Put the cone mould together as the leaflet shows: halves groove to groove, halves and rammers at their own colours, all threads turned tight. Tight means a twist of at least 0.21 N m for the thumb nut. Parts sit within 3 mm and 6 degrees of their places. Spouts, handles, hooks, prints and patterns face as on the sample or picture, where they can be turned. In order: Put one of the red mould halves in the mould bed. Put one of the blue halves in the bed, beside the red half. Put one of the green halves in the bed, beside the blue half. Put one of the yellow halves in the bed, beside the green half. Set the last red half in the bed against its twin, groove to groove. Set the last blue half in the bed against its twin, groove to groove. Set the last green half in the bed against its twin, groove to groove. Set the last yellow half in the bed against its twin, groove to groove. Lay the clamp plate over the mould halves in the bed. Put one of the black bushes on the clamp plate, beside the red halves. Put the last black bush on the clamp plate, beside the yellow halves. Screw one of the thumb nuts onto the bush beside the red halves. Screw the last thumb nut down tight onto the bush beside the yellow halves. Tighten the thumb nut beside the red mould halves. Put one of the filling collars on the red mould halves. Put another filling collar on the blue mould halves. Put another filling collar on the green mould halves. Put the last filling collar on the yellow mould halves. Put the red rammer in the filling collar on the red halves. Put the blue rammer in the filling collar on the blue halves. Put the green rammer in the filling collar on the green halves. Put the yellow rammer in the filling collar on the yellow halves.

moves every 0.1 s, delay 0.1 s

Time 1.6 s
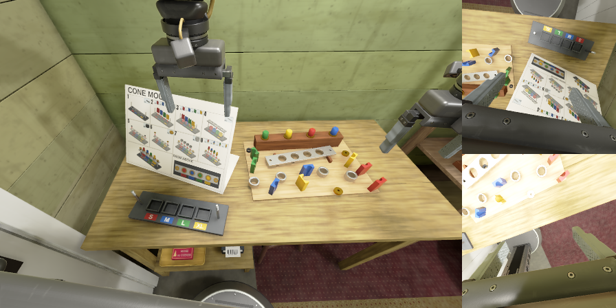C548 R598573315500600500599500488110e630493261 L484558330500600500401500512110e432471288

hold
R500498500 L500498500
R500493500e500494500 L500493500e500494500
R500487500e500487500 L500487499e500486500
R500481500e500481500 L500482499e500481500
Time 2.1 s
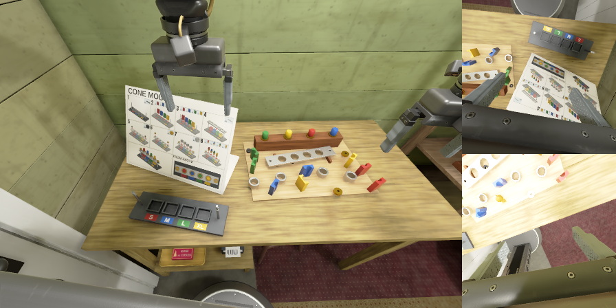C548 R598572315500600500599500488110e630494261 L484557330500600500401500512110e432471288

R500477499e499478499 L499477500e500479499
R499475499e499477499 L499475500e500478498
R499476500e499477499 L500476500e500478498
R500478500e499479500 L500478500e500479500
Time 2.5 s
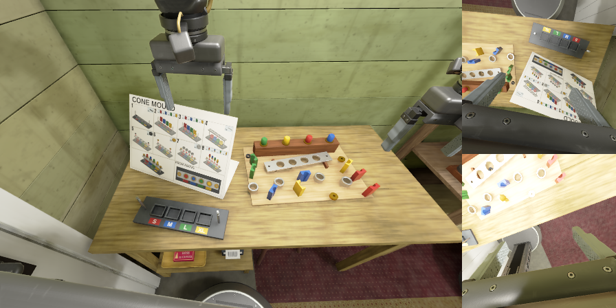C548 R598571315500600500599500488110e629494261 L483556330500600500401500512110e432471287

R500480500e500480500 L500479500e500480500
R500481500e501481501 L500481500e500480501
R500479500e500479500 L500480500e500479500
R500479500e500478500 L500479500e500479500
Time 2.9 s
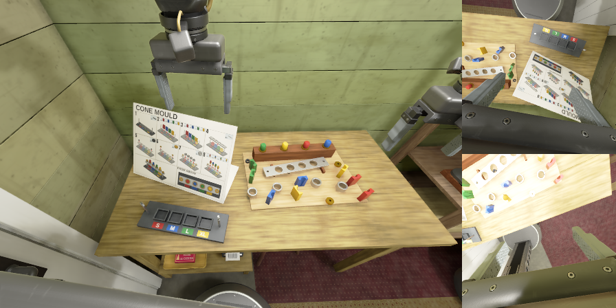C548 R598571315500600500599500488110e629494261 L483556330500600500401500512110e432471287

R500479500e500479500 L500479500e500479500
R500481500e501480501 L500481500e500480501
R500479500e500479500 L500479500e500479500
R500479500e500479500 L500478500e500479500
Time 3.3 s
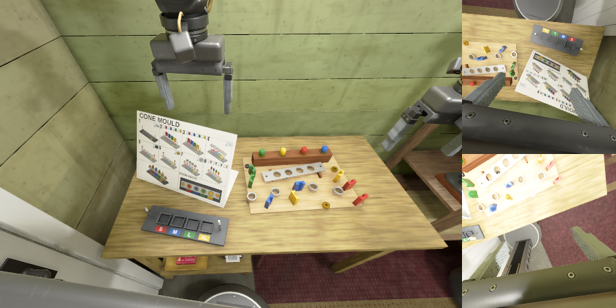C548 R599571315500600500599500488110e629494261 L484556330500600500401500512110e432471288

R500479500e500479500 L500479500e500479500
R499482499e501481501 L500482499e500480501
R499486500e502483502 L500486499e500481504
R500492500e502490502 L500492500e499489503
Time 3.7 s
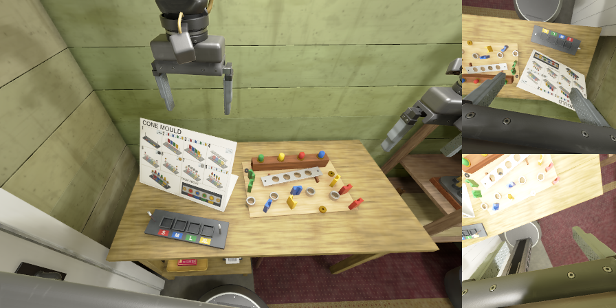C548 R598572315500600500599500488110e629494261 L484556330500600500401500512110e432471288

Re501496500
hold
hold
hold
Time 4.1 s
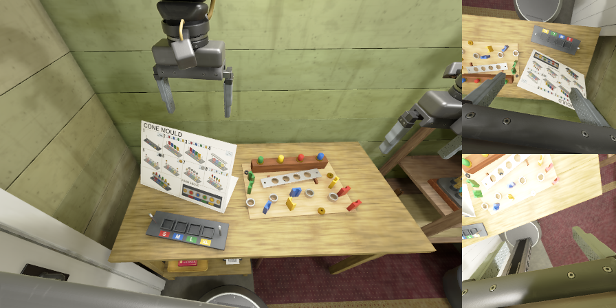C548 R598573315500600500599500488110e630493261 L484558330500600500401500512110e432471288

hold
B500500496
B500500490
L500500500 B500500483
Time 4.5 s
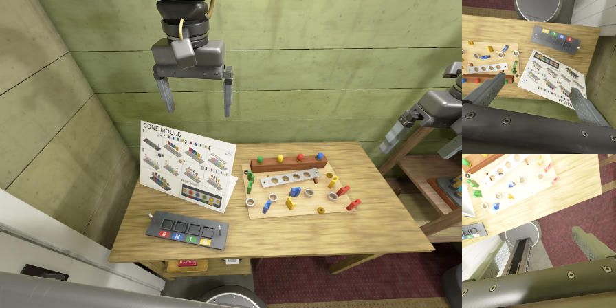C548 R599573315500600500599500488110e630493262 L484558330500600500401500512110e432471288

B500500476
B500500469
R501500499 B500500462
R501500499 B500500457
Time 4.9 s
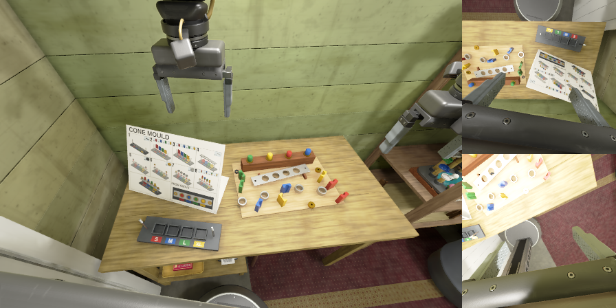C548 R599573315500600500599500488110e629493263 L484558330500600500401500512110e431471287

L501500500 B500500451
L501500500 B500500445
R501499499 B500500440
B500500435
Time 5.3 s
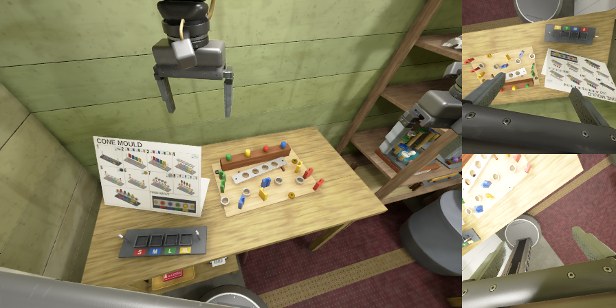C548 R599573315500600500599500488110e629493264 L484558330500600500401500512110e431471287

L501499499 B500500432
R500500499 B500500428
B500500424
R500500499 B500500422
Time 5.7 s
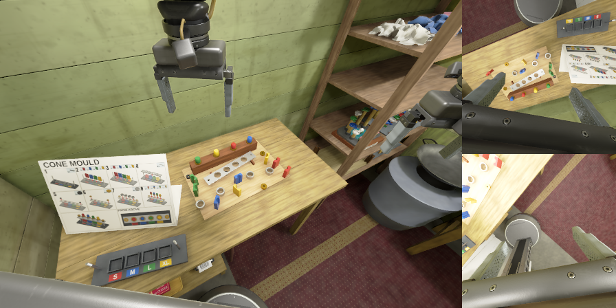C548 R599573315500600500599500488110e629493265 L484558330500600500401500512110e430471286

B500500420
B500500417
B500500417
B500500417
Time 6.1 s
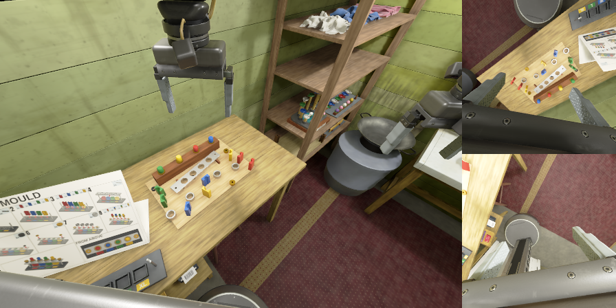C548 R599573315500600500599500488110e629493265 L484558330500600500401500512110e430471286

L500500499 B500500416
B500500417
B500500419
B500500421
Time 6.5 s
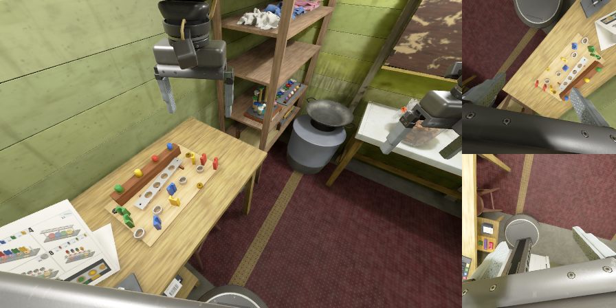C548 R599573315500600500599500488110e629494265 L484558330500600500401500512110e430471287

B500500422
B500500426
B500500429
B500500434
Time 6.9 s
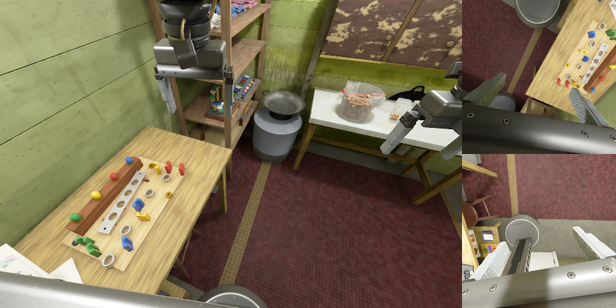C548 R599573315500600500599500488110e629494265 L484558330500600500401500512110e430471287

B500500440
B500500444
B500500449
L498500500 B500500455
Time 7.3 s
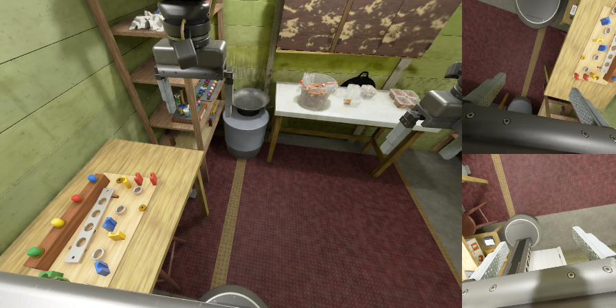C548 R599573315500600500599500488110e629494263 L484558330500600500401500512110e431471287

R499499500 B500500462
B500500468
R498500501 B500500474
B500500481
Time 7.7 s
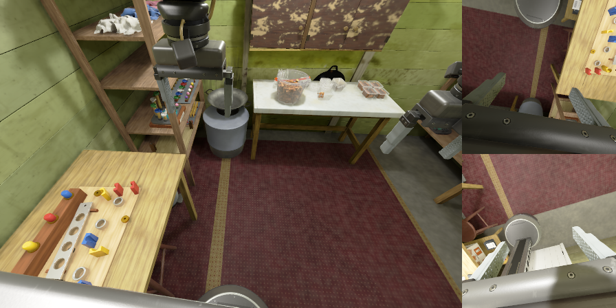C548 R599573315500600500599500488110e629493262 L484558330500600500401500512110e431471288

B500500488
R499499501 L498499500
B504500499
L499500500 B511500500
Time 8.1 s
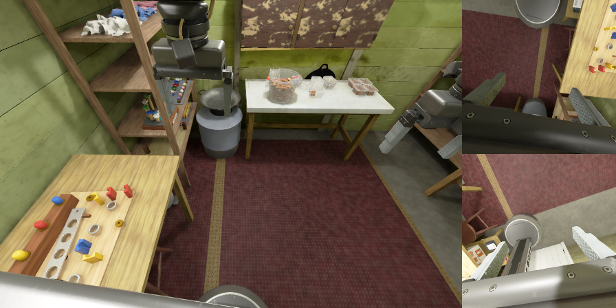C548 R598573315500600500599500488110e630493261 L483558330500600500401500512110e432471289

B521500500
B530500501
B537500501
B544500500
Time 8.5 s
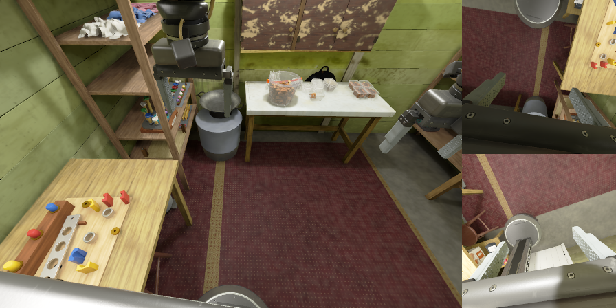C548 R598573315500600500599500488110e630493260 L484558330500600500401500512110e432471288

B551500500
B558500500
B562500500
R500501502 B566500500
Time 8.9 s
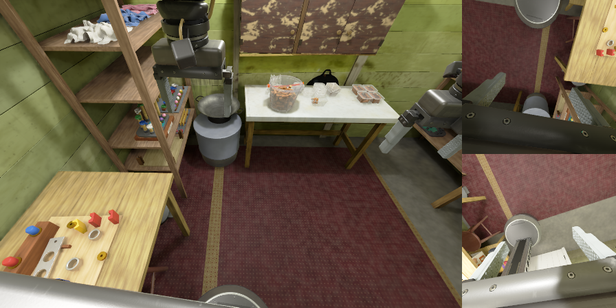C548 R599573315500600500599500488110e630493262 L484558330500600500401500512110e432471289

B568500500
B569500500
B569500500
B568500500
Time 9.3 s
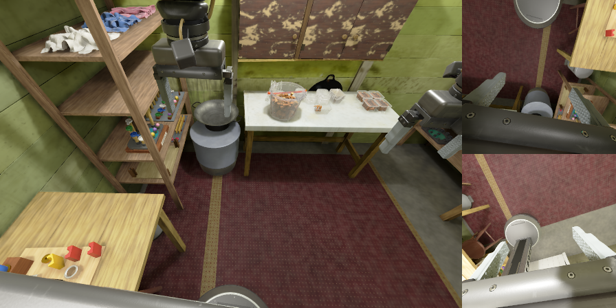C548 R598573315500600500599500488110e629493257 L484558330500600500401500512110e431471284

B566500500
B563500500
B558500500
B552500499
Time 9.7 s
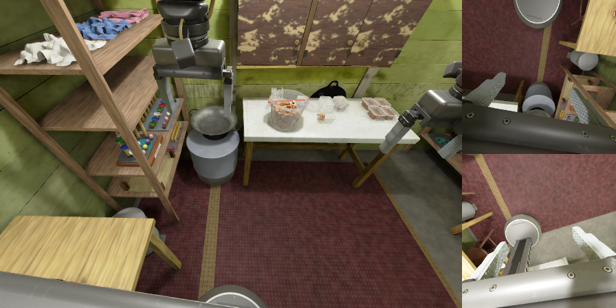C548 R598573315500600500599500488110e629493258 L484558330500600500401500512110e431471285

B546500499
B539500500
B531500500
L499499497 B523500500
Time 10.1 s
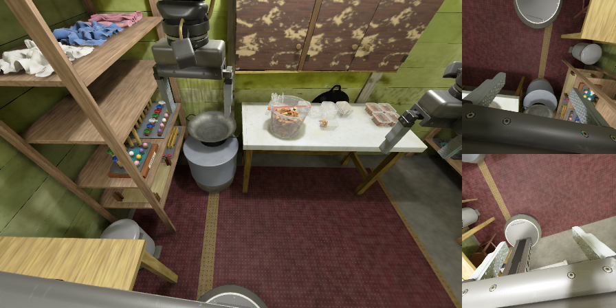C548 R598573315500600500599500488110e629493259 L484558330500600500401500512110e432471286

B515500500
hold
B500500504
B499500512
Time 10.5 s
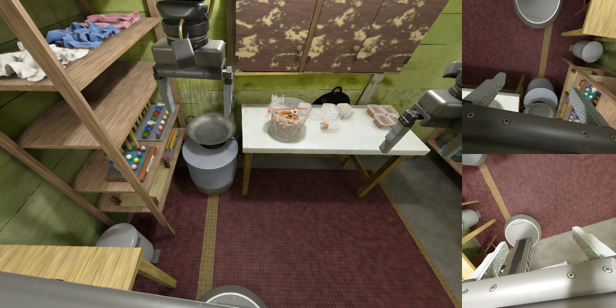C548 R598573315500600500599500488110e630493260 L483558330500600499401500512110e432471288

B500500522
B500500530
R498501504 B500500538
L498501502 B500500545
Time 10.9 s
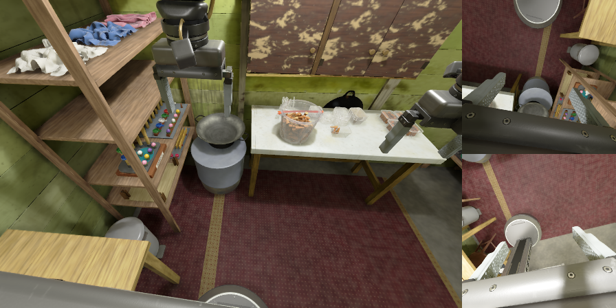C548 R598573315500600500599500488110e630493260 L483558330500600500401500512110e433471290

B500500552
L498499498 B500500558
R499499499 B500500565
B500500569
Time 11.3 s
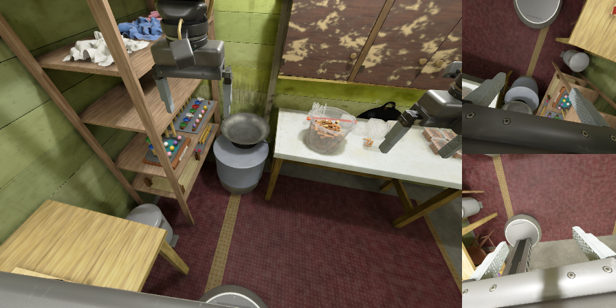C548 R598573315500600500599500488110e630493258 L483558330500600500401500512110e433471290

B500500572
R499500501 B500500577
B500500579
B500500580
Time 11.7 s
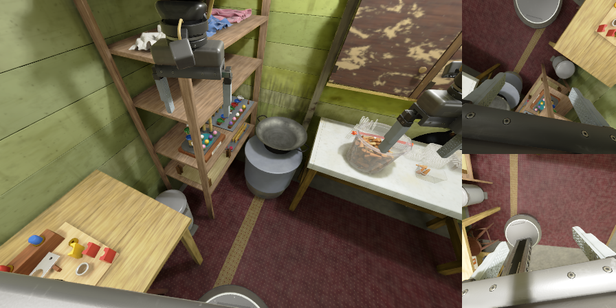C548 R598573315500600500599500488110e630493257 L483558330500600500401500512110e433471290

B500500581
B500500581
B500500581
B500500578
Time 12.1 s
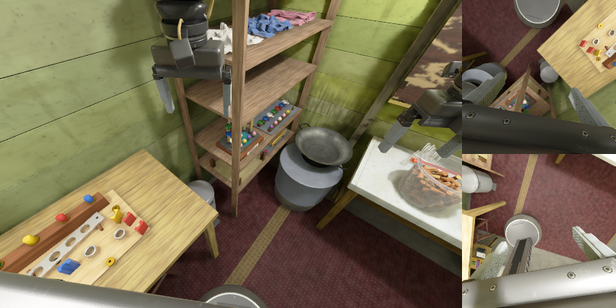C548 R598573315500600500599500488110e631493258 L483558330500600500401500512110e434471290

B500500575
B500500571
B500500566
B500500561
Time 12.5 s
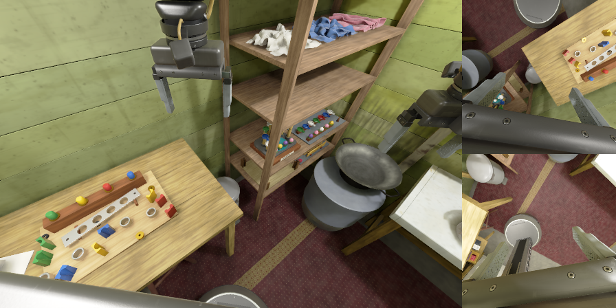C548 R598573315500600500599500488110e630493262 L483558330500600500401500512110e432471288

B500500555
R501500499 B500500547
B500500541
B500500533
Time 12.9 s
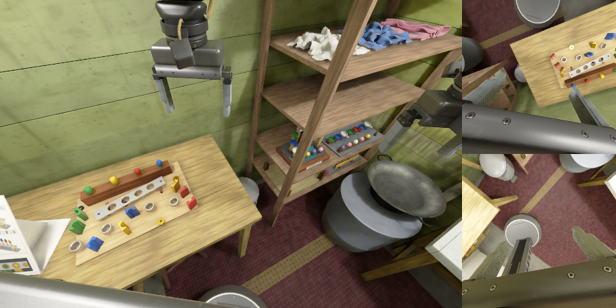C548 R598573315500600500599500488110e630493260 L483558330500600500401500512110e433471289

B500500524
R501500499 B500500516
R502500498 L502500500 B500500508
hold
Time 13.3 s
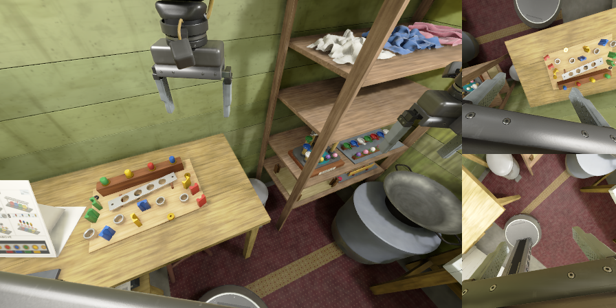C548 R599573315500600500599500488110e630493261 L483558330500600500401500512110e432471288

hold
hold
hold
hold
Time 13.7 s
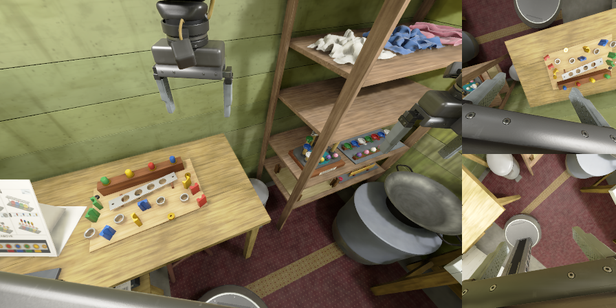C548 R598573315500600500599500488110e629493261 L483558330500600500401500512110e432471289

L496506503500496500460
L492514506500491500460
L488529510500484500460e487517526
L485543513500478500500e484526536
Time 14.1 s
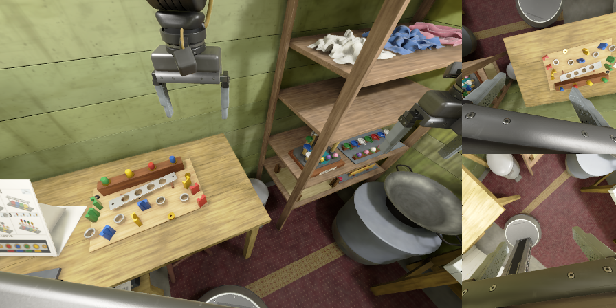C548 R598573315500600500599500488110e630493262 L481562332500600500400500503102e431472291

L484553514500474500460e487529537
L485557513500472500469e488534538
L487559510500473500500e487541540
L489559508501475500500e486549541
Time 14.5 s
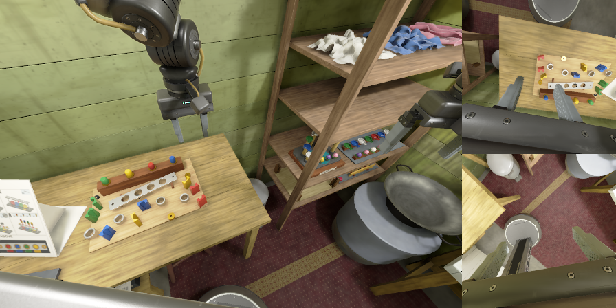C548 R599573315500600500599500488110e630493261 L475585337500600499407500464049e425485306

L492559506501480500500e491548536
L494561505500484500500e494554535
L496562504500489500500
L496563503501492500500
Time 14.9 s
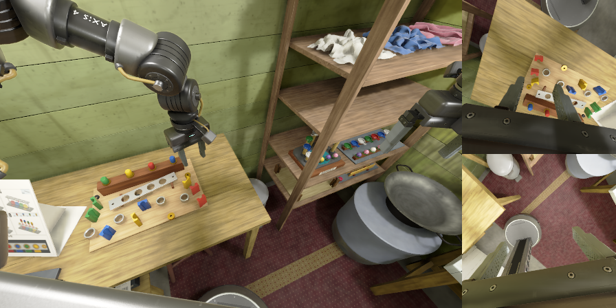C548 R598573315500600500599500488110e630493261 L472612340500600499420499439049e421506323

L497562502501494500500e501552521
L499561501500496499500e501555518
L499561501500497499500e503553514
L499562500501498500500e501559511
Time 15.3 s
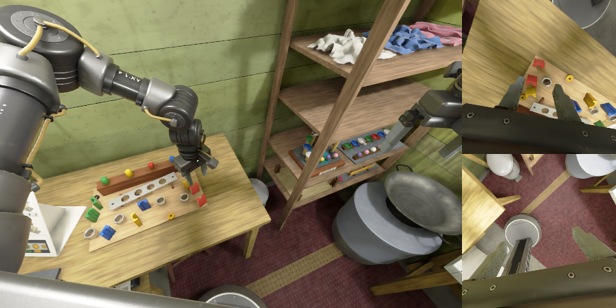C548 R598573315500600500599500488110e630493261 L471639341500600499426500433049e422529333

L499558500e502557507
L499551500e504544504
L500537500e504530501
L500523500e501523500
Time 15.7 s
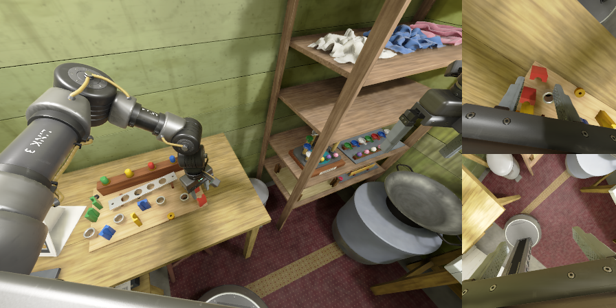C548 R598573315500600500599500488110e630494261 L470663341500600500427500432049e423552336

L500511499
hold
hold
hold
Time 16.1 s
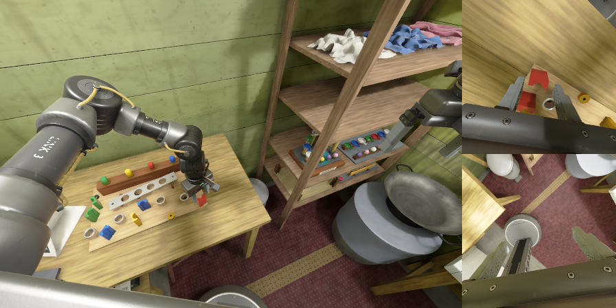C548 R598573315500600500599500488110e630493261 L470667341500600500427500432049e423558336

L500510501500499500500
L500520501
L500523500
L500520500
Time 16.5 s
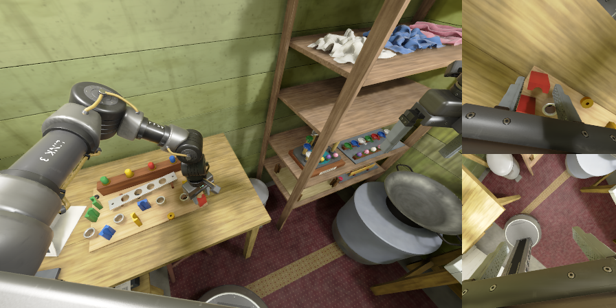C548 R598573315500600500599500488110e630493261 L470672341500600500427500431049e424561336

L500513500
L500505499500499500460
L499500500500499500460
L499499500500500500460
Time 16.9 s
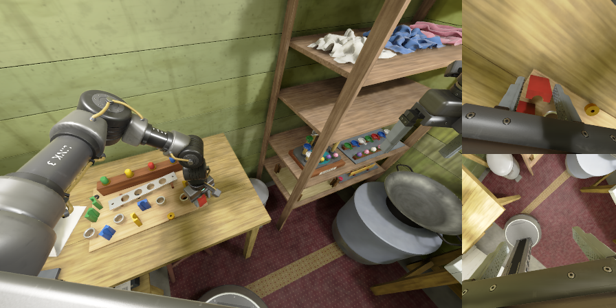C548 R598573315500600500599500488110e630493261 L470677341500600500428500431049e425566336

L500500500500500500460
L500500500500500500490
L500500500500500500490
L500499500500500500490
L497495498500499500500
L493490496500497500500
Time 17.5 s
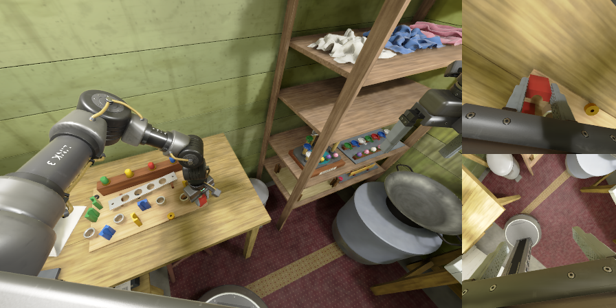C548 R598573315500600500599500488110e630493261 L470677341500600500428500431037e425565336

L486488494500494500500
L479489491500492500500e472498495
L470488487500488500500e460501491
L463487483500485500500
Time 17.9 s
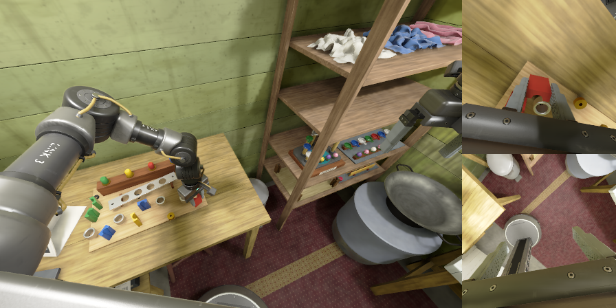C548 R598573315500600500599500488110e629493261 L463672338500600500435500424037e413564334

L455485480500482500500
L450484478500479500500
L448484477500478500500
L447484476499478500500
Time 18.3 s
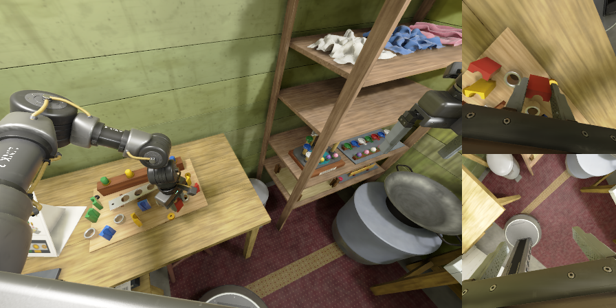C548 R598573315500600500599500488110e630493261 L446666331500600500456500410037e396561328

L447486476499478500500
L447487476500477500500e445496456
L446489476500477500500e448497450
L446491475500478500500e452497445
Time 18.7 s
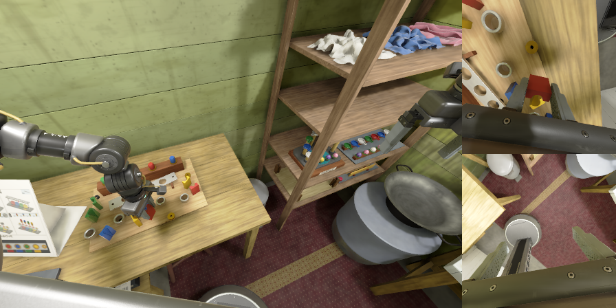C548 R598573315500600500599500488110e630493261 L423660321500600500488500401037e372558312

L446493475500477501500
L446495476500477501500
L446499476499477500500
L446503476499476500500
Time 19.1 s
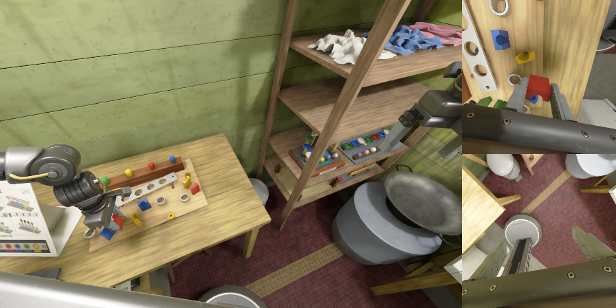C548 R599573315500600500599500488110e630493261 L399657310500600501523501403037e352557287

L447506476500477500500
L445507475500477501500
L446507476500477501500
L447506476500477501500
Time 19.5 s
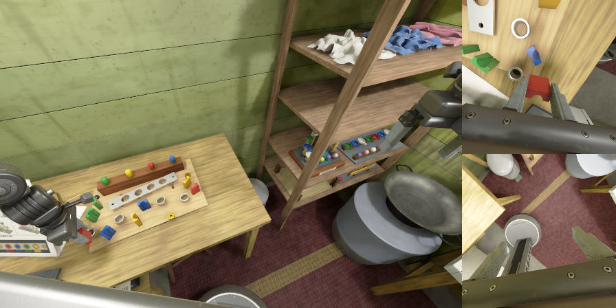C548 R599573315500600500599500488110e630493261 L376659300500600500555500417037e343557259

L447505476500478500500
L446504477500478500500
L446504476500478501500
L446503476500478501500
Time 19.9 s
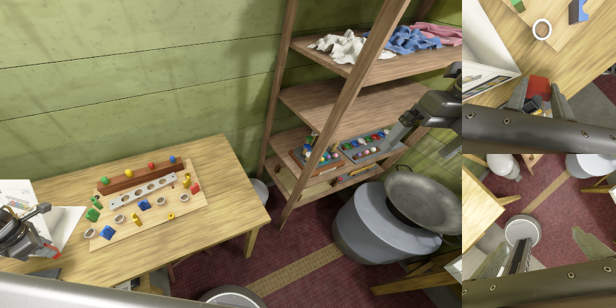C548 R599573315500600500599500488110e630493261 L352662289501600500580499440037e341557241

L445503476500478501500e502500480
L445502476500478501500e502504484
L447502476500479500500
L446503475500478500500
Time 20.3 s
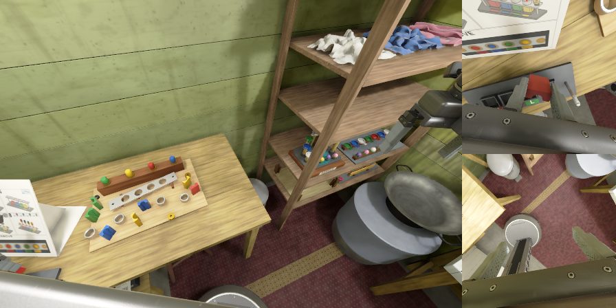C548 R599573315500600500599500488110e630493261 L328663279500600500595500470037e342557232

L445504476500478501500
L448504478500480501500e500506513
L455504481500483501500
L465505485500486501500
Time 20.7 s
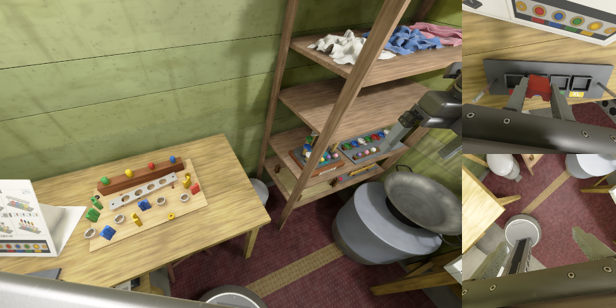C548 R599573315500600500599500488110e630493261 L305665269501600500600499502037e342558235

L479508492500491501500
L491509496
L498506499e499498509
Le500497504
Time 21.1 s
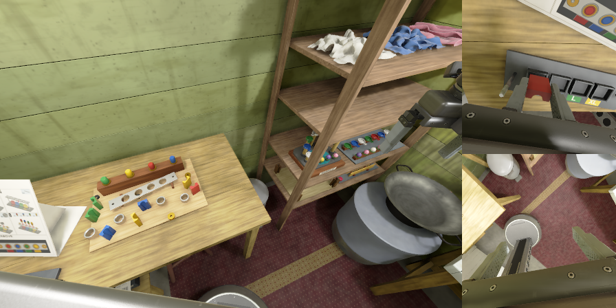C548 R599573315500600500599500488110e630493261 L294668264500600500599500516037e342561242

hold
hold
L497503499500500501500
L497508497
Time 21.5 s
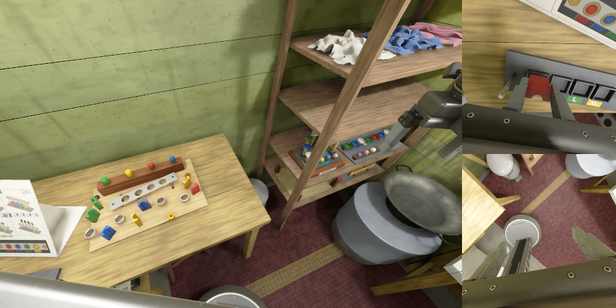C548 R599573315500600500599500488110e630493261 L294669264500600500599500516037e341561243

L499511498
L501512499
L501511499
L502512499500500499500
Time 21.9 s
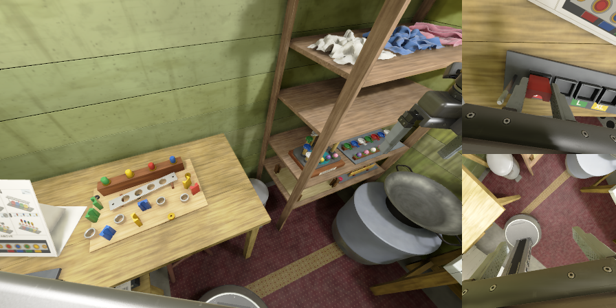C548 R598574315500600500599500488110e630493261 L293673263499600500599501516037e341559250

L501512499
hold
L499503501
hold
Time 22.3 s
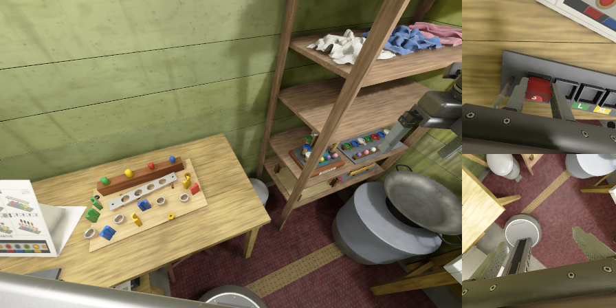C548 R599573315500600500599500488110e630493261 L294676263500600500599500516037e343561254

L501498499500500501510
L500498500500500501506
L499500500500500500500
hold
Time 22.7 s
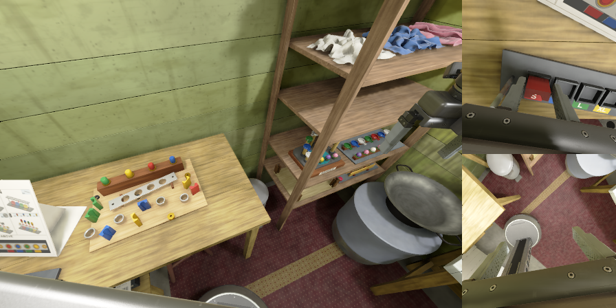C548 R598574315500600500599500488110e629493261 L293676263500600500599500516047e342561254

L499499500
L500490500
L502480500
L503477500
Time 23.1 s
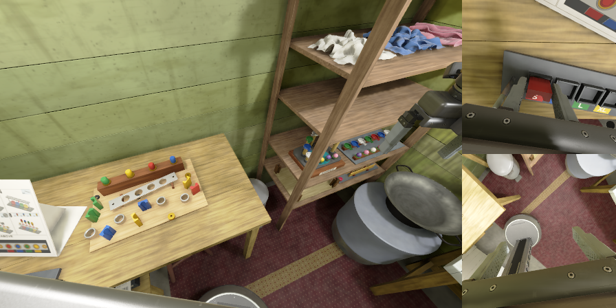C548 R599573315500600500599500488110e630493261 L294674263500600500599500516043e342560252

L506480502500499500500e498483486
L517487508
L531492514500498500506
L544494521500497500500
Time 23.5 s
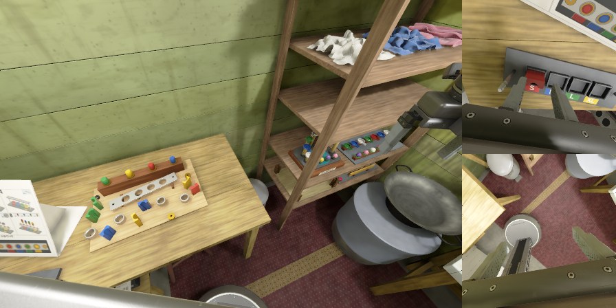C548 R599574315500600500599500488110e630494262 L297667265500600500599500517043e341553245

L552494524500497500500
L556495525500497499500
L556497525500496499500
L556498526500496499500
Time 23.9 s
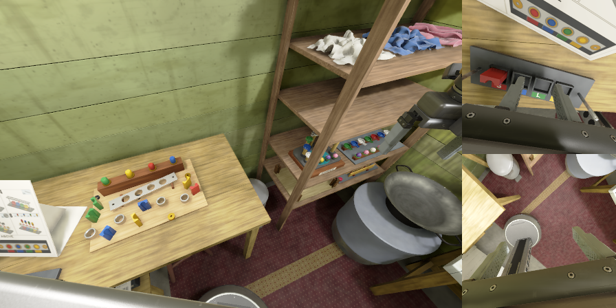C548 R598574315500600500599500488110e630494262 L318664274499600500598501521049e341548239

L556498526500496499500e500508508
L556498527500496500500
L554498528500496500500
L554499530500496499500
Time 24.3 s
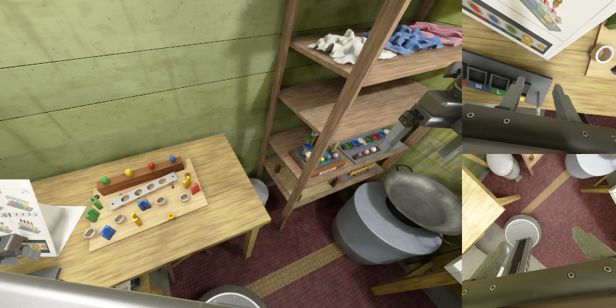C548 R599573315500600500599500488110e630493261 L343662285499600500596501527049e341549241

L552500532500495499500
L550501536500495499500
L549501540500495500500
L548501541499496500500
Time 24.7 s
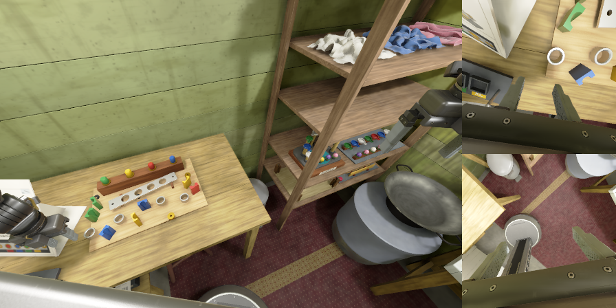C548 R598573315500600500599500488110e630493261 L365662299500600501594500534049e342556256

L546501541500496500500e516517553
L545501541500496500500
L545501542500496500500
L545502540500496500500
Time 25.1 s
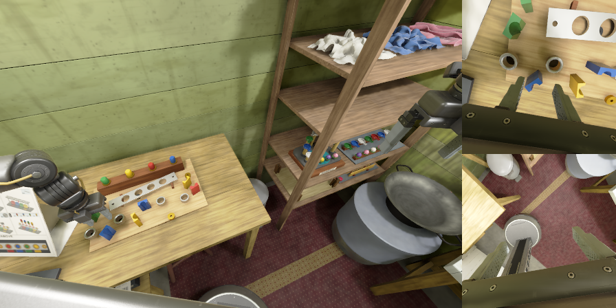C548 R599573315500600500599500488110e630493261 L386663317500600500592500540049e349564279

L544502540500496500500
L538503535500497500500
L530505527500498500500
L519508516
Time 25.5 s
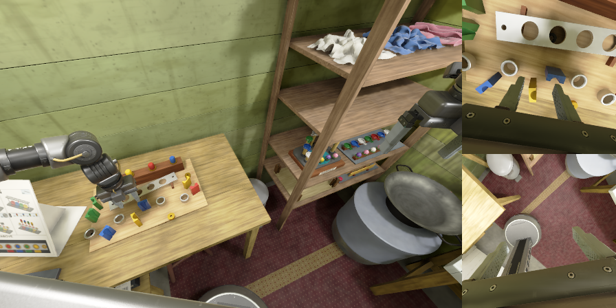C548 R598573315500600500599500488110e630493261 L404664334500600500589501545049e362570299

L507510506
L501507501
hold
hold
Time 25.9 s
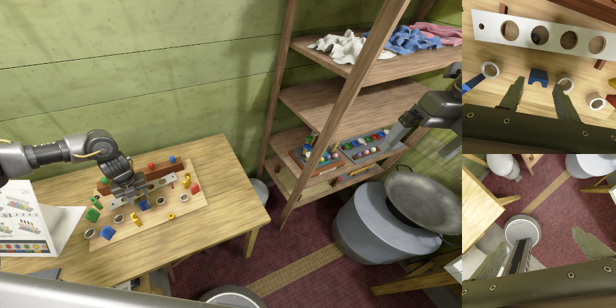C548 R598573315500600500599500488110e630493261 L409667338500600500589500546049e367573304

L500500500
L500502500500499500500
L500510500
L499519500
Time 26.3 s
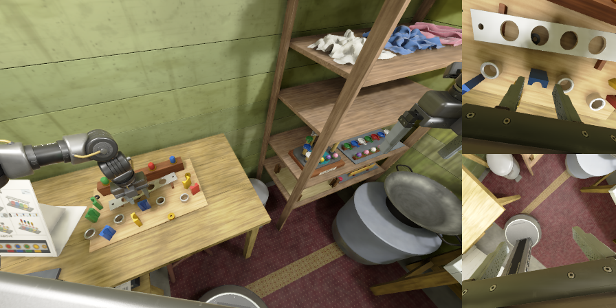C548 R598573315500600500599500488110e630493261 L409668339500600500589500546049e367573304

L499523500
L499520500
L500512500
L501505499500500500460
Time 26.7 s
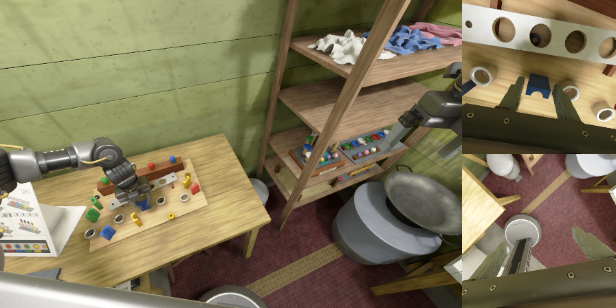C548 R599573315500600500599500488110e630493261 L409676339500600500589500546049e369578304

L500501499500500500460
L500500499500500500460
L500499500500500500460
L500499500500501500490
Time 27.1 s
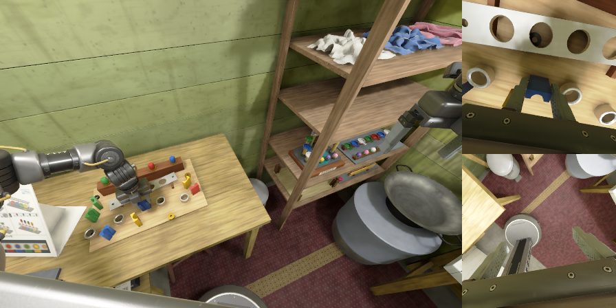C548 R598573315500600500599500488110e630493261 L409678339500600500589500546037e369579304

L500500500500500500490
L500498500500500500490
L500489499e497492500
L497478498e493485498
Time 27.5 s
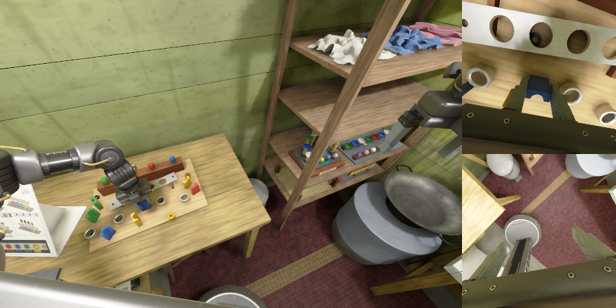C548 R598573315500600500599500488110e630493261 L409677338500600500589500546037e369578304

L488468491500501500500e483479488
L477462482500502500500
L464469473500503500500
L455480466500503500500
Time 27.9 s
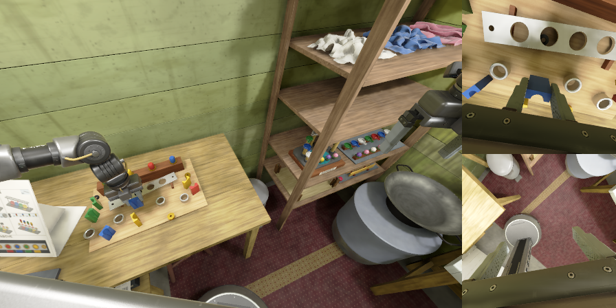C548 R598573315500600500599500488110e630493261 L404665334500600500590500545037e362570299

L451491462500503500500
L450497461500504500500
L452499461499504500500
L453500460499504500500
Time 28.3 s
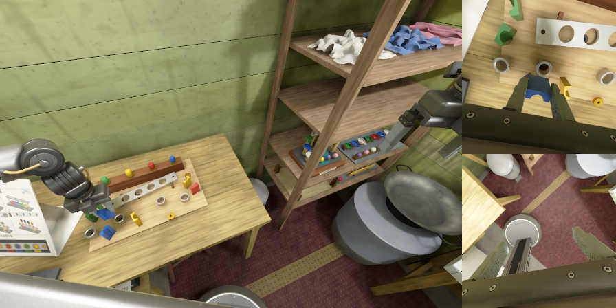C548 R599573315500600500599500488110e630493261 L384659319500600501592500540037e349563278

L454500457500505500500
L454500455500505500500
L454501456500504500500
L453503458500504500500
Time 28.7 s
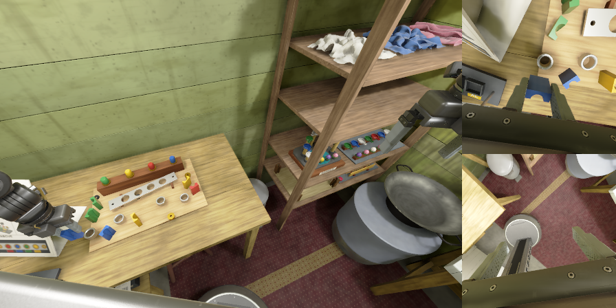C548 R599573315500600500599500488110e630493261 L363659301500600500594500533037e342555255

L451504461500505500500e499486464
L449505464500505500500e500490469
L448505468500505500500
L446506470500505500500
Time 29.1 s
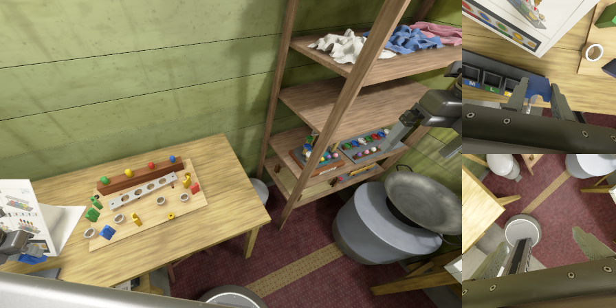C548 R599573315500600500599500488110e630493261 L342661284500600500596500527037e341549239

L445508471500505501500
L446508472500505501500
L454508476500504501500
L464509481500503501500
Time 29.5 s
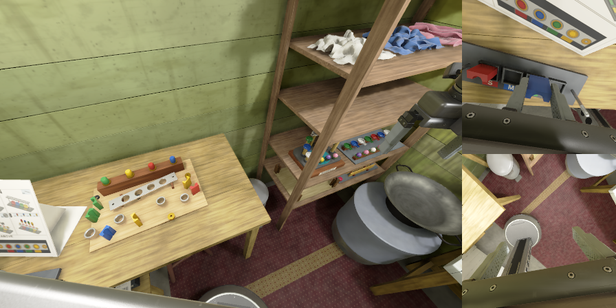C548 R599573315500600500599500488110e630493261 L318665271500600500598500519037e342548238

L479511489
L491511496500501500500
L498507500
L500502500
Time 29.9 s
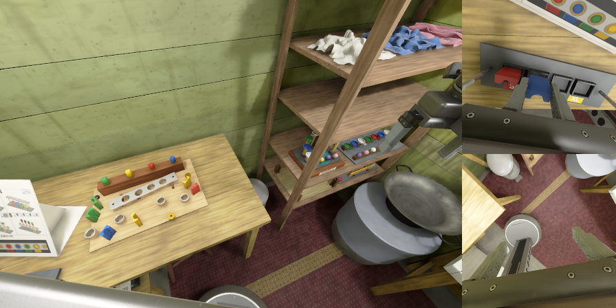C548 R599573315500600500599500488110e630493261 L307670266500600500599500516037e341551242

hold
hold
hold
L500503500
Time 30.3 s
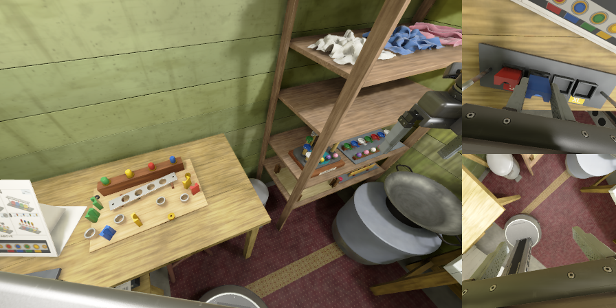C548 R599573315500600500599500488110e630493261 L307670266500600500599500516037e341551243

L501507500
L501509500
L500509499
L500508500
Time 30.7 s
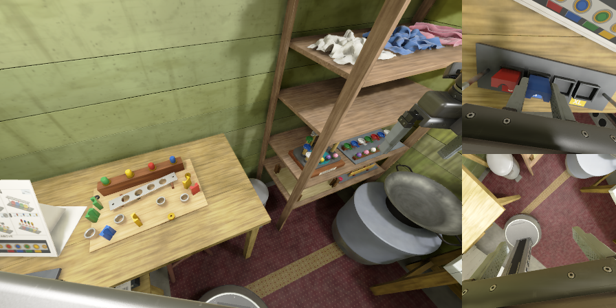C548 R599573315500600500599500488110e630493261 L307673266500600500599500516037e341553244

L500507500
hold
hold
hold
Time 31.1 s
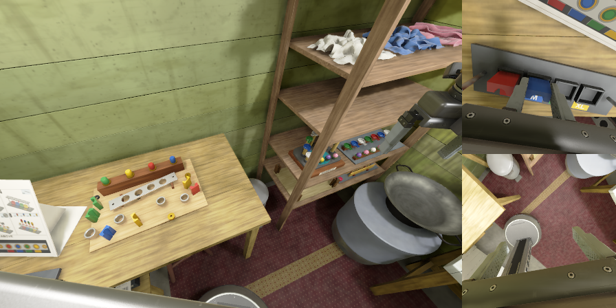C548 R599573315500600500599500488110e630493261 L307676266500600500599500516037e341555247

hold
hold
L501500499
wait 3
L500499500500500500510
L500499500500500500506
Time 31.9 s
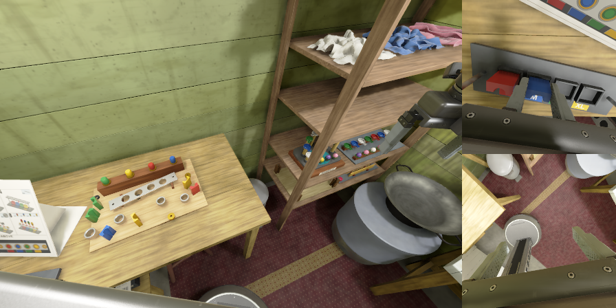C548 R599573315500600500599500488110e630493261 L308676265500600500599500516037e341554247

hold
hold
hold
hold
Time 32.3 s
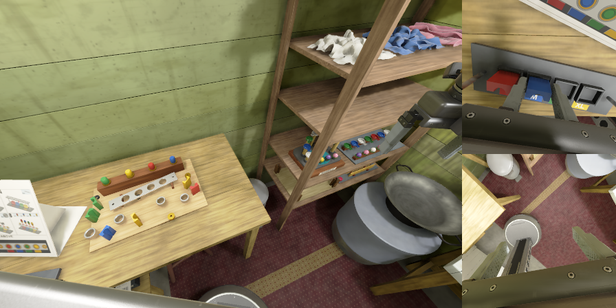C548 R598573315500600500599500488110e630493261 L307676265500600500599500516043e341554246

L500495500
L500485500
L501478500
L503477500
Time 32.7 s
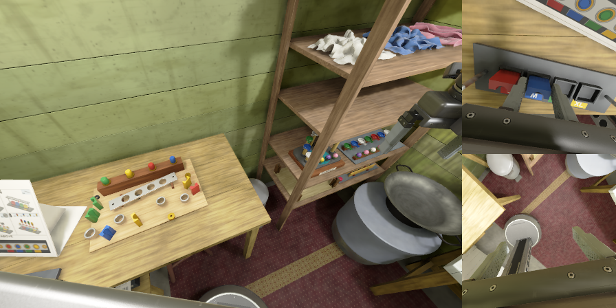C548 R599573315500600500599500488110e630493261 L308673265500600500599500516043e341553244

L511482505500502500500
L523487514500505500500
L536491522500508500507e501494492
L547493527500510500500e501498494
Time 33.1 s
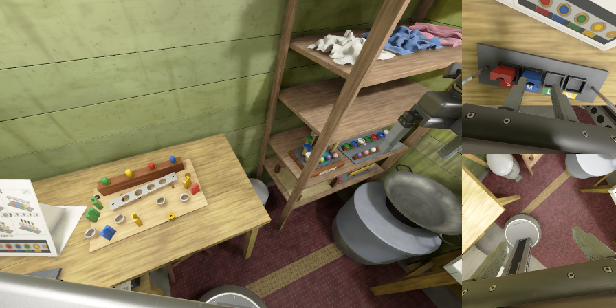C548 R599573315500600500599500488110e630493262 L313665268500600500599500513043e341547239

L552495531500511500500
L552496532500512499500
L553497534500513499500
L552499535499513500500
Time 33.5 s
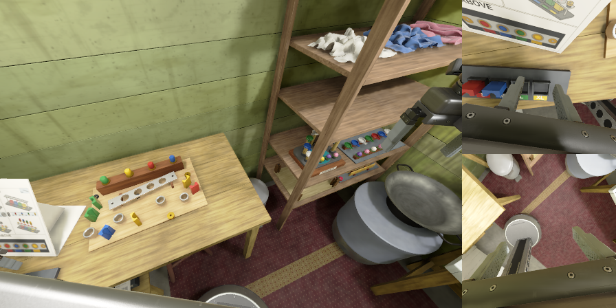C548 R598572315500600500599500488110e629493261 L334661281500600501600500496050e341546239

L551500536500513500500
L550500536500514499500
L548500538500515499500
L545501543500517500500e507521546
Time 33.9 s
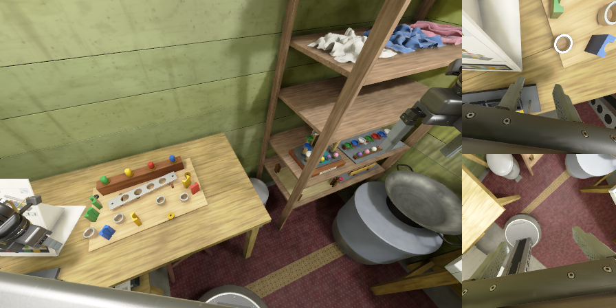C548 R599572315500600500599500488110e629493261 L356660296500600500597500476050e342552251

L535502549500518500500e510520549
L521502554500519500500e514517549
L501502556500520500500
L481502553500519500500
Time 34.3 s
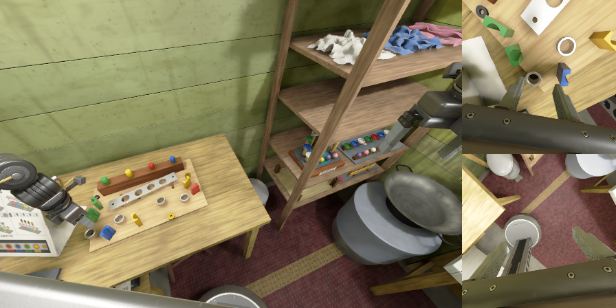C548 R598573315500600500599500488110e630493261 L371662317500600500587500451050e346562271

L472503546500516500500
L473504537500513500500
L481507526500509500500
L490510513
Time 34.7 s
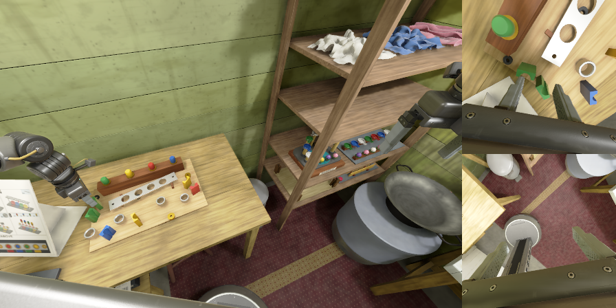C548 R599573315500600500599500488110e630493261 L362664337500600500572499431050e352566285

L496509504501501501500
L498505500
hold
hold
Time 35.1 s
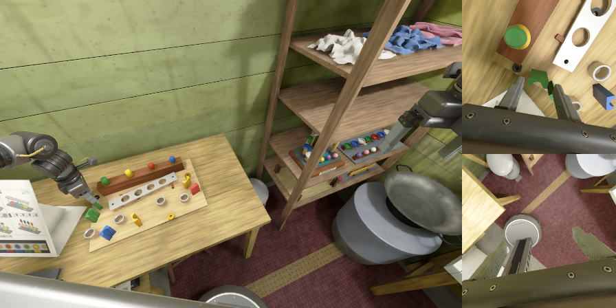C548 R598573315500600500599500488110e630493261 L359667341500600500569500428050e354568288

hold
hold
hold
hold
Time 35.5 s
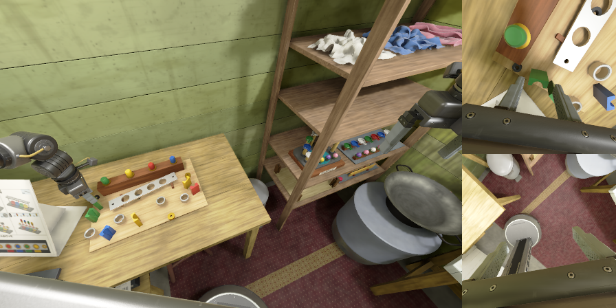C548 R599573315500600500599500488110e630493261 L359667341500600500569500428050e354568288

hold
L499510500
L499521500
L500524500
L500520500
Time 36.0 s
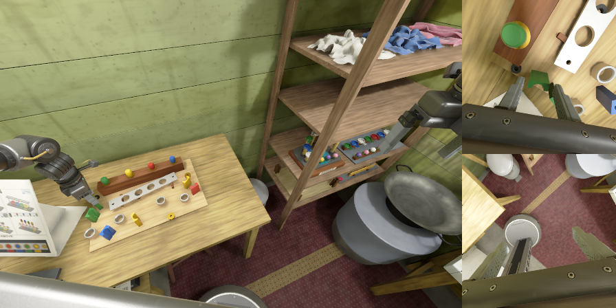C548 R598573315500600500599500488110e630493261 L359673341500600500570500428050e356571290

L500512500
L501504500500500500460
L500500499500500500460
L500500499500500500460
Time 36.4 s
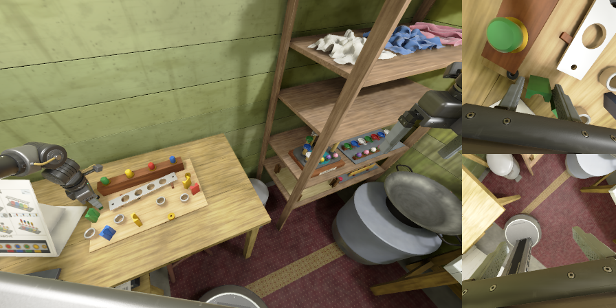C548 R599573315500600500599500488110e630493261 L359677341500600500570500428050e357573290

L500500500500500500463
L500498500
L500490500
L500479499
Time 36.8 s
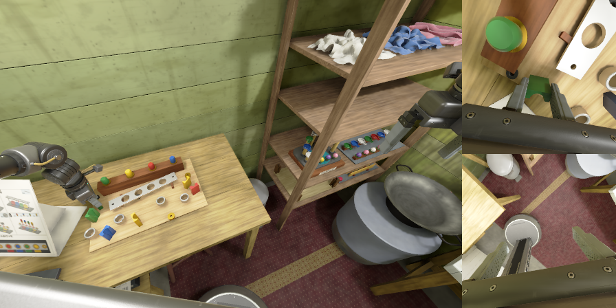C548 R599573315500600500599500488110e630493261 L359677341500600500569500428037e357573290

L502464496500499500500
L503454491500498500500
L507455481500497500500
L511464470500495500500
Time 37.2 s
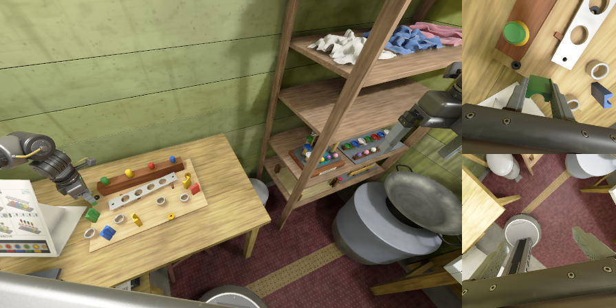C548 R599573315500600500599500488110e630493261 L360663339500600500571501429037e352566285

L514483459499492499500
L515501449499490499500
L510512444500487499500
L499514443500485500500
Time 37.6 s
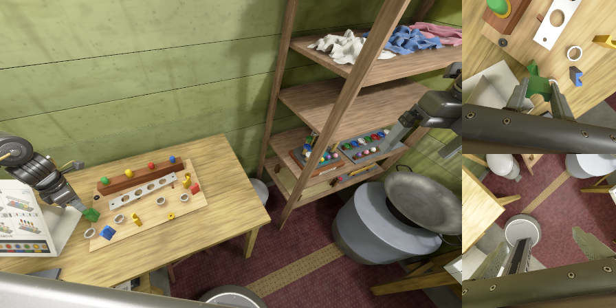C548 R598573315500600500599500488110e630493261 L365655323500600500578500437037e346560271

L483511447500483500500
L469507452500481499500
L459505457500480499500e495483460
L454504461500480500500e497486463
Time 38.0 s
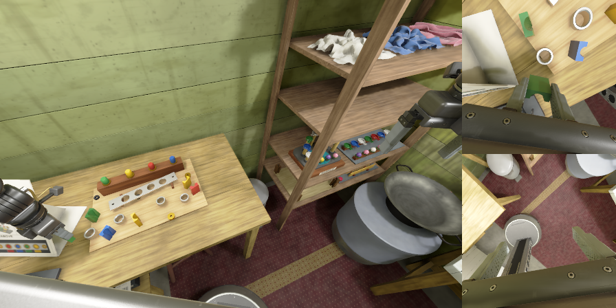C548 R598573315500600500599500488110e630493261 L359660300500600500591500459037e342554254

L453504463500480500500
L454505463500481500500
L454508460499480500500
L457509462500480501500
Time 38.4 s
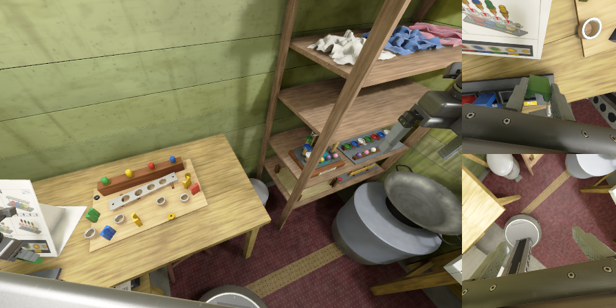C548 R599573315500600500599500488110e630493261 L339662283500600500599500487037e341548240

L464510467500483501500
L471511474500487501500e500504495
L483512485500492500500
L493511495
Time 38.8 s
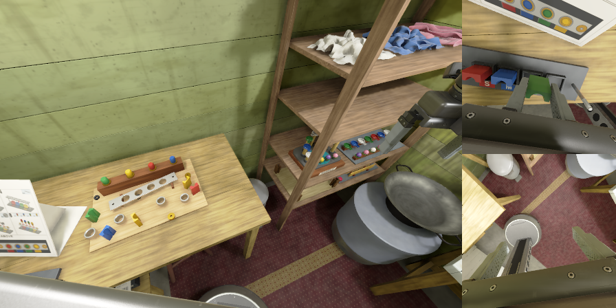C548 R599573315500600500599500488110e630493262 L323667269500600500599500513037e342547236

L499507499
L501502500500500501500
hold
L500499500
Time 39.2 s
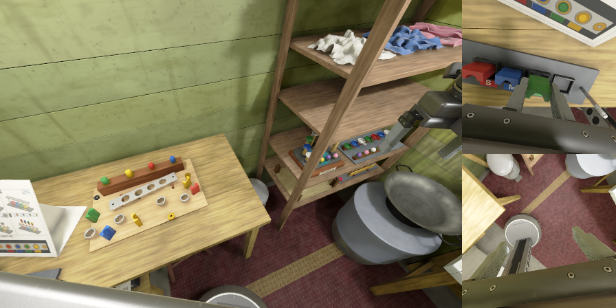C548 R599573315500600500599500488110e630493261 L321670268500600500599500516037e342549237

L500500500
L501504500
L501508500
L501509500
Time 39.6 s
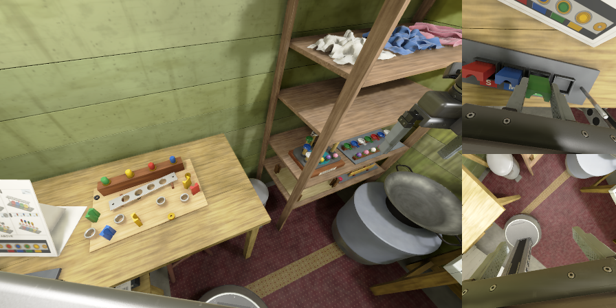C548 R599573315500600500599500488110e630493262 L321671268500600500599500516037e341549238

L500509500
L500508500
L500507500
hold
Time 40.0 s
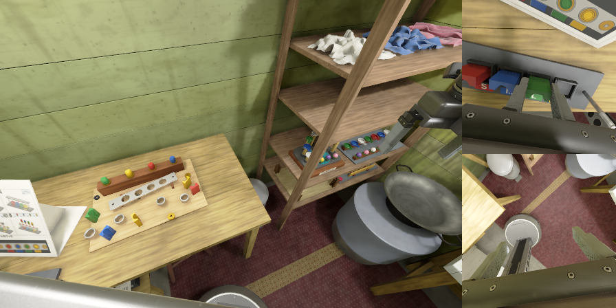C548 R599573315500600500599500488110e630493261 L321675268500600500599500516037e341551241

hold
L501500499
hold
L500500499500500500510
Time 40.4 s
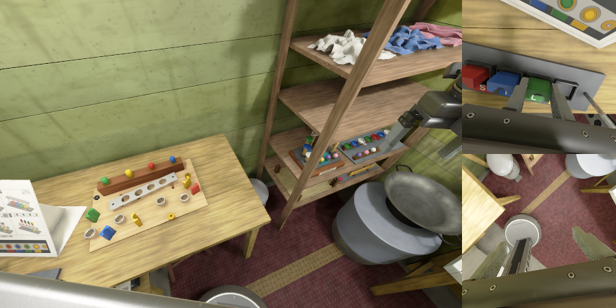C548 R599573315500600500599500488110e630493261 L321676268500600500599500516037e341552242

L500500500500500499506
hold
hold
hold
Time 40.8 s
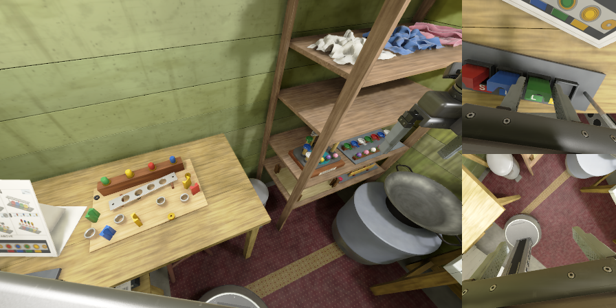C548 R599573315500600500599500488110e630493261 L321676268500600501599500516045e341552242

hold
L500499500
L500493500
L500486500
L501482500
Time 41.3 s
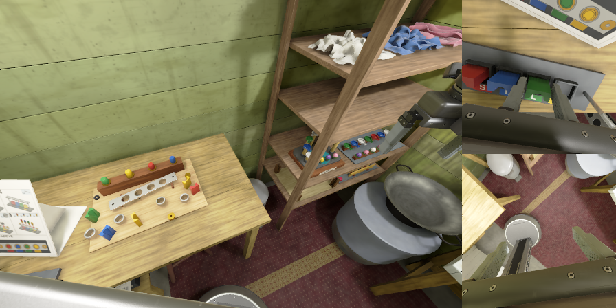C548 R599573315500600500599500488110e630493261 L321675268500600500599500516043e341551241

L503482501500501500500
L508486505500503500500
L513490510500506500507
L517492513499508500500
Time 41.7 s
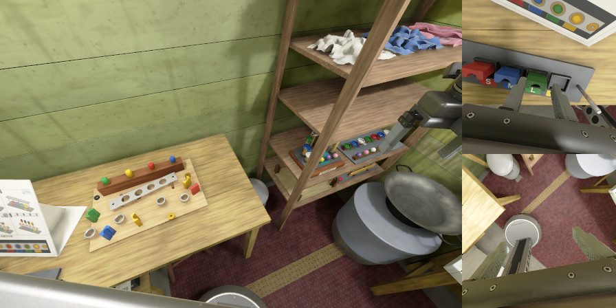C548 R598573315500600500599500488110e630493262 L323667269500600501599500513043e342547236

L520492515499509500500e500501499
L529491522500513500500
L538490529500517500500
L545490533500520500500
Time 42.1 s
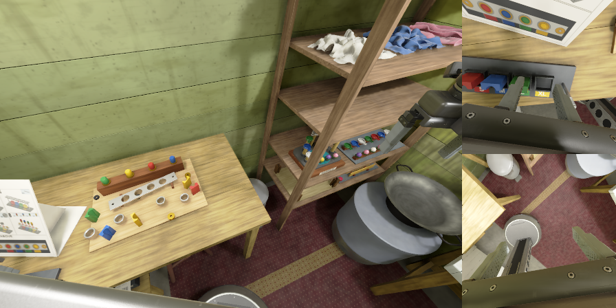C548 R599573315500600500599500488110e630493261 L332663276500600500600500499050e342547236

L547490536500522500500
L548490537500523500500
L548491536500522499500
L549492536500523499500
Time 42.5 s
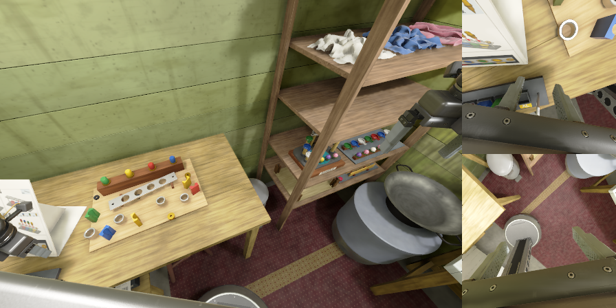C548 R598573315500600500599500488110e630493261 L352659291499600500594501467050e341550245

L548494536500524500500
L549495537500524500500
L549495537499524500500
L548497536499525500500e516518552
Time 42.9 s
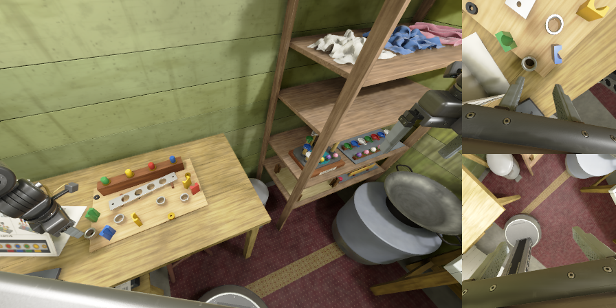C548 R599573315500600500599500488110e630493261 L376656309500600500574500433050e345560268

L548498536500526500500e520513553
L548498536500526500500
L549498536500526500500e529505555
L549497536500525500500e534494556
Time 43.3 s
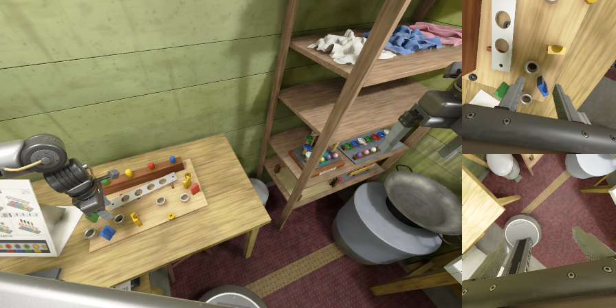C548 R599573315500600500599500488110e630493261 L394655322500600500547500412050e352564285

L549495537500524500500e538489554
L549494537500523500500e542485551
L548494536500523500500e542487544
L548493536500523500500e544490539
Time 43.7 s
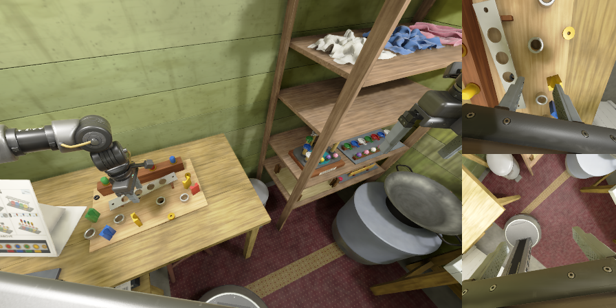C548 R598573315500600500599500488110e630493261 L416653338500600500512500401050e369561309

L548493536500522499500
L548493536500522499500
L547495535500522500500
L541497530501519500500
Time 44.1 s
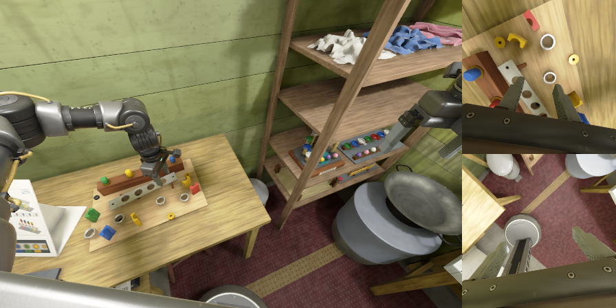C548 R598573315500600500599500488110e630493261 L436650354500600499478500403050e389558325

L532499523501514500500e538489516
L518504514501508500500
L507508506500504500500
L501507501
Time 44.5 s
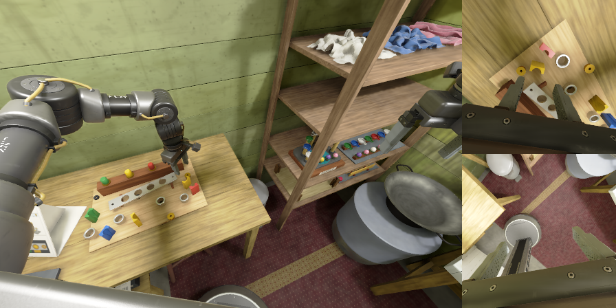C548 R598573315500600500599500488110e629493261 L450650364500600500457500410050e406555332

hold
hold
hold
L501501499
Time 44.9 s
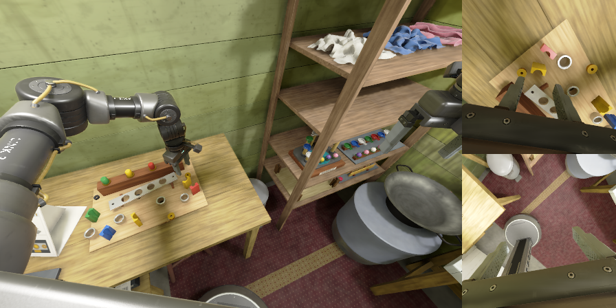C548 R599573315500600500599500488110e630493261 L451652365500600500456500410050e407556333

R500505500e500505500 L500505499e499505500
R500513500e500513500 L499513500e499512500
R500521500e501520500 L499520500e499519500
R500525500e501523501 L500525501e500523500
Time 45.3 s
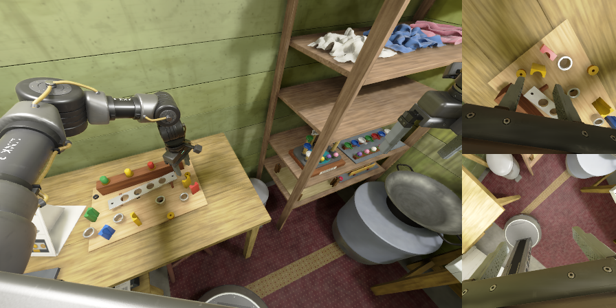C548 R599573315500600500599500488110e630493262 L451652365500600500456500410050e407556333

R500525500e501523501 L501525500e500524500
R500521500e500521500 L500521500e499521500
R500515500e499518498 L500514500e498517500
Re498510498 L500507499
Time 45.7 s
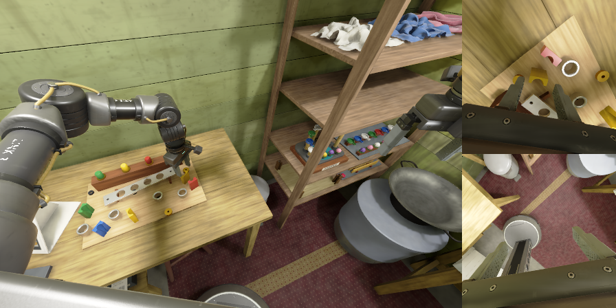C548 R598575315500600500599500488110e630494262 L451654364500600500456500410050e407557332

hold
L500499500
R500501499
L500501500
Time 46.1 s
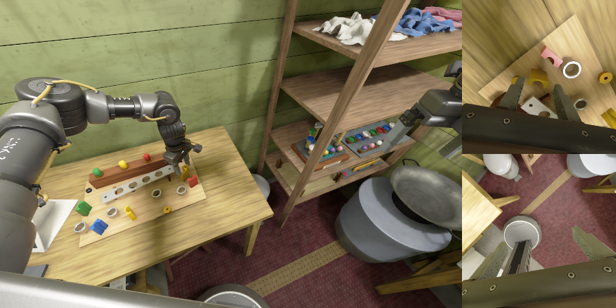C548 R599573315500600500599500488110e630493261 L451652365500600500456500410050e407556333

L500503500
L500511500
L500520500
L500523501500501500500
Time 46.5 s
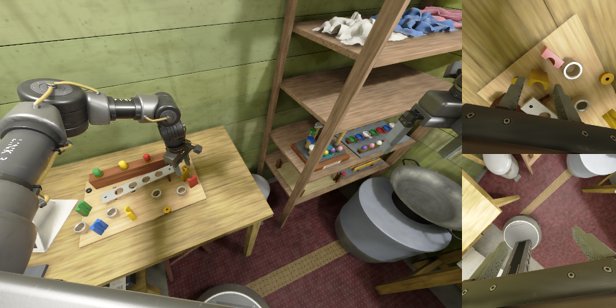C548 R599573315500600500599500488110e630493261 L451655365500600500456500410050e408559333

L500521501
L499513500501500500500
L500505499501500500460
L500500500500500500460
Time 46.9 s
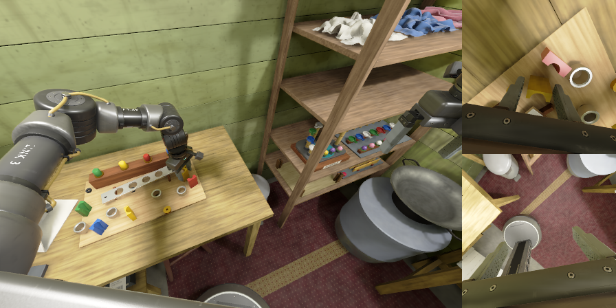C548 R599573315500600500599500488110e630493261 L451662365500600500455500411050e409563333

L500499500500500500460
L500500500500500500460
L500500500500500500490
L500500500500500500490
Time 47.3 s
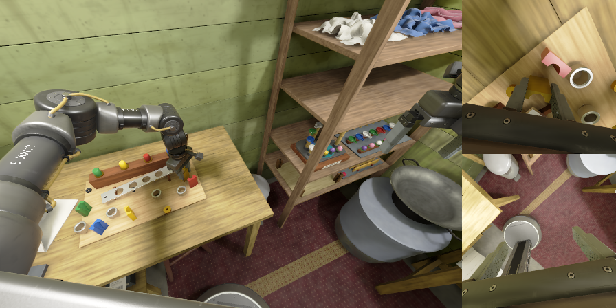C548 R599573315500600500599500488110e630493261 L451662365500600500455500411037e409563333

L499499500500500500490
L497495498500499500500
L494489495500497500500
L486486489500492500500
L476486482500487500500
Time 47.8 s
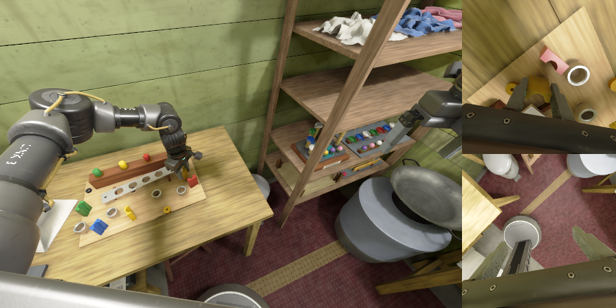C548 R599573315500600500599500488110e630493261 L450660364500600500457500410037e407561332

L467485476500483500500
L460483471500480499500
L456484468500478500500
L455484467499477500500
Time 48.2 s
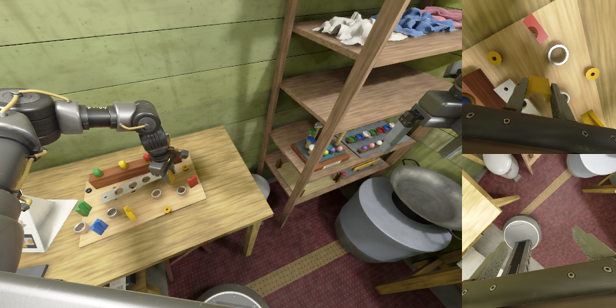C548 R599573315500600500599500488110e630493261 L436654354500600501480501402037e390558325

L455485467499476500500
L455487466499476500500e457490463
L454489466500476500500
L454491466500476500500
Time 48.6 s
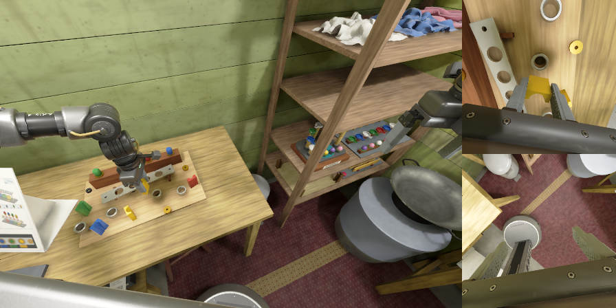C548 R599574315500600500599500488110e630493261 L414647338500600500520500402037e365554305

L454493465500475500500
L454495465499474500500
L454497465499474500500
L454499465500474501500
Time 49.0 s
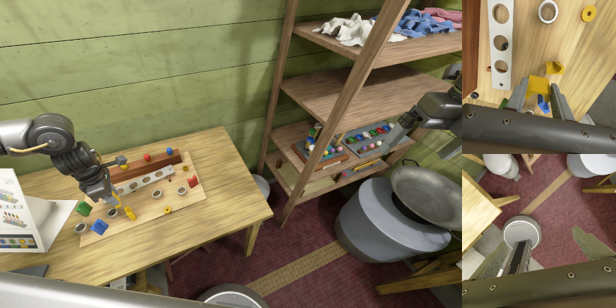C548 R599574315500600500599500488110e630494261 L397645325501600500551500414037e354554289

L455501466500474501500
L455503466500475500500
L455503464500474500500
L456502464500474500500e492506443
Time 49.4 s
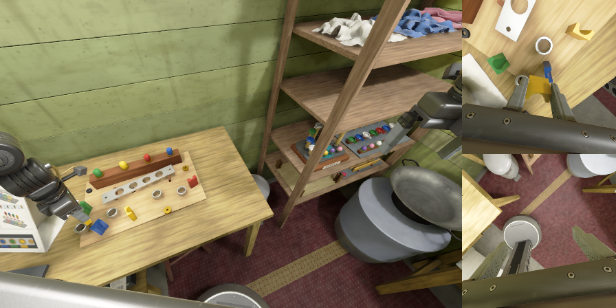C548 R599574315500600500599500488110e630494261 L377645310500600500580500440037e344556264

L456501462500475500500e495505445
L457500461499476500500e498495448
Re501499501 L458498460499477501500e501481454
Re501502501 L460497459500479501500e504477458
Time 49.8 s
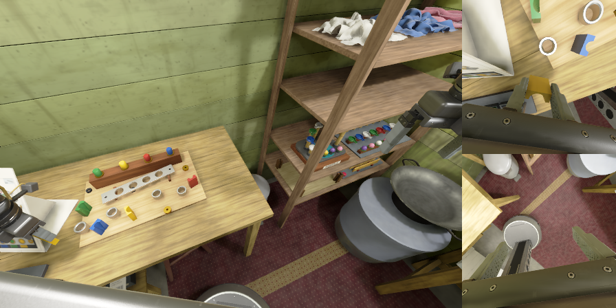C548 R599574315500600500599500488110e630493261 L358646294501600500597499474037e341556240

L461498459500480501500
L463502459500480500500
L470513466500484500500
L479523476500490501500
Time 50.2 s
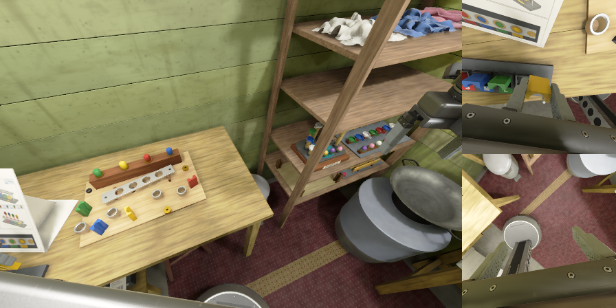C548 R599574315500600500599500488110e630494262 L340645276500600500600500506037e343548223

L490523489500495501500
L497518497
L500510500
hold
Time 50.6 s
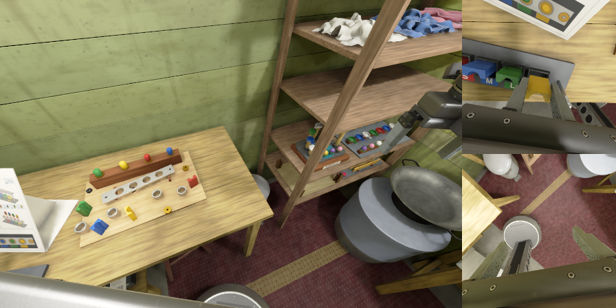C548 R599574315500600500599500488110e630494261 L335655270500600500599500516037e344549221

hold
hold
L500504500e500506501
L500508501
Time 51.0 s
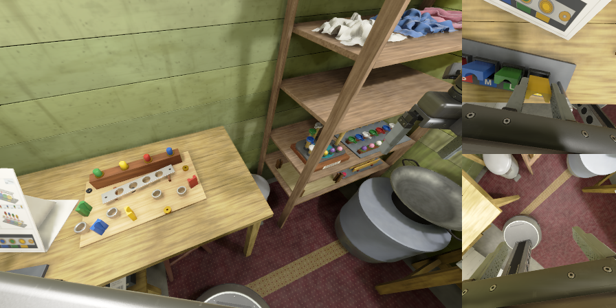C548 R599574315500600500599500488110e630494262 L335655270500600500599500515037e344550221

L500509501
L500509500
L500508500
L500506500
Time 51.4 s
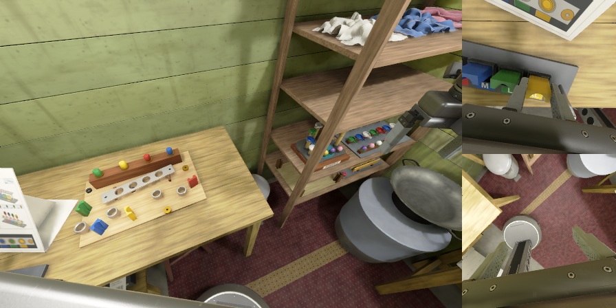C548 R599573315500600500599500488110e630494261 L335659270500600500599500516037e343551222

L501503500
L501501500
L500500500
hold
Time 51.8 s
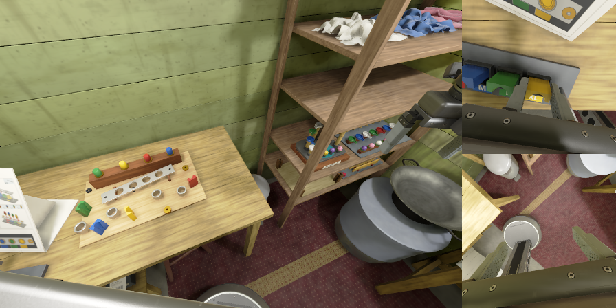C548 R599573315500600500599500488110e630494261 L335661270500600500599500515037e343552224

L500500500500500500510
L500500500500500500506
hold
hold
L500498500
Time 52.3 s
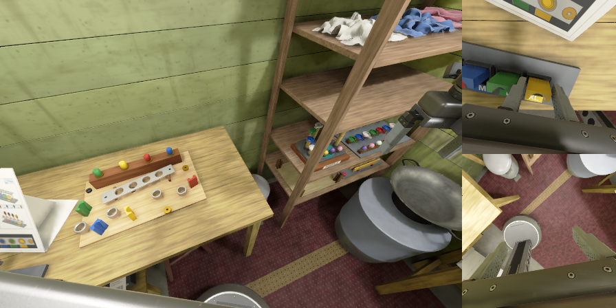C548 R599573315500600500599500488110e630494261 L335661270500600500599500515043e343552224

L500489500
L501480500
L503471501
L506466505500499500500e503494491
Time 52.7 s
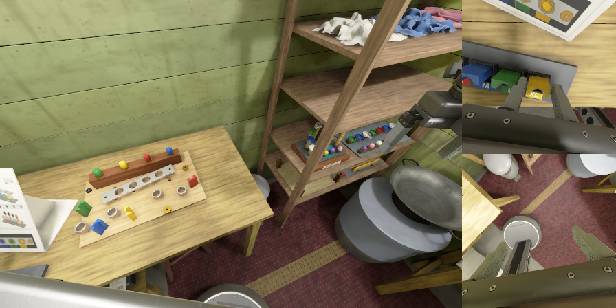C548 R599573315500600500599500488110e630494261 L335657270500600500599500515043e344550222

L515467515500498500500
L525472526500497500507
L534483536499496500500e494496533
L541494543499495499500e492501544
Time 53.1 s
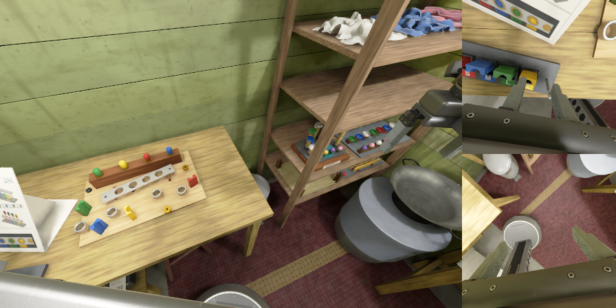C548 R599573315500600500599500488110e630493262 L341642276499600501598500518044e344547221

L545503545500495499500
L544506544500495500500
L545507541500494500500
L546505539500494500500
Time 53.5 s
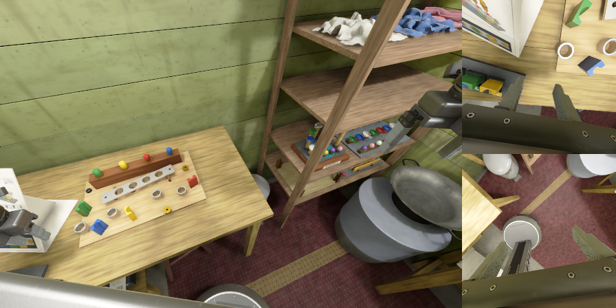C548 R599573315500600500599500488110e630494261 L359643295500600500597500525050e341550242

L548504538500493500500
L551504537500493500500
L552503533500492500500
L554501531500491499500e521507558
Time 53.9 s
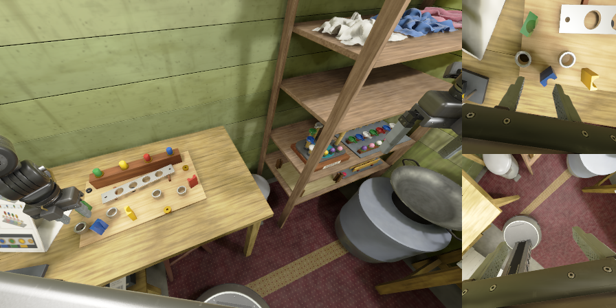C548 R599573315500600500599500488110e630494261 L380645311499600500594501535050e345557268

L554501529500491499500e526497559
L554500529501492500500e533490561
L555501529500493500500e539485561
L554502530500494500500e543486557
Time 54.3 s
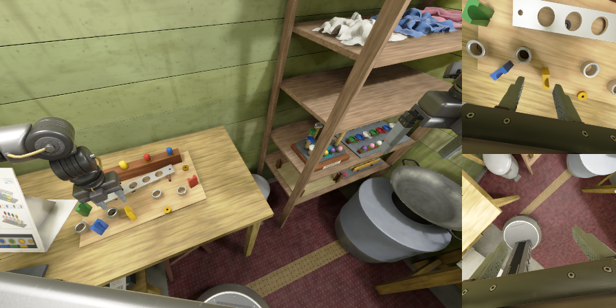C548 R599573315500600500599500488110e630494262 L404646324500600500589500547050e356558293

Re500502500 L553503530500494500500e547488551
L554503530500494500500e549492547
L553503529500494500500e550499540
L553504529501495500500e550503535
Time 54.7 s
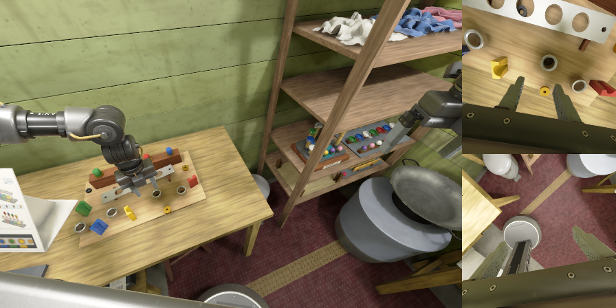C548 R599574315500600500599500488110e630494261 L427647337499600500584501555050e377552316

L554505530501495499500e551503530
L552505529500495499500e551505525
L545506525500496500500
L534507519501497500500
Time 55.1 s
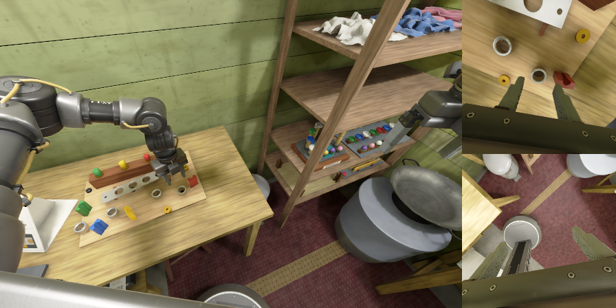C548 R599573315500600500599500488110e630494262 L451649350500600500579500561050e400554330

L520510511
L508510504
L501507501
hold
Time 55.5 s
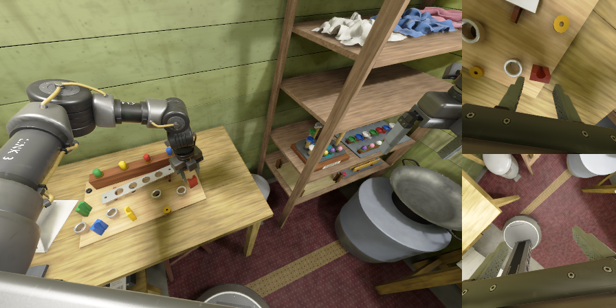C548 R598574315500600500599500488110e630494262 L461653356500600500577500563050e411558334

hold
hold
L500509500
L500518500
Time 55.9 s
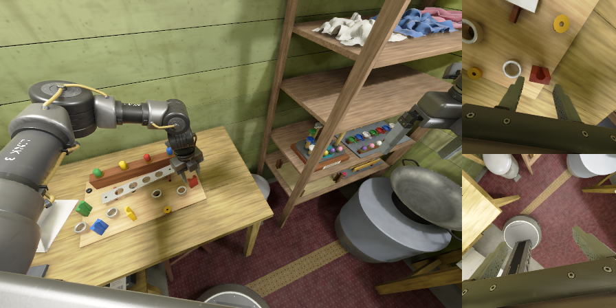C548 R599574315500600500599500488110e630494262 L461654356500600500577500563050e411559334

L500521500
L500518501
L500511500
L500504500500500500460
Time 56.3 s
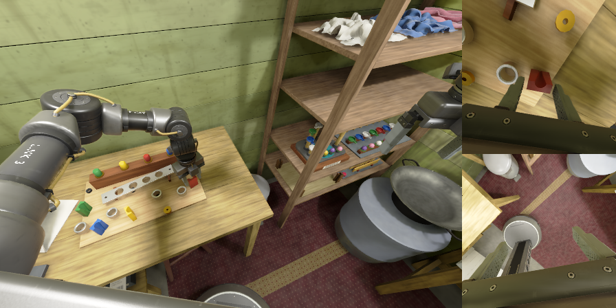C548 R599574315500600500599500488110e630494262 L461662356500600500577500563050e412564333

L500501499500500500460
L500500499500500500460
L500500500500500500490
L500498500500500500490
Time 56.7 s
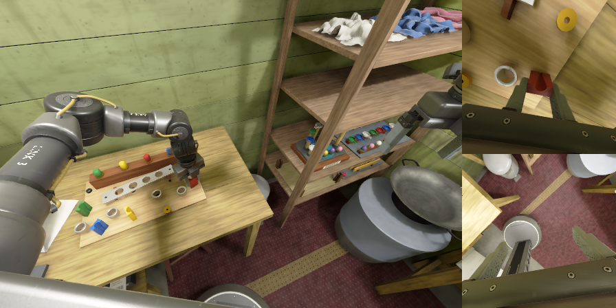C548 R599574315500600500599500488110e630494262 L461663356500600500577500563037e412564334

L499490500500500500490
L497480498
L488469492500501500500
Re500501500 L477463485500502500500e470472492
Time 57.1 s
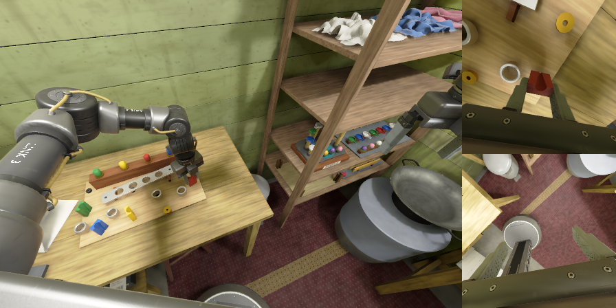C548 R599574315500600500599500488110e630494261 L460657355500600500578500563037e411562333

L464468477500503500500
L454478471499504500500
L449487469499504500500
L449495468499504500500
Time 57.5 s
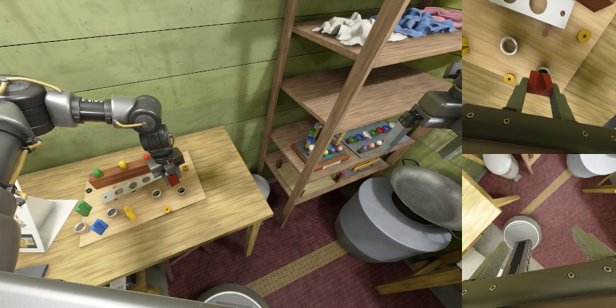C548 R599573315500600500599500488110e630494262 L443644345500600501581500559037e394552327

L448499467499504500500
L448500467500504500500
L449500467500505500500e455498457
L449500467499505501500
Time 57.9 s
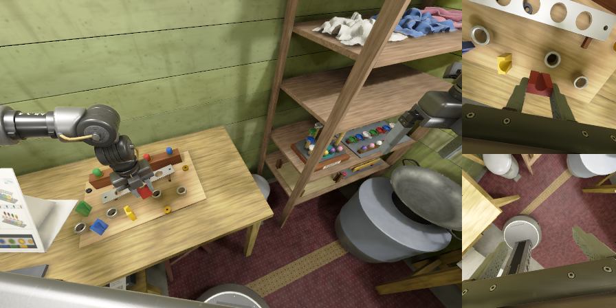C548 R599574315500600500599500488110e630494262 L418644329500600500585499553037e367551307

L449500468500505501500
L449501469500505500500
L449501468500505500500
L449500468500506500500
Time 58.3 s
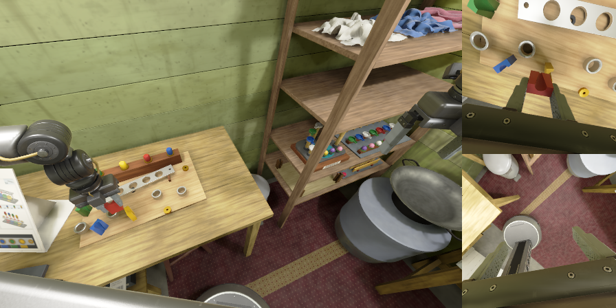C548 R599574315500600500599500488110e630494262 L398644317500600500588500547037e354553289

L448500468500506500500
L448500469500506501500
L449499469500506501500
L449499469499506500500
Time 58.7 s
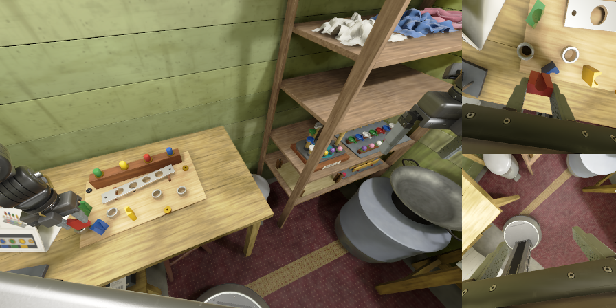C548 R599574315500600500599500488110e631494262 L376645304500600501592500539037e343556261

Re500501500 L449498468499506500500e497497447
Re500501499 L449496469500506501500e500485454
L449495469500505501500e502475460
L449494469500505501500e504473468
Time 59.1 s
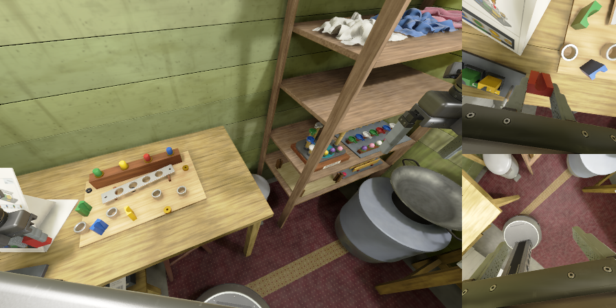C548 R599573315500600500599500488110e631494262 L353643290500600500595500531037e342554237

L448492469500505501500e505480471
L448492470500504500500e505488475
L449492470500504500500e505491479
Re498497499 L448492469500504501500e504492485
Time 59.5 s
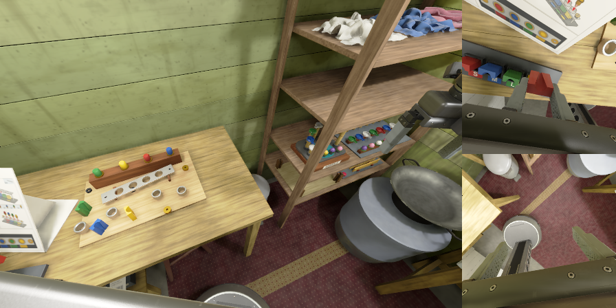C548 R599573315500600500599500488110e630494262 L331640277501600500597499525037e343545225

L449495470500504501500e502495493
L449499469500504500500
L451507470500504500500
L454516473500503501500
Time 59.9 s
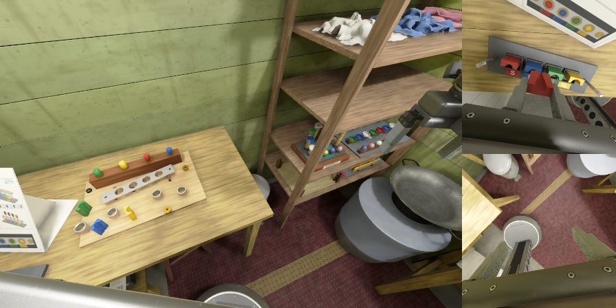C548 R599573315500600500599500488110e630493261 L308639263501600500598499519037e344542221

L466527480500502501500
L480534488500502501500
L491531495
L498522499
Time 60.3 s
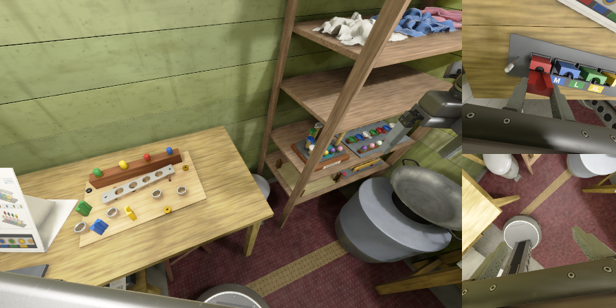C548 R599573315500600500599500488110e630493261 L295651255500600500599500516037e343547228

L501510501
hold
L501500500
hold
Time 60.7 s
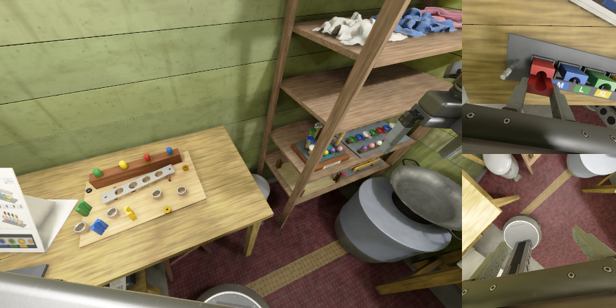C548 R599573315500600500599500488110e630493261 L295655256500600501599500516037e342550231

hold
L500503502
L500507504
L500509504
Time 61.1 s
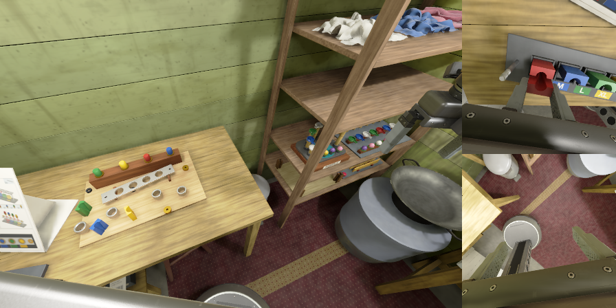C548 R599573315500600500599500488110e630493261 L295656256500600500599500516037e342551231

L499509502
L500509500e500507503
L500508500e499508502
L500504500
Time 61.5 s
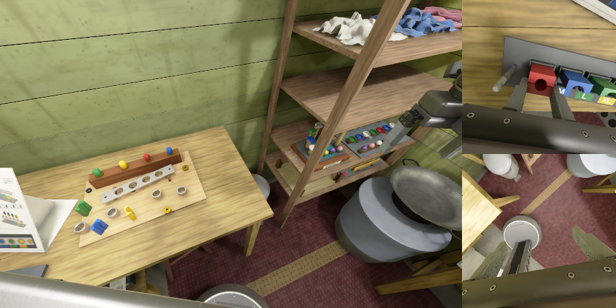C548 R599573315500600500599500488110e630493261 L295660257500600500599500516037e342553233

L500501500
hold
hold
L500501499500500500510
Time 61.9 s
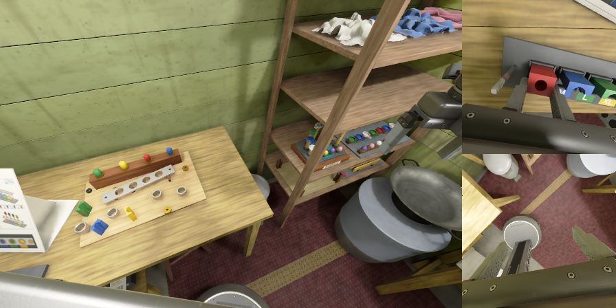C548 R599574315500600500599500488110e630494261 L295661257500600500599500516037e341555234

L500501499500500500506
hold
hold
L501498501
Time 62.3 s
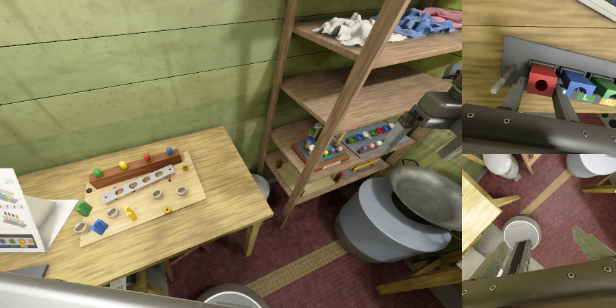C548 R599574315500600500599500488110e630494261 L295661257500600500599500516042e342555234

L501492500
L500485499
L500482500
L502481502500501500500
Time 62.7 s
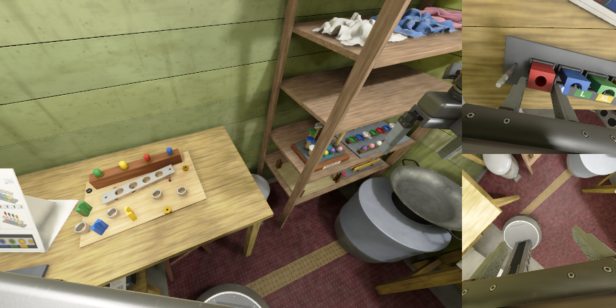C548 R599574315500600500599500488110e630494261 L295657257500600500599500516043e342553232

L508485505500505500500
L513490508500508500507
L517494510500510500500
L520496512500513500500
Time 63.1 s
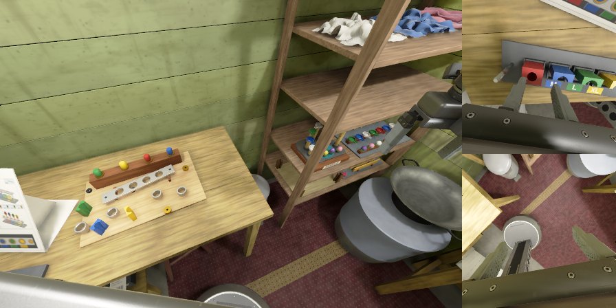C548 R599574315500600500599500488110e630494261 L299651259499600500600501507043e342549229

L529497517499519499500
L538498522499525499500e501495497
L544499527500529500500e501496496
L548499529501531500500e500498503
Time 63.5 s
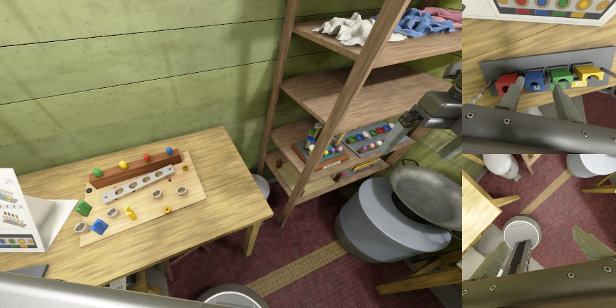C548 R599573315500600500599500488110e630493261 L313650268500600500597500476050e343545227

L549499529500533499500e499498509
L549499529500533499500e498501514
L549500530500533499500e497505517
L548500530500533500500
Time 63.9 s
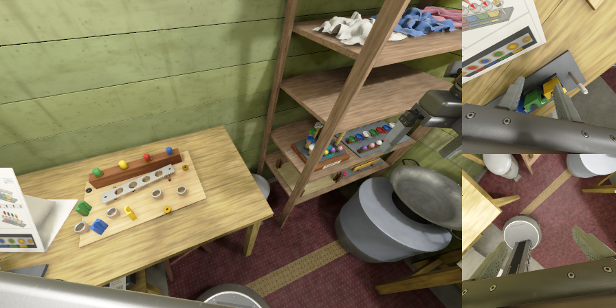C548 R599573315500600500599500488110e630493261 L334649280500600500574500432050e342545230

L548500530500534500500
L548500529500533499500
L549500529500533499500
L549500530500533500500
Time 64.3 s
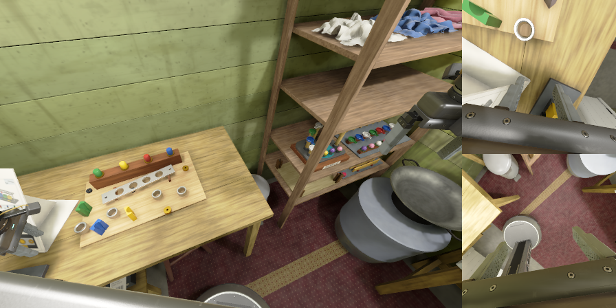C548 R599574315500600500599500488110e630494262 L355650293500600500531500405050e341548241

L548499530500531500500
L548500529500531500500
L541502525500527500500
L531504519499520500500
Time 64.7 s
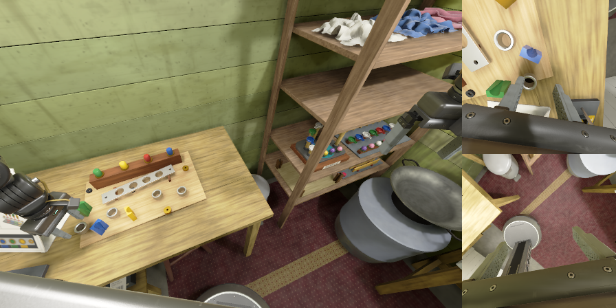C548 R599574315500600500599500488110e630494261 L376650306500600501484501401050e343555259

L519508511500512500500
L508510504500505499500
L501507500
hold
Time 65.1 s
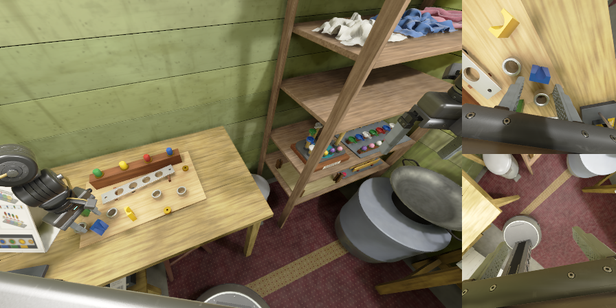C548 R599574315500600500599500488110e630494261 L382653310500600500469500405050e345560269

hold
hold
L501510500
L501519500
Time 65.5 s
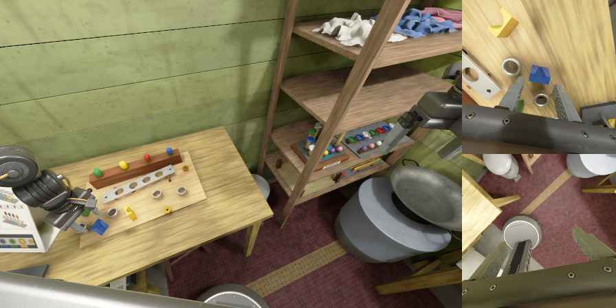C548 R599574315500600500599500488110e630494261 L382654310500600500469500405050e345560269

L500521500
L500518500
L500511500
L500504500500500500460
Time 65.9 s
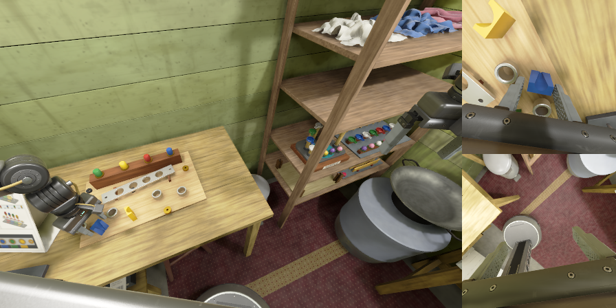C548 R599574315500600500599500488110e630494261 L383663310501600500470500405050e346563271

L500500500500500500460
L500499500500500500460
L500500500500500500460
L500500500500500500463
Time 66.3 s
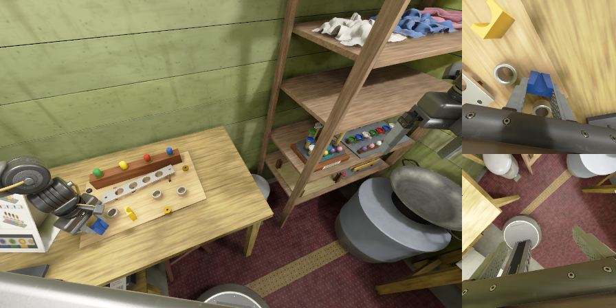C548 R599574315500600500599500488110e630494262 L383663310500600500470500405037e346564271

hold
L500499499
L499495497500498500500
L497490493500495500500
L493488484500488500500
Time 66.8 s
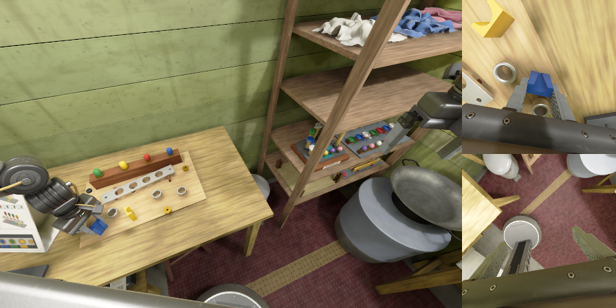C548 R599574315500600500599500488110e630494261 L382662309500600500472500404037e346563271

L488489474500482500500
L483491463500475500500
L480492456500470500500e492478456
L478492453500469500500e493478450
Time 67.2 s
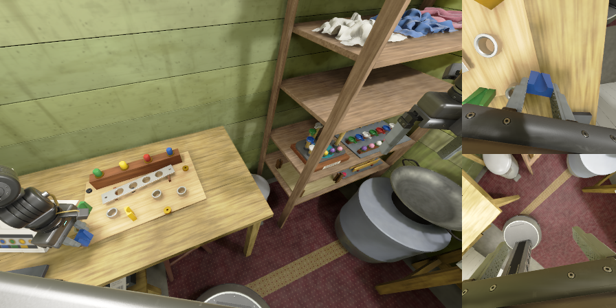C548 R599574315500600500599500488110e630493261 L376657296500600500503500400037e343557260

L476493451500469500500e498475449
L475494451500469500500e502474451
L474496450500470500500e505472450
L473496450500471500500e508475451
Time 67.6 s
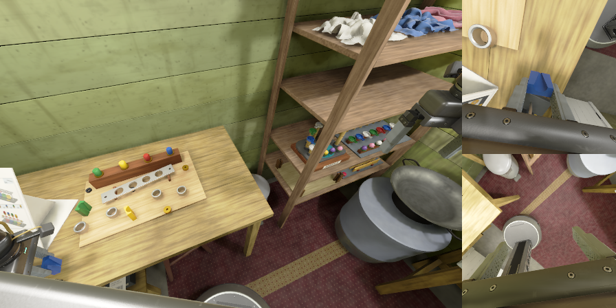C548 R599573315500600500599500488110e630493261 L366654275500600500548500412037e342545238

L471496452500471500500e511477455
L466496459500470500500e512482461
L459496466500469500500e511487469
L452496478500469500500e508493479
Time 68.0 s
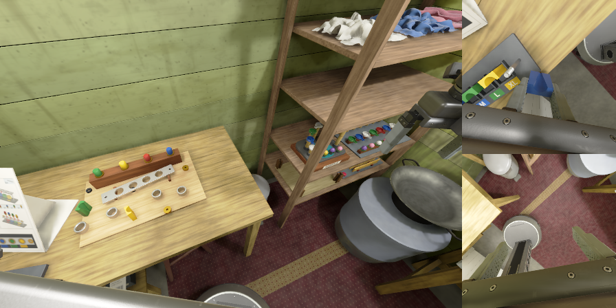C548 R599573315500600500599500488110e630494262 L352653256500600500582500442037e346536219

L448496490500470501500e503499493
L445495501499471501500e498504504
L445495508499473500500e494508513
L447497513500476500500e492512519
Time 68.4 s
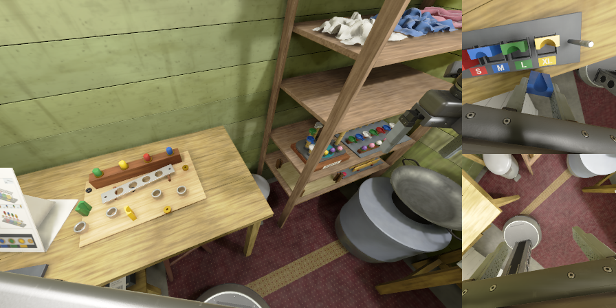C548 R599573315500600500599500488110e630493261 L329650253500600500599500484037e347535214

L452499513500478501500
L464502509500483501500
L477505506500489501500
L489510503500495501500
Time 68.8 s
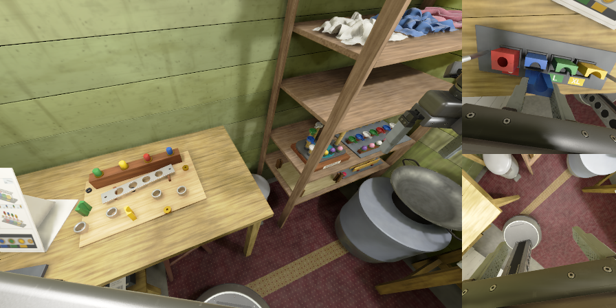C548 R599573315500600500599500488110e630493261 L311651257500600500599500513037e345540222

L497512501
L500508500
hold
hold
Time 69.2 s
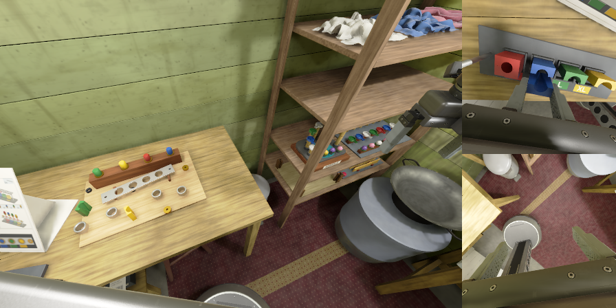C548 R599573315500600500599500488110e630493261 L309655258500600500599500516037e343543226

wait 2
L500503503
L499507505
L499509505
L500509503
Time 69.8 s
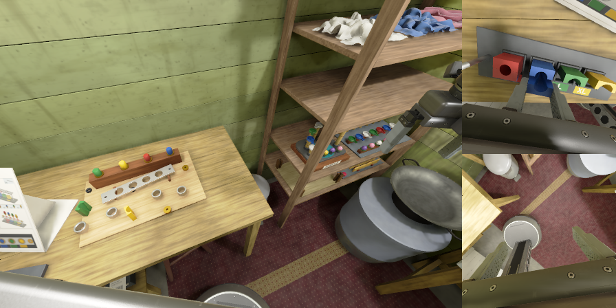C548 R599573315500600500599500488110e630493261 L309656259500600500599500516037e343544227

L500509501
L500508500
hold
hold
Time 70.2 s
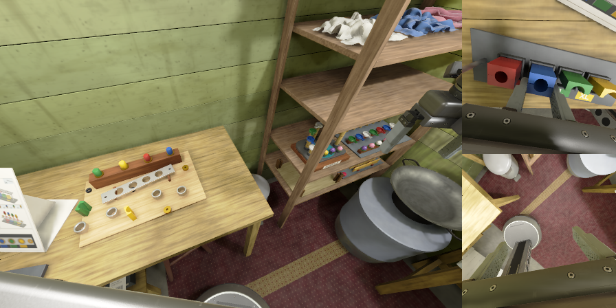C548 R599573315500600500599500488110e630493261 L309660259500600500599500515037e342546230

hold
L500500500500499500510
L500500500500499500506
hold
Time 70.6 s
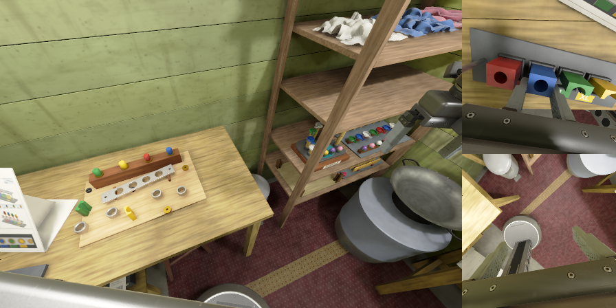C548 R599573315500600500599500488110e630493261 L308660259500600500599500516037e342546230

hold
L500495500
L501485500
L501478500500501500500e503490487
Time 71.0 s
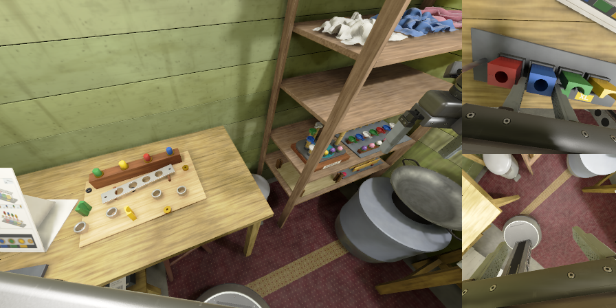C548 R599573315500600500599500488110e630493261 L309659259500600500599500516043e343546230

L503478501
L509483506500506500500
L519489514500514501500
L529493522499521502507
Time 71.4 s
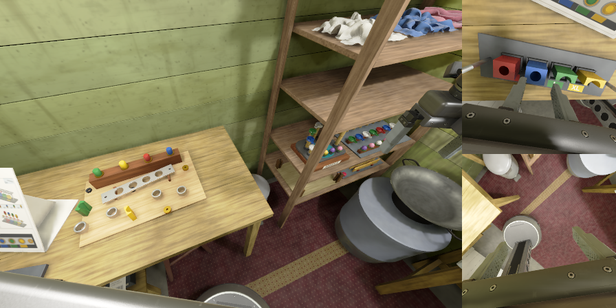C548 R599573315500600500599500488110e630493262 L311650261499600500600501510043e343541226

L539495529499528503500
L545497533499531503500e498500510
L546498533499532503500e497505515
L546498534498533503500e496507520
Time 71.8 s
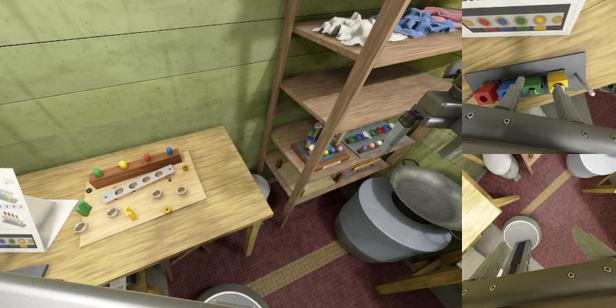C548 R599574315500600500599500488110e630494261 L328649274495600500595505468050e343539227

L546498532497532503500
L546498533497532503500
L544499535497532504500
L536500540496532504500
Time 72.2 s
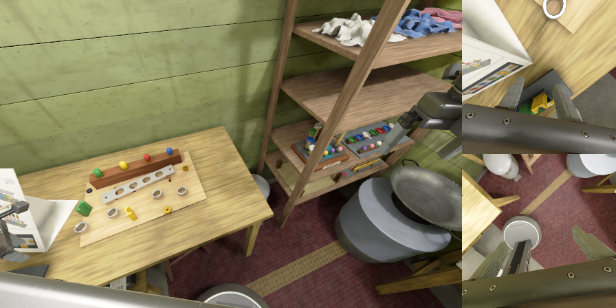C548 R599574315500600500599500488110e630494262 L348648288489599500568507427050e342544238

L527500548495532504500
L516501554495529504500
L507501558495527504500
L502502553496524503500
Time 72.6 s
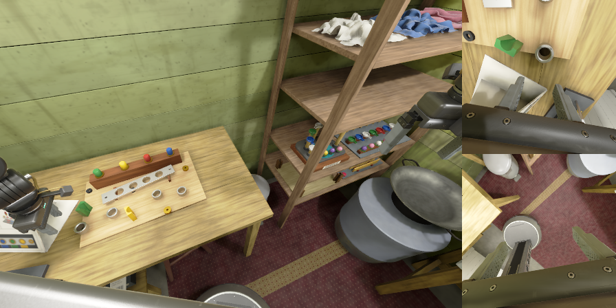C548 R599574315500600500599500488110e630494261 L358648309483599500527505404050e343555259

L500504544496520503500
L499506529497513502500
L500509515499507501500
L499509505e502500506
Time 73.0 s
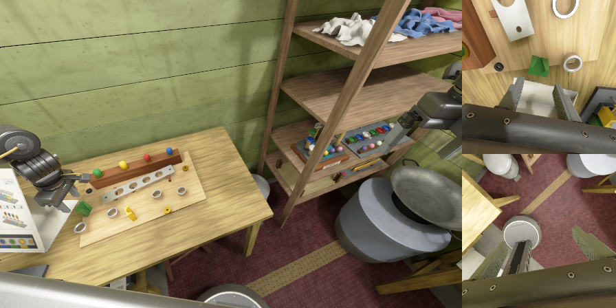C548 R599574315500600500599500488110e630494261 L359651326480598499501499400050e348564276

hold
hold
hold
hold
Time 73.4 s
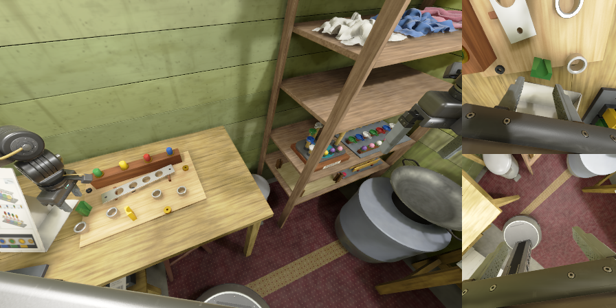C548 R599573315500600500599500488110e630493261 L359652327480598500500500400050e348563277

L500511499
L500521499500499500500
L500524499
L500520500
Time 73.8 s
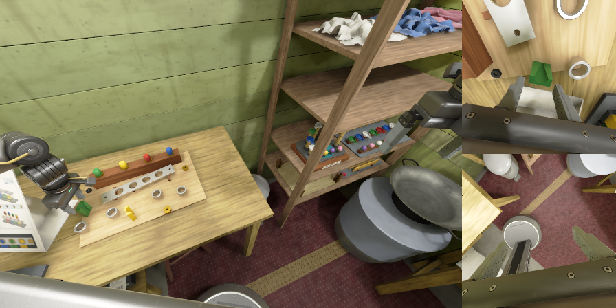C548 R599573315500600500599500488110e630493261 L358658327480598499501500400050e349565278

L500512500
L500505500501500500460
L500500500501500500460
L500499499500500500460
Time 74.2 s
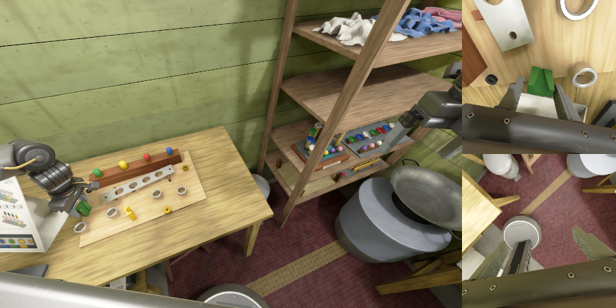C548 R599573315500600500599500488110e630493261 L358663327480598500501500400050e350567279

L500500500500500500460
L500500501500500500490
L500500500500500500490
L500499500500500500490
L500491498500499500500
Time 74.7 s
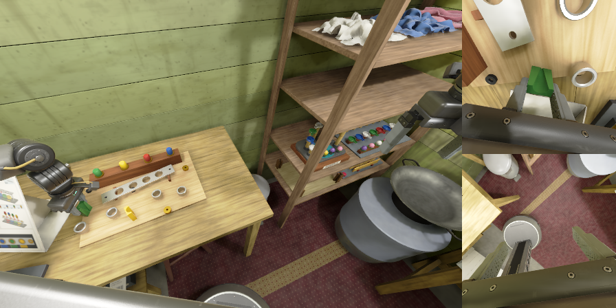C548 R599573315500600500599500488110e630493261 L358662327479598500501500400037e349567279

L500481495500497500500
L500475481500491498500
L500474465500484497500
L500479453501478497500
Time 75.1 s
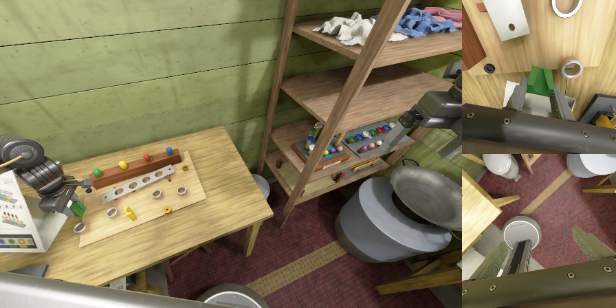C548 R599574315500600500599500488110e630493261 L358654321481598498511500401037e348564275

L501487445500475496500
L502492442500474496500
L503493442500474497500
L504494441499474498500e495479456
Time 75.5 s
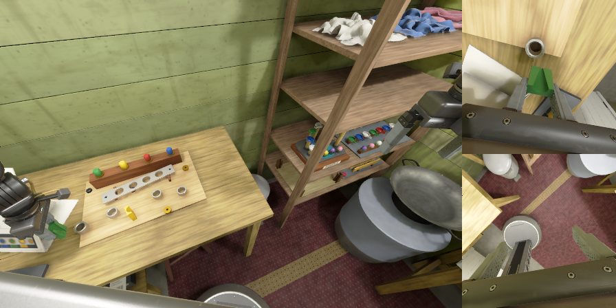C548 R599573315500600500599500488110e630493261 L359649298487599494546500411037e343554258

L504494441499474499500
L501494442500473499500
L495494442499471499500
L484494451498469500500
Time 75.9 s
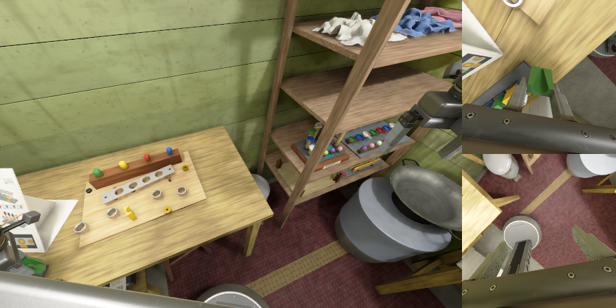C548 R599574315500600500599500488110e630493261 L359646272492599489577499437037e342545239

L471494460498467500500
L458495476498469501500e506490475
L449496489497471501500e502500491
L445500498497473501500
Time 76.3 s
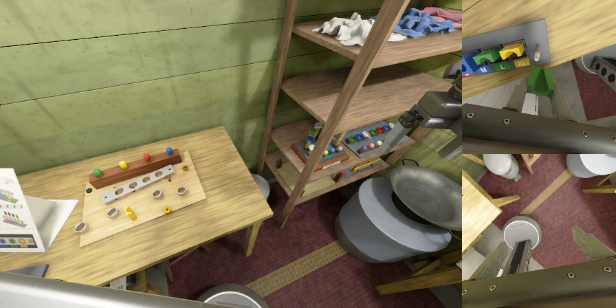C548 R599574315500600500599500488110e630494262 L345644258499599484598498479037e344536224

L446505503497475502500
L457515504497481502500
L471523503498488502500
L486524501499494502500
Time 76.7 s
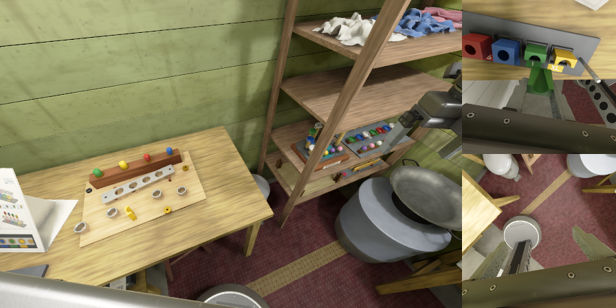C548 R599573315500600500599500488110e630493261 L325648259504598480599499513037e343540229

L496519501
L501510500
hold
L501500500
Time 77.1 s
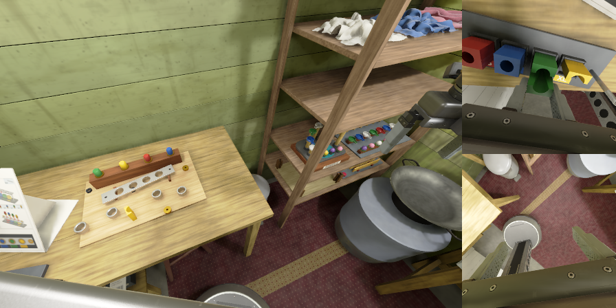C548 R599573315500600500599500488110e630493261 L323655259503598479599500516037e342544235

hold
hold
L500503503
L500506505
L500509504
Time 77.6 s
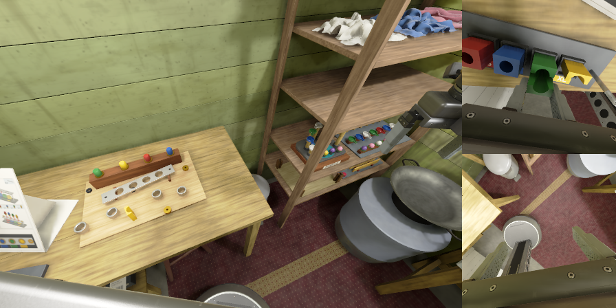C548 R599573315500600500599500488110e630493261 L322656259503598479599500516037e342544236

L499510502
L500509501
L500508500
L500504500
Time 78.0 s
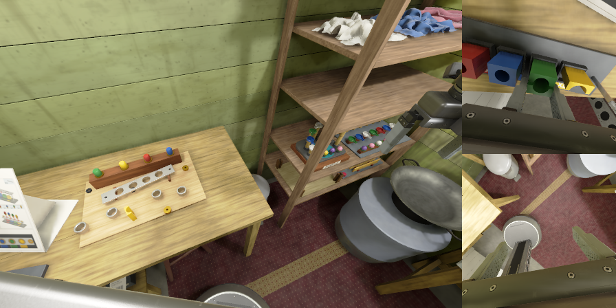C548 R599573315500600500599500488110e630493261 L322660260503598479599500516037e342546239

hold
hold
L500500500500501500510
L500500500500501500506
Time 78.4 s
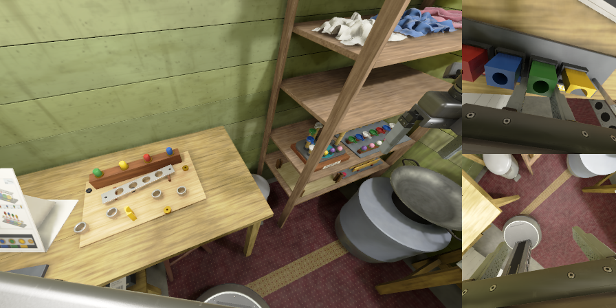C548 R599573315500600500599500488110e630493261 L322661261503598479599500516037e341547239

L500500500500500500500
hold
L500496500
L500487500e501496490
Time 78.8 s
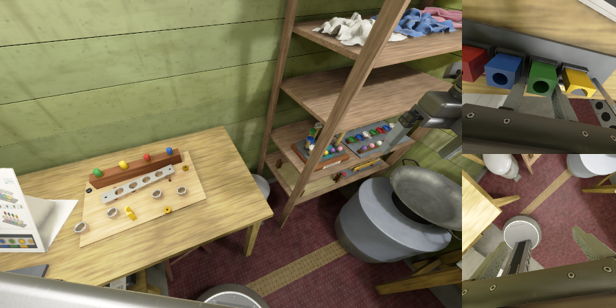C548 R599573315500600500599500488110e630493261 L322661261503598479599500516043e342547239

L501479500e501495487
L503475501
L506477504501502499500
L512481508501505499500
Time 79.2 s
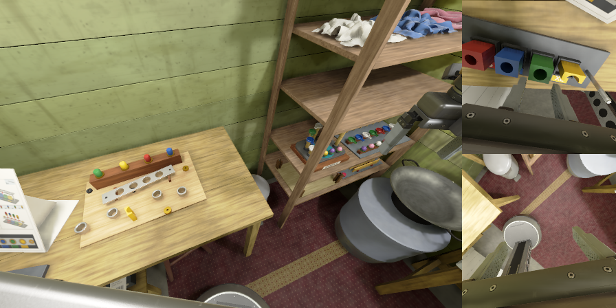C548 R599574315500600500599500488110e630494262 L323652261503598480599500515043e342545235

L521484516501508499507
L530487523501511498500
L539490529502513497500
L546493533503516497500
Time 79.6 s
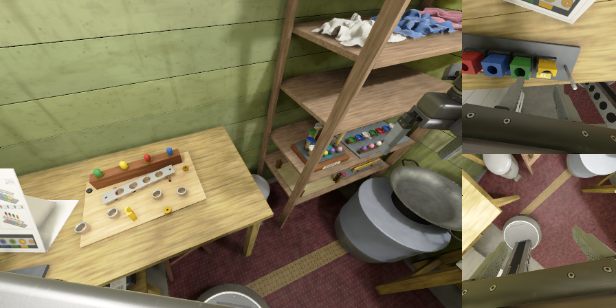C548 R599574315500600500599500488110e630494262 L334646269503598481600498501050e342542233

L548496535503517497500
L549498536504518497500
L549500536504518498500
L549503536504518498500
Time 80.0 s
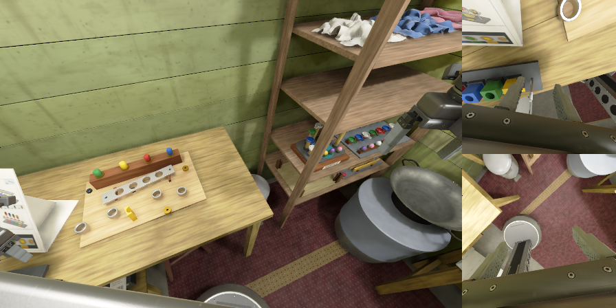C548 R599574315500600500599500488110e630494262 L354644284502599486597495475050e342545241

L548505536504517498500
L549506536504518498500
L548506536505517499500
L549506536505517499500
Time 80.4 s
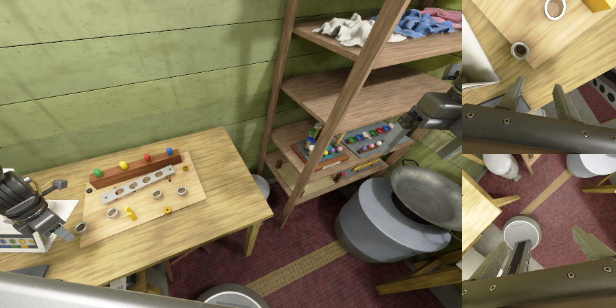C548 R599574315500600500599500488110e630494262 L376646299501600492586495450050e342554257

L549506536504517499500
L550506536503516500500e521520556
L545506533503514500500e523511552
L537507527503512500500e522503543
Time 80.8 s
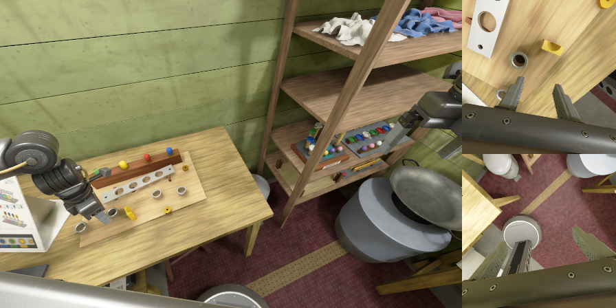C548 R599573315500600500599500488110e630493261 L397648315500600498572498430050e349563279

L525510517502508500500e517499530
L511511508501504500500e509500515
L503509502e503501505
L500505500
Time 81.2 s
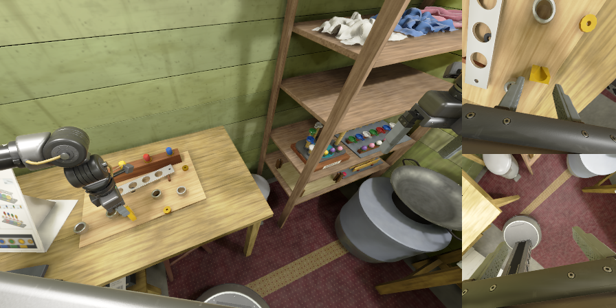C548 R598573315500600500599500488110e630493261 L406652321500600500564500423050e356564293

hold
hold
hold
L500509499
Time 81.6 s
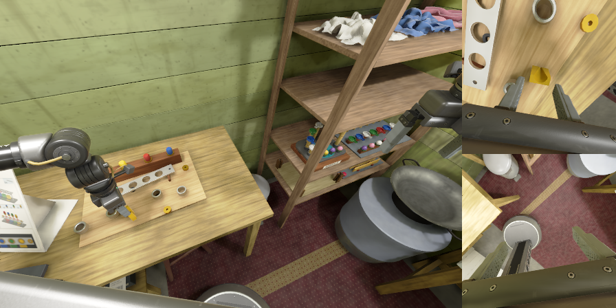C548 R599573315500600500599500488110e630493261 L406653321500600500564500423050e357564294

L500519499
L500522499
L499518499
L500511499
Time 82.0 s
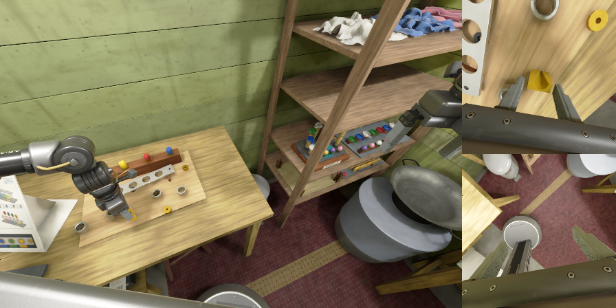C548 R599573315500600500599500488110e630493261 L406660321500600500564500423050e358567294

L501504500501500500460
L501500500501500500460
L500500500500500500460
L500500500500500500490
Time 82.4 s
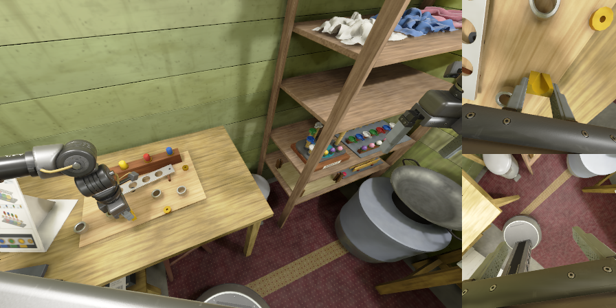C548 R599573315500600500599500488110e630493261 L406662321500600500564500423037e358568294

L499499500500500500490
L498494498500499500490
L494488495500497500500
L485484487500492500500
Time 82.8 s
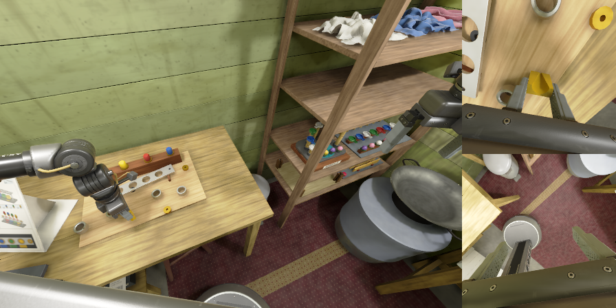C548 R599573315500600500599500488110e630493261 L405660320500600500565500424037e358568293

L475482478500487500500
L466480471500483500500
L462479467500481500500
L459478465500479500500
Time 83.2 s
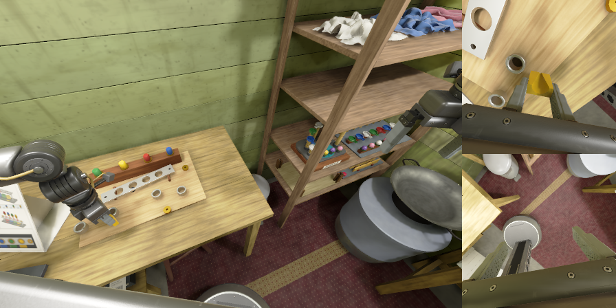C548 R599573315500600500599500488110e630493261 L393652311500600500579500439037e350562281

L459479464500480500500
L459479464499480500500
L459480465499480500500
L459481465500481500500e499478442
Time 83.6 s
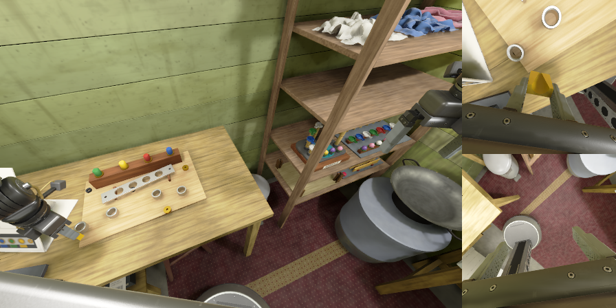C548 R599573315500600500599500488110e630493261 L376643296500600500594500466037e342554254

L458482465500482500500e503473445
L457485464500483500500
L457487463500484501500
L457491463500485501500
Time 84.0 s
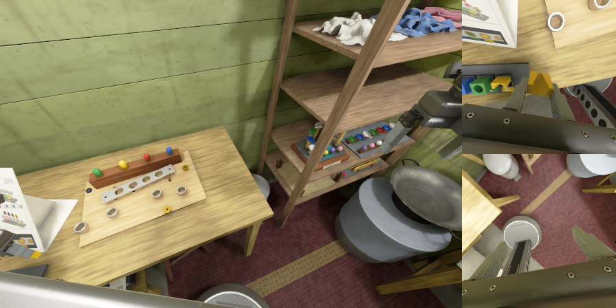C548 R599573315500600500599500488110e630493261 L357636280500600500600500493037e343544229

L457497463500486500500
L463511468500489500500e508499474
L471525475500491500500e503508487
L481536484500494501500e499513498
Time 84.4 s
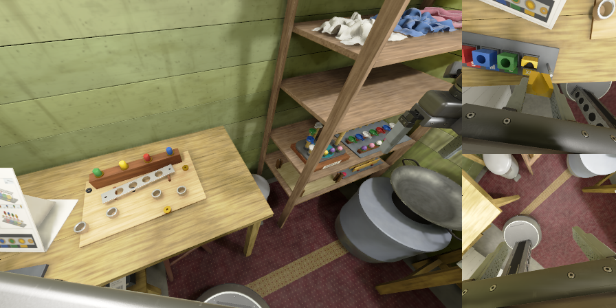C548 R599573315500600500599500488110e630493262 L340638266500600500599500512037e347539213

L490541492500497501500e496515506
L497533498e495513511
L500520500e497510507
L500509500e499505503
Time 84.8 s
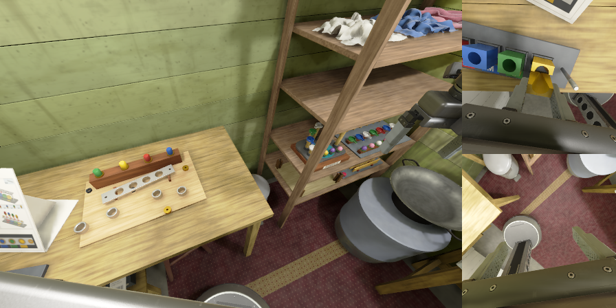C548 R599573315500600500599500488110e630494261 L336654262500600500599500516037e346545215

L501502499
hold
hold
L499503503
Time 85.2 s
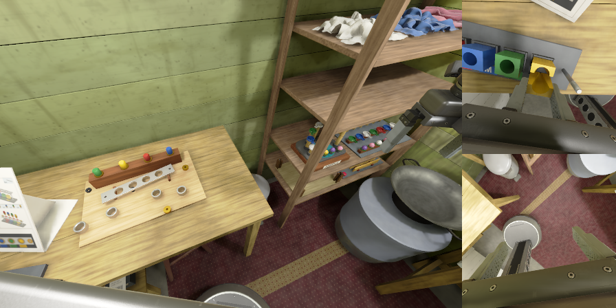C548 R599573315500600500599500488110e630493261 L336654262500600500599500516037e345546216

L499507506
L499509505
L500509503
L500509501
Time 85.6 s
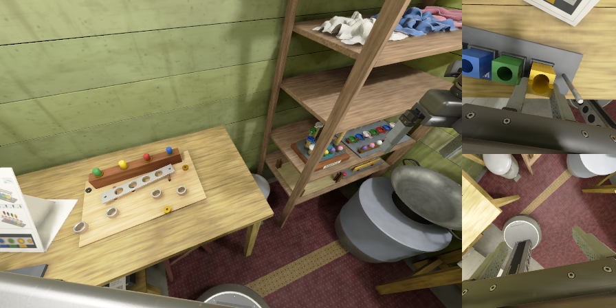C548 R599573315500600500599500488110e630493261 L336657264500600500599500516037e345547218

L500508500
hold
hold
hold
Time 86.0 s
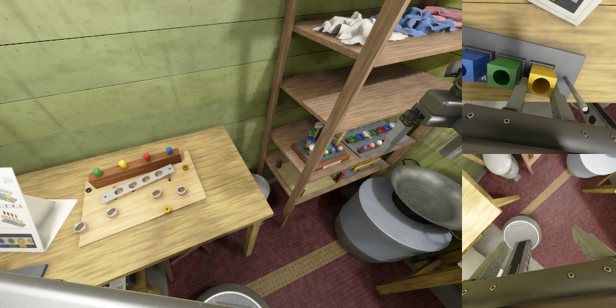C548 R599573315500600500599500488110e630493261 L336660264500600500599500516037e344548220

L500500500500500500510
L500500500500500500506
hold
hold
L500498500
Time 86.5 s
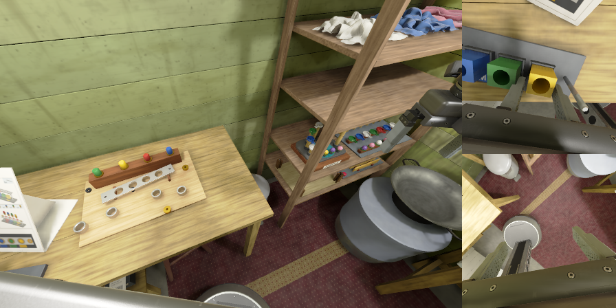C548 R599573315500600500599500488110e630493261 L336660264500600500599500516042e344548220

L500490500
L501482500
L501476500
L501473501500499500500e504493488
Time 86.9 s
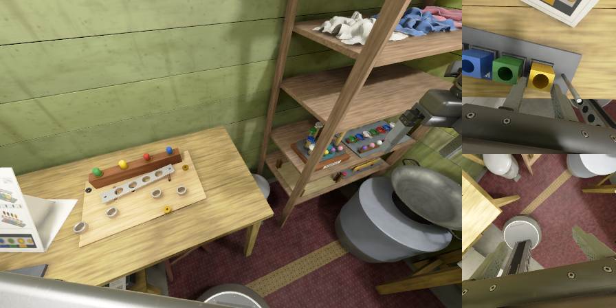C548 R599573315500600500599500488110e630493261 L336655264500600500599500516043e345546218

L503473503500498500500
L505475506500496500519
L508479511499493500500
L513484516499490500500
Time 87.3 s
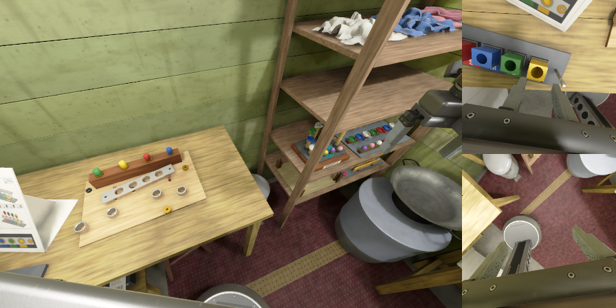C548 R599573315500600500599500488110e630493261 L337644266499600501598500520043e346543214

L520493524500485500500
L526502532500480499500
L531511539500476499500
L534517543500474500500
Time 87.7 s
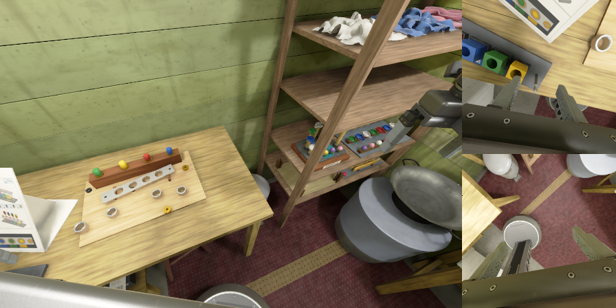C548 R599573315500600500599500488110e630493261 L347642278500600500590500544062e344544222

L535517545500472500500
L536515546500471500500
L536512547500470500500
L535509547500470500500
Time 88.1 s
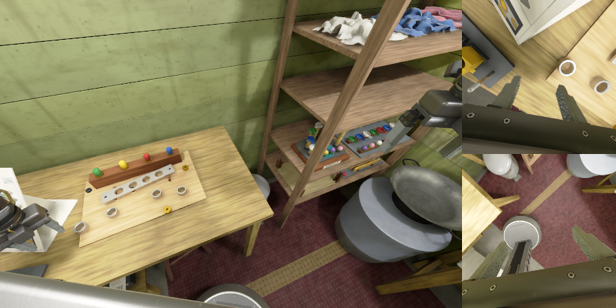C548 R599573315500600500599500488110e630493261 L362649297500600500564500577062e341551244

L534507548501470500500
L533506548500470500500e513514556
L534505550500470500500e518511558
L534505550500471500500
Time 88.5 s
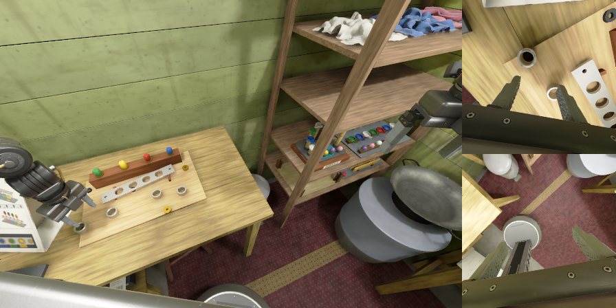C548 R599573315500600500599500488110e630493261 L377652318500600500524500597062e345559269

L533505549500471500500
L533505549500471501500
L533506549501471501500
L532507547501472500500e534507545
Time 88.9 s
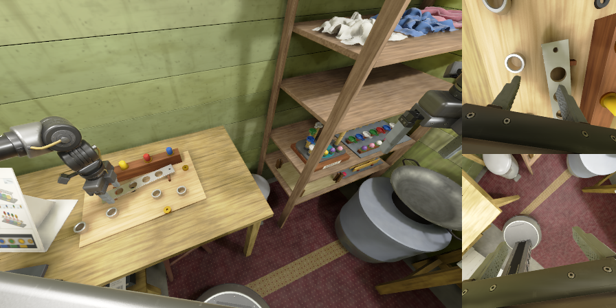C548 R599573315500600500599500488110e630493261 L392655340500600499481501598062e356563293

L527507541501475500500e531502537
L521507533500481500500e528502530
L513510520500488500500
L505511508501495500500
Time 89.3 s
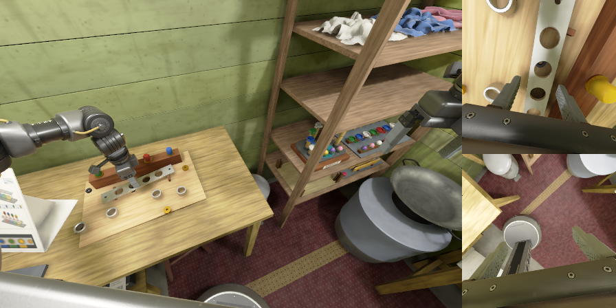C548 R598573315500600500599500488110e630493261 L403658356500600499449501586062e370566309

L500507501
hold
hold
hold
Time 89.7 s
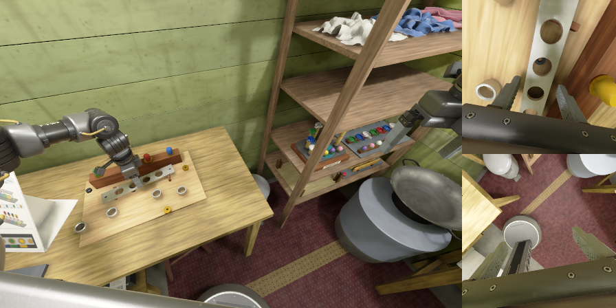C548 R599573315500600500599500488110e630493261 L403661357500600500447500585062e373567311

L501506500
L500512500
L500514499
L499512500
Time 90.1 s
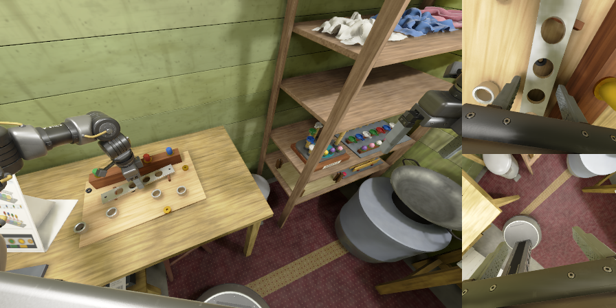C548 R599573315500600500599500488110e630493261 L403664357500600500447500585062e373569311

L500508500
L500504500
hold
hold
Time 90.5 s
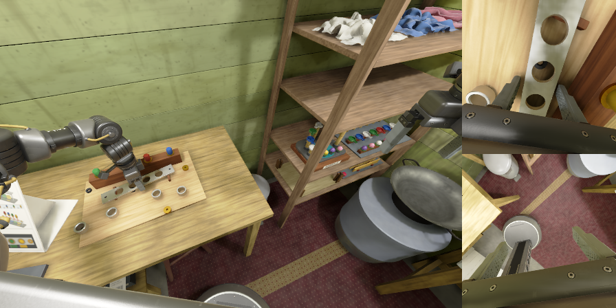C548 R599573315500600500599500488110e630493261 L403667357500600500447500585062e374571312

L500500500500500500460
L500500500500500500460
L500500500500500500460
L500499500500500500460
L500499500500500500460
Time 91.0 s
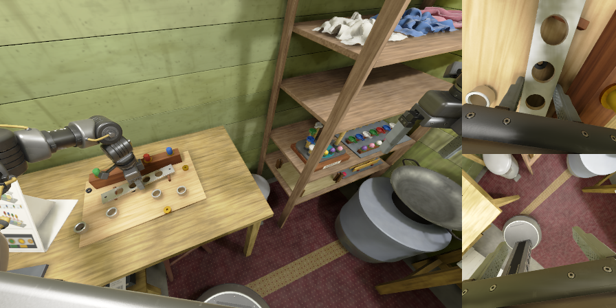C548 R599573315500600500599500488110e630493261 L403667357500600500447500585049e374571312

L500499500500500500490
L500498500500500500490
L500493499500500500490
L499487496
L496484488500501500500
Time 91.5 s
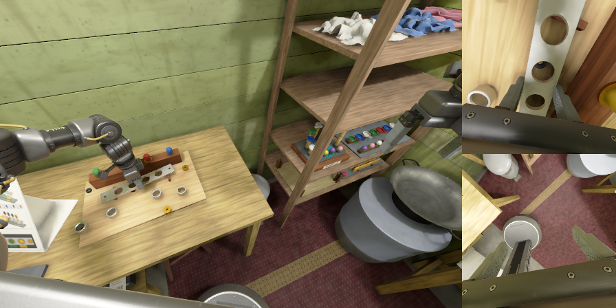C548 R599573315500600500599500488110e630493261 L403665357500600500447500585049e373570311

L493483478
L489484469500502500500
L487484463500503500500
L486484460499504500500
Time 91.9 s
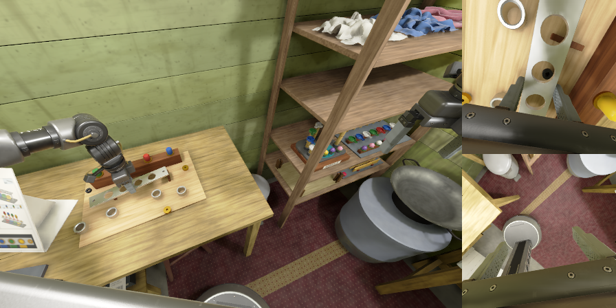C548 R599573315500600500599500488110e630493261 L399659346500600500450499586049e366567305

L485484457499504500500
L484484457500503500500
L482485456500503500500
L481486457499504499500
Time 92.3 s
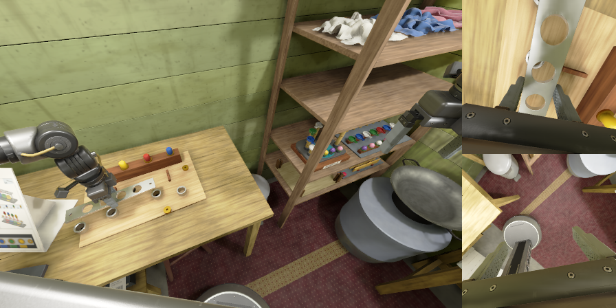C548 R599573315500600500599500488110e630493261 L392652328499600501454499589049e354563290

L479487458499504499500
L476488460500504500500
L473489462500504500500
L469490463499505500500
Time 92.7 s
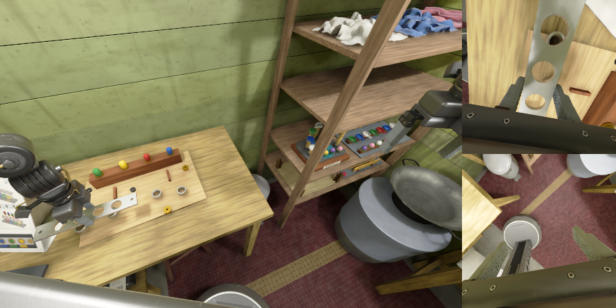C548 R599573315500600500599500488110e630493261 L383647310500600501460499592049e346558271

L467492466499505500500
L464494468500504500500e494491451
L462495470500504500500e497494453
L461495471500504501500e500491455
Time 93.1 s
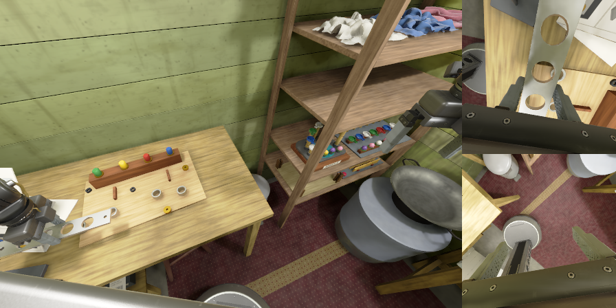C548 R599573315500600500599500488110e630493261 L368643296500600500467500594049e341553249

L460495472500504501500e502485461
L460495473500504500500
L459495474500504500500
L459495475500504501500
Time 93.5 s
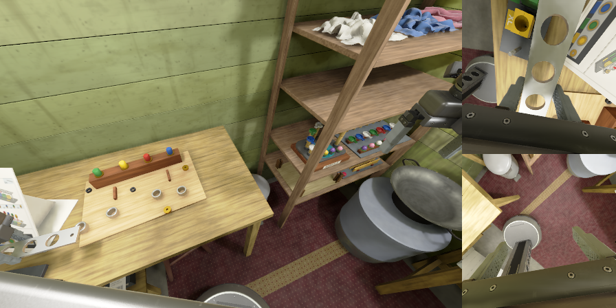C548 R599573315500600500599500488110e630493261 L350642284501600500473500596049e342548231

L458495475500504501500
L458496475500504501500e505495480
L459496476500503501500e504496485
L459497477500503500500e503495491
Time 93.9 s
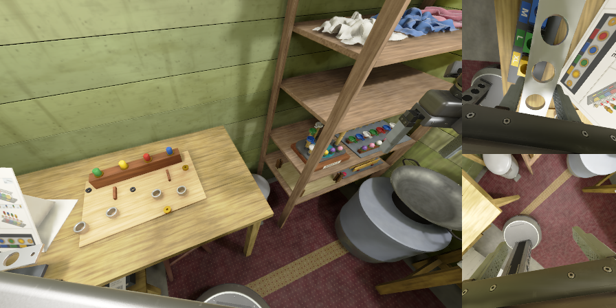C548 R599573315500600500599500488110e630493261 L330640272500600500479500598049e345544219

L460498478500504500500e501497497
L468501482
L479504488500502501500
L490510494
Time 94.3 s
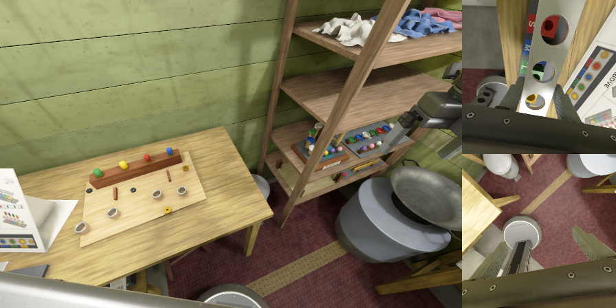C548 R599574315500600500599500488110e630494261 L316641265500600500483500599049e345544218

L497512498
L500508500
hold
hold
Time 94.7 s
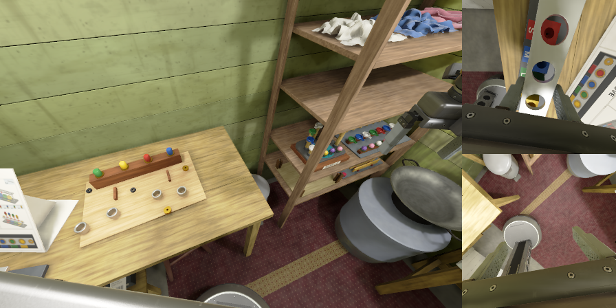C548 R599574315500600500599500488110e630494261 L315645264500600500484500599049e345545219

hold
hold
L501502500
L502506500
L501508500
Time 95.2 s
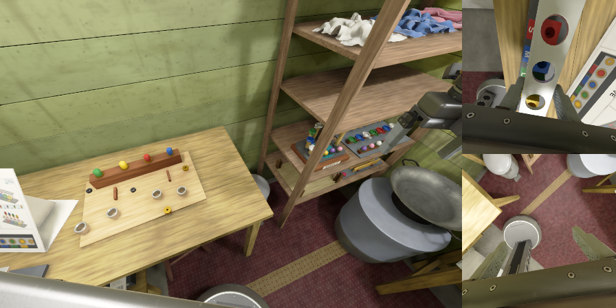C548 R599574315500600500599500488110e630494261 L315646264500600500484500599049e344545219

L500509500
L500510500
L501510500
L501510500
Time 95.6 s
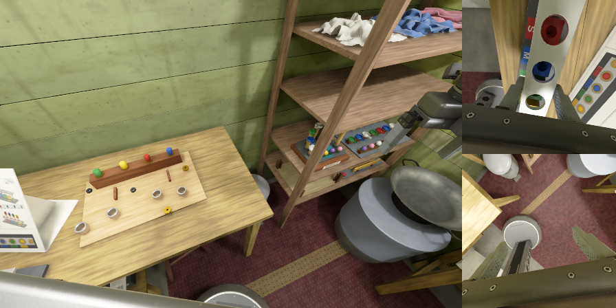C548 R599574315500600500599500488110e630494261 L315651264500600500484500599049e344547221

L500508500
L500504500
hold
hold
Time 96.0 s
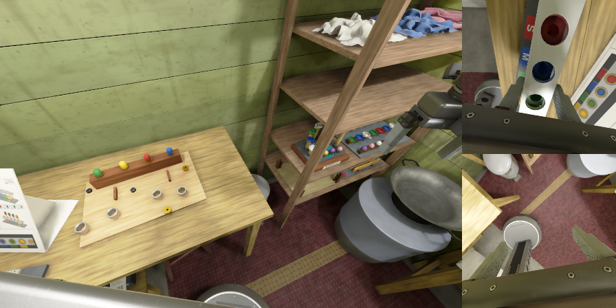C548 R599574315500600500599500488110e630494261 L315654263500600500484500599049e344548222

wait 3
L500502500
L500504500
L500505500
L501505500
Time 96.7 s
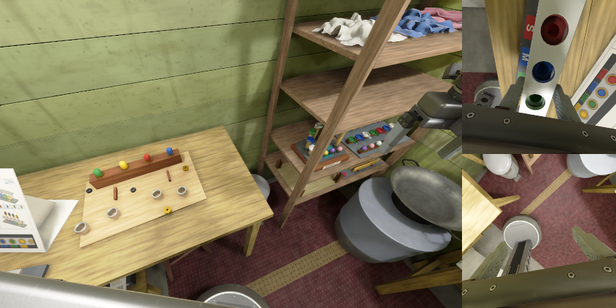C548 R599574315500600500599500488110e630494261 L315655264500600500484500599049e343549223

hold
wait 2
L500500499500500500510
hold
hold
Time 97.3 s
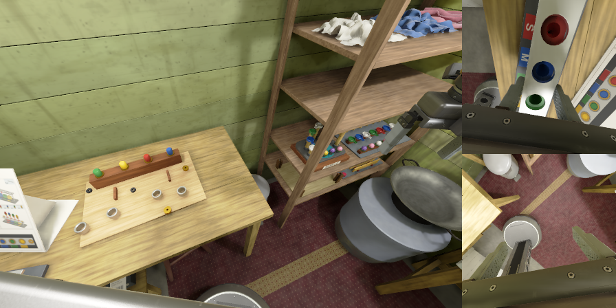C548 R599574315500600500599500488110e630494261 L315656264500600500484500599049e343549223

L500500500
hold
hold
L500495500
L500486500
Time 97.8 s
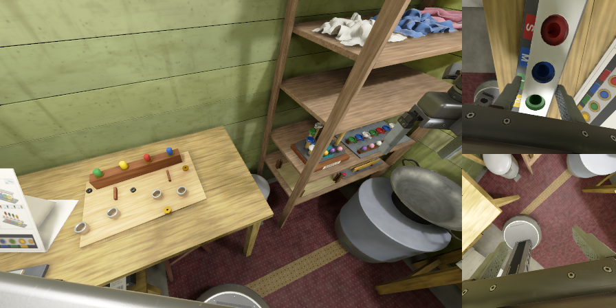C548 R599574315500600500599500488110e630494261 L315657264500600500484500599059e343549224

L503482501500502500500e502494493
L508483504500505500500e502496494
L517486510500510500476e502496495
L529488517499517500500e500495501
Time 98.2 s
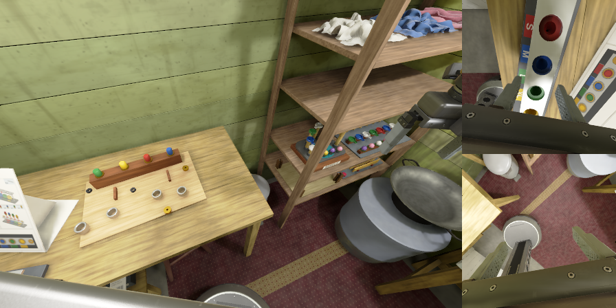C548 R599573315500600500599500488110e630493261 L316650265500600500488500599059e344546221

L539489523499524500500e499495505
L546489528500528500500e498496509
L549490529500529499500e497500514
L549491531500530499500e496503522
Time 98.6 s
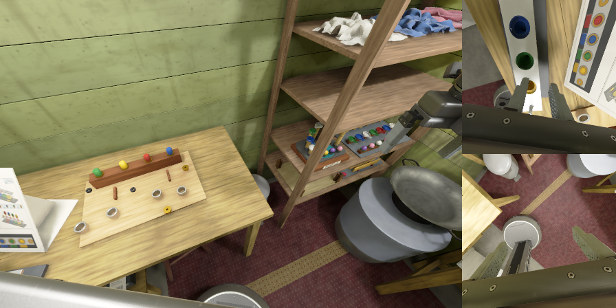C548 R599573315500600500599500488110e630493261 L332645274499600500521500598035e344544222

L548494533500531500500e495506529
L546495535500531500500e495510535
L543498539500530499500
L540502543500530499500
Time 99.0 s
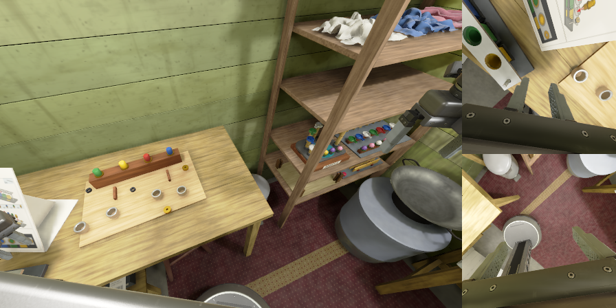C548 R599573315500600500599500488110e630493261 L353641288499600500562501578035e342547234

L535506546500529499500
L530510549500528500500
L523512552500527500500
L515513555500527500500
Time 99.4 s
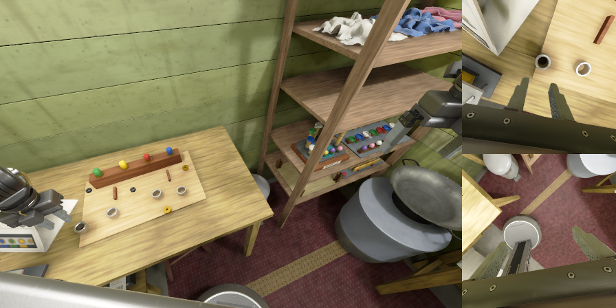C548 R599573315500600500599500488110e630493261 L369644308500600500590500544035e342554258

L503511555500528500500
L489508554500527500500
L473504550501525500500e514505534
L460501543501522500500e512500526
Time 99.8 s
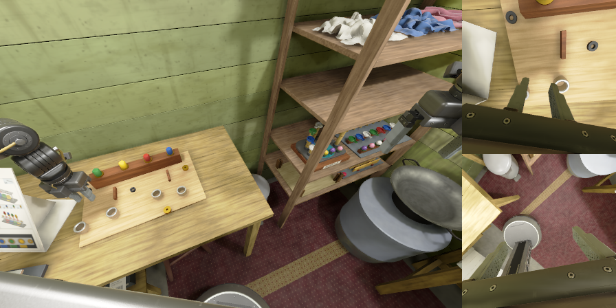C548 R599573315500600500599500488110e630493261 L371648331500600499600500504035e349562279

L455501535501518501500e512500524
L460504528501515501500e513500524
L470508520501511501500e511499521
L484512510
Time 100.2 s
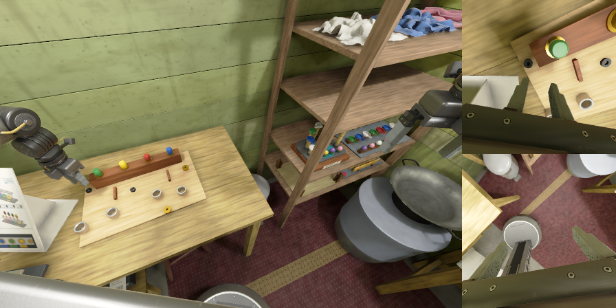C548 R599573315500600500599500488110e630493261 L354650347500600500597499475035e355562291

L493510502
L497504499500500500500
L498501499
hold
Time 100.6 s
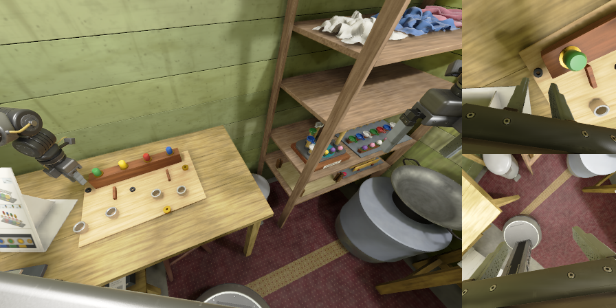C548 R599572315500600500599500488110e630493261 L350653350500600500596500471035e357562294

hold
L500510500
L499520499
L499526499
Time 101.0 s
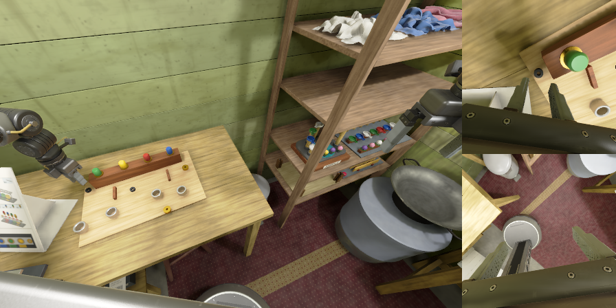C548 R599573315500600500599500488110e630493261 L350655350500600500596500471035e357563295

L500528500
L500526500
L500520500
L500511500
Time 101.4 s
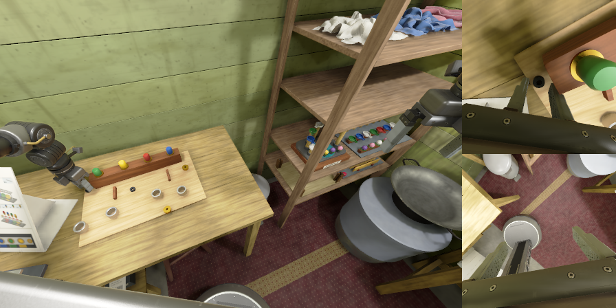C548 R599572315500600500599500488110e630493261 L350666350500600499596500471035e360569297

L500503500501500500465
L500500500
hold
hold
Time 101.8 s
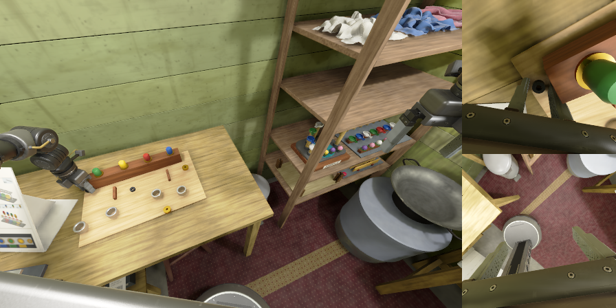C548 R599573315500600500599500488110e630493261 L350669350500600500596500471025e361570297

hold
hold
L500498500
L500490500
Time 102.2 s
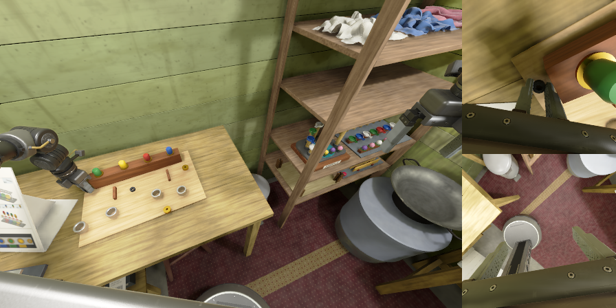C548 R599573315500600500599500488110e630493261 L350669350500600500596500471020e361570297

L501480499
L502465499
L504453497
L507445494
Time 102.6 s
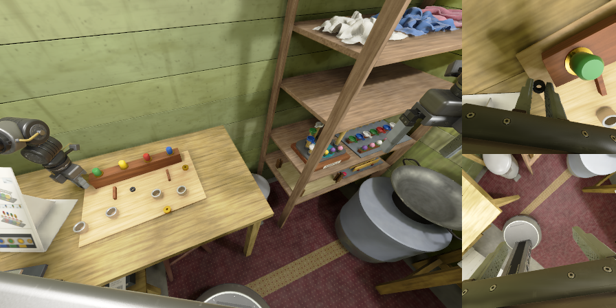C548 R599573315500600500599500488110e630493261 L350658350500600501596500471020e358566295

L512445489499501500500e488469486
L520457483e489470483
L528473476499501500500e489478479
L534495469e489491478
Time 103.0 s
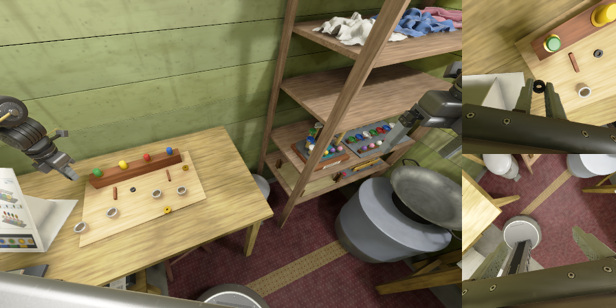C548 R599573315500600500599500488110e630493261 L358637343499600501595501469020e351553285

L536512463499501499500e490500478
L527519455500502499500
L514517447500502499500
L497510444499502499500
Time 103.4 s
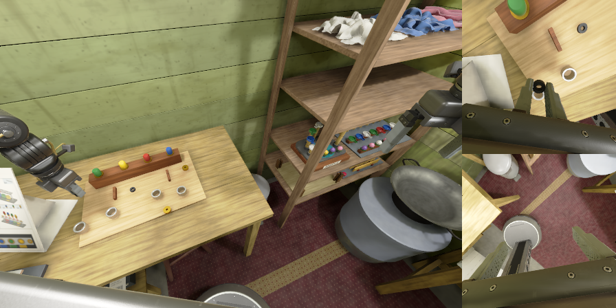C548 R599573315500600500599500488110e630493261 L369643324499600501594501467020e346554271

L482503445
L471497449500501499500
L464495452e493499440
Re501499501 L460494456499501500500e498488448
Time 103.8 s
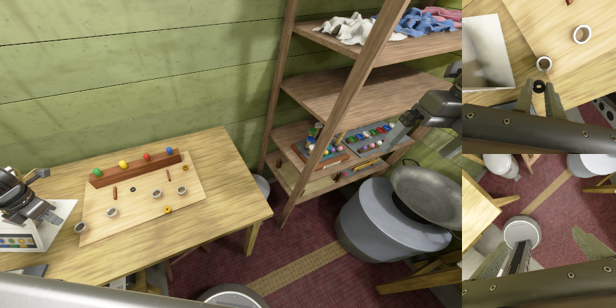C548 R599573315500600500599500488110e630493261 L360643304500600501594500466020e342556253

L457494459e501478456
L455494462e503475462
L454494466e504479467
L451495468500501501500e504488473
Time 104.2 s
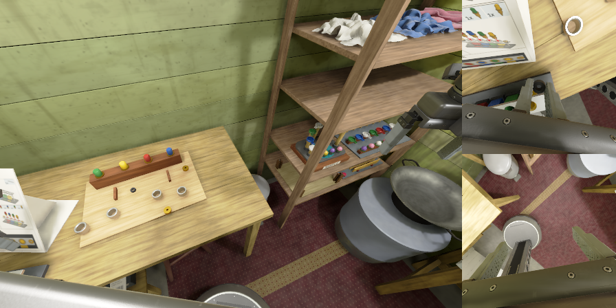C548 R599574315500600500599500488110e630493262 L341641287500600500594499465020e342549233

L448496469
L447498471500500500500
L447499474
L446499476
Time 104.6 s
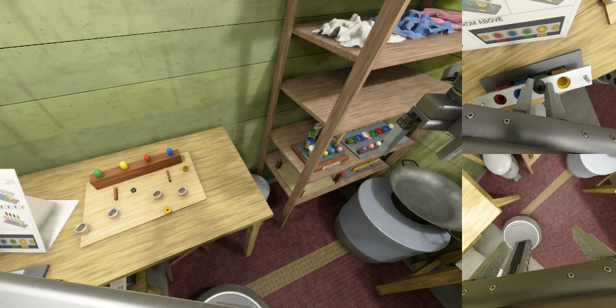C548 R599574315500600500599500488110e630494262 L319640274501600500593499464020e343545225

L446500477e498503512
L446501477
L447503479
L455504483
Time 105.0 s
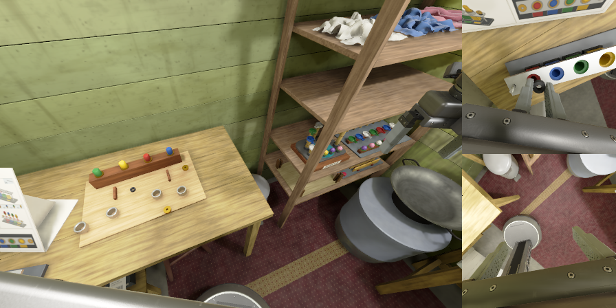C548 R599573315500600500599500488110e630494261 L295639263501600500593499464020e342545230

L466506488
L480509493
L492510497
L498507499
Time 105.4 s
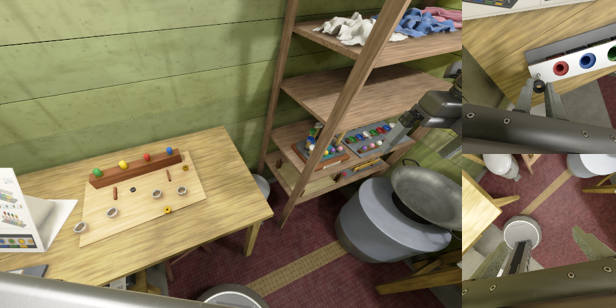C548 R599573315500600500599500488110e630493261 L282642258500600500593500464020e341550243

hold
hold
hold
L501504501
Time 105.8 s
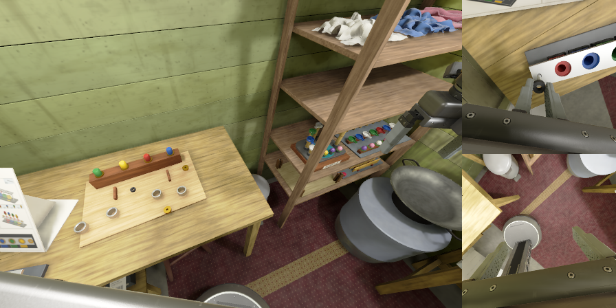C548 R599573315500600500599500488110e630493261 L282643258500600500593500464020e341552245

L501508501
L500510500
L500510500
L500512500
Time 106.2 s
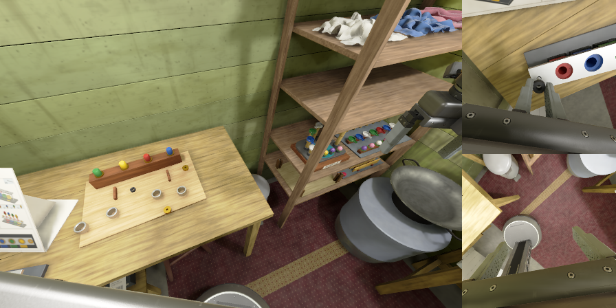C548 R599573315500600500599500488110e630493261 L282646258500600500593500464020e341553245

L500514501
L500513501
L501510500
L501506500
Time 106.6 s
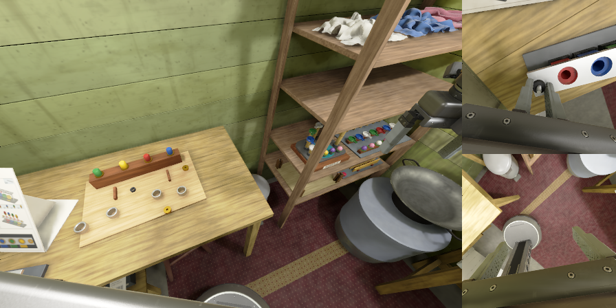C548 R599573315500600500599500488110e630493261 L282652259500600500593500464020e341555246

hold
hold
L500500500500500500511
hold
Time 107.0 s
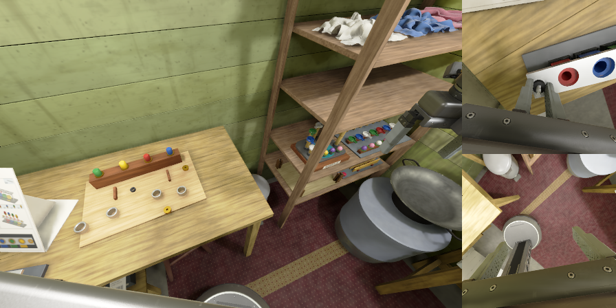C548 R599573315500600500599500488110e630493261 L282653258500600500593500464020e341555246

hold
hold
L500498500
L500490500
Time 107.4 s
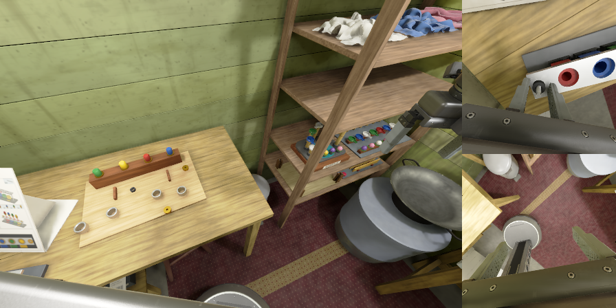C548 R599573315500600500599500488110e630493261 L282653259500600500593500464031e341555246

L501482500
L503480501
L508483503
L521488509
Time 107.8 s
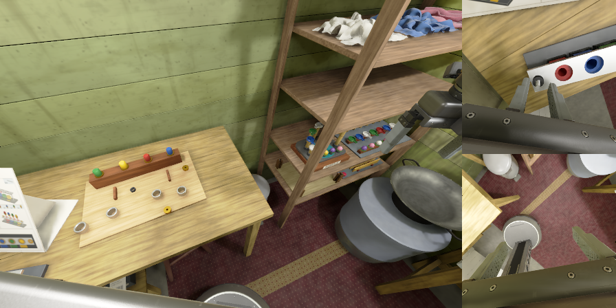C548 R599573315500600500599500488110e630493261 L283646259500600500593500464031e341552244

L535492515500501500503
L546495520e503488466
L553497524500502499500e503495471
L556499526
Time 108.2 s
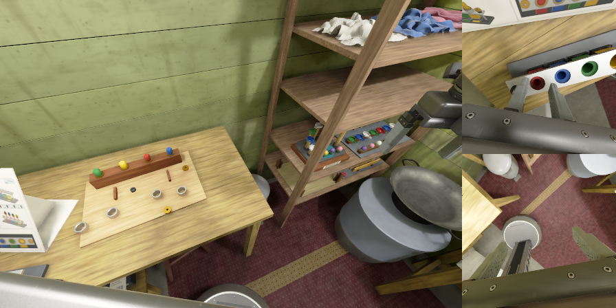C548 R599574315500600500599500488110e630494262 L299643266499600500593501463034e342546233

L556501527500501499500
L556503527500501500500
L556504527500501499500
L555505528500501499500e498508511
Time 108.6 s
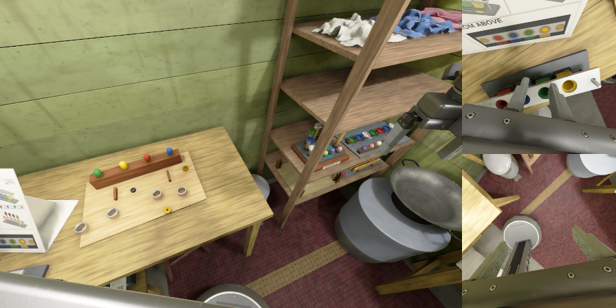C548 R599574315500600500599500488110e630494262 L323644277499600500592501461034e343546227

L555506529500502499500e497510518
L552506530e496510523
L551507531500501499500
L549509534500501499500
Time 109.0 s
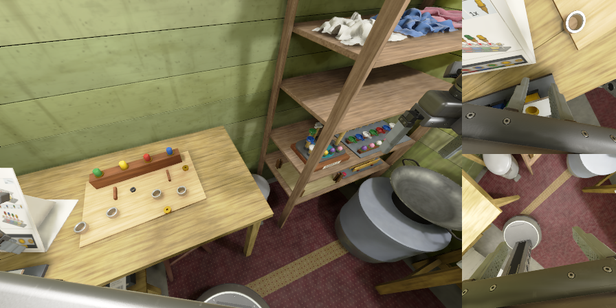C548 R599573315500600500599500488110e630494261 L346646290499600500591501459034e342549234

L547509538500502500500
L544509542
L541509544500501499500
L539508547500501499500
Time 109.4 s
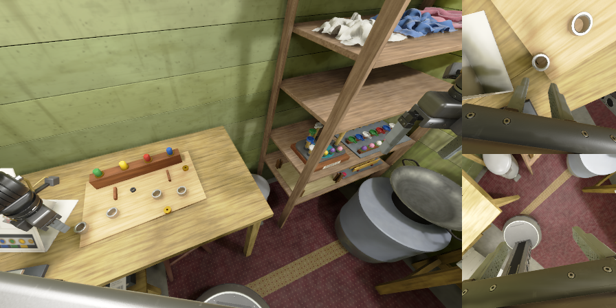C548 R599574315500600500599500488110e630494261 L366650307500600500590500457034e342554255

L536508548500501500500
L534509550
L533509550501501500500
L532509550501502500500e527510551
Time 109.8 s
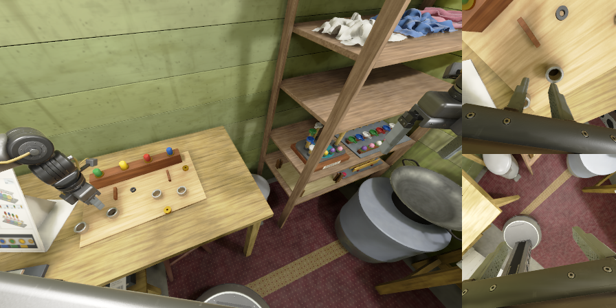C548 R599574315500600500599500488110e630494261 L382654328500600500590500456034e349562279

L531509548
L527509542
L520510532
L511511519500501500500
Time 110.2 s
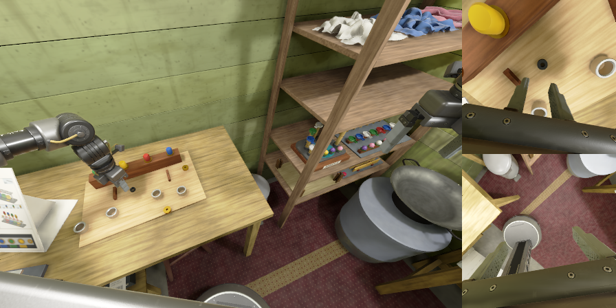C548 R599573315500600500599500488110e630493261 L394657347500600500589500455034e361566299

L505511507
L501507501
hold
hold
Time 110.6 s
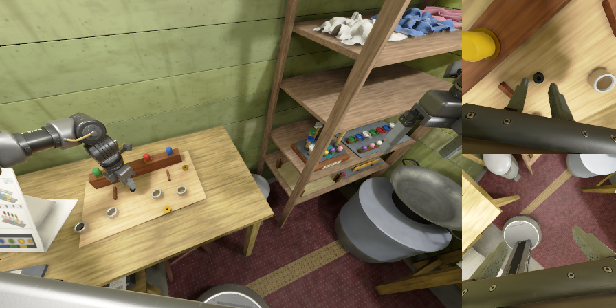C548 R599573315500600500599500488110e630493261 L396661351500600500589500454034e366568305

L500500500
L500502500
L500509500
L500516499
L500519499
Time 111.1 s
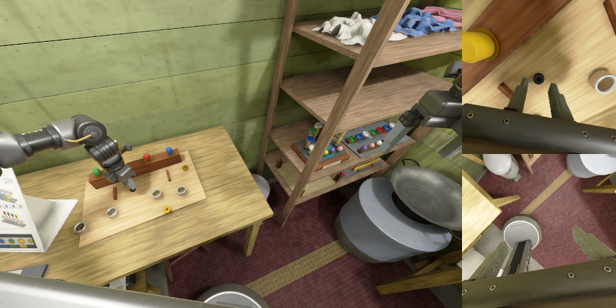C548 R599573315500600500599500488110e630493261 L396663351500600500589500454034e366569305

L499517500
L500510500
L500504500500500500466
hold
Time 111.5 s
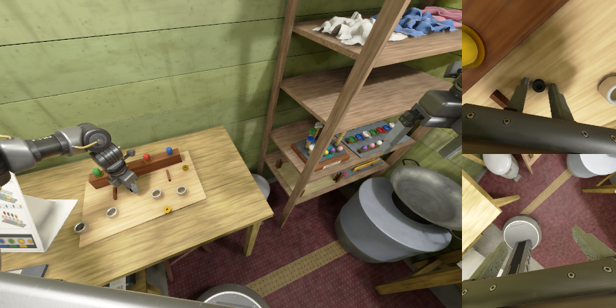C548 R599573315500600500599500488110e630493261 L396670351500600500589500454034e368573305

hold
hold
L500499499
L499494497
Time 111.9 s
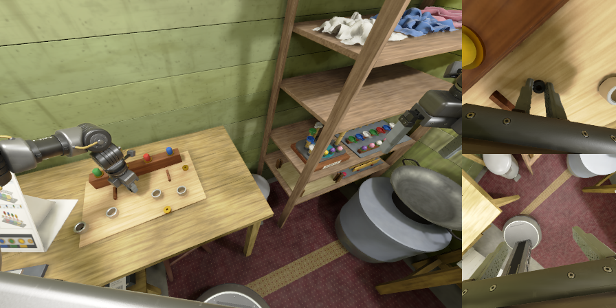C548 R599573315500600500599500488110e630493261 L396670351500600500589500454020e368573305

L496488493
L490484480
L483482467
L477480456500501500500
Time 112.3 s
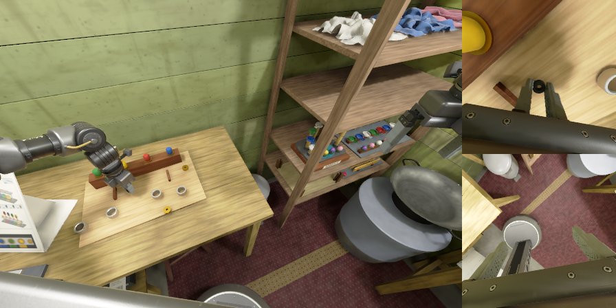C548 R599573315500600500599500488110e630493261 L394665346500600500589500454020e364570301

L475480451
L473480448500501500500
L473481448
L472484449499502499500
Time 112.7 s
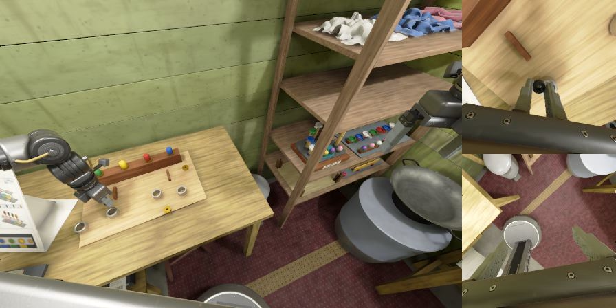C548 R599573315500600500599500488110e630493261 L382656324499600501588501453020e348561276

L470485449
L469485449500502500500
L468486450
L468485451499501500500e495482441
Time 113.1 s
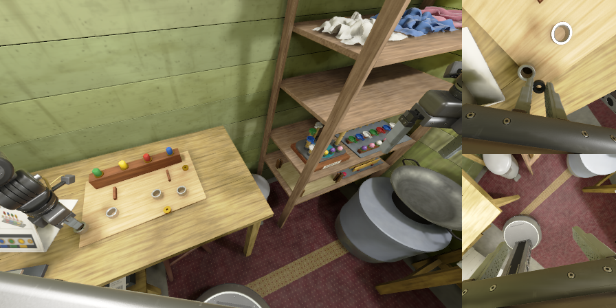C548 R599573315500600500599500488110e630493261 L371650304500600501587500451020e342555257

L468484450499501500500e500484438
L470484452
L470486453500501500500
L474489459
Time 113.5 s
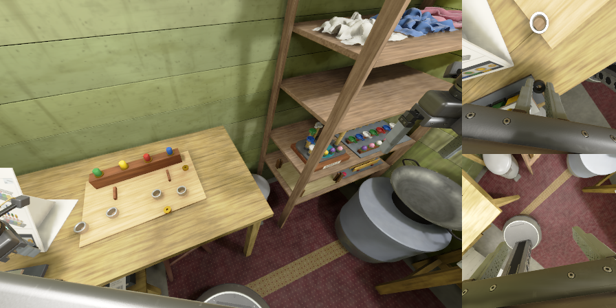C548 R599573315500600500599500488110e630493261 L357643283500600500586500450020e342547231

L480494468
L488502481e505498483
L494509493e501504495
L498507499
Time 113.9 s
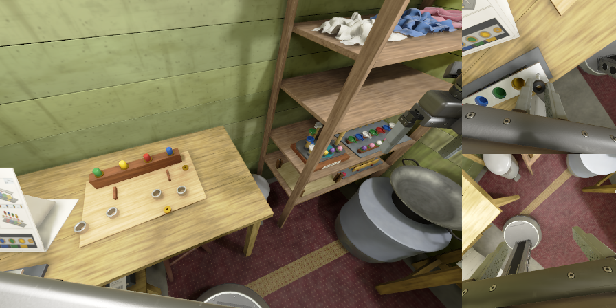C548 R599573315500600500599500488110e630494262 L348642269500600501586500449020e345543216

hold
hold
hold
L501504501
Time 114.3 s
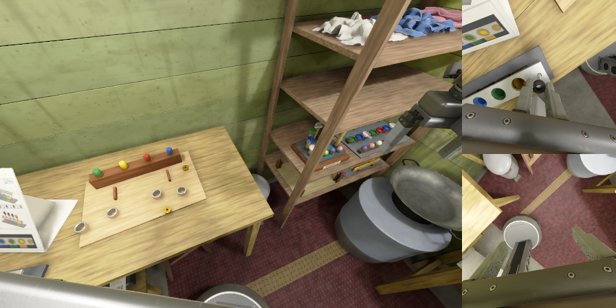C548 R599573315500600500599500488110e630493261 L347643269500600500586500449020e346543216

L501509502
L500511502
L500511500
L500512500
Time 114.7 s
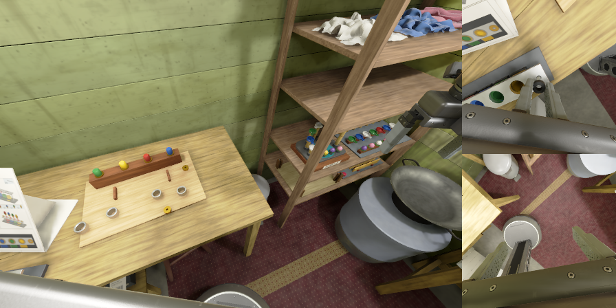C548 R599573315500600500599500488110e630493261 L348646269500600500586500449020e345544217

L500513500
L500513500
L500510500
L500506500
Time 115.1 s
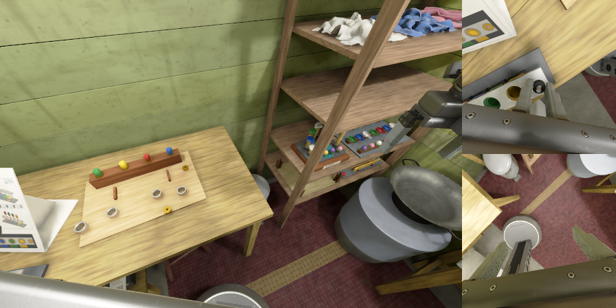C548 R599573315500600500599500488110e630493261 L348651269500600500586500449020e344546220

hold
hold
hold
L500500500500500500511
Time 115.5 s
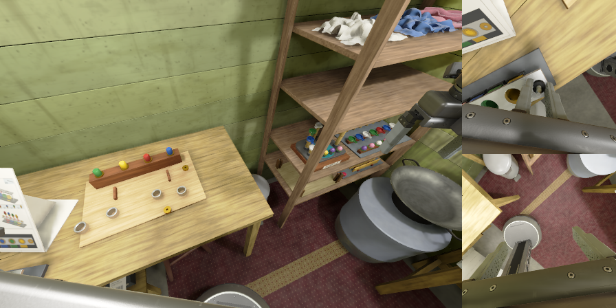C548 R599573315500600500599500488110e630493261 L347653269500600500586500449020e344546220

hold
hold
hold
L500499500
L500491500e501499495
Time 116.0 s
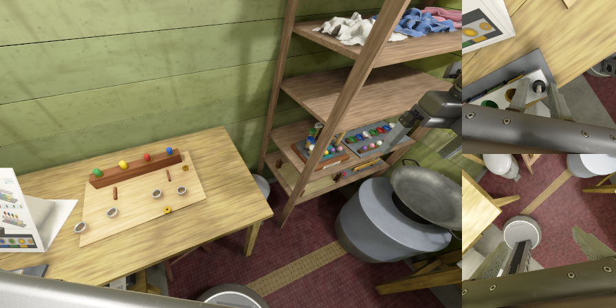C548 R599573315500600500599500488110e630493261 L348653269500600500586500449031e344546220

L501482500e503497491
L503481502500498500500
L508484505499495500500
L518490515499488500500
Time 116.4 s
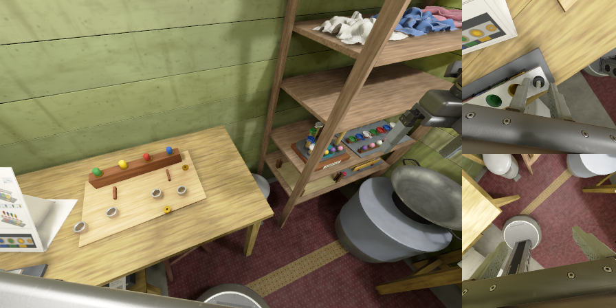C548 R599572315500600500599500488110e630493261 L348646269500600501587500450031e345544218

L528498524500480500511
L537503532500473500500
L543505536500469500500
L546506538500467500500
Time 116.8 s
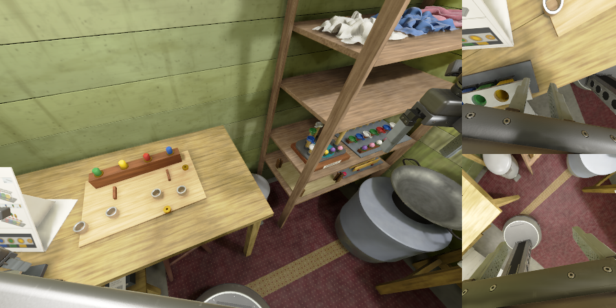C548 R599572315500600500599500488110e630493261 L359644279500600500597500475038e343546228

L546506537500466500500
L547506534500467500500
L548505534500467500500
L549505532500466500500e514517566
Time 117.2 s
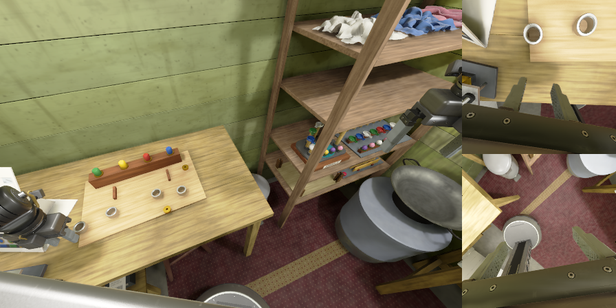C548 R599572315500600500599500488110e630493261 L379647294500600500597501524042e342554254

L549506531500466500500e519513565
L550507531501466500500e526513565
L551507529500467500500e531508564
L552507527500467499500e537498563
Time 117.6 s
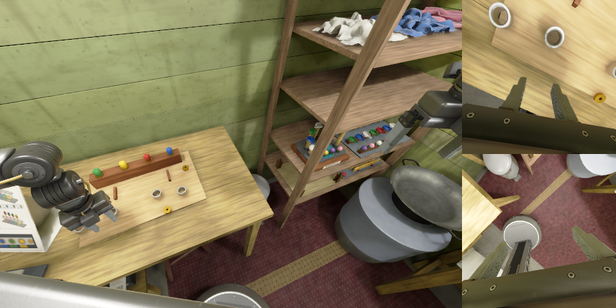C548 R599573315500600500599500488110e630493261 L401650308499600500574500567042e351562283

L551508527500467500500e543495561
L550509525500467500500e547500554
L551510524500467500500e548502548
L544511521500472500500e544502538
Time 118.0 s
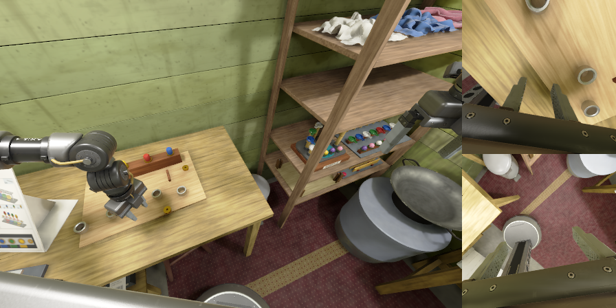C548 R599573315500600500599500488110e630493261 L423654320500600500533501594042e369561309

L535512517501478500500e535504527
L521513510501487499500e521506514
L508512503500495499500e508509504
L501508500
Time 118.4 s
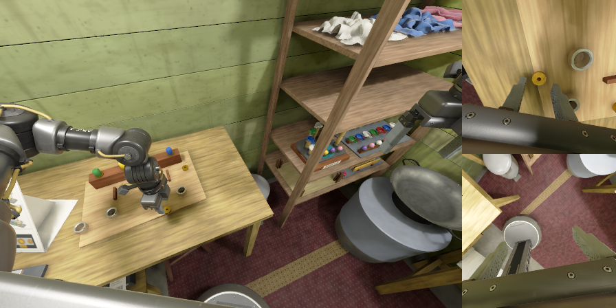C548 R598573315500600500599500488110e629493261 L438659327500600500501500600042e384563321

hold
hold
hold
L500508500
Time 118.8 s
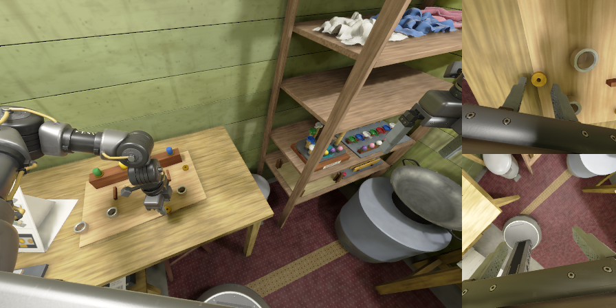C548 R599573315500600500599500488110e630493261 L439661327500600500500500600042e385565322

L500517500
L500519500
L500516500
L500510499
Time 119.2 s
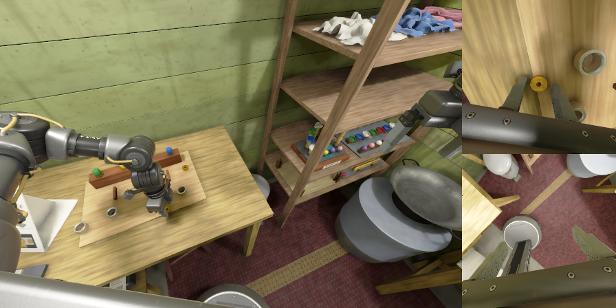C548 R599573315500600500599500488110e630493261 L439667327500600500500500600042e386569321

L500504499501499500460
L500500500501499500460
L500500500500500500460
L500500500500500500466
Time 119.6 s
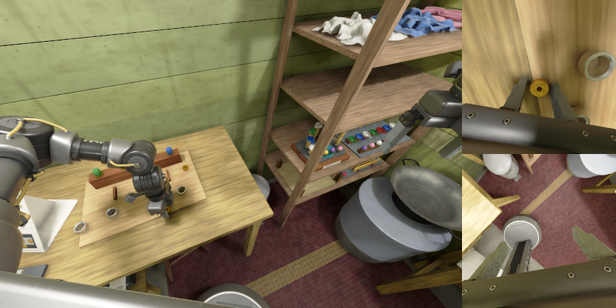C548 R599573315500600500599500488110e630493261 L439670327500600500499500600033e386571321

L500500500
hold
L499499500
L497495499500499500500
L492490496500496500500
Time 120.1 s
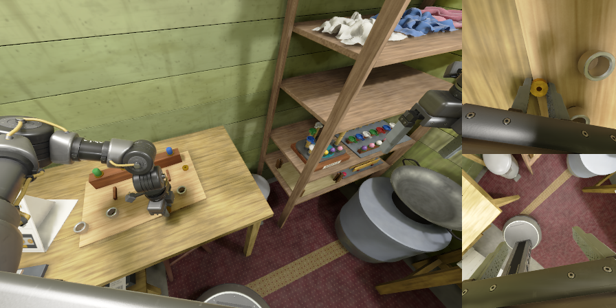C548 R599573315500600500599500488110e630493261 L439669327500600500499500600026e386571321

L479488491500489500500
L466488485499482500500
L456487480499476500500e459487468
L449487477500473500500e455485459
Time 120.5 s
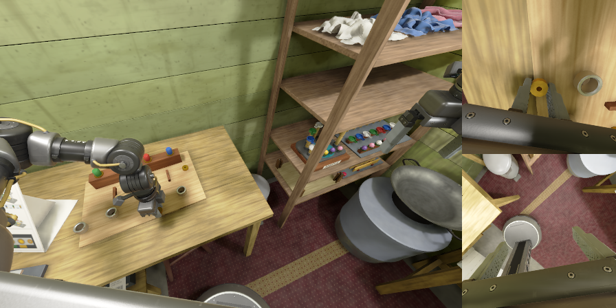C548 R598573315500600500599500488110e629493261 L430665323500600500484500599026e377567315

L447488476500472500500
L447489476500471500500
L448489477500471500500
L448489477500472500500
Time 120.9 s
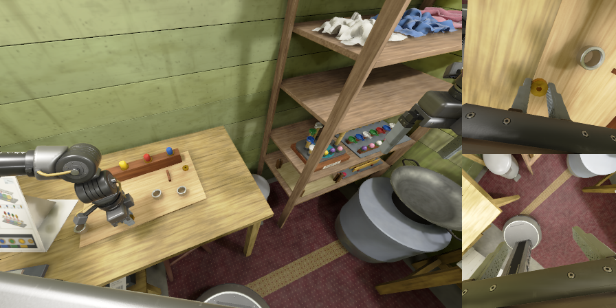C548 R599573315500600500599500488110e630494261 L408660314500600500445500583026e357562295

L447490476500472501500
L447491476500471501500
L447491476500471500500
L447491477500471500500
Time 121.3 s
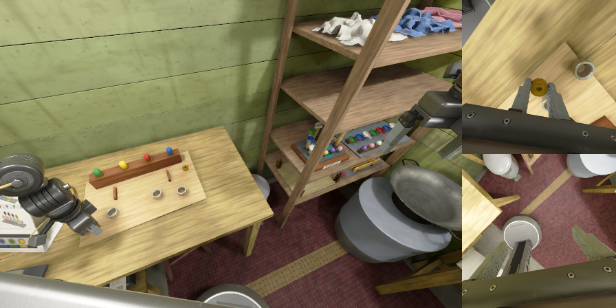C548 R599573315500600500599500488110e630494261 L385656304500600500415500552026e345558268

L447492477500471500500e494495445
L447492477499471500500e498500450
L447492477499471501500e499498456
L447492477500471501500e502498461
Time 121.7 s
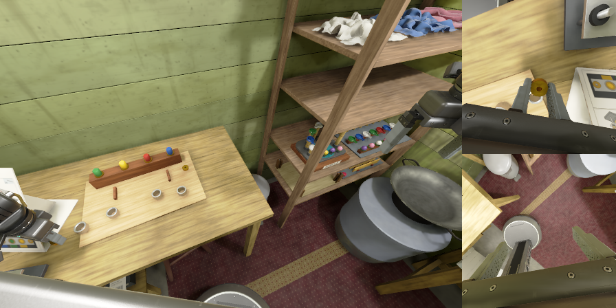C548 R599573315500600500599500488110e630493261 L361652294501600500401501511026e341556243

L447492476500471501500
L448491477500471500500
L447491476500472500500e503489481
L447491477500472501500e502489487
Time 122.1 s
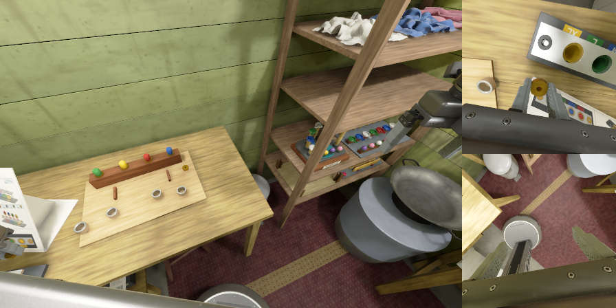C548 R599573315500600500599500488110e630493261 L338648283501600500406501467026e342555229

L447491477499472501500e501488496
L447491477500472501500e501491501
L447491477500472501500e499494503
L448491477500472501500e499501511
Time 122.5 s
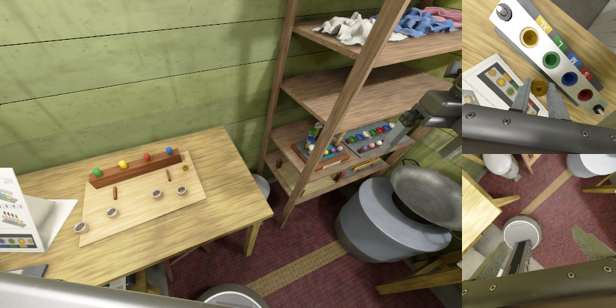C548 R599573315500600500599500488110e630493261 L312643272501600500431501427026e343549226

L447492477499471501500
L449494477499472501500
L455496481500476500500
L465499485500482500500
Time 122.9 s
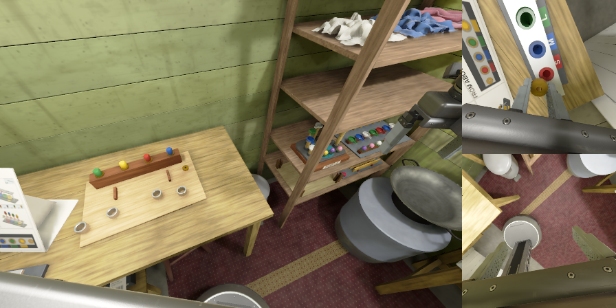C548 R599573315500600500599500488110e630494262 L292641263501600500463500407026e342551234

L478504492499489501500
L491507497
L498505499500499501500
hold
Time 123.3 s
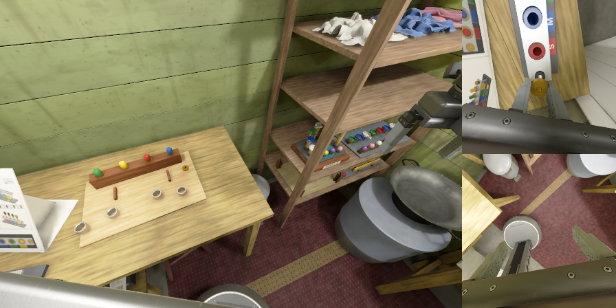C548 R599573315500600500599500488110e630494261 L282642259501600500481500402026e342555246

hold
L500500501
hold
hold
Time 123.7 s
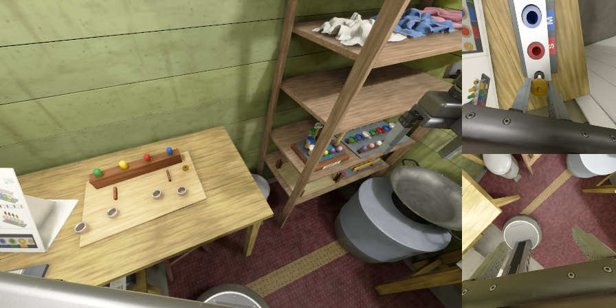C548 R599573315500600500599500488110e630494262 L282643259500600500481500402026e341555246

L500503499
L500506498
L500507499
L500508500
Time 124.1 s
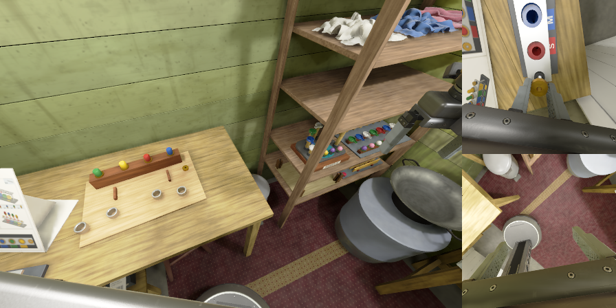C548 R599573315500600500599500488110e630494261 L282644258500600500481500402026e341556246

L500508500
L500508500
L500508500
L501507500
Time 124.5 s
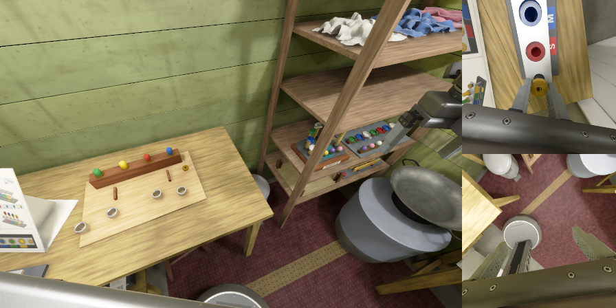C548 R599573315500600500599500488110e630494261 L282648258500600500481500402026e341556246

L501504500
hold
hold
L500500500500524500500
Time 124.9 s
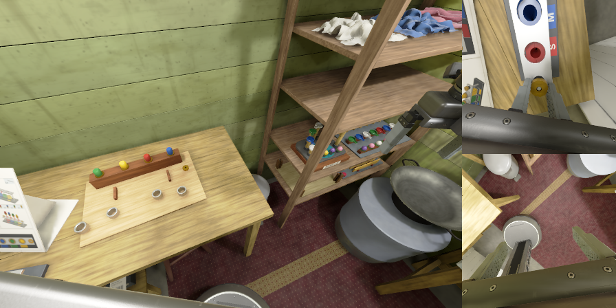C548 R599573315500600500599500488110e630494261 L282650258500600500481500402026e341557246

L500500500500547500500
L500500500500556500500
L500500500500557500500
L500500500500557500500
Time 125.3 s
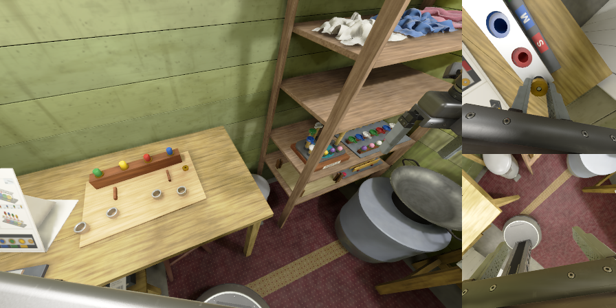C548 R599574315500600500599500488110e630494261 L282650258500600500432500427026e341555246

L500500500500556500500
L500500500500557500500
L500500500499556500500
L500500500499557500500
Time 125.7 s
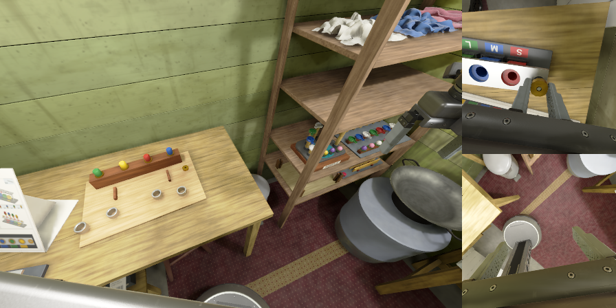C548 R599574315500600500599500488110e630494261 L282650258500600500400500503026e341552246

L500500500500557500500
L500500500500557500500
L499500500500556500500
L499500500500557500500
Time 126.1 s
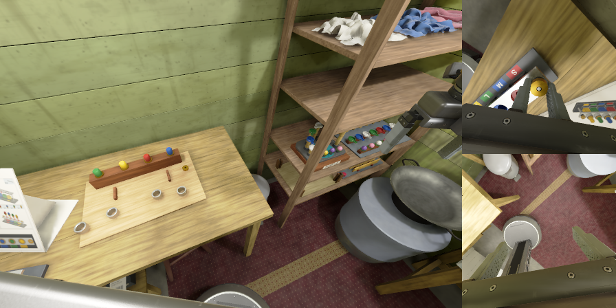C548 R599573315500600500599500488110e630494261 L282650258500600500437500577026e341549247

L499500501500557500500
L499500501500556500500
L499500501500556500500
L499500501500557500500
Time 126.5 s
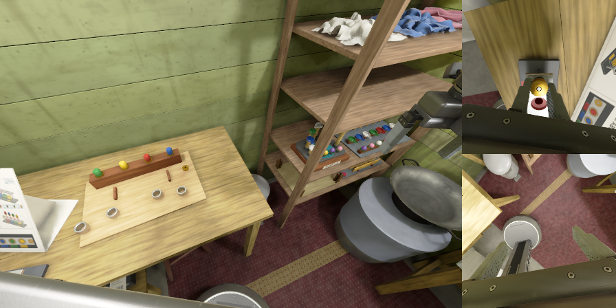C548 R599573315500600500599500488110e630494262 L282650258500600500517500599026e341547249

L499500501500556500500
L499500501500557500500
L499500501500556500500
L499500501500556500500
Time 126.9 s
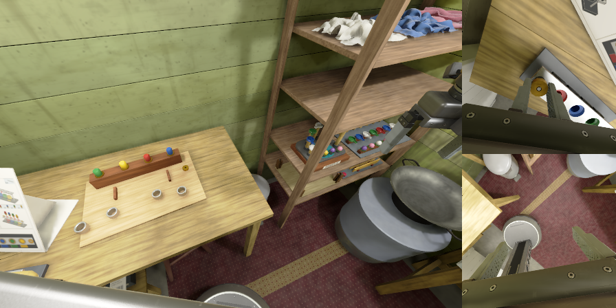C548 R599573315500600500599500488110e630494262 L282650258500600500586500552026e342546251

L499500501500553500500
L500500501500534500500
hold
L500500501500502500500
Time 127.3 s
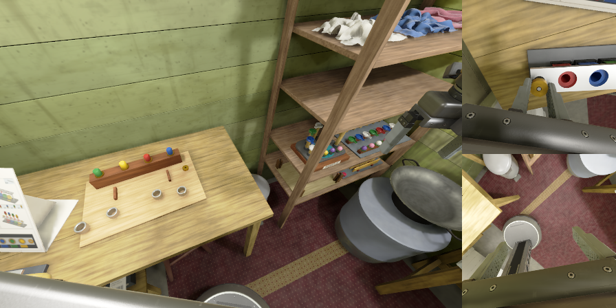C548 R599573315500600500599500488110e630494262 L282650258500600500599500484026e342546253

hold
hold
L500500501500499500510
hold
hold
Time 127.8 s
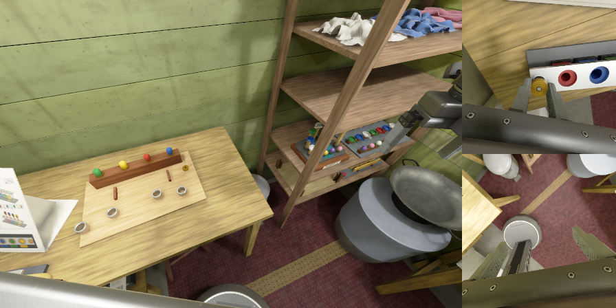C548 R599573315500600500599500488110e630494262 L282650258500600500598500482026e342546254

hold
L500500500500496501500
L500500500500478501500
L500500500500458500500e499501491
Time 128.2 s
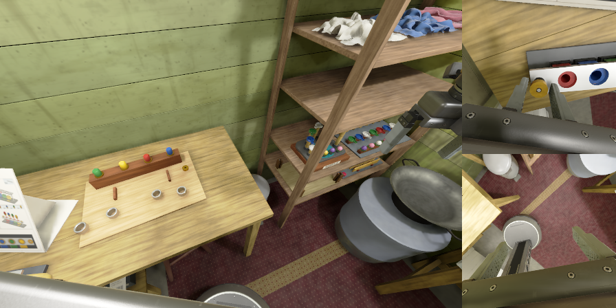C548 R599573315500600500599500488110e630494261 L282650258500600500599500484036e342546253

L500500500500449500500
L500500500500448500500
L500499498500448500500
L501500499500448500500
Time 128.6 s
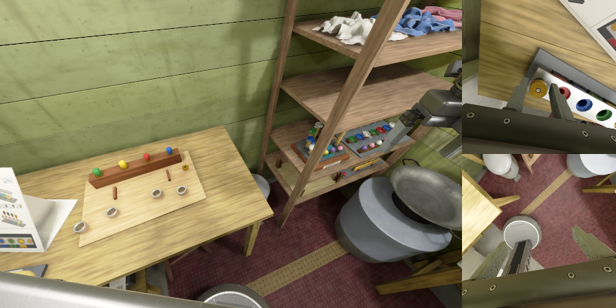C548 R599573315500600500599500488110e630493261 L282649258500600500586500551036e342546250

L500500499500448500500
L500500500500448500500
L500500500500447500500
L500500500500447500500
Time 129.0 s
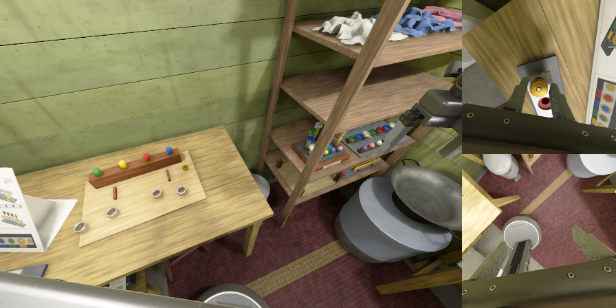C548 R599573315500600500599500488110e630493261 L282650258500600500525500597036e342547248

L500500500500448500500
L500500500500449500500
L500500499499448500500
L500500500500447500500
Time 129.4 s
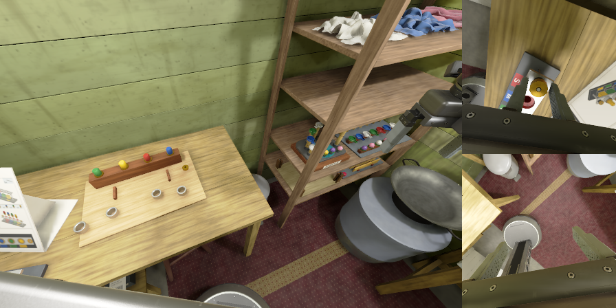C548 R599573315500600500599500488110e630493261 L282650258500600500449500586036e341549246

L500500500500448500500
L501500499500448500500
L501500500500448500500
L500499500500448500500
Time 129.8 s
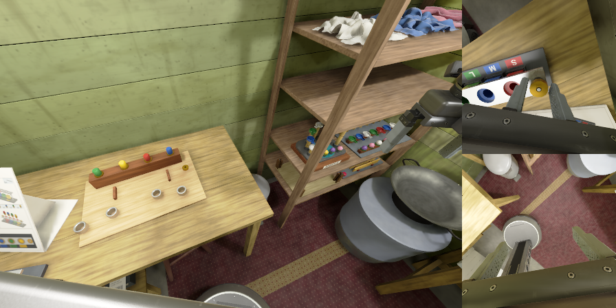C548 R599573315500600500599500488110e630493261 L282650258500600500403500525036e341551246

L500500500500447500500
L500500500500451500500
L500500500500470500500
hold
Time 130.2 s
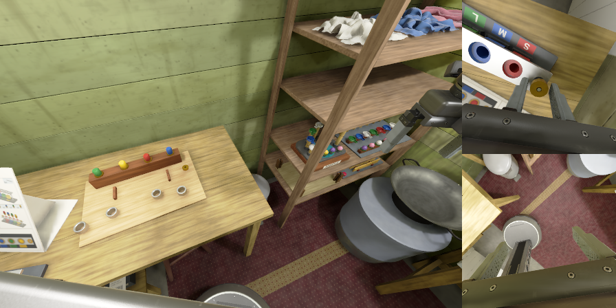C548 R599573315500600500599500488110e630493261 L282650258500600500413500450036e341554245

hold
L501499500500501500481
hold
L500500499
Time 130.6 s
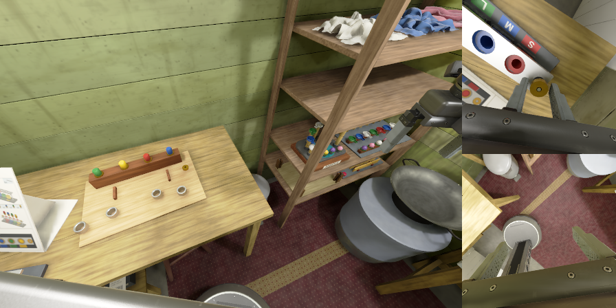C548 R599573315500600500599500488110e630493261 L282650258500600500418500443033e341554245

hold
L500500500500503499500
L500500500500521499500
L500500500500541500500
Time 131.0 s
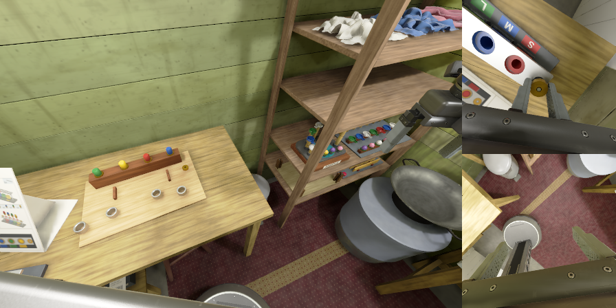C548 R599573315500600500599500488110e630493261 L282650258500600500417500444027e341554246

L500500500500551500500
L500500500500552500500
L500500500500552500500
L500500500500553500500
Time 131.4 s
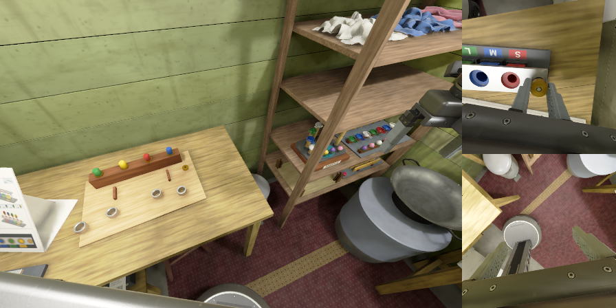C548 R599573315500600500599500488110e630493261 L282650258500600500400500509026e341551246

L500500500500552500500
L500500500500552500500
L500500500500552500500
L500500500500552500500
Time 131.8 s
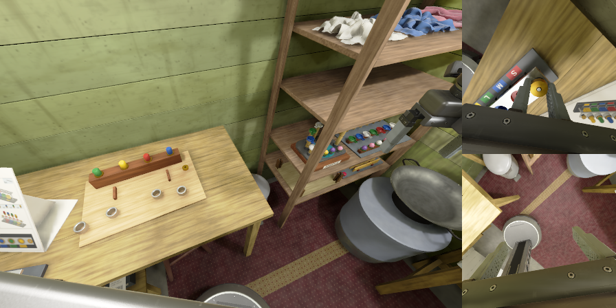C548 R599573315500600500599500488110e630493261 L282650258500600500437500578026e341549247

L500500500500552500500
L500500500500552500500
L500500500499552500500e500499503
L500500500499552500500
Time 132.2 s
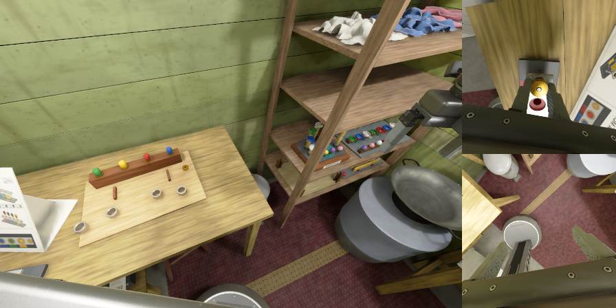C548 R599573315500600500599500488110e630493261 L282650258500600500510500599026e342547248

L500500500500552500500
L500500500500553500500
L500500500500553500500
L500500500500552500500
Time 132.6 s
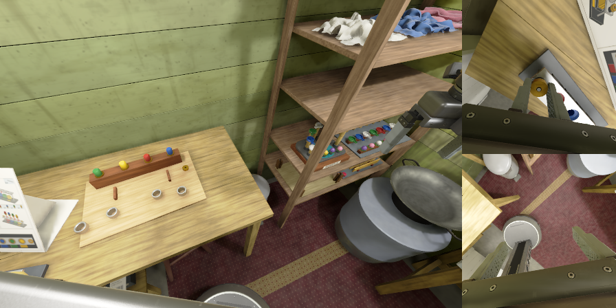C548 R599573315500600500599500488110e630494261 L282650258500600500577500563026e342547250

L500500500500552500500
L500500500500548500500
L500500500500531500500
hold
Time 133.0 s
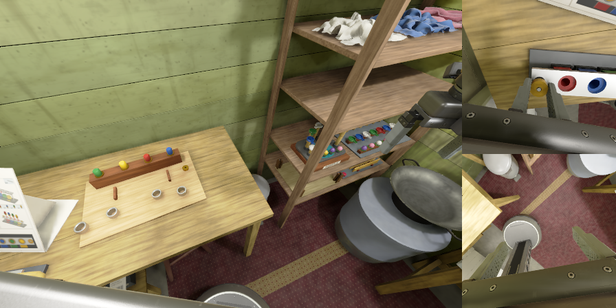C548 R599573315500600500599500488110e630494261 L282650258500600500600500492026e342546252

hold
hold
L500500500500500500510
hold
hold
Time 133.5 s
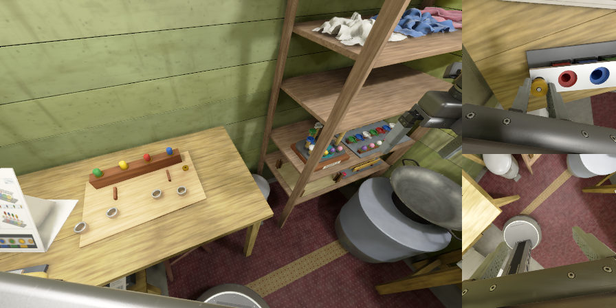C548 R599573315500600500599500488110e630494261 L282650258500600500598500482026e342546253

hold
hold
hold
L500500500500488500500
L500500500500467500500
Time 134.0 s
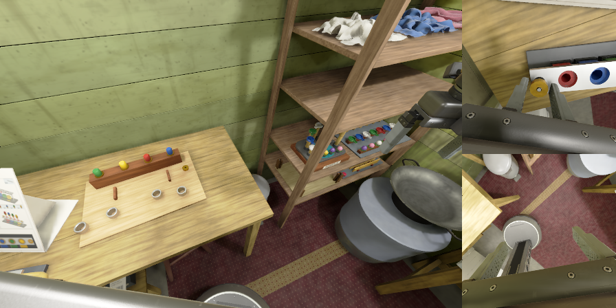C548 R599573315500600500599500488110e630493261 L282650258500600500599500484036e342546253

L500500500500453500500
L500500500500449500500
L500500499500447500500
L500499500500447500500
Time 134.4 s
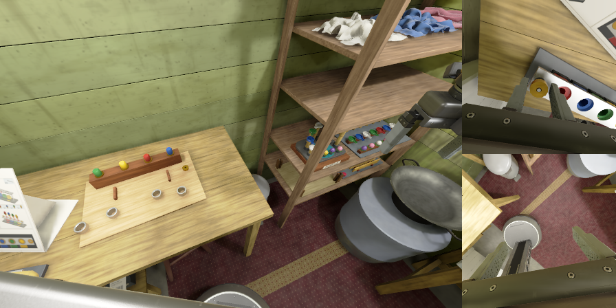C548 R599573315500600500599500488110e630493261 L282651258500600501580500559036e342547250

L500499500499448500500
L500500500499448500500
L501501499500449500500
L501500500500448500500
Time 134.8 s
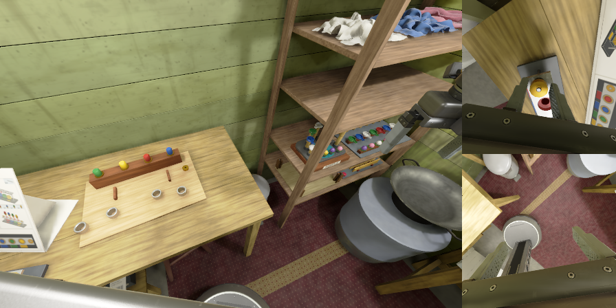C548 R599573315500600500599500488110e630493261 L282650258500600500525500597036e342547249

L500499500500447500500
L500500500500448500500
L500500500500449500500
L500500500500448500500
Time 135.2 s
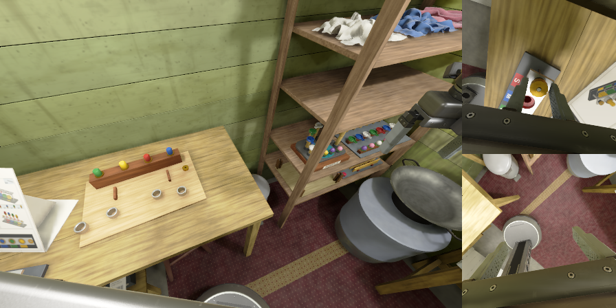C548 R599573315500600500599500488110e630493261 L282650258500600500449500586036e341549247

L500500499500448500500e500509496
L500500500500448500500
L501500500500447500500
L500500499499448500500
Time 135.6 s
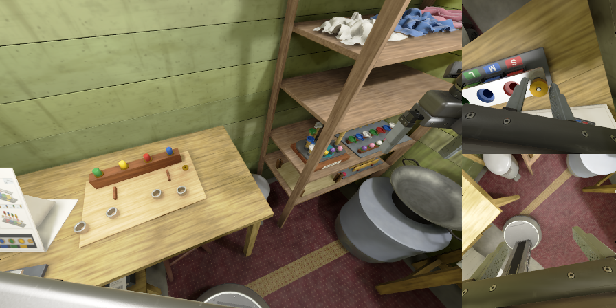C548 R599573315500600500599500488110e630493261 L282650258500600500403500525036e341552246

L500500500500448500500
L500500501500448500500
L500499499500460500500
L500500500500481500500
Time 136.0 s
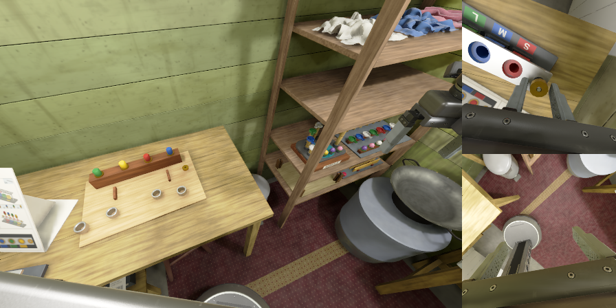C548 R599573315500600500599500488110e630493261 L282650258500600500413500451036e341554246

hold
L501500500
L501499499500500500481
hold
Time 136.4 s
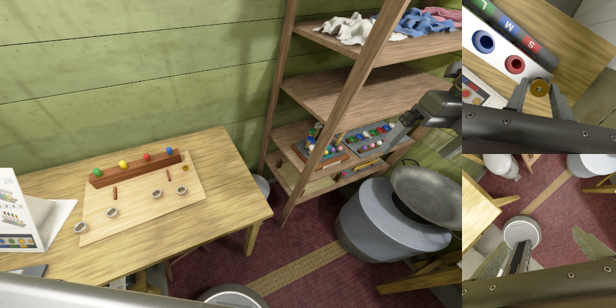C548 R599573315500600500599500488110e630493261 L282650258500600500418500443036e341554246

L500500500
hold
hold
hold
L500500500500512500500
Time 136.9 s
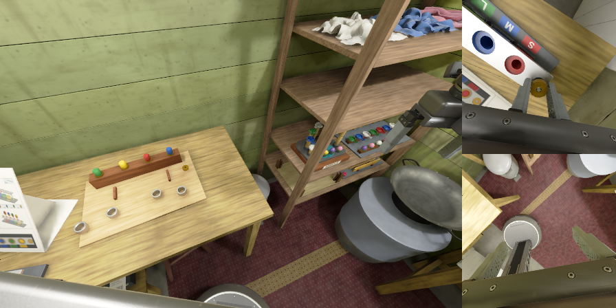C548 R599573315500600500599500488110e630493261 L282650258500600500418500442027e341554245

L500500500500533500500
L500500500500548500500
L500500500500552500500
L500500500500552500500
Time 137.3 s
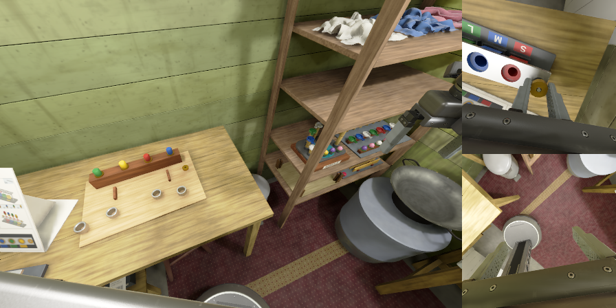C548 R599573315500600500599500488110e630493261 L282650258500600500402500481026e341553245

L500500501500552500500
L500500501499552500500
L500500500499552500500
L500500500500553500500
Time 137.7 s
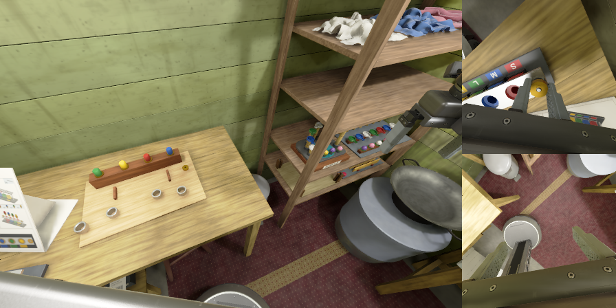C548 R599573315500600500599500488110e630493261 L282650258500600500417500555026e341550246

L501500500500553500500
L501500500500552500500
L501500500500551500500
L501500500500552500500
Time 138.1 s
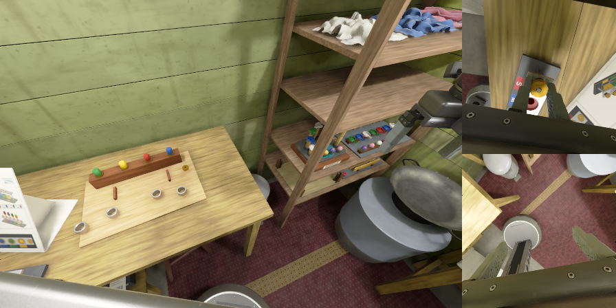C548 R599573315500600500599500488110e630493261 L282650258500600500481500598026e342548248

L501500500499553500500
L501500500499553500500
L501500500500552500500
L501500500500552500500e500499503
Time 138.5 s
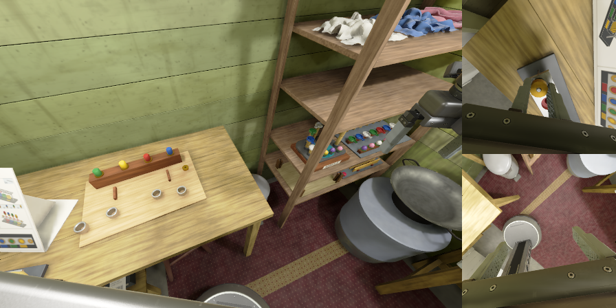C548 R599573315500600500599500488110e630493261 L282650258500600500556500583026e342546250

L500500499500552500500
L500500499500552500500
L500500499499553500500
L500500500499540500500
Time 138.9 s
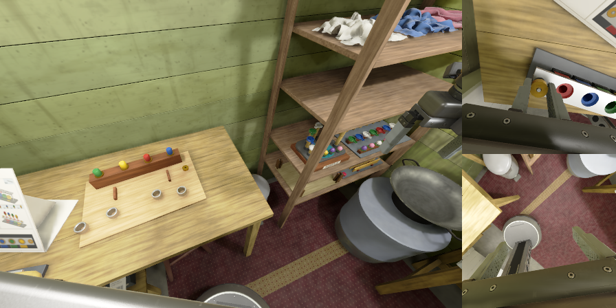C548 R599573315500600500599500488110e630493261 L282650258500600500598500519026e342546252

L500500500500519500500
hold
hold
L500500499500500500510
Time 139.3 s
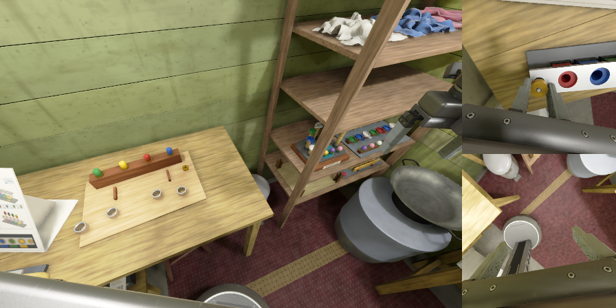C548 R599573315500600500599500488110e630493261 L282651258500600500598500482026e342546253

hold
hold
hold
L500500500500496500500
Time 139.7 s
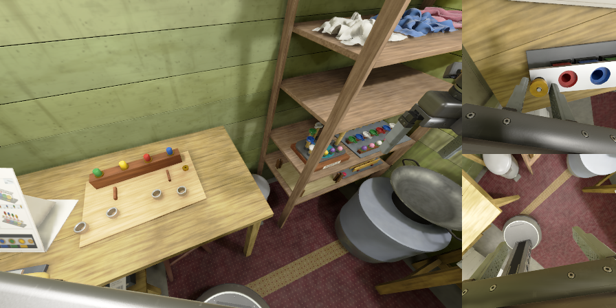C548 R599573315500600500599500488110e630493261 L282651258500600500598500482036e342546253

L500500500500478500500
L500500500500459500500
L500499501500449500500
L500499500500448500500
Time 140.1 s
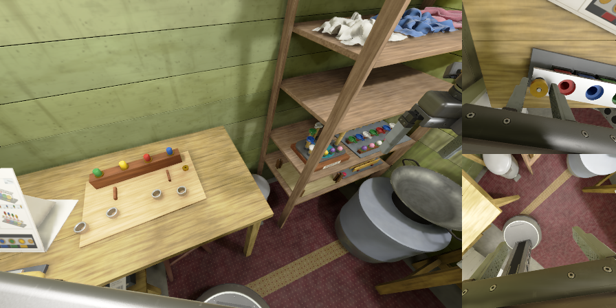C548 R599573315500600500599500488110e630493261 L282651258500600500597500524036e342547252

L500500500500448500500
L500500499500447500500
L500500500500447500500
L500500500500449500500
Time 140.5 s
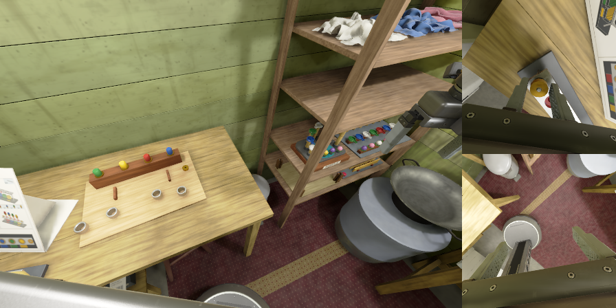C548 R599573315500600500599500488110e630493261 L282651258500600500552500586036e342547250

L501500500500448500500
L500500500499448500500e498506494
L500500500499448500500
L500500500500448500500
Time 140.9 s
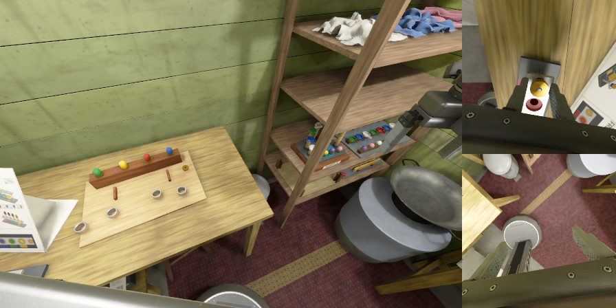C548 R599573315500600500599500488110e630493261 L282651258500600500476500597036e341549248

L500500499500448500500
L500500500500448500500
L501500500500447500500
L500500500500449500500
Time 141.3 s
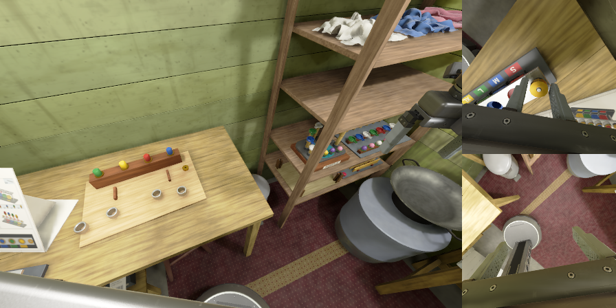C548 R599573315500600500599500488110e630493261 L282651258500600500414500551036e341551246

L500499500500449500500
L500500500500448500500
L500500499500447500500
L500500500500451500500
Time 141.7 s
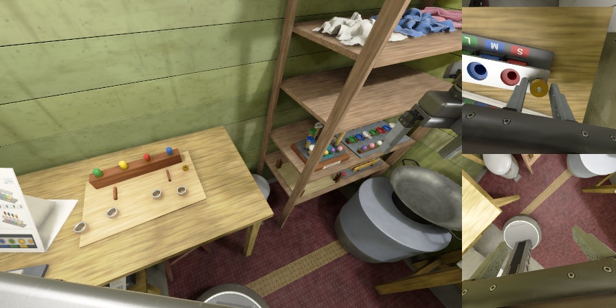C548 R599573315500600500599500488110e630493261 L282651258500600500403500476036e341553245

L500500500500470500500
L500500500500489500500
hold
L500499500500501500481
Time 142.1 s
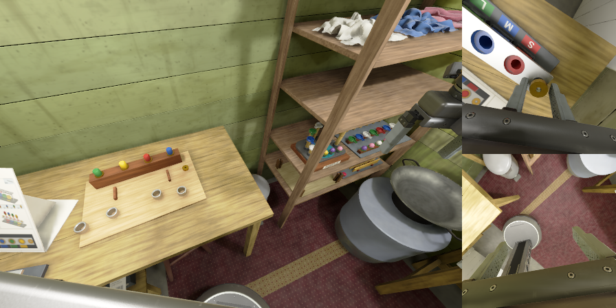C548 R599573315500600500599500488110e630493261 L282651258500600500418500442036e341554245

hold
hold
L500500500
L500500500500503500500
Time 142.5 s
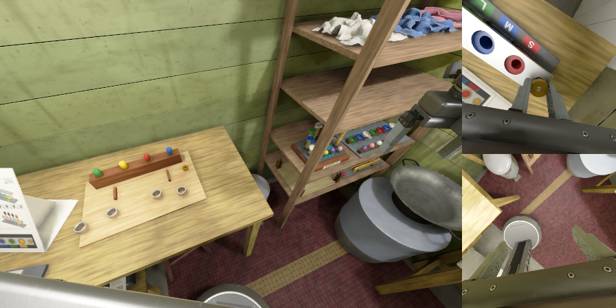C548 R599573315500600500599500488110e630493261 L282651258500600500418500443027e341554245

L500500500500521500500
L500500500500541500500
L500500500500551500500
L500500500499552500500
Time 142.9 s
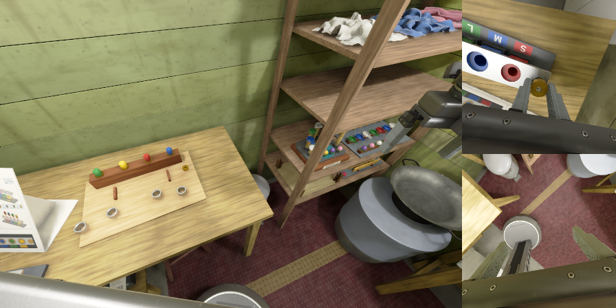C548 R599573315500600500599500488110e630493261 L282651258500600500402500481026e341553246

L500500500499552500500
L500500500500553500500
L500500500500552500500
L500500500500553500500
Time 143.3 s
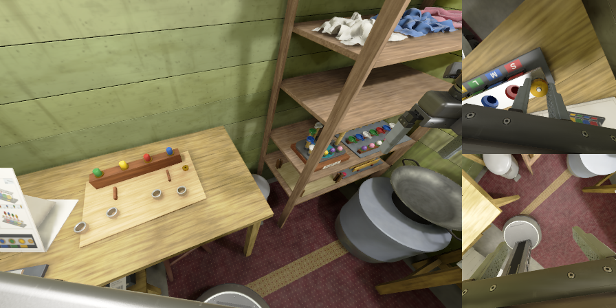C548 R599573315500600500599500488110e630493261 L282651258500600500417500556026e341551246

L500500500500552500500e500498501
L500500500500552500500
L500500500500552500500
L500500500500553500500
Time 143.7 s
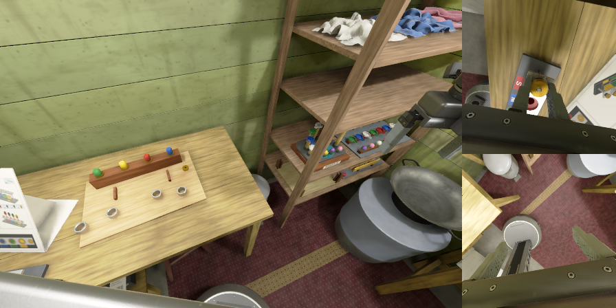C548 R599573315500600500599500488110e630494261 L282651258500600500480500598026e341549247

L500500500500553500500
L500500500500552500500
L500500500500552500500
L500500500500552500500
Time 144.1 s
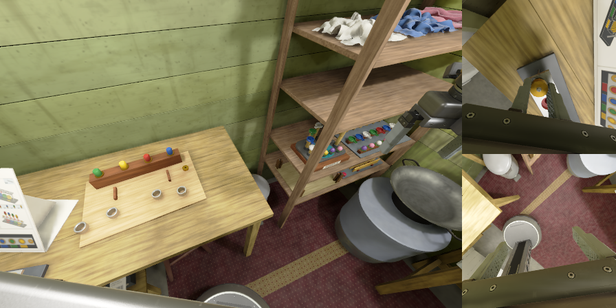C548 R599573315500600500599500488110e630494261 L282651258500600500555500583026e342548249

L500500500500553500500
L500500500500553500500
L500500500500552500500
L500500500500548500500
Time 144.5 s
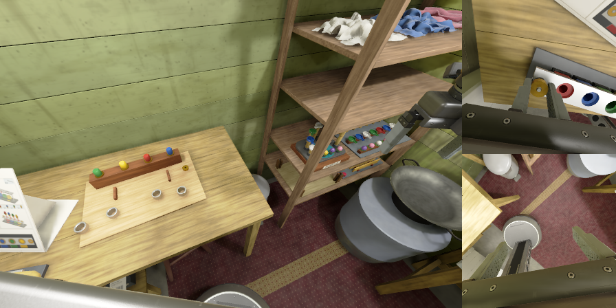C548 R599573315500600500599500488110e630494261 L282651258500600500598500519026e342547251

L500500500500530500500
L500500500500511500500
hold
hold
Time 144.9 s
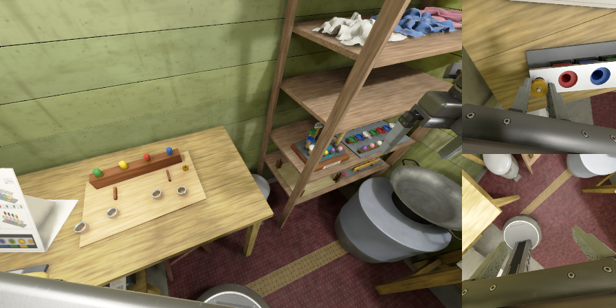C548 R599573315500600500599500488110e630494261 L282651258500600500598500482026e342547253

L500500500500500500510
hold
hold
hold
L500500500500496500500
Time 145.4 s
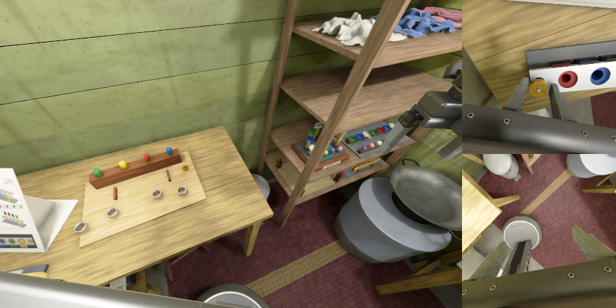C548 R599573315500600500599500488110e630494261 L282651258500600500598500482036e342547253

L500500500500478500500
L500500500500458500500
L500500500500449501500
L500499499500448501500
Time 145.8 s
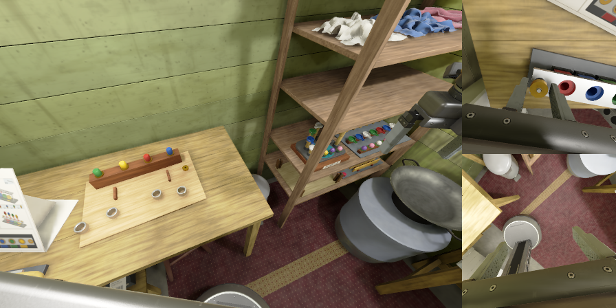C548 R599573315500600500599500488110e630494261 L282651258500600500597500524036e342547252

L500499499500448500500
L500500500500447500500
L500501500500448500500
L500500500500449500500
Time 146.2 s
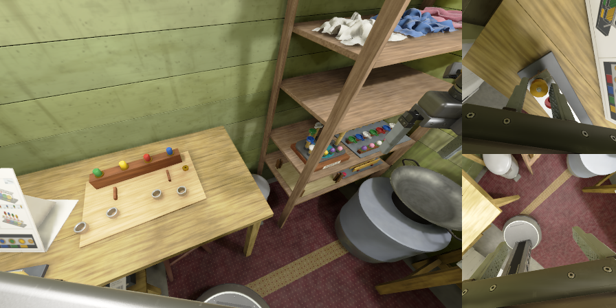C548 R599573315500600500599500488110e630494261 L282651258500600500552500586036e342547250

L500500500500448500500
L501500499500448500500e499507493
L501500500500449500500
L500499500500448499500
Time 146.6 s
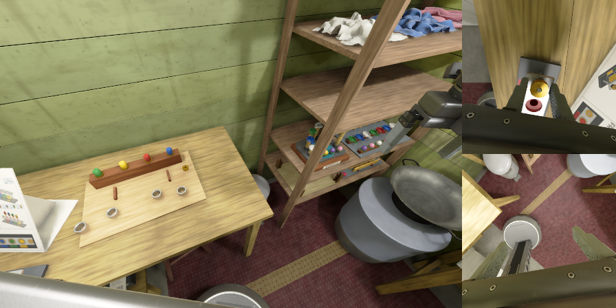C548 R599573315500600500599500488110e630493261 L282651258500600500476500597036e341549247

L500500500500448500500
L500500501500448500500
L500500500500448500500
L500500500500448500500
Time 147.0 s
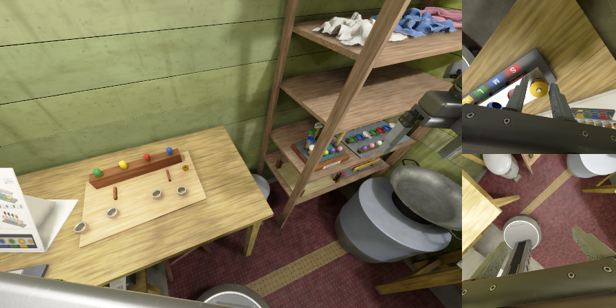C548 R599573315500600500599500488110e630493261 L282651258500600500414500552036e341551246

L500500500500448500500
L501500500500448500500
L500499500500448500500
L500499499500452500500
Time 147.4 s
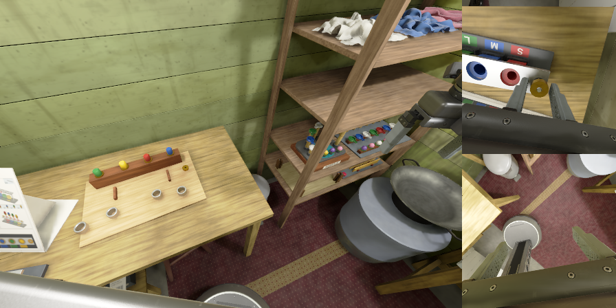C548 R599573315500600500599500488110e630493261 L282651258500600500403500477036e341553246

L500500500500469500500
L500500500500489500500
hold
L501500500500500500481
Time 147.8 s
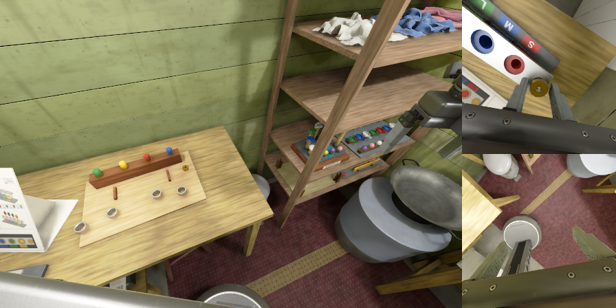C548 R599573315500600500599500488110e630493261 L282651258500600500418500442036e341555246

hold
hold
hold
L500500500500504500500
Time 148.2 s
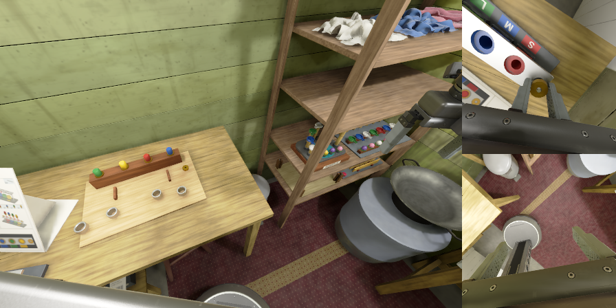C548 R599573315500600500599500488110e630493261 L282651258500600500418500442027e341555246

L500500500500522500500
L500500500500542500500
L500500500500551500500
L500500500500552500500
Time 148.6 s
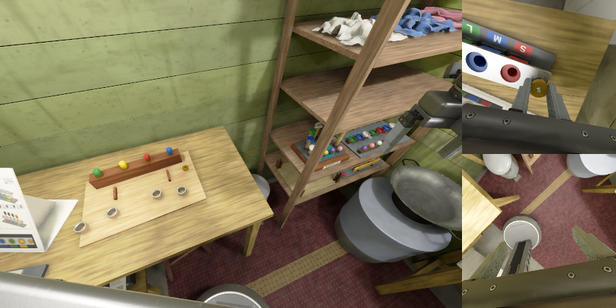C548 R599573315500600500599500488110e630493261 L282651258500600500402500481026e341554246

L500500500500552500500
L500500500499553500500
L500500500499552500500
L500500500500551500500
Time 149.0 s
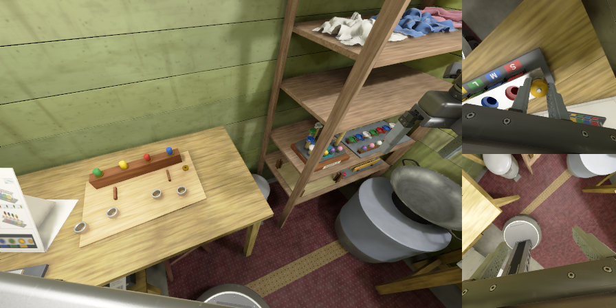C548 R599573315500600500599500488110e630493261 L282651258500600500417500556026e341551246

L500500500500552500500
L500500500500553500500
L500500500500553500500
L500500500499552500500
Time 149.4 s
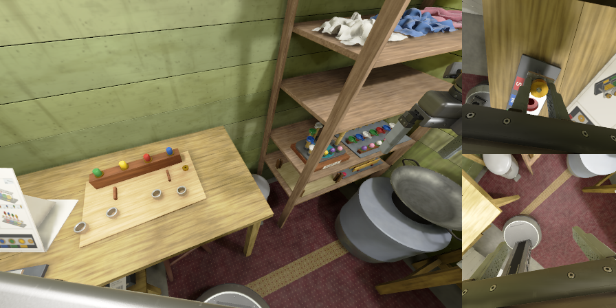C548 R599573315500600500599500488110e630493261 L282651258500600500481500598026e341549248

L500500500499552500500
L500500500500552500500
L500500500500552500500
L500500500500552500500e500500501
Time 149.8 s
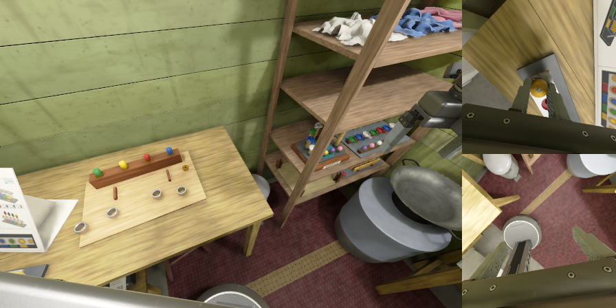C548 R599573315500600500599500488110e630493261 L282651258500600500556500583026e342547250

L500500500500552500500
L500500500500552500500
L500500500500552500500
L500500500500549500500
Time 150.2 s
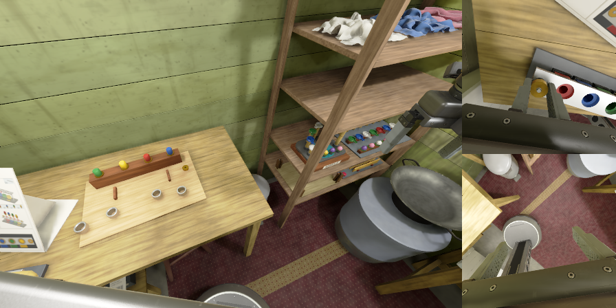C548 R599573315500600500599500488110e630493261 L282651258500600500598500520026e342547251

L500500500500531500500
hold
hold
hold
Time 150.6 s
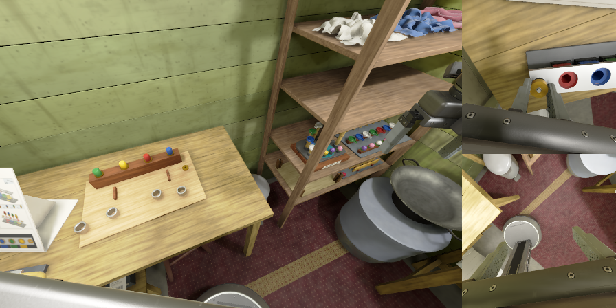C548 R599573315500600500599500488110e630493261 L282651258500600500598500482026e342547252

L500500500500500500510
hold
hold
hold
L500495499
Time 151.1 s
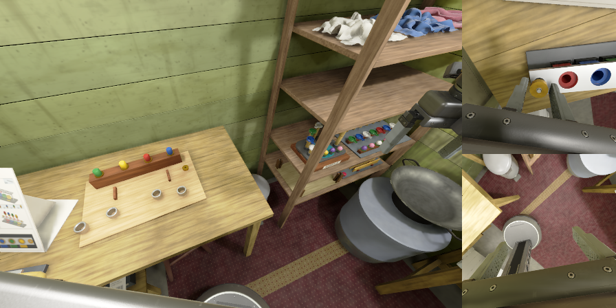C548 R599573315500600500599500488110e630493261 L282651258500600500598500482036e342547252

L500486499
L503482501500499500500
L509485504500497500500
L520489510500494500500
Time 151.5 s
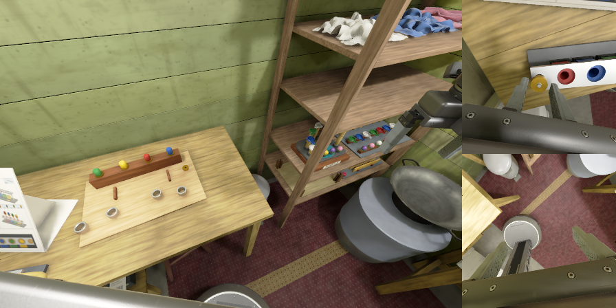C548 R599573315500600500599500488110e630493261 L282647258500600500599500483036e343542252

L534493517500490500500
L545496523500487500506
L551497525499484500500
L554498526500483500500
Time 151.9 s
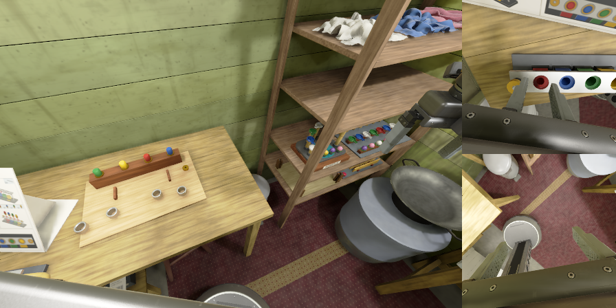C548 R599573315500600500599500488110e630493261 L296643265500600501600500497040e345529254

L556500527500484499500e506481497
L555501527500484499500
L554502527500483499500
L554502528500483499500
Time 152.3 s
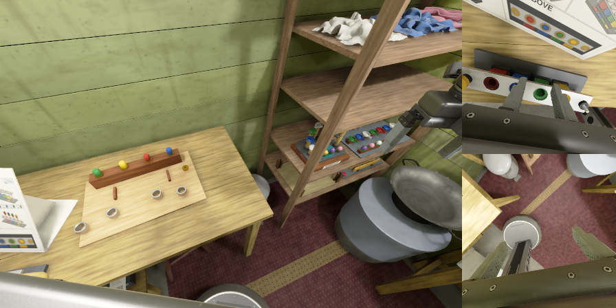C548 R599573315500600500599500488110e630493261 L319643276499600500598500522042e348520253

L555502529500483499500
L554502529500483500500
L553503530500483500500
L552504531500483499500
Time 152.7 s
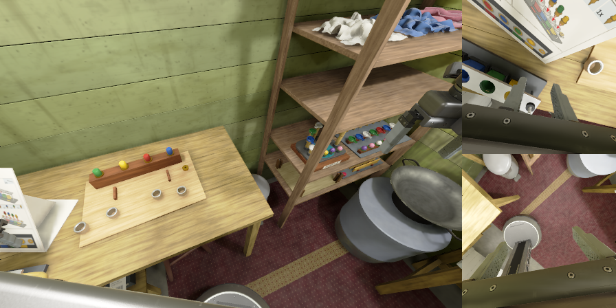C548 R599573315500600500599500488110e630493261 L343644289499600500589500546042e348521255

L550505532500483499500
L546505532500483500500
L538505529500486500500
L531505526500488500500
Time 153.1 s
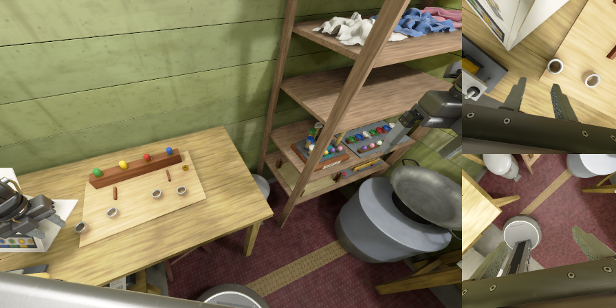C548 R599573315500600500599500488110e630493261 L364646302500600500575500567042e344536260

L525504521500489500500e500581504
L517502515500492500500e504550508
L513501513500495500500e505520514
L512502511500496500500e504507514
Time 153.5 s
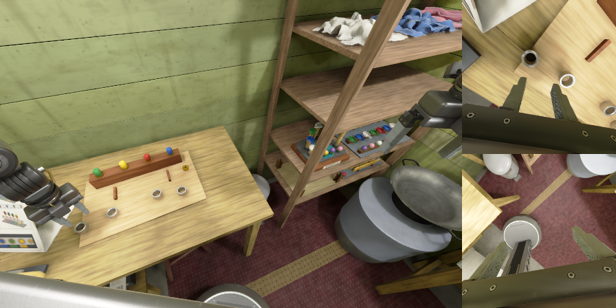C548 R599573315500600500599500488110e630493261 L375647311500600500563500577042e344564263

L512501510500496500500e504501515
L512501510500495500500e505502516
L511501510500495500500e505503515
L511502509500496500500e505501515
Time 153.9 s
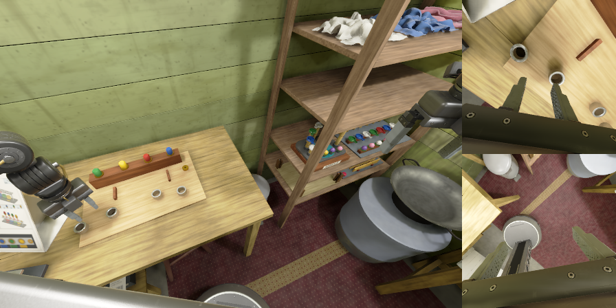C548 R599573315500600500599500488110e630493261 L381648316500600500557500582042e346566271

L516502514500494500500e507502520
L525503524500489500500e514504534
L533504531500486500500e520504543
L540505537500485500500e526504549
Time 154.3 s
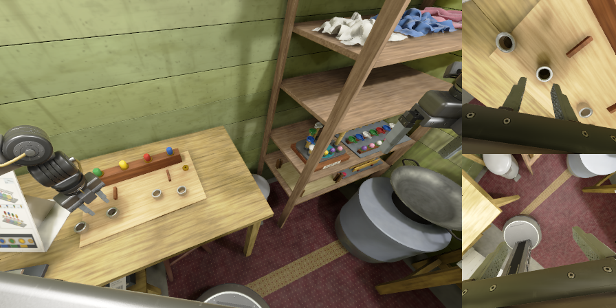C548 R599573315500600500599500488110e630493262 L388649323500600500549500587042e350567280

L543506539500483500500e530501550
L544506540500482500500e535496551
L544506541500483500500e539488550
L544506541500483500500e543484548
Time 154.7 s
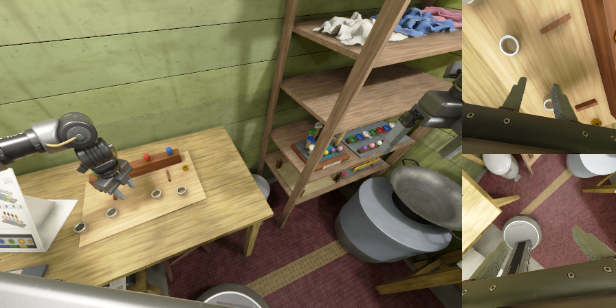C548 R599573315500600500599500488110e630493261 L406652339500600500525500597042e363567301

L544505541501482500500e546486544
L543505541501482500500e548496538
L543506541500482500500e550504533
L544507540500483500500
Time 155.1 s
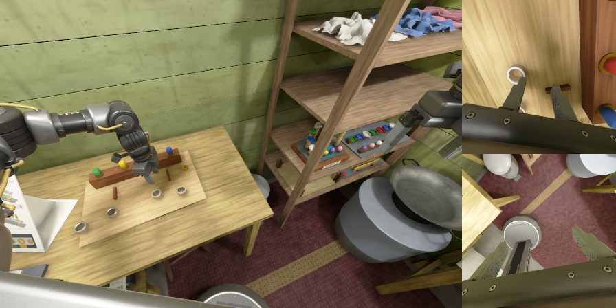C548 R599573315500600500599500488110e630493261 L425654357500600500499500600042e383563320

L542508539501483500500
L538508534501485500500
L530509526500488500500e546502515
L518509517501493500500e531500509
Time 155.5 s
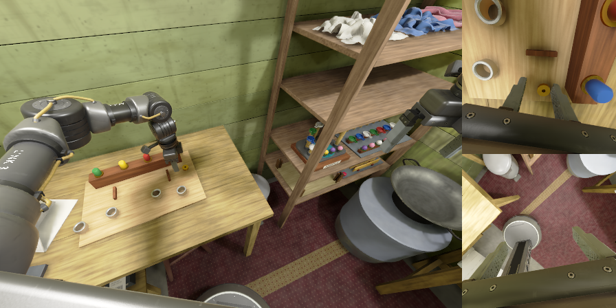C548 R599573315500600500599500488110e630493261 L443657374500600499474501597042e406566331

L508510508501497500500
L501508501
L499503500
hold
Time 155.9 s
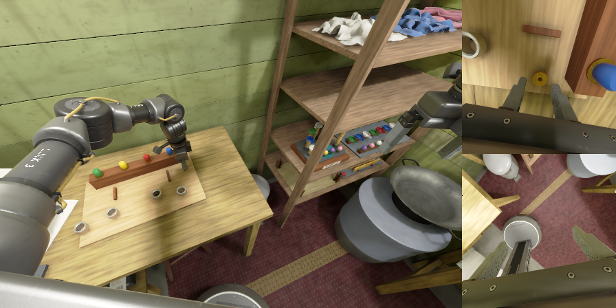C548 R599574315500600500599500488110e630494261 L448662378500600500467500594042e416568334

hold
L500508500
L499516500
L499519500
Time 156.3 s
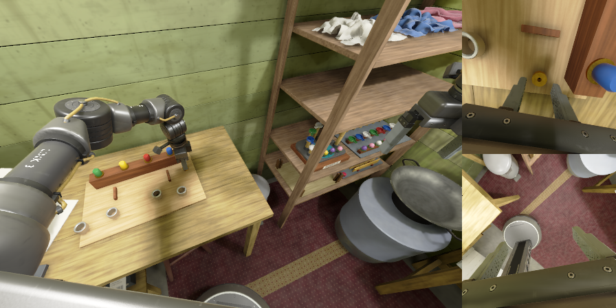C548 R599573315500600500599500488110e630494261 L448663379500600500468500595042e416568334

L500517500
L500510500
L500504499500499500460
L500500500500499500460
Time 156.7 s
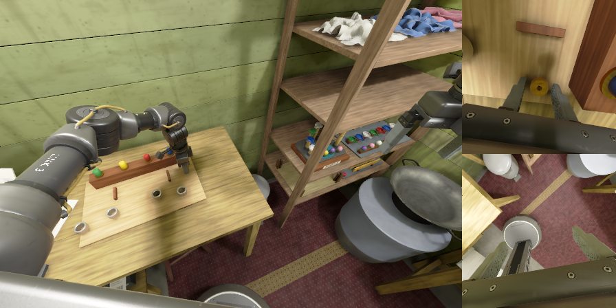C548 R599573315500600500599500488110e630494261 L448670378500600500468500595042e418573333

L500500500500500500460
L500500500500501500463
hold
hold
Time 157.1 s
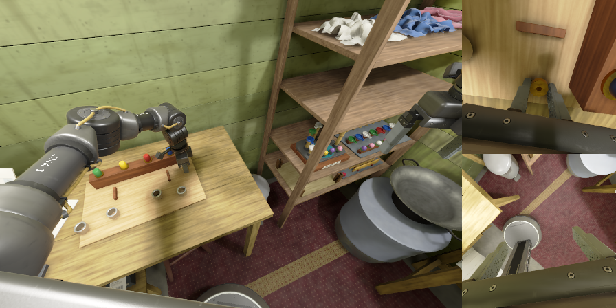C548 R599573315500600500599500488110e630494261 L448670379500600500467500595028e418573333

L499499500
L498493498500499500500
L495487495500497500500
L490486489500495500500
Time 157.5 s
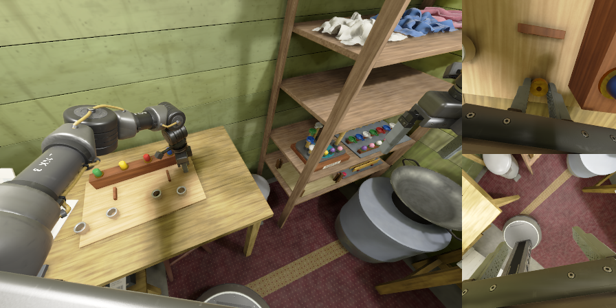C548 R599574315500600500599500488110e630494261 L447668378500600500466500594028e417572333

L486487483500494500500
L479487477500492500500
L474486472500489500500
L468486466500487500500e453491481
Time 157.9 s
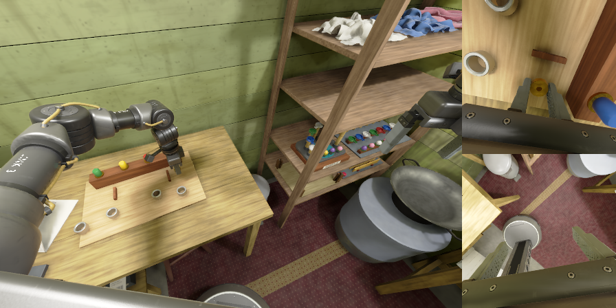C548 R599573315500600500599500488110e630494261 L440662370500600500456500590028e405569330

L464485461500485499500e449487476
L462485457499483499500e450482473
L462486456499481500500e454486470
L461488456499480500500e456490466
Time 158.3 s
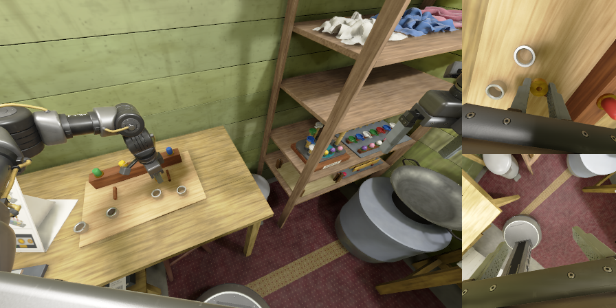C548 R599573315500600500599500488110e630493261 L424655353500600501436500577028e383563320

L461489457499480500500
L461490457499479500500
L461491457499477500500
L462492457500477500500
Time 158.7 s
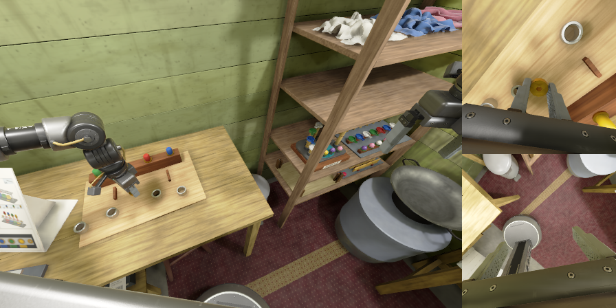C548 R599573315500600500599500488110e630493261 L407651334500600500415500553028e364560304

L461492457500477500500
L461492457499476500500
L462492457499477500500
L462492457500477500500
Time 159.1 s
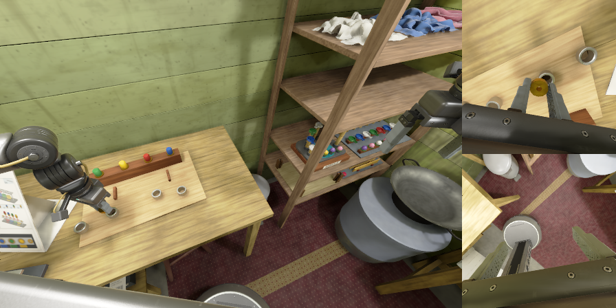C548 R599573315500600500599500488110e630493261 L391647316500600500402500520028e350558282

L461492457500477500500
L461492457500477500500
L461492457500477500500
Re500500501 L462492457500477500500e498486438
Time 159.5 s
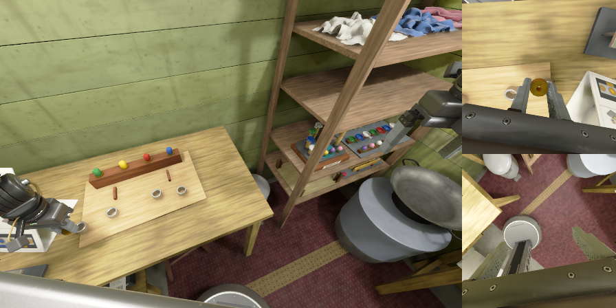C548 R599573315500600500599500488110e630493261 L374644297500600500401500485028e342555254

L462492457499477500500e502478443
L461492457499477500500e506474447
L463493460500478501500e509482452
L468495466500481501500
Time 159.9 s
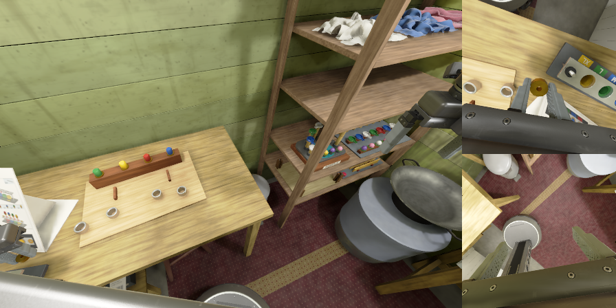C548 R599573315500600500599500488110e630494261 L357641279500600500412500453028e342547229

L476499473500485500500
L486505484500492500500
L493509493500497500500
hold
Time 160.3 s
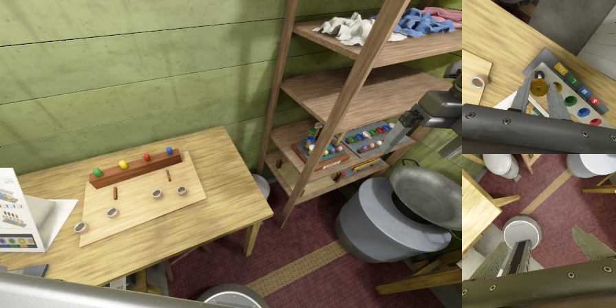C548 R599573315500600500599500488110e630494262 L348641269500600500422500437028e346543216

L500502501
hold
hold
L500504500
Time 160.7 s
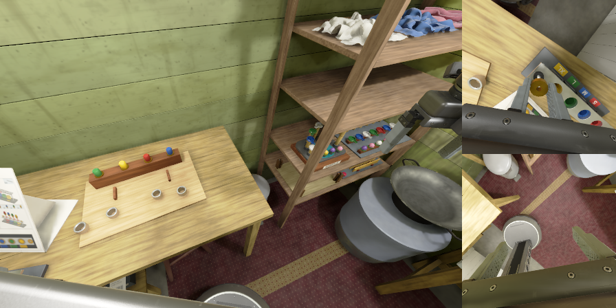C548 R599573315500600500599500488110e630494261 L347643269500600500422500437028e346544216

L500508501
L500510501500499500500
L500511500
L500511500
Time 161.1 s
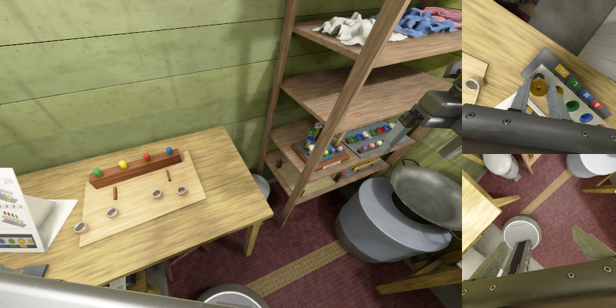C548 R599573315500600500599500488110e630494261 L347646269500600500423500437028e345545217

L500510500
hold
hold
hold
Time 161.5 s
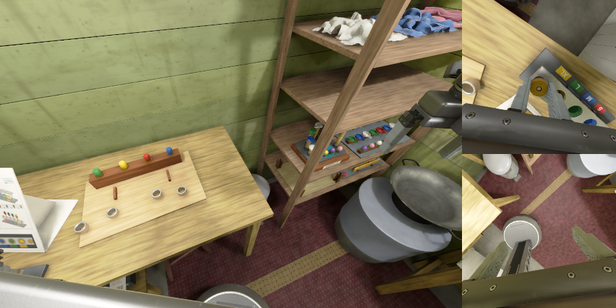C548 R599573315500600500599500488110e630494261 L347650269500600500423500437028e345546219

L501500500500524500500e500501499
L501500500500548500500
L501500500500557500500
L500500500500557500500e500496503
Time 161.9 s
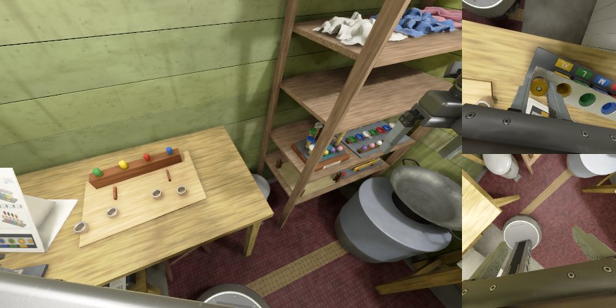C548 R599573315500600500599500488110e630494261 L348649269500600500403500477028e345545219

L500500500500558500500
L500500500500557500500
L500500500500557500500e499496503
L500500500500558500500
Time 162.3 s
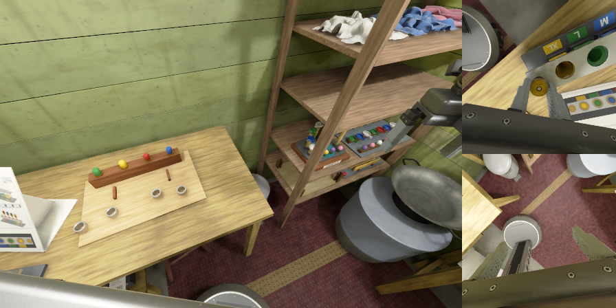C548 R599572315500600500599500488110e630493261 L347649269500600500419500559028e344542221

L500500500500558500500
L500500500500558500500e500497502
L500500500500557500500
L500500500500558500500
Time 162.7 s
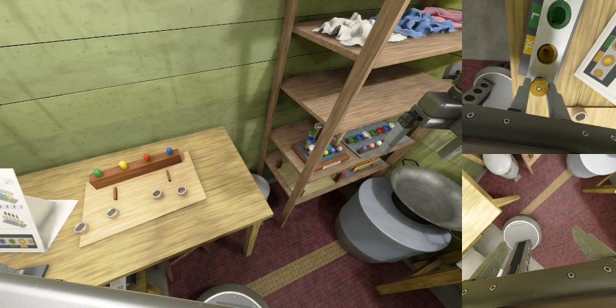C548 R599574315500600500599500488110e630494262 L348650269500600500492500600028e344542222

L499500500500557500500e500496503
L500500500500557500500
L500500500500557500500e500497502
L500500501500558500500
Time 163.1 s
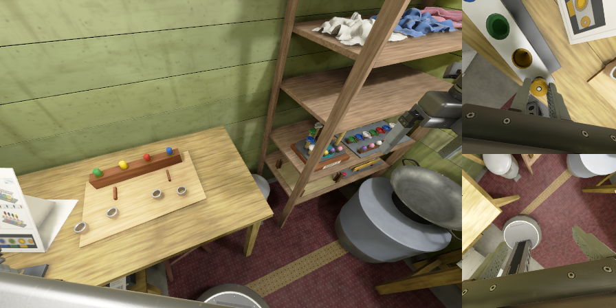C548 R599573315500600500599500488110e630494262 L347650269500600500570500571028e344540223

L500500501500557500500e500498503
L500500501500557500500
L500500501500558500500
L500500501500558500500e500497503
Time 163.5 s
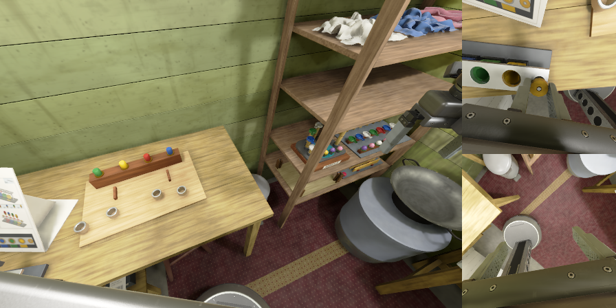C548 R599573315500600500599500488110e630494262 L347650269500600500600500493028e344538224

L500500501500557500500
L500500501500553500500
L500500501500534500500
L501500501500513500500
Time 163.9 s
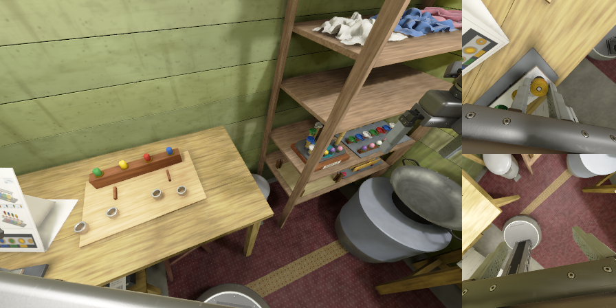C548 R599573315500600500599500488110e630494262 L347650269500600500565500424028e344536226

hold
hold
L501500501500500500510
L501500501500500500508
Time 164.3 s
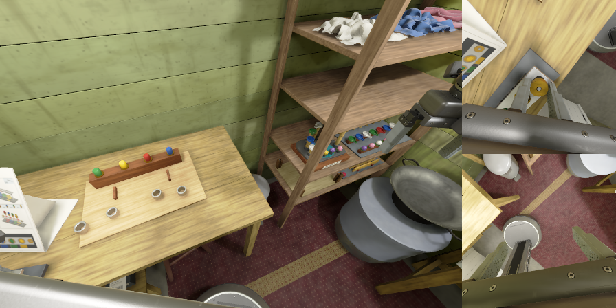C548 R599573315500600500599500488110e630494262 L347650269500600500561500421028e344535226

L500500500
hold
L500500499500496500500
L500500499500478500500e500504496
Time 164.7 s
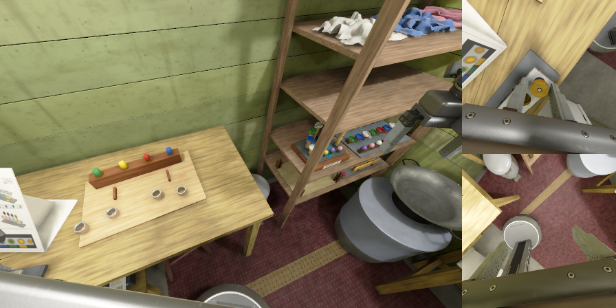C548 R599573315500600500599500488110e630493261 L347650269500600500562500421036e344536226

L500500500500458500500
L500500500500449500500
L500500500500448500500e500504496
L500500500500447500500
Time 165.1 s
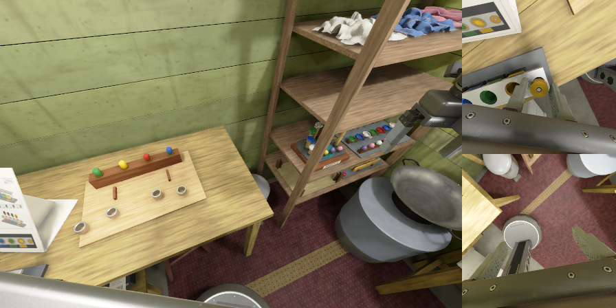C548 R599573315500600500599500488110e630493261 L348650269500600500595500470036e344537225

L500500500500447500500
L500500500500447500500e500504496
L500500500500448500500
L500499500500448500500
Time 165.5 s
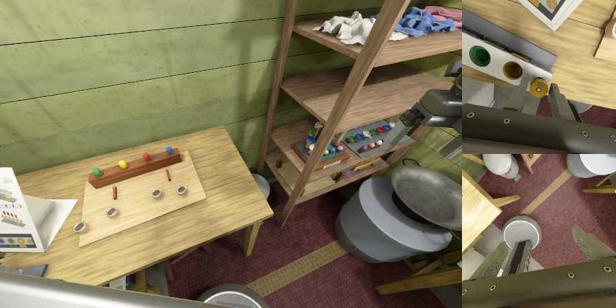C548 R599573315500600500599500488110e630493261 L347649269500600500588500547036e344538224

L500500500500448500500e500504497
L501500500500447501500
L500500499500447501500
L500500500500448500500e500506497
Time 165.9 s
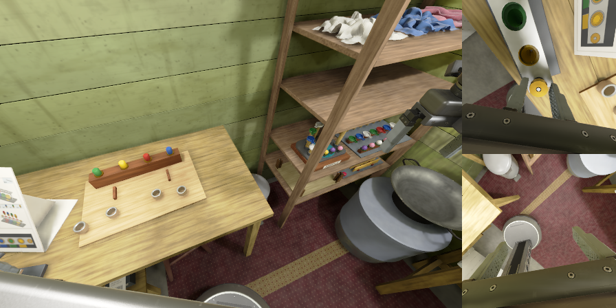C548 R599573315500600500599500488110e630493261 L348649269500600500530500596036e344540223

L500500500500447500500
L500500500500447500500
L500500500500448500500
L500500500500448500500e500506496
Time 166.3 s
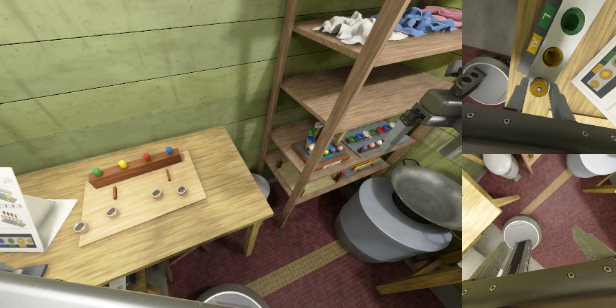C548 R599573315500600500599500488110e630493261 L347649269500600500453500588036e344541221

L500500500500447500500
L500500500500448500500
L500499500500448500500e500504497
L501499500500447500500
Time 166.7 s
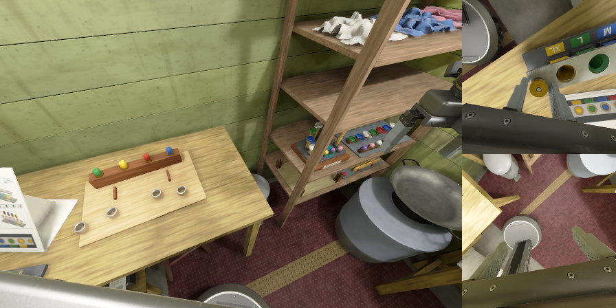C548 R599573315500600500599500488110e630493261 L347650269500600500405500530036e344543220

L500500500500451500500
L500500500500470500500
hold
L501500500500498500500
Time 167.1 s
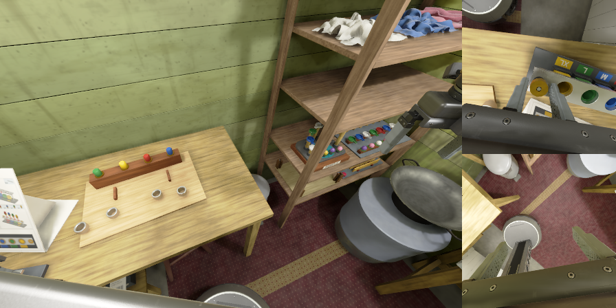C548 R599574315500600500599500488110e630494262 L347650269500600500404500474036e344545220

L500500500500500500482
L500500500
hold
hold
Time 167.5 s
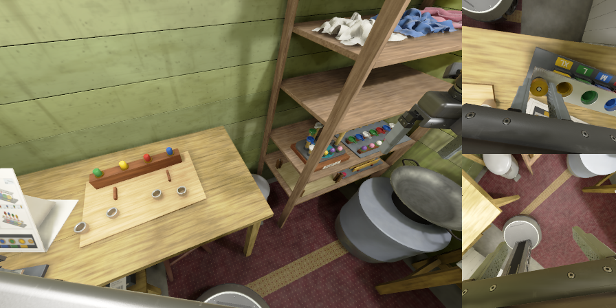C548 R599573315500600500599500488110e630494262 L347650269500600500404500473028e344545220

L500500500500504500500
L500500500500522500500e500500500
L500500500500541500500
L500500500500550500500e500498501
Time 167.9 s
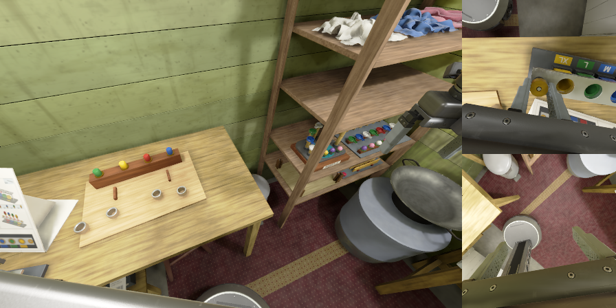C548 R599573315500600500599500488110e630494261 L347650269500600500400500496028e344545220

L500500500500552500500
L500500500500552500500
L500500500500552500500e500498502
L500500500500553500500
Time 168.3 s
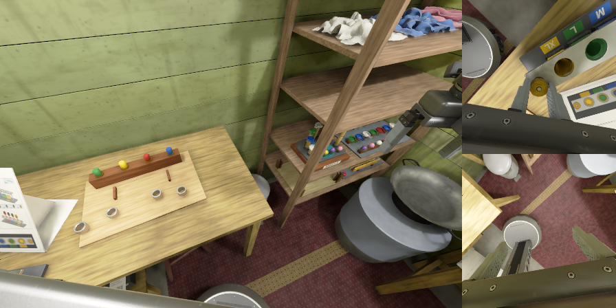C548 R599573315500600500599500488110e630493261 L347650269500600500426500567027e344543221

L500500500500552500500
L499500500500552500500
L499500500500553500500e500498502
L499500500500552500500
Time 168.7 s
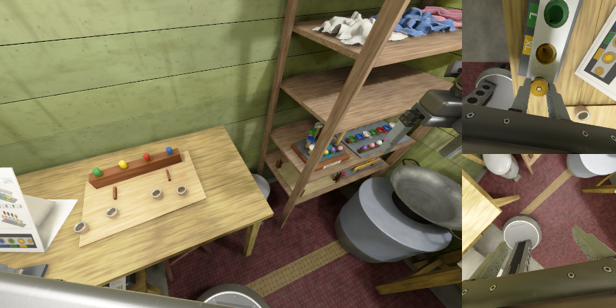C548 R599573315500600500599500488110e630493261 L348650269500600500495500600027e344541222

L499500500500552500500
L499500500500553500500e500497503
L499500501500553500500
L499500501500552500500
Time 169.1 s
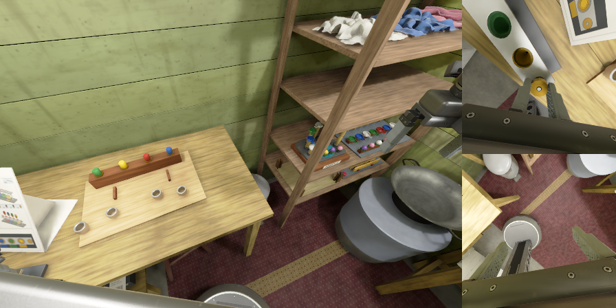C548 R599573315500600500599500488110e630493261 L347650269500600500567500574026e344539223

L500500501500552500500e500497504
L500500501500553500500
L500500501500553500500
L500500501500552500500e499498502
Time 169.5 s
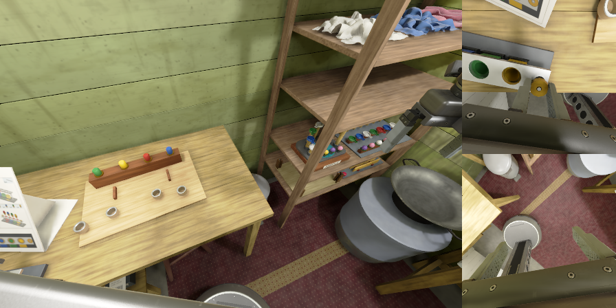C548 R599573315500600500599500488110e630493261 L348649269500600500600500505026e344537224

L500500501500552500500
L500500501500552500500
L500500501500548500500e500498502
L501500501500531500500
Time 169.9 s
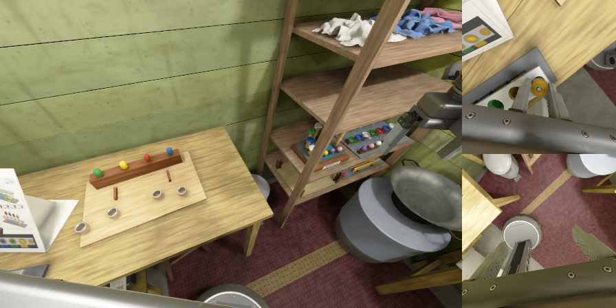C548 R599574315500600500599500488110e630494262 L347651269500600500575500434026e344537226

hold
hold
hold
L501500501500500500510
hold
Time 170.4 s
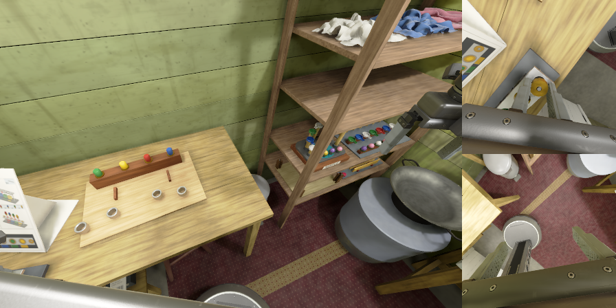C548 R599574315500600500599500488110e630494262 L347651269500600500561500421026e344537226

hold
hold
L500500499500487500500
L500500499500464500500
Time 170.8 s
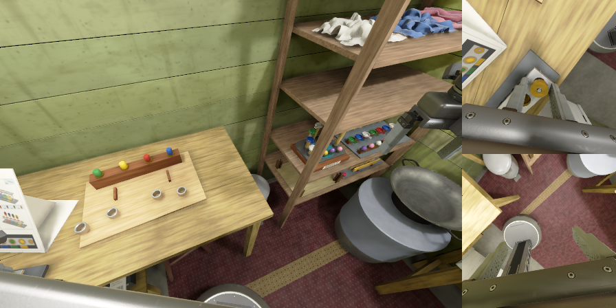C548 R599574315500600500599500488110e630494261 L348651269500600500561500421036e344537226

L500500500500448500500e500504497
L500500500500443500500
L500500500500443500500
L500500499500442500500e500504496
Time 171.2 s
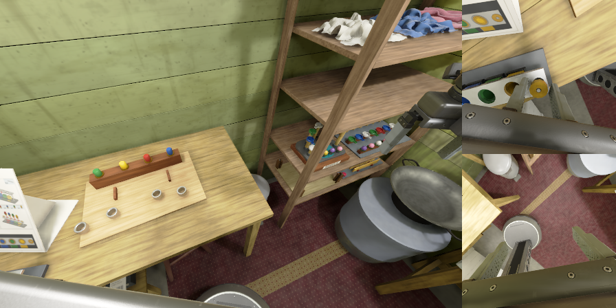C548 R599574315500600500599500488110e630494262 L348651269500600500597500475036e344538225

L500500500500443500500
L500500500500443500500e500505496
L500500500500443500500
L500499500500443500500
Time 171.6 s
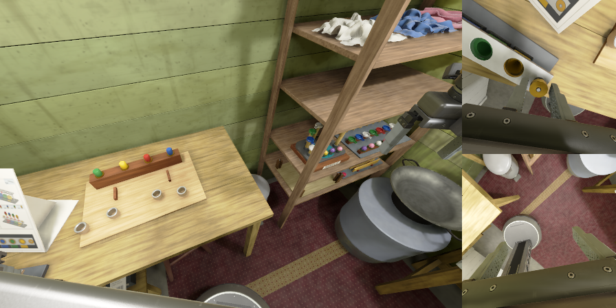C548 R599574315500600500599500488110e630494262 L348651269500600500582500558036e344540224

L500500500500442500500e500505497
L500500500500443500500
L500500500500443500500e500506497
L500500500500443500500
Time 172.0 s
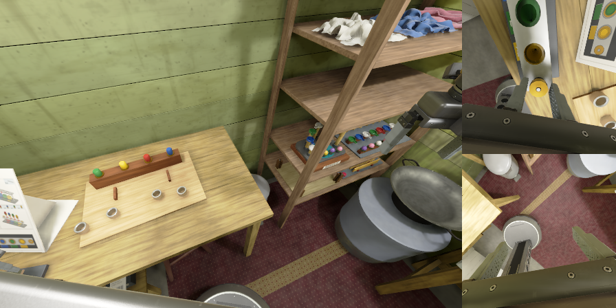C548 R599574315500600500599500488110e630494262 L347651269500600500510500600036e344541222

L500500500500443500500
L500500499500443500500e501505496
L501500500500443500500
L501499500500443500500e500505497
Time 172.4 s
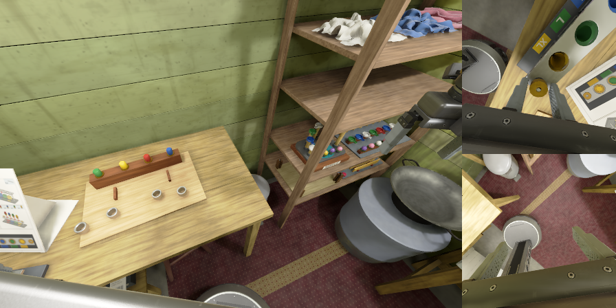C548 R599573315500600500599500488110e630494261 L347650269500600500432500573036e344543221

L500499500500442500500
L499500500500442500500e500506497
L500500500500443500500
L500500500500442500500
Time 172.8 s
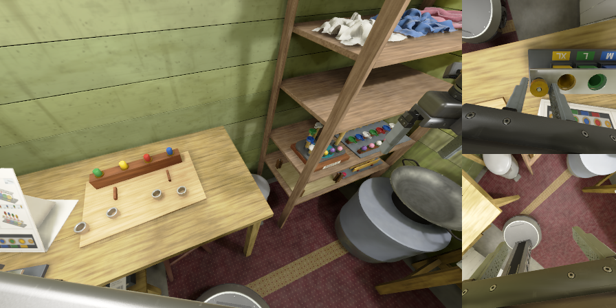C548 R599573315500600500599500488110e630494262 L347650269500600500400500496036e344545220

L500500500500455500481e500503498
L500500500500478500500
hold
hold
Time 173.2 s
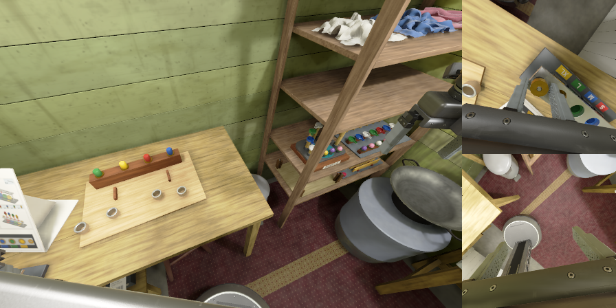C548 R599574315500600500599500488110e630494262 L347651269500600500421500438029e344547219

hold
hold
L501500500500513499500
L501500500500536499500
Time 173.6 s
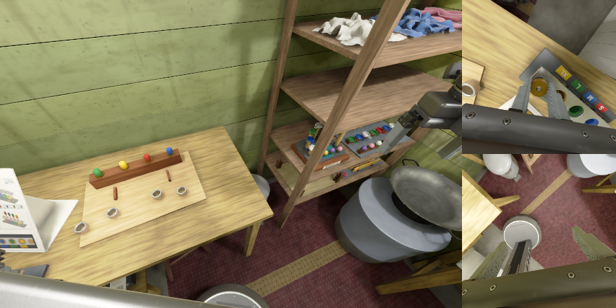C548 R599574315500600500599500488110e630494262 L347651269500600500420500440026e344547219

L500500500500552500500e500497501
L500500500500556500500
L500500500500557500500
L500500500500557500500e500498502
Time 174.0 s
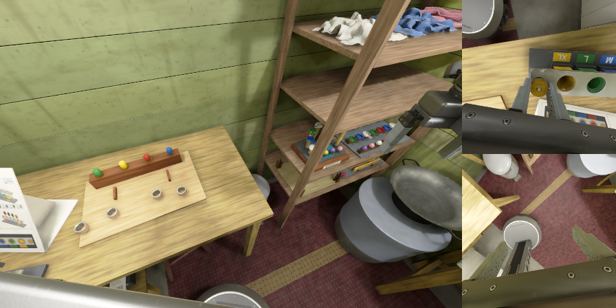C548 R599573315500600500599500488110e630494261 L347650269500600500401500511026e344545220

L500500500500557500500
L500500500500557500500
L500500500499557500500
L500500500499557500500e499497504
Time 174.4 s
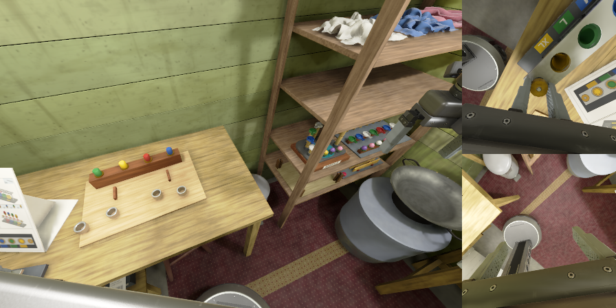C548 R599573315500600500599500488110e630494261 L348650269500600500444500583026e344543221

L500500500500557500500
L500500500500557500500
L500500500499557500500e500497503
L500500500499557500500
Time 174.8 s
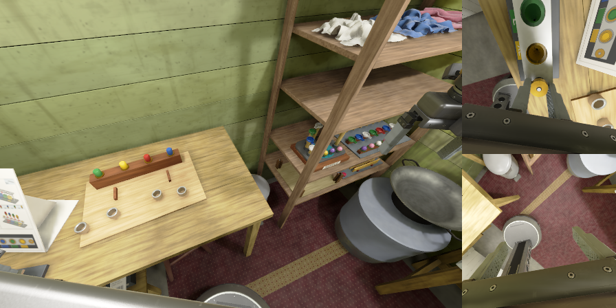C548 R599574315500600500599500488110e630494262 L348651269500600500525500597026e344541223

L500500500500557500500
L500500500500557500500e500497503
L500500500500557500500
L500500501500557500500
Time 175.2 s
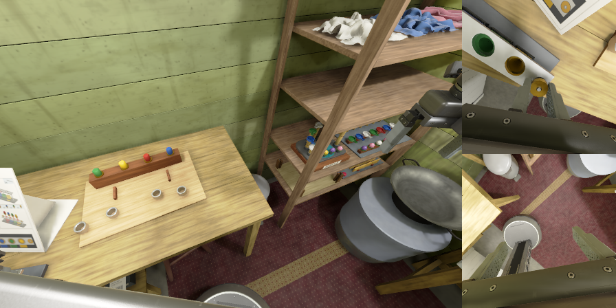C548 R599573315500600500599500488110e630493261 L347650269500600500590500544026e344539224

L500500501499557500500e499499504
L500500501499557500500
L500500501500558500500
L500500501500557500500
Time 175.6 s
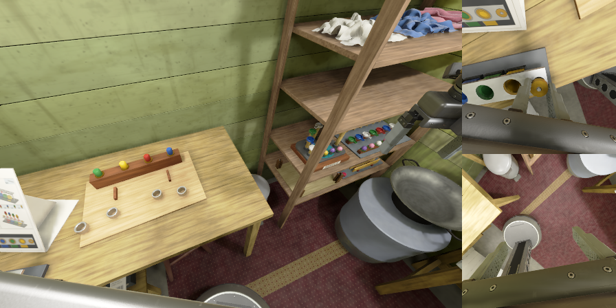C548 R599574315500600500599500488110e630494262 L347651269500600500592500461026e344538225

L500500501500544500500e500499501
L500500500500521500500
L500500500500506500500
hold
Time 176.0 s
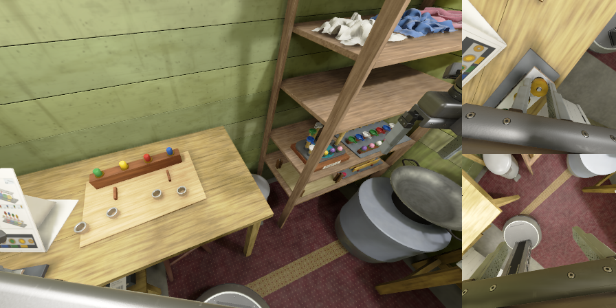C548 R599574315500600500599500488110e630494262 L347651269500600500562500421026e344537226

hold
L501500501500499500510
hold
hold
L500500500
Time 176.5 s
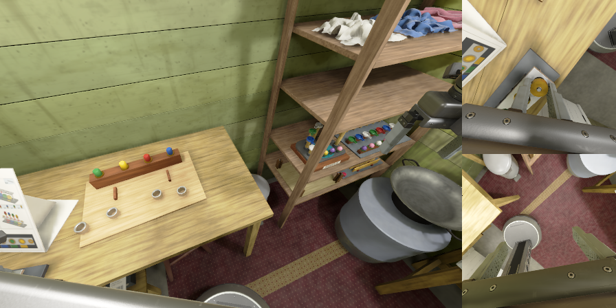C548 R599573315500600500599500488110e630494262 L348651269500600500562500421034e344537226

L500500499500488500500
L500500499500465500500
L500500500500449500500
L500500500500443500500e500505496
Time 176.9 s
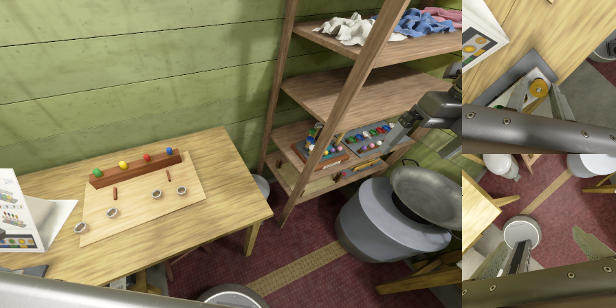C548 R599574315500600500599500488110e630494261 L348651269500600500579500438036e344537226

L500500500500442500500
L500500500500442500500
L500500500500443500500e500504496
L500500500500443500500
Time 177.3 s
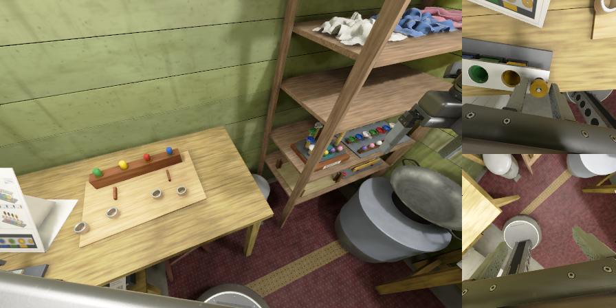C548 R599573315500600500599500488110e630494261 L348651269500600500598500519036e344538225

L500499499500443500500
L500499499500443500500e500505496
L500500500500443500500
L500500501500442501500
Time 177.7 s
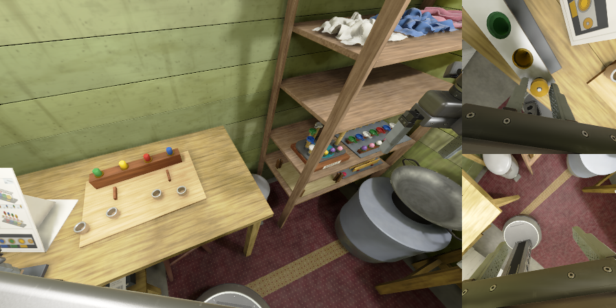C548 R599573315500600500599500488110e630494261 L347651269500600500551500586036e344540223

L500500500500443500500e501506497
L500500500500443500500
L500500500500443500500
L500500500500444500500e500506497
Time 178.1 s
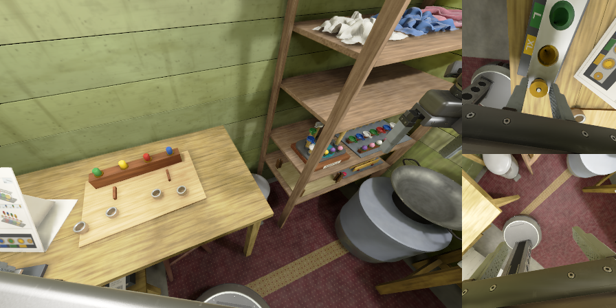C548 R599572315500600500599500488110e630493261 L347650269500600500457500590036e344541221

L500500500500444500500
L500500500500443500500
L501500500500442500500e500505496
L501500500500442500500
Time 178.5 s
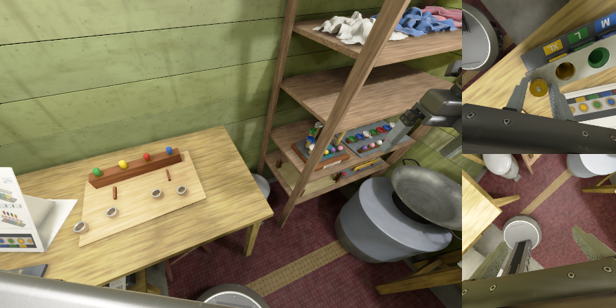C548 R599573315500600500599500488110e630493261 L347650269500600500404500528036e344544220

L500500500500443500500
L500500499500443500500e500504498
L500500500500456500481
L500500500500478500500
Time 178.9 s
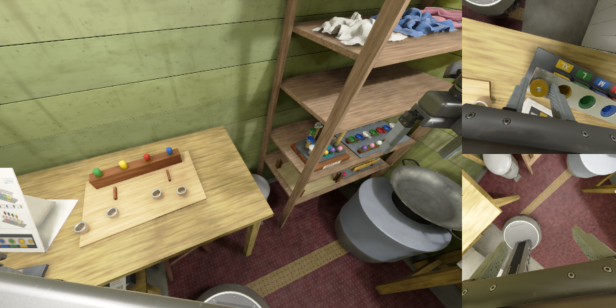C548 R599574315500600500599500488110e630494262 L347651269500600500411500455036e344546219

hold
hold
hold
hold
L500499500500513500500
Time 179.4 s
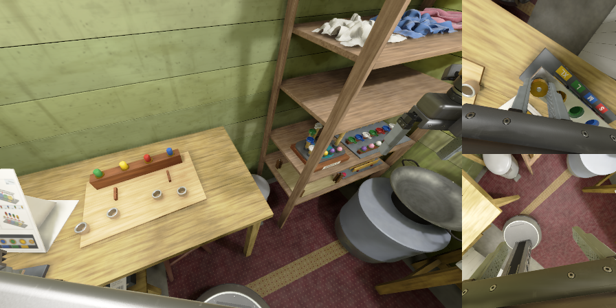C548 R599574315500600500599500488110e630494262 L347652269500600500421500438026e344547219

L500499500500536500500e500499500
L500499500500552500500
L500499500500556500500
L500499500500557500500e500495504
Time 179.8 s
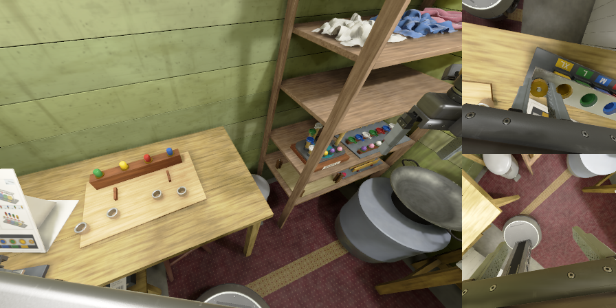C548 R599574315500600500599500488110e630494262 L347652269500600500402500479026e344546219

L500499500500557500500
L500499500500557500500e500497503
L500499500499558500500
L500499500499557500500e500497504
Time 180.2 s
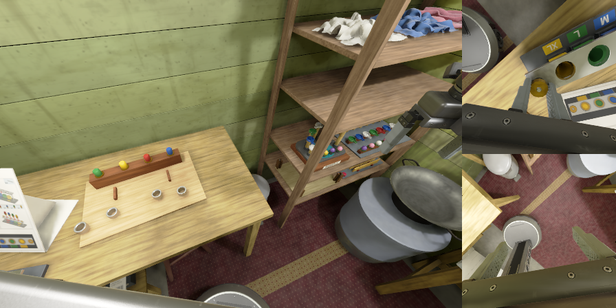C548 R599574315500600500599500488110e630494261 L347651269500600500420500560026e344544221

L500499500500558500500
L500499500500557500500
L500499500500557500500e500497503
L500499500500557500500
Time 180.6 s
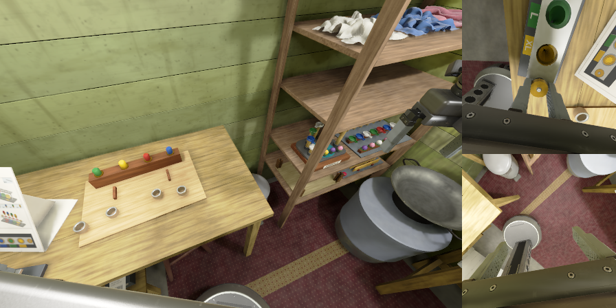C548 R599572315500600500599500488110e630493261 L348650269500600500493500600026e344540222

L500499500500558500500
L500499500500558500500e500497503
L500500500500557500500
L500500500500556500500
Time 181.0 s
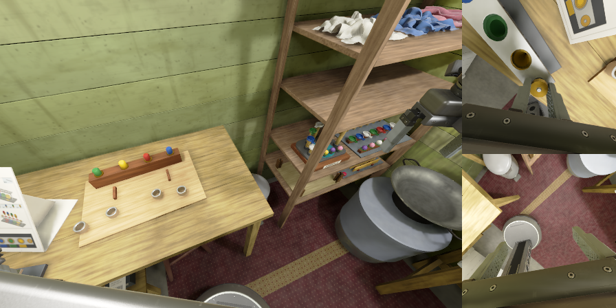C548 R599572315500600500599500488110e630493261 L348650269500600500571500570026e344539223

L500500500500557500500e500497503
L500500500500557500500
L500500500500558500500
L500500500500557500500e499497503
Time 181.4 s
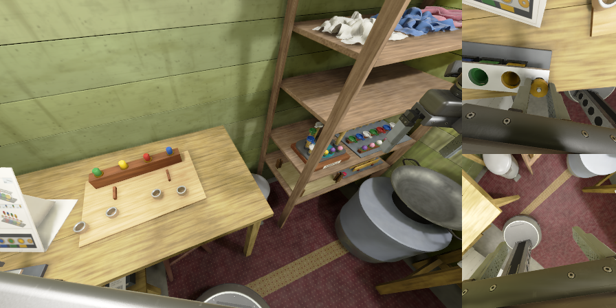C548 R599573315500600500599500488110e630493261 L347650269500600500600500492026e344537225

L500500500500556500500
L500500500500544500500
L500499500500522500500
hold
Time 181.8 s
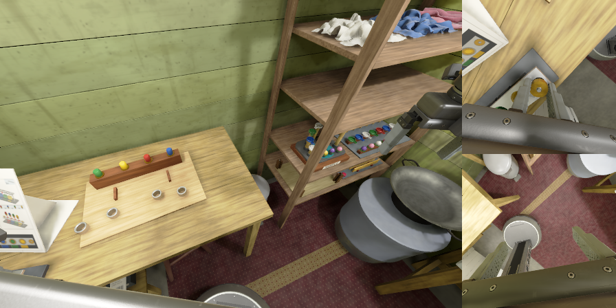C548 R599574315500600500599500488110e630494262 L347652269500600500565500424026e344537227

hold
hold
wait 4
L500499500500500500510
hold
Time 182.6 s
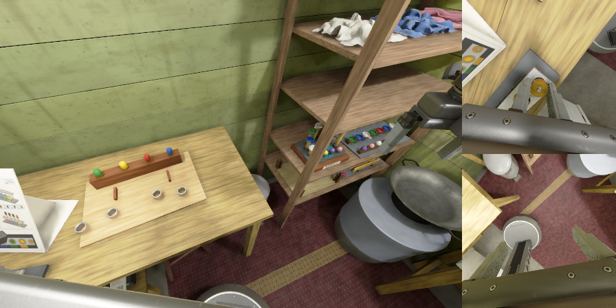C548 R599574315500600500599500488110e630494262 L347651269500600500562500421026e344537227

hold
hold
L501500500500487500500e500503497
L500500500500465500500
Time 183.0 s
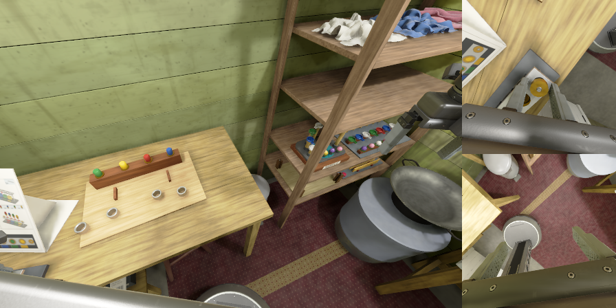C548 R599574315500600500599500488110e630494262 L347651269500600500563500423036e344537226

L500499499500449500500
L500499499500443500500e501504496
L500500500500443500500
L500500500500443500500e500506497
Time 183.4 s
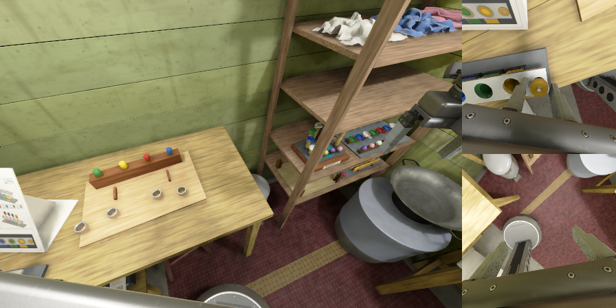C548 R599573315500600500599500488110e630493261 L347650269500600500599500486036e344537225

L500500500500443500500
L500500500500443500500
L500500500500442500500e500506497
L500500500500443500500
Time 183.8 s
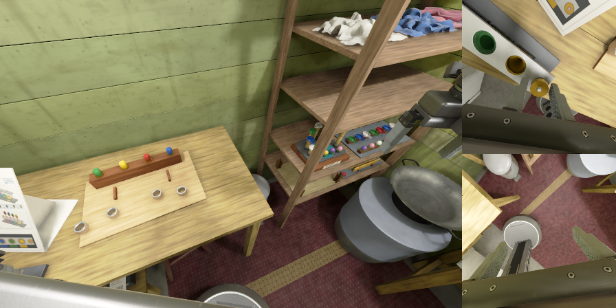C548 R599573315500600500599500488110e630494261 L347651269500600500567500574036e344540223

L500500500500444500500
L500500500499443500500e500505499
L501500500500442500500
L500500500500443500500e500506496
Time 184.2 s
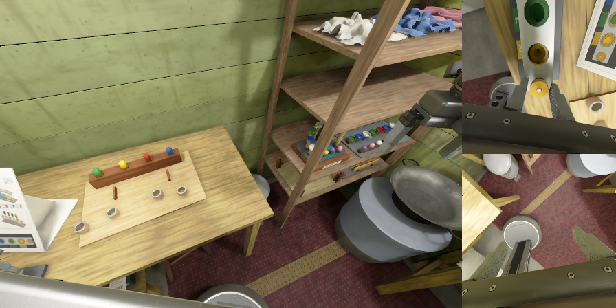C548 R599573315500600500599500488110e630493261 L347650269500600500499500600036e344540222

L500499500500443500500
L500500500500443500500
L501500500500443500500e500505497
L500500500500443500500
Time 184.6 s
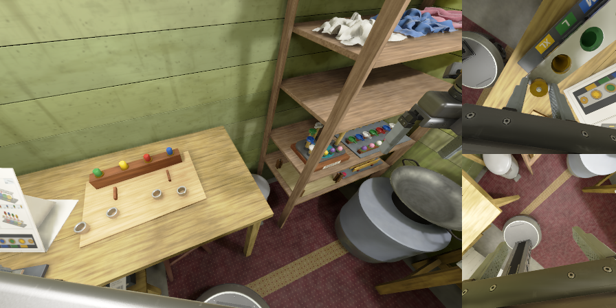C548 R599573315500600500599500488110e630494262 L347651269500600500424500565036e344543221

L500500500500443500500e500505498
L500500499500442500500
L500500500500443500500e501507496
L500500500500443500500
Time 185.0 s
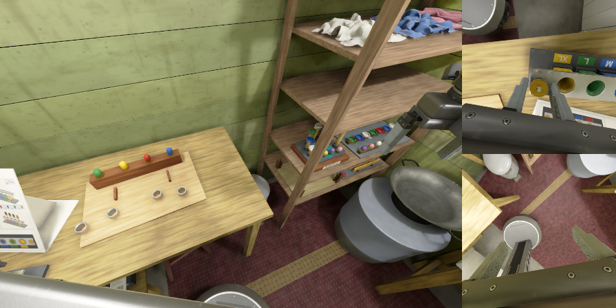C548 R599574315500600500599500488110e630494262 L347651269500600500401500485036e344545220

L500499500500456500481
L500499500500479500500
hold
hold
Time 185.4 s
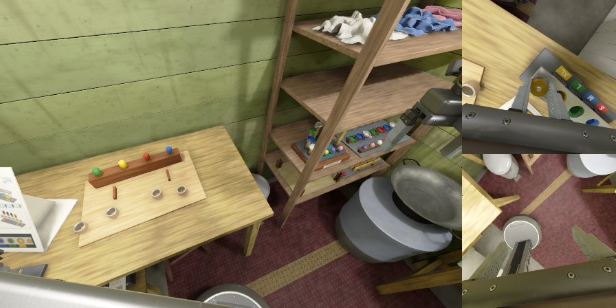C548 R599572315500600500599500488110e630493261 L347650269500600500421500439027e344545219

L500500500500513500500
L500500500500535500500
L500500500500552500500e500499502
L500500500500556500500
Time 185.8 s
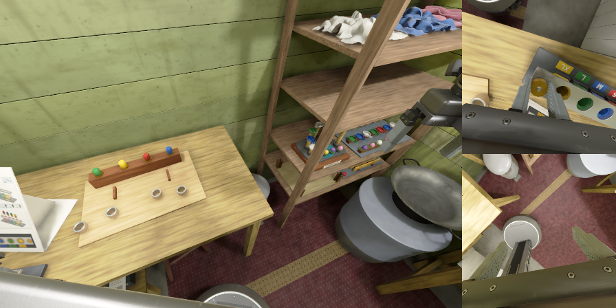C548 R599572315500600500599500488110e630493261 L347650269500600500405500469026e344544219

L500500500500557500500
L500500500499557500500e499497503
L500500500499557500500
L500500500500557500500
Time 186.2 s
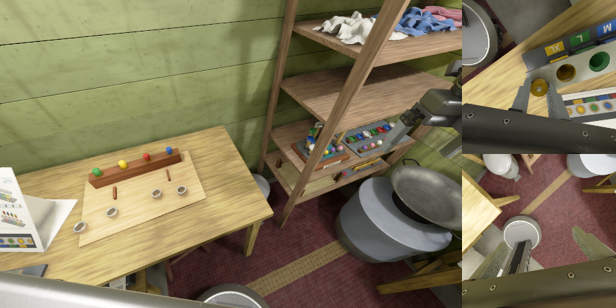C548 R599573315500600500599500488110e630493261 L347650269500600500414500551026e344544220

L500500500500557500500
L500500500500558500500e500497503
L500500500499558500500
L500500500499558500500
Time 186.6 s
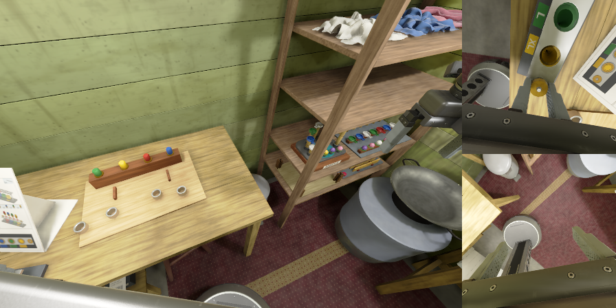C548 R599573315500600500599500488110e630493261 L347650269500600500482500598026e344542221

L500500500500558500500e500497503
L500500500500557500500
L500500500500558500500
L500500500500557500500e500497504
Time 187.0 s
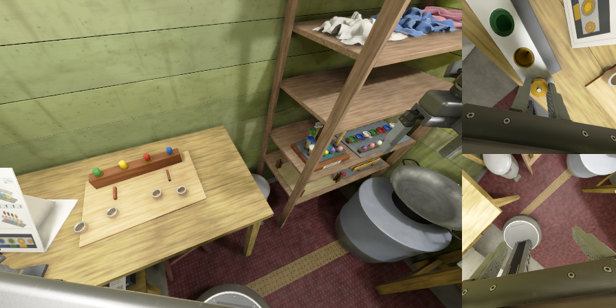C548 R599573315500600500599500488110e630493261 L347650269500600500563500578026e344540223

L500500500500558500500
L500500500500557500500e500498503
L500500500500558500500
L500500500500559500500
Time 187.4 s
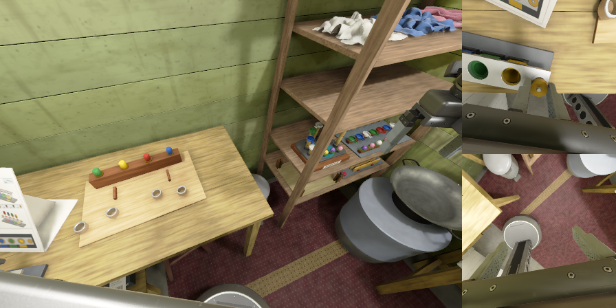C548 R599573315500600500599500488110e630493261 L347650269500600500600500504027e344538224

L500500500500558500500e500497503
L500500500500558500500
L500500500500546500500
L500500500500523500500
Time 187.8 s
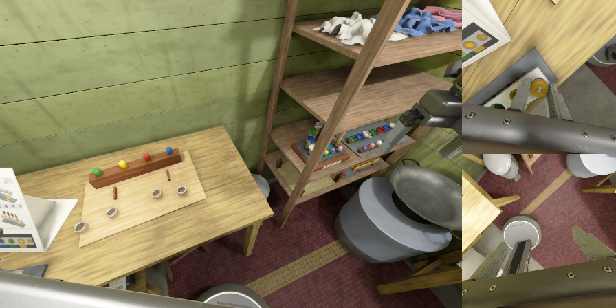C548 R599573315500600500599500488110e630493261 L347650269500600500570500429029e344536226

L500500500
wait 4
L500501500
hold
hold
L499501500500500500510
L499501500500500500508
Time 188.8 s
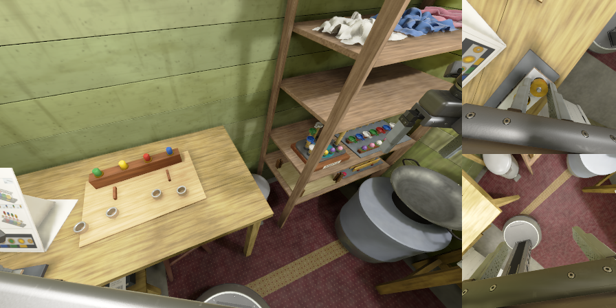C548 R599573315500600500599500488110e630493261 L347650269500600500562500421028e344536227

hold
L500501500
L501496499
L501486499e502496492
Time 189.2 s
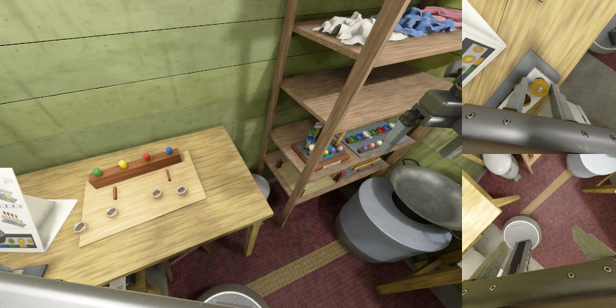C548 R599573315500600500599500488110e630493261 L347651269500600500562500421036e344536227

L499482499500497500500
L497486500500491500500
L493491499500481500500
L487495499500469500500
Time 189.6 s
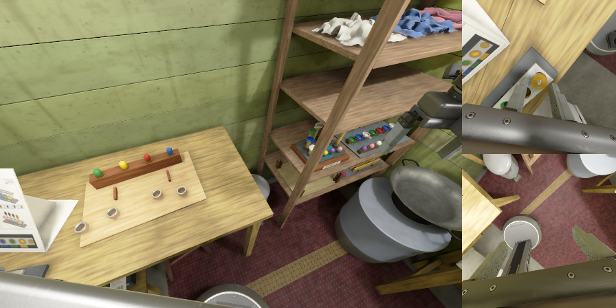C548 R598574315500600500599500488110e630494262 L347646269500600500566500425036e345534223

L484497497500459500505e502502493
L482498497500453500500e501505494
L482498497500452500500e500506496
L482499496500451500500e500504497
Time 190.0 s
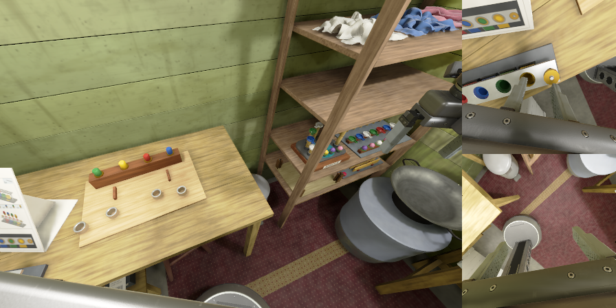C548 R599573315500600500599500488110e630493261 L341643268500600500596500472041e346534221

L481500497500451500500e500504496
L481500497500451500500e500506496
L481500497499452501500e499507498
L480500496499452500500e499507498
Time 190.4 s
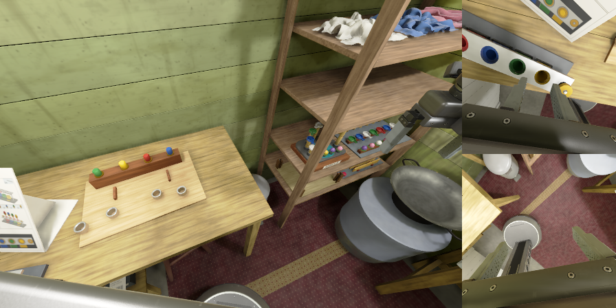C548 R599573315500600500599500488110e630494261 L332643266500600501590499544041e346536219

L479499497500451500500e499507498
L479499497500451501500e499508499
L479500497500451501500e499508499
L478500496500452500500e498511502
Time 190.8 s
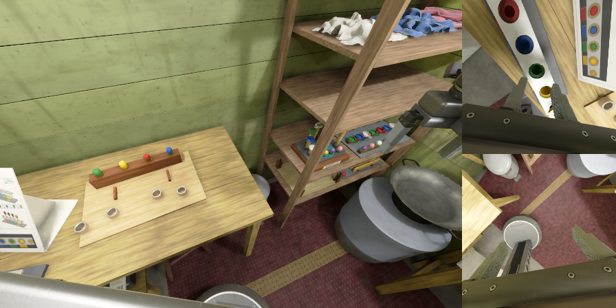C548 R599573315500600500599500488110e630494261 L323643265500600500537500593041e345540219

L477499496500452500500e498510503
L476499496500452500500e498510504
L476499496500452500500e498510504
L477499496500451500500e498510505
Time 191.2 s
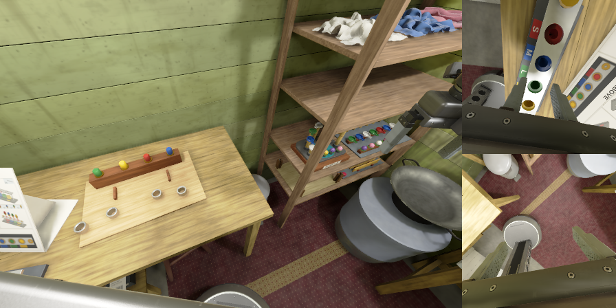C548 R599573315500600500599500488110e630494261 L313643263500600500466500594041e345544219

L478499496499451501500e497510508
L479498497499451500500e497511510
L479498497500452500500e497506510
L480498496500452500500e498503513
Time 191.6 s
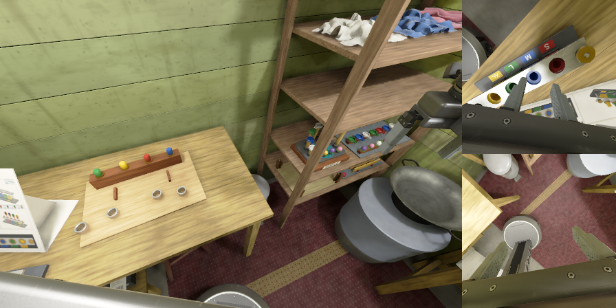C548 R599574315500600500599500488110e630494262 L304643262500600500412500547041e343549223

L480497497500451501500
L481498497499451501500
L482498497500452500500e498504516
L482497497500452500500e499503519
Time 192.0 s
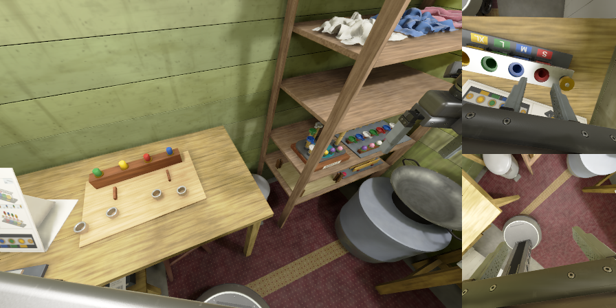C548 R599573315500600500599500488110e630494261 L295641260500600500403500476041e342551229

L481498496500451500500e498503521
L481499498500451500500
L483500498499456501500
L486501498499463501500
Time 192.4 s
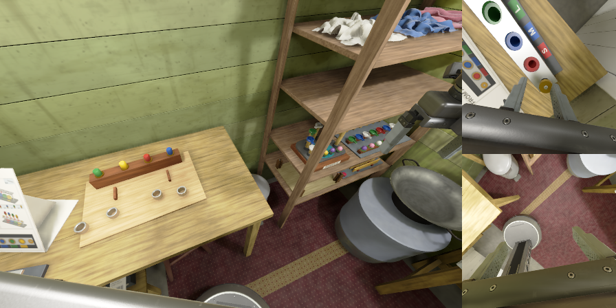C548 R599573315500600500599500488110e630494262 L287641259501600500444501417041e341553238

L490504498500474500500
L494508499500486500500
L498508500
hold
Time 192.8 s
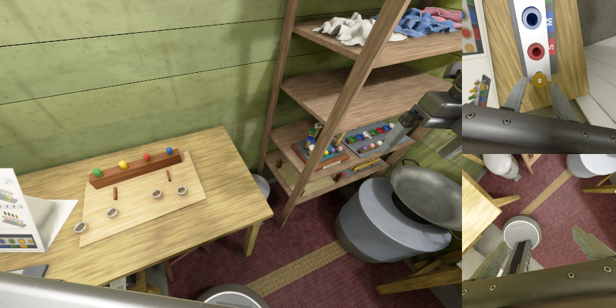C548 R599573315500600500599500488110e630494261 L282643258500600500482500402041e341557247

L500501499
hold
hold
L500508500
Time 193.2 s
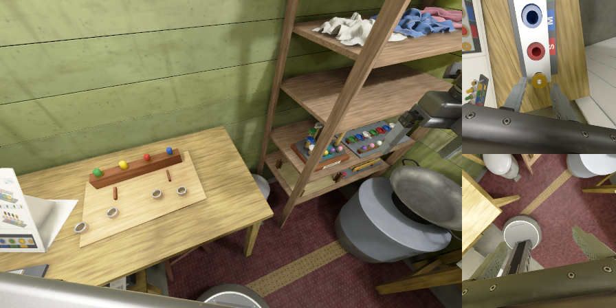C548 R599573315500600500599500488110e630494262 L282644258500600500482500402041e341557247

L500515499500499500500
L500516499
L499513500
L500507500
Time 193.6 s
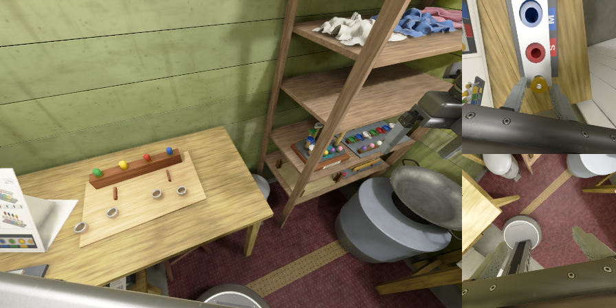C548 R599573315500600500599500488110e630494261 L282649258500600500483500401041e341558247

hold
hold
L500500500
hold
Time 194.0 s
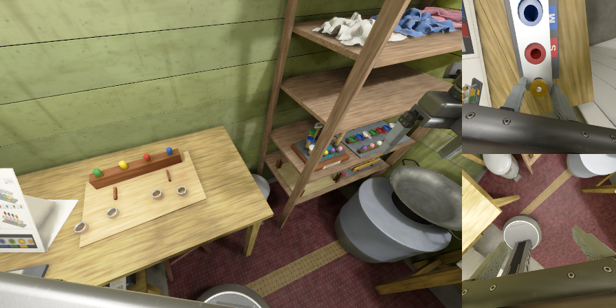C548 R599573315500600500599500488110e630494262 L282651258500600500483500401041e341558247

hold
L500500500500500500475
hold
hold
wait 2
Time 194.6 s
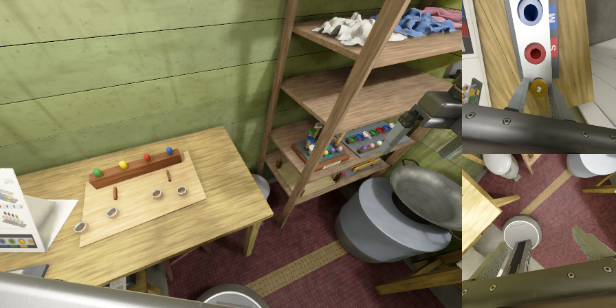C548 R599573315500600500599500488110e630494261 L282651258500600500483500401027e341559247

hold
L500499500500504500500
L500499500500522500500
L500499500500542500500
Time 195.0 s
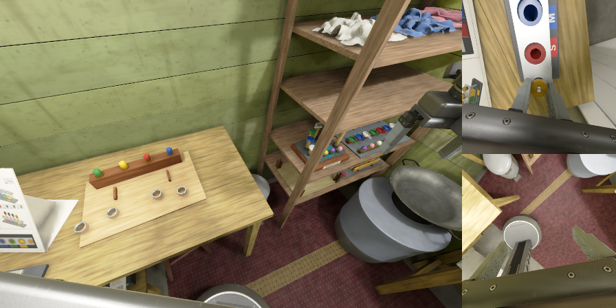C548 R599573315500600500599500488110e630494261 L282651258500600500481500402027e342558247

L500500500500551500500
L500500500500553500500
L500500500500553500500
L500500500500553500500
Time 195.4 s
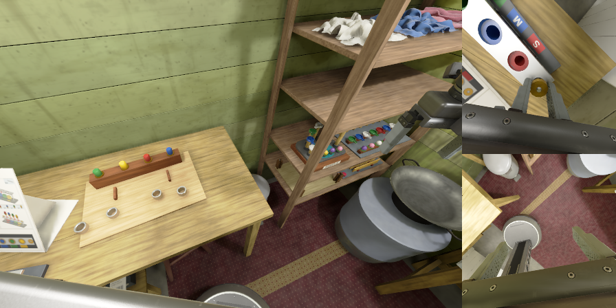C548 R599573315500600500599500488110e630494262 L282651258500600500424500436027e341556246

L501500500500554500500
L501500500500553500500
L501499500500553500500
L501499500500552500500
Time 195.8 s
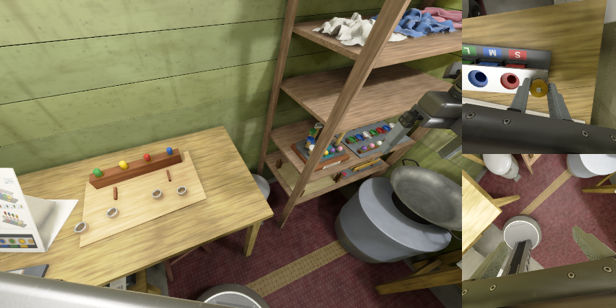C548 R599573315500600500599500488110e630494262 L282651258500600500400500509029e341554246

L501499501500553500500
L501500500500553500500
L500500500500553499500
L500500499500553499500
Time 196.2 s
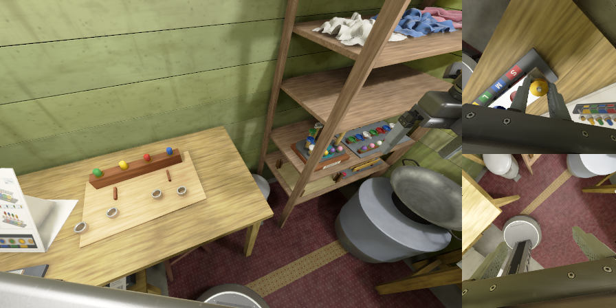C548 R599574315500600500599500488110e630494261 L282651258499600500435500576029e341551246

L500500499500552500500
L499500500500552500500
L500500500500552500500
L500500500500552500500
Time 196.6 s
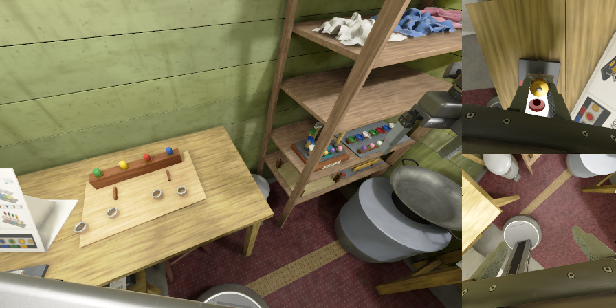C548 R599573315500600500599500488110e630494262 L282651258500600500507500600029e342549248

L500500500500552500500
L500500500500549500500
L501500500500531500500
L500500500500512500500
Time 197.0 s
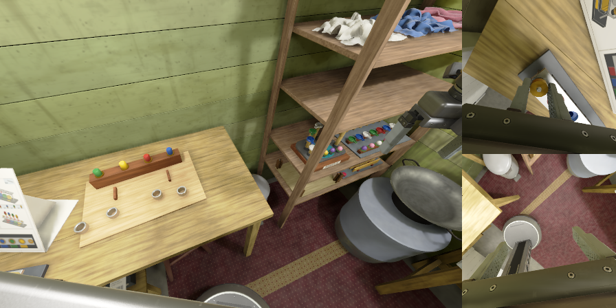C548 R599573315500600500599500488110e630494261 L282651258500600500574500567029e342547249

L500500500
hold
L500500500500499500510
L500500500500499500508
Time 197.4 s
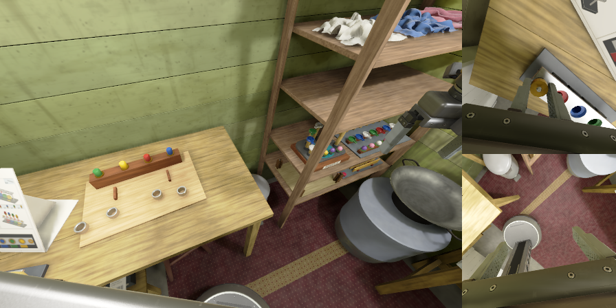C548 R599573315500600500599500488110e630494262 L282651258500600500581500559028e342547250

hold
hold
L500498500
L500490500
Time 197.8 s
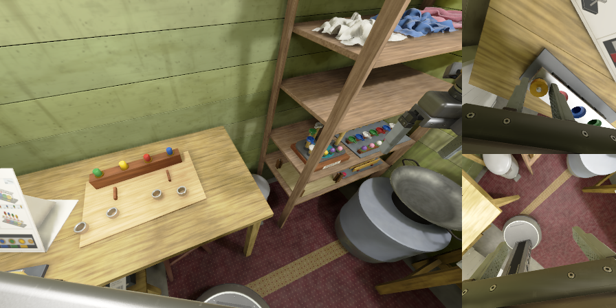C548 R599573315500600500599500488110e630494261 L282651258500600500580500560036e342547250

L501483500
L507483502499499500500
L515486505500497500500e502479493
L529491511500493500500
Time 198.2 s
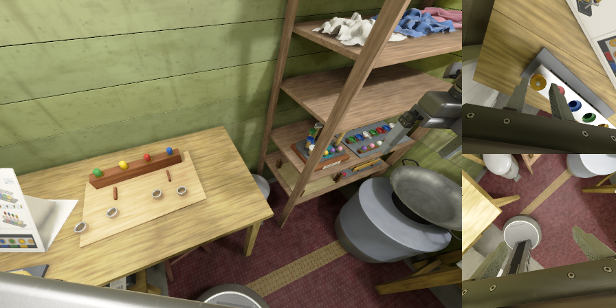C548 R599573315500600500599500488110e630494262 L283646259500600500580500560036e342542249

L543495517500489500516
L552497520500486500500
L556498521500484500500
L559500521500482499500
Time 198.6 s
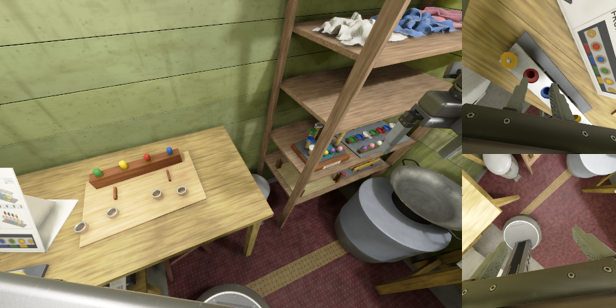C548 R599573315500600500599500488110e630494261 L300643265499600500570500572036e344529244

L559501520500480499500
L558501520500479499500
L558503522500477499500
L553506527500476499500
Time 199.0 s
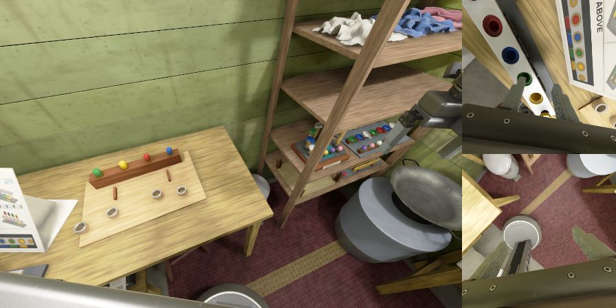C548 R599573315500600500599500488110e630494262 L325643274499600500546500589052e346524240

L549510533500475499500
L546514538500473499500
L542517541500472500500
L538518542500472500500
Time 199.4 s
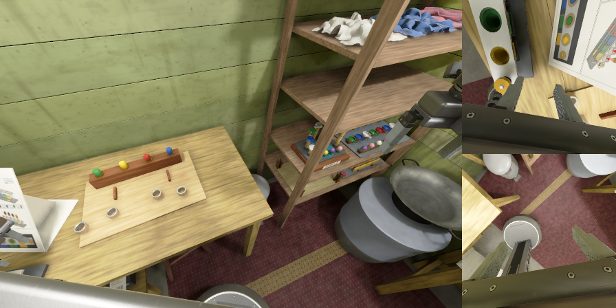C548 R599573315500600500599500488110e630494262 L347647287500600500510500599052e344532246

L536519542500473500500
L531519537500476500500
L523517529500481500500
L514515518500489500500
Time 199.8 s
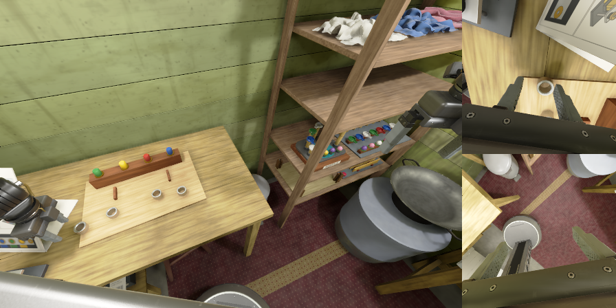C548 R599573315500600500599500488110e630494261 L362655305500600500471500596052e343552258

L506513507500496500500
L502508501
hold
hold
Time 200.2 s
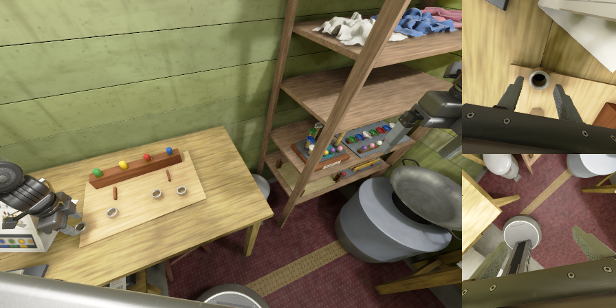C548 R599573315500600500599500488110e630494261 L366660310500600500461500592052e344561263

hold
L499507500
L498514500500499500500
L499517500
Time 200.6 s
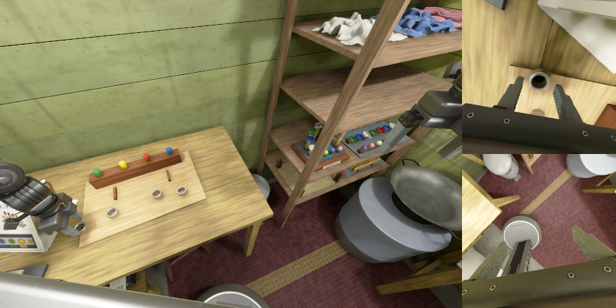C548 R599573315500600500599500488110e630494261 L366662310500600500461500592052e344561263

L499515500
L500509500
L500503499500500500460
L500501499500500500460
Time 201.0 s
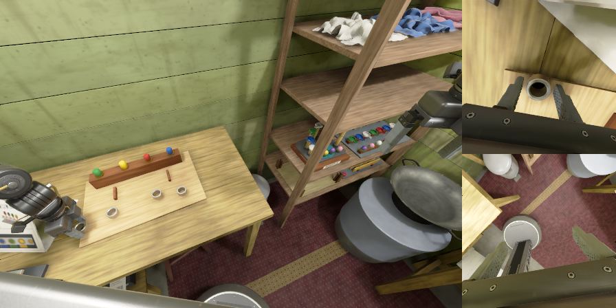C548 R599573315500600500599500488110e630494261 L366668310500600499461500592052e344564264

L500500500500500500460
L500500500501500500460
L500500501501500500490
L500500500500500500490
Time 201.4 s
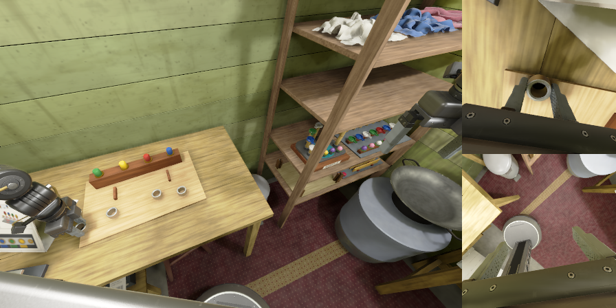C548 R599573315500600500599500488110e630494261 L366668310500600500461500592038e344564264

L500498500500500500490
L500490499
L498480497
L493469489
L487461478
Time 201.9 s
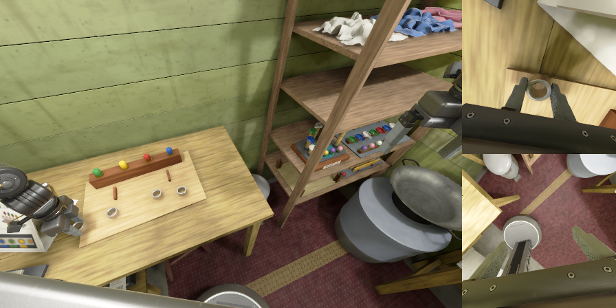C548 R599573315500600500599500488110e630494261 L366664309500600500461500592038e344561262

L480461467500499500500e497451470
L475467459499498500500
L470473457500498499500
L466478457500498499500
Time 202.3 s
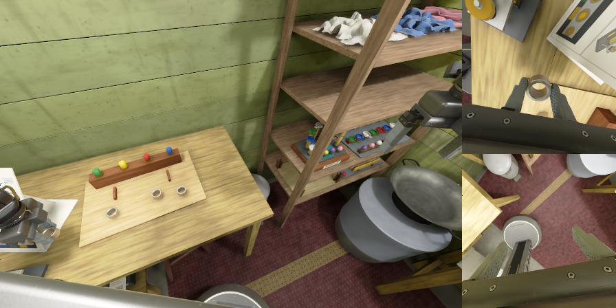C548 R599573315500600500599500488110e630494261 L357648296499600500459500591038e342541250

L459483462500498500500
L453489467500497500500
L449495472500497500500
L446498475500498501500
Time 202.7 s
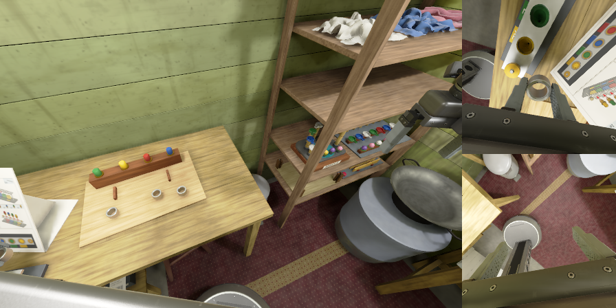C548 R599573315500600500599500488110e630494262 L340640280500600500456500590038e346524239

L445500477499498501500
L445500477499498500500
L445501477500498500500
L447501478500498501500
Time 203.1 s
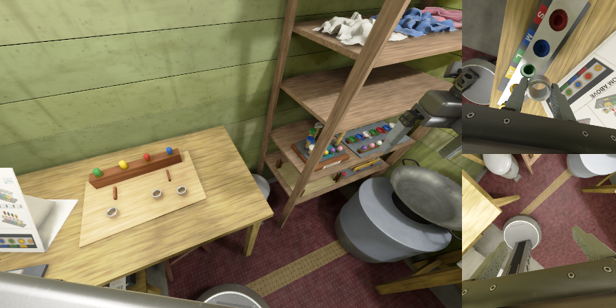C548 R599573315500600500599500488110e630494261 L316640269501600500453501588038e346524237

L456503481
L466505485500499501500
L480508492
L492509497
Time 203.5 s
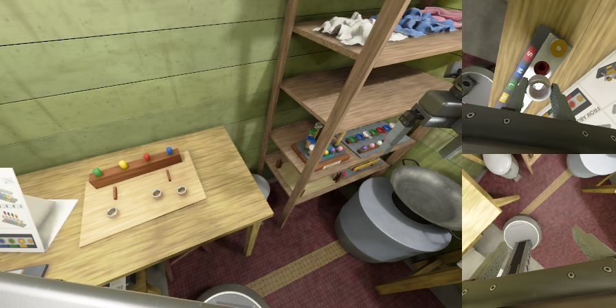C548 R599573315500600500599500488110e630494261 L297642261500600500452500587038e344531241

L499507500
hold
hold
hold
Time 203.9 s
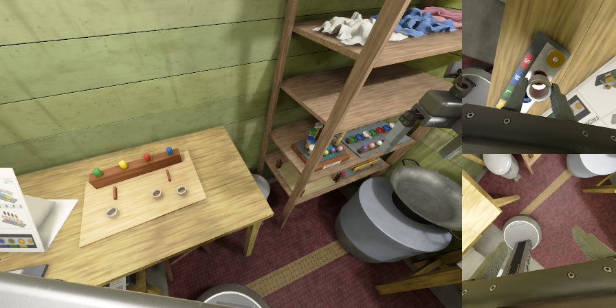C548 R599573315500600500599500488110e630494261 L294645260500600500451500587038e343534242

hold
L500505500
L500511500
L500513500
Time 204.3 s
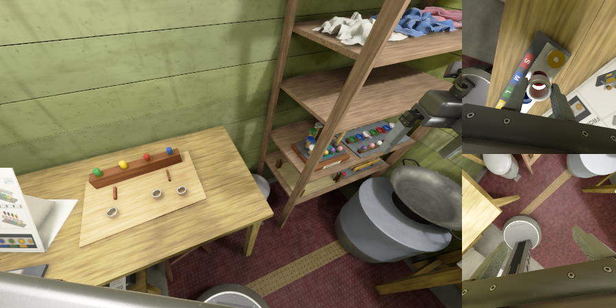C548 R599573315500600500599500488110e630493261 L294646260500600500451500587038e343535242

L500512499
L501510500
L501508500
hold
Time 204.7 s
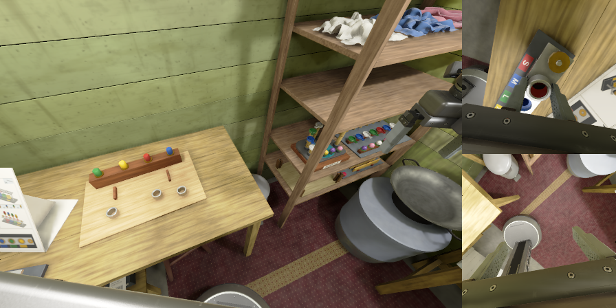C548 R599573315500600500599500488110e630494261 L294652260500600500451500587038e342539243

L500501499
hold
L500500500
L500500500500500500510
L500500500500500500507
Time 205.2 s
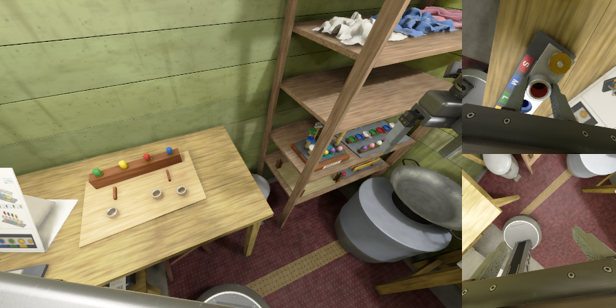C548 R599573315500600500599500488110e630494261 L294652260500600500451500587038e342540244

hold
hold
L500499500
L500491500
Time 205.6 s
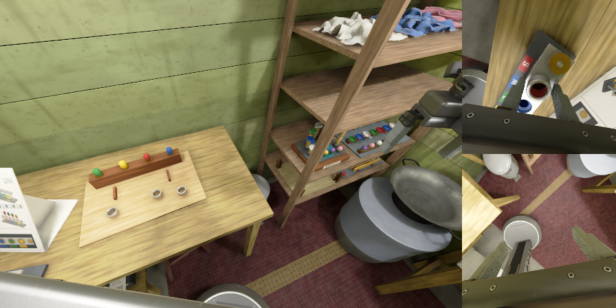C548 R599573315500600500599500488110e630494261 L294652260500600500451500587045e342540244

L501484501
L506483503
L513487506
L525492513
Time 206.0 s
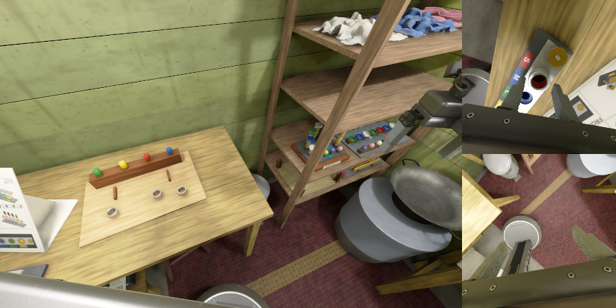C548 R599573315500600500599500488110e630493261 L296646261500600500451500587045e343536242

L538497521500499500507
L547500526
L552502528500499499500e501496495
L553502529
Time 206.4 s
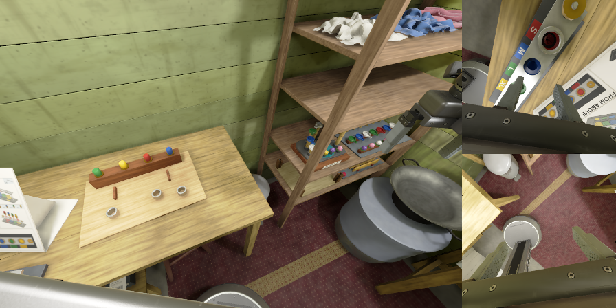C548 R599573315500600500599500488110e630494261 L313645270499600500450500587052e344529240

L553502529500499500500
L553503529500499500500
L554503530500499499500
L551503531500498499500
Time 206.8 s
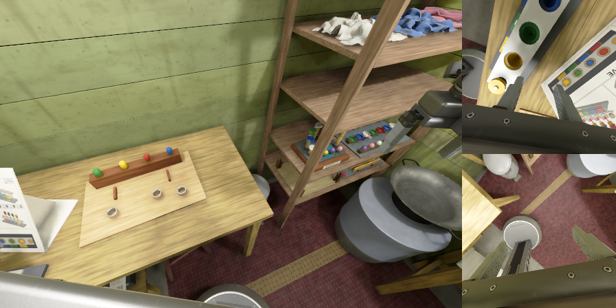C548 R599573315500600500599500488110e630494262 L336646283499600500449500586052e344531241

L549505533
L548508536500499500500
L547509537500499500500
L545510538
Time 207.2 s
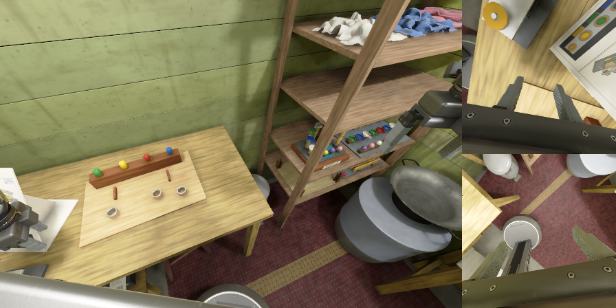C548 R599573315500600500599500488110e630494262 L358649298500600500447500585052e342541249

L545511539
L545512540500499500500
L543512538
L537512532e516533538
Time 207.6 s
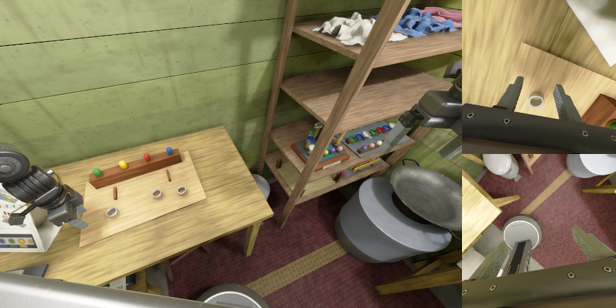C548 R599573315500600500599500488110e630494261 L377654314500600500446500584052e345562266

L529511524e515517533
L517511514e510508521
L507512505
hold
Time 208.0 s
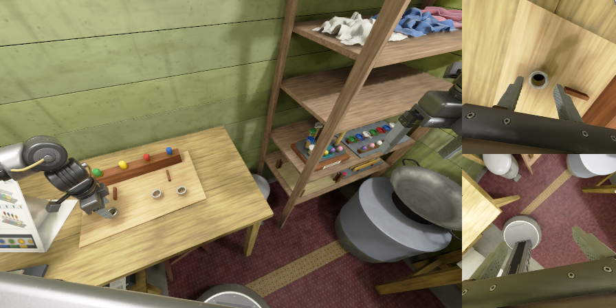C548 R598573315500600500599500488110e630494261 L388659323499600500446500584052e351572279

hold
L500500500
hold
hold
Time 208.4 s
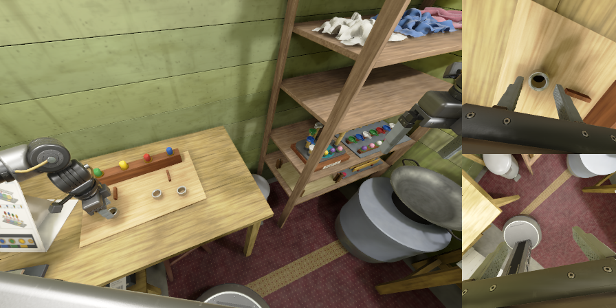C548 R599573315500600500599500488110e630494262 L388660323500600500446500584052e351573280

hold
L500508500
L500515500
L500517500500499500500
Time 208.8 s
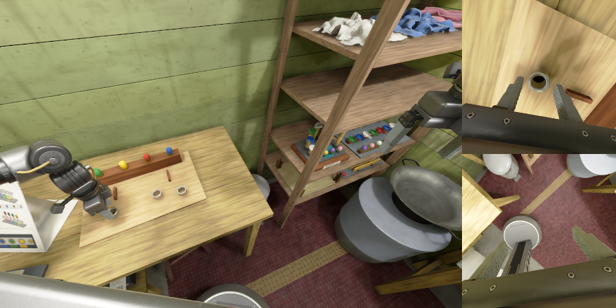C548 R599573315500600500599500488110e630494262 L388663324500600500446500584052e352574280

L500515500
L500509500
L500503500500500500460
L500501499500500500460
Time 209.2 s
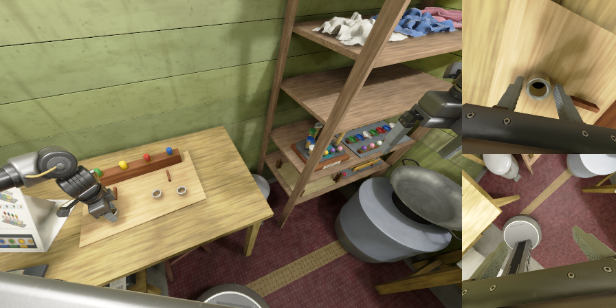C548 R599573315500600500599500488110e630494261 L388668324500600500445500584052e353577281

L500500499500500500460
L500500500500500500460
L500499500
L498494497
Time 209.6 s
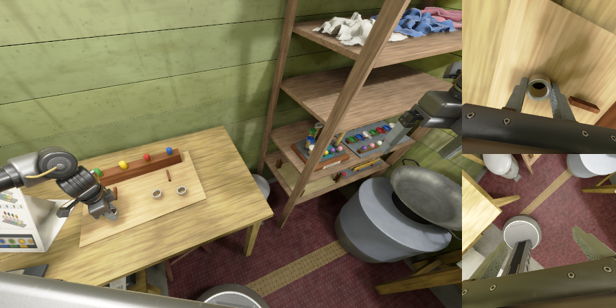C548 R599573315500600500599500488110e630494261 L388668324500600500445500584037e353577281

L493487493
L482482484
L471479474500498500500
L463477465
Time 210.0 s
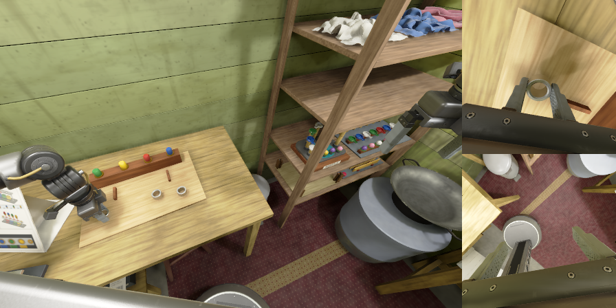C548 R599573315500600500599500488110e630494261 L382662318499600500445500584037e349572276

L458476462500498499500
L456477460500498499500
L456477460500498500500
L456478460500498500500e498455457
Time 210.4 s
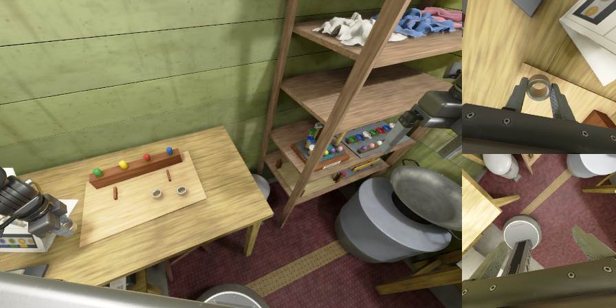C548 R599573315500600500599500488110e630494262 L364653302500600500442500582037e343554258

L455480460e502460459
L453484462500499500500
L450488463
L449492465
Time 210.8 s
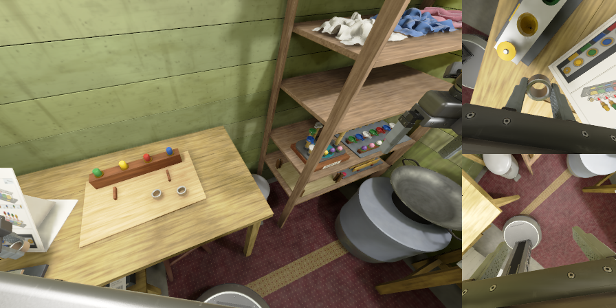C548 R599573315500600500599500488110e630494262 L344645286500600500441500581037e343536241

L447493465500498501500
L447494467500497501500
L448496468500497500500
L456498472500498500500
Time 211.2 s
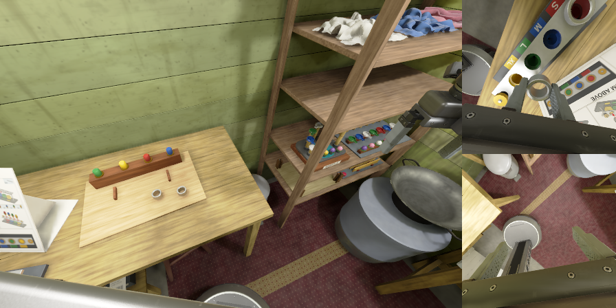C548 R599573315500600500599500488110e630494261 L321642271500600500439500579037e345528233

L464501477500498501500
L478506486
L491509494
L498506499
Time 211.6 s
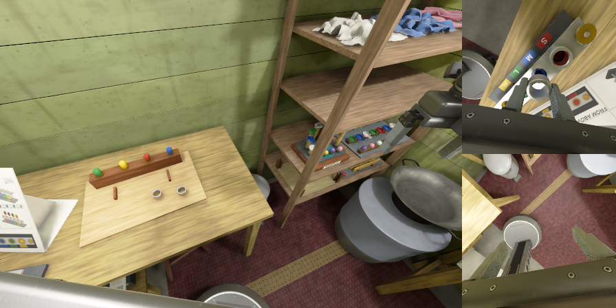C548 R599573315500600500599500488110e630494261 L308644262500600500437500578037e345530234

hold
hold
hold
hold
L501506501
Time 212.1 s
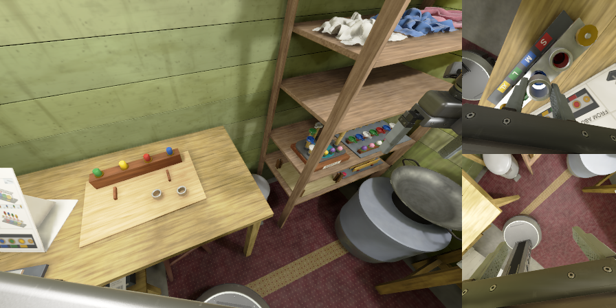C548 R599573315500600500599500488110e630494261 L308645262500600500437500578037e344531234

L502511501
L502513501
L501512500
L501511500
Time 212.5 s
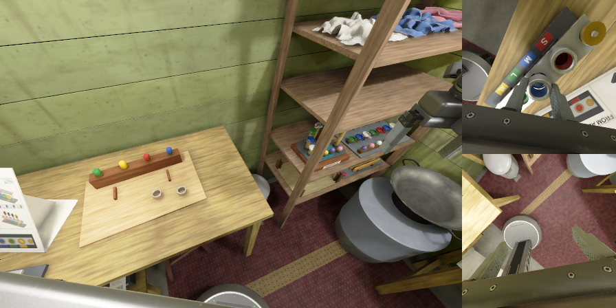C548 R599573315500600500599500488110e630494261 L308649263500600500437500578037e344533235

L500508499
L500504499
L500501500
hold
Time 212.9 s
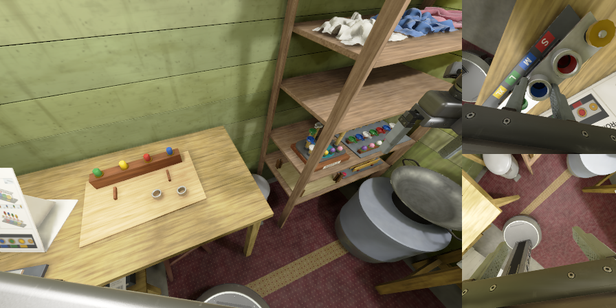C548 R599573315500600500599500488110e630494261 L308652262500600500437500578037e343536236

hold
L500500500500500500510
L500500500500500500508
hold
hold
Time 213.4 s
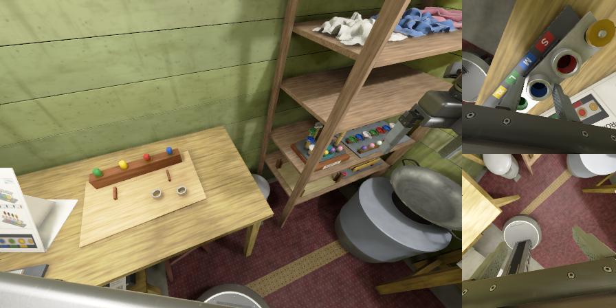C548 R599573315500600500599500488110e630494261 L308652262500600500437500578047e343536236

L501495500
L501487500
L503483502
L508485504
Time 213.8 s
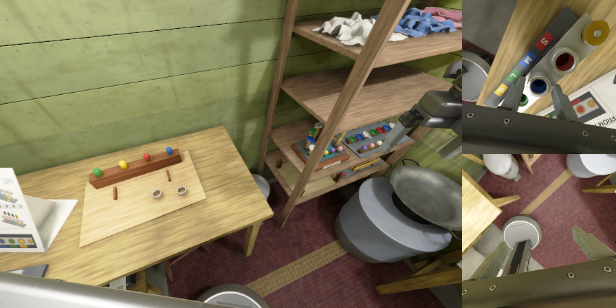C548 R599573315500600500599500488110e630494261 L308649263500600500437500578045e344534235

L518490511e502494494
L531496521500499500500e501498496
L541500528500499500507
L547503531
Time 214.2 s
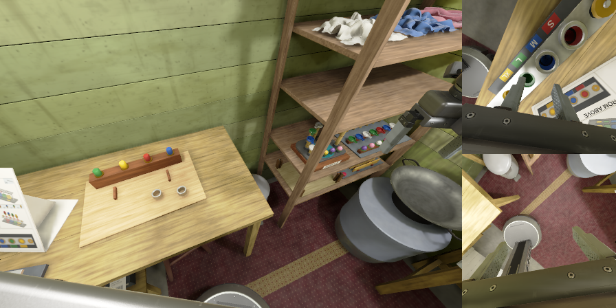C548 R599573315500600500599500488110e630494262 L318645269499600500436500577045e344531233

L551504533500499499500
L552505533
L551505533
L550505534
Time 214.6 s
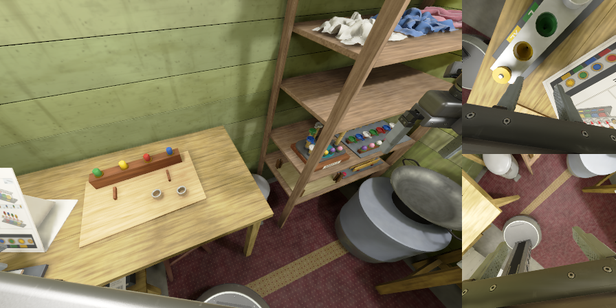C548 R599573315500600500599500488110e630493261 L340647283500600500435500576052e343534238

L550504536500499500500
L549503536
L549503536500499500500
L549503538
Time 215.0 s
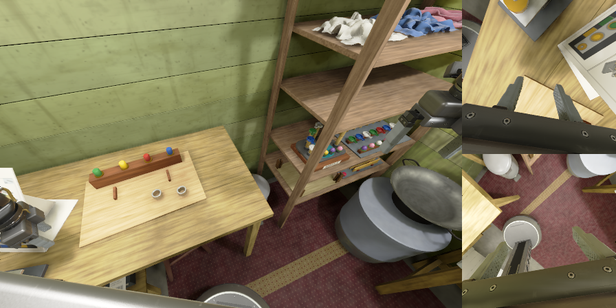C548 R599573315500600500599500488110e630493261 L362649298500600500435500576052e342545249

L548503537500499500500
L549504536500499499500
L550506536500499499500e518533551
L550506535500499500500e523523555
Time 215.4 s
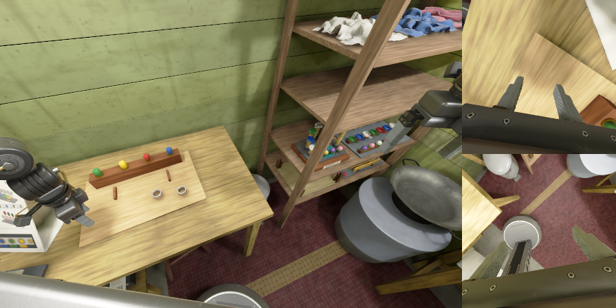C548 R599573315500600500599500488110e630494261 L383650314501600500433500575052e345562268

L549505536e528514557
L550507535e532506557
L549508534500499500500e535497555
L549508533e539490554
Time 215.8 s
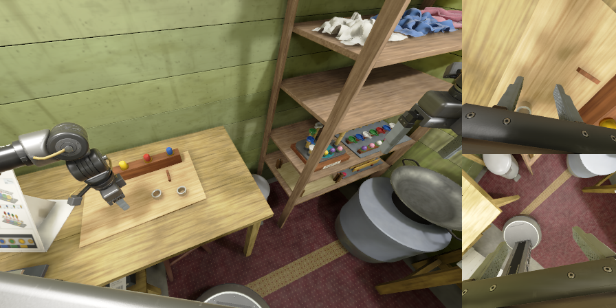C548 R599573315500600500599500488110e630494261 L405654330500600500433500574052e357569292

L545508530e539489547
L537508525e535490537
L525509517e525494524
L512511508e513501511
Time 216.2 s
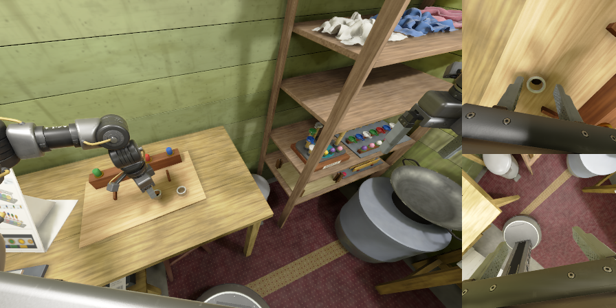C548 R598573315500600500599500488110e630493261 L423657342500600500432500574052e373565313

L503510502500499500500
L500505500
hold
hold
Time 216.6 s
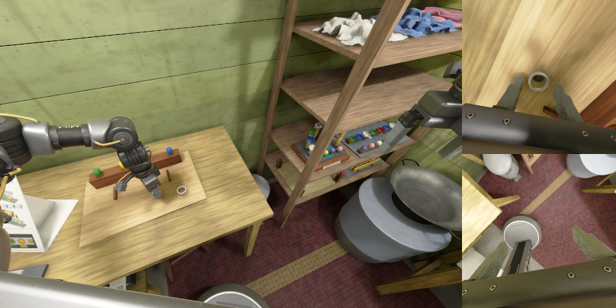C548 R599573315500600500599500488110e630494261 L425660343500600500432500573052e378566316

hold
L500507500
L500515500
L500517499
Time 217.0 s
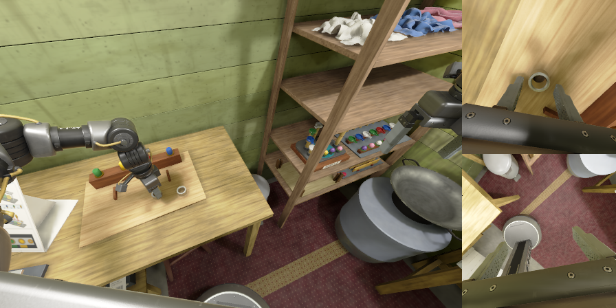C548 R599573315500600500599500488110e630494262 L425662343500600500432500573052e378566316

L500515500
L500509500
L501504499500500500460
L500500500500500500460
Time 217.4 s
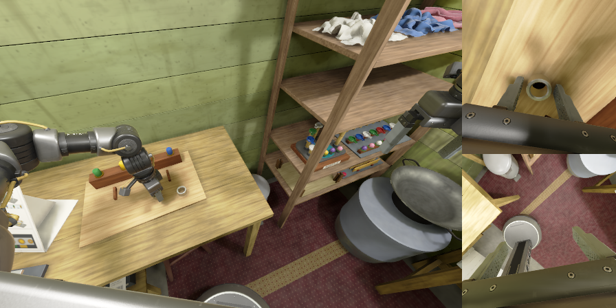C548 R599573315500600500599500488110e630494261 L425668343500600500432500573052e379570316

L500500500500500500460
L500500500500500500461
L500499500
L497495498
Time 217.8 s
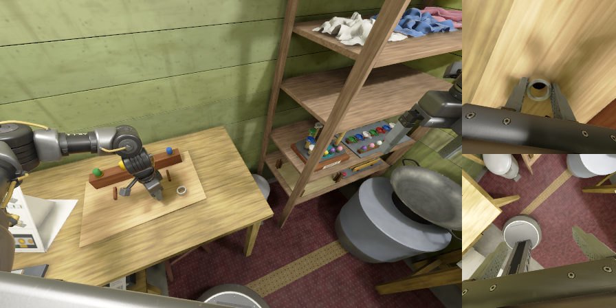C548 R599573315500600500599500488110e630494261 L425668343500600499432500573038e379570316

L493490495
L485487488
L476486481
L467486475500499499500
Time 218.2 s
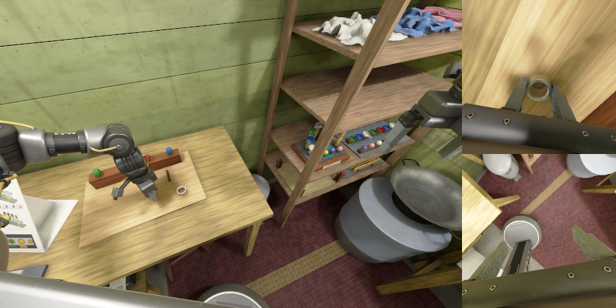C548 R599573315500600500599500488110e630494261 L418663338500600500432500573038e372567311

L461485470
L457485466500499500500
L455486465
L455486465500498500500
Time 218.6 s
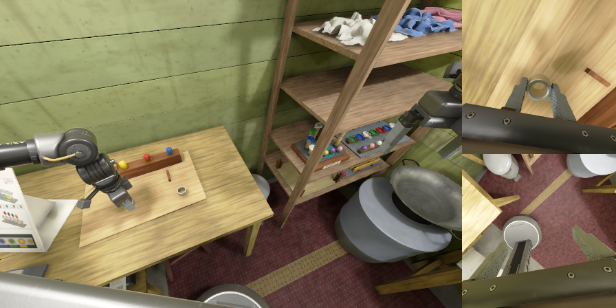C548 R599573315500600500599500488110e630494261 L403657326500600500431500572038e360564298

L455486465
L455487465
L454488464499498500500
L454490464
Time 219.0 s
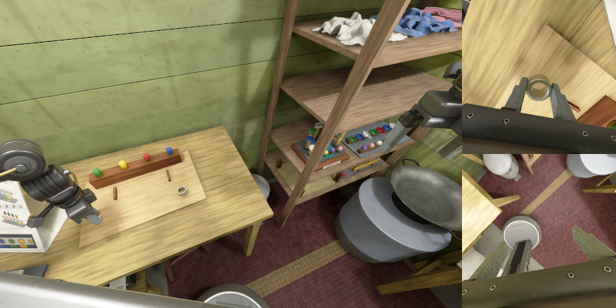C548 R599573315500600500599500488110e630494261 L380651309501600500429501570038e345557267

L454491464500498501500
Re500500500 L453491464500498501500e493494442
L453491464500498500500
L454492465500498500500
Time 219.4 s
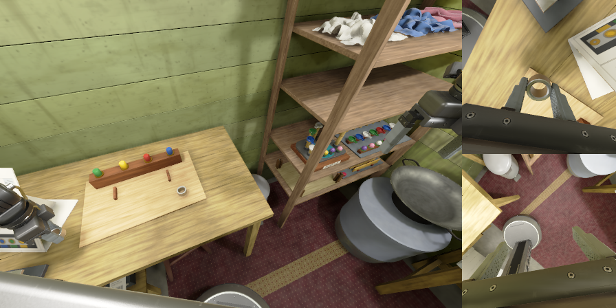C548 R599573315500600500599500488110e630494261 L360647294501600500427500568038e341554242

L453492464e504487456
L454492465500499500500
L454492465
L455492466500498501500
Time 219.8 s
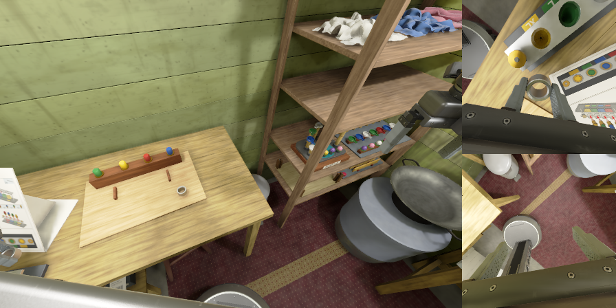C548 R599573315500600500599500488110e630494261 L342644280501600500426501567038e342550228

L456493466
L463496471
L471499477
L483504487500499500500
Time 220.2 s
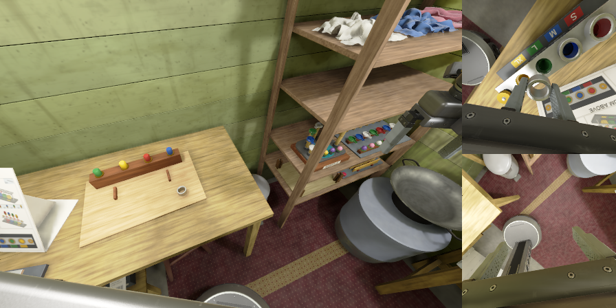C548 R599573315500600500599500488110e630494262 L323642266500600500425500566038e345546216

L493508494
L498506499
hold
hold
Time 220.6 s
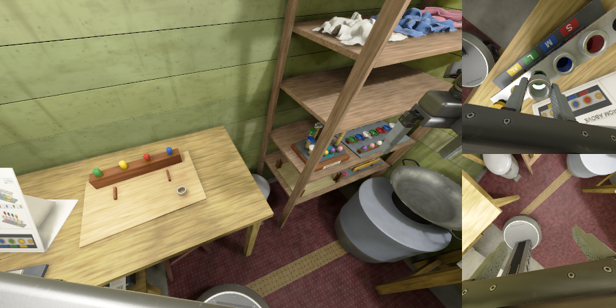C548 R599573315500600500599500488110e630494261 L321645264500600500424500565038e345546216

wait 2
L501500500
L501500501e500504499
L501499501
L501499500
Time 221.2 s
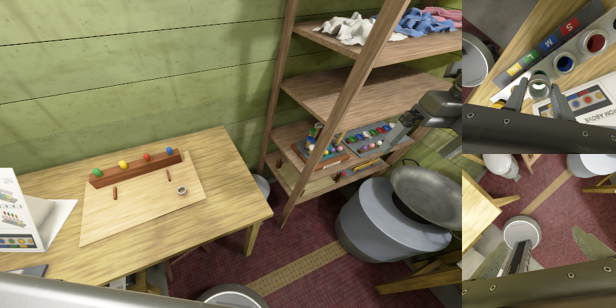C548 R599573315500600500599500488110e630493261 L322645265500600500424500565038e345547216

hold
hold
L500505500
L500511500
L500513500
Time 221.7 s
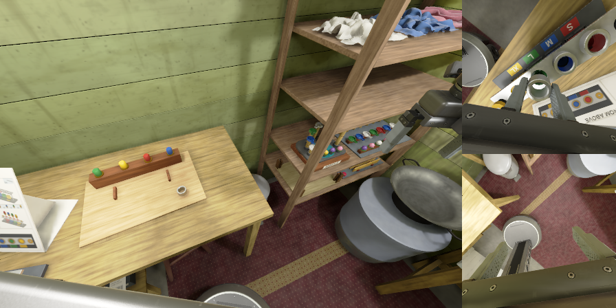C548 R599573315500600500599500488110e630494261 L322645265500600500424500565038e345547216

L500512500
L500510500
L500508500
L501504500
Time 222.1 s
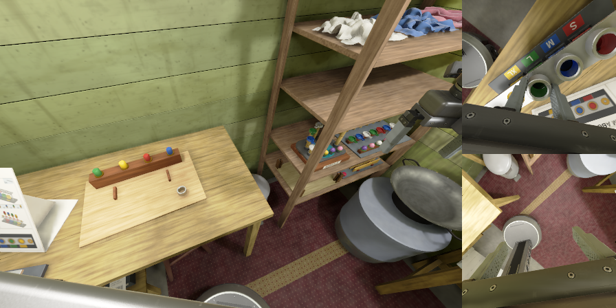C548 R599573315500600500599500488110e630494261 L322651265500600500424500565038e345549218

hold
L500500500
hold
L500500500500500500510
L500500500500500500507
hold
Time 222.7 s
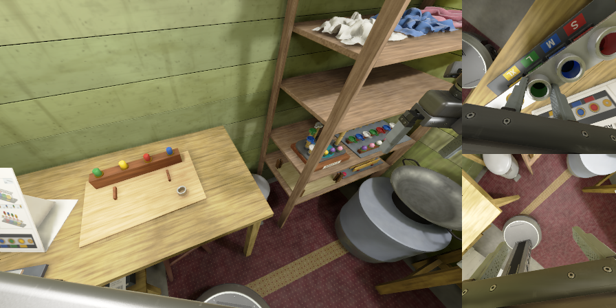C548 R599573315500600500599500488110e630494261 L322652265500600500424500565038e344550219

hold
L500499499
L500491499
L501484500
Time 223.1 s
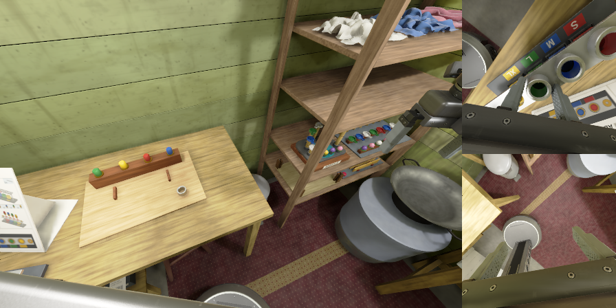C548 R599573315500600500599500488110e630494261 L322652265500600500424500565045e344549218

L505483504
L511486508
L524491517
L535494526500500500507e497504509
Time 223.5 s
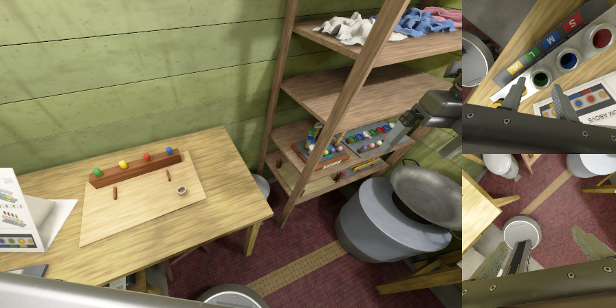C548 R599573315500600500599500488110e630494262 L325645267500600500424500565045e345547218

L543497532e495507516
L547499534500499500500e494506524
L549500535e494508533
L550500535
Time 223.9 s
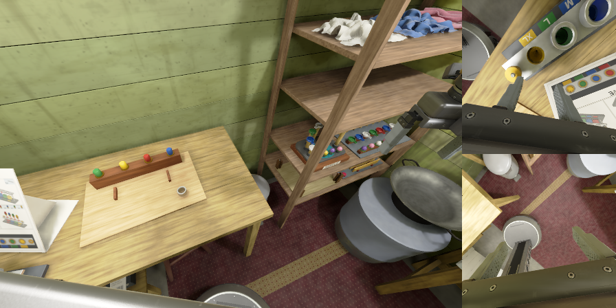C548 R599574315500600500599500488110e630494262 L341644279500600500424500565052e343550224

L550500535
L550501534500499499500
L550502533
L551502533500499500500
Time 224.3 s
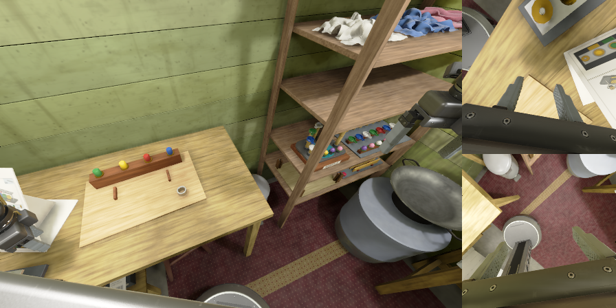C548 R599573315500600500599500488110e630494261 L363644294500600500423500564052e341553243

L551502531500499500500
L553502530500499500500
L552503529500499500500
L553505530500499499500e524507563
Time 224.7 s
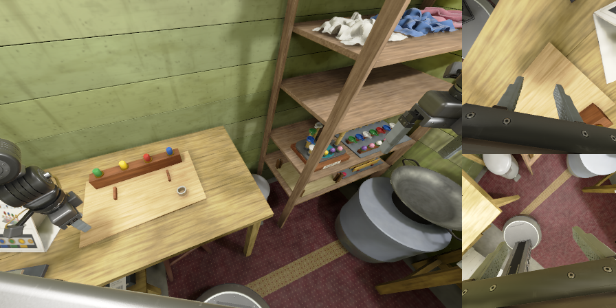C548 R599573315500600500599500488110e630494261 L385645307499600500422500563052e345557268

L552507530500499499500e530499563
L551507532500499500500e536491564
L551507532500499500500e541492560
L550508532e544499553
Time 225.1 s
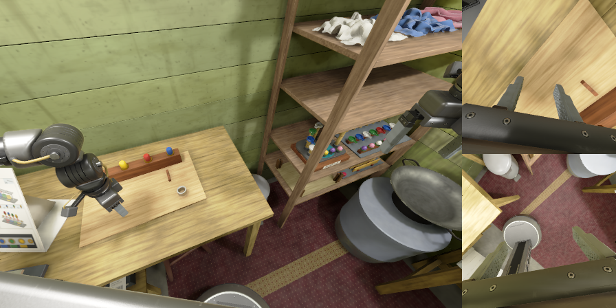C548 R599573315500600500599500488110e630494261 L408648320500600500421500562052e358557296

L550509531e545504546
L550510532500499499500
L549510532
L548511530
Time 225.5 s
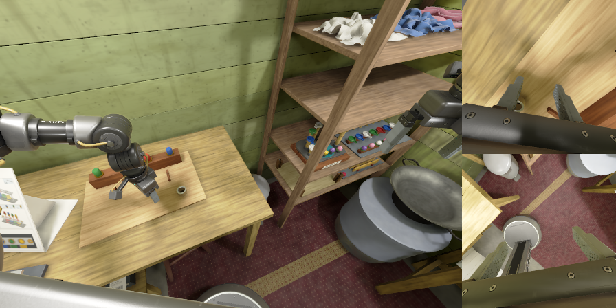C548 R599573315500600500599500488110e630494261 L430652334500600499421500561052e378558317

L541511526501500500500
L532511520
L518511512
L506511504
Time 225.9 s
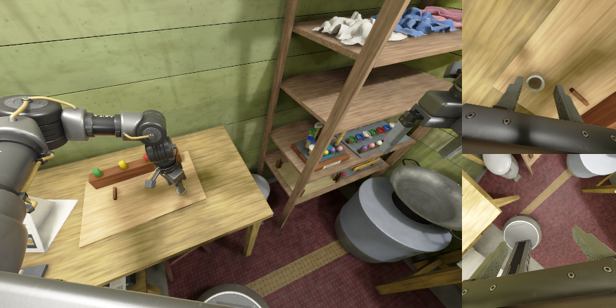C548 R598573315500600500599500488110e630494261 L448657346500600500420500561052e396563328

L500508500
hold
L500500500
hold
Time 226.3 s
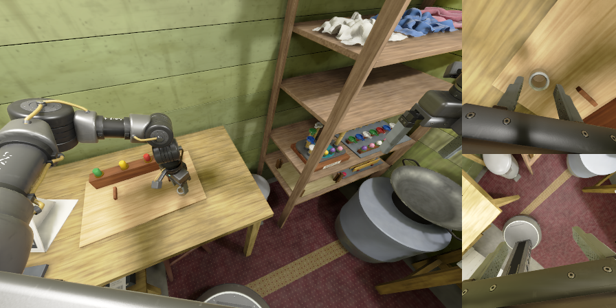C548 R599573315500600500599500488110e630494261 L450660347500600500420500561052e399565329

L500501500
L500507500
L500514500e504505501
L500517500
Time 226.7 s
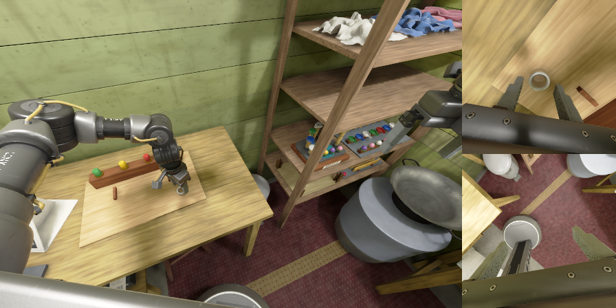C548 R599573315500600500599500488110e630494261 L450661347500600500421500561052e398566329

L500514500
L500509500
L500503500500499500460
L500501499500499500460
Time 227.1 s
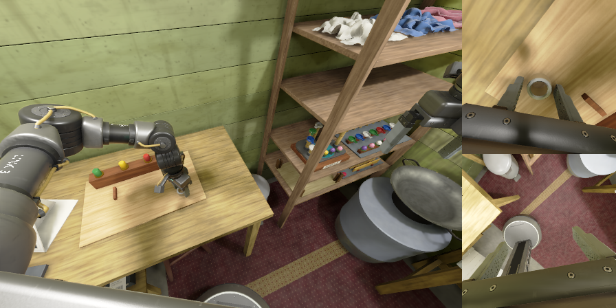C548 R599573315500600500599500488110e630494261 L450667347500600500421500561052e400569329

L500500499500500500460
L500500500500500500460
L500499500500500500490
L500499500500500500490
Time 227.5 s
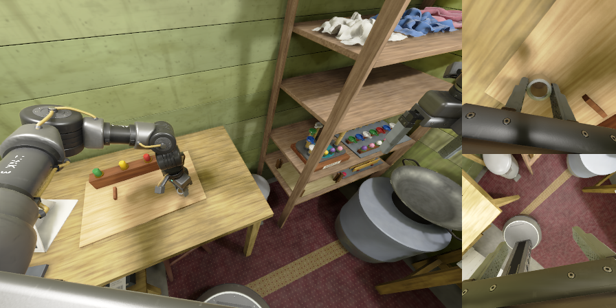C548 R599573315500600500599500488110e630494261 L450668347500600500420500560038e400569329

L499499500500500500490
L497495498
L493490496
L486489493
L480489489
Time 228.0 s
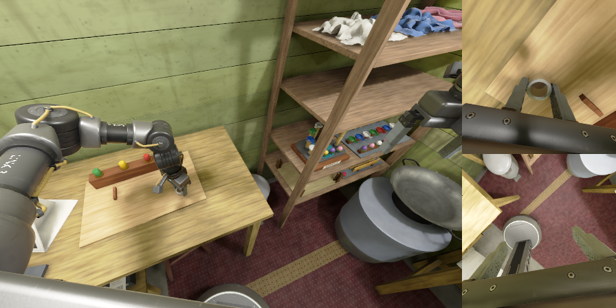C548 R599573315500600500599500488110e630494261 L448666346500600500420500560038e398568328

L473489485
L467489482500499500500
L459488477
L452486474500499500500
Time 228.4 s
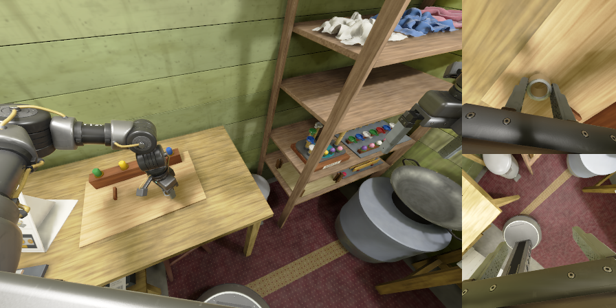C548 R599573315500600500599500488110e630494261 L437661340500600500420500560038e386565322

L448485472e453485462
L448485471499499500500
L449486470499499500500
L449486470500498500500
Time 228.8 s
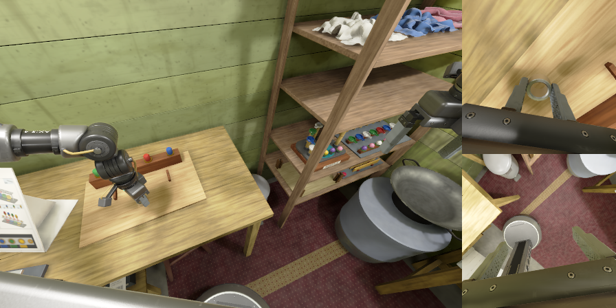C548 R599573315500600500599500488110e630494261 L416655329500600500419500559038e366559306

L449485470500498501500
L450486470499498501500
L451487468499498500500
L453488466500498500500
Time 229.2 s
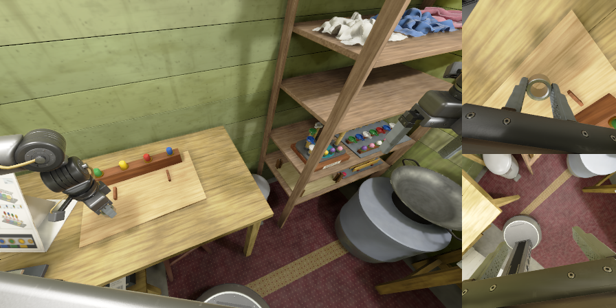C548 R599573315500600500599500488110e630494261 L393649316500600500417500556038e350556282

L454490462500498500500
L455492461500498501500
L455493461
Re500500500 L455494460500499500500e498490441
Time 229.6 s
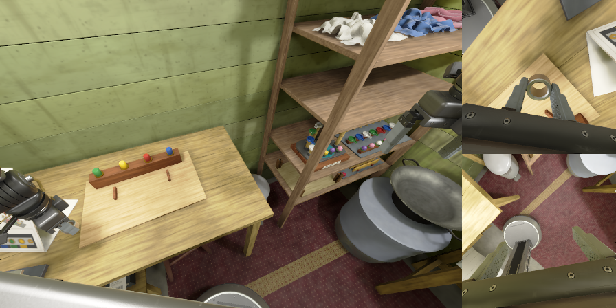C548 R599573315500600500599500488110e630494261 L373644300500600500416500554038e342556253

L455495460e503477446
L454494460500499501500e506476453
L455495461500498501500e508485457
L457497462
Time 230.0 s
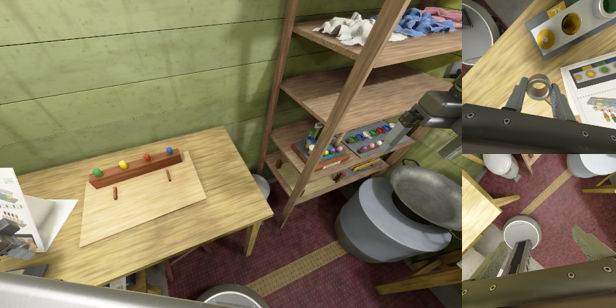C548 R599573315500600500599500488110e630494261 L353642283500600500415500553038e342548229

L464499467
L471502474
L483507485
L493510494
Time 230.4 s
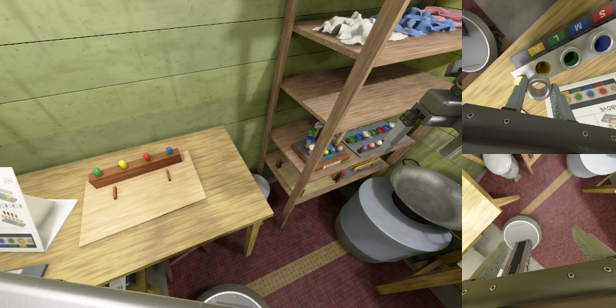C548 R599573315500600500599500488110e630493262 L337641269500600500414500552038e346544215

hold
hold
L501500500
hold
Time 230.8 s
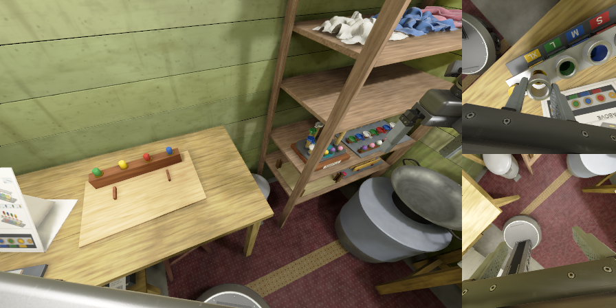C548 R599573315500600500599500488110e630493261 L335644267500600500414500552038e346545215

hold
L500505501
L501511501
L501513501
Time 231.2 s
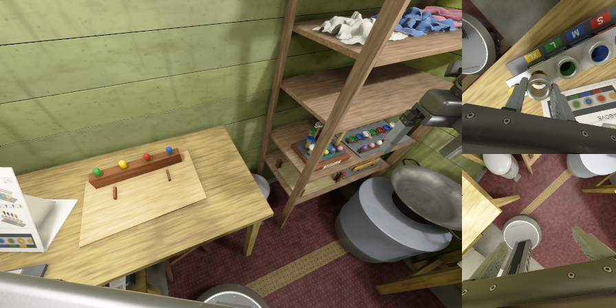C548 R599573315500600500599500488110e630493261 L335645267500600500414500552038e345545215

L500512500
L500511499
L500508500
L501504500
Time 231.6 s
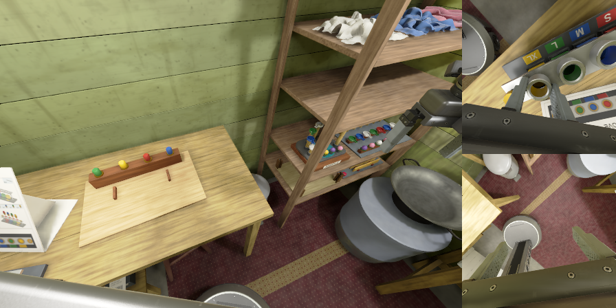C548 R599573315500600500599500488110e630493261 L335651267500600500414500552038e345547217

hold
hold
hold
L500501500500499500510
L500501500500499500508
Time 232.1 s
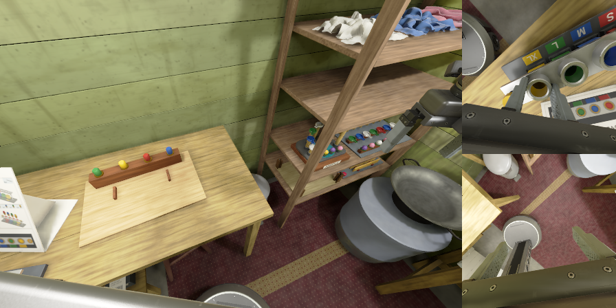C548 R599573315500600500599500488110e630493261 L335652267500600500414500552038e345547218

L500501500500500500500e500504498
hold
L500494500
L500486499
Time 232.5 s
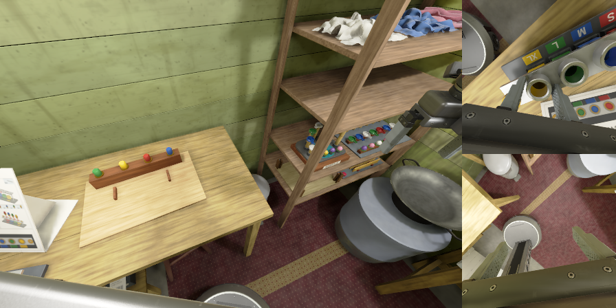C548 R599573315500600500599500488110e630494261 L335653267500600500414500551046e345549217

L502479501
L504477504
L510481514
L519487527
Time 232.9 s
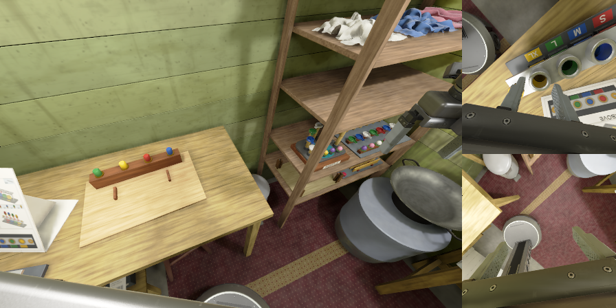C548 R599573315500600500599500488110e630494262 L336645268500600500414500551046e345546216

L527493539500499500492
L532498545
L535501547
L535503547500499500500
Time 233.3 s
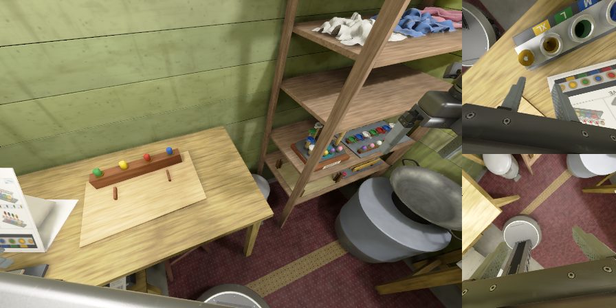C548 R599573315500600500599500488110e630494262 L347641283500600500414500550038e343547228

L535504548
L534504548500499500500
L533504549
L532504549500499499500
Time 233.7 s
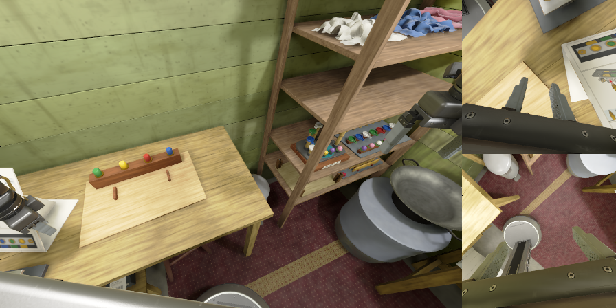C548 R599573315500600500599500488110e630494262 L362643303500600500413500549038e342553251

L531503549500498499500
L531501551
L531499551e521506556
L530498550e524495554
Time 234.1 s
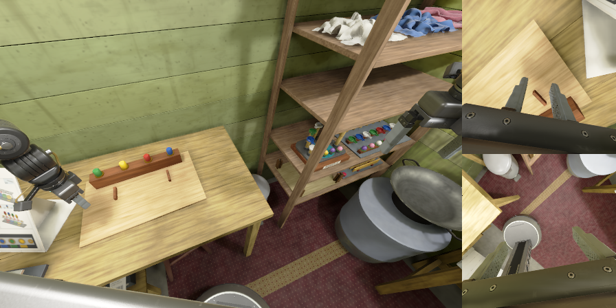C548 R599573315500600500599500488110e630494262 L376644325501600500412501547038e347559275

Re500500500 L530496550501499501500e528486553
L530495550e532480551
L529494551e536478549
L528494550500499500500e538486545
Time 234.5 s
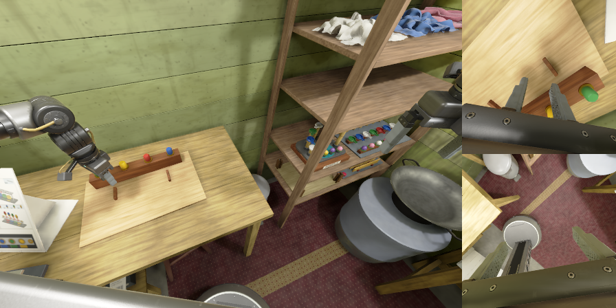C548 R599574315500600500599500488110e630494261 L389643347500600500412500547038e360554298

L529495550e541494542
L529496549
L526498545
L522500537
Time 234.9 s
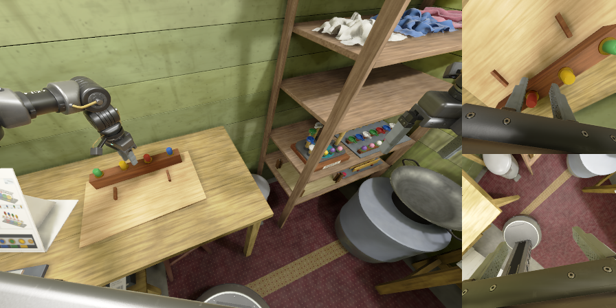C548 R599573315500600500599500488110e630494261 L402641369500600499411500546038e378550317

L515503525
L507508512
L501508503
L500504500
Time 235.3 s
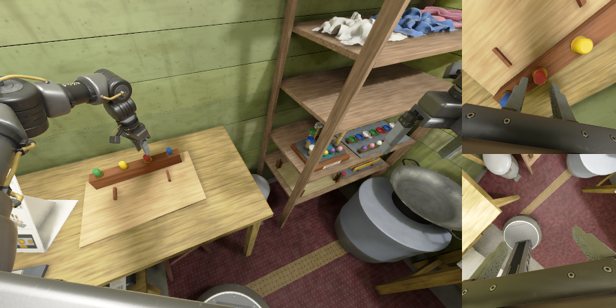C548 R598574315500600500599500488110e630494261 L408642380500600499411500546038e391552326

hold
L500500500
hold
L500503500
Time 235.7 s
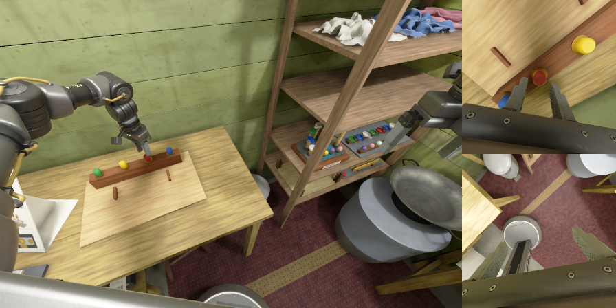C548 R599573315500600500599500488110e630494262 L409643381500600500411500546038e392553326

L499509500
L499515500
L499519500
L500519500
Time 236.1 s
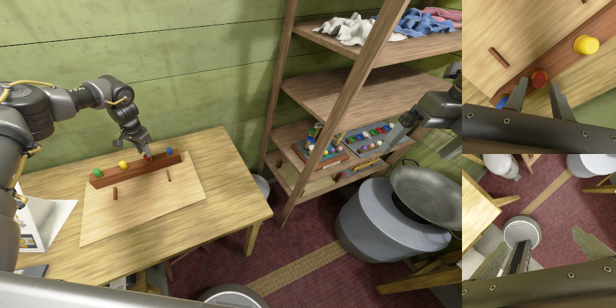C548 R599573315500600500599500488110e630494262 L408647381500600500411500546038e392555327

L500516500
L500510500
L500505499
L500501500500499500462
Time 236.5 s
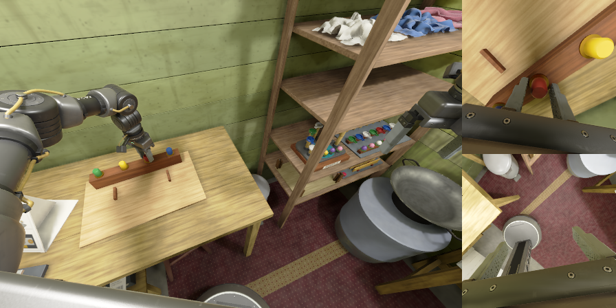C548 R599573315500600500599500488110e630494261 L408654380500600500411500546038e394560327

hold
L501500500
hold
hold
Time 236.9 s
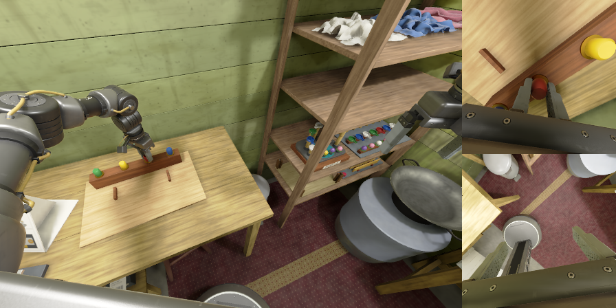C548 R599573315500600500599500488110e630494261 L408654381500600500411500545025e394560327

hold
L500495500
L500486500
L500478500
L500473499
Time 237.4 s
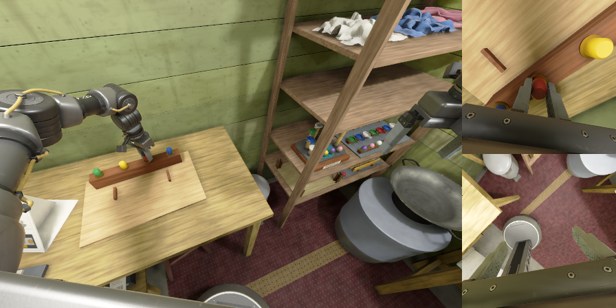C548 R599573315500600500599500488110e630494261 L408652380500600500411500545024e393559327

Re500500499 L500472499e495480498
L500472500
L498476496500500500500
L494483489e486485491
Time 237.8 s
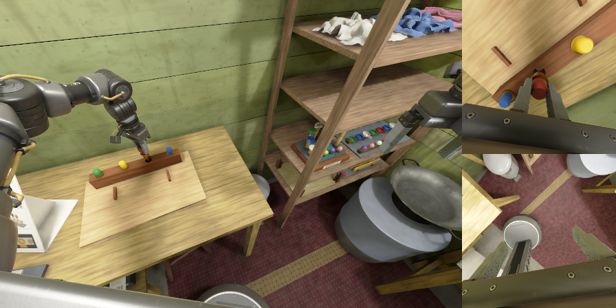C548 R599573315500600500599500488110e630494261 L408640381500600500411500545024e391551326

L490490483e480486487
L487495477e476491484
L483499469e469497478
L479502460e463499471
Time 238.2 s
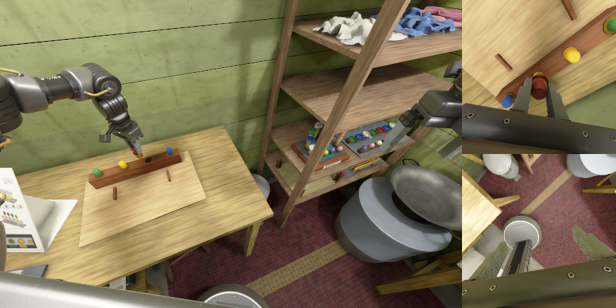C548 R599573315500600500599500488110e630493261 L404635374500600500411500545024e383546320

L475506453500499500500
L473507449
L472509448
L471510448499499500500
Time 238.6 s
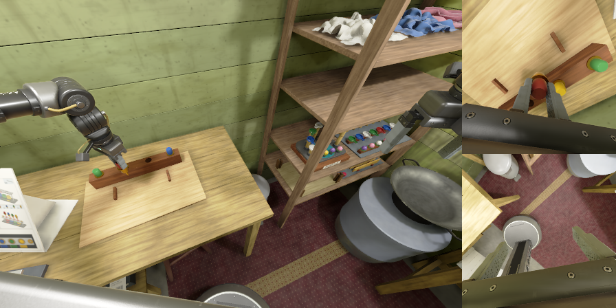C548 R599573315500600500599500488110e630494261 L394638355500600500410500544024e366547306

L472509448
L472508448
L470507449500499500500
L469505449
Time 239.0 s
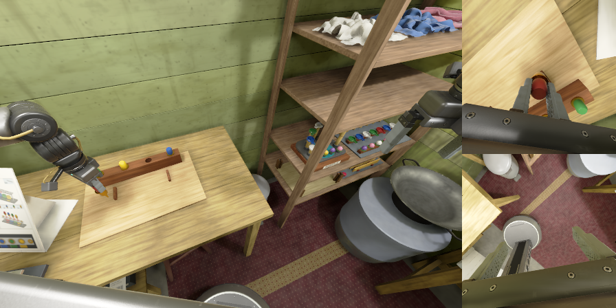C548 R599573315500600500599500488110e630494261 L382642332500600500410500544024e351551285

L467501449
L467498452500499500500
L466494453499498500500
L464488456e494504442
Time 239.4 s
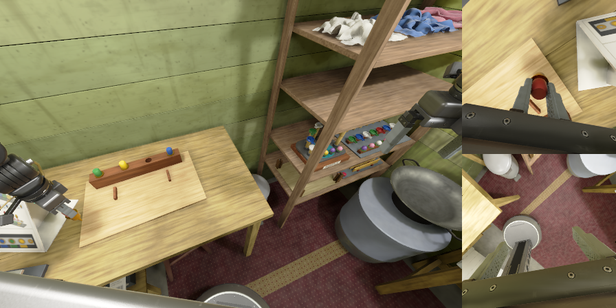C548 R599573315500600500599500488110e630494261 L367643310500600500409500542024e343556259

Re500500500 L461483459500499500500e498494446
Re500500500 L459479461500498500500e501482452
L457479465e504473460
L454481467500498500500e506467469
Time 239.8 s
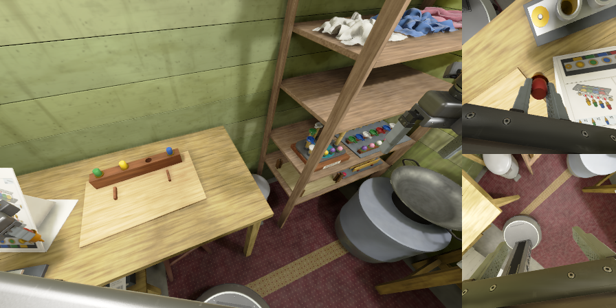C548 R599573315500600500599500488110e630494261 L351636292501600500408500540024e342553235

L453485469e507464477
L450488470500499501500e507464486
L448490471500499501500e506473491
L448493472500498501500e504485495
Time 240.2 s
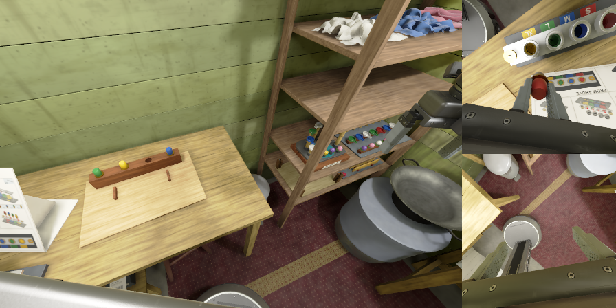C548 R599573315500600500599500488110e630494262 L330630279501600500408501538024e344539224

L448496473e501494501
L447497472e499499506
L453499476500499501500
L462502480
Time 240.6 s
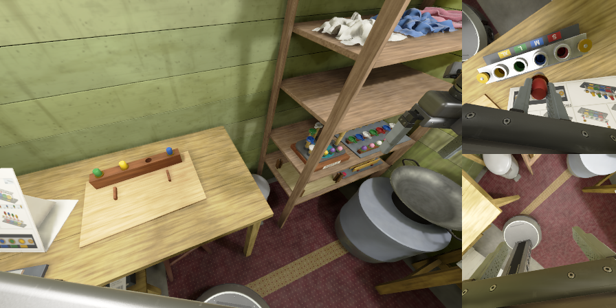C548 R599573315500600500599500488110e630494261 L307627267501600500407500537024e345535225

L475505487499499500500
L488509493
L496509498
hold
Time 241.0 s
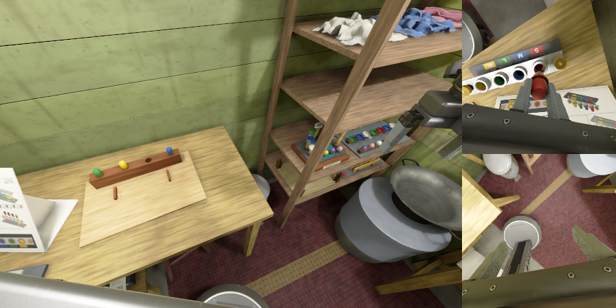C548 R599573315500600500599500488110e630494261 L295630260501600500407501536024e344537230

hold
hold
hold
L501508500
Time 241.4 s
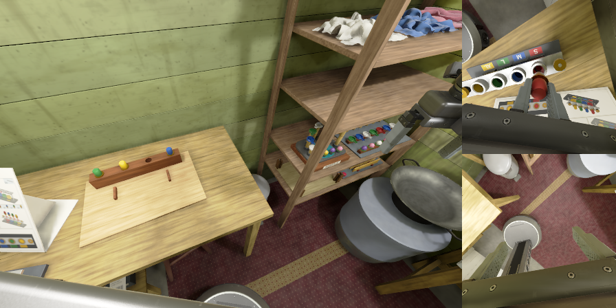C548 R599573315500600500599500488110e630494261 L294631260500600500407500536024e343537230

L501516500
L501520500
L500521500
L500519500
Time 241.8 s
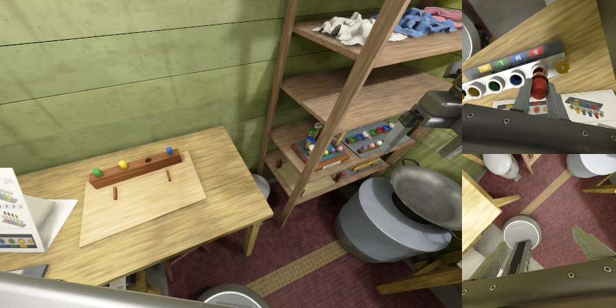C548 R599573315500600500599500488110e630494261 L295637260501600500407501536024e343540231

L501516500
L501513500
L500511499
L500506500
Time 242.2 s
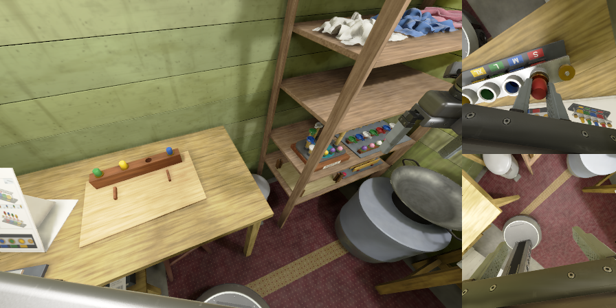C548 R599573315500600500599500488110e630494261 L295644260500600500407501536024e342544233

hold
hold
hold
L501500500500500500511
hold
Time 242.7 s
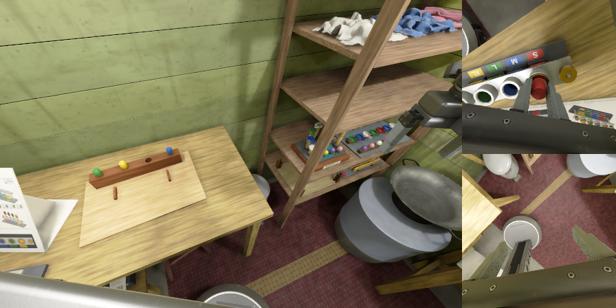C548 R599573315500600500599500488110e630494261 L295646260500600500407501536024e342545234

hold
hold
L500495499
L500487499
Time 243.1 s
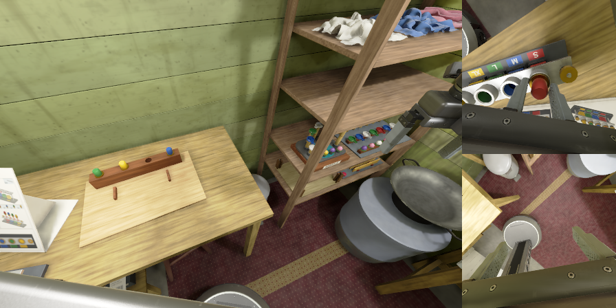C548 R599573315500600500599500488110e630494261 L295646260500600500407501536035e342545234

L501481500
L502479501
L508482503
L516488509
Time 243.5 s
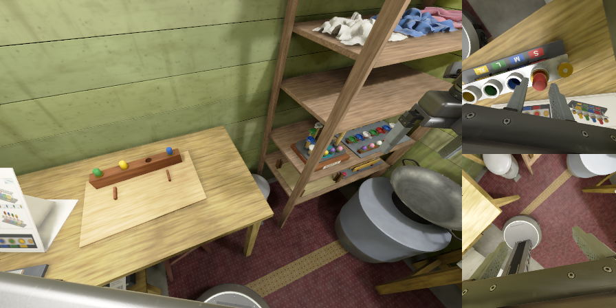C548 R599573315500600500599500488110e630494261 L295638261500600500407500536035e343540230

L522494513500500500503
L528498515
L536500518500499500500
L544502523e501503491
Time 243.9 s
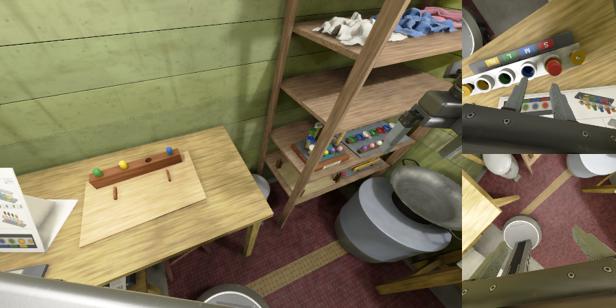C548 R599573315500600500599500488110e630494261 L304636265500600500407500536038e344538227

L550504528
L552505530
L551506530500499499500
L550506532
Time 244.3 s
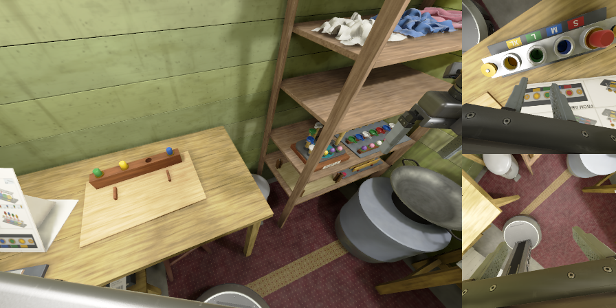C548 R599573315500600500599500488110e630494262 L325637277500600500406500535038e344540226

L549506535
L547506537500499500500
L546507539
L544507540
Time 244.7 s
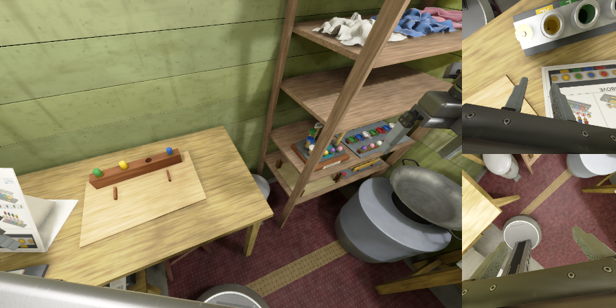C548 R599573315500600500599500488110e630494262 L346640291500600500406500533038e342545237

L542507541
L540506543
L539506544501499500500
L539506545
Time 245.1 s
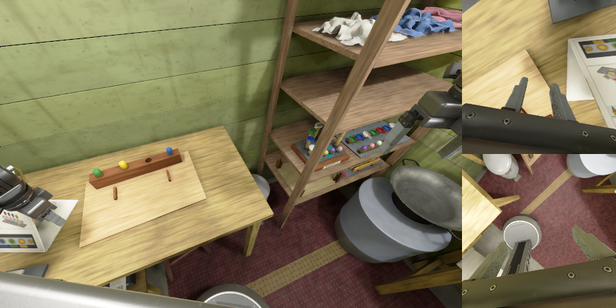C548 R599573315500600500599500488110e630494261 L367643312500600500406500533038e344556263

L539505546e517518554
L538504546500500499500e521510554
L538502547500499499500e525499555
L537501545e528491553
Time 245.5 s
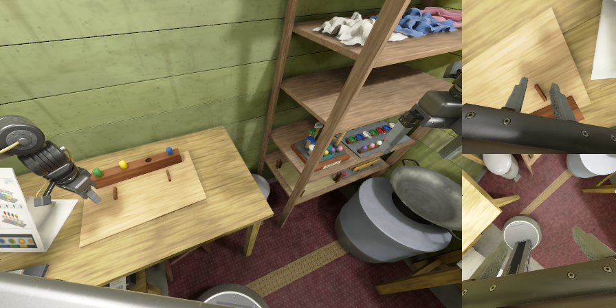C548 R599573315500600500599500488110e630494261 L382645329500600500405500532038e350561281

L538499547e533485554
L538498546e537480552
Re501499501 L537496546e541482547
L537496547500499500500e545486544
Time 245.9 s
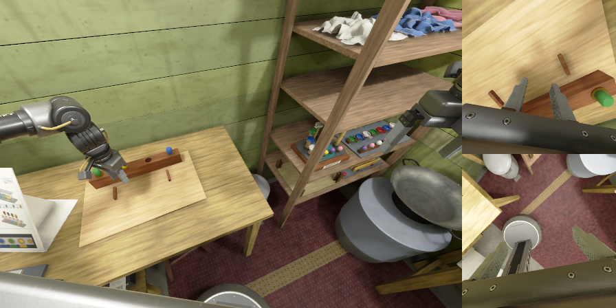C548 R599573315500600500599500488110e630494261 L398645349500600499405501531038e364555304

L536496545e545489540
L537493546e549492536
L537493547
L536495545501499501500
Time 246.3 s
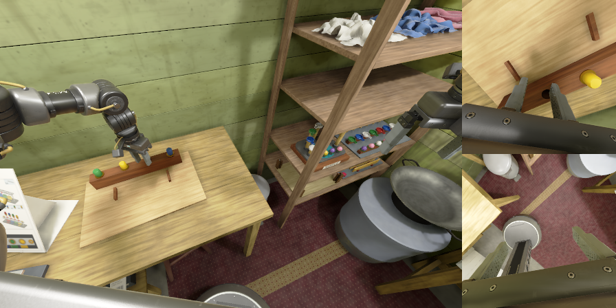C548 R599574315500600500599500488110e630494262 L414643370501600499405501530038e385550322

L534496542
L528499534
L519503523
L508508512
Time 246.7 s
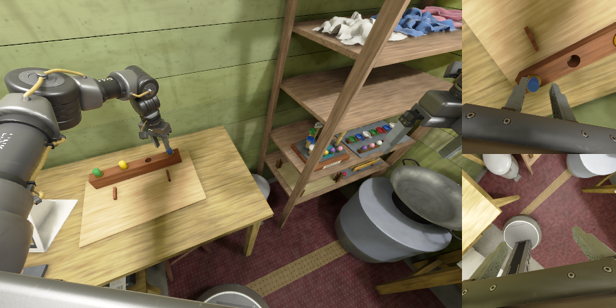C548 R598573315500600500599500488110e630494261 L428641387500600499404500530038e409552333

L501508504
L499505501
hold
hold
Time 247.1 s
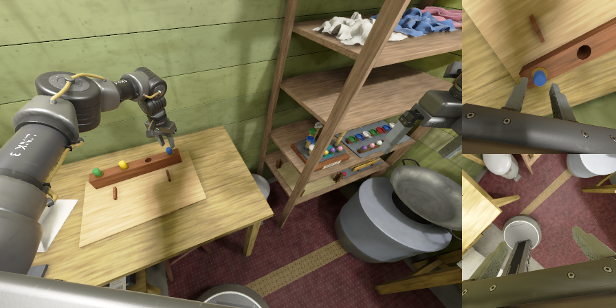C548 R599573315500600500599500488110e630494261 L431644391500600500404500530038e416555335

hold
L500510499
L500520499
L500523500
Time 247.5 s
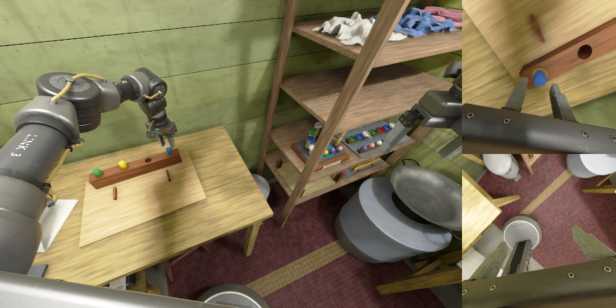C548 R598573315500600500599500488110e630494261 L431645391500600500404500529038e415556335

L499520501
L500512500
L500504500500500500461
hold
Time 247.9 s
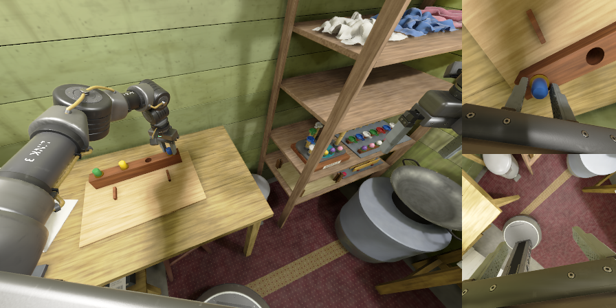C548 R599573315500600500599500488110e630494261 L431654390500600500404500530038e418561335

hold
L500500499
hold
hold
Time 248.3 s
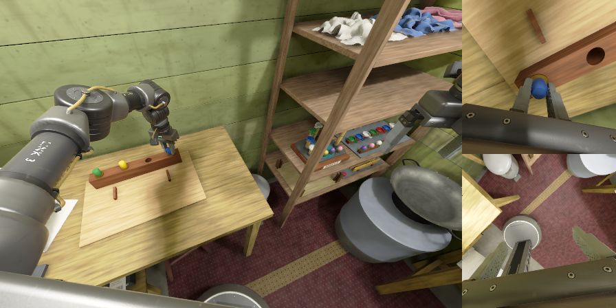C548 R599573315500600500599500488110e630494261 L431654391500600500404500529025e418561335

L500499500
L500491500
L500481500
L500474500
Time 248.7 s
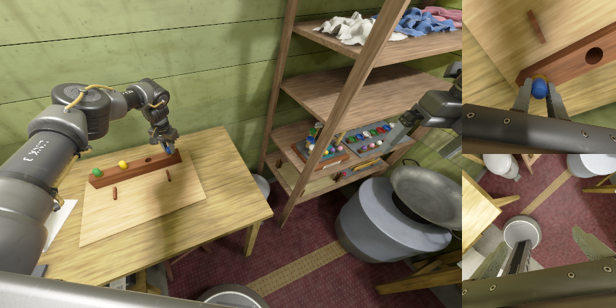C548 R599573315500600500599500488110e630494261 L431651390500600500404500529024e417561335

L500471499
L500470499e494478499
L499472498e493478499
L495478492
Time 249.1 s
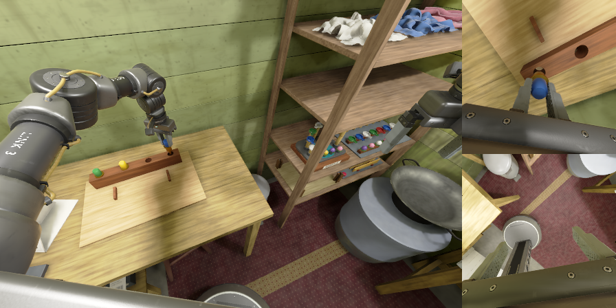C548 R599573315500600500599500488110e630494261 L431640390500600500404500529024e414553335

L490485484
L484492476e463487487
L479498468500499499500e456488482
L474503459e451493477
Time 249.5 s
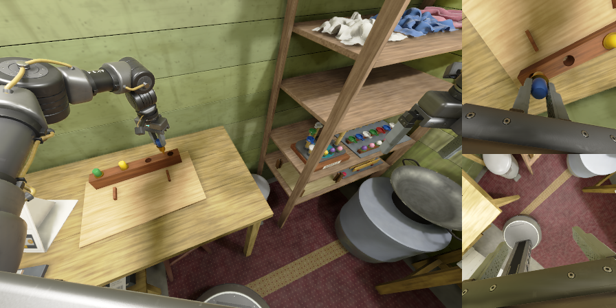C548 R599573315500600500599500488110e630494261 L426635382500600500404499529024e404546331

L470507452
L467511447
L467513447499499500500
L468514448
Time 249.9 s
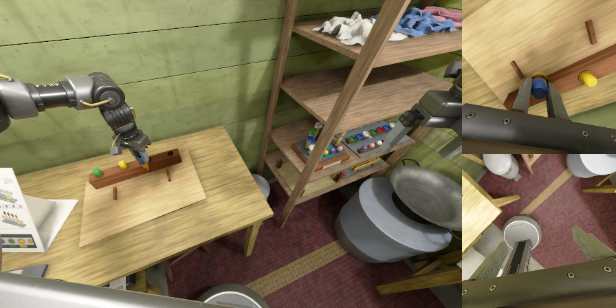C548 R599573315500600500599500488110e630494261 L412638362500600501404500528024e381545319

L468514448e460507462
L467512448500499500500e461506457
L466510449e462507453
L465509448
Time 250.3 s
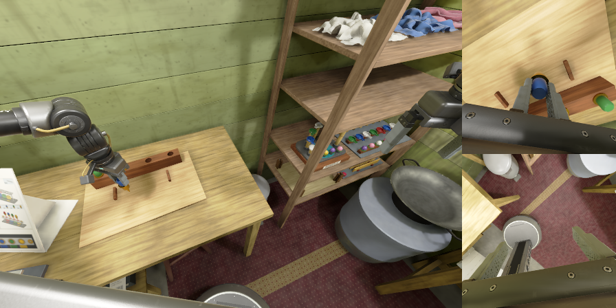C548 R599573315500600500599500488110e630494261 L398644340500600500404500527024e362549302

L465506449499499500500
L464502450
L462498450
L461493451500499500500
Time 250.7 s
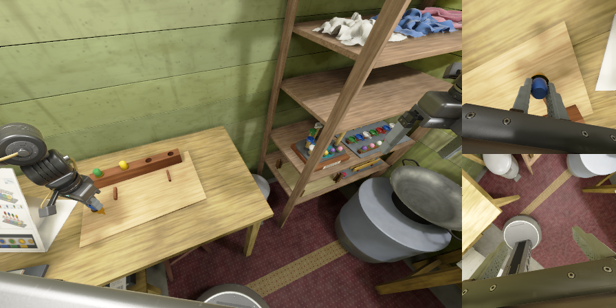C548 R599574315500600500599500488110e630494261 L382646318500600500403500526024e349553278

L461489453
L461483455500499500500
L460479459499498500500e496500439
Re500500501 L458477461e500486446
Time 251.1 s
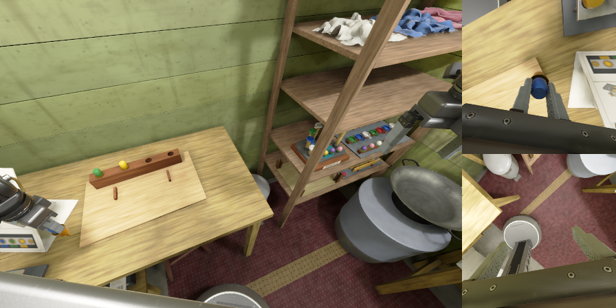C548 R599573315500600500599500488110e630494262 L365641298501600501403501524024e342558248

L456477463499499501500e503474451
L454479464500499501500e507468458
L451481465500498501500e509461465
L449486468e510457477
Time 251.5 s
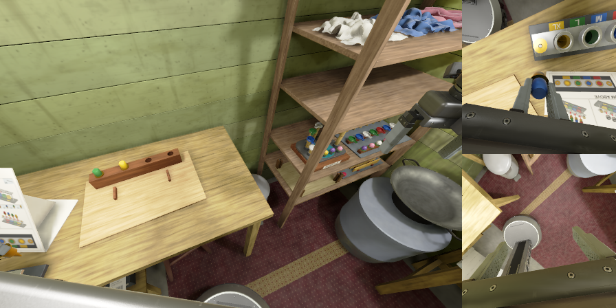C548 R599573315500600500599500488110e630494261 L345631282501600500403501522024e343548226

L446490471500498500500e509463486
L445493473
L446496474500499501500
L453499477500499501500
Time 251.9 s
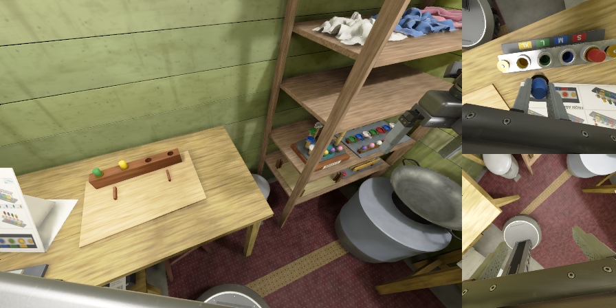C548 R599573315500600500599500488110e630494261 L322627269501600500402501520024e346534219

L464502482
L478507489
L492510496
L499507500
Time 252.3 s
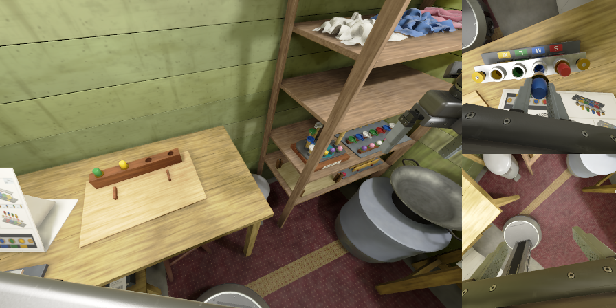C548 R599573315500600500599500488110e630494262 L308629263500600500402500520024e346533221

L501502500500499500500
hold
hold
L501508500
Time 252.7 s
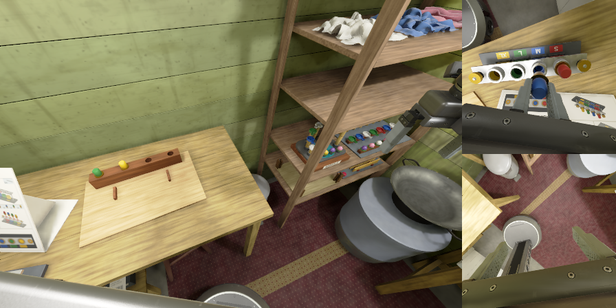C548 R599573315500600500599500488110e630494261 L308630262500600500402500519024e346534221

L501516501
L500521501
L500521500
L500519500
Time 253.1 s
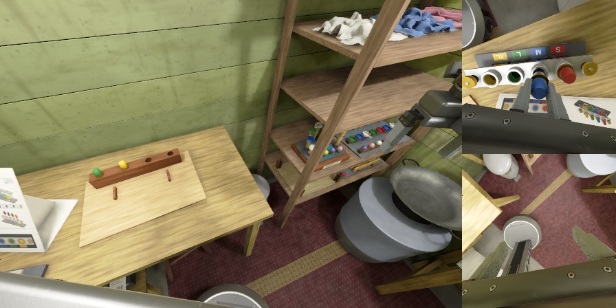C548 R599573315500600500599500488110e630494261 L308638263501600500402501519024e345537223

L500516499
L501513499
L501511500
L500507500
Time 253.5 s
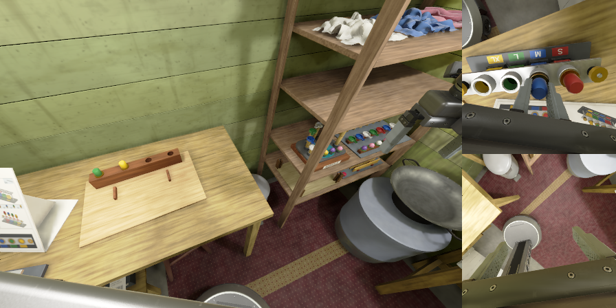C548 R599573315500600500599500488110e630494261 L308645263500600500402500519024e344540225

L500502500
hold
hold
L501500500500500500511
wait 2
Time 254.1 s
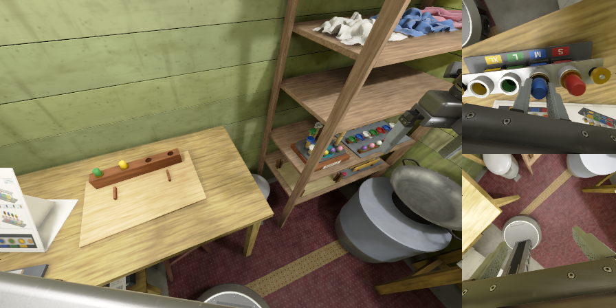C548 R599573315500600500599500488110e630494261 L308646263500600500402500519028e344541225

L500500500
L500496500
L500489500
L500483500
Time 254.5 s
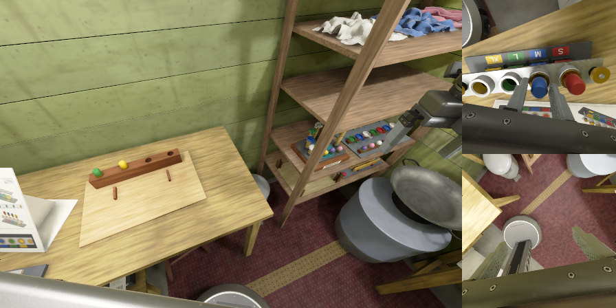C548 R599573315500600500599500488110e630494261 L308645263500600500402500519035e344541225

L500481500
L503482501
L509487505
L513493509500500500503
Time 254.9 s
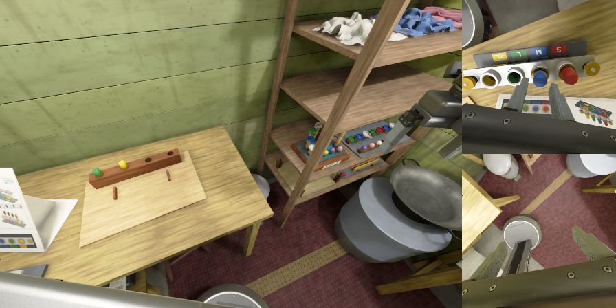C548 R599573315500600500599500488110e630494262 L309637263500600500402500519035e345537223

L516496511500499500500e500502498
L519499514e499505500
L525502517
L533504521500499500500
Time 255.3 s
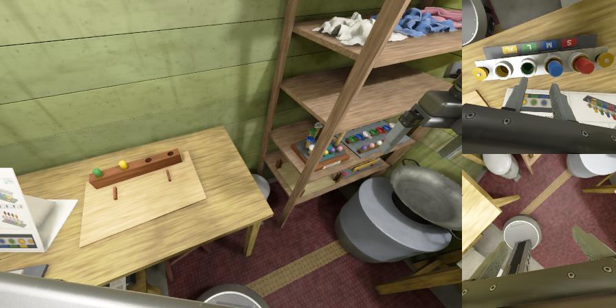C548 R599573315500600500599500488110e630494262 L317636269500600500402500518038e345538222

L543505526
L550507529500499500500
L553508529
L553508529500499499500
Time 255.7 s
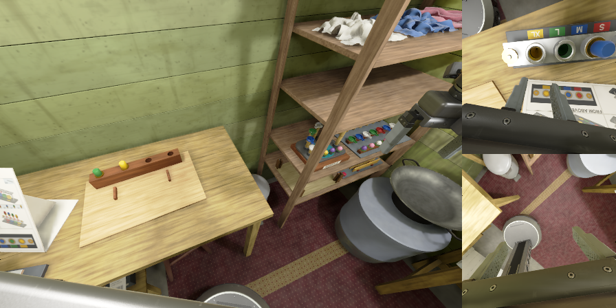C548 R599573315500600500599500488110e630494262 L336639280499600500401499516038e344540226

L552508530
L548508534
L543506540500499500500
L536504548
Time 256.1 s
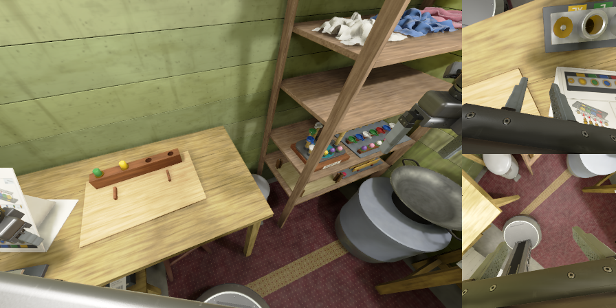C548 R599573315500600500599500488110e630494262 L358642294500600500401500515038e342546239

L526503554
L515501557500499499500
L507498559
L501496560500499500500e515516551
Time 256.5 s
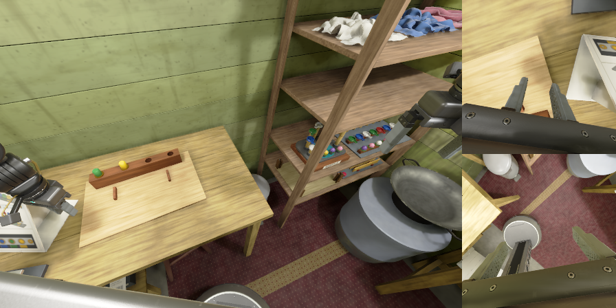C548 R599573315500600500599500488110e630494261 L367643317500600500401501514038e343556262

L496497560e518507550
L493497560e521497549
L492497560e525490552
L492498555501499501500e527488548
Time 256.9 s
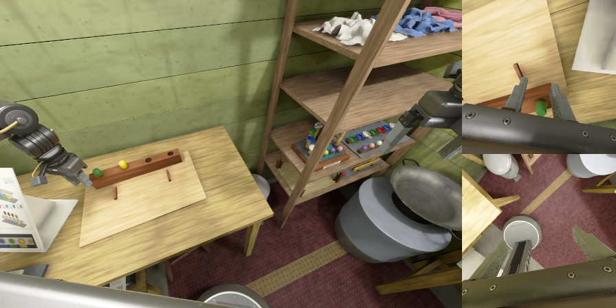C548 R599573315500600500599500488110e630494261 L366642343501600499401501513038e351559284

L492499544e525489539
L494503530e521492527
L495508516e513499515
L497509505e505502505
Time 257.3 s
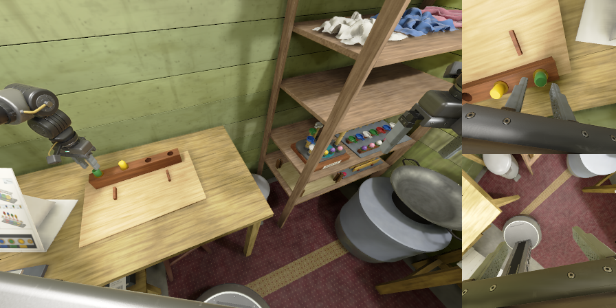C548 R599573315500600500599500488110e630494261 L364642360500600500401500512038e362555302

Le500500502
hold
hold
hold
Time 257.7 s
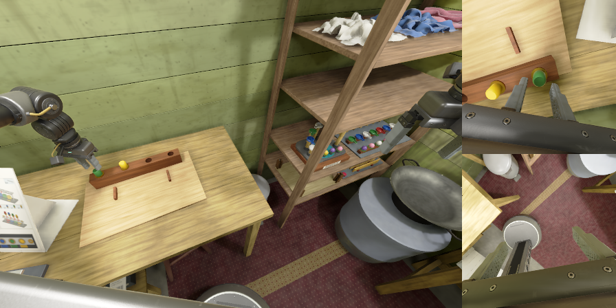C548 R599573315500600500599500488110e630494262 L363644361500600500401500512038e364555304

L500510500
L500520500
L500523499
L499519500
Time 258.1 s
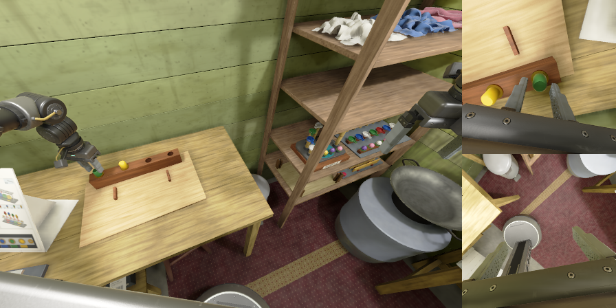C548 R599573315500600500599500488110e630494262 L363650361500600500401500512038e364557304

L500512500
L500505500500500500461
hold
hold
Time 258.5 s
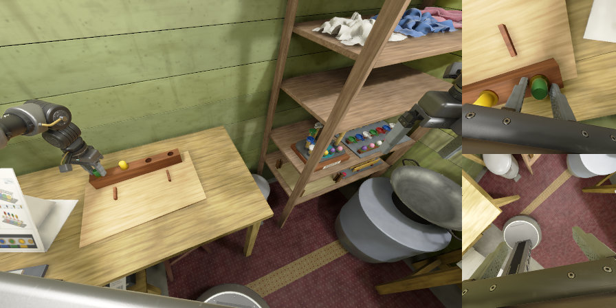C548 R599573315500600500599500488110e630494262 L363654361500600500401500512029e365560305

hold
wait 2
L500498500
L500490500
L500480500
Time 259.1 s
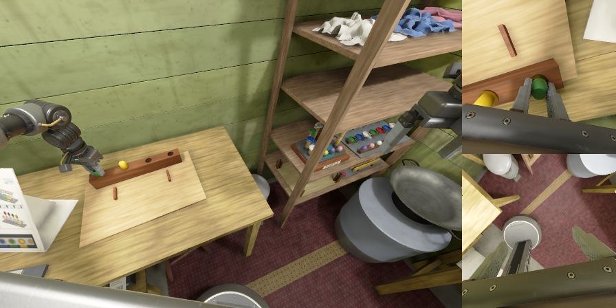C548 R599573315500600500599500488110e630494262 L363654361500600500401500512024e365560305

L501470500
Re500500499 L501465499e496477496
Re500500499 L501469497e496476496
L501479494e494482493
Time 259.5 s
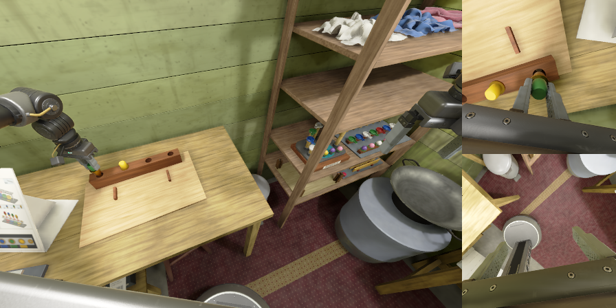C548 R599573315500600500599500488110e630494261 L363643361500600500401500512024e364554303

L503490483e489490485
L505499471
L507504459
L509506452500501500500
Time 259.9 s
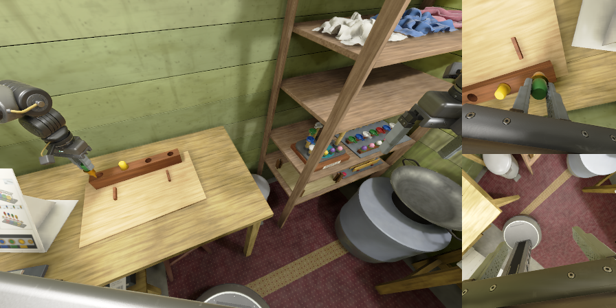C548 R598574315500600500599500488110e630494261 L364638353500600500401500512024e358549296

L510508446
L510509443500501499500
L506509441
L500507440
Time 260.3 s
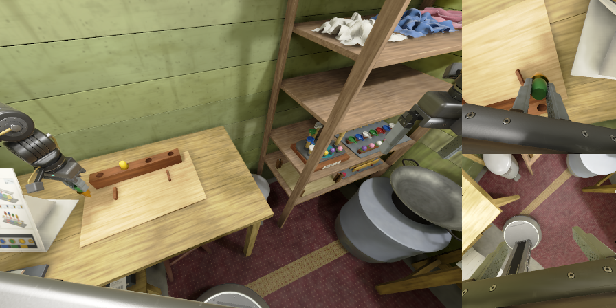C548 R599574315500600500599500488110e630494262 L368641331500600500401500513024e348553278

L491501442499501500500
L482496444
L473491450500501499500
Re500501500 L465487457500501499500e497497443
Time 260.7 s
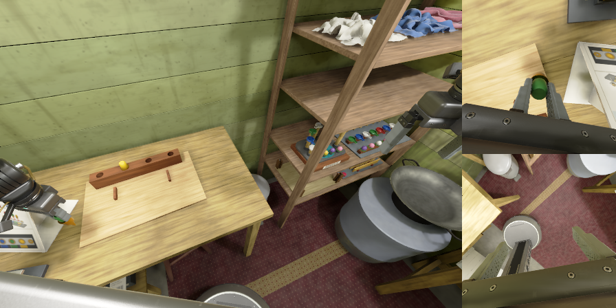C548 R599574315500600500599500488110e630494261 L365642306500600500401500514024e342556254

L458483461499501500500e500485450
L455481465e503474459
L455481466500501501500e506467466
L456482464e508462469
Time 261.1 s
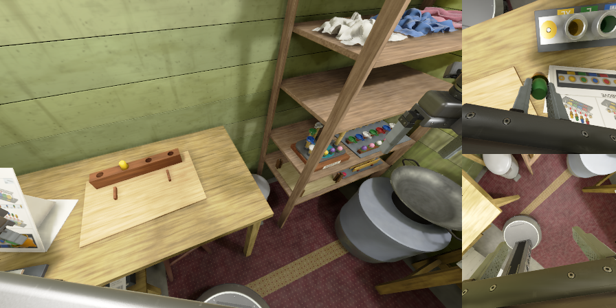C548 R599573315500600500599500488110e630494262 L348635289501600500401501516024e342551232

L458483462500501500500e510460474
L460485461500502500500e511468475
L467491465e509483478
L475497472
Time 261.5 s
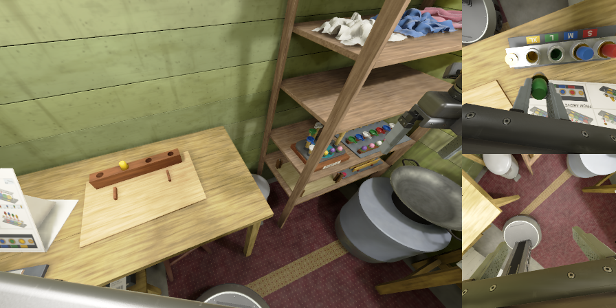C548 R599573315500600500599500488110e630494262 L329629273501600500402501518024e346535220

L486505484
L494510494
L499507499
L501502500
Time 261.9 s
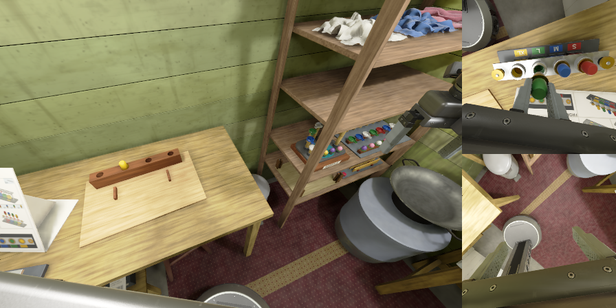C548 R599573315500600500599500488110e630494262 L322630265501600500402501518024e347534216

hold
hold
hold
hold
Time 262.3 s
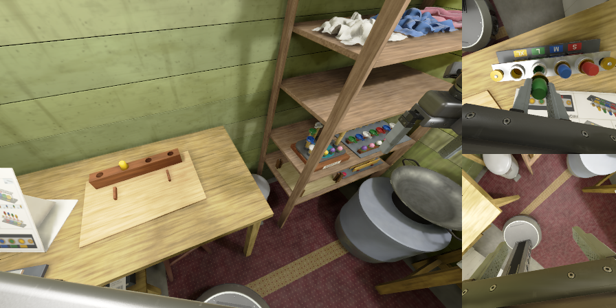C548 R599573315500600500599500488110e630494262 L322631265500600500402500518024e347534216

L500508501
L500516501
L500520501
L500521500
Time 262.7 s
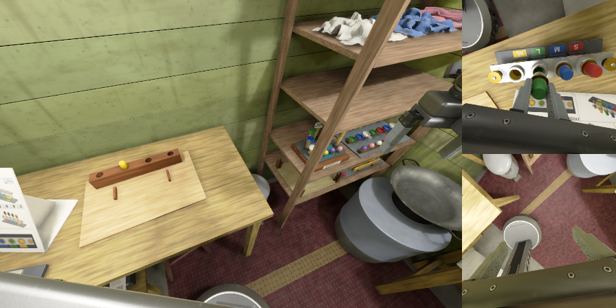C548 R599573315500600500599500488110e630494262 L322634265500600500402501518024e346536217

L500519500
L500516500
L500513500
L501512500
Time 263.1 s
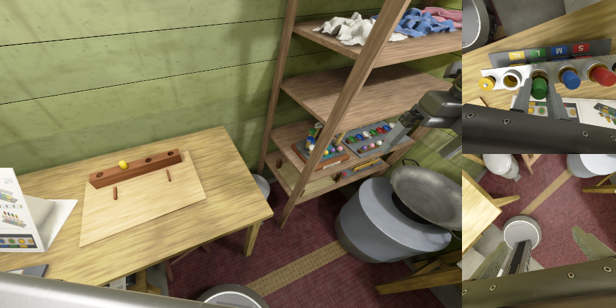C548 R599573315500600500599500488110e630494261 L322643265500600500402501518024e345539220

L501507499
L500501499
hold
hold
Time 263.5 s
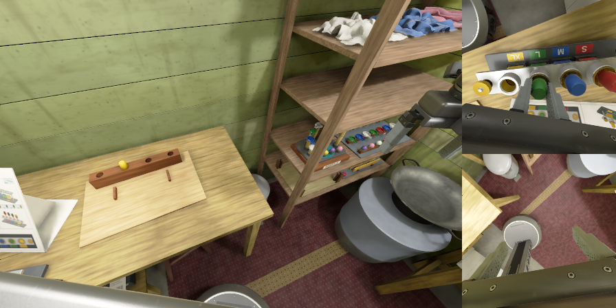C548 R599573315500600500599500488110e630494262 L322646265500600500402500518024e345540221

L500500500500500500511
hold
hold
hold
L500498500
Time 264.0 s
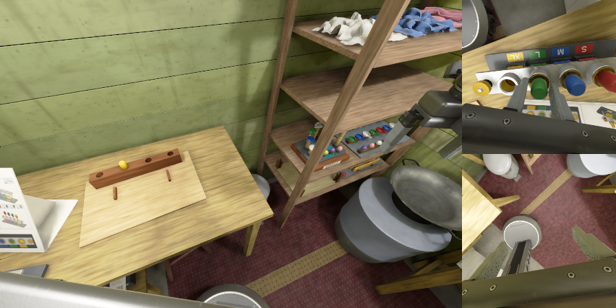C548 R599573315500600500599500488110e630494262 L322646265500600500402500518035e344540221

L500491500
L501484500
L502480501e503495491
L504479503
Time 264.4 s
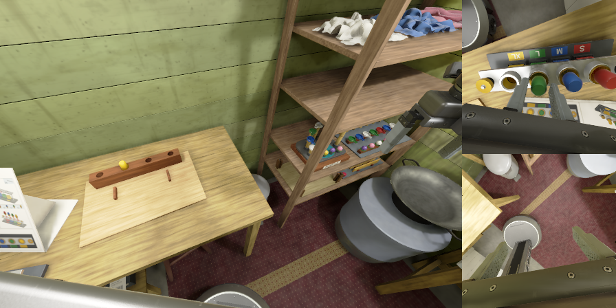C548 R599573315500600500599500488110e630494261 L322643265500600500402500518035e345539220

L509485510
L515493516500500500503
L520499522
L524502525
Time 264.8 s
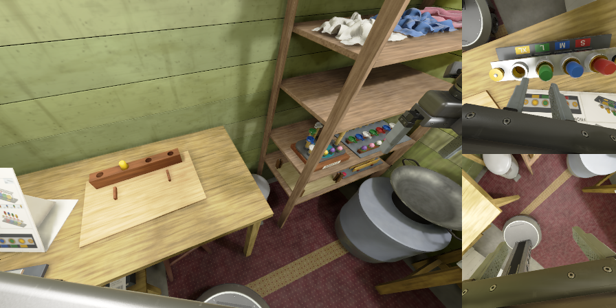C548 R599573315500600500599500488110e630494262 L325636269500600500402500518035e345538219

L531504533500499500500
L537506539
L540507543
L541508543500499500500
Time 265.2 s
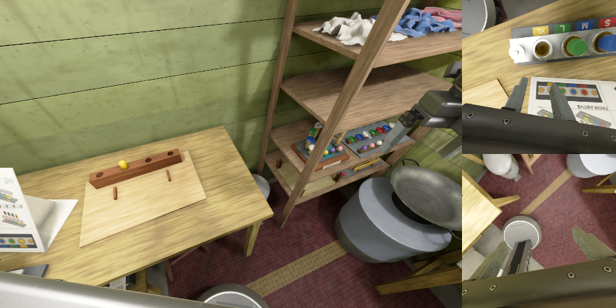C548 R599573315500600500599500488110e630494262 L339638283500600500402500517038e343541229

L542508543
L543508543500499500500
L541507544
L538505545500499500500
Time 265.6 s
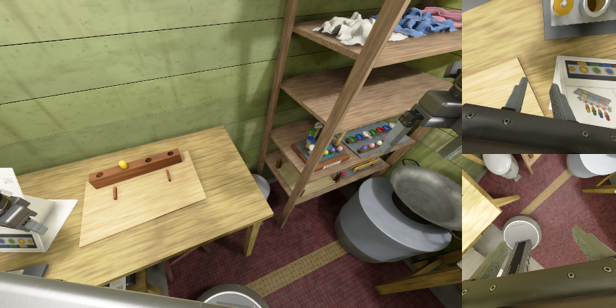C548 R599573315500600500599500488110e630494262 L357641301500600500401500516038e342549248

L533503549
L528501552500499500500
L525500555500499499500e518511555
L522499557e522501555
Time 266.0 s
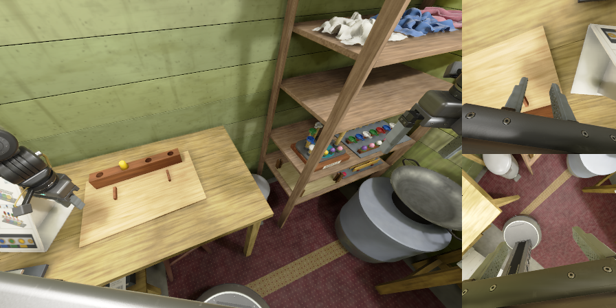C548 R599573315500600500599500488110e630494262 L371643322500600500401500515038e346559271

L518496559501499500500e525492553
L516496557e529488554
L515496557500499501500e534482552
L515498555e538481550
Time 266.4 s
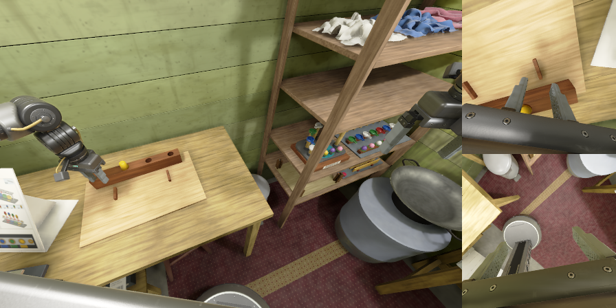C548 R599574315500600500599500488110e630494262 L380642347501600500401501513038e357558294

L512499548e537482542
L509500538e532490532
L505506522
L502510508
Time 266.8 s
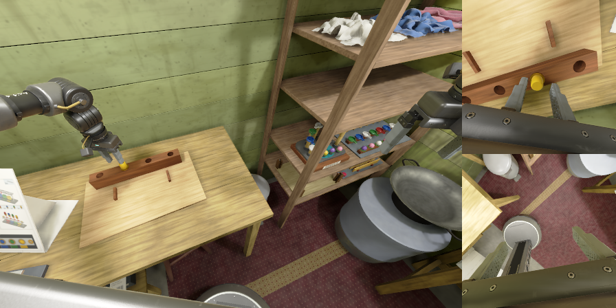C548 R598574315500600500599500488110e630494261 L385642368500600499401500513038e373551313

L499507502
hold
L500501499
hold
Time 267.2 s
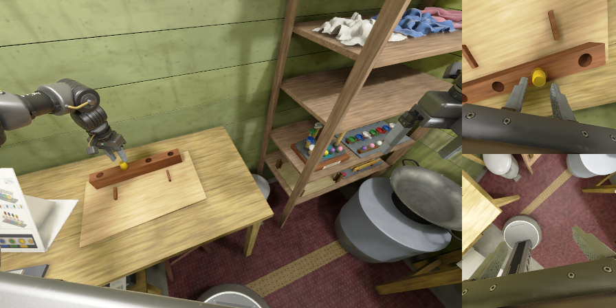C548 R599573315500600500599500488110e630494262 L386644371500600500401500513038e376552315

hold
hold
hold
hold
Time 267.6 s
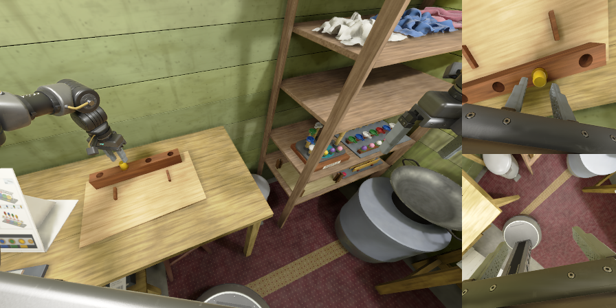C548 R599573315500600500599500488110e630494262 L386644371500600500401500513038e375552315

hold
hold
L499510500
L499520500
L500522500
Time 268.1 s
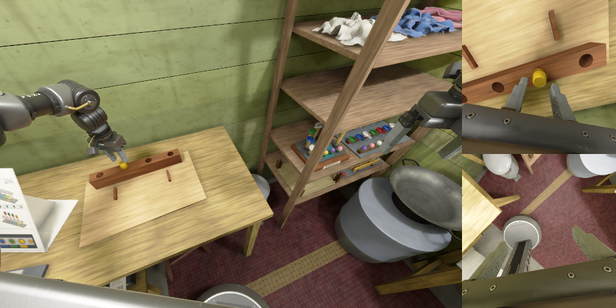C548 R599574315500600500599500488110e630494262 L385646371500600500401500513038e375553315

L500519500
L500512500
L500504500501499500461
hold
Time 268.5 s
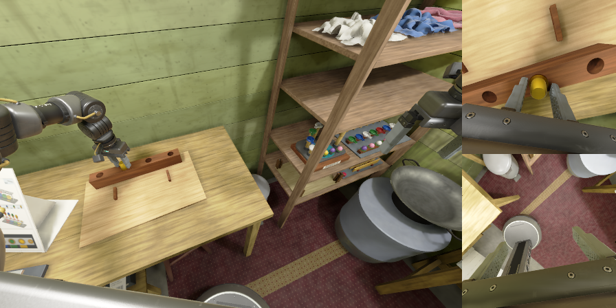C548 R599573315500600500599500488110e630494261 L386654370500600499401500513038e377558316

L500500499500500500500
hold
L500499500
L500491500
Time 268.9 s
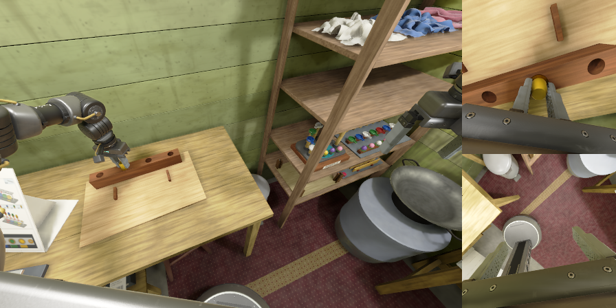C548 R599573315500600500599500488110e630494262 L385654371500600500401500512025e377558316

L500480500
L501469500
L501464499
L500469497e495481495
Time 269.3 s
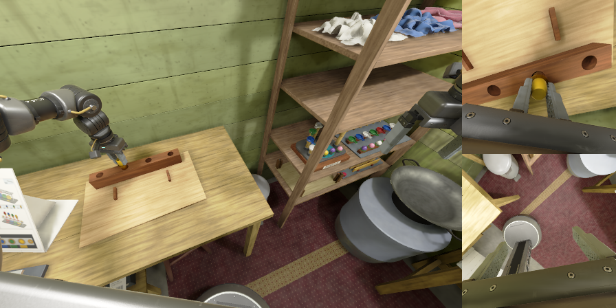C548 R599573315500600500599500488110e630494261 L386647370500600500401500512024e375554315

Re498498499 L498478494e494485494
L496489484e485491486
L493496472
L489502459500501500500
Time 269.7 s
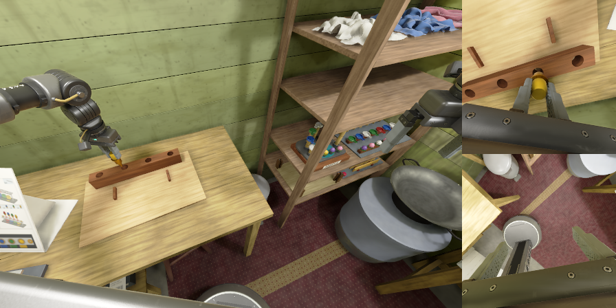C548 R598573315500600500599500488110e629493261 L385637367500600500401500512024e371548311

L488503450
L487506445
L486507442499501499500
L485508442
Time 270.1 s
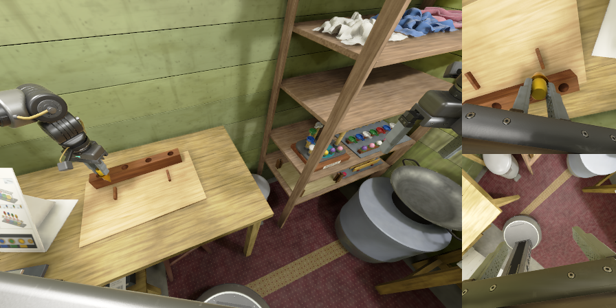C548 R599573315500600500599500488110e630493261 L380638347500600501401500513024e357549295

L483508443500501500500
L481507444500501500500
L479506444
L475501445499501500500
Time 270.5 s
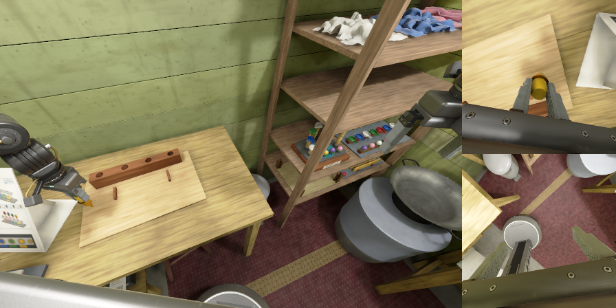C548 R599573315500600500599500488110e630493261 L372642322500600500401500515024e346554272

L472495447499502500500
L470488450
L468483452500501500500e498495440
Re501500501 L467480454500501500500e502481445
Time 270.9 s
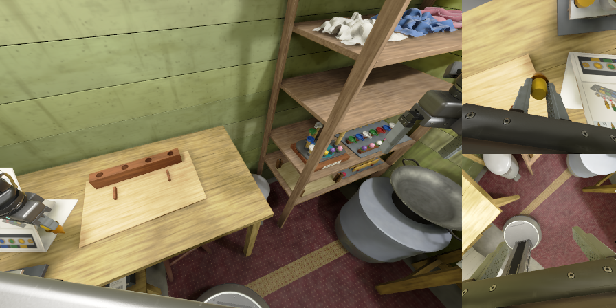C548 R599573315500600500599500488110e630493261 L360640299500600500401500517024e341557245

Re501502501 L466478455e506470451
L466477456e510461456
L467479458500501500500e513456462
L471486464e513461473
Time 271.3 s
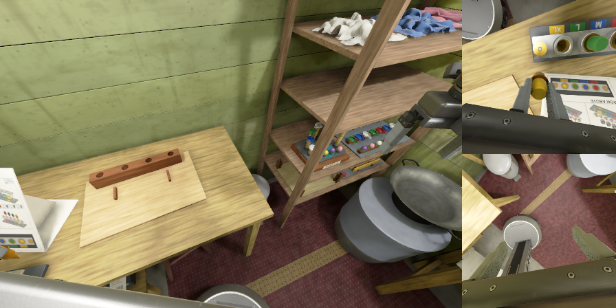C548 R599573315500600500599500488110e630494262 L345631280501600500402501518024e344545222

L477494471e510474481
L486504483500500501500e505490491
L494510493
L499508499
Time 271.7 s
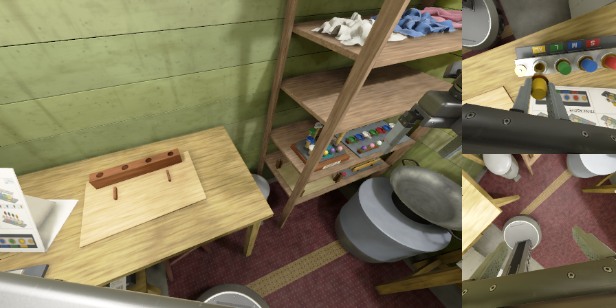C548 R599573315500600500599500488110e630494262 L335629267500600500402500519024e348534214

hold
L501500500
hold
L501500500
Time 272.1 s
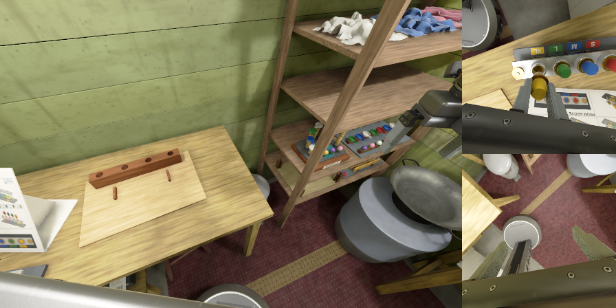C548 R599573315500600500599500488110e630494261 L335631267500600500402500519024e348534214

L501507500
L501515500
L500520500
L500521500
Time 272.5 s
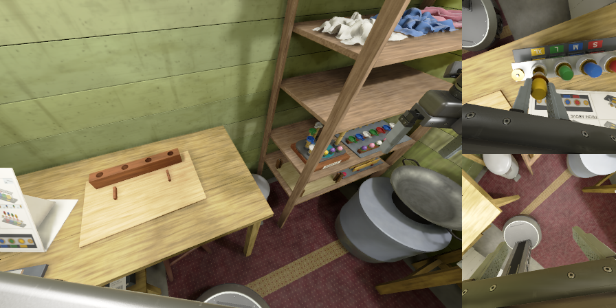C548 R599573315500600500599500488110e630494261 L335634267500600500402500519024e347535215

L501519499
L501516499
L501514500
L500512500
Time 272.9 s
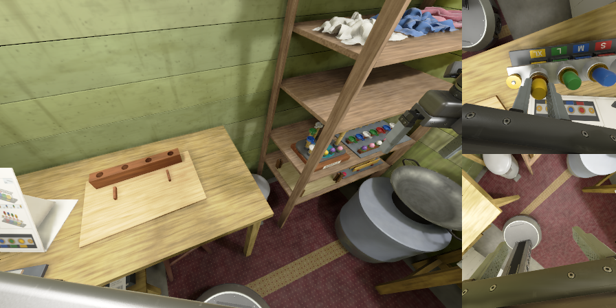C548 R599573315500600500599500488110e630494261 L335643267500600500402500519025e346539217

L500506500
L500501500
hold
hold
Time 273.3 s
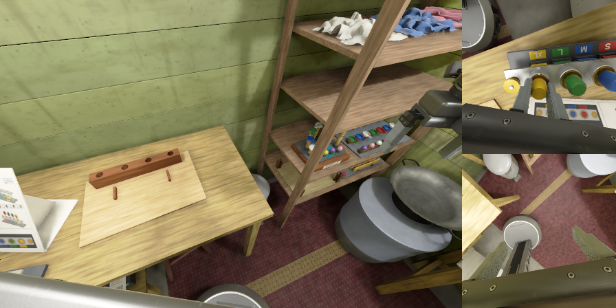C548 R599573315500600500599500488110e630494261 L335646267500600500402500519025e345540219

L500501500500500500511
hold
hold
hold
L500494500
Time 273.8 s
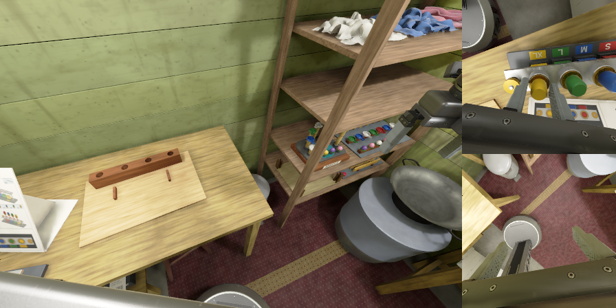C548 R599573315500600500599500488110e630494261 L335646267500600500402500519036e345540219

L500484500e502498494
L501472500
L501462499
L500461499500500500534
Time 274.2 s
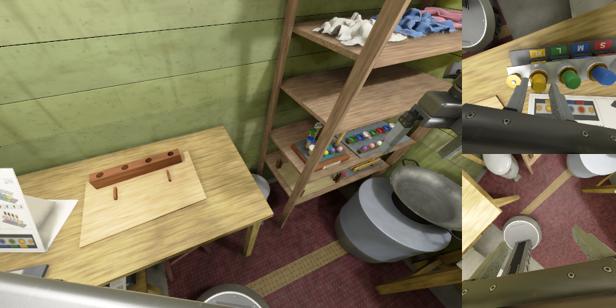C548 R599574315500600500599500488110e630494262 L335640267500600500402500519036e346539216

L500468500
L500481500
L500493500
hold
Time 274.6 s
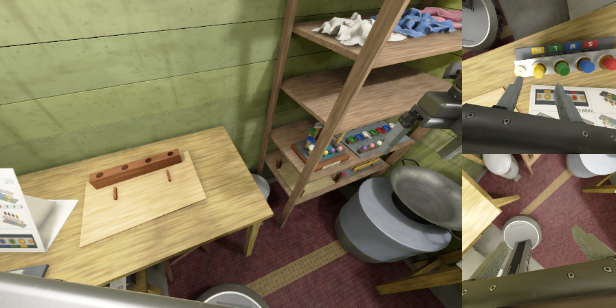C548 R598574315500600500599500488110e630494262 L335627267500600500402500519060e348533213

hold
L500500500
hold
hold
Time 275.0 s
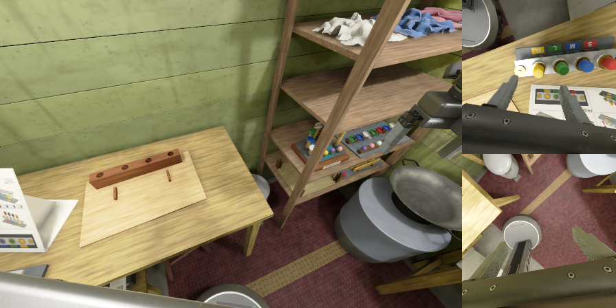C548 R599574315500600500599500488110e630494262 L335626267500600500402500519070e349533212

hold
hold
hold
hold
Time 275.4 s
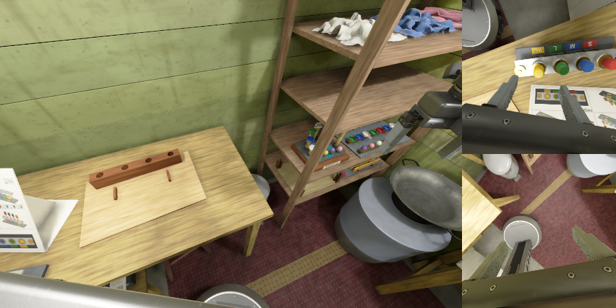C548 R599574315500600500599500488110e630494262 L335626267500600500402500519070e348533212

hold
hold
hold
hold
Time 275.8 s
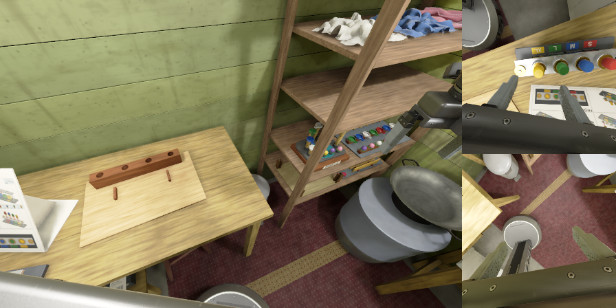C548 R599574315500600500599500488110e630494262 L335626267500600500402500519070e348533213

done
